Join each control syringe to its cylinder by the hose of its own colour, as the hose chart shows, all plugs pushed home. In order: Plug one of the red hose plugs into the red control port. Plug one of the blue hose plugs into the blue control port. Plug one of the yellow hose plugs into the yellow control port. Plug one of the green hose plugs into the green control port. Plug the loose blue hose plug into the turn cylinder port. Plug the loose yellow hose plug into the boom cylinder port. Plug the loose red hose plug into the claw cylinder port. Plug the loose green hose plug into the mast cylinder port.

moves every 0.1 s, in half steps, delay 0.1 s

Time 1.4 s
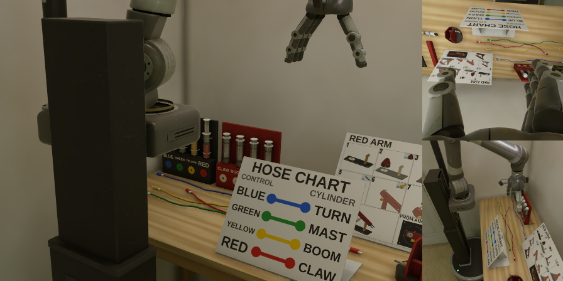C516 R575535568500600500419500558152t500408676i530590678m500590678r470590678e485442533

hold
Ri500503499r500503499
Ri500513494r500513494
Ri500520490r500520490
Ri500527483r500527483
Ri500521485r500521485
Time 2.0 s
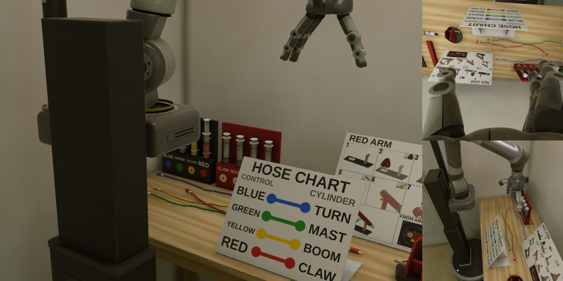C516 R575535568500600500419500558152t500408676i530606671m500590678r470606671e485442533

Ri500513490r500513490
Ri500507494r500507494
hold
hold
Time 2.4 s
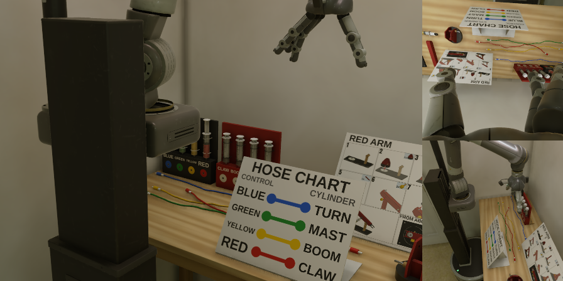C516 R575535568500600500419500558152t500407676i530624658m500590678r470624658e485442533

B495500500
B483500500
B468500500
B456500500
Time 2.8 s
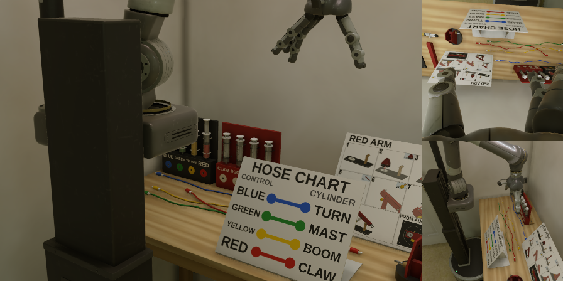C516 R572536565500600500419500558152t500407676i530625657m500590678r470625657e484442530

B448500499
B446500499
B450500500
B460500500
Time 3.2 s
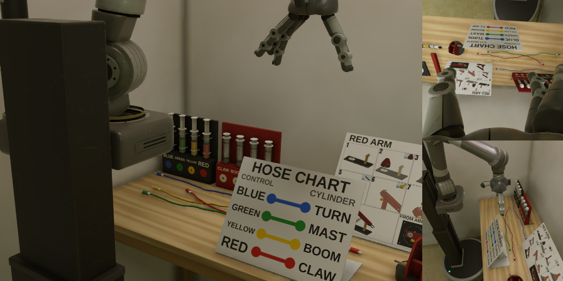C516 R558535545500600500419500558152t500407676i530625657m500590678r470625657e471442512

B473500500
hold
hold
hold
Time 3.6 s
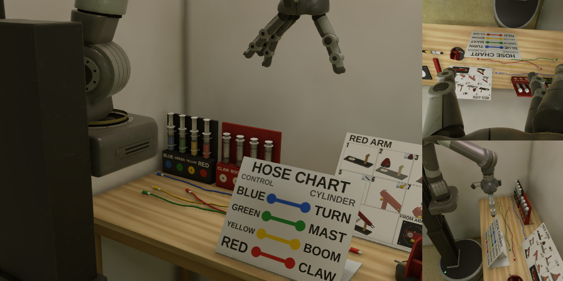C516 R553535537500600500419500558152t500407676i530625657m500590678r470625657e464442502

hold
hold
hold
hold
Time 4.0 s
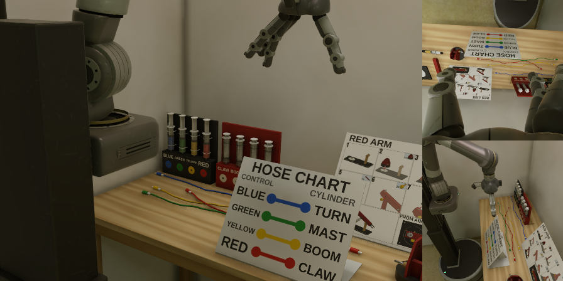C516 R553535537500600500419500558152t500407676i530625657m500590678r470625657e464442503

hold
hold
hold
R500506500
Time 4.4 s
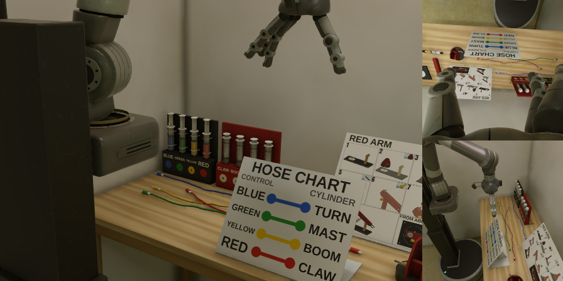C516 R553535538500600500419500558152t500407676i530625657m500590678r470625657e464442503

R500516500e500516500
R500526500e500530500
R500534500e500538500
R500544500e500540500
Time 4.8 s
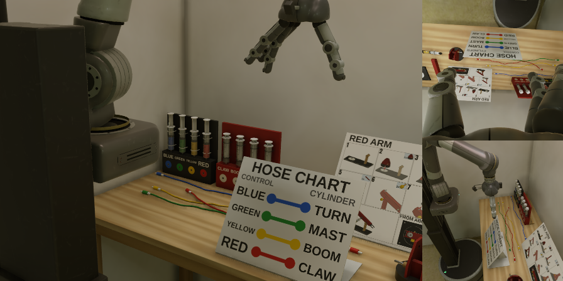C516 R553540538500600500419500558152t500407676i530625657m500590678r470625657e464446503

R500554500e503542500
R500548500e503540500
R500538500e500538500
R500536500e497538500
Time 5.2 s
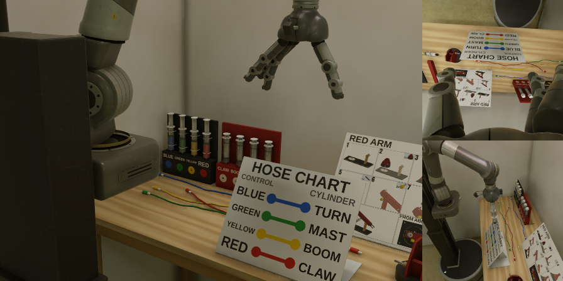C516 R553551538500600500419500558152t500407676i530625657m500590678r470625657e465455502

R500536500e497540500
R500538500e500540500
R500542500e500540500
R500540500e500540500
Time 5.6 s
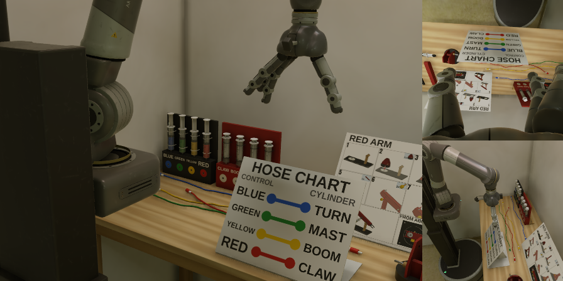C516 R553559538500600500419500558152t500407676i530625657m500590678r470625657e464463503

R500538500e500540500
R500540500e500540500
R499540501e500540500
R500538500e500540500
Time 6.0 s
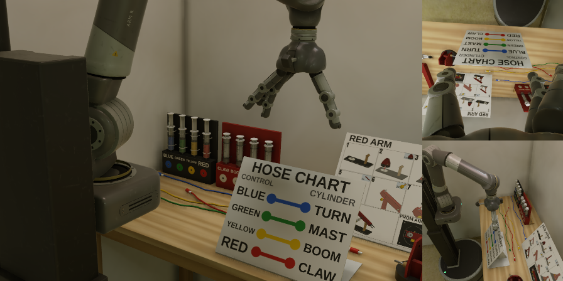C516 R553568538500600500419500558152t500407676i530625657m500590678r470625657e465472503

R500536500e497540500
R500540500e500540500
R500540500e500540500
R499540499e500540500
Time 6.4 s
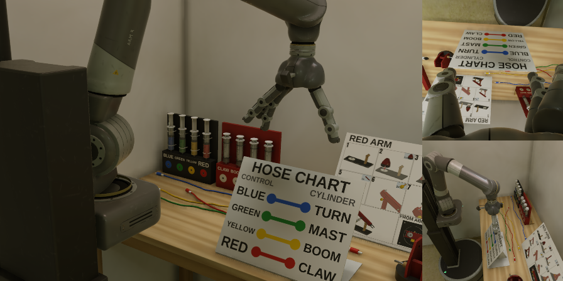C516 R553577538500600500419500558152t500407676i530625657m500590678r470625657e464481503

R499536499e497540500
R500532500e497540500
R501522501e497532500
R500510500e499516501
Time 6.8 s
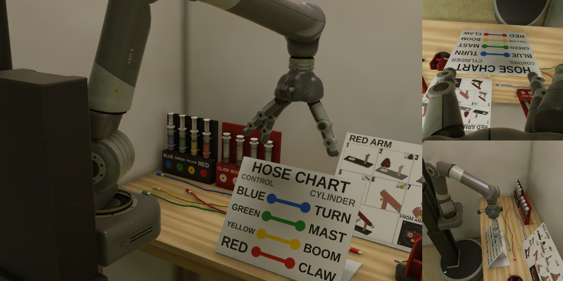C516 R553585538500600500419500558152t500407676i530625657m500590678r470625657e464490503

hold
hold
hold
hold
R477510519499508501500t500502500m500499500
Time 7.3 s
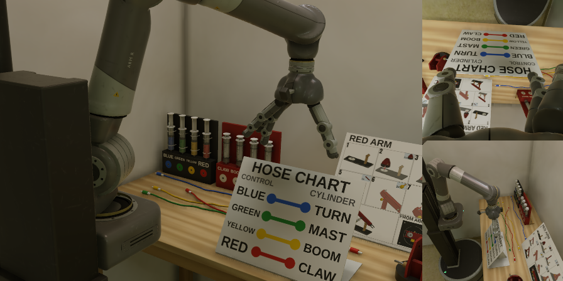C516 R553585538500600500419500558152t500407676i530625657m500590678r470625657e464492503

R453522538497518503500t500510500m500490500
R437528553496532504500t500512500m500488500
R431530559496548507500t500511499m500490499
R430532560496556510500t500509499m500490499
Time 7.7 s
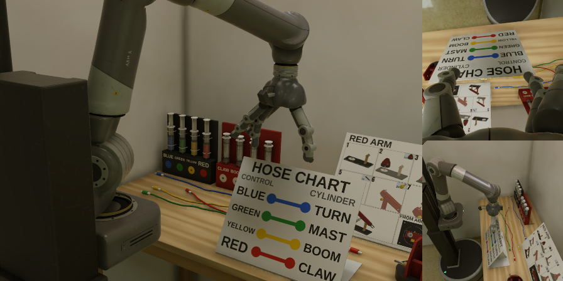C516 R542590547497600498432500573138t500418676i530625657m500579679r470625657e461492505

R430534563496558513500t500507500m500489500
R434534567499558513500t500506500m500488500
R438536568499558513500t500506500m500488500
R446538572502558513500t500507500m500488500
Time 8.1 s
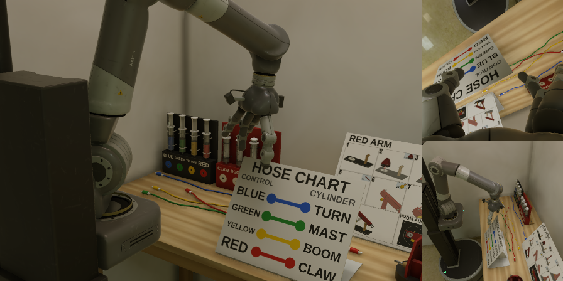C516 R527598561488599499471498596116t500426676i530625657m500565678r470625657e461492507

R451540575503556511500t500508500m500488500
R454540575505556513500t500508499m500488500
R454540578506558511500t500509499m500488496
R457542581507558510500t500509500m500488491e522508509
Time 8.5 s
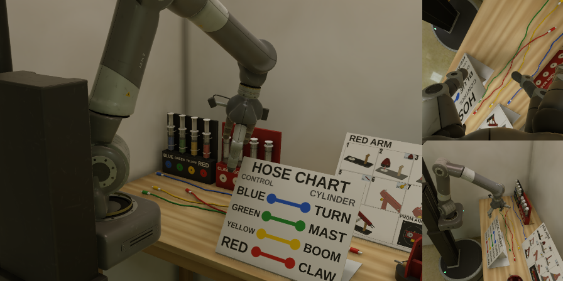C516 R515607578480598507515496599092t500435676i530625657m500550678r470625657e466493511

R457542581510558510500t500510500m500487484
R460542578512558508500t500510500m500488486
R460544578510558507500t500510500m500489492
R463544580511558505500t500511493m500490497
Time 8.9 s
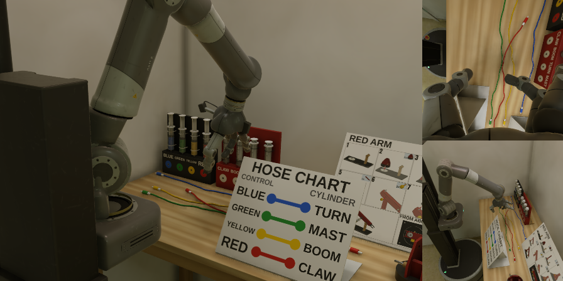C516 R506616596479596521557495582064t500446676i530625657m500533661r470625657e471495514

R464544582513558504500t500512488m500488499
R467544582514560502500t500512485m500495500
R467544582516558501500t500512488m500495500
R468542572514552500500t500509493m500497500
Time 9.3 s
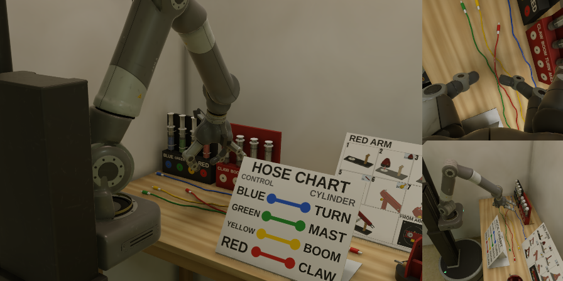C516 R497626614488593536587493548037t500462663i530625657m500523660r470625657e473497521

R472536565513546498500t500507497
R475532562510540498500t500506500e486510553
R478534562508532497500t500505500e488516560
R479536560507524498500t500506500e482520563
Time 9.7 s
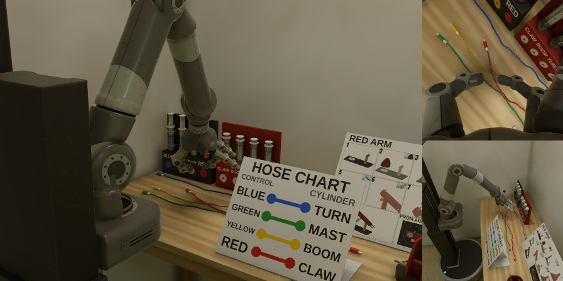C516 R491635629501590544598491516026t500471658i530625657m500520660r470625657e471499532

R483538547506516497500t500505500e486522558
R488540530t500505500e497522547
R496528516t500501499i500499501m500496499r500499501e502516530
R502512504t500501500i500500501m500500501r500500501e500506511
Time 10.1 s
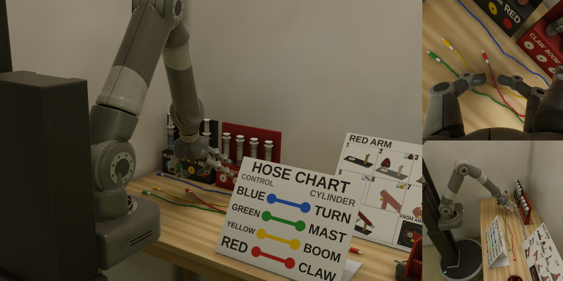C516 R488643638506589545599490506020t500476658i530625657m500520660r470625657e469504545

Rt500502499i500499501m500497499r500499501e499500501
Rt500502500i500499500m500502500r500499500
R501500501t500499500i500500499m500503500r500500499
R500522514t500497501i500504497m500506501r500504496
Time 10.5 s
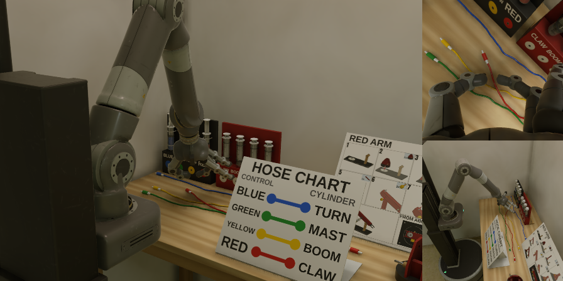C516 R488644638507589546599489506017t500478657i530621660m500518660r470621660e469505546

R498552528i500503497r500503497
R497570533t500498500i500504497
R498570528m500501500r500503497
R499554513r500503497
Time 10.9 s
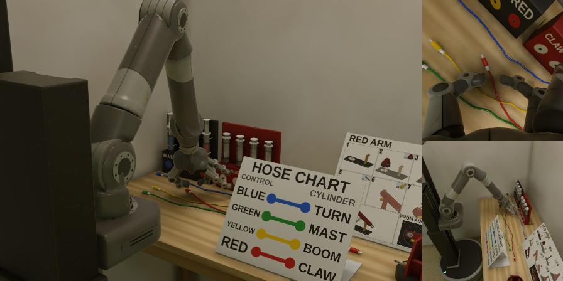C516 R487656644506589546599490506025t500475658i530625657m500523660r470619662e471511555

R499538504r500503497
R500518500r500503497
Rr500503497
Rt500499501r500503497
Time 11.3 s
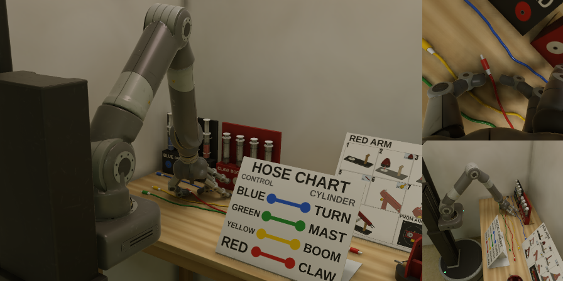C516 R487662645507589546599489506025t500475657i530624658m500523660r470617663e473517562

Rt500501501m500498500r500508493
Rt500504501m500495500r500508493
Rm500495500
Rt500504501m500495500
Rt500503500m500495500
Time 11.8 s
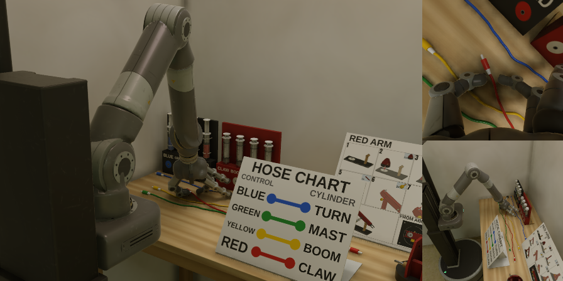C516 R487662645507589546599489506020t500477658i530624658m500520660r470621661e473517562

Rt500503500m500495500
Rt500503500m500495500
Rt500504500m500495500
Rt500504500m500495500
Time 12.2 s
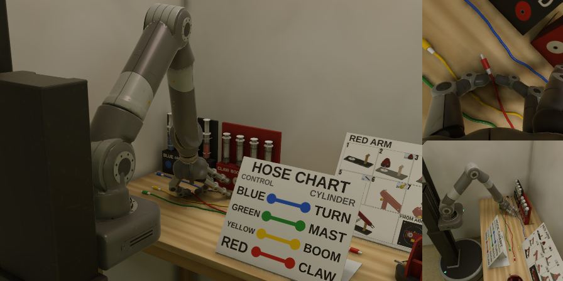C516 R487662645507589546599489506011t500480658i530624658m500515660r470621660e473517562

Rt500504500m500494499
Rt500499500m500494499
R500502500m500494499
Rm500495500
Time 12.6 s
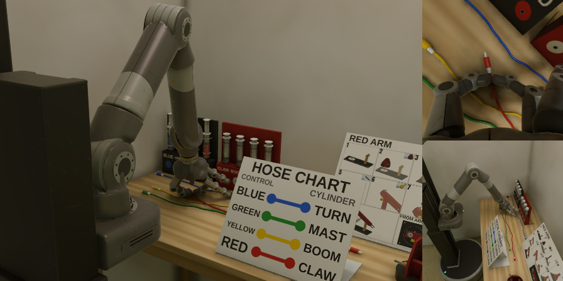C516 R487662645507589546599489506001t500484658i530624658m500508660r470621660e473517562

Rt500503499i500500499m500496497r500503498
Rt500509497i500497503m500489493r500499500
Rt500513494i500494505m500483488r500495504
Rt500513494i500492506m500482488r500492506
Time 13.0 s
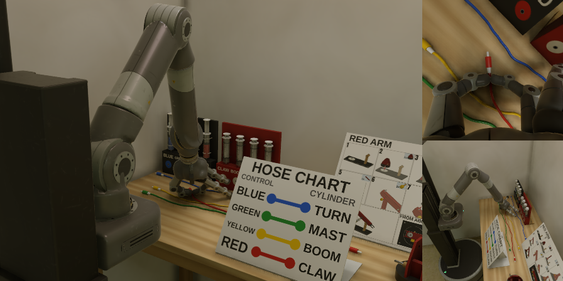C516 R487663645507589546599489506000t500484657i530621660m500506660r470622659e473517562

Ri500492506r500492506
Ri500492506m500481487r500492506
Rt500512493i500492505r500492505
Ri500493505r500492505
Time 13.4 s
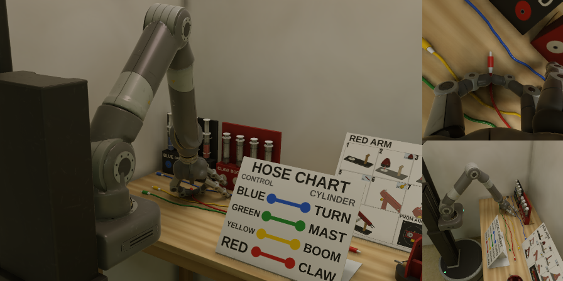C516 R487662645507589546599489506000t500485658i530612667m500506661r470616664e473517562

R500502500500500503500i500495503r500492505
Ri500496502r500492505
Ri500499500
Ri500498501r500492505
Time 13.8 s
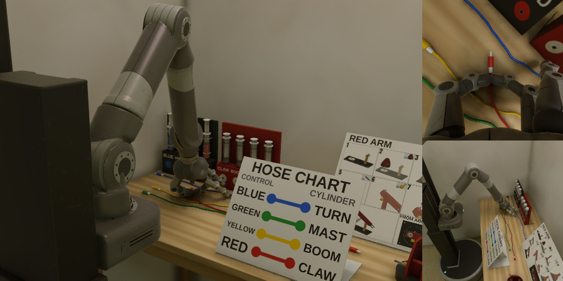C516 R487662645507589546599489506000t500485658i530604672m500506661r470613666e473517562

Ri500496502r500492505
hold
R496498502500504503500i500496502r500492505
R494482503500512503500i500497501
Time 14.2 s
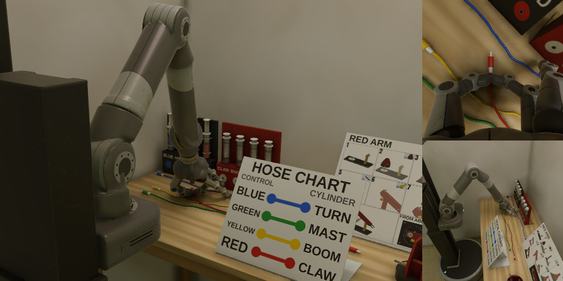C516 R487662645507589546599488506000t500485658i530601674m500506661r470612666e472517562

R493472504499518501500t500512493i500497501r500492505
R495474506499526501500i500497501r500492505
R496482507500530500500i500497501r500492504
R495484509499530499500r500491504
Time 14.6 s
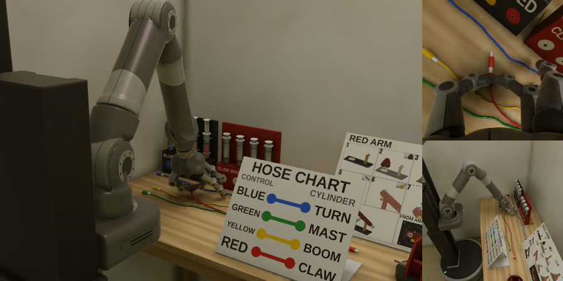C516 R487658645512589544599489496000t500485658i530597675m500506661r470604671e462514563

R493484510497532497500
R492486512497532497500e399510523
R491486513497532497500e407516520
R493486513498534496500e407522520
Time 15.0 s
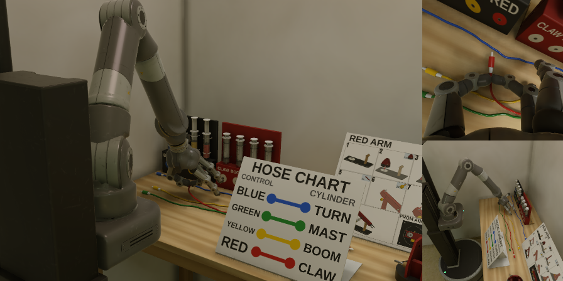C516 R485655647523590538595489470000t500485658i530595676m500506661r470595676e443514567

R492488514497540497500
R491486522497540497500
R492486529497530497500
R497490527499516499500
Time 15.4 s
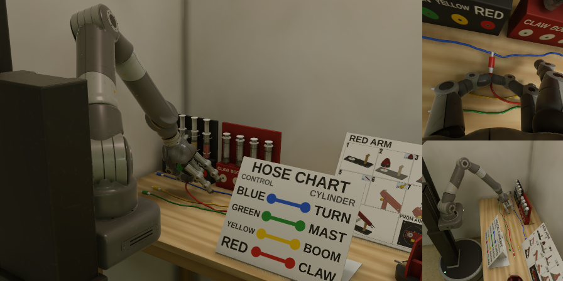C516 R484652650533590529582487445000t500485658i530595676m500506661r470595676e424520571

R499494516
R499498504500502497500t500511494m500483489
Rt500507497i500499501m500488493r500499501
R500500500t500506497m500490494
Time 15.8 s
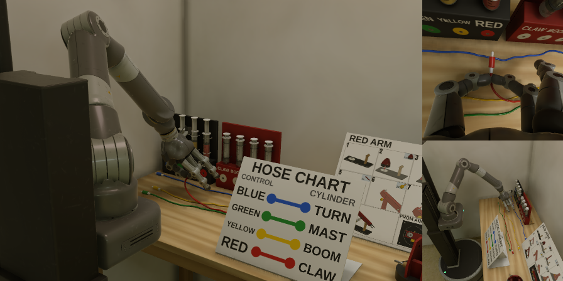C516 R483650654536590525578486439000t500485658i530595676m500506661r470595676e418524573

Ri500499500
Rm500489493
Ri500501500
R501500499r500501500
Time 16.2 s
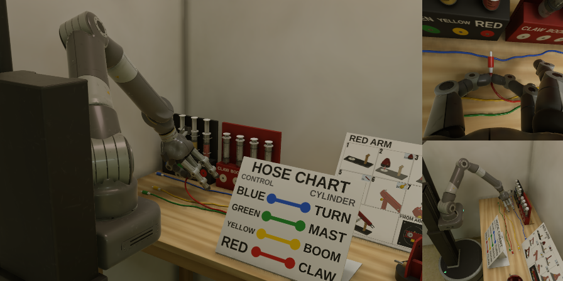C516 R483650654537590525578486438000t500485658i530593677m500507661r470594677e418524573

hold
hold
R501502501
R503506511497500503500i500500499
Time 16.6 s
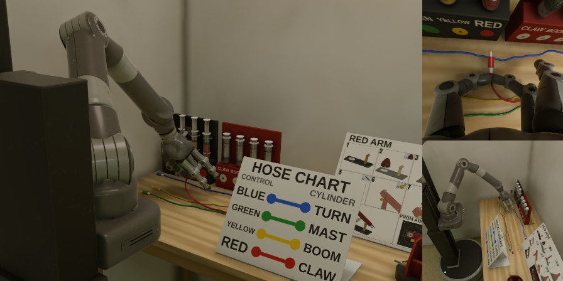C516 R484651654536590525578486439000t500485658i530595677m500507661r470595677e418524573

R505510521496502504500
R508510524496502504500
R509508522496502504500
R511506521
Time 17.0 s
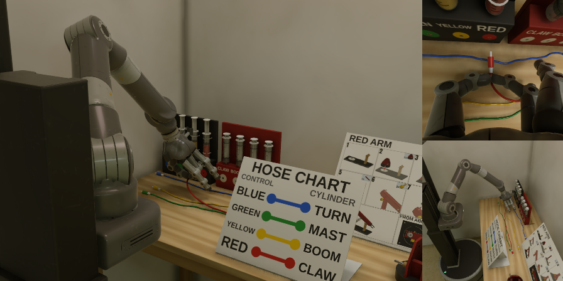C516 R485652657535591523577486438000t500485658i530594676m500507661r470595677e421527576

R512504519
R512500517
R510498512
R509498511
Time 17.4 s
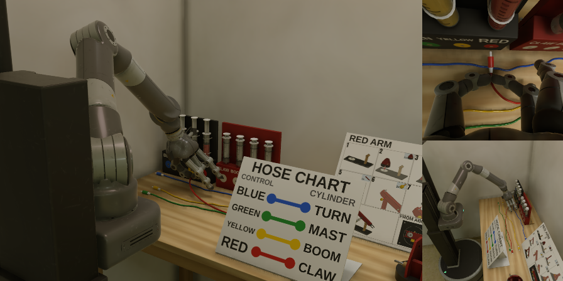C516 R487653662534592521577486438000t500485658i530595676m500507661r470595677e423530579

R507500510
R507500510
R506500508
Rt500507496m500488493
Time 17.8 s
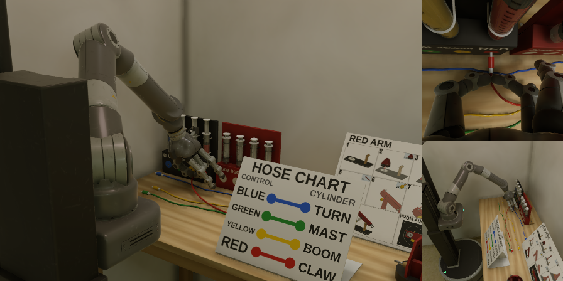C516 R489653664534592521577486438000t500485658i530595676m500507661r470595677e425532580

R504500504t500508495m500486491
Rt500509495m500485490
Rt500511494m500483489
Rt500512493m500480487
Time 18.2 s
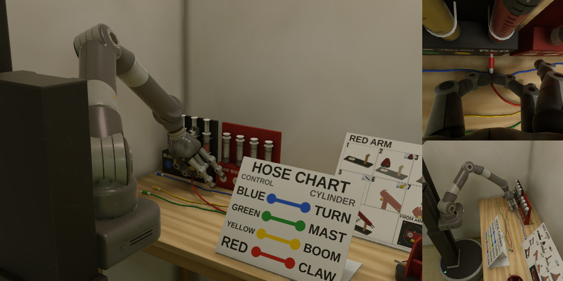C516 R489653664534592522577486438000t500485658i530595676m500507661r470595677e425532581

R507498507t500513493m500480486
R512498511
R515500517
R519500521t500511494m500482489r500500499
R518498519t500508495i500503499m500486491r500503498
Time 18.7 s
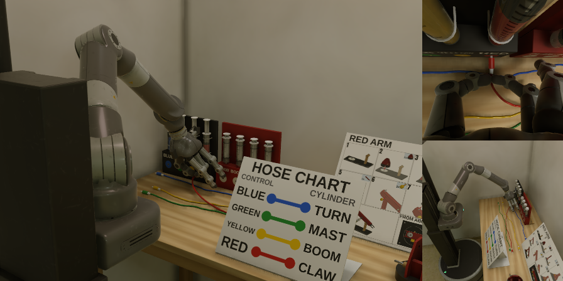C516 R489653665533592521577486438000t500486658i530595676m500507661r470595677e426533581

Rt500507496i500506498m500487493r500506497
R506498505t500505497i500509496m500490494r500509496
R498498496t500506497i500508496r500509495
R496500493i500506496m500489493r500507496
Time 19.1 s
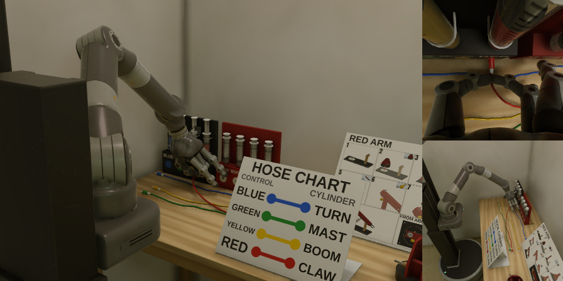C516 R490653666533592521577486438000t500485658i530601674m500507661r470600674e426533582

R496498493t500507496m500488493
Rt500508496m500487492r500501499
R498500496i500498501m500486491r500498501
Rt500509495i500497502r500496502
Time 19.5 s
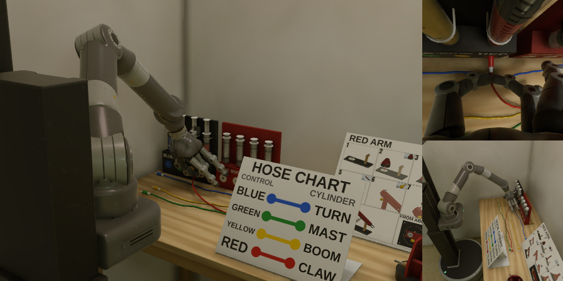C516 R490653665534592522577486438000t500485658i530606670m500507661r470607670e425532581

Ri500496502m500485490
R500500500m500484490
Rt500510494m500484489r500499501
Ri500499501m500483489r500498501
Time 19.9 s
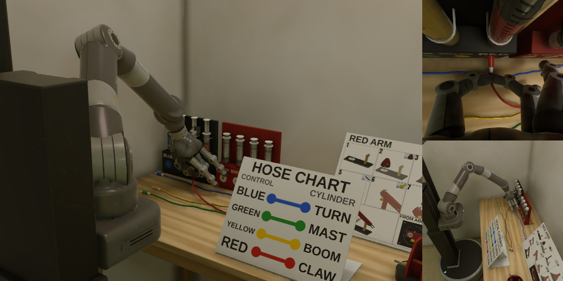C516 R490653665534592522577486438000t500486659i530602672m500507662r470603672e425532581

Rt500511493i500499501m500482488
R500500500i500498502r500497502
Rt500512493i500497502m500481487r500497502
Ri500496502m500480486r500497502
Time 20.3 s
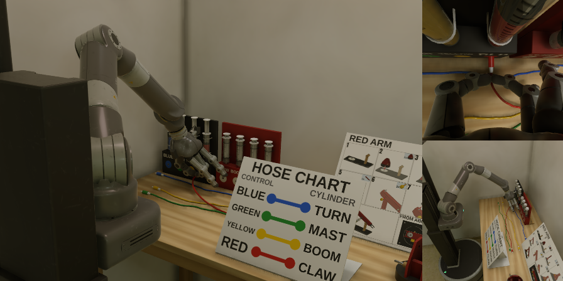C516 R490653665534592522577486438000t500486658i530601673m500506661r470601673e425533581

Rt500513492r500497501
Ri500497501m500479485r500497501
Rt500511493i500502499m500483487r500502499
Rt500504496i500514492m500494493r500513493
Rt500497499i500521488m500507498r500522487
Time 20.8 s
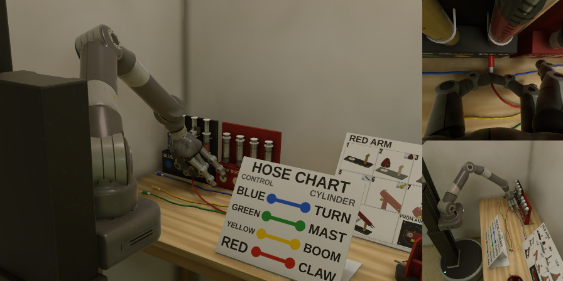C516 R490653665534592522577486438000t500486658i530599674m500507661r470599674e425533581

Rt500495500i500520487m500510499r500516490
Rt500494500i500513490m500511500r500514489
Rm500506501r500509492
Rt500498500i500505496
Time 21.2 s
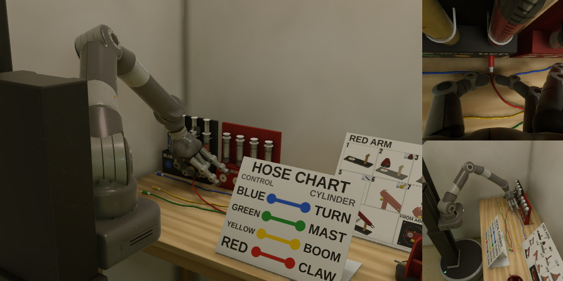C516 R490653665534592522577486438012t500481658i530621661m500517660r470620661e425533581

hold
R496482493500502500500
R488454483500504500500
R494440459500516500500
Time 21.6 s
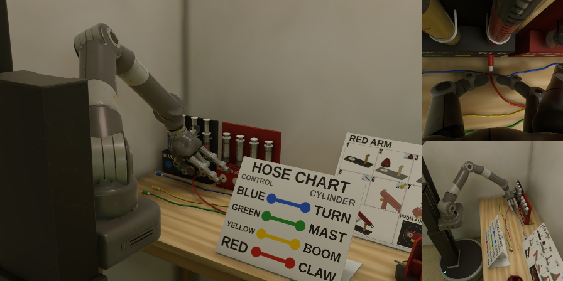C516 R489652665534592521577486437014t500480658i530624657m500518660r470625657e425532580

R509446432500536503500
R533464415500548503500t500498500m500502500
R559484408500550503500
R575496406500550503500
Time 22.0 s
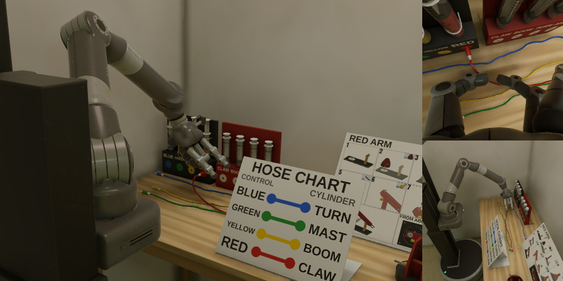C516 R492641651537592514560488421015t500480658i530625657m500518660r470625657e419524573

R585500407499550501500
R588500412499550501500
R592502419500550503500
R601504425501550501500
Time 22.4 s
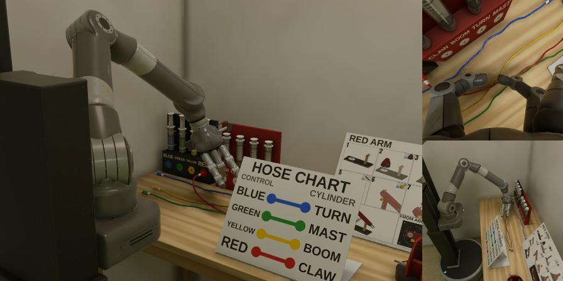C516 R510640631538593501527490404018t500478658i530625657m500520660r470625657e422524574

R605504432501550501500
R607504441501550501500
R613506450501550501500
R619506461503548500500e592546531
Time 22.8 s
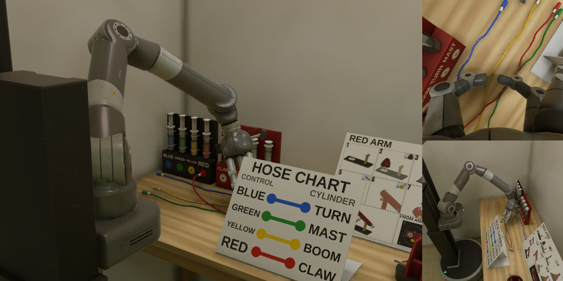C516 R536641614533593486483492402018t500478658i530625657m500520660r470625657e435529580

R621506474506548500500e601554527
R615508482504544501500e600562522
R604510488503536500500
R579516492501524499500
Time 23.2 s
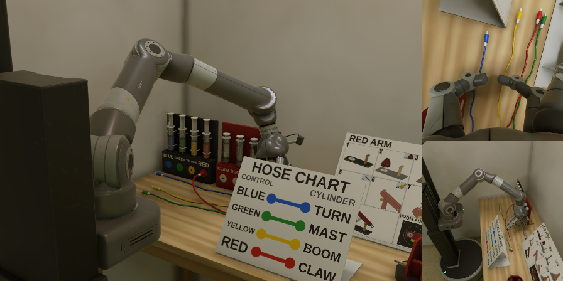C516 R559643609526594479453493412018t500478658i530625657m500520660r470625657e456542587

R548528496
R523524499
R507510501
R500502500501500499500
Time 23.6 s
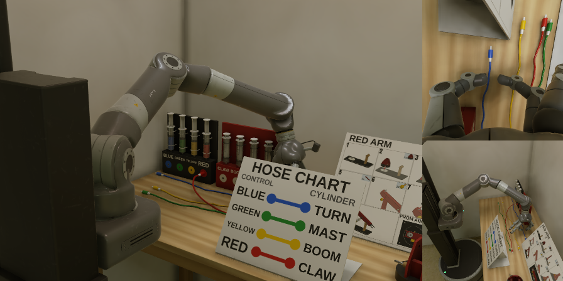C516 R571648608524594476443493418018t500478658i530625657m500520660r470625657e468551588

hold
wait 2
R500498500
R499498501
hold
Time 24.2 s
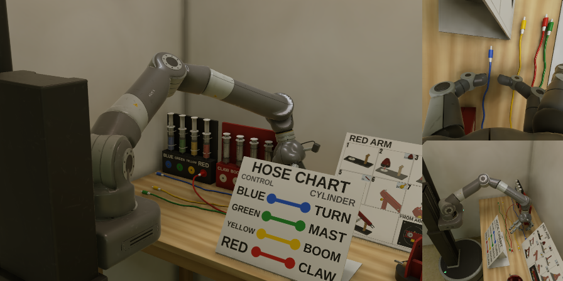C516 R571648608524594476443494418018t500478658i530625657m500520660r470625657e468551588

hold
R501504499
R510526493501502499500
R519548488
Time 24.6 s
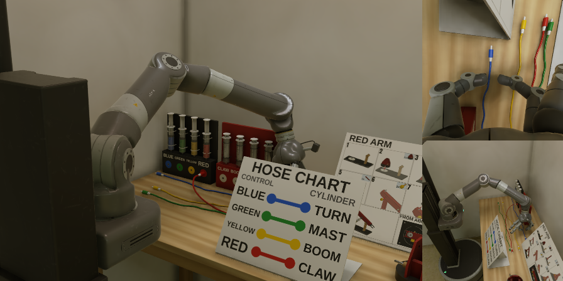C516 R571648608524594476443494418018t500478658i530625657m500520660r470625657e468551588

R518558490
R511552494
R503538497
R500524500
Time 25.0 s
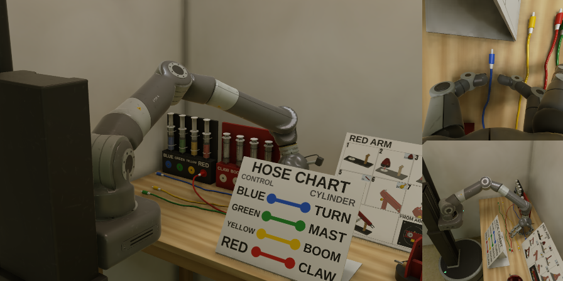C516 R575659606525594476442495418018t500478658i530625657m500520660r470625657e472558589

R500512500
hold
hold
Rt500505500m500495500
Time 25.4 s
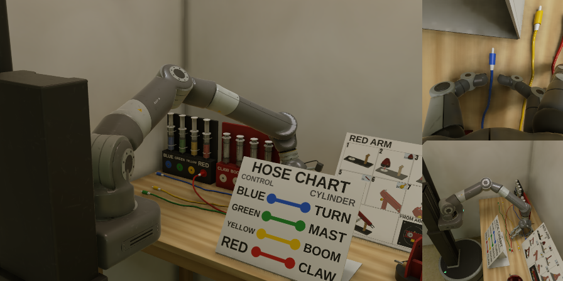C516 R575663606525594477443495418018t500478658i530625657m500520660r470625657e472560590

Rt500506500
R500500500500502500500m500495500
Rt500504500m500495499
Rm500495500
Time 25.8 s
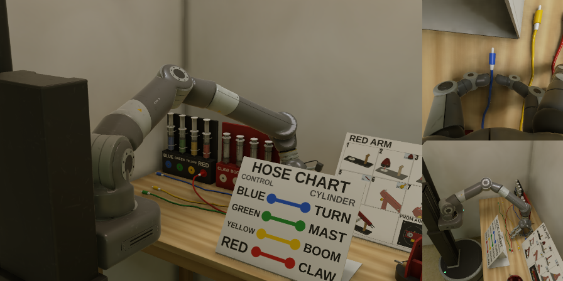C516 R575663606525594477442495419009t500483658i530625657m500515660r470625657e472560590

Rt500503500m500495500
Rt500504500m500495500
Rt500504500m500496500
Rt500504500m500495500
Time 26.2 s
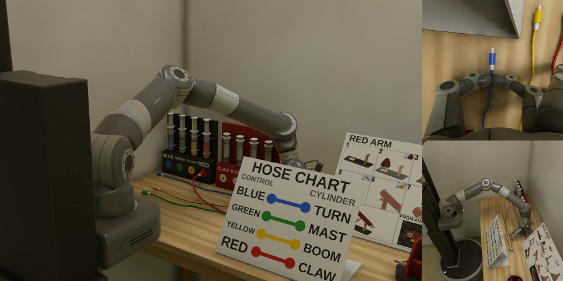C516 R575663606525594477442495419000t500487658i530625657m500509660r470625657e472560590

Rt500505499m500494499
Rt500502498m500496497
R500500500t500506496i500495504m500491494r500495504
Rt500507495i500493506m500489493r500493506
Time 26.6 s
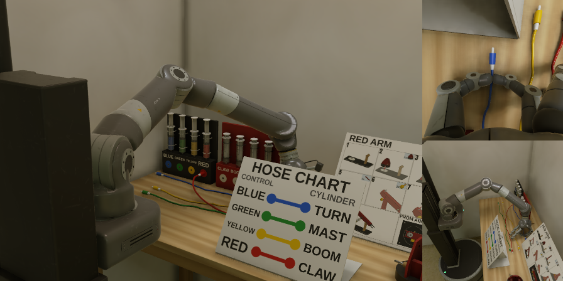C516 R575663606525594477442495419000t500487659i530625657m500509661r470624657e472560590

Ri500493506r500492506
R500496500i500492506m500488493r500492506
R500472500i500492506r500492506
R500442500t500509495i500492506m500486492r500492506
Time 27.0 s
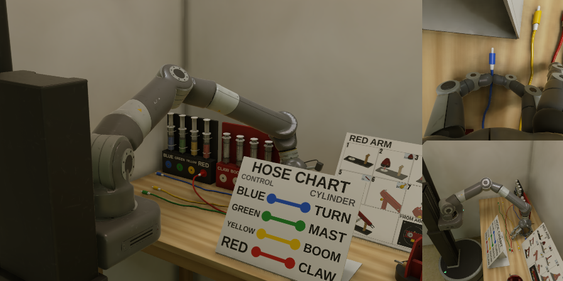C516 R575662606524594476442495419000t500487659i530617664m500509661r470618662e472560590

R494408500t500507496i500492505m500489494r500492505
R487388502i500492505r500492505
R484378502t500508495i500493504m500488493r500492505
R480376503t500509494i500493504m500486491r500492505
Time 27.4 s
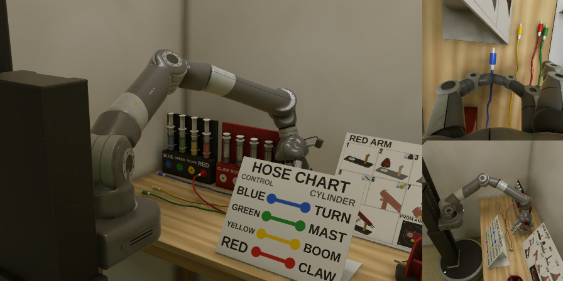C516 R573640606525594477442496419000t500487659i530605671m500509661r470606670e469549587

R480374501494500495500t500510494m500484490r500492504
R483374501490500488500t500511493i500496502m500482489r500492504
R487376499485500481500t500512492i500497501m500481487
R497376494481502474500t500513491m500480486
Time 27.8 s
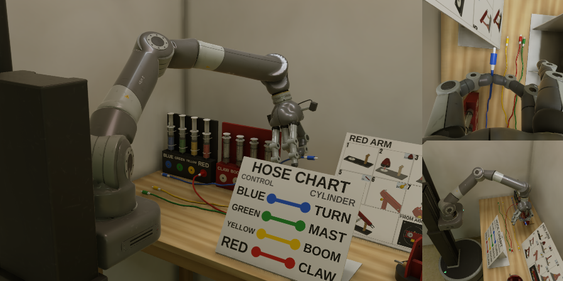C516 R569616607530592474442496419000t500487659i530600674m500508661r470598675e460537583

R507378490476502467500i500497501
R515380484473500461500i500497501
R521382481470496458500
R525382479472494457500
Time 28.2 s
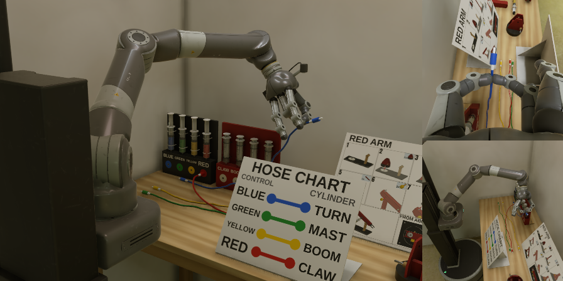C516 R572585603553574460442498419000t500488659i530595676m500508661r470595676e449535584

R526382478474488454500
R528384476476482455500
R527384474479480458500
R530382474483480460500
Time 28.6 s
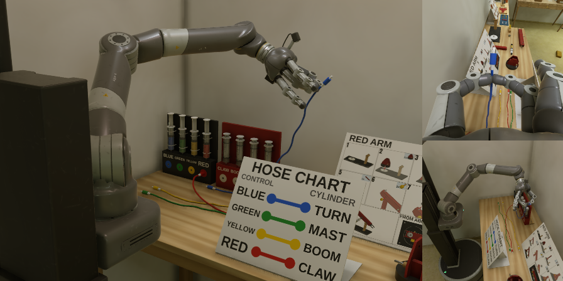C516 R578559598578546456451501413000t500487659i530595676m500508661r470595676e437538586

R530382474486478465500e464488488
R527382474489476471500e475472480
R526384475494478480500e486454468
R519392482498476490500
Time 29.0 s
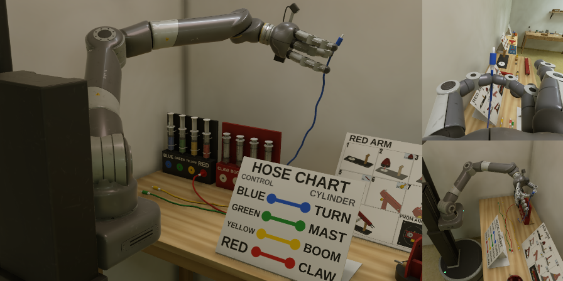C516 R585533593592523468466503406000t500487659i530595676m500508661r470595676e430534583

R501412499501474496500
R483432512501474496500
R475452521503476497500
R481468518501482499500
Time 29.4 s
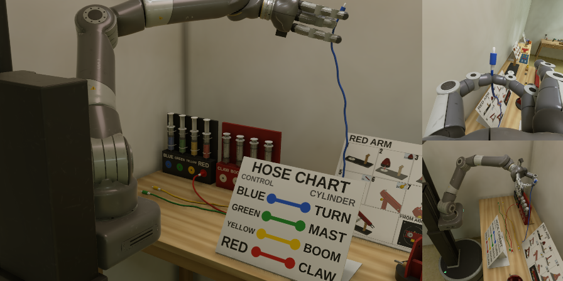C516 R584514594597519486485504401000t500487659i530595676m500508661r470595676e427520572

R492484506
R499496504500498500500
hold
hold
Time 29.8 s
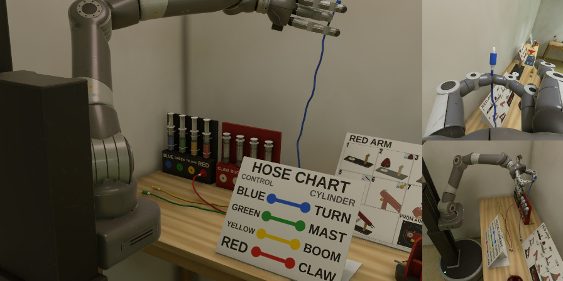C516 R582511596598519492491505401000t500487659i530595676m500508661r470595676e424516566

hold
hold
hold
hold
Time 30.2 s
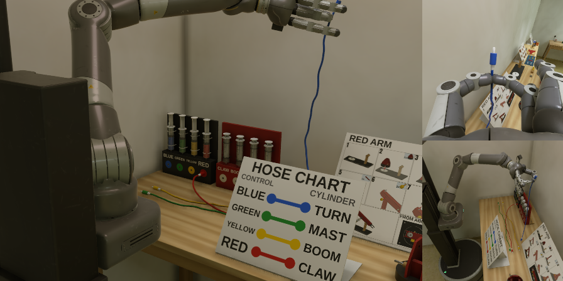C516 R582512596598519492491505401000t500487659i530595676m500508661r470595676e424516567

hold
hold
hold
hold
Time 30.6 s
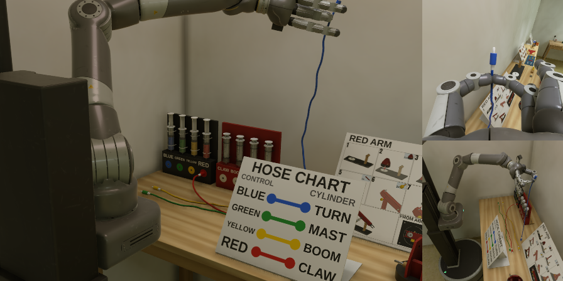C516 R582512596598519492491505401000t500487659i530595676m500508661r470595676e424516567

hold
hold
hold
hold
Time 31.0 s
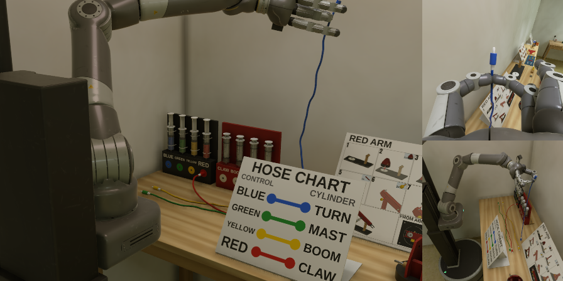C516 R582512596598519492491505401000t500487659i530595676m500508661r470595676e424516567

hold
hold
hold
hold
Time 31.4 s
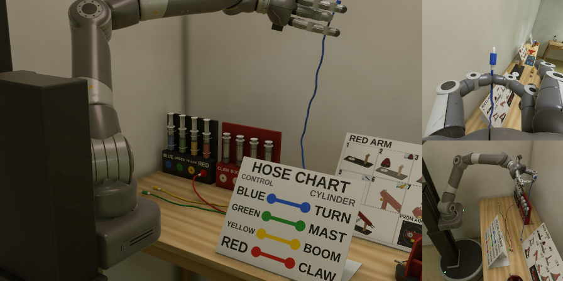C516 R582512596598519492491505401000t500487659i530595676m500508661r470595676e424516567

R481506515500494500500
R460514534500488500500
R437522553503482500500
R423532568503478500500
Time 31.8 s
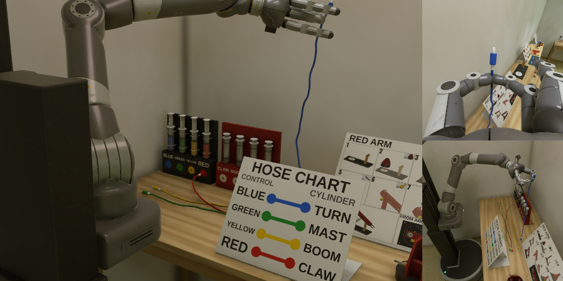C516 R578513599598519496495505400000t500487659i530595676m500508661r470595676e420516565

R416540572501478501500
R415544573501478501500e438506475
R416548572501478501500e444506472
R417554568500478503500
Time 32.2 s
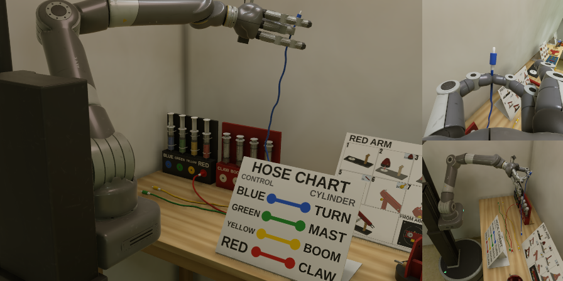C516 R557523617597519516514507401000t500487659i530595676m500508661r470595676e406517560

R419562563499476507500
R421572558500476511500
R429582546498476517500
R435590537495476523500
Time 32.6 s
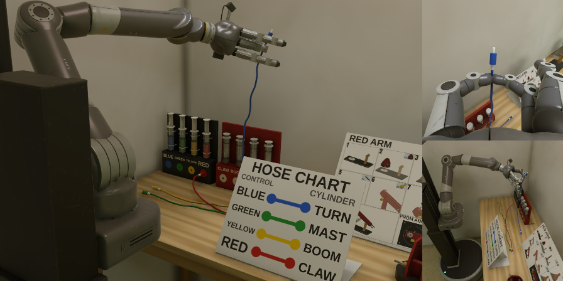C516 R541535630592524530529508405000t500487659i530595676m500508661r470595676e395518554

R440596529492476529500
R443602526490476534500
R446604523486478539500e587428439
R447604521481478540500
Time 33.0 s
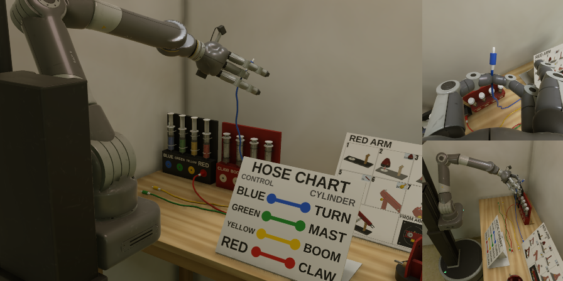C516 R525560638577546545545510412000t500487659i530595676m500508661r470595676e400508542

R451596520483478539500
R451588520483480539500e596466483
R444586522481480537500e572486508
R437590526481478537500e550500528
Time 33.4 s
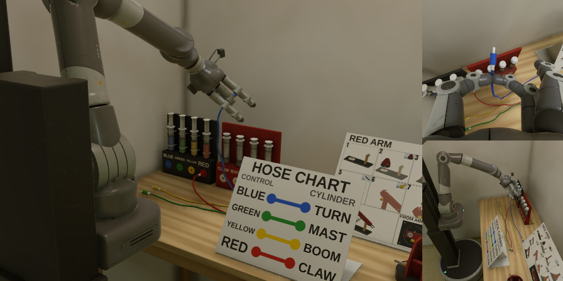C516 R515580642556568547554512417000t500488659i530595676m500508661r470595676e420498536

R430590528480476536500e539510540
R424588528481476532500
R420584529484478526500
R416580531487480523500
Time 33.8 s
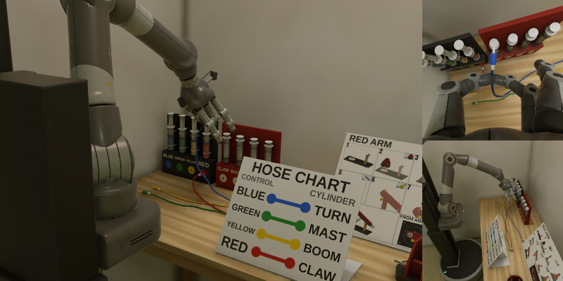C516 R496603649527587541565515425000t500488659i530595676m500508661r470595676e428500544

R412578532488480519500
R410576531489478517500
R409576533493478513500
R411576534496480510500
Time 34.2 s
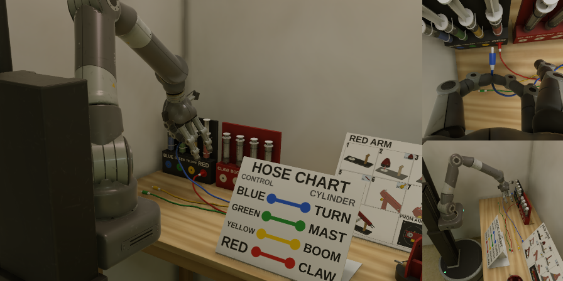C516 R478618655511593536573517434000t500488659i530595676m500508661r470595676e430505554

R412576535497482506500
R413578537499482504500
R425578539502486504500
R443576543503492503500
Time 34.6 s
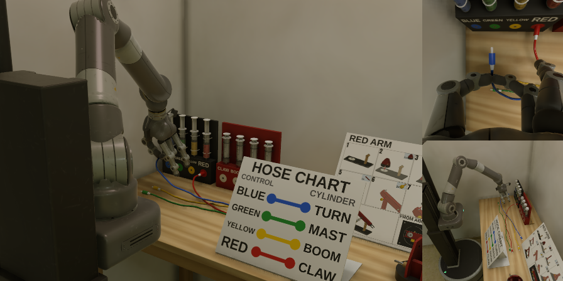C516 R458635663501594534581519444000t500488659i530595676m500508661r470595676e427513564

R470566549501494501500
R497554552
R517536546
R522520537
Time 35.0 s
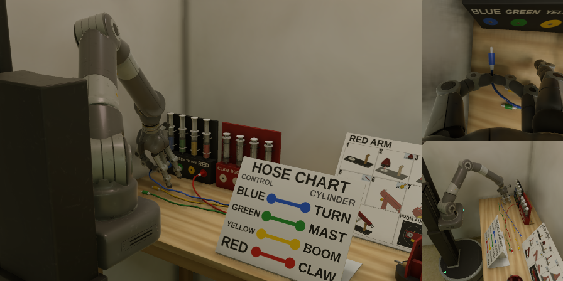C516 R450651674499594534583520448000t500488659i530595676m500508661r470595676e426524575

R516506524
hold
Rt500513492m500481487
Rt500512492m500482488r500499500
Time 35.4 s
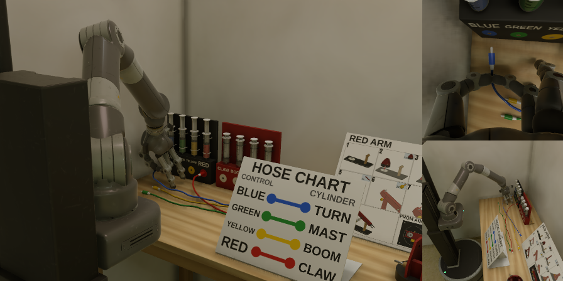C516 R452652679499594535583520448000t500488659i530595676m500508661r470595676e428529579

hold
Rt500511493i500499501m500482489r500498501
R503506500501502493500t500508495i500492503m500488493r500492503
R508516500499504483500t500504497m500493496
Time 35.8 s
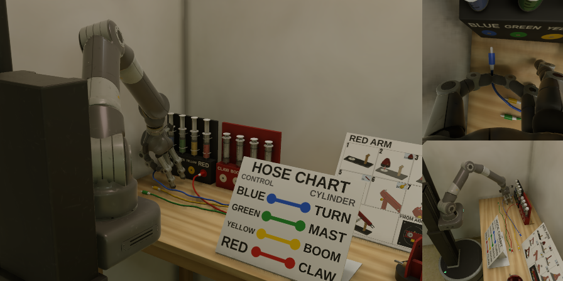C516 R453652679499594535583520448000t500488659i530594677m500508661r470594676e428529579

R510526501496506475500i500499500m500494496r500499500
R513532504496508469500i500508497r500506498
R514534502499508469500i500511496r500509496
R511532500499506475500i500509496m500494497r500508497
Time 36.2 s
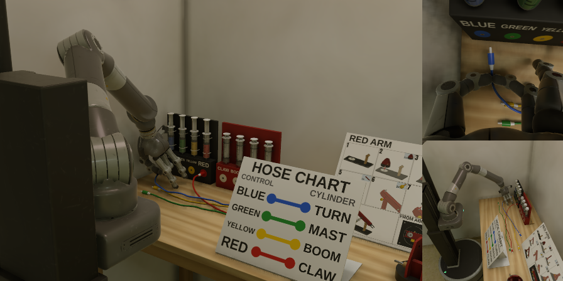C516 R455657679520593531583501444000t500487659i530594677m500508661r470595676e414536580

R508528500501504484500i500506497r500505498
R506526500t500504498i500504497r500503499
R504522498i500504498r500501499
Ri500504498r500501500
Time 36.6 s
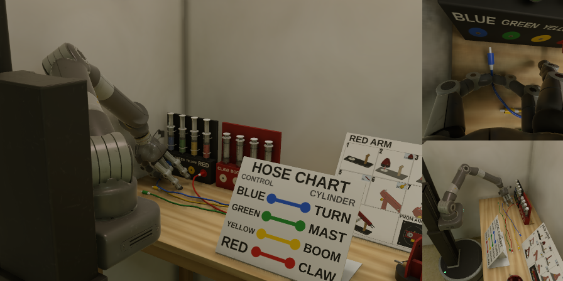C516 R456661679531590530581491442000t500487659i530601673m500508661r470606671e403545581

Ri500504498r500499500
Ri500503498m500495497r500499501
Ri500503498r500498501
Ri500503498
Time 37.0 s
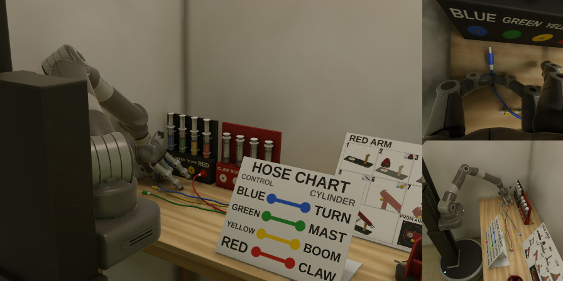C516 R457662679532590529581491442000t500487659i530606670m500508661r470611667e403546582

Rr500498501
Ri500502499r500498501
Rt500507496i500502499m500489494r500499501
Rt500511493i500499501m500483489r500496503
Rt500513491i500493504m500480486r500493504
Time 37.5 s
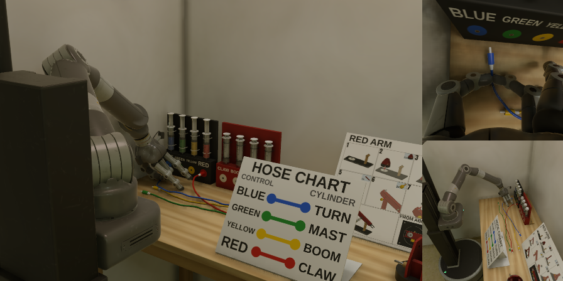C516 R457662679531590530581491442000t500487659i530609668m500508661r470612666e403546582

Ri500492505r500492505
R501494499504500507500i500492504r500492505
R497478500505498513500i500493503r500492505
R493470502505492521500i500495503r500492505
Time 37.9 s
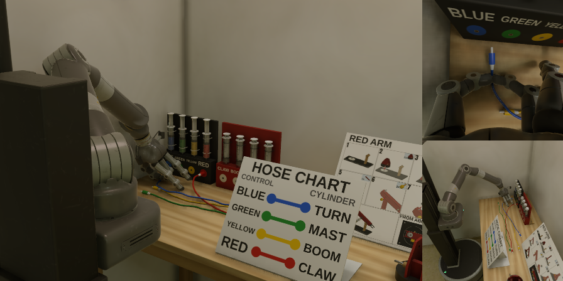C516 R457661679530591530581492442000t500488659i530602673m500508661r470611667e404545581

R488468507507488528500i500496502r500492505
R489472509504490528500r500492504
R490476510502492521500r500492504
R493486507502494513500i500499500r500494503
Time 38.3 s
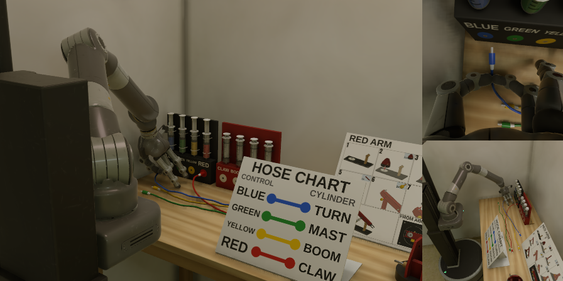C516 R454655680512593534585508447000t500488659i530596676m500508661r470601673e418534580

R497494503t500512492m500482488
Rt500510494i500499500m500485491r500497501
Rt500507496i500498501m500490494r500498501
Ri500499501
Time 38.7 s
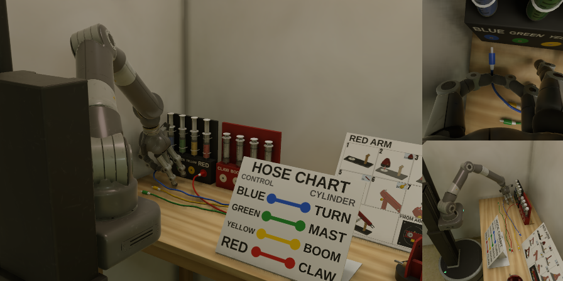C516 R453653681506594535586513450000t500488659i530594676m500508661r470594676e422532580

hold
Ri500501500r500501500
R503506497498502496500
R507518493497506486500
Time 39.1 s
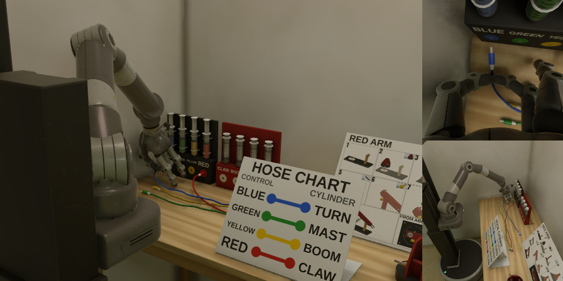C516 R453653681507594535585513450000t500488659i530594677m500508661r470594677e422532580

R510526490495510476500
R508530491495512473500t500508495m500488493
R508532494495512476500t500509494m500486491
R507532496t500510493m500484490r500499500
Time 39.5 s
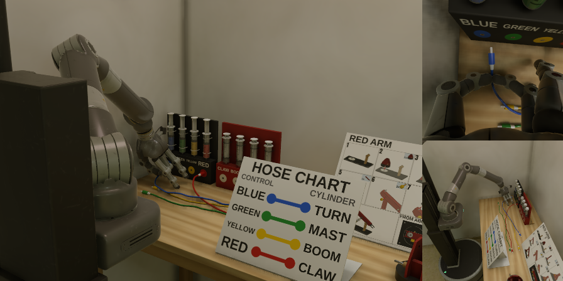C516 R455658679525592530582496443000t500488659i530594677m500508661r470596676e410539581

R504530496501502496500t500509494i500502499m500485491r500500499
R505524494t500504496i500512494m500493494r500506497
R501520496t500496498i500517491m500504498r500512493
Rt500493499i500525483m500510499r500520487
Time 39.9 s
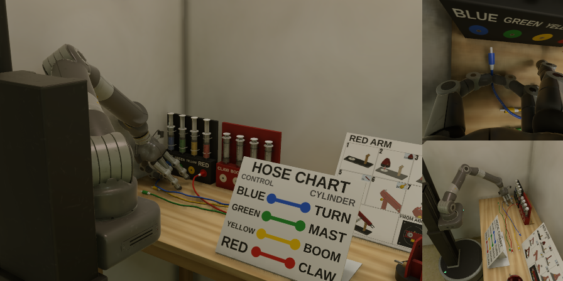C516 R456661679531591527581490442000t500487659i530602673m500508661r470605671e403546582

Rt500492500i500519486m500511500r500516488
Rm500508501r500511491
Ri500505495m500502500r500506494
Ri500502498r500502498
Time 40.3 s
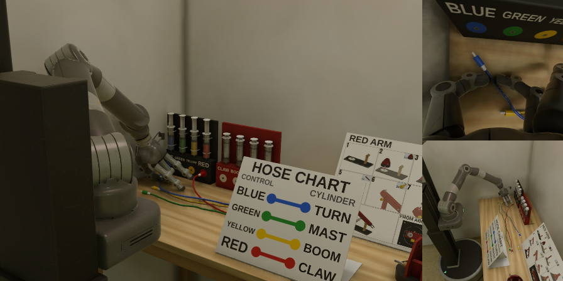C516 R456663678530591529581492442014t500481657i530623659m500518660r470623658e404546582

Rm500499500
Rr500499501
hold
hold
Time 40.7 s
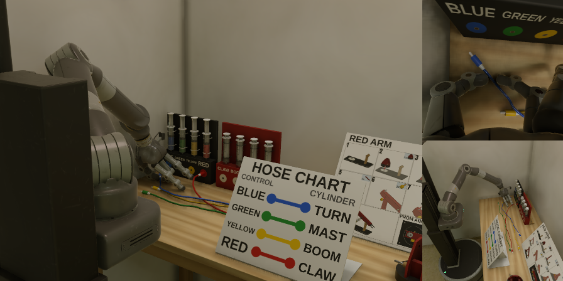C516 R456663678529591529581493442015t500479658i530625657m500518660r470625656e405545582

hold
R500500503499490501500t500500501
R500500506497478500500
R502500507497470500500
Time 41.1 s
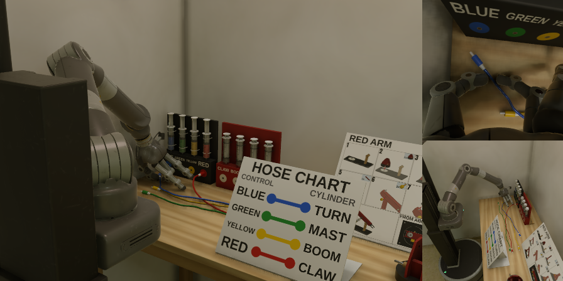C516 R456663679528591530583493444015t500479658i530625657m500518660r470625657e406544582

R499502507497468500500
R500502506499474499500
R499502504500482500500t500500501
R499502501500490500500
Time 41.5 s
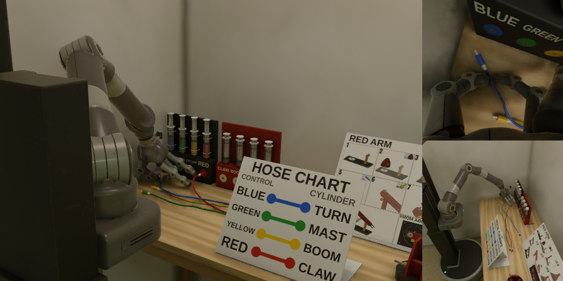C516 R456663680521592534593491466014t500480658i530625657m500518660r470625657e414540583

hold
R500502500t500499501
Rt500503500m500496500
Rt500504500m500495500
Rt500504500m500495500
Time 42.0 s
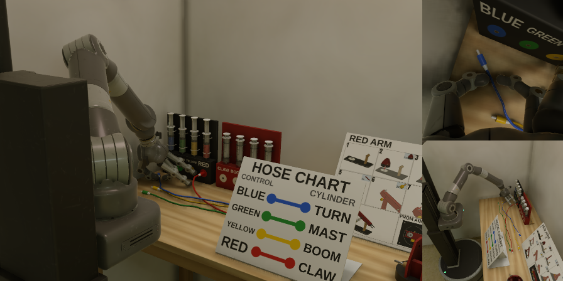C516 R456663681520592535594491468013t500481658i530625657m500517660r470625657e416539583

Rt500504500m500495500
Rt500503500m500495500
Rt500503500m500495500
Rt500504500m500495500
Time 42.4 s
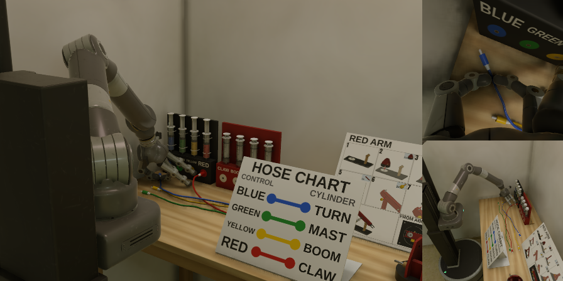C516 R455663681520592534594491468002t500486658i530625657m500511660r470625657e416539583

Rt500504500m500495500
Rt500505500m500494499
Rt500503498i500499501m500495497r500499501
Rt500508495i500494505m500487492r500495505
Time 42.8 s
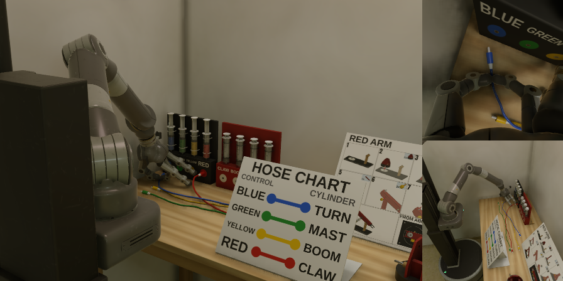C516 R455662681520592534594492468000t500487659i530625657m500509662r470625657e416539583

Rt500512492i500493506m500480487r500493506
Rt500513492i500492506m500479486r500493506
Ri500492506r500492506
Ri500492506r500492506
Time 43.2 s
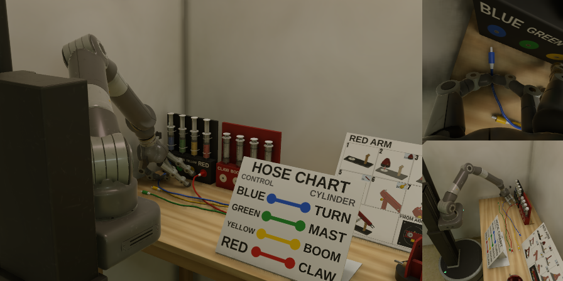C516 R455663681520592534594491468000t500487659i530618662m500508661r470619662e416539583

Ri500492505r500492506
Ri500492505r500492506
Ri500492505
Ri500492505r500492506
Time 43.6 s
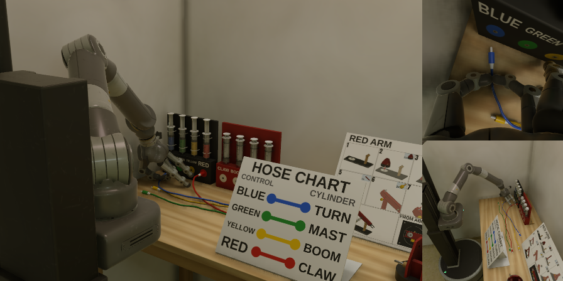C516 R456662680521592534594491468000t500488659i530608669m500508661r470615665e415539583

Ri500492504
Ri500493503r500493505
R497498500502500504500i500495502
R496486502502504510500i500496502
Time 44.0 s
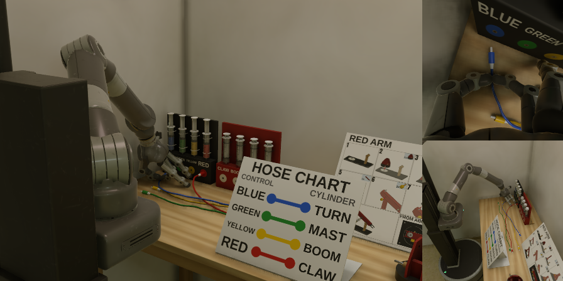C516 R456662680521592534594490468000t500488659i530598675m500508661r470614666e415540583

R494476500503512517500
R493472502504520525500
R492474503504524531500
R490478505504524531500t500512492m500481487
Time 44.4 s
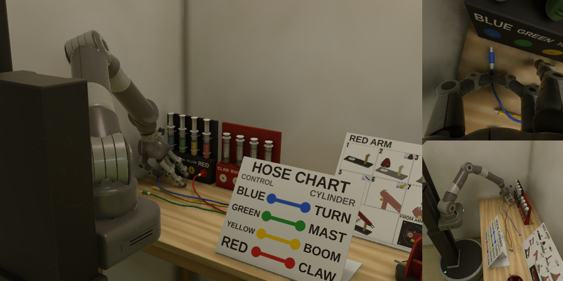C516 R455658680514593533591500460000t500488659i530594676m500508661r470607671e419536582

R490482502504520525500t500511493m500482488
R490484502505514518500t500510493m500483489
R494490503503510511500t500508494i500499500m500486491
Rt500507496m500489493
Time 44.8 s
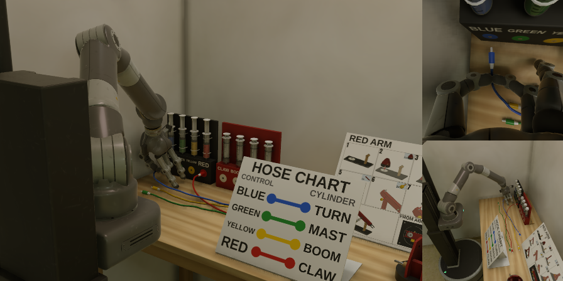C516 R452654681502594535582518446000t500488659i530594676m500508661r470607671e426532581

R500500500
Ri500501500
hold
hold
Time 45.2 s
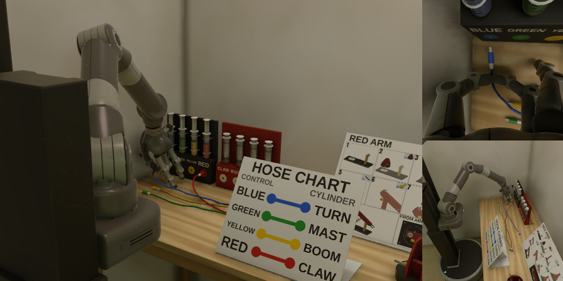C516 R452653681501594535581520445000t500487659i530593677m500508662r470607671e426531580

hold
hold
R501502499
hold
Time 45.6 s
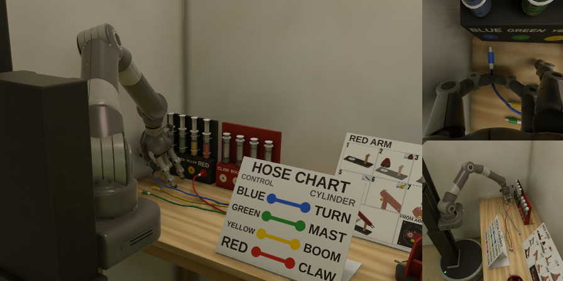C516 R452653681501594535581520445000t500487659i530594677m500508662r470607671e426531580

hold
R502498507500502497500
R505498513500504494500m500488492
R506498517m500489493
R510498515
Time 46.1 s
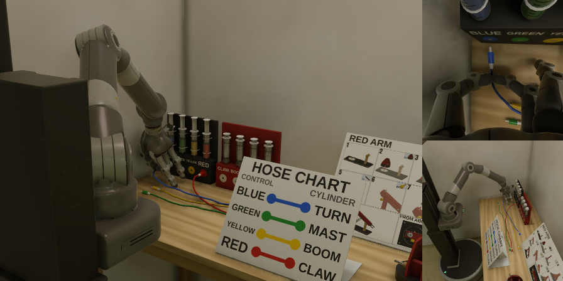C516 R453653682503594535581518444000t500487659i530594677m500508662r470607671e425533581

R510500512
R507500510
R504500507
R504500507
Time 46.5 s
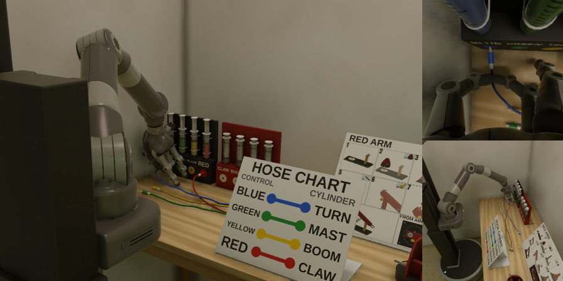C516 R455653685504594535581518443000t500487659i530594677m500508662r470607671e425535583

R506500508
R507500510t500508495m500487492
Rt500509494m500485490
R506498505t500510494m500483489
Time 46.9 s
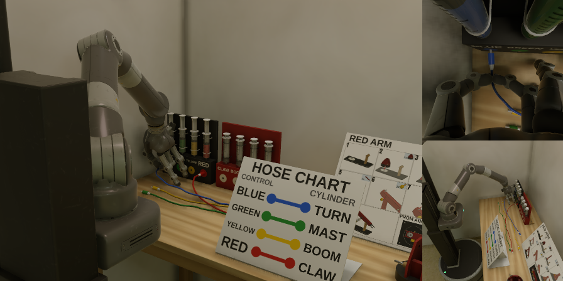C516 R455653687503594534581518444000t500488659i530594677m500508662r470607671e426536583

Rt500511493m500481488
Rt500512492m500480486
Rt500513492i500501499m500479486r500502499
R503500500t500509494i500508496m500486490r500505496
R500500497t500501497i500517491m500498495r500510493
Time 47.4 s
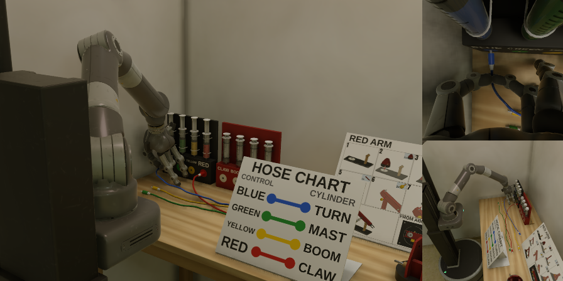C516 R455653687503594535581518444000t500488659i530594677m500508661r470607671e426536584

R500498497501500501500t500495499i500526484m500506498r500516488
R503496497i500522485m500507499r500513489
R504480496t500495501m500507501r500505495
R505462494i500505495m500503501r500505496
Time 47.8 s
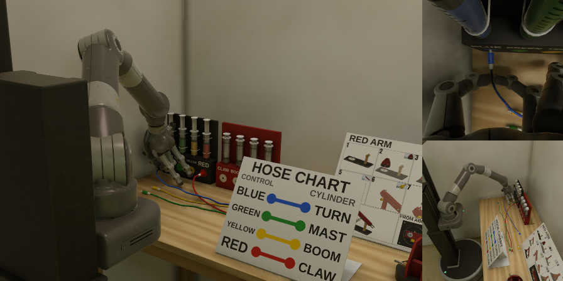C516 R455653686503594535580519444002t500486657i530616664m500511659r470619662e426535583

R514446485507506496500t500499500
R523442472514512488500i500503497r500508493
R530452462521516484500r500505496
R533470459523516481500r500502498
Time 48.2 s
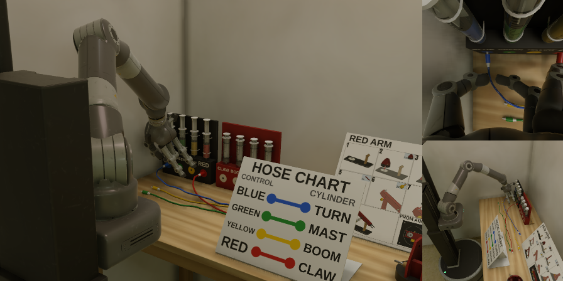C516 R459643683508591540579519441010t500483658i530621661m500515660r470623659e424527577

R531482464518514484500
R523486472512510490500i500504496
R511494486505506494500i500504496
hold
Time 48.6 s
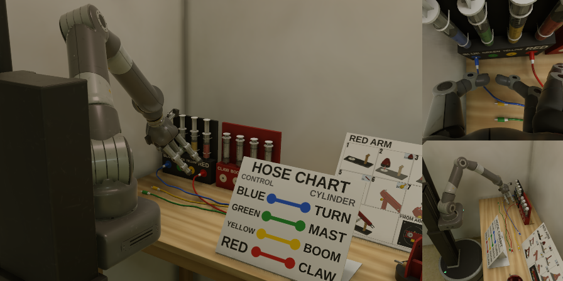C516 R465637676522583551575520436010t500482658i530622659m500515660r470625657e419519568

hold
R500500500
Rt500500501
Rt500491509m500509508
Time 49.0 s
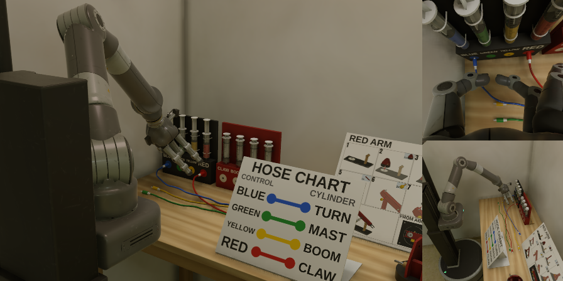C516 R466637675524583551574519436010t500482658i530622659m500515660r470625657e418519568

Rt500469520m500532519
Rt500445520m500551519
Rt500438510m500557509
Rt500453499m500539500
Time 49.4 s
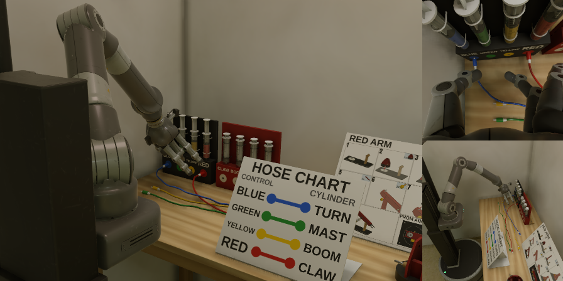C516 R466637675524583551574519436068t500455677i530622659m500546679r470625657e418519568

Rt500474494m500525496
hold
Rt500496498
Rt500502500i500503497m500496500
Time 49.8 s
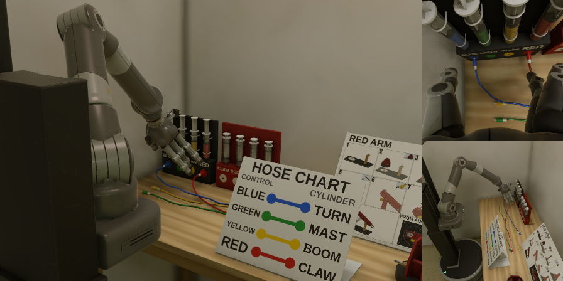C516 R466637675524583551574519436152t500409676i530622659m500589678r470625657e418519568

R499502501501500499500t500511500m500488500
R499504504500500497500t500512500m500489500
R495506506t500510499m500490499
R493506507t500507499m500490499
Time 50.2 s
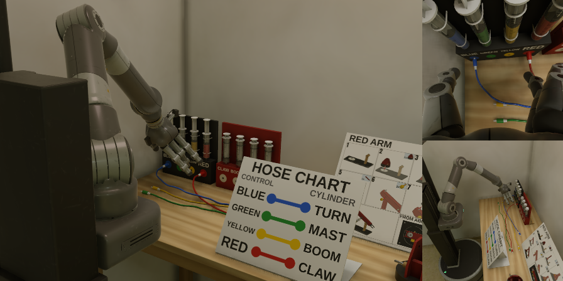C516 R465637675524582551574519436141t500416677i530621660m500581679r470625657e417520568

R493506504t500506500m500489500
R493506504t500506500m500488500
R492506506t500507500m500488500
R492506506t500508500m500488500
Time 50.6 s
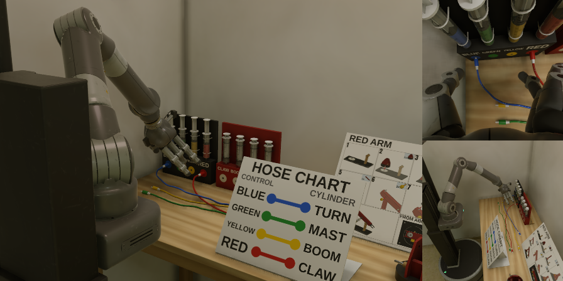C516 R464639677525582551574518435117t500426676i530621660m500566678r470625657e415522570

R492506506t500508500m500488500
R492506506t500508500m500488500
R492506506t500509500m500488500
R492506506t500509499m500488500
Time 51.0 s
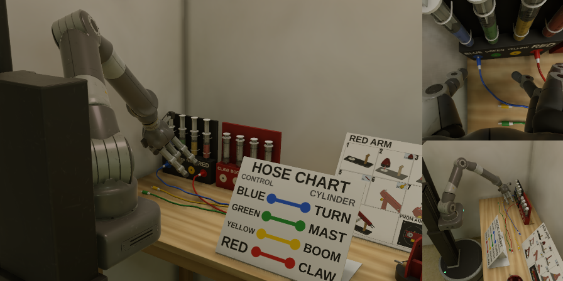C516 R462640678525582551574518436093t500435676i530621660m500551678r470625657e414523571

R492506506t500510499m500488500
R492506506t500510500m500488500
R492506506t500510500m500488500
R492506506t500512500m500488500
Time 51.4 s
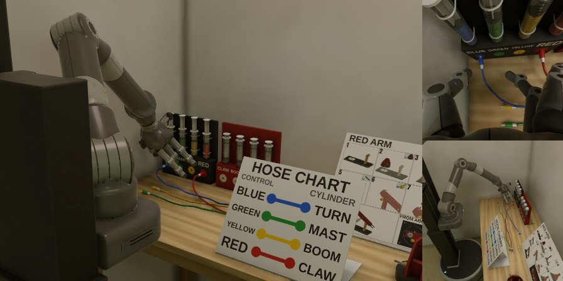C516 R460642680525582551574518435068t500445676i530621660m500536678r470625657e412525571

R493508507t500512500m500488500
R495508509t500512500m500490500
R495510511t500512500m500495500
R496512513t500512500m500496500
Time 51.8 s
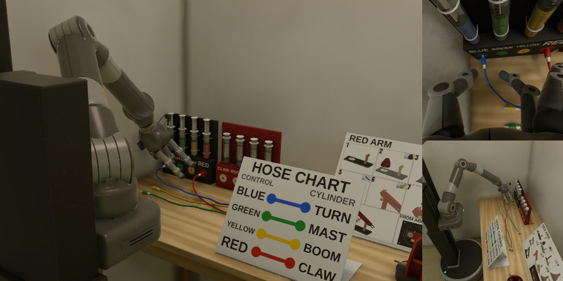C516 R458643681525582551574518435040t500458676i530621660m500522678r470625657e411527573

R496514516t500512500m500498500
R496514516t500512500
R496516516t500503499i500503497m500495498
R498518517t500512495i500501499m500479491r500495504
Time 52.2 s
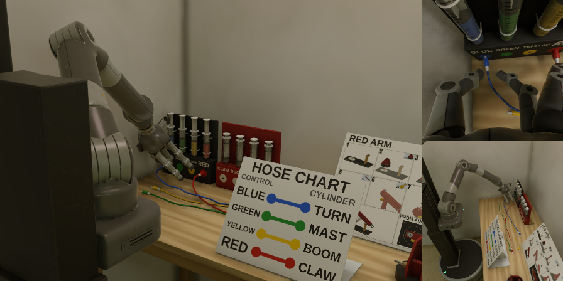C516 R457646685525582551574518435023t500472676i530621660m500519678r470625657e410531575

R498520517t500505500i500504497m500501500r500500499
R498518517t500502501r500501499
R499514513t500500502
R500512511t500505498i500500499m500491497r500499501
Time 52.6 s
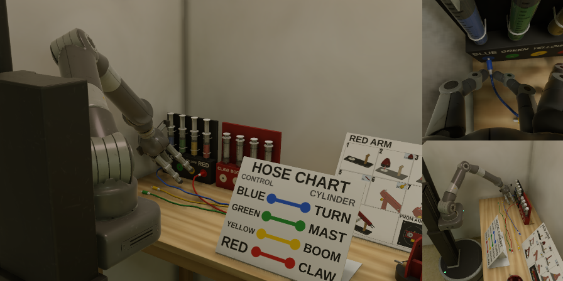C516 R457651688525582551574518435012t500479675i530623659m500514676r470623658e410536579

Rt500515494i500494505m500475489r500494505
Rt500502500i500501500m500497500r500500501
Rt500497502i500503498m500511503r500503498
R501500499t500496503m500513504
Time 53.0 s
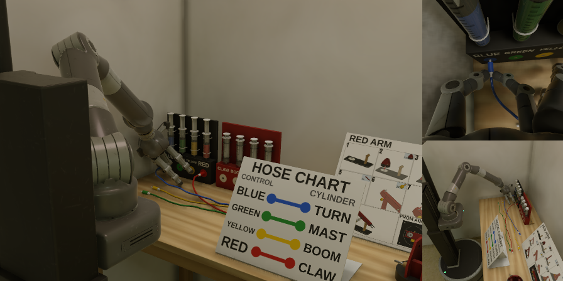C516 R457652690525582551574518436004t500482674i530621660m500509675r470621660e410538580

Rt500509497i500498502m500485494r500498502
Rt500523489i500495505m500461480r500494505
Rt500502500i500500499m500500501r500500499
Rt500502500i500501498m500500501r500502498
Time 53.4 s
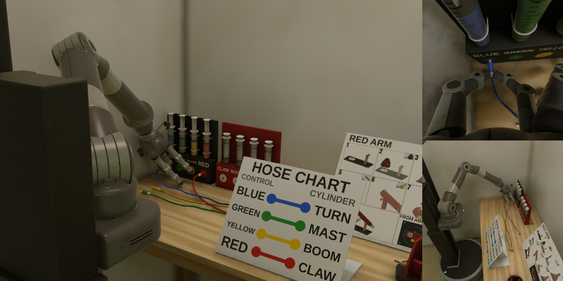C516 R457652690525582551574518436004t500483675i530623658m500510676r470623658e410538580

Rt500503500i500500499m500499500r500501500
Ri500498502r500497503
Rt500503499i500499501
Rt500503499i500498502m500496498r500499501
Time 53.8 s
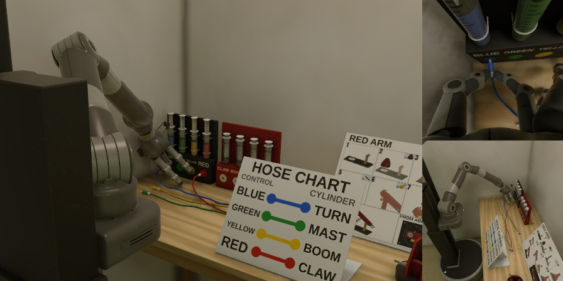C516 R457652690525582551574518436004t500484675i530621659m500511677r470622659e410538580

Ri500497503
R500500503
R500500508r500501499
R503498511t500503499m500496499
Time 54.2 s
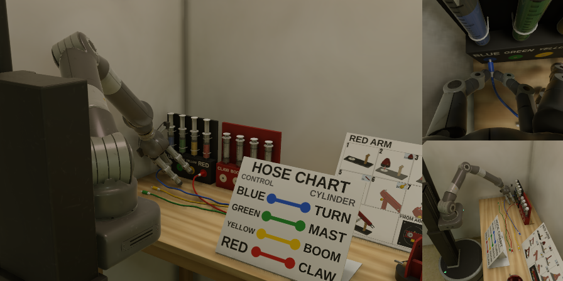C516 R456652690524582551574518436003t500484675i530619662m500511677r470621661e410538580

R507498512
R510498515r500499500
R510500518r500499501
R507504512r500498502
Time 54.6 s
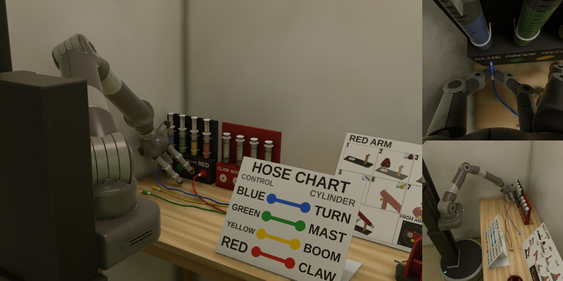C516 R457652692525583551574518435004t500485675i530618663m500512677r470620661e410539581

R503502506
Rr500501499
hold
hold
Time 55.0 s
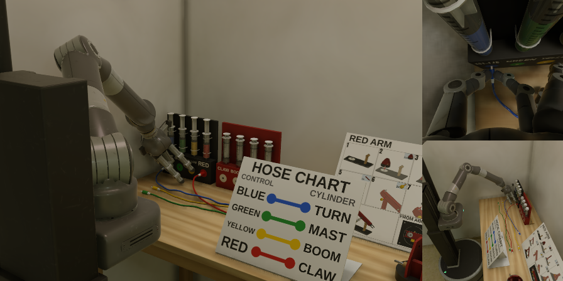C516 R458652693525582551574518436002t500486674i530618663m500511677r470619662e411540582

R503504506
R504504507
R506504505
R506502505
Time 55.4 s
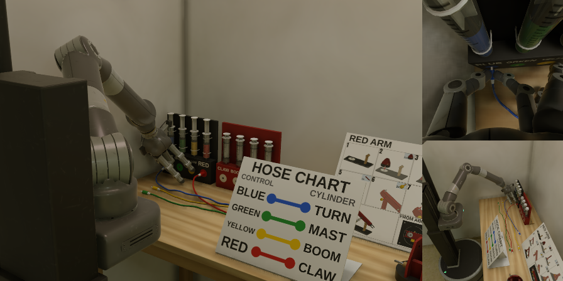C516 R459652694525582551574518436002t500486674i530618663m500511677r470618663e411540582

hold
R503502506
hold
R502506504
hold
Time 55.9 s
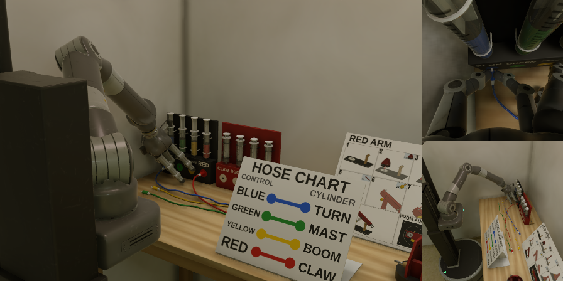C516 R459652694525582551574518435002t500486674i530618663m500511677r470618663e411541582

hold
hold
R494504492
R490504485
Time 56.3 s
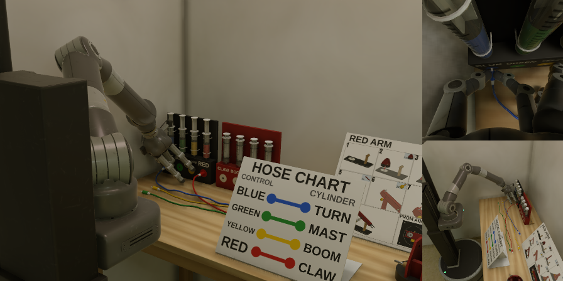C516 R459652694525582551574518436002t500486674i530618663m500511677r470618663e411541582

R497506497
R509506514t500502500
R513504515t500502500
R509502508
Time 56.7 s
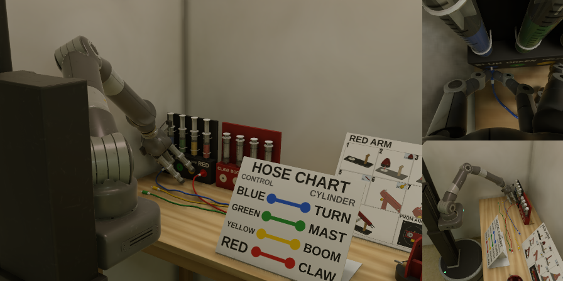C516 R459652694525582551574518436001t500486674i530618663m500510676r470618663e411540582

R503498506
hold
R503500506m500496499
R503504506
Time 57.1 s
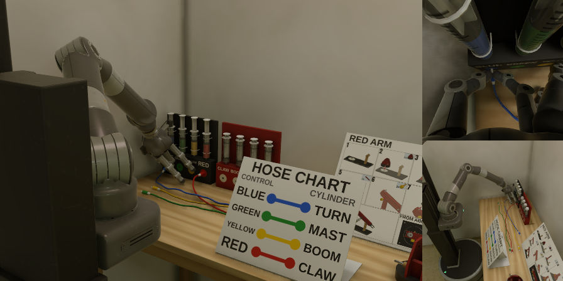C516 R459652695525583551574518435000t500487674i530619662m500510676r470618663e411541582

hold
hold
R494502492
R488502483
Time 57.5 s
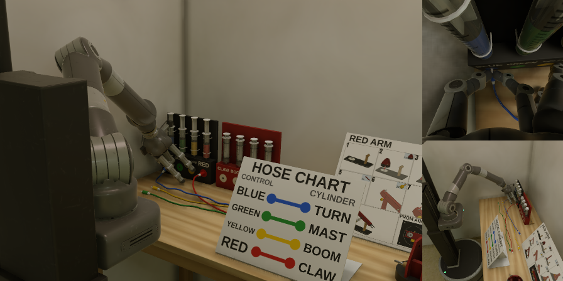C516 R459652694525582551574518435000t500487675i530619662m500510677r470618663e411541583

R497502497t500502500m500496499
R512502517t500503499i500499501m500496498r500502498
R515502517t500500501i500506494m500501502r500507494
R509498505t500502501m500499502r500507494
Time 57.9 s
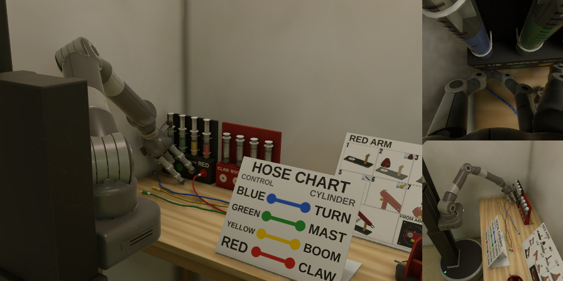C516 R459653695524583551574518435000t500488674i530619662m500508676r470618663e411541583

R500500500500500500500
Rt500503501
Rt500509496i500500501m500484492r500499500
Rt500522488i500498503m500465479r500496504
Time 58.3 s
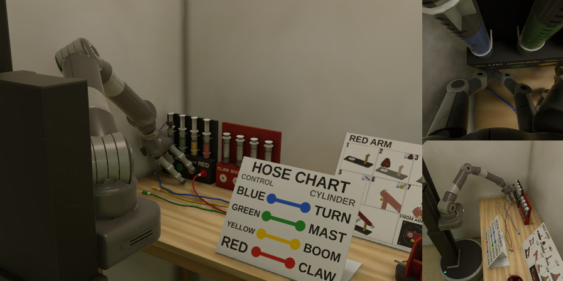C516 R459653695524583550574517435000t500489676i530624657m500509679r470624657e411542583

Rt500533479i500493506m500451463r500493506
R501494496t500529482i500493506m500456468r500492506
R497478483t500522486i500492506m500463475r500492506
R493462469497496500500t500517490i500492506m500471482r500492506
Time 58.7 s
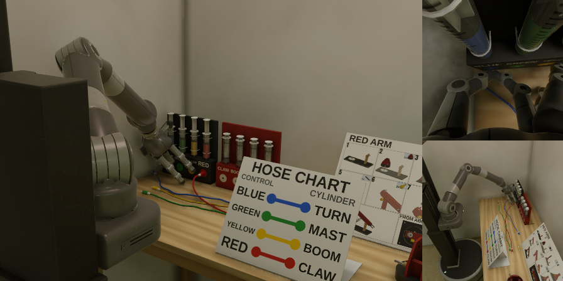C516 R459652694525583550574518435000t500491675i530618662m500507677r470616664e411541583

R492452456489482498500t500511493i500492506m500479488r500492505
R490456447477468495500t500505497i500492505m500488494r500492505
R490472438471462492500t500499499i500492505m500497498r500492505
R491488434471460490500t500498500i500492505m500501500r500492505
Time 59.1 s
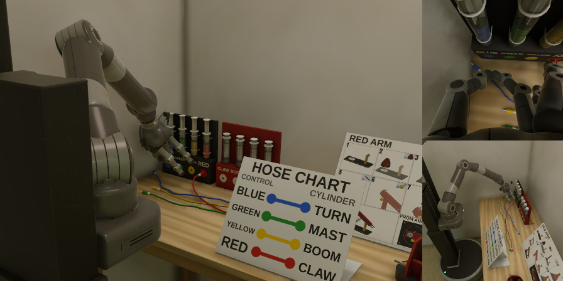C516 R457643685520586547582511444000t500489674i530610669m500506677r470607670e414529576

R491496439474462490500i500494503r500495502
R493500446477468489500i500499500r500501499
R494502456483476492500t500508496i500505497m500487493r500507496
R495504468489484495500t500497501i500523484m500503502r500524483
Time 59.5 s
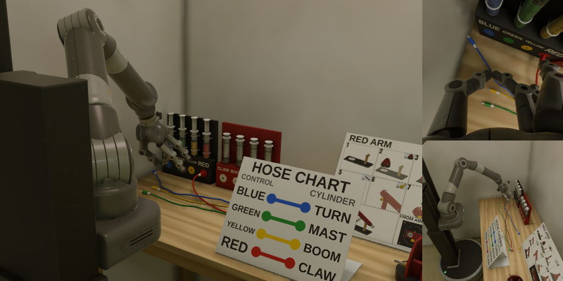C516 R455642672516592535595495469000t500486674i530602673m500508677r470601674e417522570

R498502482m500505502
Rt500496501
Rt500499501m500501501
Rm500499500
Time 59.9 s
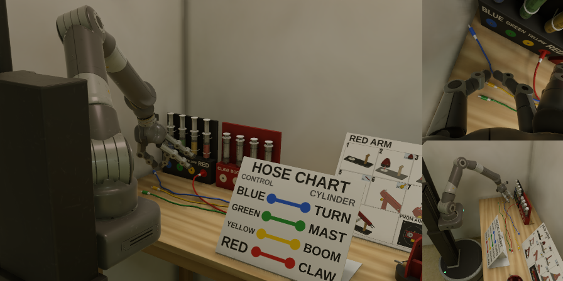C516 R455642667516593532597492476004t500484675i530624658m500511679r470624658e417520569

Rt500499501m500500501
Rt500489504m500514505
Rt500464509m500540508
Rt500438505m500565502
Rt500439497m500558495
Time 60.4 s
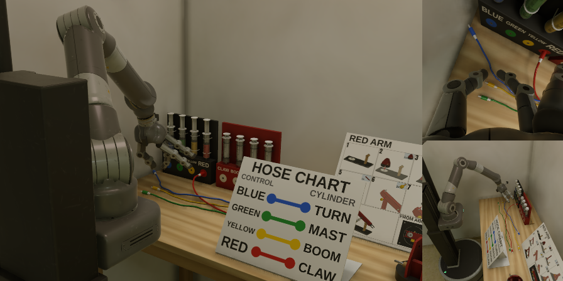C516 R455642667516593532597492476031t500472680i530624657m500527685r470624657e417520569

Rt500459493m500541492
Rt500476492m500521493
Rt500487495
hold
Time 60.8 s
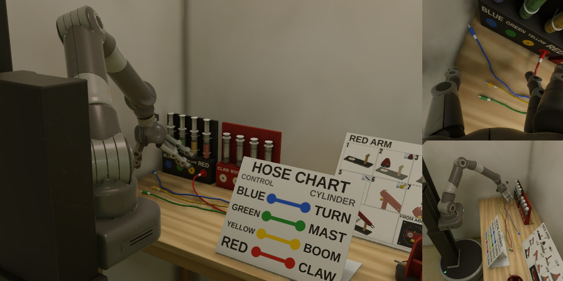C516 R455642667516593532597492476150t500414679i530624657m500587680r470624657e417520569

Rt500503498m500495499
Rt500511499m500488500
Rm500488500
Rt500510499m500488500
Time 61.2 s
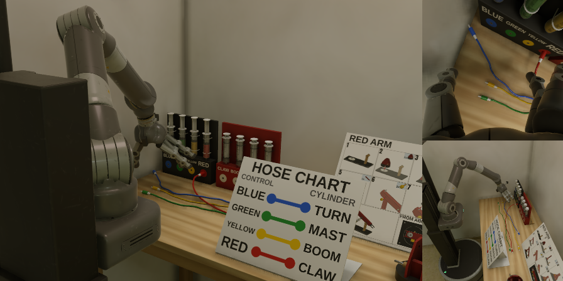C516 R455642667516593532597492476151t500412677i530624657m500586678r470624657e417520569

Rt500508500m500489500
Rt500507500m500489500
Rt500506500m500488500
Rt500507500m500488500
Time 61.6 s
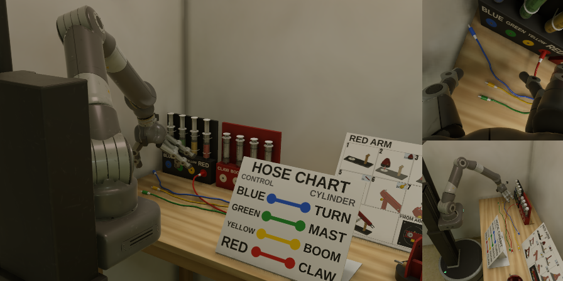C516 R455642667516593532597492476120t500425676i530624657m500569678r470624657e417520569

Rt500508500m500488500
Rt500508500m500488500
Rt500509499m500488498
Rt500509500m500488493
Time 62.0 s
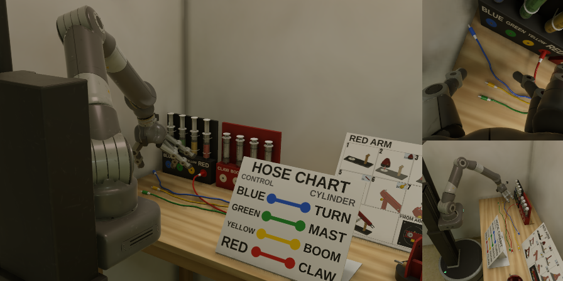C516 R455642667516593532597492476100t500432676i530624657m500556678r470624657e417520569

Rt500510500m500488487
Rt500510500m500488485
Rt500510500m500489490
Rt500509498m500490495
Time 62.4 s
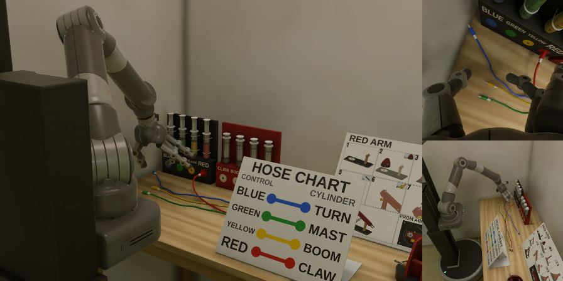C516 R455642667516593532597492476070t500443676i530624657m500536665r470624657e417520569

Rt500512490m500491498
Rt500512486
Rt500511485
Rt500510490
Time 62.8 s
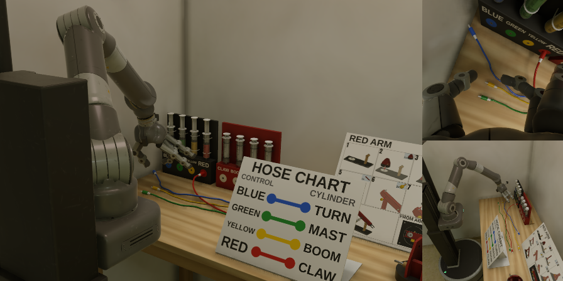C516 R455642667516593532597492476044t500458668i530624657m500525660r470624657e417520569

Rt500508495
Rt500507499
Rt500505500
Rt500505501
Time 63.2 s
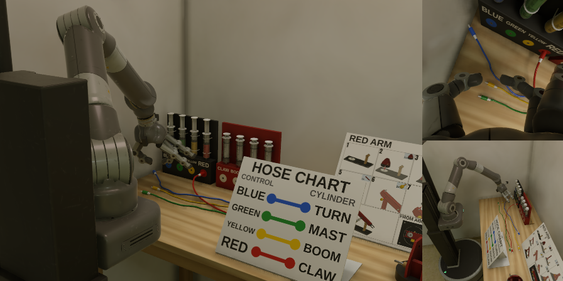C516 R455642667516593532597492476032t500469657i530624657m500524660r470624657e417520569

hold
Rt500502500
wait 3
R500502500
hold
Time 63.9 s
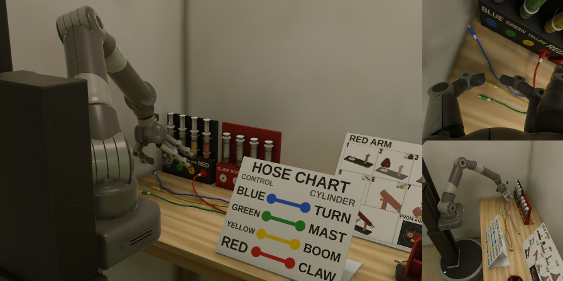C516 R455642667516593532597492476027t500474658i530624657m500524660r470624657e417520569

hold
R501500501
hold
R501502501
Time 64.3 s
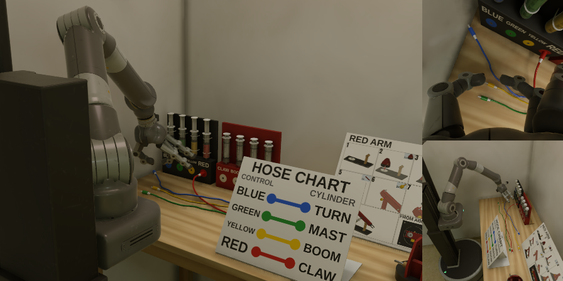C516 R455643667516593532597492476027t500474658i530624657m500524660r470624657e417521569

hold
R499502501
hold
hold
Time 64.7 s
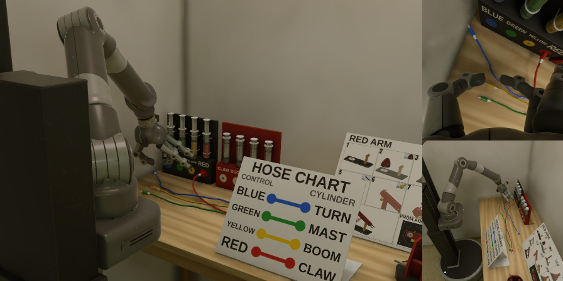C516 R455643668516593532597492476027t500474658i530624657m500524660r470624657e417521570

R501500501
R501502501
R501504501
hold
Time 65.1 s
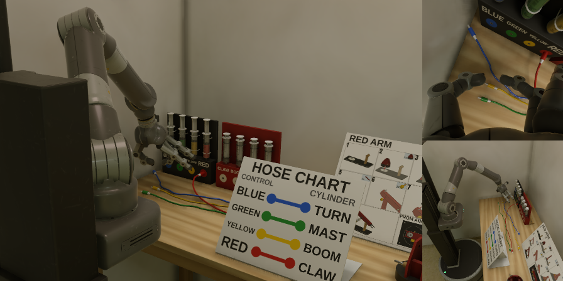C516 R455644668516593532597492476027t500474658i530624657m500524660r470624657e417521570

R501502501
R500502503
R500502503
R500504503
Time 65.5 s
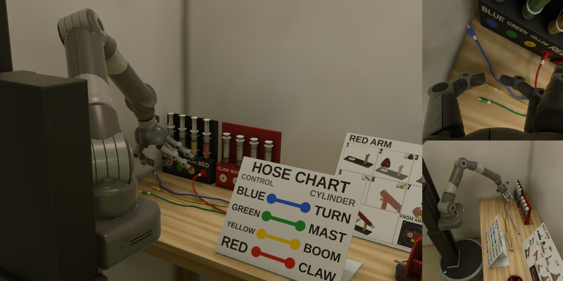C516 R455644669516593532597492476027t500474658i530624657m500524660r470624657e418522571

R502508504494500500500
R503518511490500502500
R507542528486500500500
R508562538483502501500
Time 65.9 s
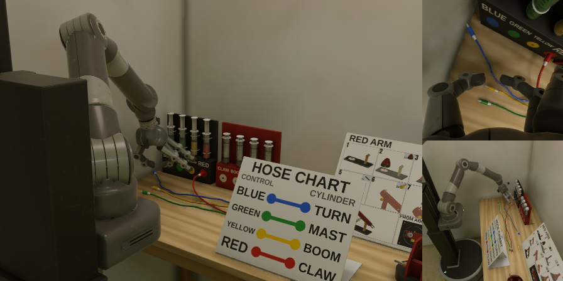C516 R455647671516595527597491476027t500474658i530624657m500524660r470624657e418525573

R504568531
R501558517
R499538504
R497524500
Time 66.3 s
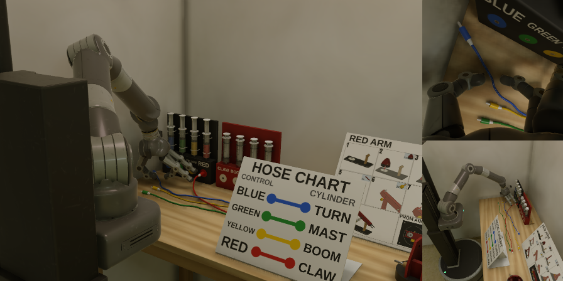C516 R456661676516597520596489476027t500474658i530624657m500524660r470625656e419539584

R497512500r500499502
hold
Rr500497504
Rt500504501m500495500r500497503
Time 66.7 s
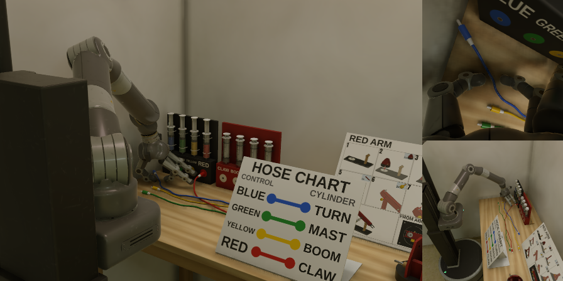C516 R456663676516596521596489476026t500475657i530624657m500524660r470627654e418541584

hold
Rm500495500r500498502
Rt500503500m500495500r500501499
Rt500503500m500495500
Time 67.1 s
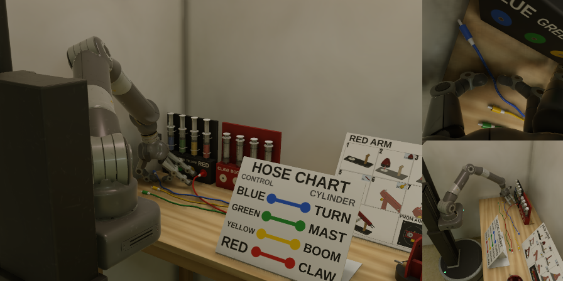C516 R455663676516597521597489476018t500478657i530624657m500520660r470623659e419541584

Rm500495500
Rt500503500m500495500
Rt500503501m500495500
Rt500504501m500495500
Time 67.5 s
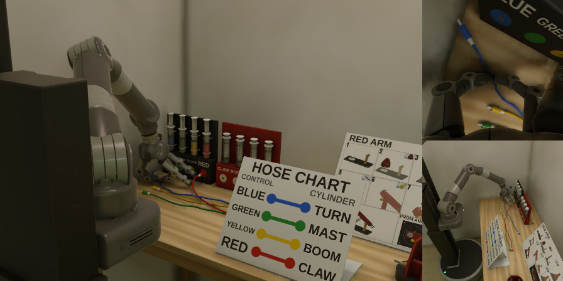C516 R455663676516597521597490476010t500481657i530624657m500514660r470623659e419540584

Rt500504500m500495500
Rt500504500m500496500
Rt500504500m500495500
Rt500504500m500495500
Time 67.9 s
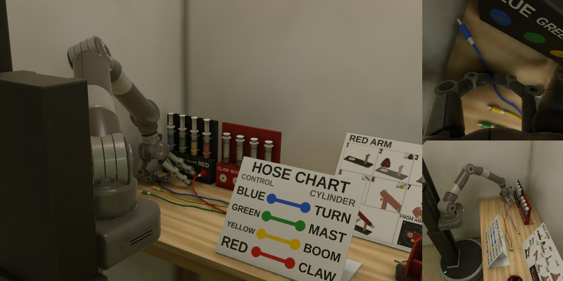C516 R455663676516597521597490476001t500485658i530624657m500509661r470623659e419540584

Rt500505500m500499499
Rt500504498i500499500m500493496r500501499
Rt500508495i500496503m500486491r500498502
Rt500511493i500493506m500480487r500494505
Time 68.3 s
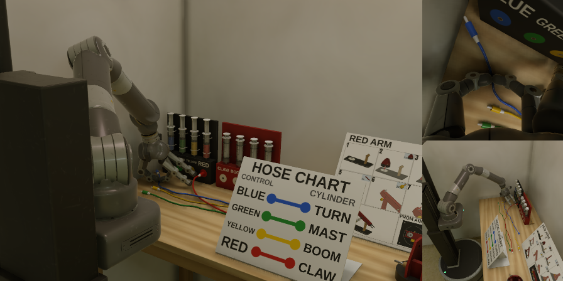C516 R455663676516597521597489476000t500487658i530623658m500508661r470622659e419540584

Rt500511492i500492506m500480487r500491507
Ri500492506r500491507
Rt500512492i500492506r500494504
Ri500492505r500497502
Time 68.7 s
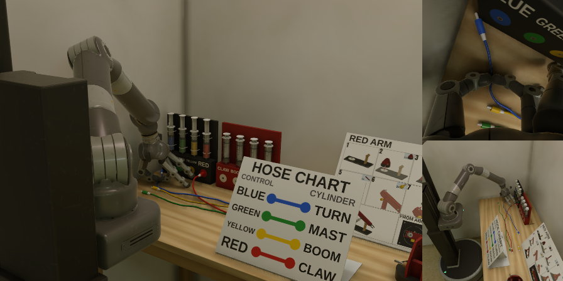C516 R455663676516597521597489476000t500487658i530614665m500507660r470611668e419540584

Ri500492505
Ri500492505r500495503
R501500496i500492505
R499490480499506499500i500492504
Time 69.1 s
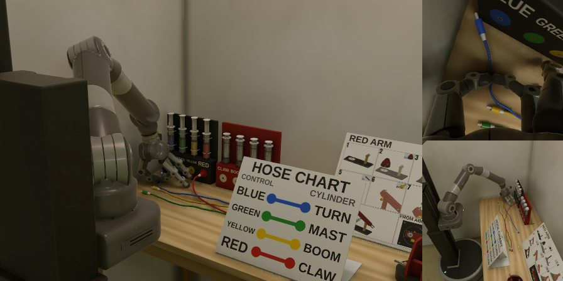C516 R456663676516596521596489476000t500487658i530604672m500507661r470609669e419540584

R500484462498512496500i500494503m500480487r500495503
R508486445500516494500i500495502r500495503
R515496440497516494500t500511493i500496502m500482488r500495502
R513508457497512497500t500510494m500484490r500496502
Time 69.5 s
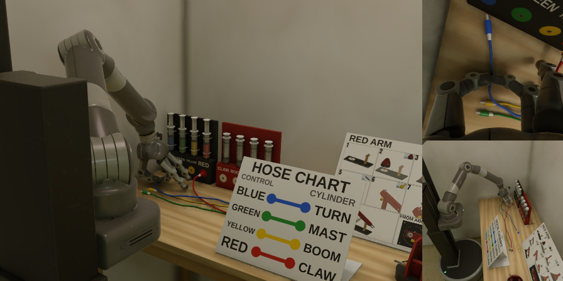C516 R457660666521596518593486467000t500487659i530597675m500507661r470603673e414536580

R506514479500506497500i500499500r500499500
R503512491t500502496i500510495m500495494r500508495
Rt500491499i500523486m500511498r500516490
Rt500485500i500522486m500519499r500516489
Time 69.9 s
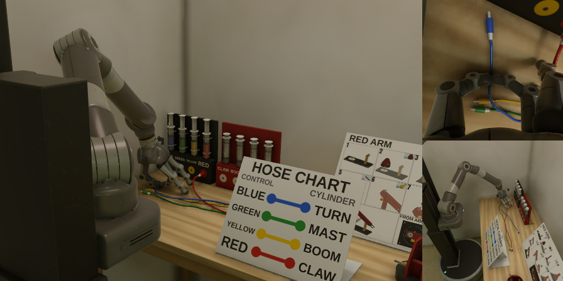C516 R458663662523596517592484464000t500486658i530601673m500507660r470605671e412535579

Rt500484502i500516489m500520501r500515488
Ri500513490m500512501r500510492
Rt500492502i500513489
Rt500494502i500511490m500501500
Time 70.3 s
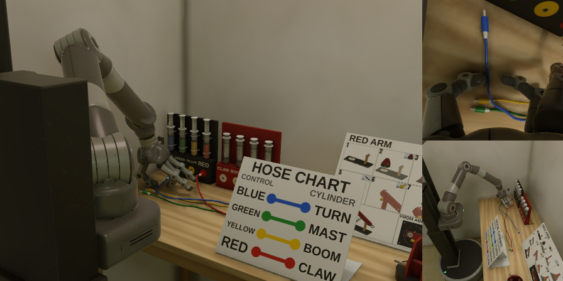C516 R458662662523596517592484464029t500474657i530619662m500526660r470622659e412535579

Ri500509491
Rt500495501i500508493
R500496500499502499500
R500480500
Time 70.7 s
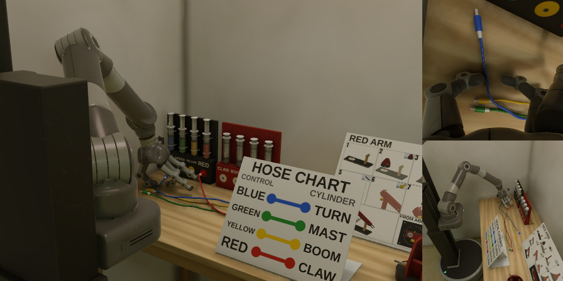C516 R458662662522596517592485464033t500470657i530627655m500527660r470625657e412535579

R499462507504498498500t500499501
R489454526516490498500t500502500i500503497
R481458540523484496500t500503500
R480468542521482498500t500503500i500503497
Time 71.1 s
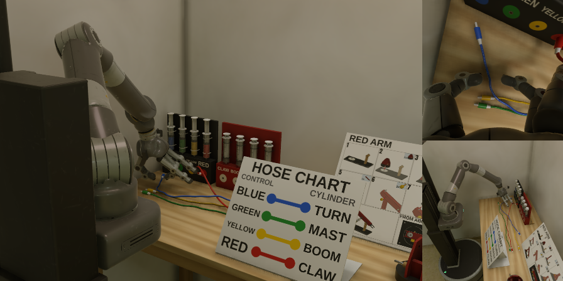C516 R456655666520595524594488468035t500469658i530626655m500527660r470625657e413531576

R485476533517486497500
R492486520i500502498
hold
Ri500497503
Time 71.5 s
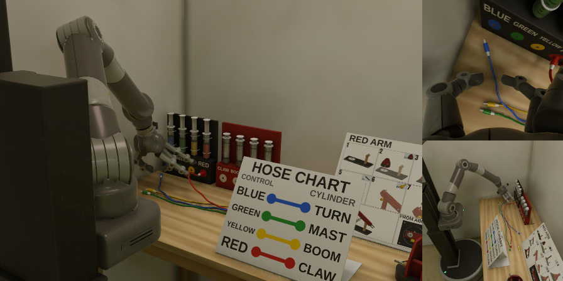C516 R454651672519592535596490474032t500471658i530629653m500527660r470624657e415527574

Ri500496504
Rr500500499
hold
Rr500501499
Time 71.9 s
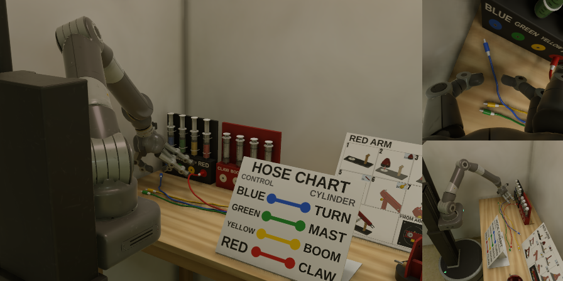C516 R454651672519592535596489474032t500471658i530625657m500527660r470623658e415527574

hold
hold
hold
hold
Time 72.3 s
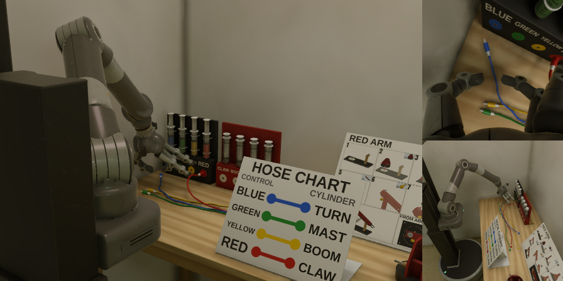C516 R454651672519592535596489474032t500471658i530625657m500527660r470625657e415527574

hold
hold
hold
R506514517501506501500t500502500m500498500
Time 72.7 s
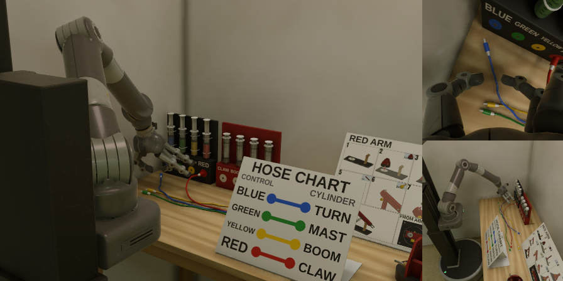C516 R454651672519592535596489474032t500471658i530625657m500527660r470625657e415527574

R511530535501514501500t500505500m500495500
R511542541500514503500
R508542535501510501500t500501499m500498499r500499501
R506534520t500504498i500497503m500493497r500495505
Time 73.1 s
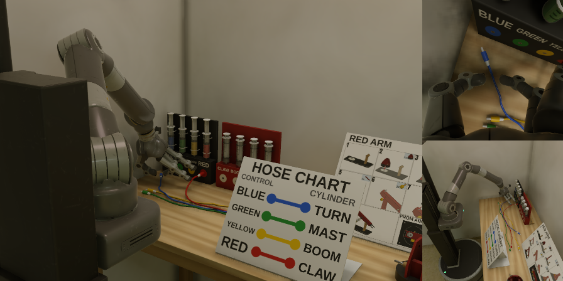C516 R456658679521592533594491466024t500475658i530625657m500523660r470625656e414535580

R503526508501500501500t500499500i500499500m500498500r500499501
Rt500504498i500498502m500492497r500496504
Rt500500501i500502498m500502502r500499501
R499502499t500503501m500499502
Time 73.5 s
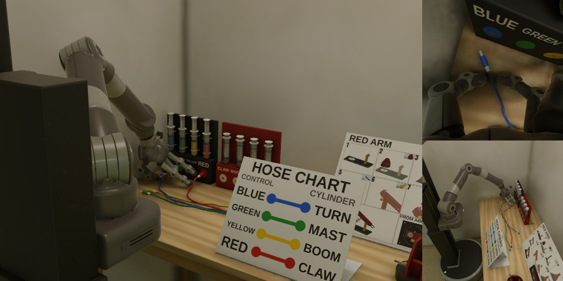C516 R456663681522592533593491464017t500477657i530623658m500517658r470626656e414541583

Rt500504501m500498502
Rt500505501m500496501
Rt500505500m500495500
Rt500504500m500495500
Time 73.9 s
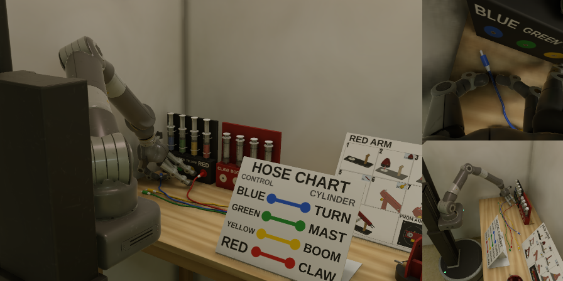C516 R456663681522592533593491464013t500480658i530621660m500516660r470627655e413541583

Rt500504500m500495500
Rt500504500m500495500
Rt500504500m500495500
Rt500504500m500495500
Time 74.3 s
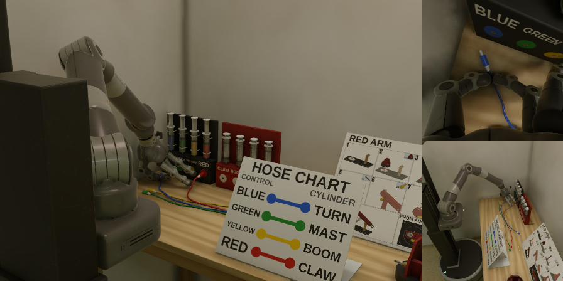C516 R456663681522592533593491464001t500485658i530621660m500510660r470627655e414541583

Rt500505500m500495500
Rt500505499m500494499
Rt500501498m500497498
Rt500506496i500501499m500490494r500496503
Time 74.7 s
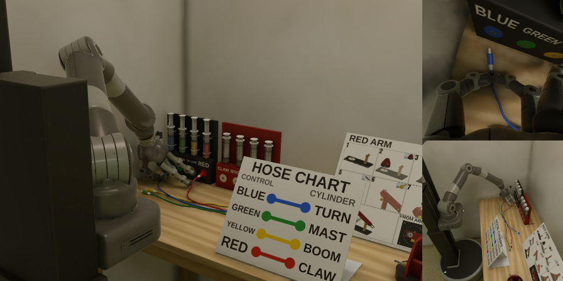C516 R456662681522592533593491464000t500487660i530621660m500508662r470627655e414541583

Rt500511493i500498502m500484489r500493507
Rt500514491i500494505m500479486r500492507
Ri500492506
Ri500492506r500493506
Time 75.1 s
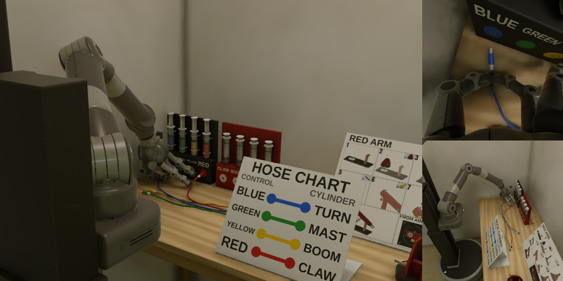C516 R456662681522592533593491465000t500487659i530617664m500507661r470624658e414541583

Ri500494504r500493506
Ri500494504r500493506
R500502500i500494503r500493506
R500492500503502506500i500494503r500492506
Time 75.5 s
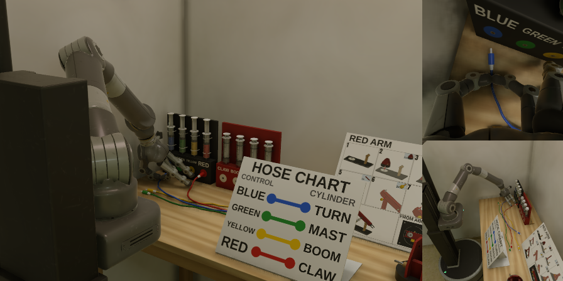C516 R456662681522592533593490465000t500487659i530608670m500507661r470622659e413541583

R497478500503508511500i500495503r500491507
R496470499506514520500t500512492i500493504m500482488r500492506
R492472500508520527500t500509494i500493503m500487492r500492505
R492476503509522528500t500508495i500496502m500489493r500492505
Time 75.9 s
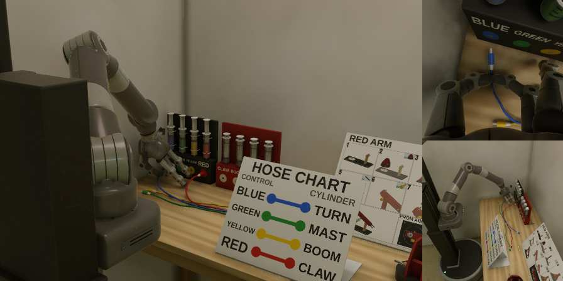C516 R455658681515593535590501457000t500487659i530600674m500507661r470612667e417537582

R489480503509518525500i500497501m500487492r500492505
R490484502506514520500i500496501m500488493r500492505
R493490502503510514500i500497501m500487492
R496496502503504508500t500510493m500485490r500495503
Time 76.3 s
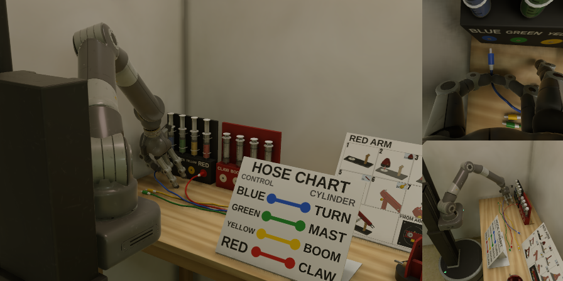C516 R453654681505592538582518446000t500487659i530594676m500507661r470604672e424531580

R497500500t500511493m500483489
R499502499501500501500t500512492m500481487r500497501
Rt500513491m500480486
Rr500497502
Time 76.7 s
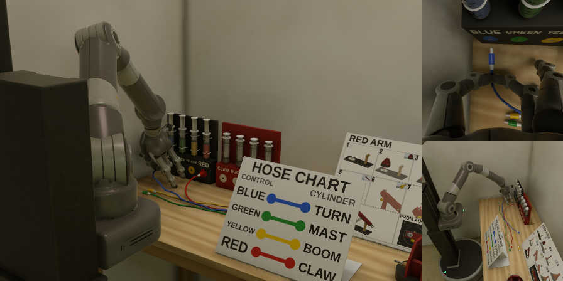C516 R453653681503592539581520445000t500487659i530595676m500507661r470604672e425530579

Rr500494503
hold
Rr500496502
Rr500495502
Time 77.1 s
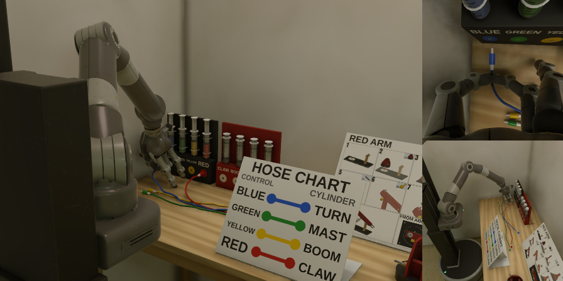C516 R453653681504592539581520445000t500487659i530595676m500507661r470602673e425530579

hold
Rr500494503
Rr500493503
hold
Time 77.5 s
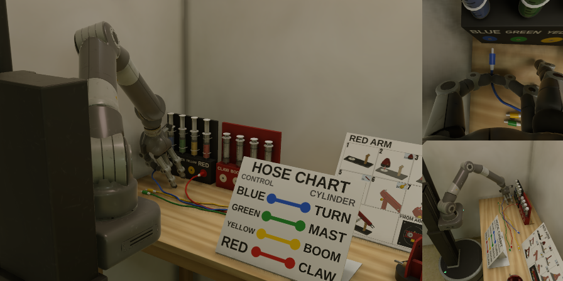C516 R453653681504592539581520445000t500487659i530595676m500507661r470602673e425530579

Rr500493503
hold
Rr500494503
hold
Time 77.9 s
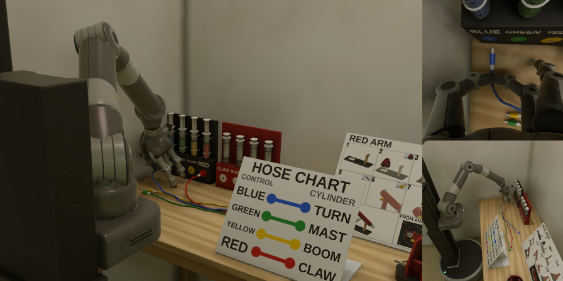C516 R453653681504592538581519445000t500487659i530595676m500507661r470600673e425530579

hold
hold
R499504510496496504500
R501504517492490506500
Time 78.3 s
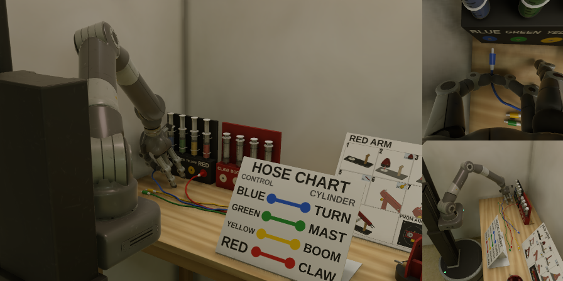C516 R452653681503593538582519445000t500487659i530595676m500507661r470600674e425530579

R508504518493490504500
R508502515
R506502511
R505502510
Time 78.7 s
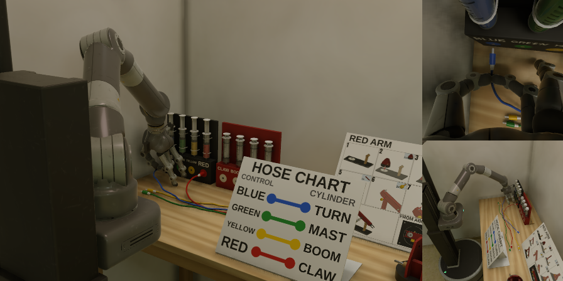C516 R453653684500594533584518448000t500487659i530595676m500507661r470597675e427534583

R506502508501498501500t500512492m500481488
R509502508t500513491m500480486
R507502507
R504502507
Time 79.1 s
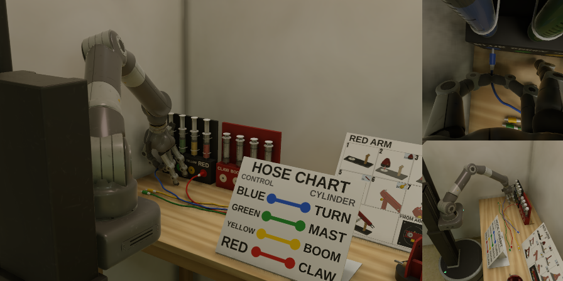C516 R454653686499594533584518449000t500487659i530595676m500507661r470597675e428536584

R507502510
R510502512
hold
hold
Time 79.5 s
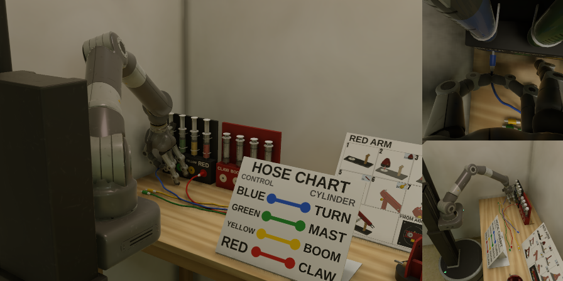C516 R455653687499595532584518449000t500487659i530595676m500507661r470597675e429537585

hold
R501502501t500512492i500503499m500482488r500501500
R499504499501500501500t500505495i500514493m500492493r500506497
Rt500498498i500521487m500504498r500516491
R503500500t500496499i500524484m500508499r500523485
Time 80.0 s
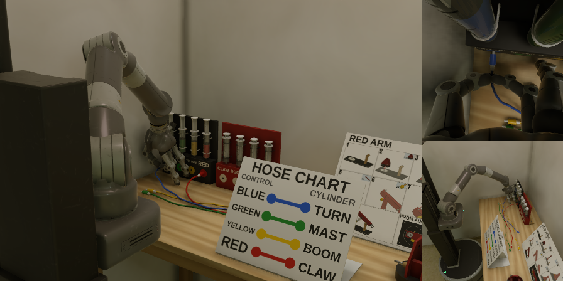C516 R455654687500595533584518449000t500487659i530599674m500507661r470599674e429537584

R506480497t500495500i500517487m500508500r500520486
R507460493503502500500i500509492r500513490
R515444484507506496500t500498500m500502500
R523442472514512491500i500503497
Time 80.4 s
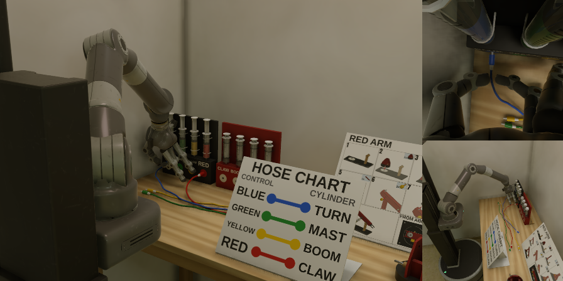C516 R456650687500594534584519449009t500483658i530621660m500515660r470623659e429534583

R531454464519518485500i500503497
R534470458519520482500i500503497
R531482464517516485500i500503497
R525488474511512488500i500503497
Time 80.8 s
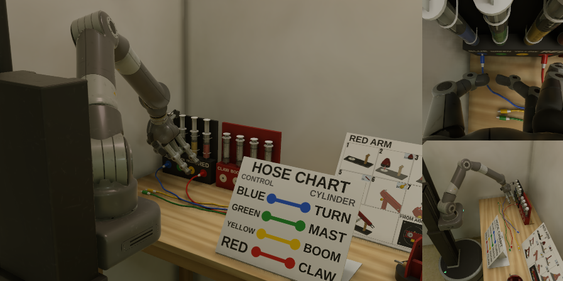C516 R463639680513588545579518441010t500482658i530618662m500516660r470625657e424522573

R514494485i500503497
hold
Ri500505496
hold
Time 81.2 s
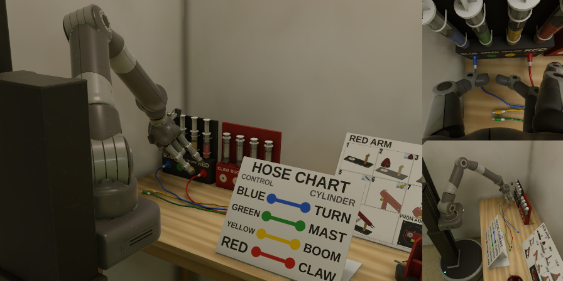C516 R466638676519585549577518438010t500482658i530616665m500516660r470625657e422520570

Rt500500501i500507494m500500501
Rt500492509i500507494m500508508
Rt500471519m500531519
Rt500444520m500551519
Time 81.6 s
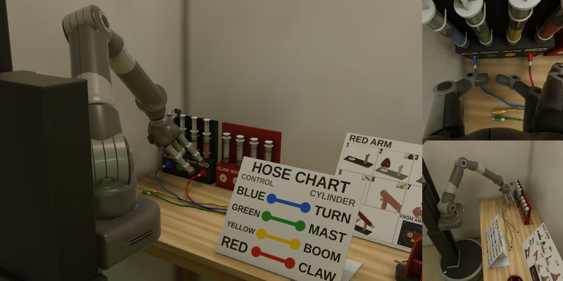C516 R466638676520585548577517438014t500480660i530621660m500518663r470625657e421520570

Rt500440510i500502498m500558509
Rt500453500
Rt500474495m500524496
hold
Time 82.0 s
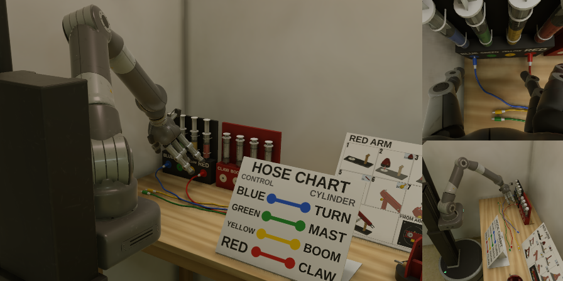C516 R466638676520585548577517438137t500419679i530623658m500579681r470625657e421520570

hold
R500502500t500502499i500502498m500497499
R499502504500500497500t500510500m500488500
R495504506t500511500m500488500
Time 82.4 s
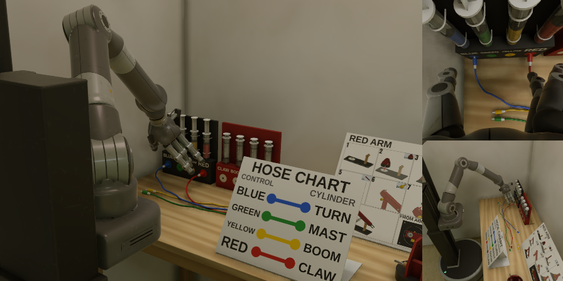C516 R466638676520585548577517438152t500410676i530623659m500588678r470625657e421520570

R492506506t500510499m500489499
R492506506t500508499m500489499
R492506506t500506499m500489500
R492506506t500506499m500487500
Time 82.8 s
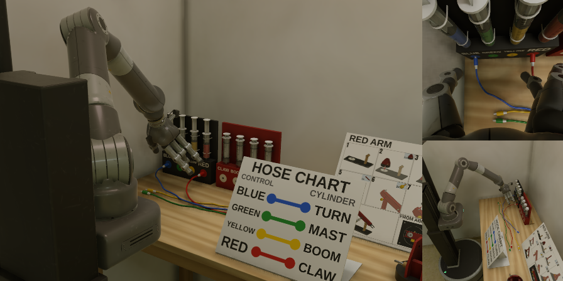C516 R465639677521585548577516438128t500422676i530622659m500574678r470625657e419522571

R492506506t500507500m500487501
R493506504t500508500m500488500
R492506506t500509500m500488500
R493506507t500509500m500488500
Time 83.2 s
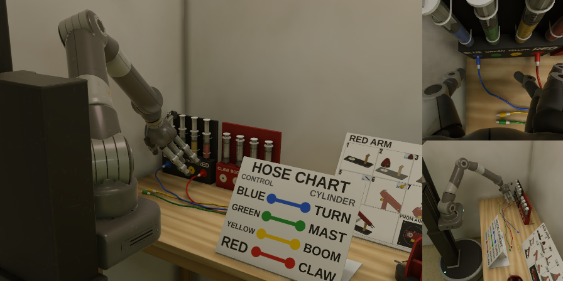C516 R463640679521585548577516438106t500429676i530622659m500558678r470625657e418523572

R493506507t500510500m500488500
R492504506t500510500m500488500
R490506505t500510500m500488500
R492506506t500510500m500488500
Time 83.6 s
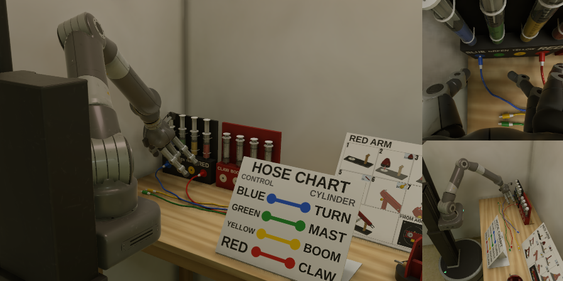C516 R461642680521585548577516438078t500441676i530622659m500542678r470625657e416525573

R492506506t500511500m500488500
R493508507t500512500m500488500
R493508510t500512500m500488500
R495510511t500512500m500494500
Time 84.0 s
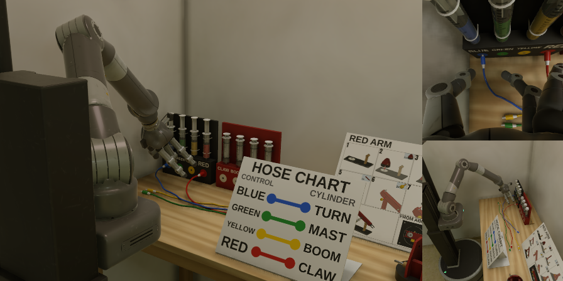C516 R459643682521585548577516438051t500453676i530622659m500527678r470625657e415527574

R495512511t500512500m500495500
R496514513t500512500
R496514516t500513500
R496518516t500513500
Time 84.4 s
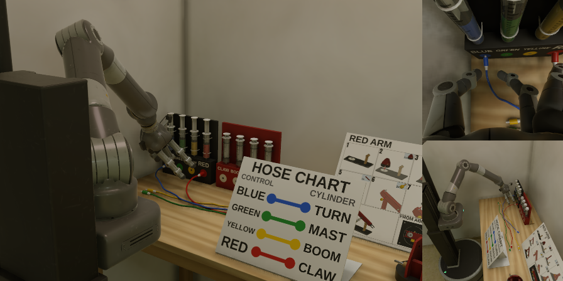C516 R458646684521585548577516438029t500467676i530622659m500519678r470625657e414530576

R496520516t500504499i500502498m500493498r500499501
R496520516t500503500m500500499r500499500
R496518516t500503500i500504497m500501500
R498516514r500501499
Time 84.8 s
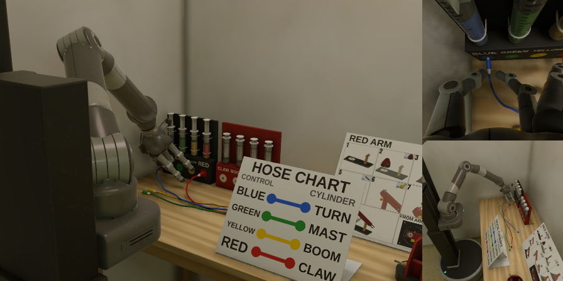C516 R457650688521585548577516438016t500476676i530622660m500516677r470625657e414535579

R499514510i500502498r500505496
R500506506i500501499r500505496
hold
hold
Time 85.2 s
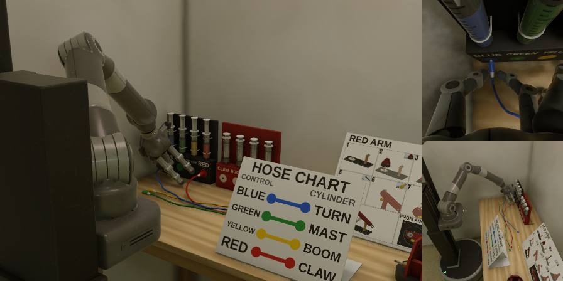C516 R457653691521585548577516438016t500479676i530625657m500518678r470624657e414538581

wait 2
R500498500
Rt500504500m500496500
R501498499t500505500
Rt500505500m500495500
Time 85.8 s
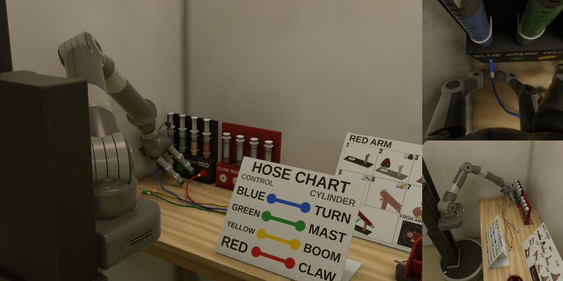C516 R457653691521585548577516438012t500481676i530625657m500516678r470623658e414538581

Rt500505500m500495500
R500500500t500500499m500495500
Rt500507497i500499501m500491496r500501499
Rt500522490i500494505m500470484r500498502
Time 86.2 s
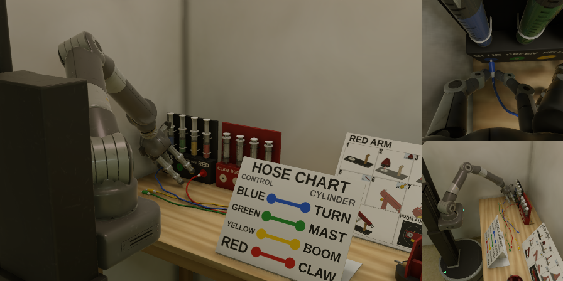C516 R457653690521585548577516438007t500483676i530625657m500513679r470623658e414537581

Rt500533482i500493506m500455469r500494505
Rt500535479i500492506m500452465r500491507
Rt500534480i500492506m500453466r500491507
Ri500492506r500494504
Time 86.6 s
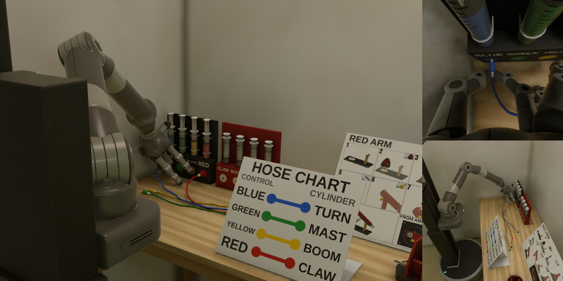C516 R456653691520585548577516439000t500486675i530617663m500510677r470613667e414537581

Ri500492505r500498502
Ri500492505
Ri500492505r500501499
Ri500492505r500499501
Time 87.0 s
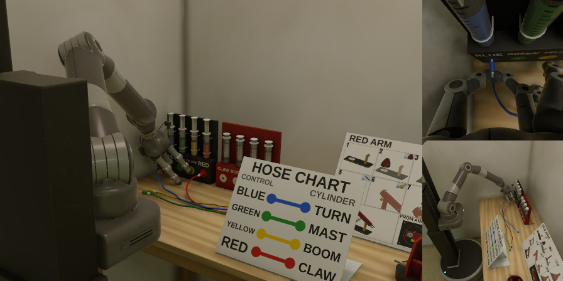C516 R456653691520585548577516439000t500486675i530607670m500510677r470608670e414537581

Ri500492505r500496502
R503500500
R503500503
R504500507i500499500r500496502
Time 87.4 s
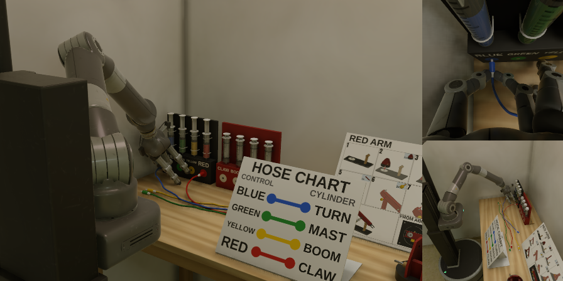C516 R456653691520585548577516439000t500486675i530599675m500510677r470605672e414537581

R507498510r500494503
R510498512
R512500514i500498501r500494503
R516500515
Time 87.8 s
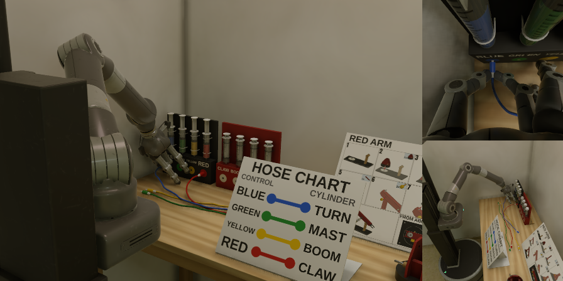C516 R456653691520586548577516438000t500487675i530598675m500510677r470603673e413539582

R516500515
R516500515i500498500r500494503
hold
R512500511
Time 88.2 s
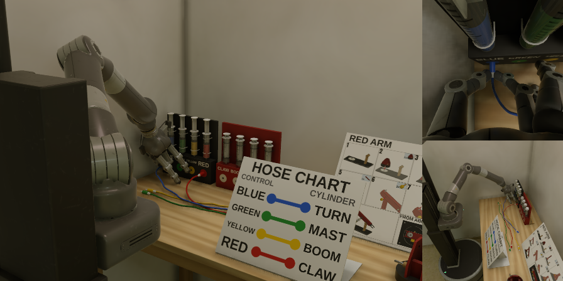C516 R457653692521586547576515437000t500487675i530596676m500510677r470601673e413540582

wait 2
R510500507
R506500503
R503500500
R501500496
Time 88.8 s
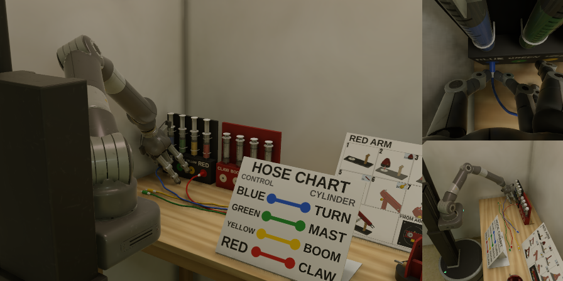C516 R457653692521586547576515437000t500487675i530596675m500510677r470601674e413540582

R501500496
hold
R503500500
Rt500532481m500454467
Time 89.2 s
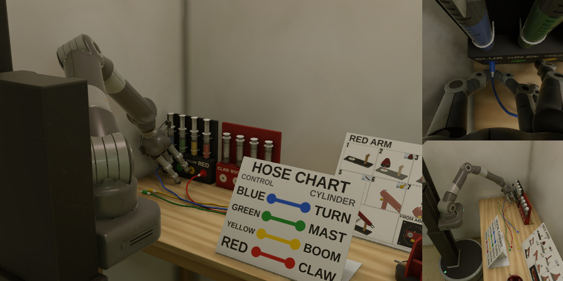C516 R457653692521585547577515438000t500487675i530595676m500510677r470600674e413539582

R504500498t500524487i500507497m500464477r500503498
R504498496t500508496i500515493m500487493r500512493
R502482486t500496501i500525484m500505501r500523485
R499460472t500495501i500516489m500507501r500518487
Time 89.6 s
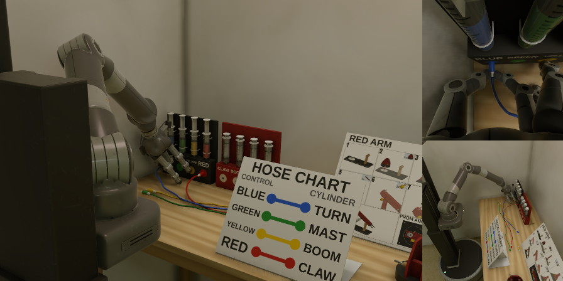C516 R457652691521585548577516438002t500485675i530606671m500510677r470608670e413539582

R504442452t500496501i500514489m500508501r500512490
R514438439m500505501
R525452438t500499500m500501500r500505496
R526464443i500502498r500505496
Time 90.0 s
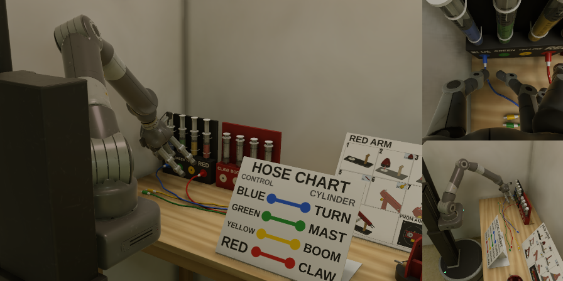C516 R459641681521585549577517438014t500481676i530623658m500518678r470620661e414526573

R524472454r500505496
R519480465
R511490483
hold
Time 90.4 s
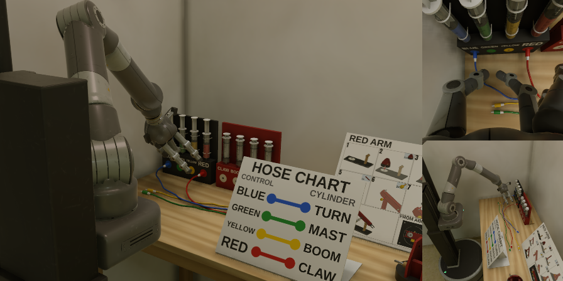C516 R464635671520585549577517438013t500481676i530624657m500517678r470624657e419517566

hold
hold
Rt500489504m500510503
Rt500466508m500534507
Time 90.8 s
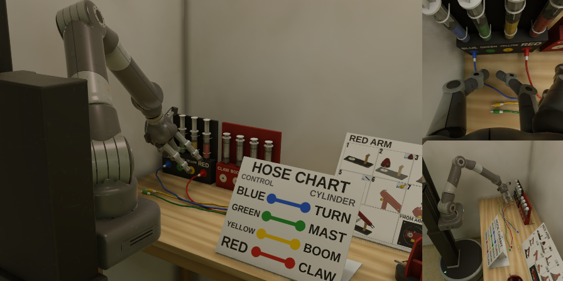C516 R464635671521585548577516438014t500481676i530624657m500518678r470625657e419517566

Rt500447505m500557504
Rt500441497m500559496
Rm500540493
hold
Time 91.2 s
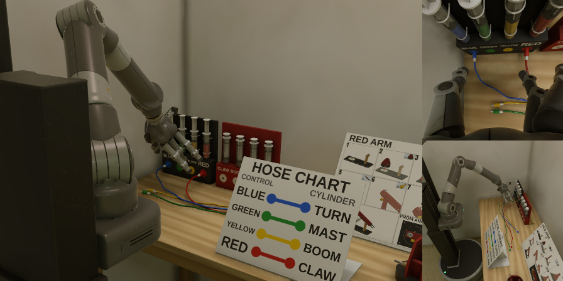C516 R464635671521585548577516438129t500426682i530624657m500578682r470625657e418517566

Rt500487496
hold
R500500497500498500500t500500498m500497499
R498504490497488500500t500510499m500489499
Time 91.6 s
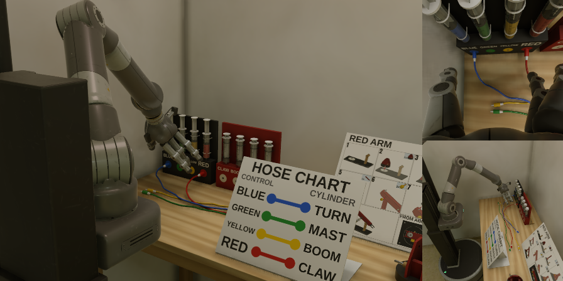C516 R464635671521585548577516438152t500409677i530624657m500590679r470625657e418517566

R495506482496474499500t500510499m500489500
R494506478496462496500t500510499m500489500
R492506476496454493500t500508500m500488500
R492506476496448493500t500507500m500489500e583478482
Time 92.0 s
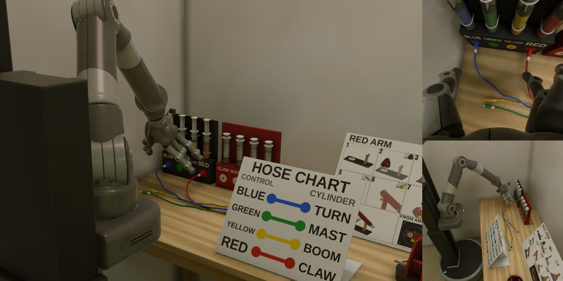C516 R463637667512586549589512457131t500421676i530624657m500575678r470625657e428512563

R494506478496446493500t500506500m500489500
R495506476497446494500t500507500m500489500
R495506476497446494500t500507500m500489500
R496508475497446494500t500508499m500489500
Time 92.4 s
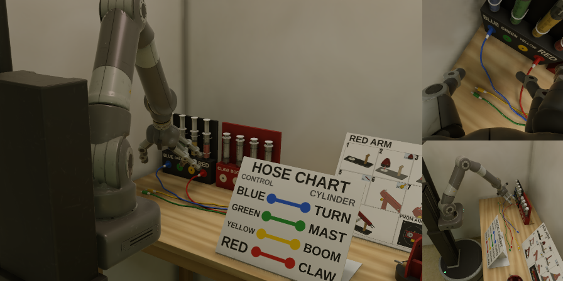C516 R461638663499587549599506491111t500428677i530624657m500562678r470625657e446509560

R495508473498444493500t500509499m500488500
R496508475500444494500t500509499m500488496
R499508475500446494500t500509500m500488490
R499510475500446494500t500509500m500487483
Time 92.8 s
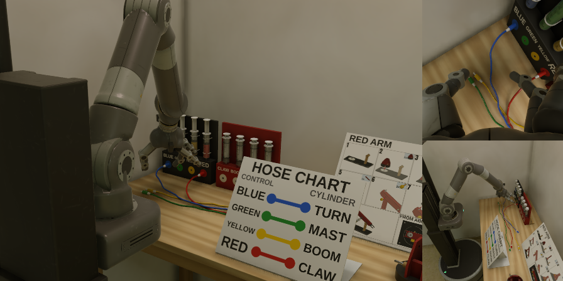C516 R460640656483588544592498538083t500439676i530624657m500545676r470625657e461509557

R499510475503444494500t500510500m500489486
R503510476503444494500t500510499m500490492
R505510477501446496500t500512492m500490498
R502512480503450497500t500512487m500488500
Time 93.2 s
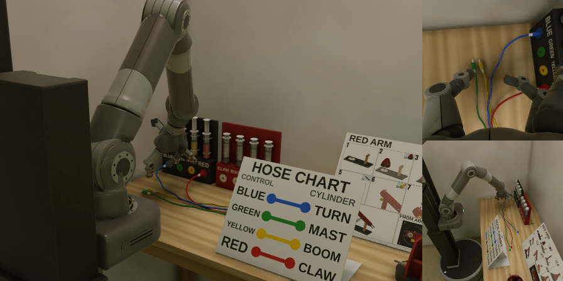C516 R460642651471589536568492573057t500450675i530624657m500530660r470625657e473511555

R502512483504458498500t500512484m500495500
R502518486501472499500t500511489m500495500
R501528487500484500500t500508494
R500524492t500507499
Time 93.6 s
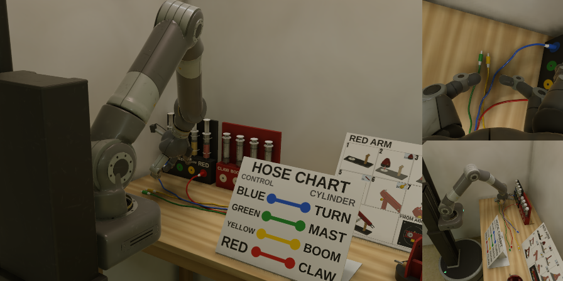C516 R460645647464589529546490588034t500465659i530624657m500522660r470625657e480516555

Rt500505500
Rt500506501
Rt500506500
Rt500505500
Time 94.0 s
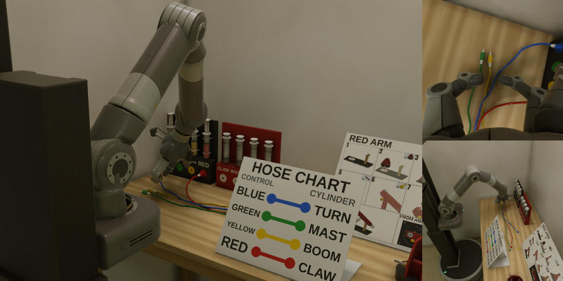C516 R460648646463588528544490589024t500473658i530624657m500520660r470625657e482517556

Rt500501499m500498499
Rt500501500m500499500
Rt500502499i500499501m500496498r500499501
Rt500506497i500496504m500490495r500495505
Rt500502500i500501500m500501500r500499500
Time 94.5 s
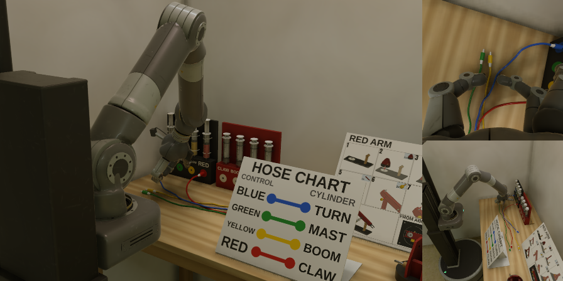C516 R460648646463589528544490589019t500476658i530624657m500519660r470625657e482517556

Ri500501499m500504502r500501499
Rm500506503r500505496
R499502501r500503497
R490520505r500502498
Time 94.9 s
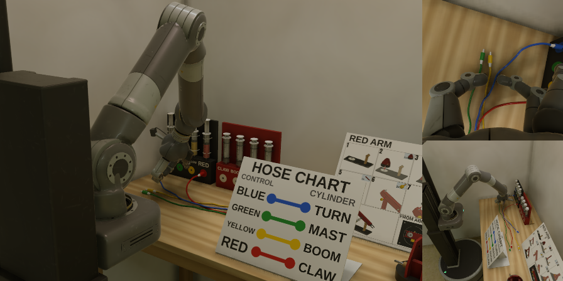C516 R460648646463589528544490589017t500478658i530624657m500519660r470623658e482517556

R479546511500498500500r500501499
R481558512
R488554507
R496540502501500499500
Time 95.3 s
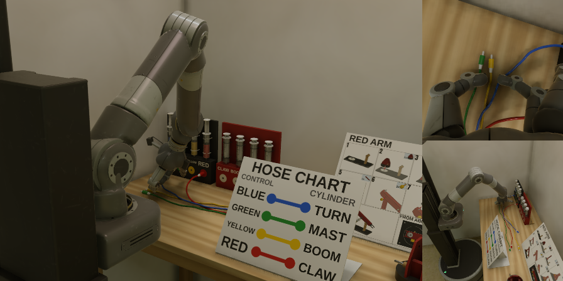C516 R456658648462589527543490590018t500478658i530624657m500519660r470624657e484523561

R500526500
R500514500
hold
Rt500504501m500495500
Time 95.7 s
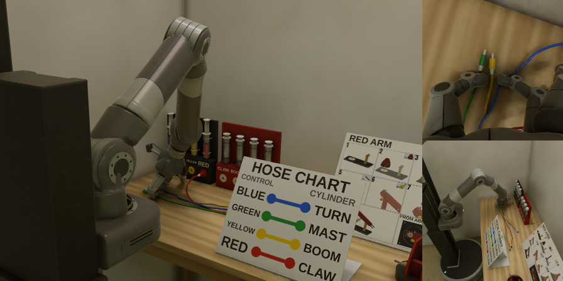C516 R456662648463589528543490590018t500478657i530624657m500520660r470624657e485526564

hold
Rt500501501m500495500
Rt500498501m500495500
Rm500495500
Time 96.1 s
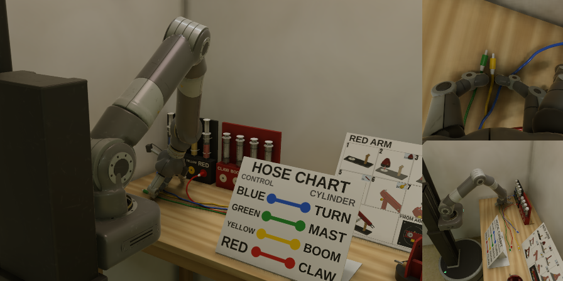C516 R456662648463589528543490590011t500480657i530624657m500515660r470624657e485526564

Rm500495500
Rm500495500
Rm500495500
Rm500495500
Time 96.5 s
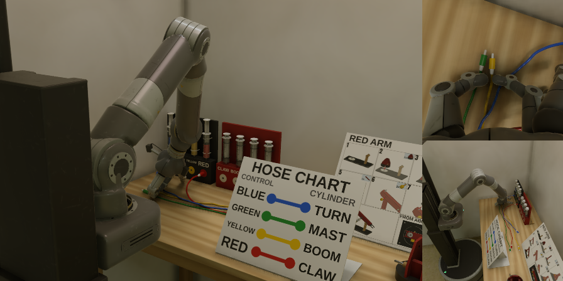C516 R456662648463589528543490590006t500479657i530624657m500509660r470624657e485526564

Rm500495500
Rt500504500i500499501m500497498r500499501
Rt500508498i500495504m500491494r500494505
Rt500513495i500493506m500486490r500493506
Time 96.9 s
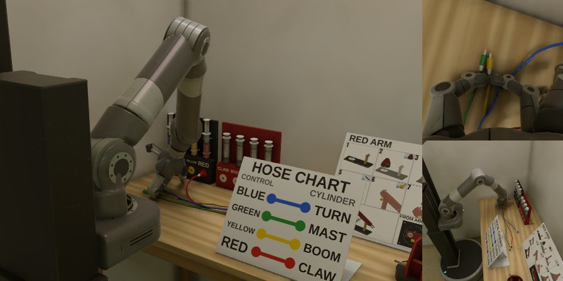C516 R456662648463589528543490590001t500480657i530624657m500504660r470624657e485526564

Ri500492506m500486491r500492506
Rt500509496i500492506m500489493r500492506
Rt500507497i500492506m500492495r500492506
Rt500504499m500495498r500492505
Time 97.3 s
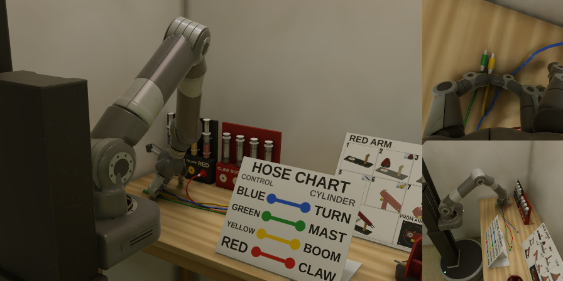C516 R456662648463589528543490590000t500483657i530614665m500503659r470615664e485526564

R500504500m500496498r500496503
Ri500501499r500499501
Ri500503498r500501500
R500502500i500504497r500501499
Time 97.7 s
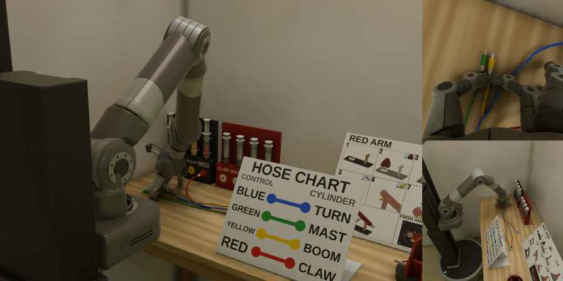C516 R456662648463589528543489590000t500483658i530611667m500504660r470614666e485526564

R501490501499508501500r500502498
R504474504500518500500m500495497r500504497
R504470507499532499500i500501499
R504478507499546499500t500504498m500494496r500506495
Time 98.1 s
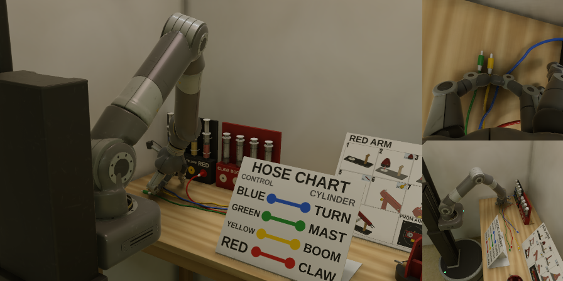C516 R457659649466589532551489585000t500483658i530614665m500504660r470614666e483524563

R507486510499554499500t500505498i500499501m500493496r500502498
R510490512499556499500i500498502m500492496
R512492514500558497500t500506497i500497503m500491495r500502499
R513494518500556497500i500496503m500490495r500502498
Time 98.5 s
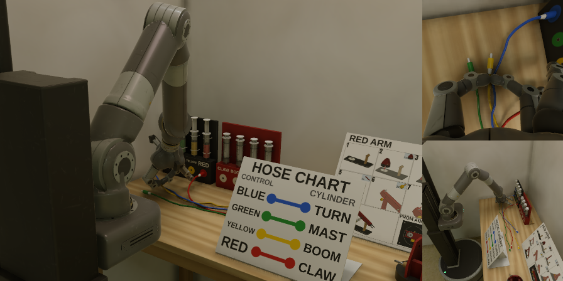C516 R459656652482589541581490557000t500484658i530613666m500504660r470614666e473517562

R515496517499554499500t500507496m500489493r500502498
R515496517499552499500t500508496r500500499e413494520
R513496515500550497500i500497501m500488493r500496502e409498518
R513494515500548497500t500509495i500497502m500487492r500494504e402504520
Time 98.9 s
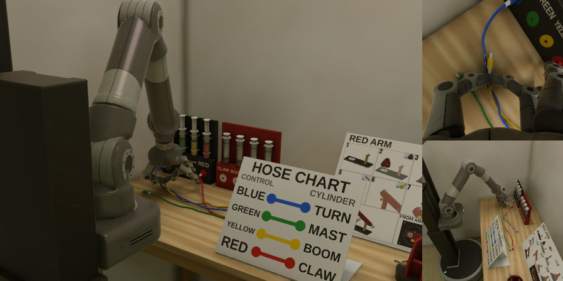C516 R462655655497590544596491525000t500484658i530610668m500504660r470612667e456514565

R512494517500546497500i500496502m500486491r500495503e396512520
R513496518500548497500t500510494i500496502r500496502e393522520
R513498518497550497500i500496502m500485490r500497502e393530520
R513496518497552497500t500511494i500497502r500498501
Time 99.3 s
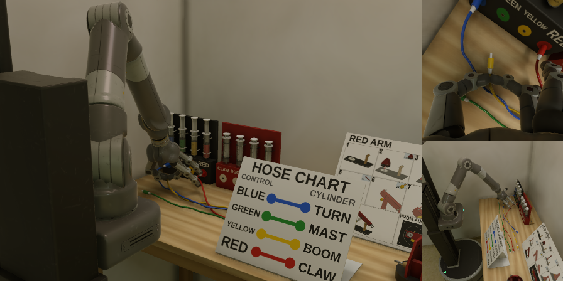C516 R466654659515590541598491484000t500484659i530604671m500504661r470604672e436517569

R515496519497556497500i500497502m500484489r500498501
R513496521499552499500t500512493i500497502m500483488r500498501
R512498522500546497500i500496502r500498501
R518500522500530497500t500513492m500482487r500497501
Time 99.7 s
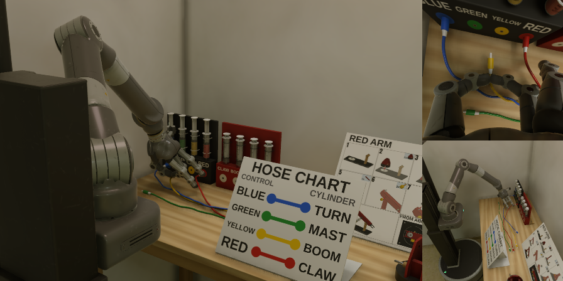C516 R469653663528591532587491451000t500484659i530602673m500504661r470601673e414527574

R521502528500514497500i500496502m500481486r500497502
R520502519r500497502
Ri500497501r500497502
hold
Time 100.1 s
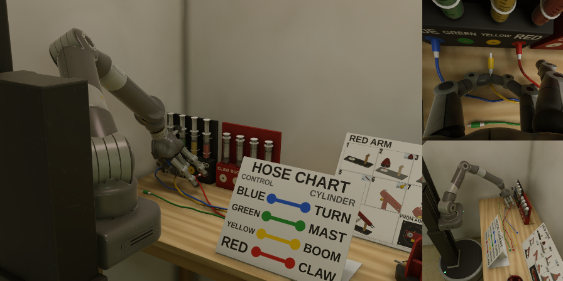C516 R473653668533590527578490439000t500484659i530597675m500504661r470597675e409535578

Ri500498501
hold
Rr500499500
R501500501497500500500
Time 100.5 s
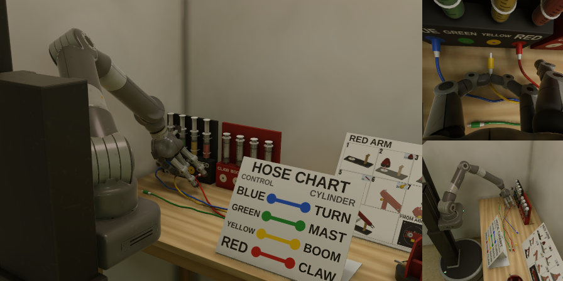C516 R473653668533590527578489439000t500484659i530595676m500504661r470596676e409535578

R509498505489502500500r500499500
R514496511484504499500
R514498511487504499500
R513498512493502499500
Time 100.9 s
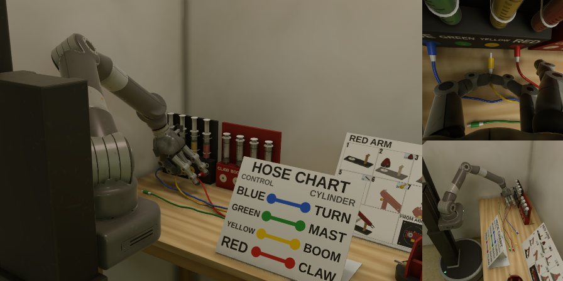C516 R474653669534592521577485438000t500484659i530595676m500504661r470595676e410539580

R510498510
R507500510
R506500508
R506500508
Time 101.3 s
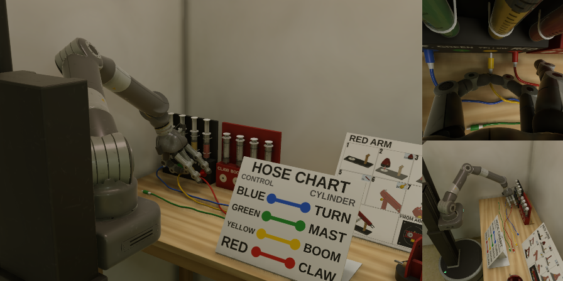C516 R477653671535592517577483438000t500484659i530595676m500504661r470595676e411542583

R507500510
R506500508
R504498507
hold
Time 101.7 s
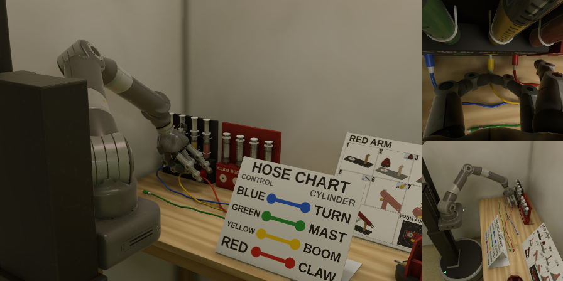C516 R478653673535592517577483438000t500484659i530595676m500504661r470596676e412543584

hold
hold
hold
R507500507
R510500512
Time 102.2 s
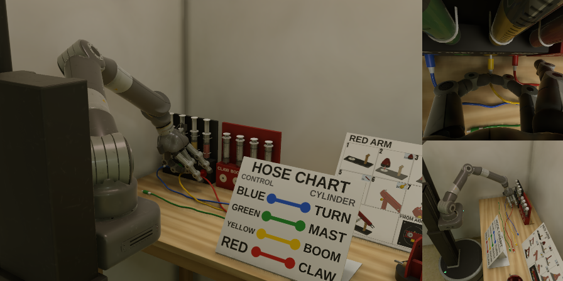C516 R478653673535592517577483438000t500484659i530595676m500504661r470596676e413543584

R513498518
R516498518
R516498515
R513498512
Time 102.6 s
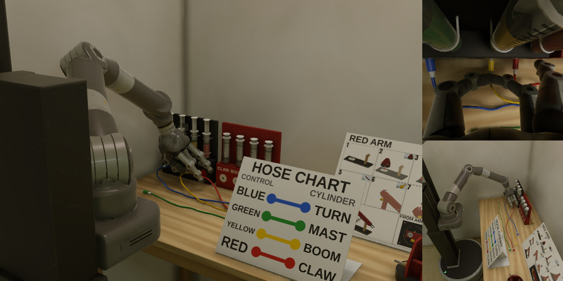C516 R479653675534592517577483438000t500484659i530595676m500504661r470596676e414545585

R501500501
R497500494
R497498494500500500500
R497498494
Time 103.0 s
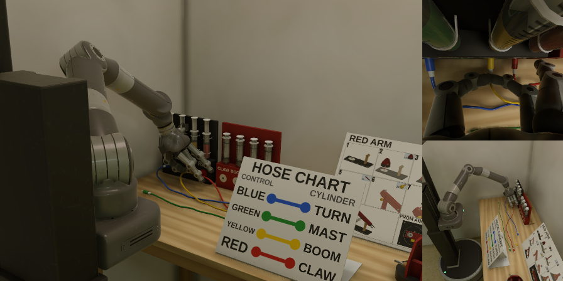C516 R479653674535592517577483438000t500484659i530595676m500504661r470596676e414544585

hold
hold
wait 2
Rt500509494i500508496m500488490r500507497
R497500497t500502497i500519489m500502496r500520489
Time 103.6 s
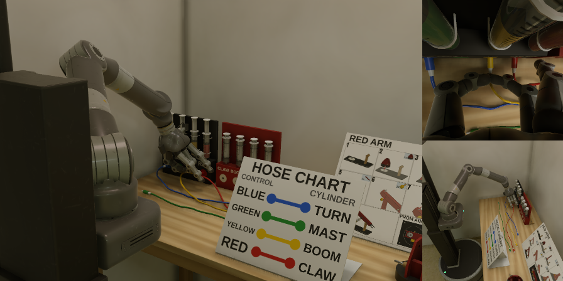C516 R479653674535592517577483438000t500484659i530595676m500504661r470595676e413544584

Rt500497499i500522486m500512499r500522486
Rt500496500i500519487m500513500r500523483
Rt500495501i500512491m500511502r500518485
Ri500508494m500505501r500513488
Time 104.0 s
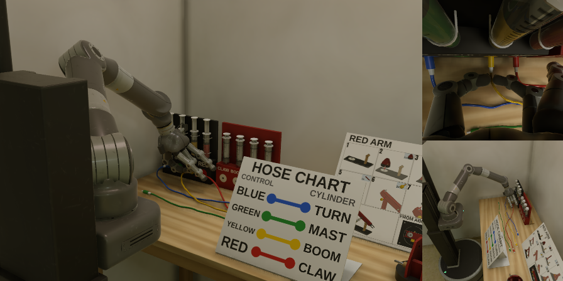C516 R478653673534592517577483438007t500483657i530617663m500513659r470617663e413543584

Rt500499500r500502498
R500496497r500498502
R493480487500492500500r500496504
R484466476501482499500
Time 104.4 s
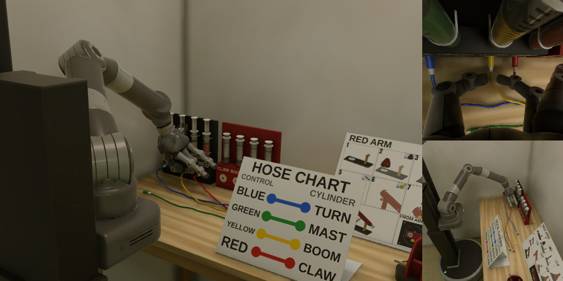C516 R478652673534592517577483438014t500480658i530625657m500518660r470627654e413543584

R479464470503466500500
R481472465504450501500t500498500m500502500
R482480464504444501500
R478484463503442503500t500498500
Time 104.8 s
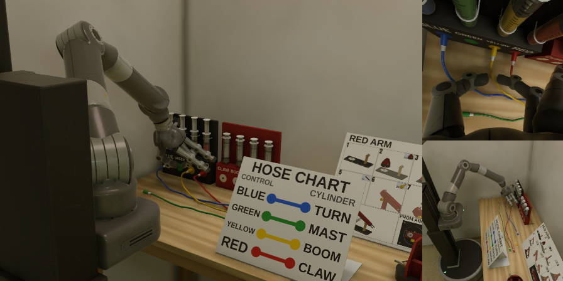C516 R474646667529592527590484460014t500480658i530625657m500518660r470625657e416528575

R475490463503444503500
R478494463504448504500
R478496465503450506500e585460462
R479496467502450504500e574472468
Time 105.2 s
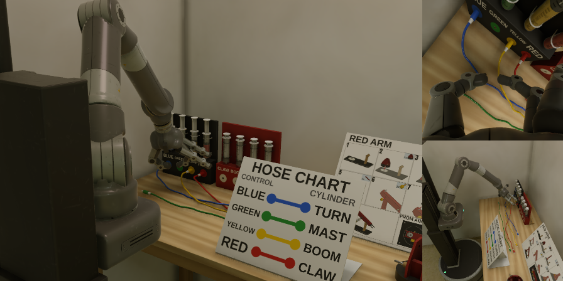C516 R469643659514591539599485501018t500478658i530625657m500520661r470625657e434513565

R479500467502450504500e574480471
R481500468503452506500e570486472
R481500468502452507500e569492477
R476500467502448507500e570496478
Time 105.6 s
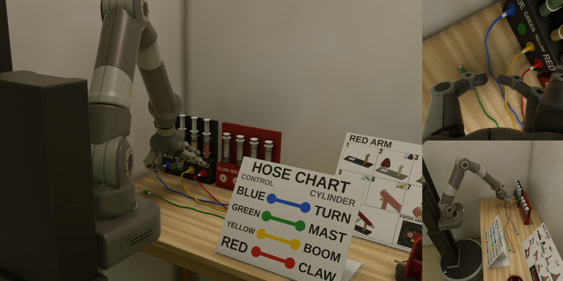C516 R464643653498590543593486534018t500478658i530625657m500520661r470625657e449507558

R476502464502444507500e570502481
R481504468500446508500
R484508474499454507500
R484520479497470506500
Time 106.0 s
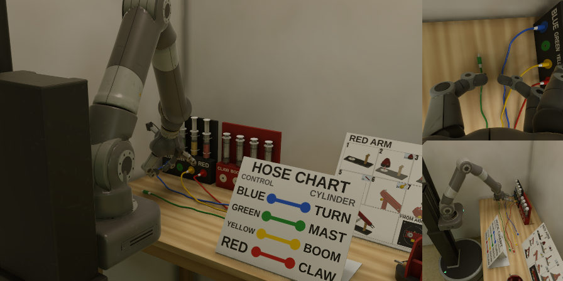C516 R458643644476589539569487571018t500478658i530625657m500520661r470625657e463507553

R488528483499486504500
R495520490500494503500
R498508496
hold
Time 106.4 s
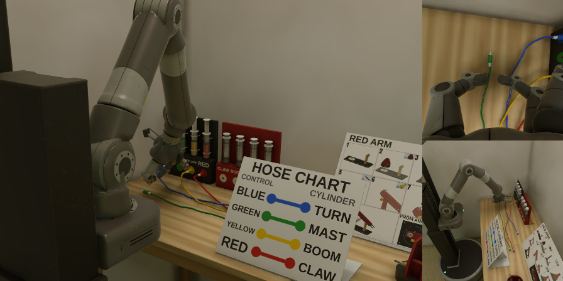C516 R456647641469589534558489581018t500478658i530625657m500520661r470625657e468510555

hold
R492526509500502500500
R482552516500504500500
R483560515499504501500
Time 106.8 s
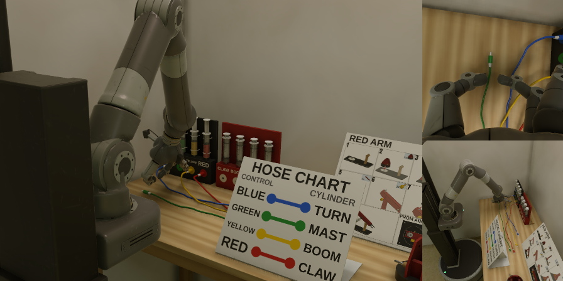C516 R455649641469589534558489581018t500478658i530625657m500520661r470625657e469511556

R489552509
R496538502
R499526499
R499512499
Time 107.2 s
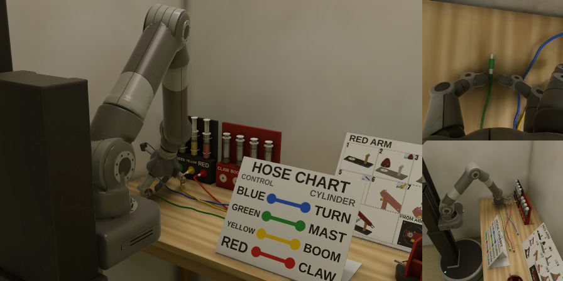C516 R452661644469589534559490580018t500478658i530625657m500520661r470626655e473519563

R500504497500502500500
Rr500496504
hold
Rr500496504
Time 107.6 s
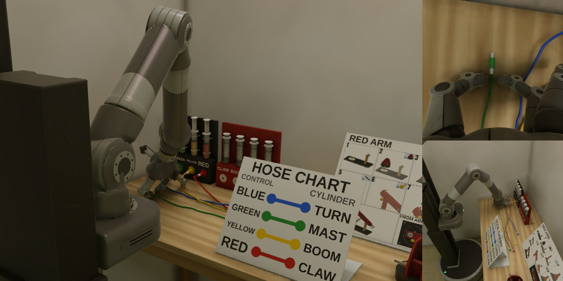C516 R452662643470589535560489579018t500478658i530625657m500520661r470627655e474519564

Rt500505500m500494499r500497502
Rr500498502
Rm500495500r500499501
Rt500504500m500495500
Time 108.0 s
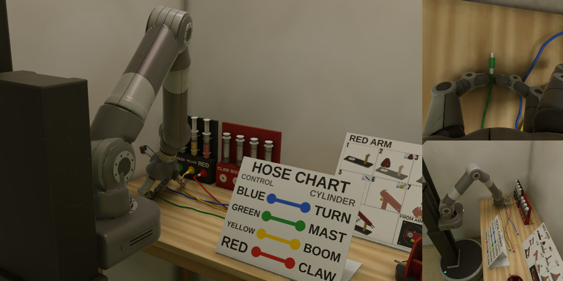C516 R452662643470589535560489579011t500481658i530625657m500515660r470625657e474519564

Rm500495500
Rt500503500m500495500
Rt500504500m500495500
Rt500504500m500495500
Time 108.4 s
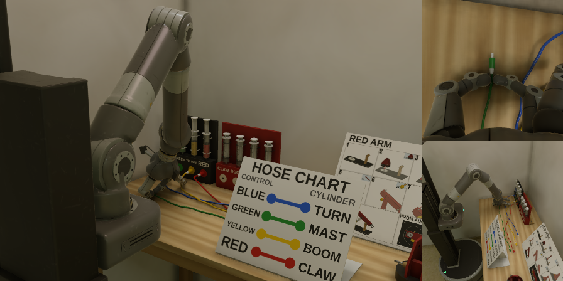C516 R452662643470589535560489579003t500484658i530625657m500511660r470626656e474519564

Rt500504500m500495500
Rt500502499m500496498
Rt500504498i500498502m500493496r500496503
Ri500496503r500495504
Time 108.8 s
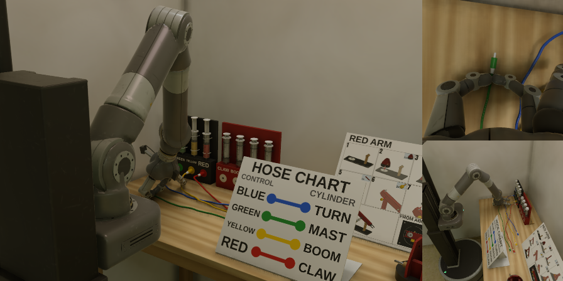C516 R452662643470589535560489579000t500487659i530625657m500508661r470626656e474519564

Ri500496503r500495504
Ri500497502r500497503
Ri500495504r500498502
hold
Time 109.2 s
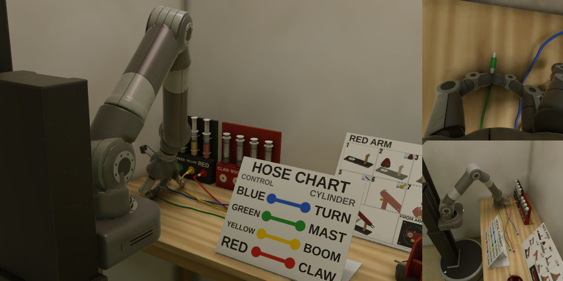C516 R452662644470589535560489579000t500487658i530620661m500508661r470622660e474519564

hold
hold
R499498499r500496503
R499474499
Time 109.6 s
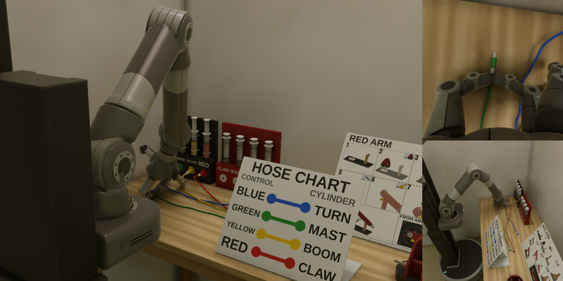C516 R452662643470589535560489579000t500487658i530616664m500508661r470623659e474519564

R497442500499504501500
R492410509499520501500r500495504
R483396515499536499500i500499500r500495504
R477404519499538499500t500505497i500498501m500492495r500495504
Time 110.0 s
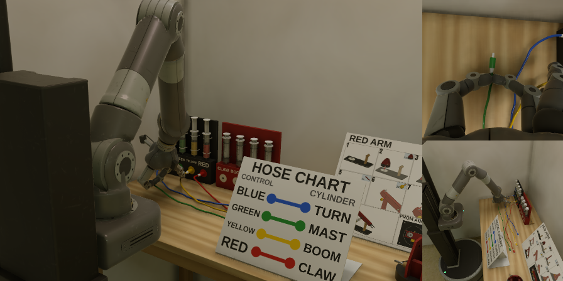C516 R452650644472589537565490575000t500487658i530616664m500508661r470619662e466511558

R474418525499536499500i500497502m500491495r500495503
R477428528500534497500i500497502m500490494r500496503
R475430526500534497500t500506496i500497502r500497502e435478469
R475432526500534497500i500497502m500489493r500497502e450484472
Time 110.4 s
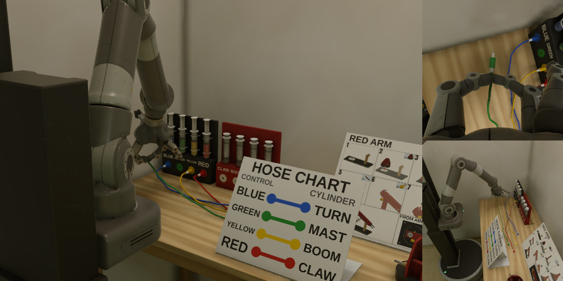C516 R447632649484589543584490554000t500487658i530613666m500507661r470613666e447502549

R480434528500534497500t500507496i500497502m500488493r500496502e455488477
R484444532499536499500i500496503m500487492r500496502e452496490
R491460536499540499500t500508495r500497502e444504505
R501478537498544496500i500496502m500486491r500497502e440514517
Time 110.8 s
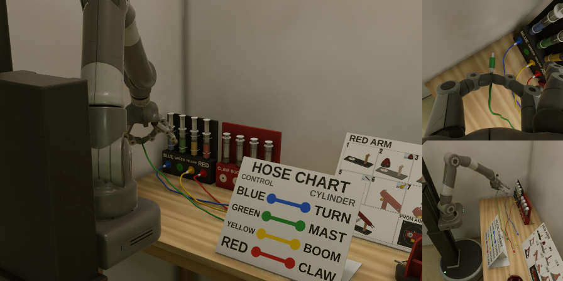C516 R442617655496589545595489530000t500487658i530609668m500507661r470608669e437499544

R519518529498550496500t500509494i500496502m500485490r500497502
R535560519500556497500i500497502r500497502
R546592510500558497500t500510494i500497502m500484489r500497502
R548608504498556496500i500497502m500483489r500496502
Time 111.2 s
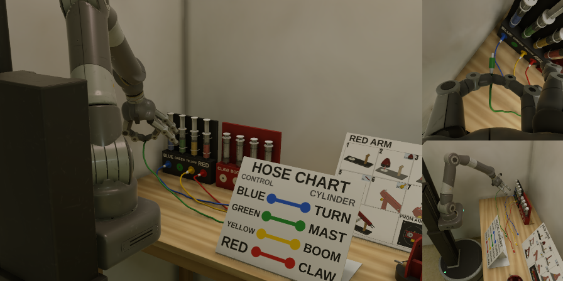C516 R446621661514590541599488492000t500487658i530605671m500507661r470605671e424504551

R548612504498556496500t500511493i500496502m500482488r500496502
R546608516499554499500r500496502
R534590540499544499500t500512493i500496502m500481487
R522564562500534497500t500512492m500480486r500497502
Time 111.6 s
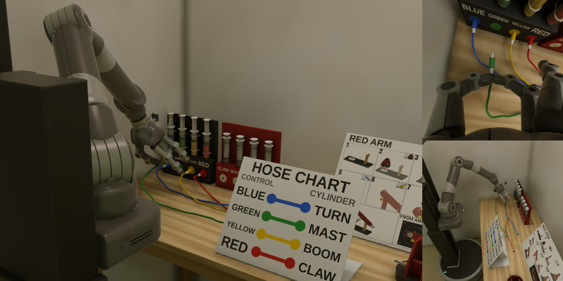C516 R456641662529590532589487456000t500488658i530601673m500507661r470601673e410522568

R517536560501518499500i500496502r500496502
R517516546t500512492
R513502524500500500500i500497501r500497501
hold
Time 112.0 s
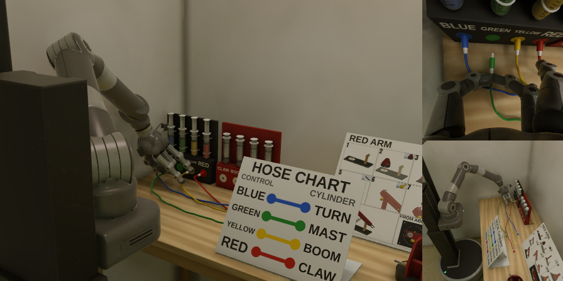C516 R461653675536590524578486439000t500488658i530597675m500507661r470597676e408539580

hold
hold
hold
hold
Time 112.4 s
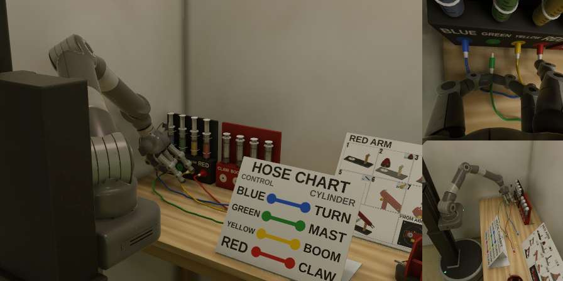C516 R462653676536590524578486439000t500488658i530595676m500507661r470595676e408539580

hold
R506500505504498493500
R512500511505496489500
R513500515503498491500
R515498517
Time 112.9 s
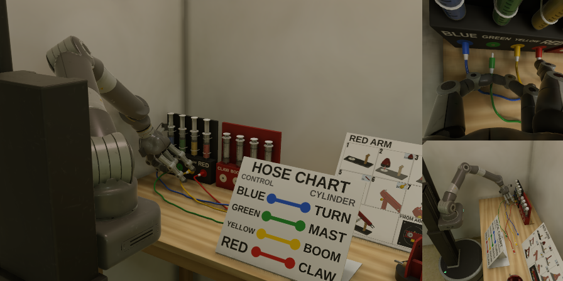C516 R463653677539588527578483440000t500488658i530595676m500507661r470595676e406541580

R512500514501500499500
R507500510
R509498508
R509498508
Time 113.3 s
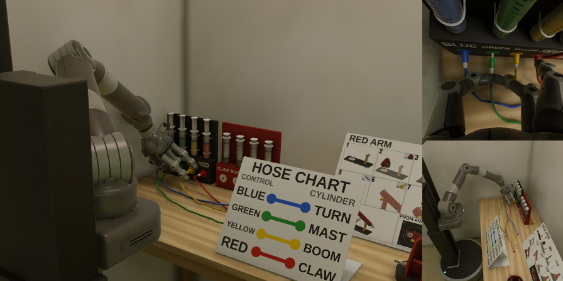C516 R465653680541587527578483439000t500488658i530595676m500507661r470595676e407543582

hold
hold
hold
hold
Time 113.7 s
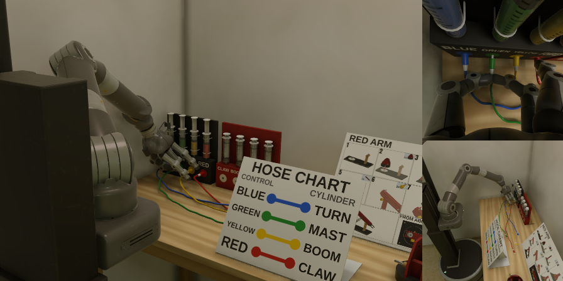C516 R466653681541587527578483439000t500488658i530595676m500507661r470595676e407544582

R509496505
R514496511
R517496516
R518498519
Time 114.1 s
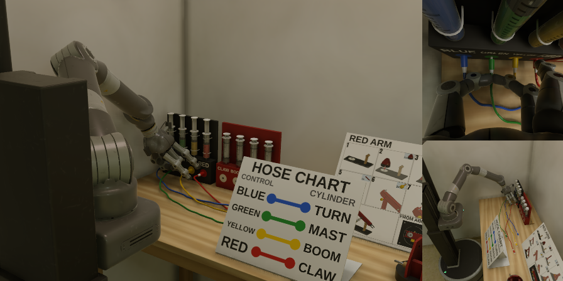C516 R467653682541587527578483439000t500488658i530595676m500508661r470595676e408544583

R515498517
R510500510
R504498501
R498498493
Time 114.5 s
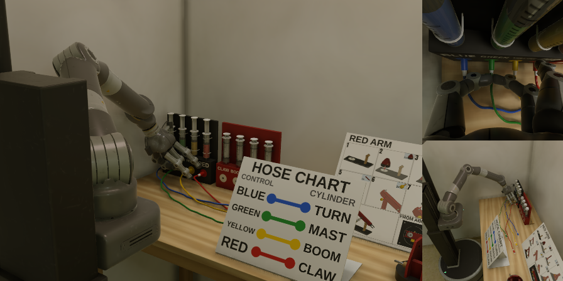C516 R468653683541587527578483439000t500488658i530595676m500508661r470595676e409545584

R496498493
R497498494
R498498496
hold
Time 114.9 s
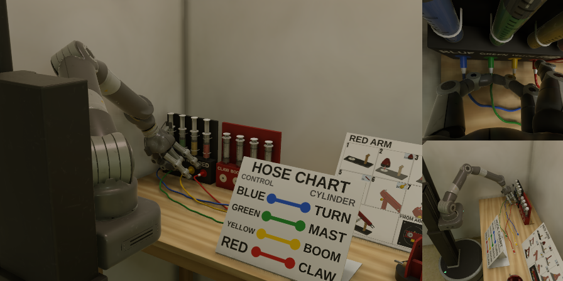C516 R467653682541587527578483439000t500488658i530595676m500507661r470595676e408544583

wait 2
Rt500508494i500507497m500486490r500508496
Rt500499498i500517491m500500496r500520489
Rt500493499i500522487m500509498r500520488
Rt500492500m500510499r500517488
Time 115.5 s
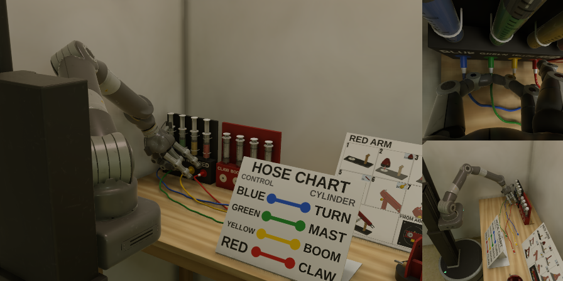C516 R467653682541587527578483439000t500487658i530603672m500508661r470603672e408544583

Ri500514489m500509501r500515488
Rt500497501m500504501r500510492
Rt500499500r500505496
R500496497
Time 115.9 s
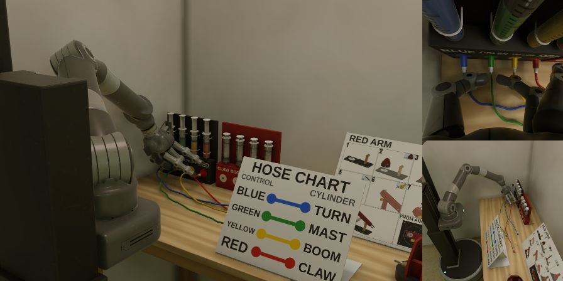C516 R467653682541587527578483439013t500481658i530621660m500517660r470622659e408543582

R494472492
R492450485
R498452473
R509470464t500496500m500504500
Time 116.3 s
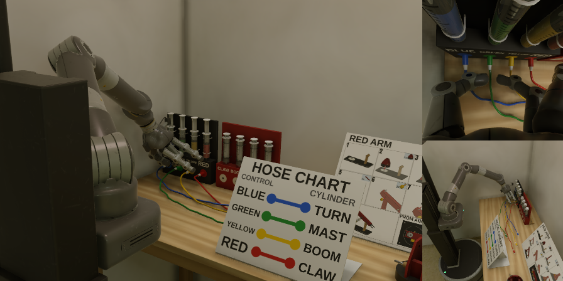C516 R466647680541587528578483440014t500480658i530624657m500517660r470625657e407539580

R513478463t500494500m500506500
R520478458499502501500
R548486443499508501500
R577496430500516500500
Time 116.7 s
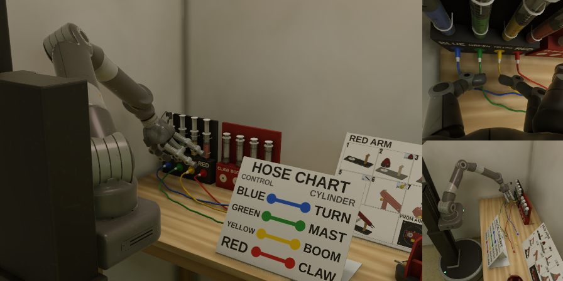C516 R469641671540587527578483439023t500476658i530624657m500522660r470625657e407531574

R591502424501532501500
R592502425500546503500
R588502426499550501500
R591504426500552500500
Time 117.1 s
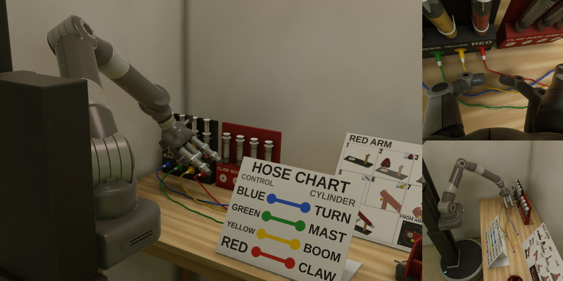C516 R488641655544588518562485423025t500474658i530624657m500523660r470625657e411527573

R592504425501552501500e523518522
R593504428501552501500e532518524
R594502426500552500500
R593502428500550500500
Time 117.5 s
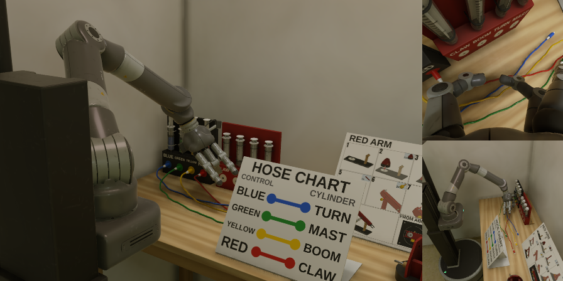C516 R506641641547588503532486406026t500474658i530624657m500523660r470625657e415531577

R593504428501550501500
R595504425503552500500
R594504426501550499500
R590504428501550499500
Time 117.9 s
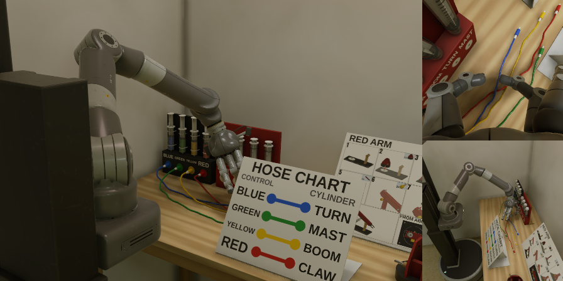C516 R529642622544589484488488401026t500474658i530624657m500523660r470625657e426537584

R583504435501544499500
R572508444500534500500
R548520460500520500500
R528528476
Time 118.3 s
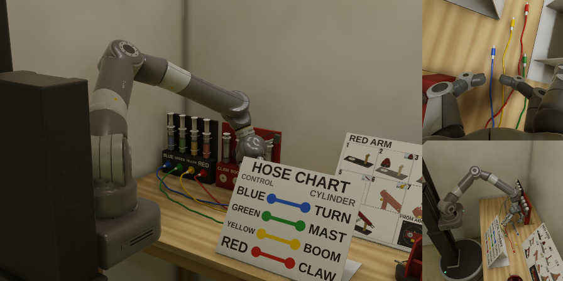C516 R548644607536589471456489411026t500474658i530624657m500523660r470625657e440544589

R511518491501500499500
R503506497
R500500500500500500500
hold
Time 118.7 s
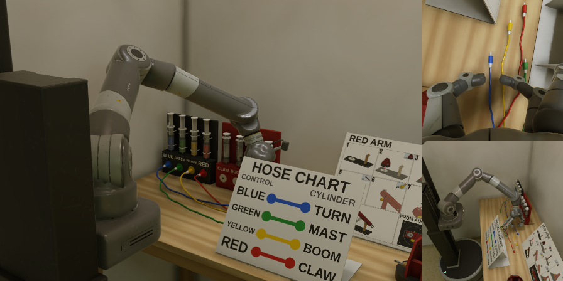C516 R551648604535589470453489412026t500474658i530624657m500523660r470625657e443546590

hold
R510526493494498503500t500504500m500496500
R518552487490496505500t500504499i500499501m500495498r500498502
R518562490492496503500t500503500i500501500m500497500r500499500
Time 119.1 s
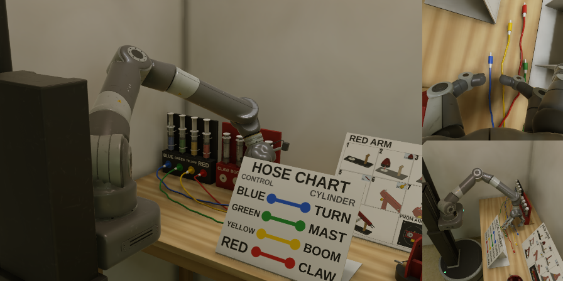C516 R552650603535588469454487412024t500475658i530624657m500523660r470625657e445548591

R510554493496498502500t500504499i500498502m500495498r500498502
R501538496t500500501i500500499m500500501r500501499
R501524499t500502499i500498501m500495498r500498501
R500512500t500499500i500504497m500502501r500500499
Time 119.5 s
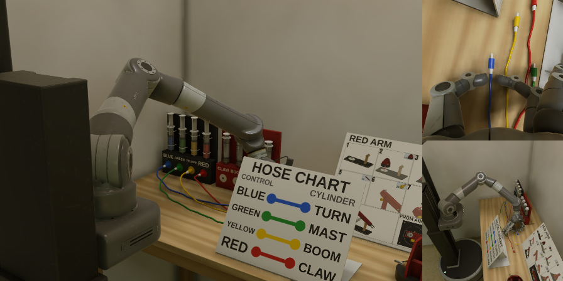C516 R555661602534588465455482412015t500479657i530622659m500518659r470625657e449556594

Rt500499501i500503497r500504496
Rt500498502r500503497
Ri500504496
Ri500503497r500503497
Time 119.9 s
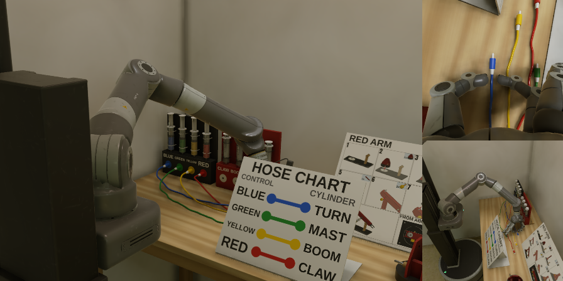C516 R555662602534588466455483412016t500480656i530621661m500519660r470620661e449557594

Rt500504502i500505495m500495501r500506494
Rm500495500
R499504499t500504501m500495500
Rt500503501m500495500
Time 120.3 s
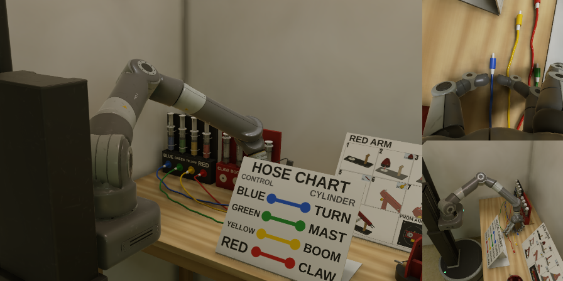C516 R555662602534588466455483412011t500482657i530619662m500516660r470619662e449557594

Rt500503501m500495500
Rm500495500r500506495
Rt500503501m500495500
Rt500504500m500496500
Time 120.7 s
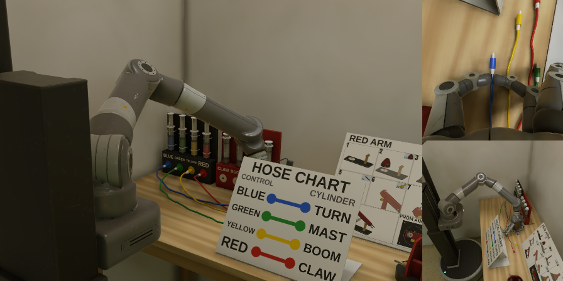C516 R555662602534588466455483412001t500486658i530619662m500510660r470620661e449557594

Rm500495500
Rt500499500m500499499
Rt500503498i500504496m500493496r500499501
Ri500502498r500497502
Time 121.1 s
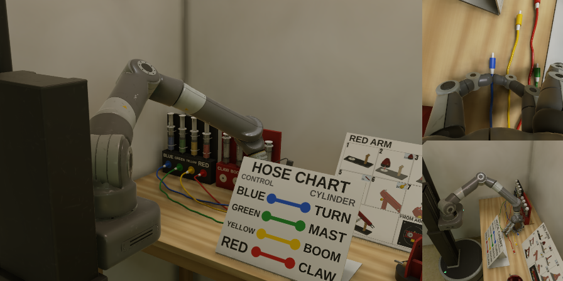C516 R555662602534588466455483412000t500487658i530619662m500509661r470625657e449557594

Ri500502498r500496503
R499488499499498501500i500502498r500497503
R499458499500492500500r500495504e495462487
R493434502501478499500i500503498r500495504
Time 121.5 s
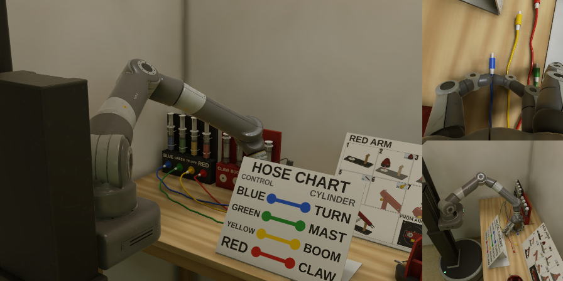C516 R555662602534588466456483412000t500487658i530617664m500508661r470621660e449556594

R479428505503460500500t500504498i500502498m500492496r500495503
R457442514501446501500i500501499r500494504
R433464525501442501500t500503498m500494496
R419482534501442501500i500497502r500499501
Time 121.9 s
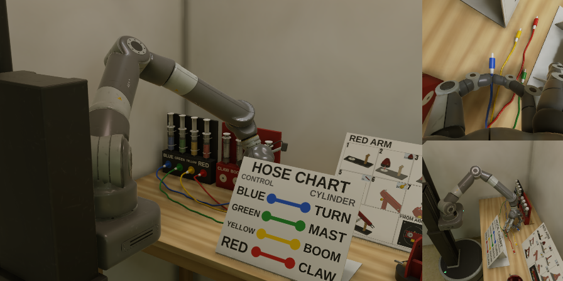C516 R550648604542588478483484403000t500487658i530617663m500508661r470614665e442538586

R415492535503442503500t500504498m500493496
R418498535503444503500
R419500537503444503500i500498501m500494496
R428506539503442503500i500499500r500501499
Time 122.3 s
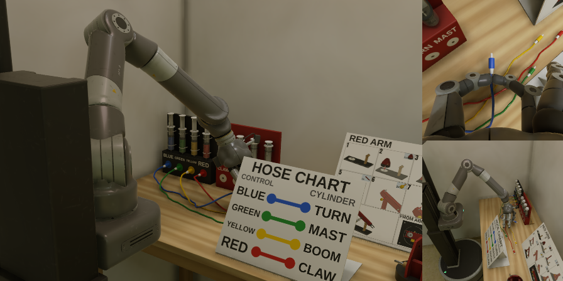C516 R532645612545589500527486405000t500487658i530614665m500508661r470613666e433522574

R443514540502442504500i500501499
R470522541502448504500
R503530541502456504500i500501500m500493496
R525532540502466504500i500499501m500492496r500499501
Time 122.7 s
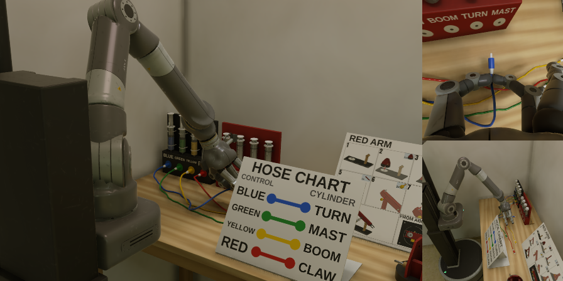C516 R519648621540590520565488425000t500487658i530614665m500508661r470614665e441513565

R532522539503480503500t500505497i500497502m500491495r500498502
R529510536i500497502m500490494r500497502
R518504522t500506497i500497502r500497502e516512512
R507502507501500501500i500497502m500489493r500496502e506506505
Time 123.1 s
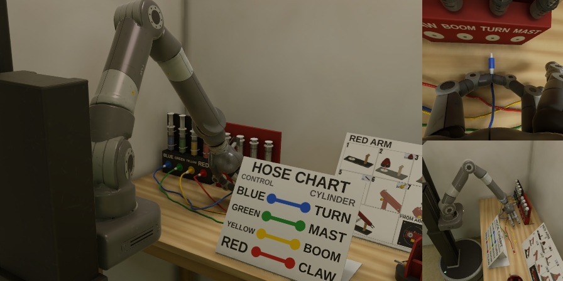C516 R524653630535590527577489438000t500487658i530612667m500508661r470612667e455515566

R501500499t500507496i500493504m500488493r500494504
Rt500506497i500492505m500490494r500492505
Ri500492505r500492505
R501500501i500492504r500492504
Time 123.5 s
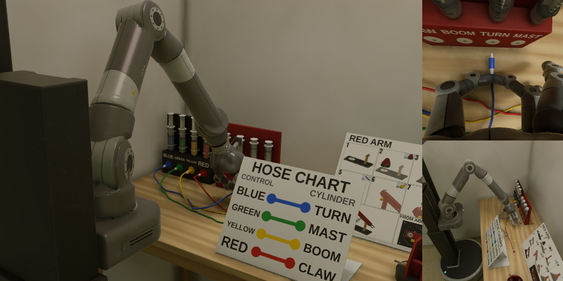C516 R525653631534590527578490438000t500487658i530606671m500508661r470606671e456516567

R507500504504498496500i500494503r500494503
R513502509510496493500i500495502r500495502
R515500514i500496502m500489493r500496502
R515498517m500490494
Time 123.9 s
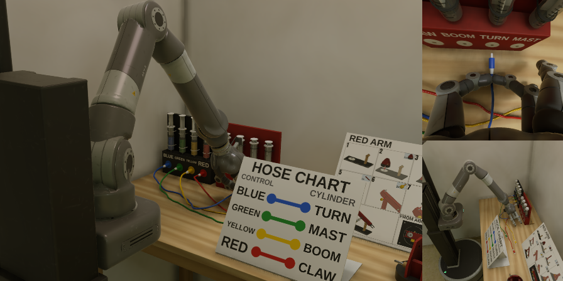C516 R526653631536589530578489438000t500487658i530598675m500508661r470598675e458516566

R510500515
R509502511
R507500510501500499500
R506500508t500505497
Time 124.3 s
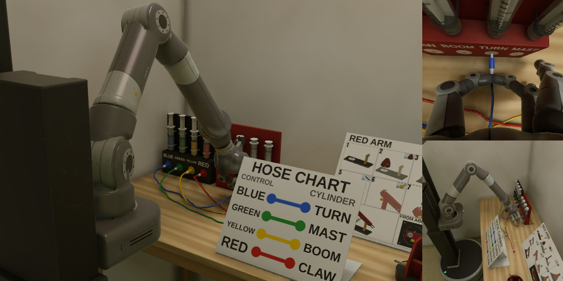C516 R529653635536588532578490439000t500487658i530595676m500508661r470595676e459518568

R504498507t500503498i500504498m500494496r500503498
Ri500509495r500509495
Ri500512494r500512494
Ri500512494m500494497r500512494
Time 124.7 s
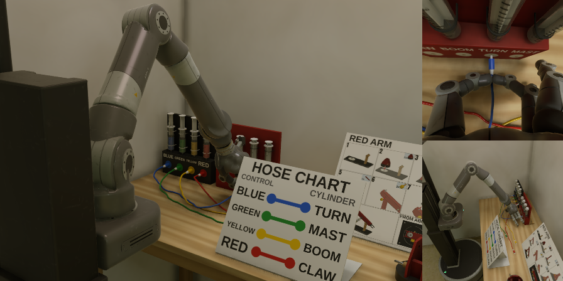C516 R530654636537587532578490439000t500487658i530597675m500508661r470596675e459518568

Ri500509495r500509495
R505500510i500506496r500506496
R509500514i500504497r500505496
R513498518i500503497
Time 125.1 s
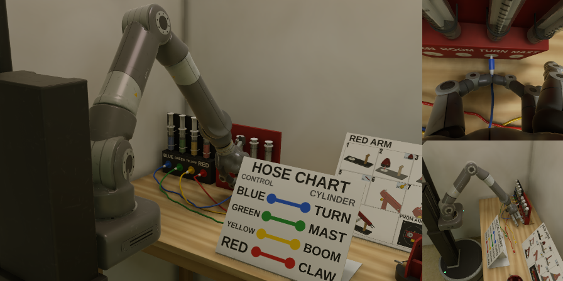C516 R530654636537587532578490439000t500487658i530611668m500508660r470611668e459518568

R515498519i500502498
R512498517r500502499
hold
R504496507i500501500
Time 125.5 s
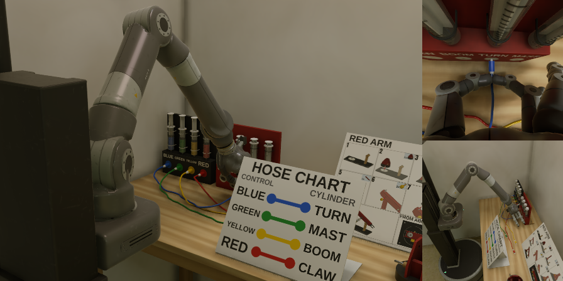C516 R531654637536588532578490438000t500487657i530614665m500508660r470615665e460519569

R499496499
R497496497
R497498497
hold
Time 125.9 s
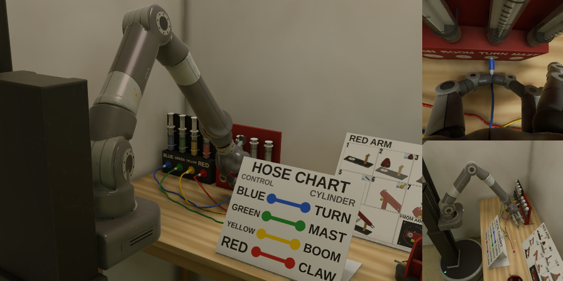C516 R530653637537587532578490439000t500487658i530616665m500508660r470616665e459518568

Ri500500499
Ri500499500r500499501
Ri500497502r500497502
Ri500497503
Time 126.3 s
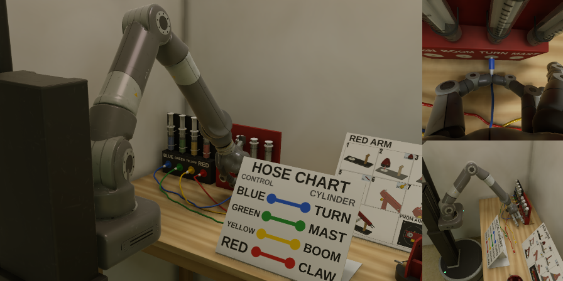C516 R530653636537587532578490439000t500487658i530615665m500508660r470616665e459518568

R503500503i500496503
R506500508r500497502
R512502517i500499500
R516502521r500498501
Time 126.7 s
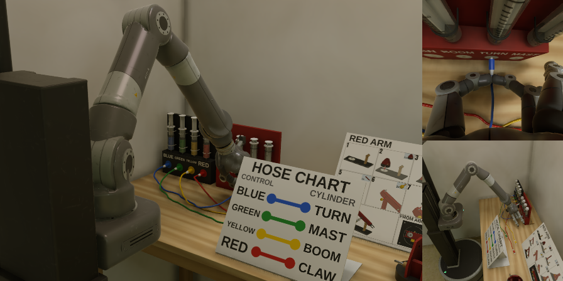C516 R530653637537587532578490439000t500487658i530611668m500508660r470612667e459519569

R515500519r500501499
R512494519i500502499
Ri500503498r500503498
R506502505m500495498r500503498
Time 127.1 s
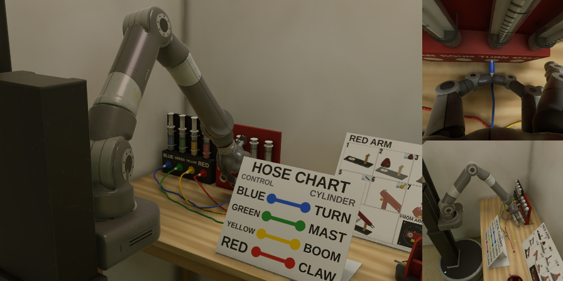C516 R531654638536588532578490439000t500487657i530611667m500508660r470611668e460520570

R504500498t500503499m500495498r500502499
R504502498i500499500m500494497r500499500
Rt500504498i500498501m500493496r500498501
R499504499t500505498i500498502r500498502
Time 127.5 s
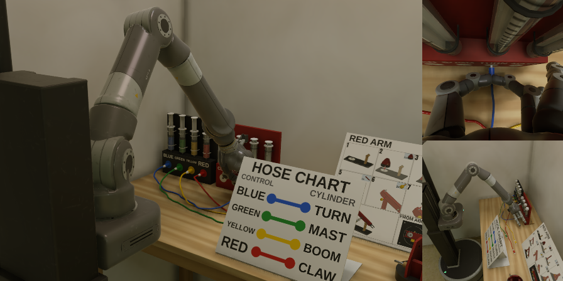C516 R533653640537587532578490439000t500488657i530613666m500506659r470613666e460520570

R493504490i500498502m500492496r500498502
R487502482t500505498i500497502m500491496r500497502
R487500482i500496502m500490495r500498501
R491500489t500506497i500495503m500490494r500496502
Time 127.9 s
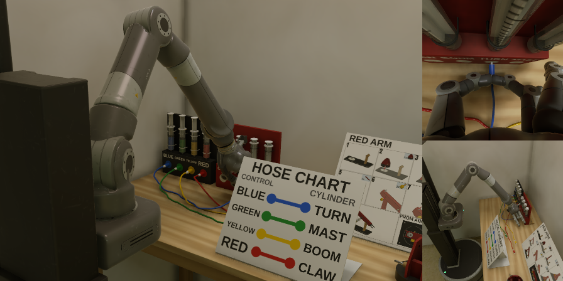C516 R531653638537587532578490438000t500488657i530610668m500506659r470610668e460519569

Rt500507496i500495503m500489493r500495503
Ri500495503m500488493r500494503
Rt500508496m500488492
Rm500487492
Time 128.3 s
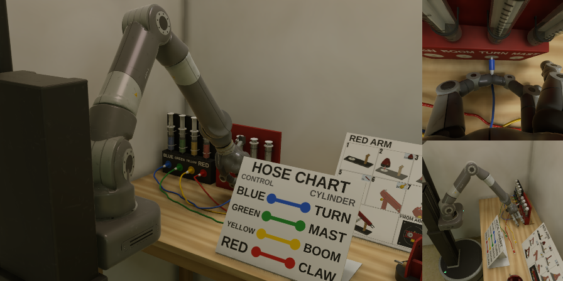C516 R530653637537587532578490438000t500488657i530604671m500506660r470605671e459518568

Rt500508495i500498501m500486491r500498501
Rt500509495i500498501m500485491r500498501
R502494504i500497502m500485490r500497502
R505490510t500510495i500497502m500484490r500497502
R512496517t500510494i500497502m500483489r500497502
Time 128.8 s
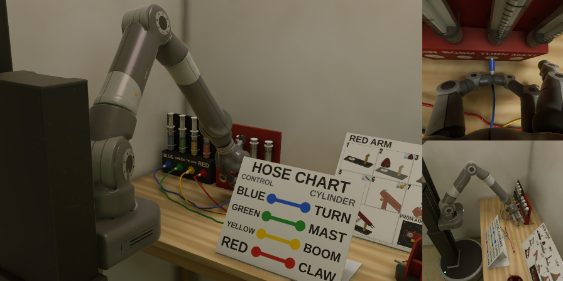C516 R530653637537587532578490439000t500489657i530601673m500506659r470601673e459518568

R515502519i500497501r500497502
R510500515t500511494i500497501r500497501
R503496508t500509495i500495502m500485490r500495502
R502494504i500492504m500485491r500494502
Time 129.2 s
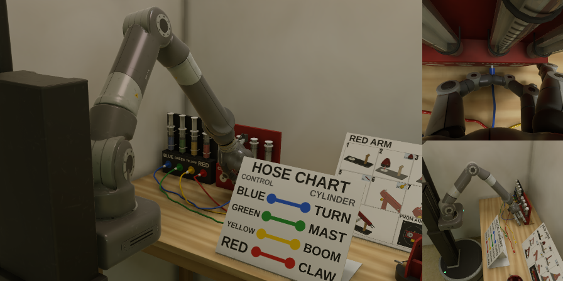C516 R532652640537587532578490438000t500489657i530599674m500506659r470596676e459520570

R501496501t500510494i500493503m500483489
R501498501i500495502r500499500
R501500501r500501500
R500500503i500498501r500502499
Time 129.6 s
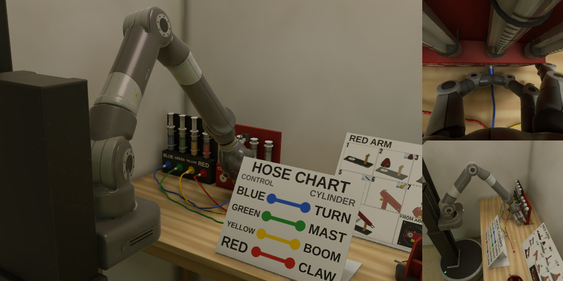C516 R533652640537587532578490438000t500489657i530596675m500506659r470592677e459520570

R497500503
R488500492
R482500481r500501500
R485498481
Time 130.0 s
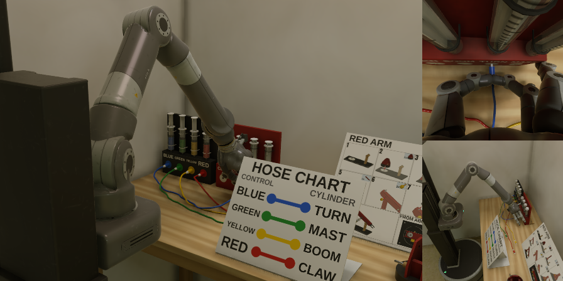C516 R531652639537587532578490438000t500489657i530596676m500506659r470594676e459519570

R493500487
hold
hold
hold
Rt500508495i500496502m500485490r500496501
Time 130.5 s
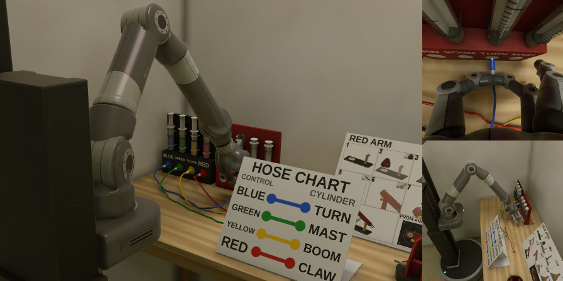C516 R530652637537587532578490439000t500489657i530595676m500506659r470594676e458518568

R499500499t500504497i500491504m500491494r500491503
R496502493t500500499i500491503m500497498r500491503
R491504486t500499500i500500499m500500499r500501500
R487506479t500499500i500512495m500500499r500512495
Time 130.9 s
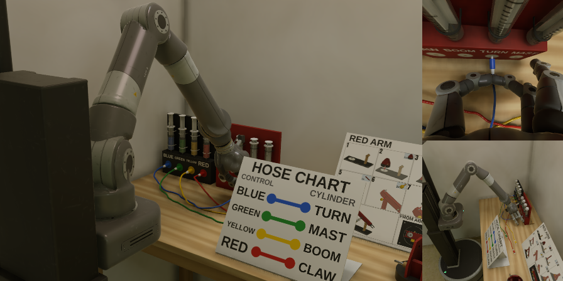C516 R529653636537587532578490439000t500487657i530586679m500506660r470586679e458517568

R485506475i500517493r500517493
R487502479i500515493r500515493
R490500485i500510494r500510495
R494500492i500507496r500506496
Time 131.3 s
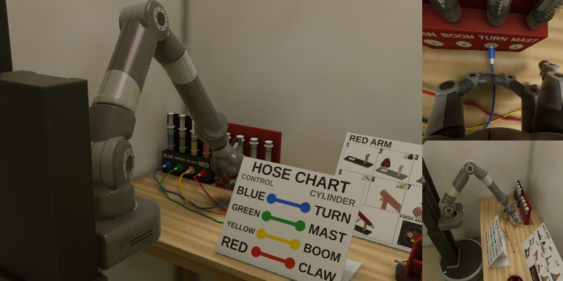C516 R526653631537587532578490439000t500487657i530604672m500507660r470604672e458515566

Rr500504497
Ri500503498r500503498
Rt500501499
Rm500498499
R494500503
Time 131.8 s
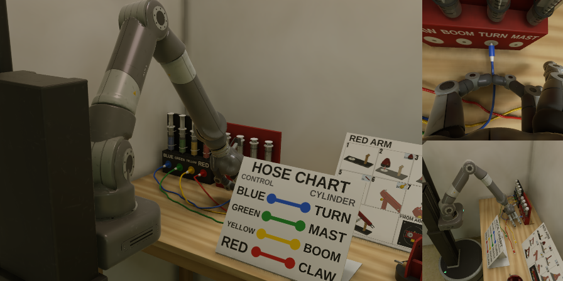C516 R526653630537587532578490439000t500487657i530609668m500507660r470609668e458515565

R472492518499500501500t500501500
R447486533497498500500
R415488541497496500500
R394500540497496503500
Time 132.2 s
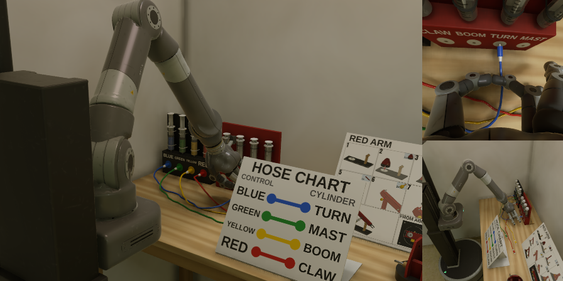C516 R520652634536588532579490439000t500487657i530610668m500507659r470610668e451515567

R396518526497496503500
R413536511
R451546503499498499500
R480546501t500503499i500501499m500495498r500501499
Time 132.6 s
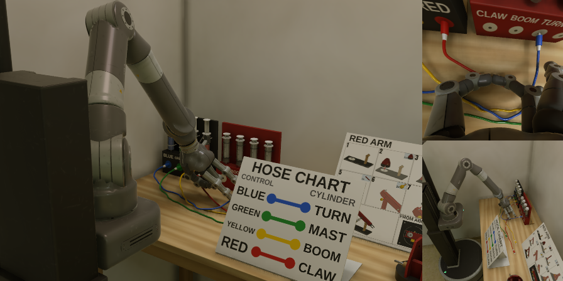C516 R500654640534589531580490441000t500487657i530610668m500507659r470610668e435518570

R496530499t500498500i500505497m500501499r500504497
Rt500488502i500510493m500513500r500509494
Rt500482502i500512491m500521501r500510493
Rt500484502i500509492m500519501r500509493
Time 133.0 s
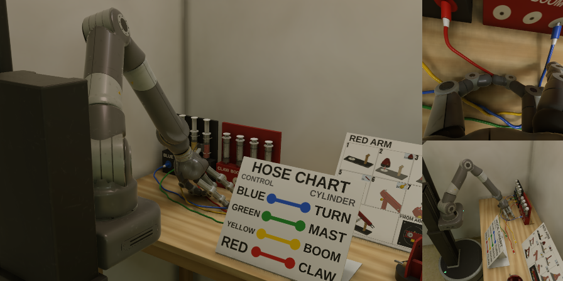C516 R495662640535589531581488443003t500484657i530615664m500510659r470617664e433521573

Rr500506495
R501500499r500504496
Rt500497500
Ri500501500r500503497
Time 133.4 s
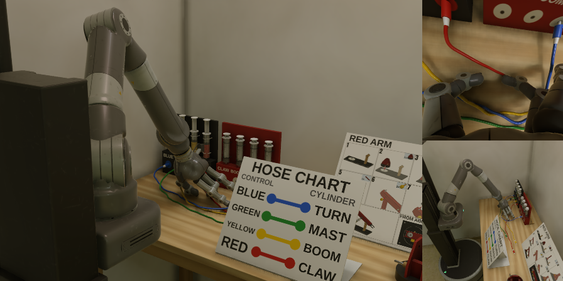C516 R495662640534589531581489443034t500470659i530624657m500528660r470625657e434521573

Rt500499499r500504496
Rt500497499m500505500
R500496500t500493503m500511504r500503496
R500492500t500494503m500512504
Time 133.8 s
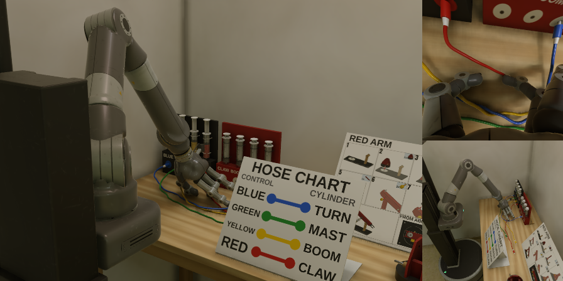C516 R496662640534589531581489442037t500468658i530626656m500529660r470625657e434521573

R501490499m500509504r500503496
R501488499t500498501m500505502r500505494
R500482500m500501500
R499476501m500497499r500504496
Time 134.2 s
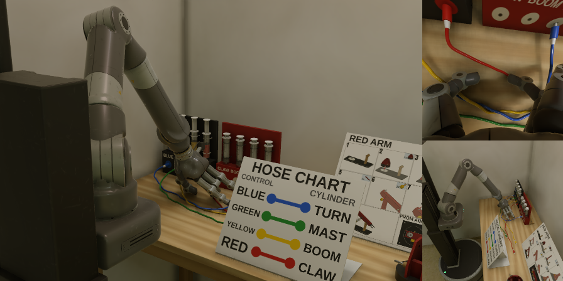C516 R496660640534589531581489442056t500462661i530625657m500541664r470624658e433520572

R499466501m500496499r500503497
R500454500m500496499
R501444499r500503497
R500444500e492472468
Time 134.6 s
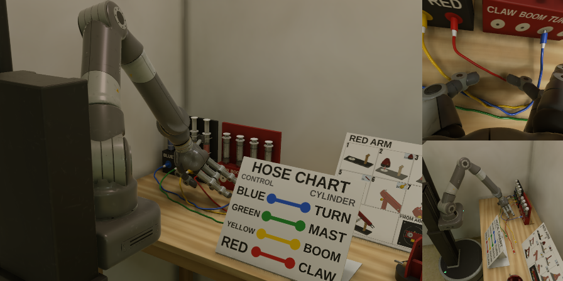C516 R495652640534589531581489442053t500461661i530625657m500538663r470624658e431516568

R501466501e499482480
R501490501r500503497e498496496
Re497502500
R500500500
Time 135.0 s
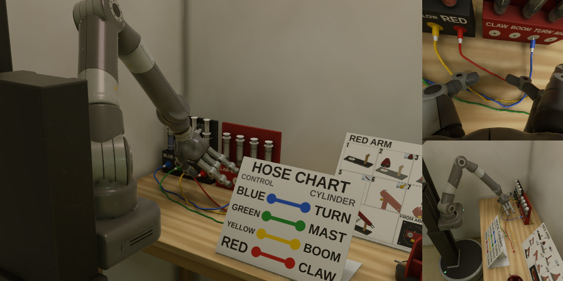C516 R496644640534589531581489442052t500461661i530625657m500537663r470623658e430512564

R500500497t500504497m500496497r500501499
R497512492t500512497m500488497
R495522485m500488498
R497516489m500489499
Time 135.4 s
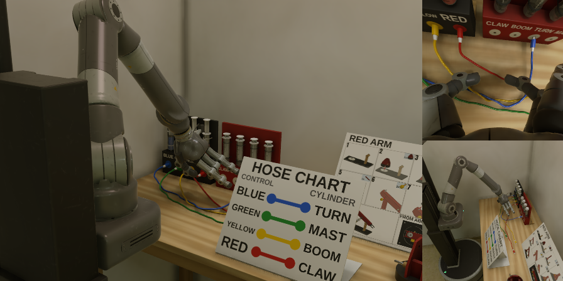C516 R495646639534589531581489442043t500465659i530625657m500532661r470622659e430513564

Rt500506500m500495500
Rt500505500m500495500
Rt500503500m500497500
Rt500503500
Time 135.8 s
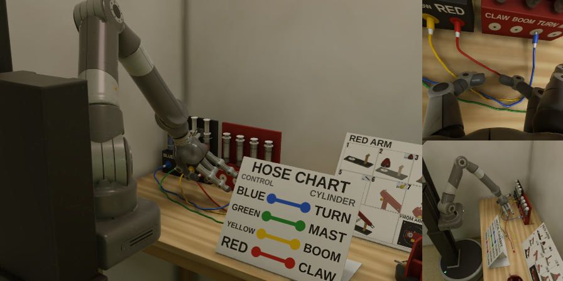C516 R495648638534589531581489442024t500475658i530625657m500522660r470622659e430513564

Rt500499499m500498499
Rt500503498i500497502m500492497r500500499
Rt500501499i500499500m500498499r500502498
Rt500505499i500498502m500494498r500501499
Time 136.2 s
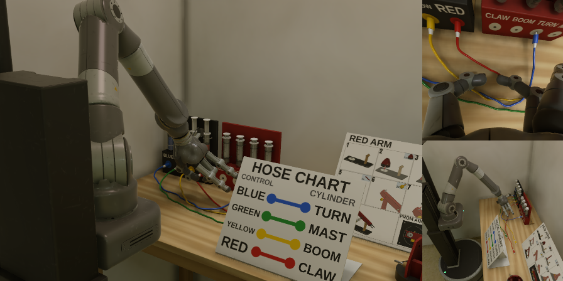C516 R495648638534589531581489442016t500477657i530623659m500516658r470620661e430513564

Rt500501501i500502498m500504502r500505496
hold
hold
R530496495500502500500r500504497
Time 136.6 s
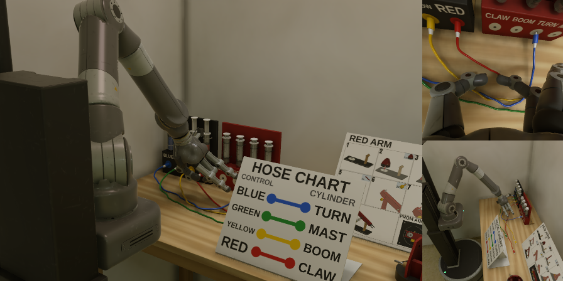C516 R495648638534589531581489442015t500479657i530621660m500517660r470621660e430513564

R562492492500504500500i500503497m500501500
R592488490501508501500i500503497
R609486487501510501500i500503497r500501499
R606488484500510500500i500503497
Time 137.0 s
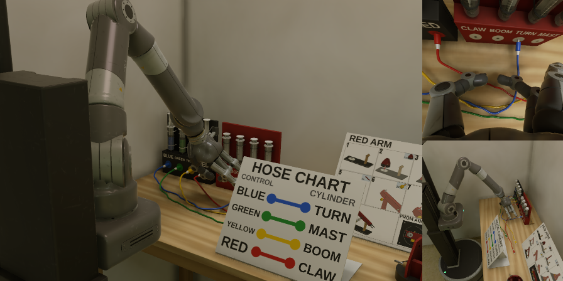C516 R510646636535589530578490438018t500478658i530618663m500519660r470625657e438513565

R593492489500508500500i500503497
R565508492500506500500i500504496
R538522495
R516518498i500506495
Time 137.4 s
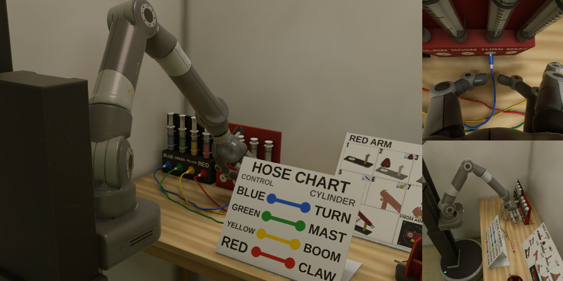C516 R528646634537589527575490434018t500478658i530615665m500520660r470625657e450515566

hold
hold
Ri500505496
Ri500505496
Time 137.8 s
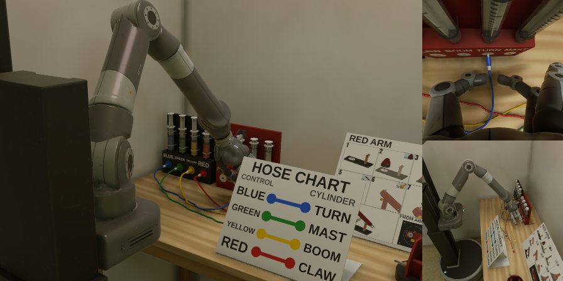C516 R529647634537589528575489434018t500478658i530618663m500520660r470625657e453516567

Rt500492508i500505495m500508507
Rt500473518i500505495m500530518
Rt500447520m500548519
Rt500444512i500505496m500554510
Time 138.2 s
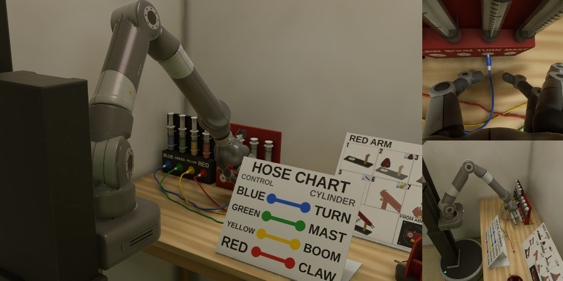C516 R529647634537589528575489434053t500463671i530620661m500539675r470625657e453516567

Rt500455500
Rm500523497
Rt500489496
hold
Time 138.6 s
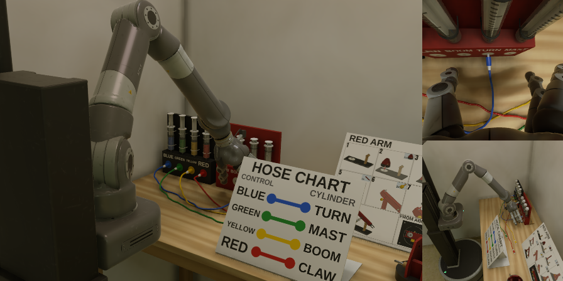C516 R529647634537589528575489434152t500411677i530625657m500587679r470625657e453516567

Rt500502499m500497499
R500500500501500501500t500511500m500489500
Rt500512500m500489500
R501500499503500500500t500511499m500490499
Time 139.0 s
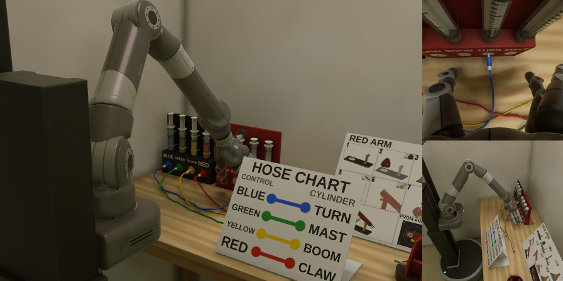C516 R529648634537589528575490434142t500416676i530625657m500581679r470625657e453516567

R500502500t500507499m500490499
R501502501501498501500t500506500m500489500
R499502501501498501500t500505500m500488500
R500500500t500507500m500488500
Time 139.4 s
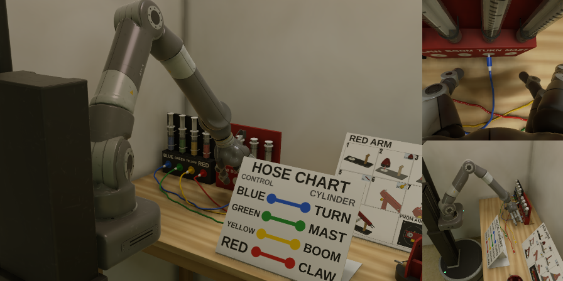C516 R529648634536588530575491435119t500426676i530625657m500568678r470625657e455515566

R500500500503500500500t500508500m500488500
R500500500504498501500t500508500m500488500
R500500500t500508500m500488500
R500500500501500501500t500509500m500488500
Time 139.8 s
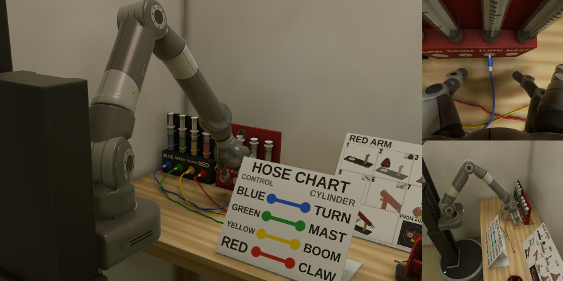C516 R529648634535588532576493435096t500434676i530625657m500553678r470625657e457514565

R499502501501500501500t500509500m500488500
R500502500501498501500t500510500m500488500
R503500500503498500500t500510500m500488500
R501498501503500500500t500509500m500488500
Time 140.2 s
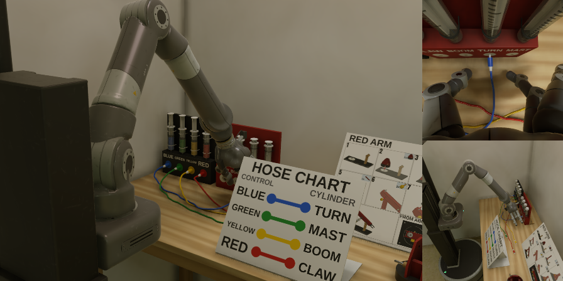C516 R529648634534588533576494435071t500444676i530625657m500538678r470625657e459514564

R499500501501500501500t500511500m500488500
R500500500503498503500t500512500m500488500
R500500500t500512500m500495500
R500500500t500512500m500495500
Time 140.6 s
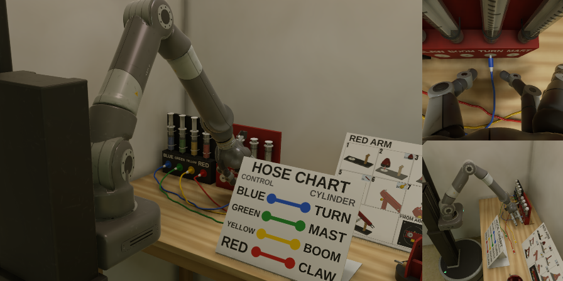C516 R529648634533588535577496436044t500456676i530625657m500524678r470625657e461514563

R497502503503500500500t500513500
Rt500513500m500498500
R501500499501498501500t500502499m500498499
R500500500501498501500t500508497i500497502m500486495r500497503
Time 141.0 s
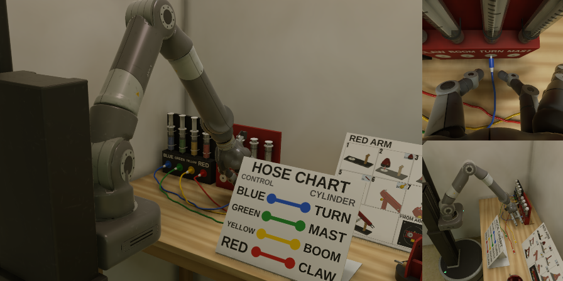C516 R529648635533587536577497436027t500471676i530625657m500521678r470625657e463513562

Rt500505500i500499500m500501500r500500501
R500500500503500500500t500504500i500501499m500504501
R500500500504498501500t500503501
Rt500505498i500499502m500492497r500499501
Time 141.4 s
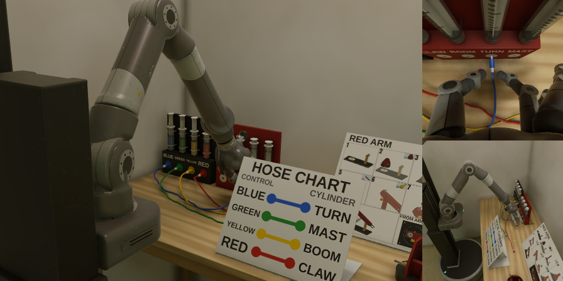C516 R529648635533587538577499437021t500475676i530625657m500520677r470624658e465513561

R500502500501500501500t500512495i500493506m500478491r500496504
Rt500502500i500499501m500498500r500501499
Rt500497502i500503497m500510504
Rt500495503i500505496
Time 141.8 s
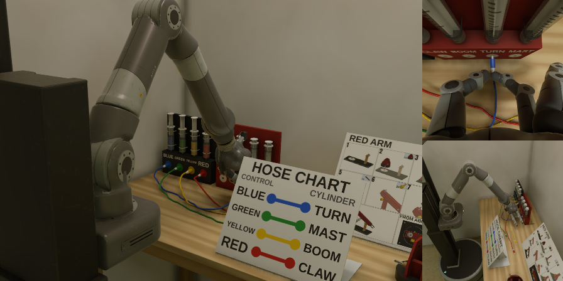C516 R528649635532587539578500437005t500481674i530619662m500510674r470623659e467513559

Ri500505496
hold
Ri500502498
hold
Ri500502498
hold
R501502501
R506512505i500503497
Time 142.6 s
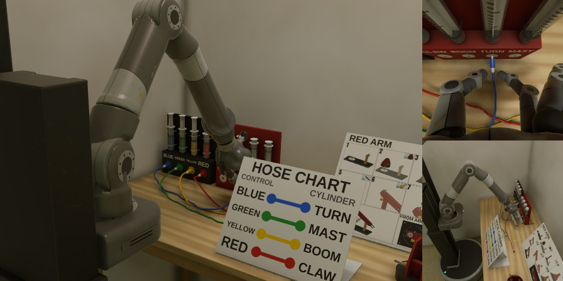C516 R529649635532586539578500437019t500477676i530623659m500520678r470625657e467513559

R512522508
R510524510
R507516507
R503508503
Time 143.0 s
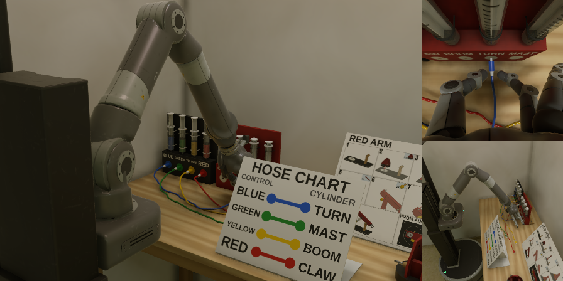C516 R530653637532587539578500437019t500477676i530622659m500520678r470625657e470516562

hold
hold
Rt500504500i500502498m500496500
Rt500505500m500495500
Rt500505500m500495500
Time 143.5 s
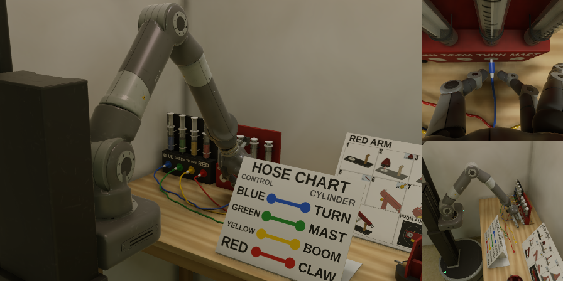C516 R531654637532587539578500437019t500477676i530622659m500520678r470625657e470517562

Rt500505500m500495500
Rt500505500m500495500
Rt500505500m500495500
Rt500505498m500492497r500499501
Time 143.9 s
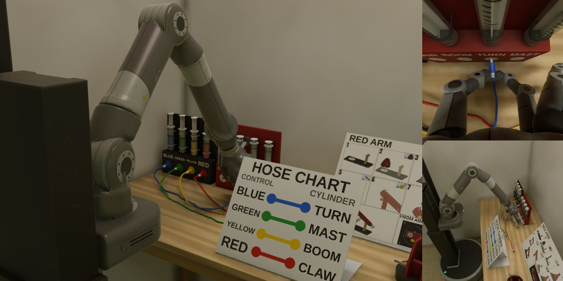C516 R531654637532586539578500437008t500483676i530621660m500514678r470625657e470517562

Rt500518492i500499500m500474487r500496503
Rt500529485i500496503m500459475r500493506
R501500499t500534480i500494505m500453467r500493506
Rt500534479i500495504m500452465r500492506
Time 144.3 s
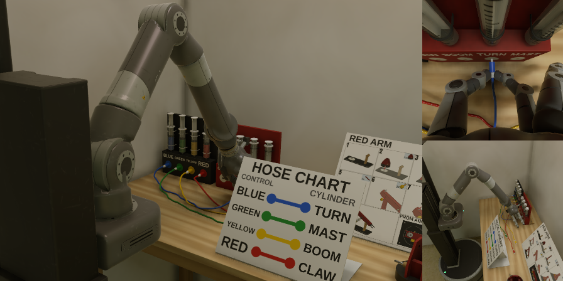C516 R530654637532587539578500437001t500486675i530617664m500510677r470621660e470517562

Rt500531481i500496503m500456467r500492506
Ri500496503m500457469r500492506
Rr500492505
Rt500500502i500514488m500500503r500513489
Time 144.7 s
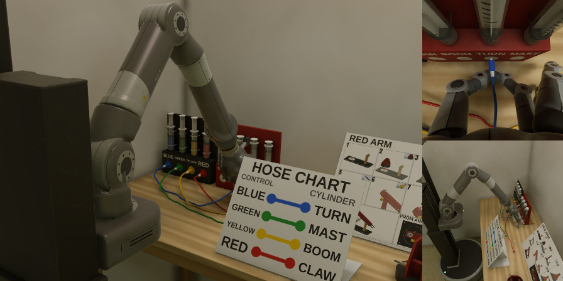C516 R531654637532587539578500437000t500490674i530611668m500506675r470612668e471517562

Rm500501503
Rt500502501
Rt500511494i500506495m500483491r500502498
Ri500496503r500492506
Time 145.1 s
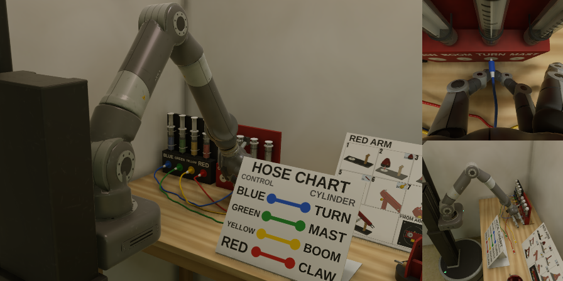C516 R531654637532586539578500437000t500487676i530618663m500508678r470622659e470517562

Rt500507497i500488509m500490496r500492506
Rt500512495i500492506m500484492r500494505
Rt500508497i500501499m500489495r500500501
Rt500499499i500506496m500501499r500505496
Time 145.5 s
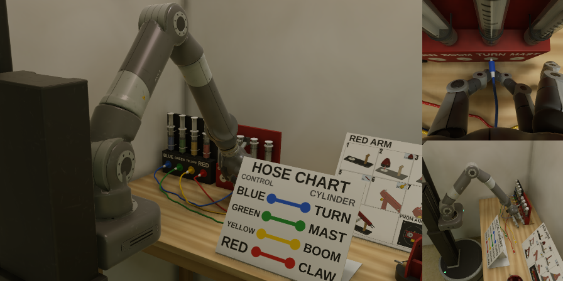C516 R531654637532587539578500437000t500488676i530609670m500506677r470616664e470517562

Rt500493500i500514489m500510501r500508494
Rt500492500i500511491m500511501r500507494
hold
Ri500506495
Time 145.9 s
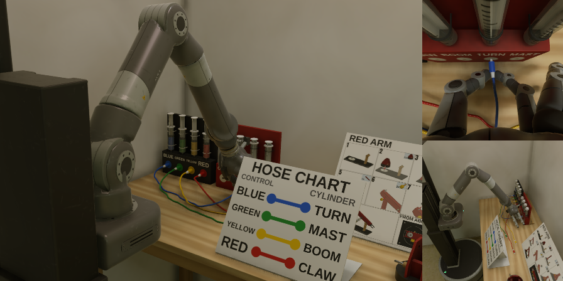C516 R531654637532586539578500437007t500483676i530619662m500514678r470623658e470517562

hold
hold
hold
R500494497
R501488493
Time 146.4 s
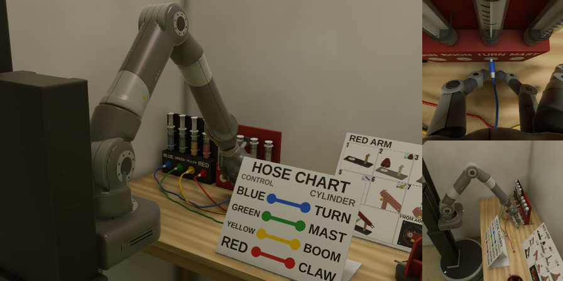C516 R531654637532586539578500437015t500480676i530625657m500518678r470625657e470517562

R501490496
R501496499
hold
hold
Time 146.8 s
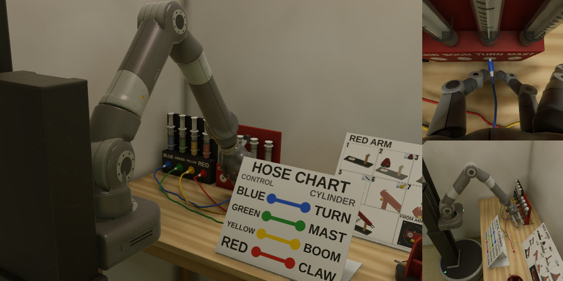C516 R531652636532586539578500437015t500480676i530625657m500518678r470625657e470515561

hold
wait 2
R499500501t500501500m500498500
R497500503t500505500m500494500
hold
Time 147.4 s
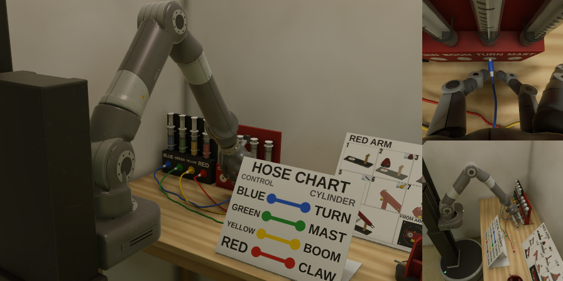C516 R531652636532586539578500437014t500480676i530625657m500518678r470625657e470515561

Rt500505500m500494500
R500500500t500505500m500499499
Rt500508497i500498502m500487494r500497503
Rt500514494i500494505m500477489r500493506
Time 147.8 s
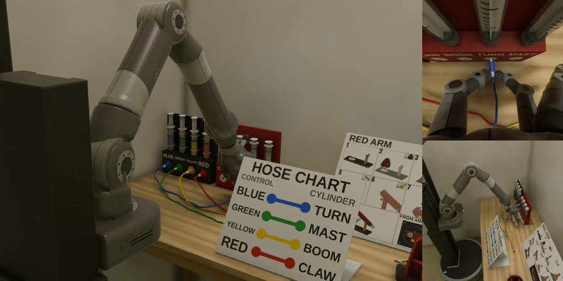C516 R531652637532587539578500437006t500484676i530625657m500513679r470625657e470515561

Rt500516492i500491508m500473487r500493506
Rt500517492i500492506m500472486r500492506
Rt500520490i500492506m500469483r500492506
Rt500522489i500492506m500465480r500492506
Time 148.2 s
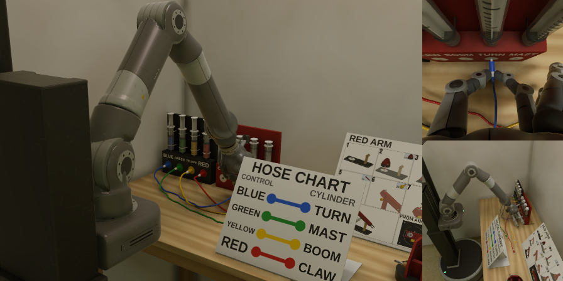C516 R530652637532587539578500437001t500486675i530617664m500511678r470617663e470515561

Rt500524487i500492505m500462477r500492505
Rt500528484i500492505m500457472r500492505
R500500503t500530483m500455469r500492505
R500500506i500494503r500492504
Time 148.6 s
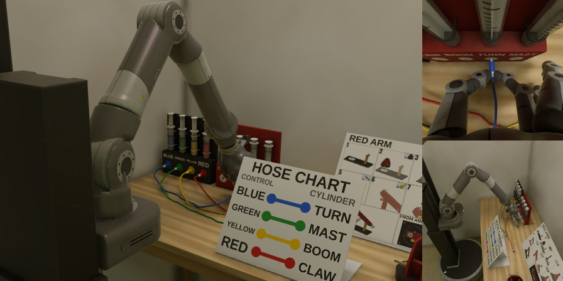C516 R530652637532587539578500437000t500487675i530606671m500510677r470607670e470515561

R503500508t500530483i500495503
R507500510i500495502r500496502
R509498511i500496502m500454469r500495502
R510498515
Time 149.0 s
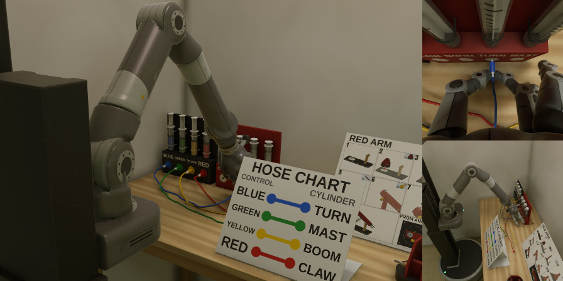C516 R531652638531587539578500437000t500487675i530600674m500510677r470599674e469516562

R513498518i500496501
R515498519
hold
R512496514
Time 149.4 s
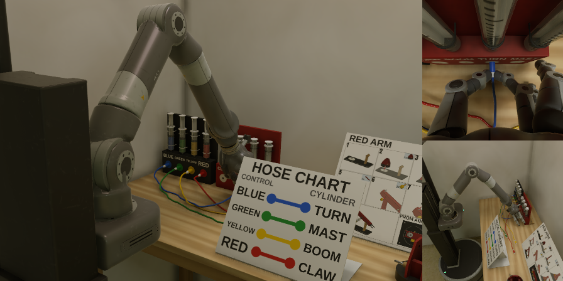C516 R531653639531587538578500437000t500487675i530595676m500510677r470595676e470517563

hold
hold
R507496507
R503494500
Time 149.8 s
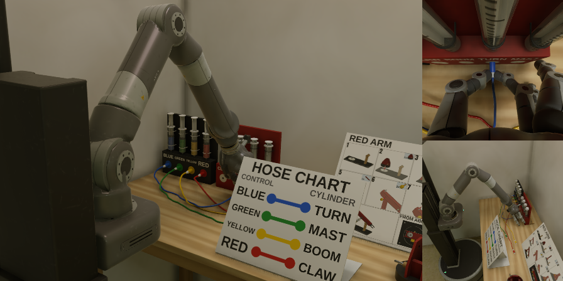C516 R531653639531587538578500437000t500487675i530595676m500510677r470595676e470517563

R500496497
R500498497t500529483m500455469
R499498499t500521489i500508497m500465479r500508496
Rt500506497i500516491m500488494r500520489
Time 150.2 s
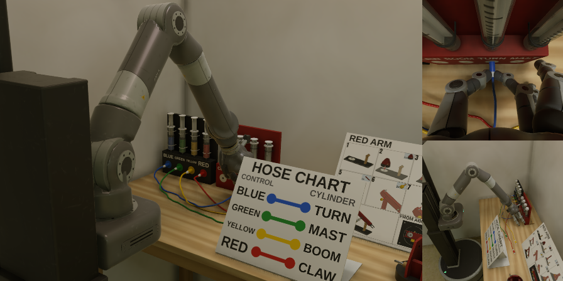C516 R531652638532587539578500437000t500487675i530595676m500510677r470595676e470516563

Rt500495501i500522487m500505500r500522487
Rt500494501m500508501r500519487
Rt500494501i500513491m500508501r500513490
Ri500509493m500505501
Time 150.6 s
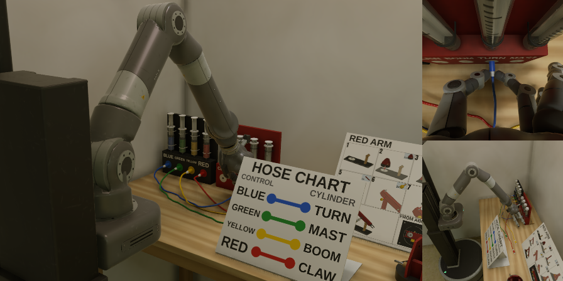C516 R531652638532587539578500437010t500482676i530618663m500516678r470619662e469516562

Rt500498500m500501500
R499496499
R493482490
R487464485t500501500
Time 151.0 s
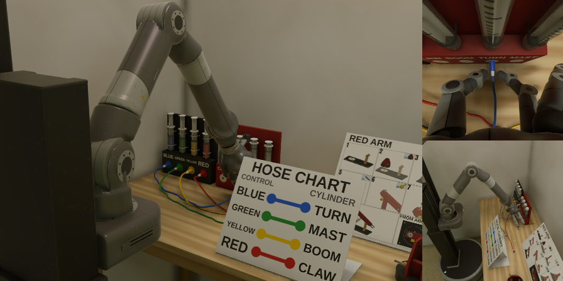C516 R531652638532587539578500437016t500479676i530624658m500518678r470625657e469516562

R482454478
R484450476
R485458481
R488470486
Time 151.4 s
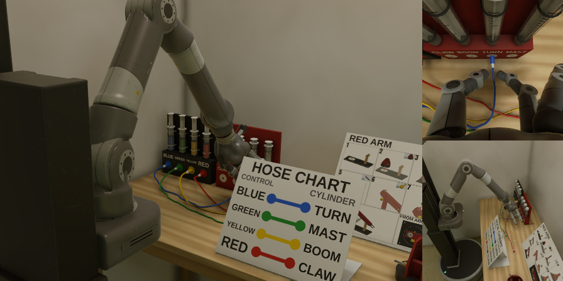C516 R527641633532586539578500437015t500480676i530624658m500518678r470625657e463509556

R494484495
hold
R500500500
hold
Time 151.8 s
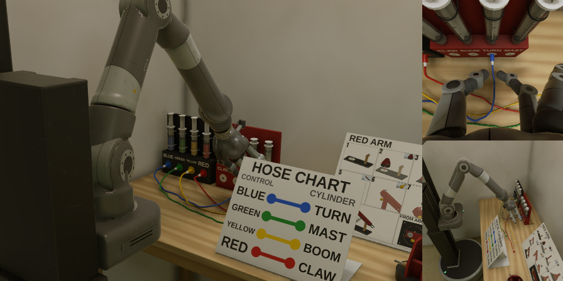C516 R526638632532586539578500437015t500480676i530624658m500518678r470625657e460506553

Rt500499500
Rt500489504m500510503
Rt500466508m500533507
Rt500447505m500556503
Rt500442497m500559496
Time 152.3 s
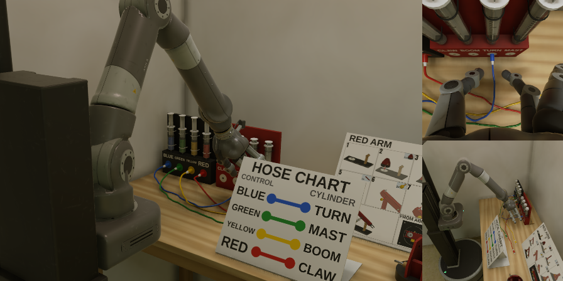C516 R526638632532587539578500437055t500461682i530624658m500540684r470625657e460507553

Rm500540493
Rt500476494
Rt500487496
hold
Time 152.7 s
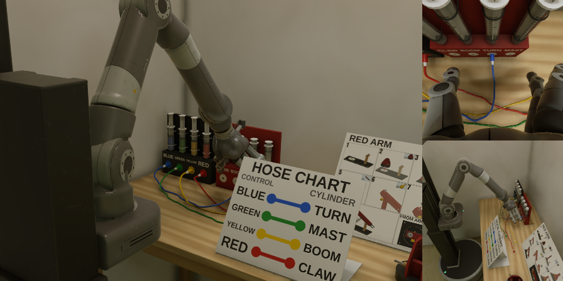C516 R526638632532587539578500437152t500412678i530624658m500589679r470625657e460507553

R503500497500498500500t500501499m500497500
R515502481494490503500t500511499m500488500
R530502465490478505500
R540500458488466507500t500509499m500490499e568498460
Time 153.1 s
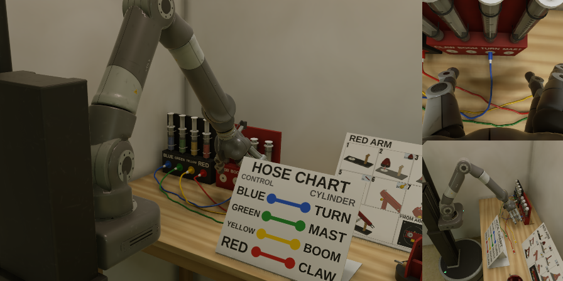C516 R528639629529588538581499442141t500416677i530623658m500581679r470625657e463506552

R541500456483456509500t500507499m500490499e568506462
R540504455479450508500t500507500m500489500e564512473
R542504452476448505500t500507500m500488500e557516483
R545502452475446504500t500507500m500488500e549520491
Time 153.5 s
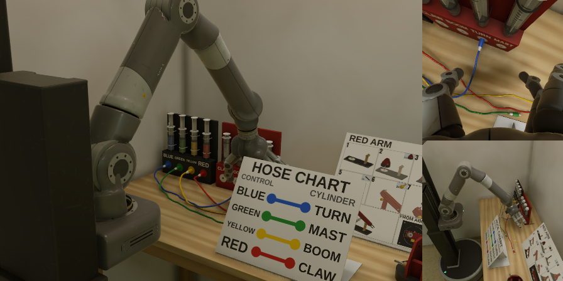C516 R537639619512594532596497473120t500425676i530623658m500568678r470625657e477507544

R544504451475446501500t500507499m500488500
R542504452474448498500t500508499m500488500
R541504453474448495500t500508500m500488500
R541504453477448492500t500509500m500488495
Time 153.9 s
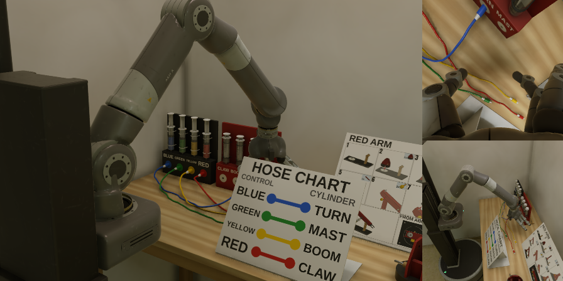C516 R546640608503599516599494515096t500434676i530623658m500553678r470625657e486511543

R540504452477448489500t500510500m500488489
R540504452477448487500t500510500m500487483
R538506454478448485500t500510500m500489488
R538504451481448482500t500509498m500490493
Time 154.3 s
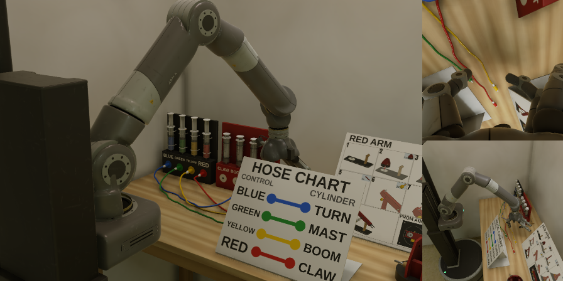C516 R555641597508600502584492554068t500444676i530623658m500535664r470625657e489514544

R538504451485448481500t500511492m500490498
R534504455487452482500t500512487m500489499
R530508459490458482500t500512484m500495500
R524518468494472486500t500511489m500495500
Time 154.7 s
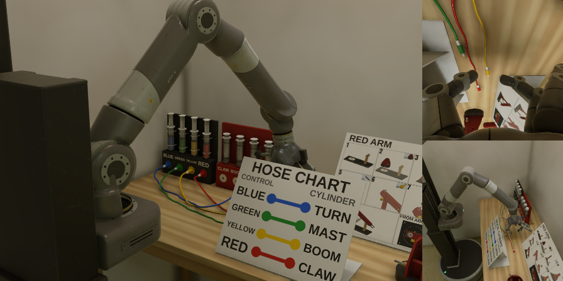C516 R564642587522598497555490583041t500459666i530623658m500523660r470625657e489512542

R518528475497486492500t500509494
R509524487t500507499
R503508497t500505500
R499500499500500500500t500505501
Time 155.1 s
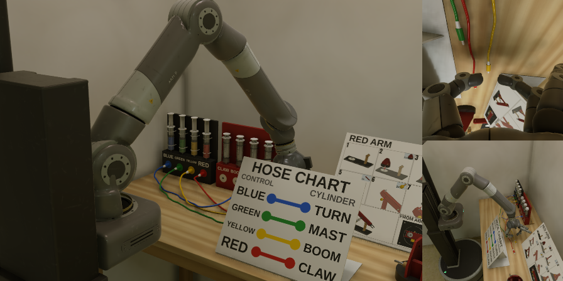C516 R567647583527596497546489588027t500470657i530623658m500520660r470625657e490513541

Rt500506500
Rt500505500
Rt500501499i500501499m500498499
Rt500501500m500501500
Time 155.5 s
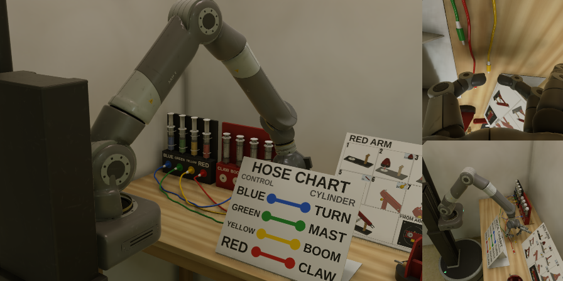C516 R567647583527596497546489588020t500476658i530623658m500519660r470625657e490513541

Rt500502499m500497498r500499500
Rt500506498i500498502m500491496r500496503
Rt500501500i500502498m500499500r500500499
Rt500501501m500504502r500502498
hold
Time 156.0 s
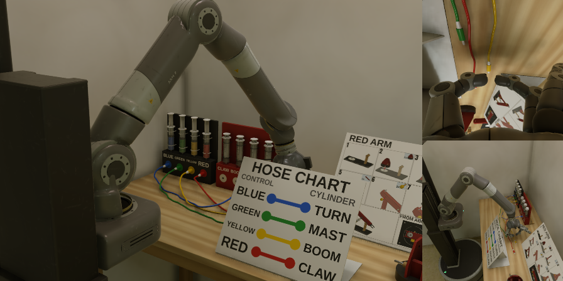C516 R567647583527596497546489588012t500479657i530622660m500514657r470622659e490513541

R500502500i500504497
R497524500
R493550502i500502498
R493562502499500499500
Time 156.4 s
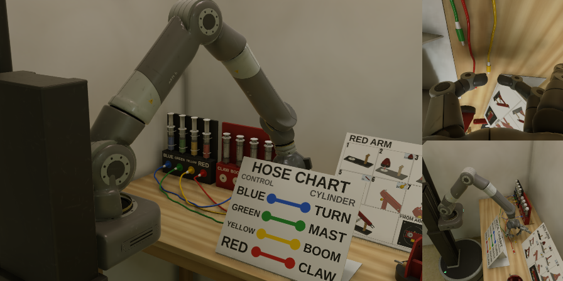C516 R567649583527596497546489588018t500478658i530624657m500520660r470624657e491514542

R494558500
R496544499
R499528499
R500512500
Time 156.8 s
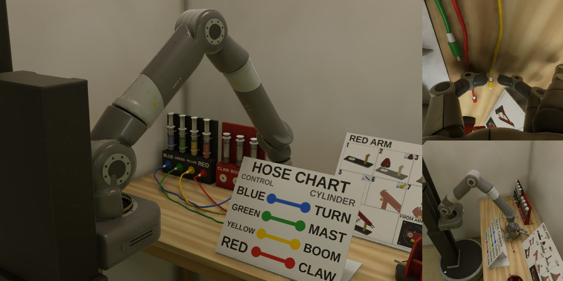C516 R566661583528596497546490588018t500478658i530625657m500520660r470624657e494520548

R500504500
hold
Rt500505500m500495500
hold
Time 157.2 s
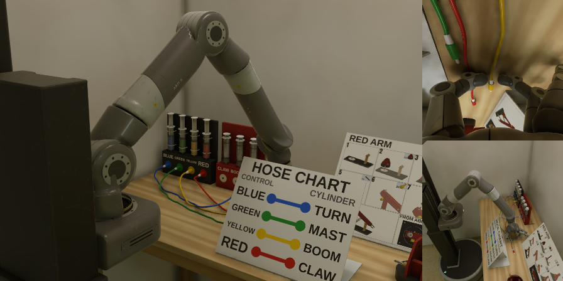C516 R566663583528596496546490588018t500479658i530625657m500520660r470624657e495521548

Rt500505500m500495500
Rt500499500m500495500
Rm500495500
Rm500495500
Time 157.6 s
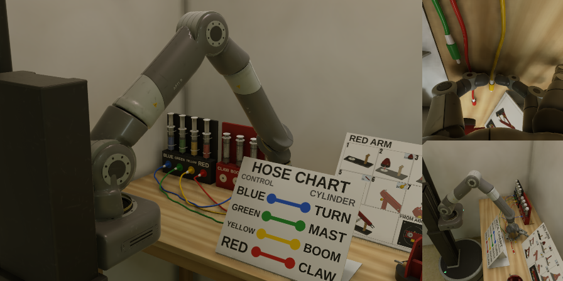C516 R566663582528596496546490588009t500481658i530625657m500513660r470624657e495521548

Rm500495500
Rm500495500
Rm500495500
Rm500495500
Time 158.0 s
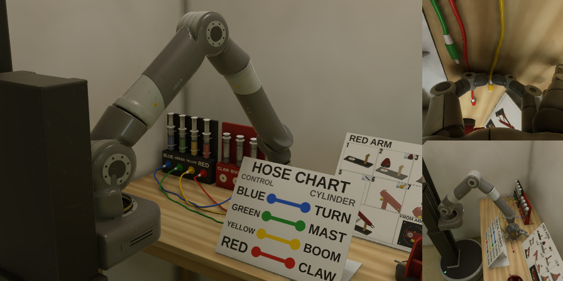C516 R566663583528596496546490588004t500480657i530625657m500507660r470624657e495521548

Rt500504499i500499501m500497498r500499501
Rt500508497i500494505m500492494r500497503
Rt500513495i500493506m500486490r500494505
Rt500513494i500492506m500484489r500492506
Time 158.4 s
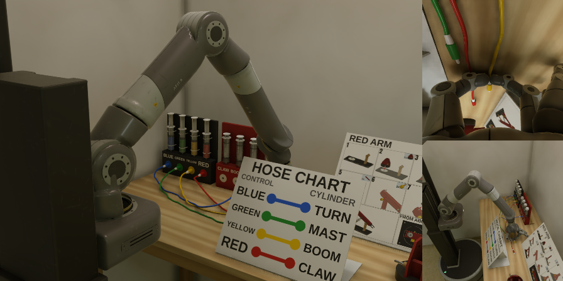C516 R566663582528596496546490588000t500481657i530623658m500504659r470623658e495521548

Rt500513494i500492506r500492506
Ri500492506m500483489r500492506
R500490503i500492505r500492505
R500462503501498499500t500513493i500492505m500482488r500492505
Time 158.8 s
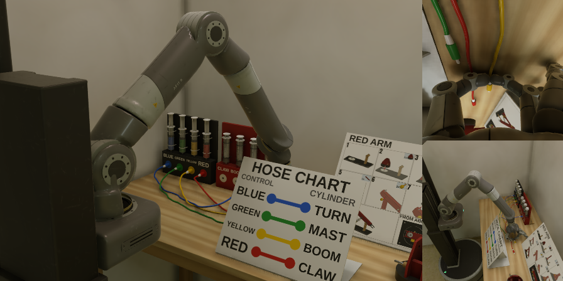C516 R566663582528596496546490588000t500483657i530613666m500504659r470614665e495521548

R492438506500488500500t500513493i500492505r500492505
R472428518500466503500i500492505r500493504
R450438536500450503500i500492505r500493504
R424460555499444501500t500513493i500494503r500493504
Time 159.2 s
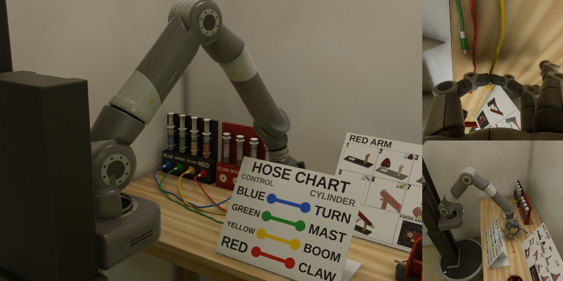C516 R561649586527596502529490595000t500483658i530602673m500505660r470603672e491513542

R406480568499442501500r500494503
R400492574497442503500i500498501m500481487r500494503
R402496572497444503500i500497501
R402498572500444503500
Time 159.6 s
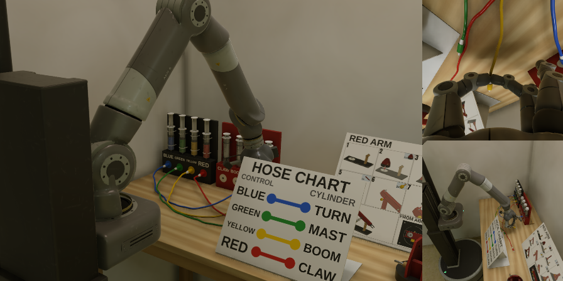C516 R541645601523597512485492599000t500484658i530597675m500505660r470596675e484507538

R402500572500444503500
R402502572499444501500
R407506572499444501500
R416510575499442501500t500513492
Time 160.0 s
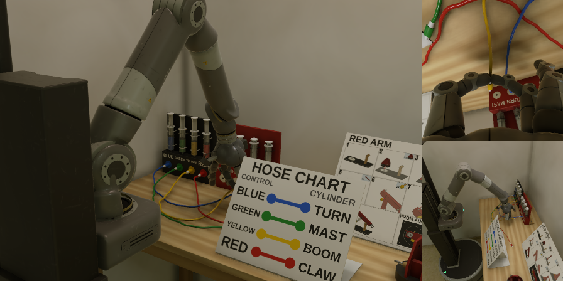C516 R518645617516597519445493583000t500484658i530594676m500505660r470594676e482507540

R442518574499446501500
R488536568499456501500
R525542561499468501500
R536528550500484503500
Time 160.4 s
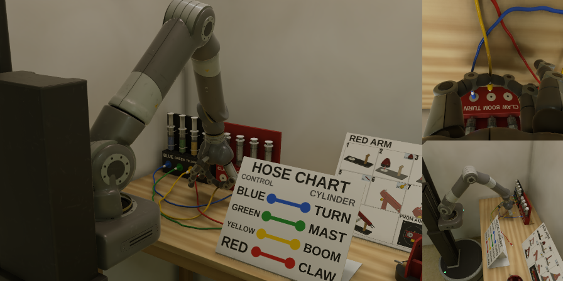C516 R509651633508597521418494556000t500484658i530594676m500505660r470594676e487514547

R527510533
R512502514503500500500
hold
hold
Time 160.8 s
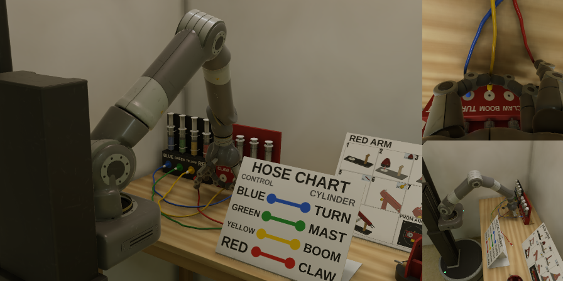C516 R514654639506597522415493552000t500484658i530594676m500505660r470594676e494522551

hold
hold
R505498510504502507500
R508496518505504513500
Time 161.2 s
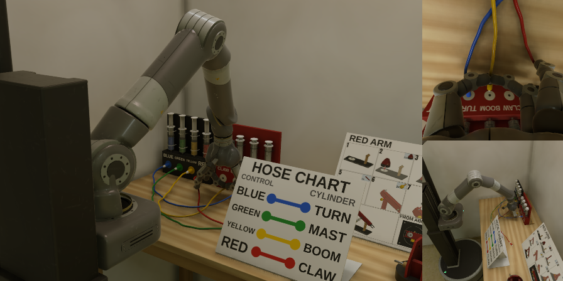C516 R514654639506597522415493553000t500484658i530594676m500505660r470594676e494521551

R512498519502502510500
R510500518502500504500
R506500514
R507500510
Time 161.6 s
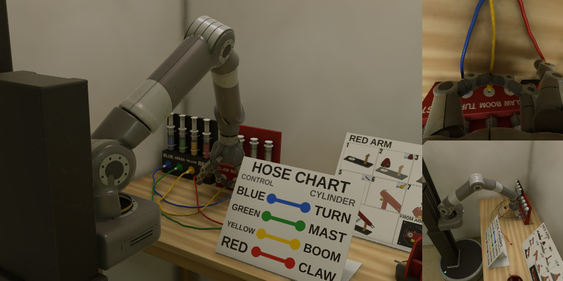C516 R516653643500597525417486554000t500484658i530594676m500505660r470594676e499525550

R507500510
R506498511
hold
hold
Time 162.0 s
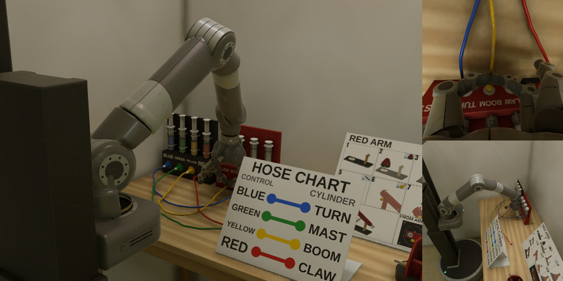C516 R517653645500597524417486554000t500484658i530594676m500505660r470594676e500527551

R504498504
hold
hold
R506498511
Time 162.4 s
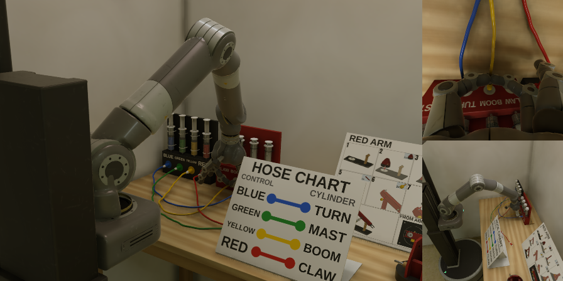C516 R517653645500597524417486554000t500484658i530594676m500505660r470594676e500527551

R509496517
R515496522
R519498526
R516498524
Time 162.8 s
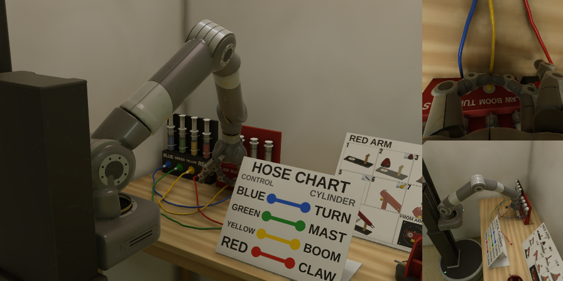C516 R518653646500597524417486554000t500484658i530594676m500505660r470594676e500528552

R516494524
R516494524
R518492522
hold
R519494521
R518494522
R516494521
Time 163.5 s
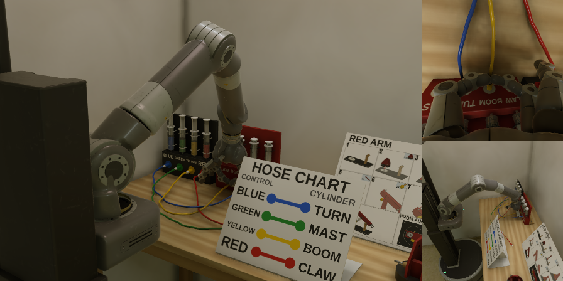C516 R518654646499597523417486555000t500484658i530594676m500505660r470594676e500529552

R510494512
R504494504
R500496500
R499496499
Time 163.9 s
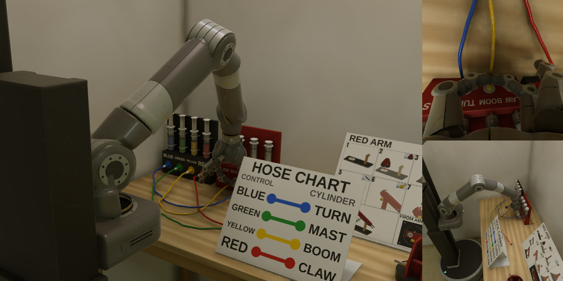C516 R518653646500597524417486554000t500484658i530594676m500505660r470594676e500528552

hold
R499498499m500480487
Rt500510495i500499500m500485491
Rt500507496m500490494r500499501
hold
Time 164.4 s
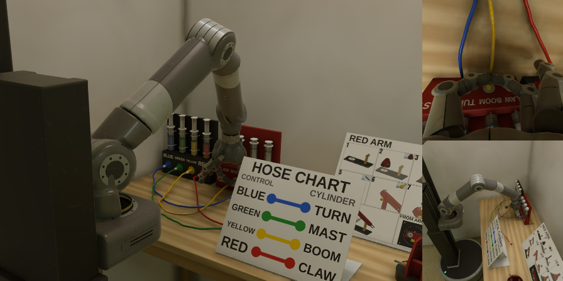C516 R518653646500597525417486554000t500483659i530593677m500505661r470594676e500527551

hold
Rt500507496i500504499m500491494r500503498
Rt500503497i500515492m500500497r500515492
Rt500499499i500518490m500509499r500521488
Rt500497499i500521487m500512499r500521487
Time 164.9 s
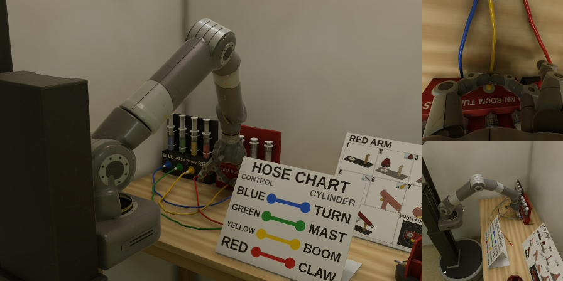C516 R518653646500597525417486554000t500484658i530602672m500506660r470603672e500527551

Rt500496500i500518487m500511501r500516489
Ri500512490r500511491
Rt500499500m500502500
Rr500503497
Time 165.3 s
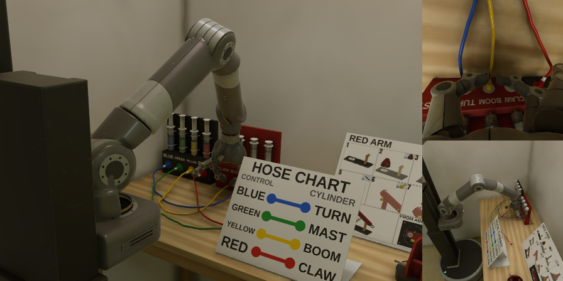C516 R517653646500597525417486554013t500481658i530623658m500517660r470622660e499527551

R498484496500502500500r500504496
R494458489500504500500
R492444468499516499500
R495446441496536496500r500505496
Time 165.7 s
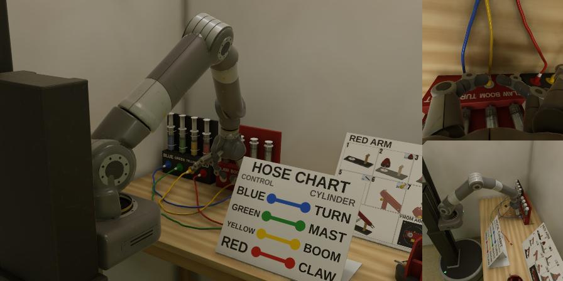C516 R517647644501597525418486556013t500480658i530625657m500517660r470622660e498524549

R513462419494550495500t500498500m500502500
R539482405493556496500r500502498
R561498400494556497500t500498500m500502500
R566502400496554499500e486478474
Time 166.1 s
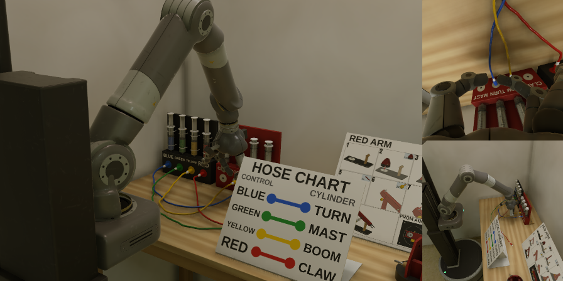C516 R523640625513597519445491583016t500479658i530625656m500519660r470625657e486511542

R565502399496554499500e492484476
R566502400494554497500e494488480
R568502404494554500500e497492486
R571502404494554500500e501496487
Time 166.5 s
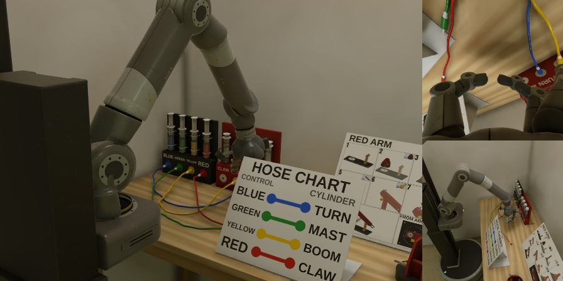C516 R538641603520598509484494599018t500478658i530625656m500520660r470625657e484507536

R571502404496554499500
R571504404497554500500
R567506412499550499500
R560508419499542499500
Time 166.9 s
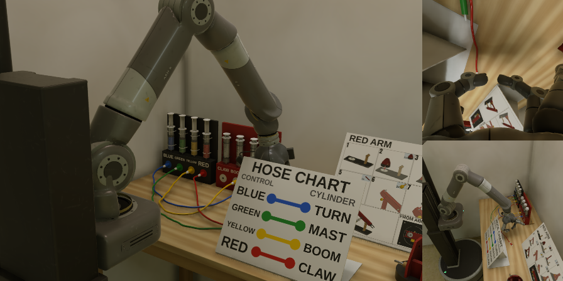C516 R554642581521598499526495596018t500478658i530625656m500520660r470625657e486506533

R545514438499530499500
R528526461500514500500
R515528481
R505514494499500499500
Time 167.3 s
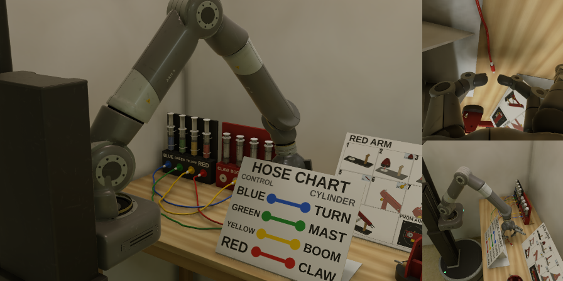C516 R562646569520598495543496590018t500478658i530625656m500520660r470625657e490509532

hold
hold
hold
R496528502
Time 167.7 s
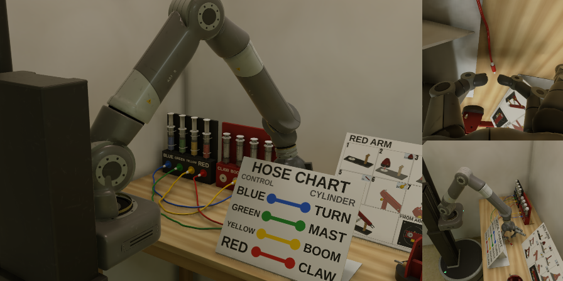C516 R563647569521598495543496590018t500478658i530625656m500520660r470625657e491510532

R490556505
R493566504
R496556502
R497540500
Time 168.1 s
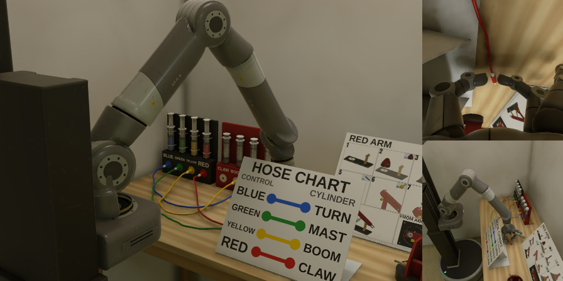C516 R562657570520598494543496590018t500478658i530625656m500520660r470625657e495514537

R497526500
R500512500
hold
hold
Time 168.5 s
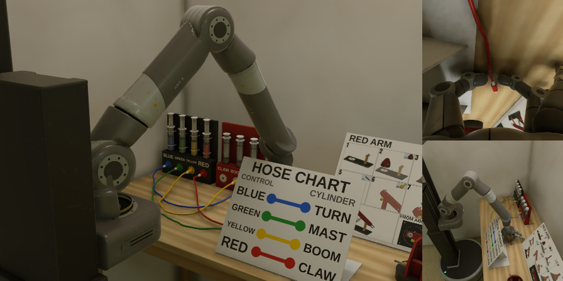C516 R561663570521598494543496590018t500478658i530625656m500520660r470625657e497517539

Rt500505500m500496500
Rm500495500
Rt500505500m500495500
Rt500504500m500495500
Rt500503500m500495500
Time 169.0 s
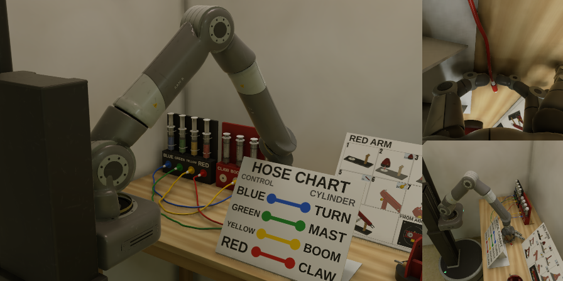C516 R561663570521598495543496590009t500483658i530625656m500515660r470625657e497517539

Rt500503500m500495500
Rt500504500m500495500
Rt500504500m500495500
Rt500505500m500494500
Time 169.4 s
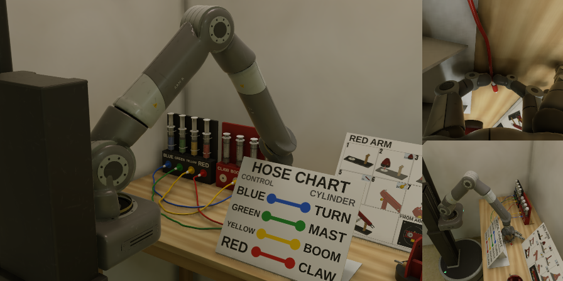C516 R561663570521598495543496590002t500486658i530625656m500511661r470625657e497517539

Rt500501499m500498499
Rt500505496i500498502m500491494r500497503
Rt500510493i500495504m500484489r500493506
Rt500513492i500493506m500479487r500493506
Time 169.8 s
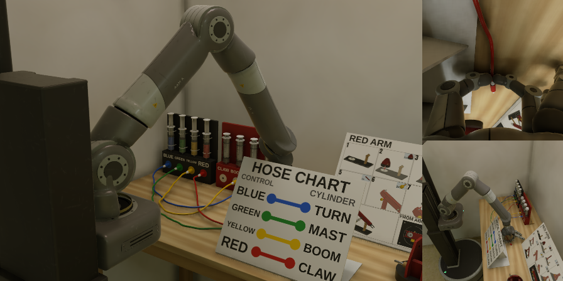C516 R561663570521598495543496590000t500487658i530624657m500509661r470624657e497517539

Rt500509495i500492506m500485491r500492506
Rt500506497i500492506m500490495r500492506
Ri500492506r500492506
Rt500507496i500492505m500489494r500492505
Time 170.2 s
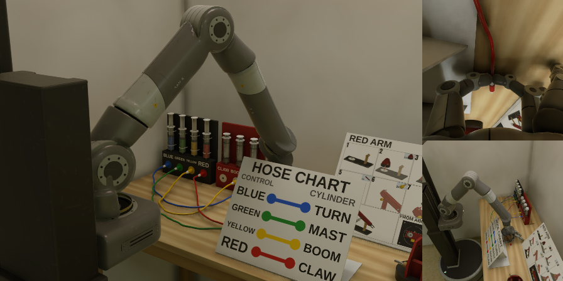C516 R561663570521598495543496590000t500487658i530617662m500508661r470615665e497517539

Rt500508495i500492505m500487492r500492505
R499496499t500510494i500492505m500485490r500493504
R499472499499498501500t500511493i500492505m500483489r500493504
R497442503499494501500t500512493i500493505m500481488r500494503
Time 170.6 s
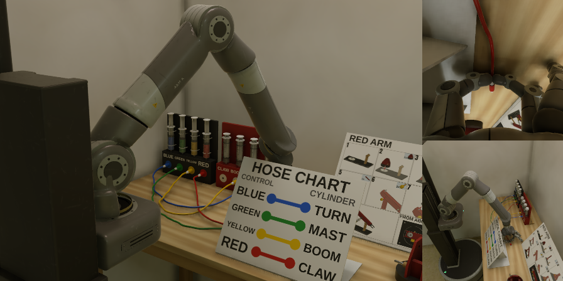C516 R561662570521598496543495590000t500487658i530613665m500508661r470605671e497517539

R486416517499480501500t500512492i500494504m500481487r500495502
R470406538499466501500i500494504r500496502
R455414559499460499500i500493504r500496502
R443426575500458500500i500493504
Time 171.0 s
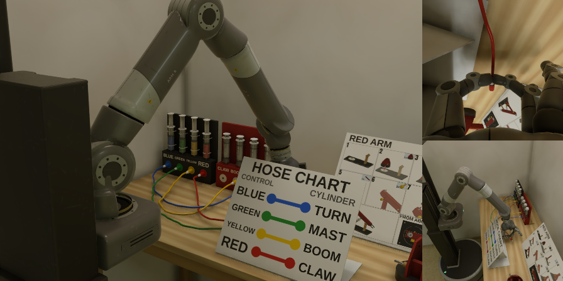C516 R558646574521598498529495595000t500487658i530604671m500508661r470598675e489508531

R432438584499458501500i500493504
R426448584499458501500
R421460585501456501500r500499500
R416472583501456501500
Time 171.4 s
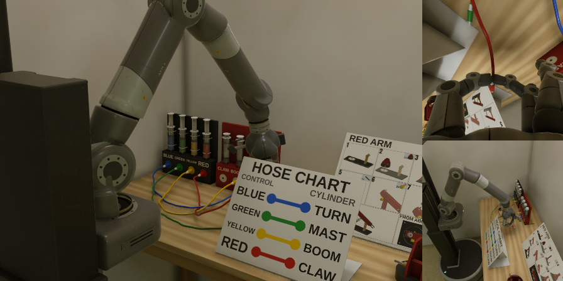C516 R543631592521598505497496600000t500487658i530596676m500508661r470596676e479502529

R412484582501458501500i500499500
R409494582504458501500
R409510579506456503500
R410526575507456504500
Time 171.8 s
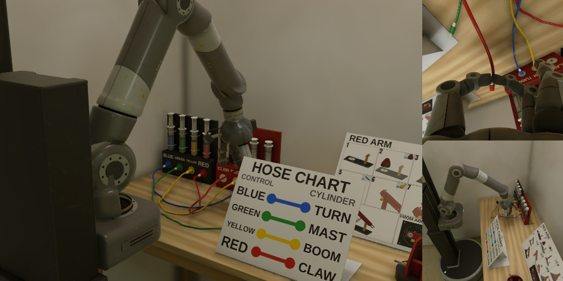C516 R524627610518598513464494593000t500488658i530594676m500508661r470595676e475500531

R416546572509456505500
R420560568509456508500
R429570567512456511500e561546538
R444574568513458512500e576560539
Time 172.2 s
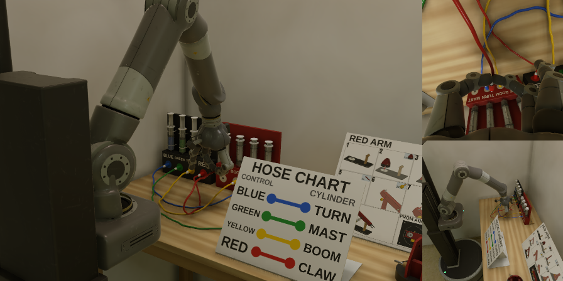C516 R504637626508597522435489575000t500488658i530594676m500508661r470595676e479505539

R484572564510466512500
R520562563509474511500
R536538553507486507500
R532516539
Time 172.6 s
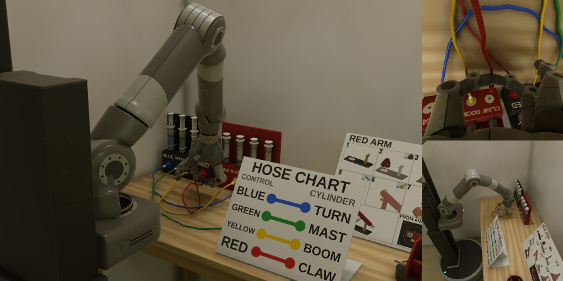C516 R498652641493596528419478554000t500488658i530594676m500508661r470595676e496521548

R519504521503500500500
R509502505t500511494m500483489r500499500
Rt500507496i500499501m500488493
Rt500506496m500490494
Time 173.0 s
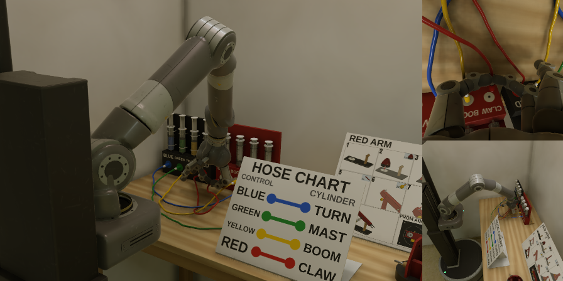C516 R502654647491595530418476552000t500488658i530594676m500508661r470594676e500526550

Ri500499500
hold
Ri500501499r500501500
hold
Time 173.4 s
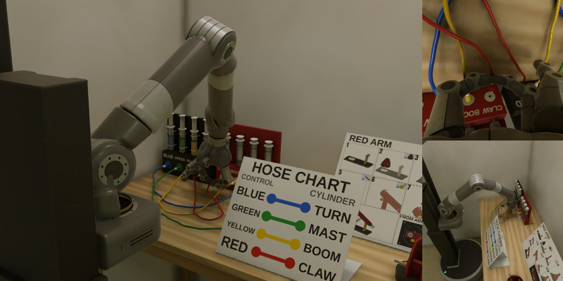C516 R503654647491595530418476552000t500487658i530593677m500508661r470593676e500526550

Ri500501500
hold
R503500503
R509502505503504500500
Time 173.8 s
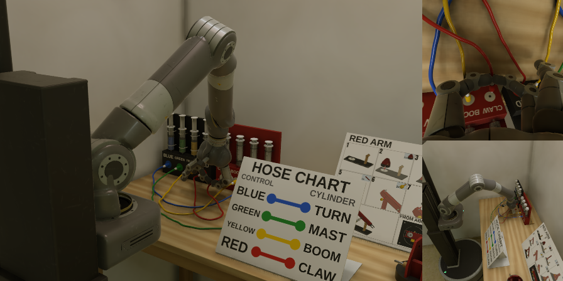C516 R503654647491595530418476552000t500487658i530595676m500508661r470595676e500526550

R512502511
R513500515
R512500517
R510502512500502500500
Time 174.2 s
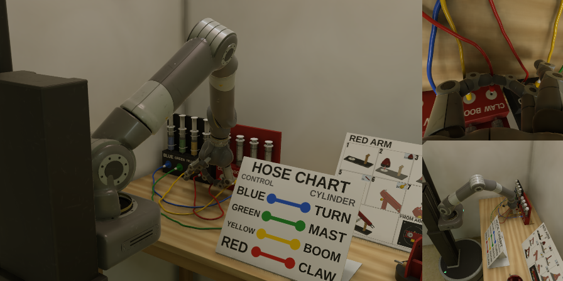C516 R505654649492595531419476553000t500487658i530595676m500508661r470595676e501527550

R507500510
R505496510
R503496508
Rt500507496m500488493
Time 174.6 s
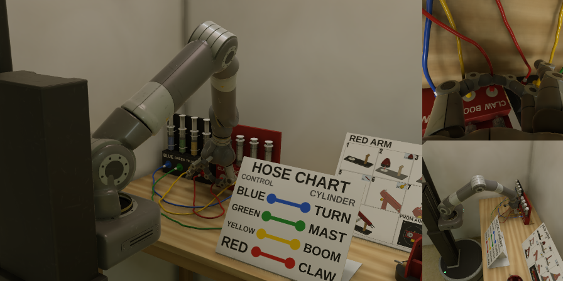C516 R506654651492595531419476554000t500487658i530595676m500508661r470595676e501529552

Rt500509495m500486492
R502500504t500510494m500485490
Rt500511493m500483489
R502500507t500512492m500480487
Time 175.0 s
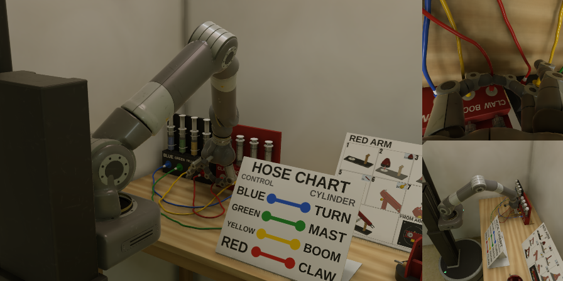C516 R506654652492595531419476554000t500487658i530595676m500508661r470595676e501529552

R502502513
R506504520
R513504524m500481487
R518500525
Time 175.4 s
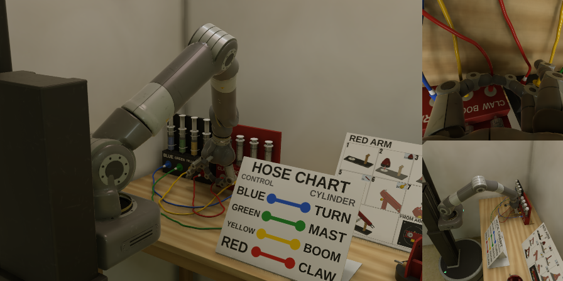C516 R506655653492595531419476554000t500488658i530595676m500508661r470595676e501530553

R516496521
R512496517t500512493m500481488
R512496514
hold
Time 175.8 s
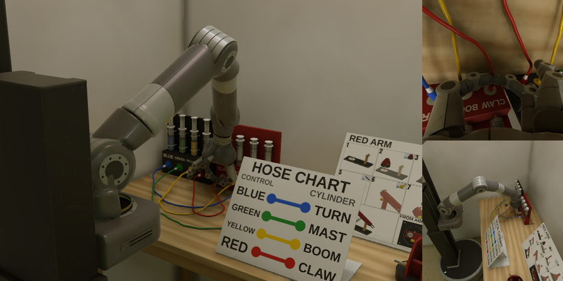C516 R507655655492595531419476554000t500488658i530595676m500508660r470595676e501532555

R515496514m500481487
R515498514
R512498514
R507498510
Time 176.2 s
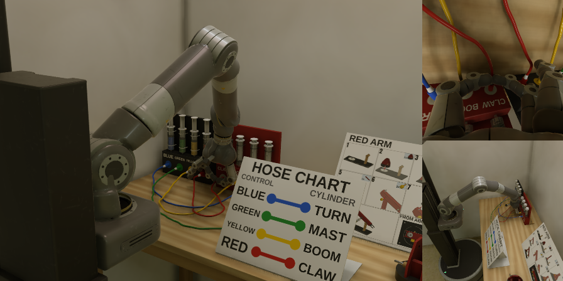C516 R507655655492595531419476554000t500488658i530595676m500508660r470595676e501532554

R500498500
R494498492
R494498492m500481488
R494500495
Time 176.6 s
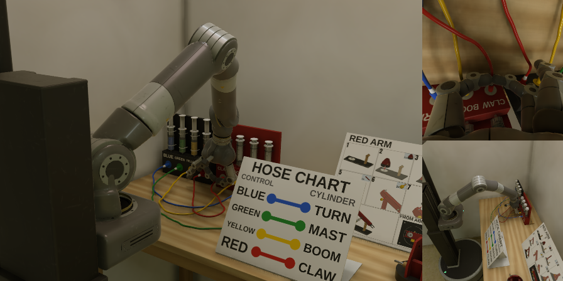C516 R507654653493595532419476554000t500488658i530595676m500508660r470595676e501530553

Rt500510494i500499500m500485490r500499500
Rm500484490
Rt500511493m500482489
Rt500513492i500501500m500481487r500501500
R500500500
hold
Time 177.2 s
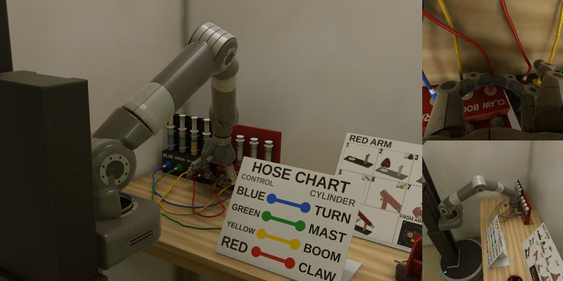C516 R507654653492595531419476554000t500488658i530594676m500508661r470594676e501530553

hold
hold
R500500500
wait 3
Rt500512492
Rt500508494i500508496m500487491r500508496
Rt500499498i500519490m500500497r500519489
Rt500494499i500522486m500508499r500522486
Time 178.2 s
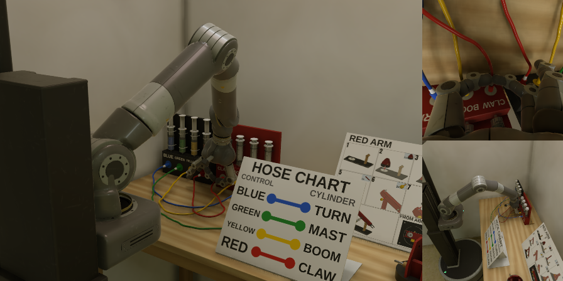C516 R507654653492595531419476554000t500488658i530596676m500508661r470596676e501530553

Rt500493500i500520486m500510500r500516489
Rt500493500i500511491m500509500r500512491
Rt500494501i500510492m500504501r500508494
Ri500505496r500506495
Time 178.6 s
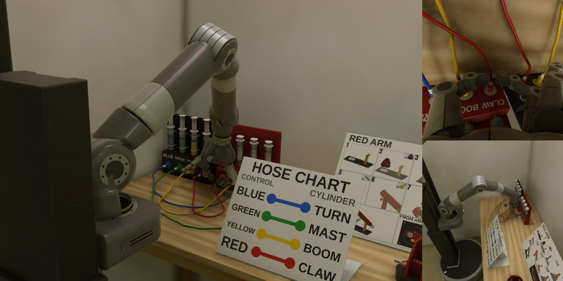C516 R506654653492595531419475554010t500483657i530617663m500516660r470617663e501530553

R500494497m500499500r500503498
R493470487500502500500i500501499
R486446474501510499500i500501499
R483442451501528496500t500501500
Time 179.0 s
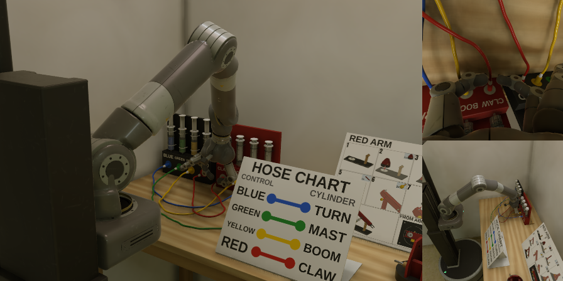C516 R506652652492595531420476554016t500479658i530624658m500518660r470625657e500528552

R485454428500546494500t500499500m500502500
R499474411498554493500
R514490395497558492500t500499500
R522498389495558490500
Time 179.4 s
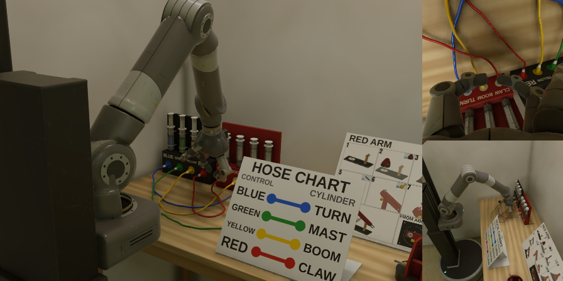C516 R504642640504594533435477573017t500478658i530625657m500518660r470625657e484510544

R525498389495560490500
R525500389493560490500
R525502389491558492500
R523502390490558490500
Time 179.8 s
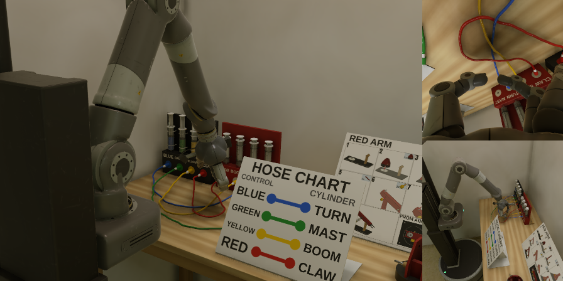C516 R509642616523594525473482594018t500478658i530625657m500519660r470625657e465501540

R522502392490558490500
R519502398490548493500
R517506403491532495500
R512518429494516497500
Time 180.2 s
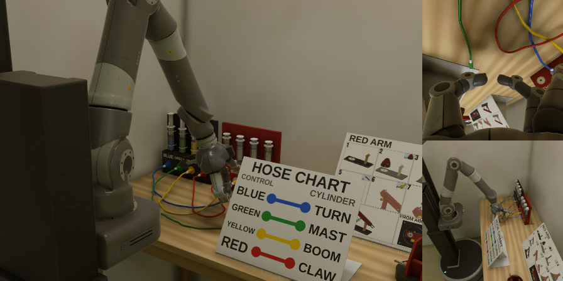C516 R515642588536593505518488598018t500478658i530625657m500519660r470625657e455498538

R506528459
R504524481
hold
hold
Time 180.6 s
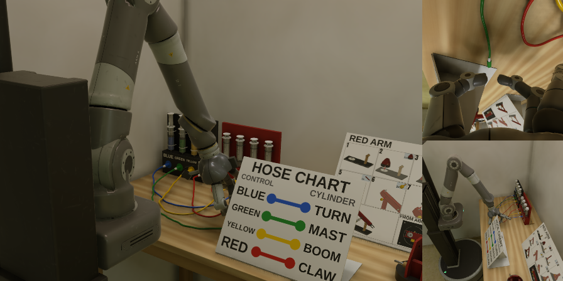C516 R517647577537593501525489596018t500478658i530625657m500519660r470625657e455498540

hold
R493530502
R484558502499498499500
R486564503
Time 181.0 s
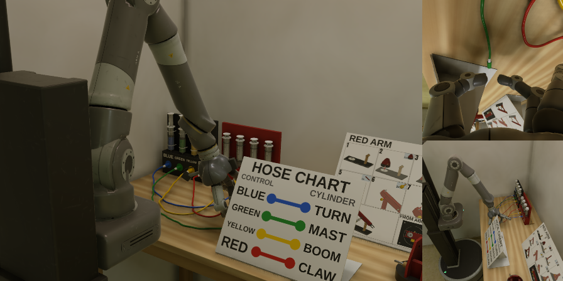C516 R516649577537593500525490596018t500478658i530625657m500519660r470625657e455499543

R493554502
R499538499
R499524499
R499512499
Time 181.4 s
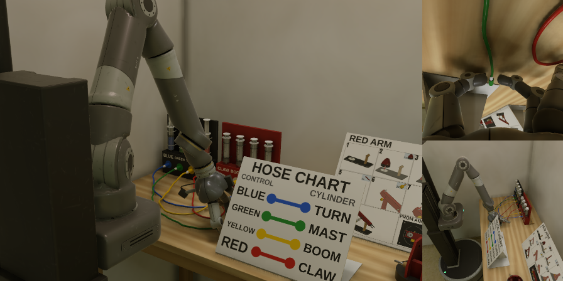C516 R514661578537593500524490597018t500478658i530625657m500519660r470625657e451508557

hold
hold
Rt500504501m500496500
Rt500505501m500495500
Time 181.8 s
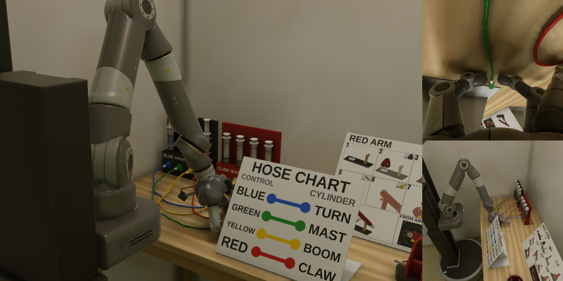C516 R514663577537593500524490597018t500478657i530625657m500519660r470625657e451509559

Rt500505500m500495500
Rt500504500m500495500
Rt500503500m500495500
Rt500503500m500495500
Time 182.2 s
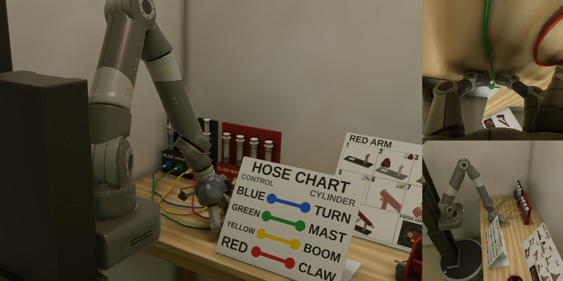C516 R514663577537593500524490597006t500483658i530625657m500513660r470625657e451509559

Rt500504500m500495500
Rt500504500m500495500
Rt500504500m500495500
Rt500505500m500494499
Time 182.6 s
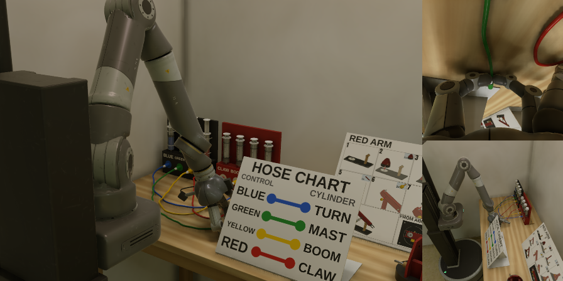C516 R514663577537593500524490597000t500486658i530625657m500509661r470625657e450509559

Rt500503498i500499501m500495497
Rt500508495i500495504m500487492r500496503
Rt500512492i500493506m500480487r500493506
R501502501t500513492i500493506m500479486r500493506
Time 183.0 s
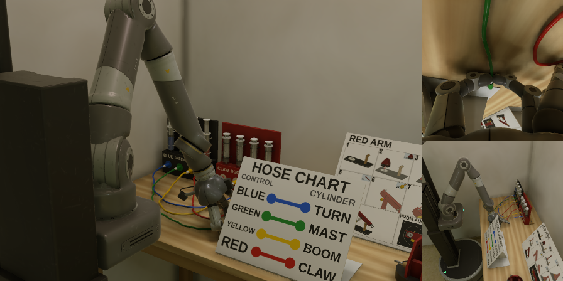C516 R514663577537593500524490597000t500487659i530622659m500508661r470622659e451509559

Ri500492506r500492506
Ri500492506r500492506
Ri500492506r500492506
Ri500492506r500492505
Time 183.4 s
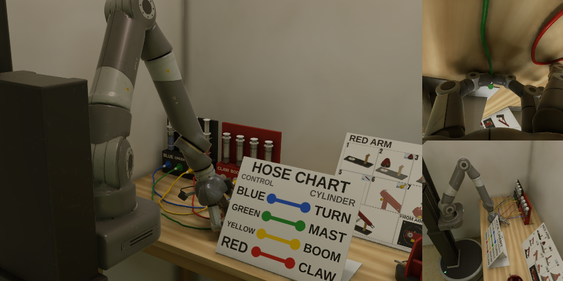C516 R514663578537593501524490597000t500487659i530618663m500508661r470614666e451509559

Rr500492505
Ri500492506r500493504
R500490497r500493504
R500462497
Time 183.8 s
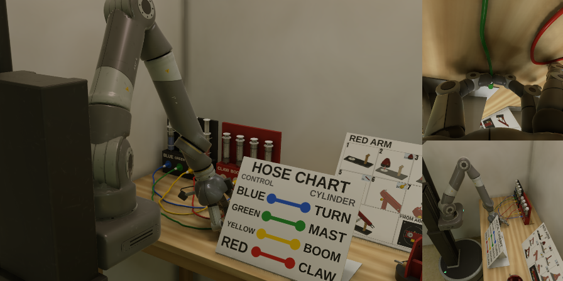C516 R514662578537593501524489597000t500487659i530616665m500508661r470604672e450509559

R506438508t500512492i500492505m500481487r500496502
R515426533500500500500t500510494m500484490r500497501
R523438554500490500500t500511493i500495503m500482488
R528464564500468500500t500512492i500495503m500480487r500497501
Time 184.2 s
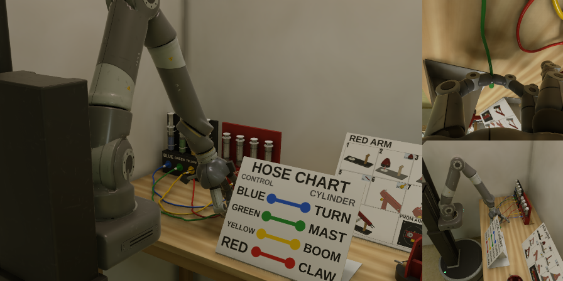C516 R516649583538593502523489597000t500487659i530606671m500508661r470598675e454501546

R527486561500452500500t500513492m500479486r500497501
R526496557500446500500
R526498552501444501500
R524500547503446503500i500499500e556508481
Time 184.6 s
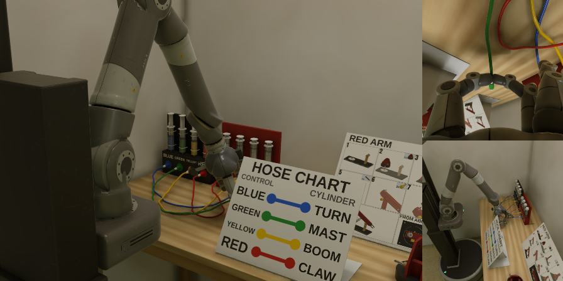C516 R522646596535593514487490599000t500487659i530602674m500508661r470595676e461500542

R524502545503450503500e557510483
R521504542506454503500i500498500e564514478
R521504539504456504500i500497501e571518471
R521508536504456504500i500496502e581524466
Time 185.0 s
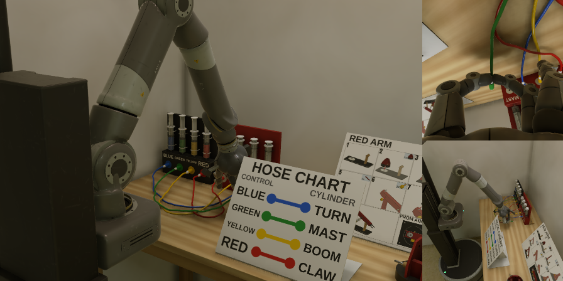C516 R526646606525593527452488587000t500487659i530599674m500508662r470595676e474503538

R522516535506456505500i500496502e591534465
R524524530506456508500e594544465
R527526533506456508500e601556463
R528526534506458508500e602568461
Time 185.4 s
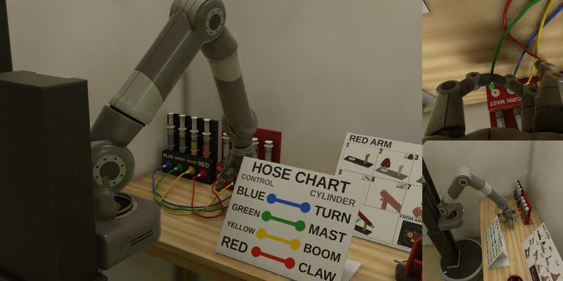C516 R530649613513593534429484569000t500487659i530595676m500508662r470595676e492510532

R529522536504474507500e577560479
R529514536502490504500
R516506526501498501500i500499500m500480486
Rt500509494i500498501m500485490r500498501
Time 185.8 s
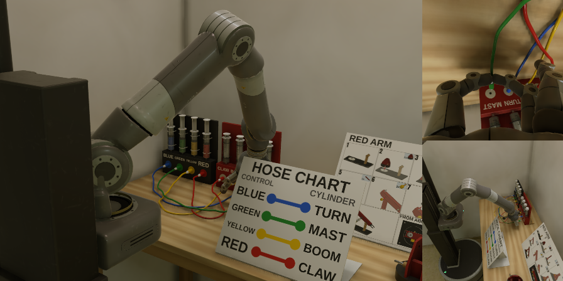C516 R537654622501593537417480552000t500487659i530595676m500508662r470595676e508522529

Rt500508495m500487492
Rt500507496m500488493
Rr500501500
Ri500501499
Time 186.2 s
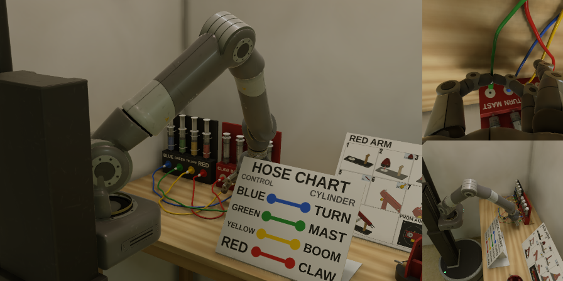C516 R537654622501592538417479552000t500487659i530593677m500508662r470593677e509523529

hold
R501500501
R505500510501502499500
R508498515501504499500
R509500517
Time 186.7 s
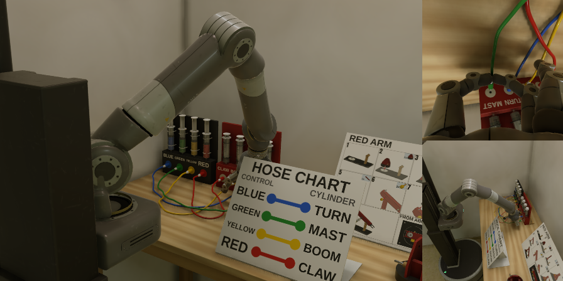C516 R538654623502592539418479553000t500487659i530594676m500508662r470595677e509523529

R510500512
R510500510
R507498510
R506498511
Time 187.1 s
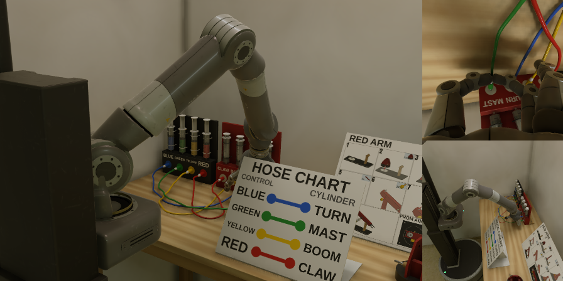C516 R539654626502592539418479554000t500487659i530594676m500508662r470595677e509524531

R505498510
Rt500508495m500486491
Rt500509494m500484490
Rt500510493m500483488
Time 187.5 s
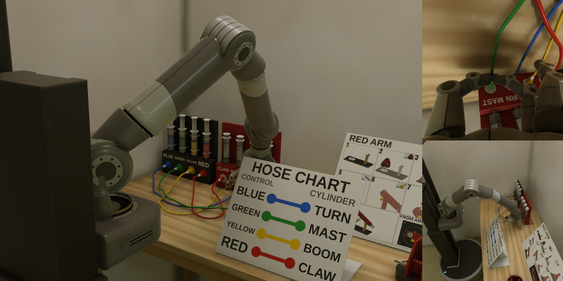C516 R540653627502592539418479554000t500487659i530594676m500508662r470595677e510525532

Rt500511493m500481487
R503500506t500513492m500478485
R506498511
R509498517
R513500524
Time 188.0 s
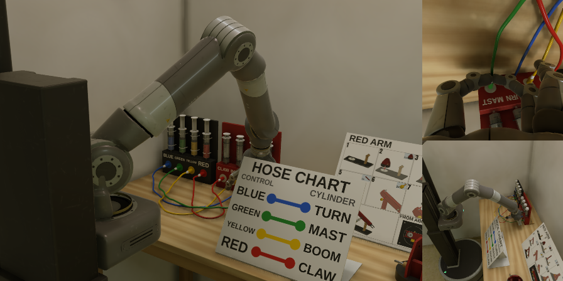C516 R540653628502592538418479554000t500487659i530594676m500508662r470595677e510525533

R516500526
R513498521
R513492521
hold
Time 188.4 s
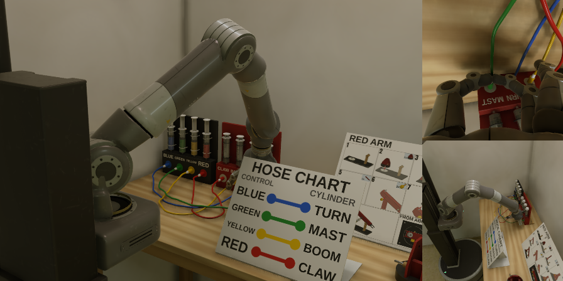C516 R541654629501593538419479554000t500488658i530594676m500508662r470595677e510527534

R515492519
R516494518
hold
R515494519
R512494517
R504494507
R499494499
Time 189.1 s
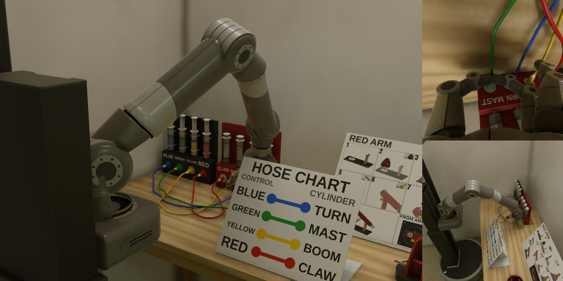C516 R541654629502592538419479554000t500488659i530594676m500508662r470595677e510526534

R496496496
R496498496
Rt500512492m500480486
Rt500513491m500479485
hold
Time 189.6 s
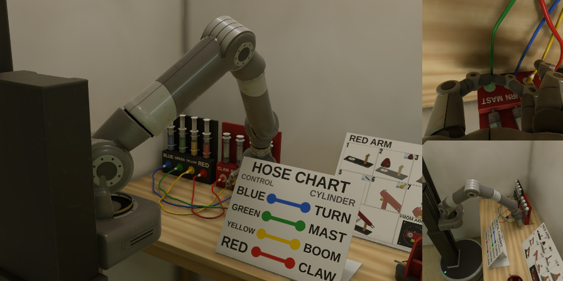C516 R540653629502592539418479554000t500487659i530594676m500508662r470595677e510525533

R498500496
Rt500512492i500502499m500480486r500501499
Rt500506495i500512494m500489491r500511494
Rt500497498i500522487m500502496r500517491
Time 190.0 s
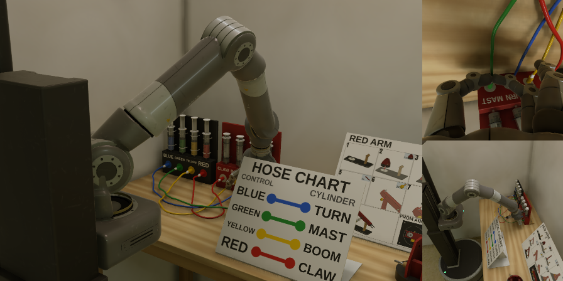C516 R541653629502592539418479554000t500487659i530596676m500508662r470595676e510525533

Rt500493499i500521487m500509498r500522487
Rt500493500i500515489m500510499r500517488
Ri500510493m500507501r500511491
Rt500498500i500507495r500508493
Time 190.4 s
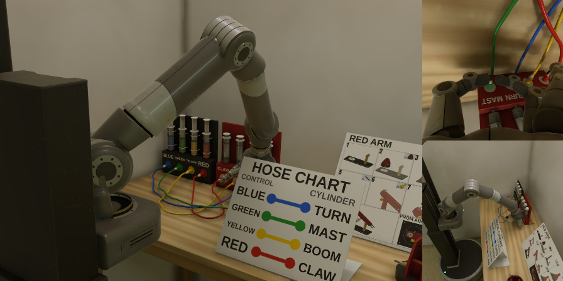C516 R540653628502592539418479554012t500481658i530619661m500516660r470619662e509525533

Ri500504497
R497490497
R493468493
R487442482
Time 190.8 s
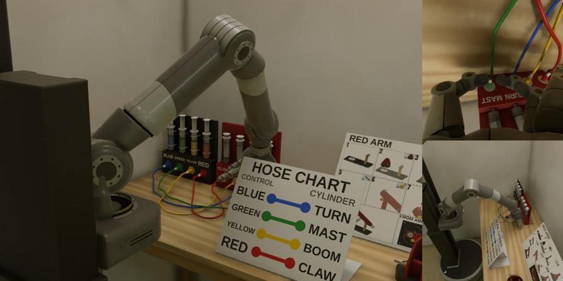C516 R540652628502592539418479554014t500480658i530625657m500517660r470625657e509524532

R479424467
R477412454t500493500m500507500
R483404454t500485501m500515500
R489404459t500484502m500516500
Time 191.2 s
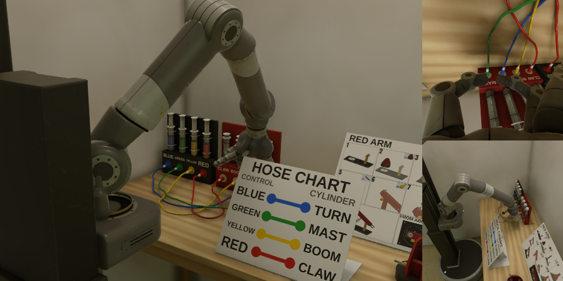C516 R536634620503592539418480554020t500477658i530625657m500521660r470625657e501513523

R493416466
R495430470
R498446479t500497500
R498462487t500499499
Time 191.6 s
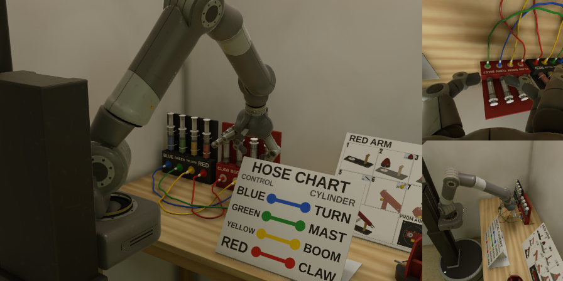C516 R534618613503592539418480554046t500464659i530625657m500534660r470625657e491504512

R500484494
R500496500t500500499
hold
hold
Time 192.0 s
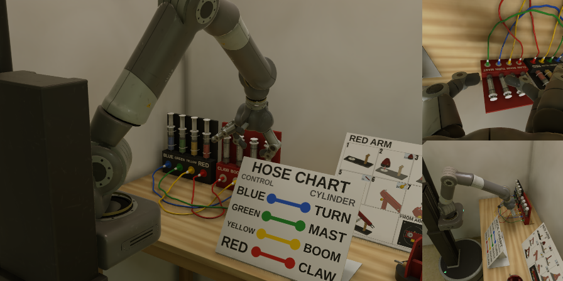C516 R534613612502592539418479554048t500463658i530625657m500534660r470625657e488502510

hold
hold
hold
hold
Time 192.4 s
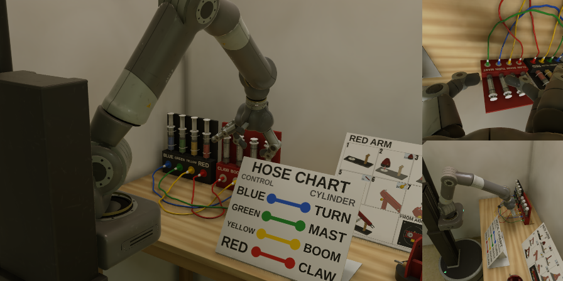C516 R534613612502592539418479554048t500463658i530625657m500534660r470625657e488502510

hold
hold
hold
hold
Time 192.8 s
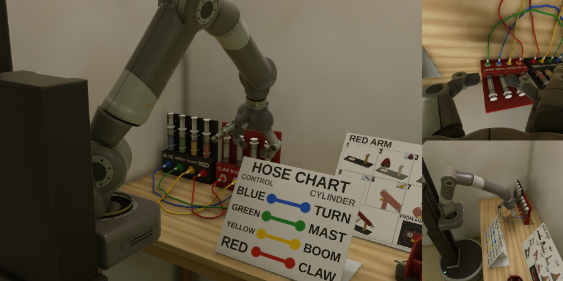C516 R534613612502592539418479554048t500463658i530625657m500534660r470625657e488502510

done
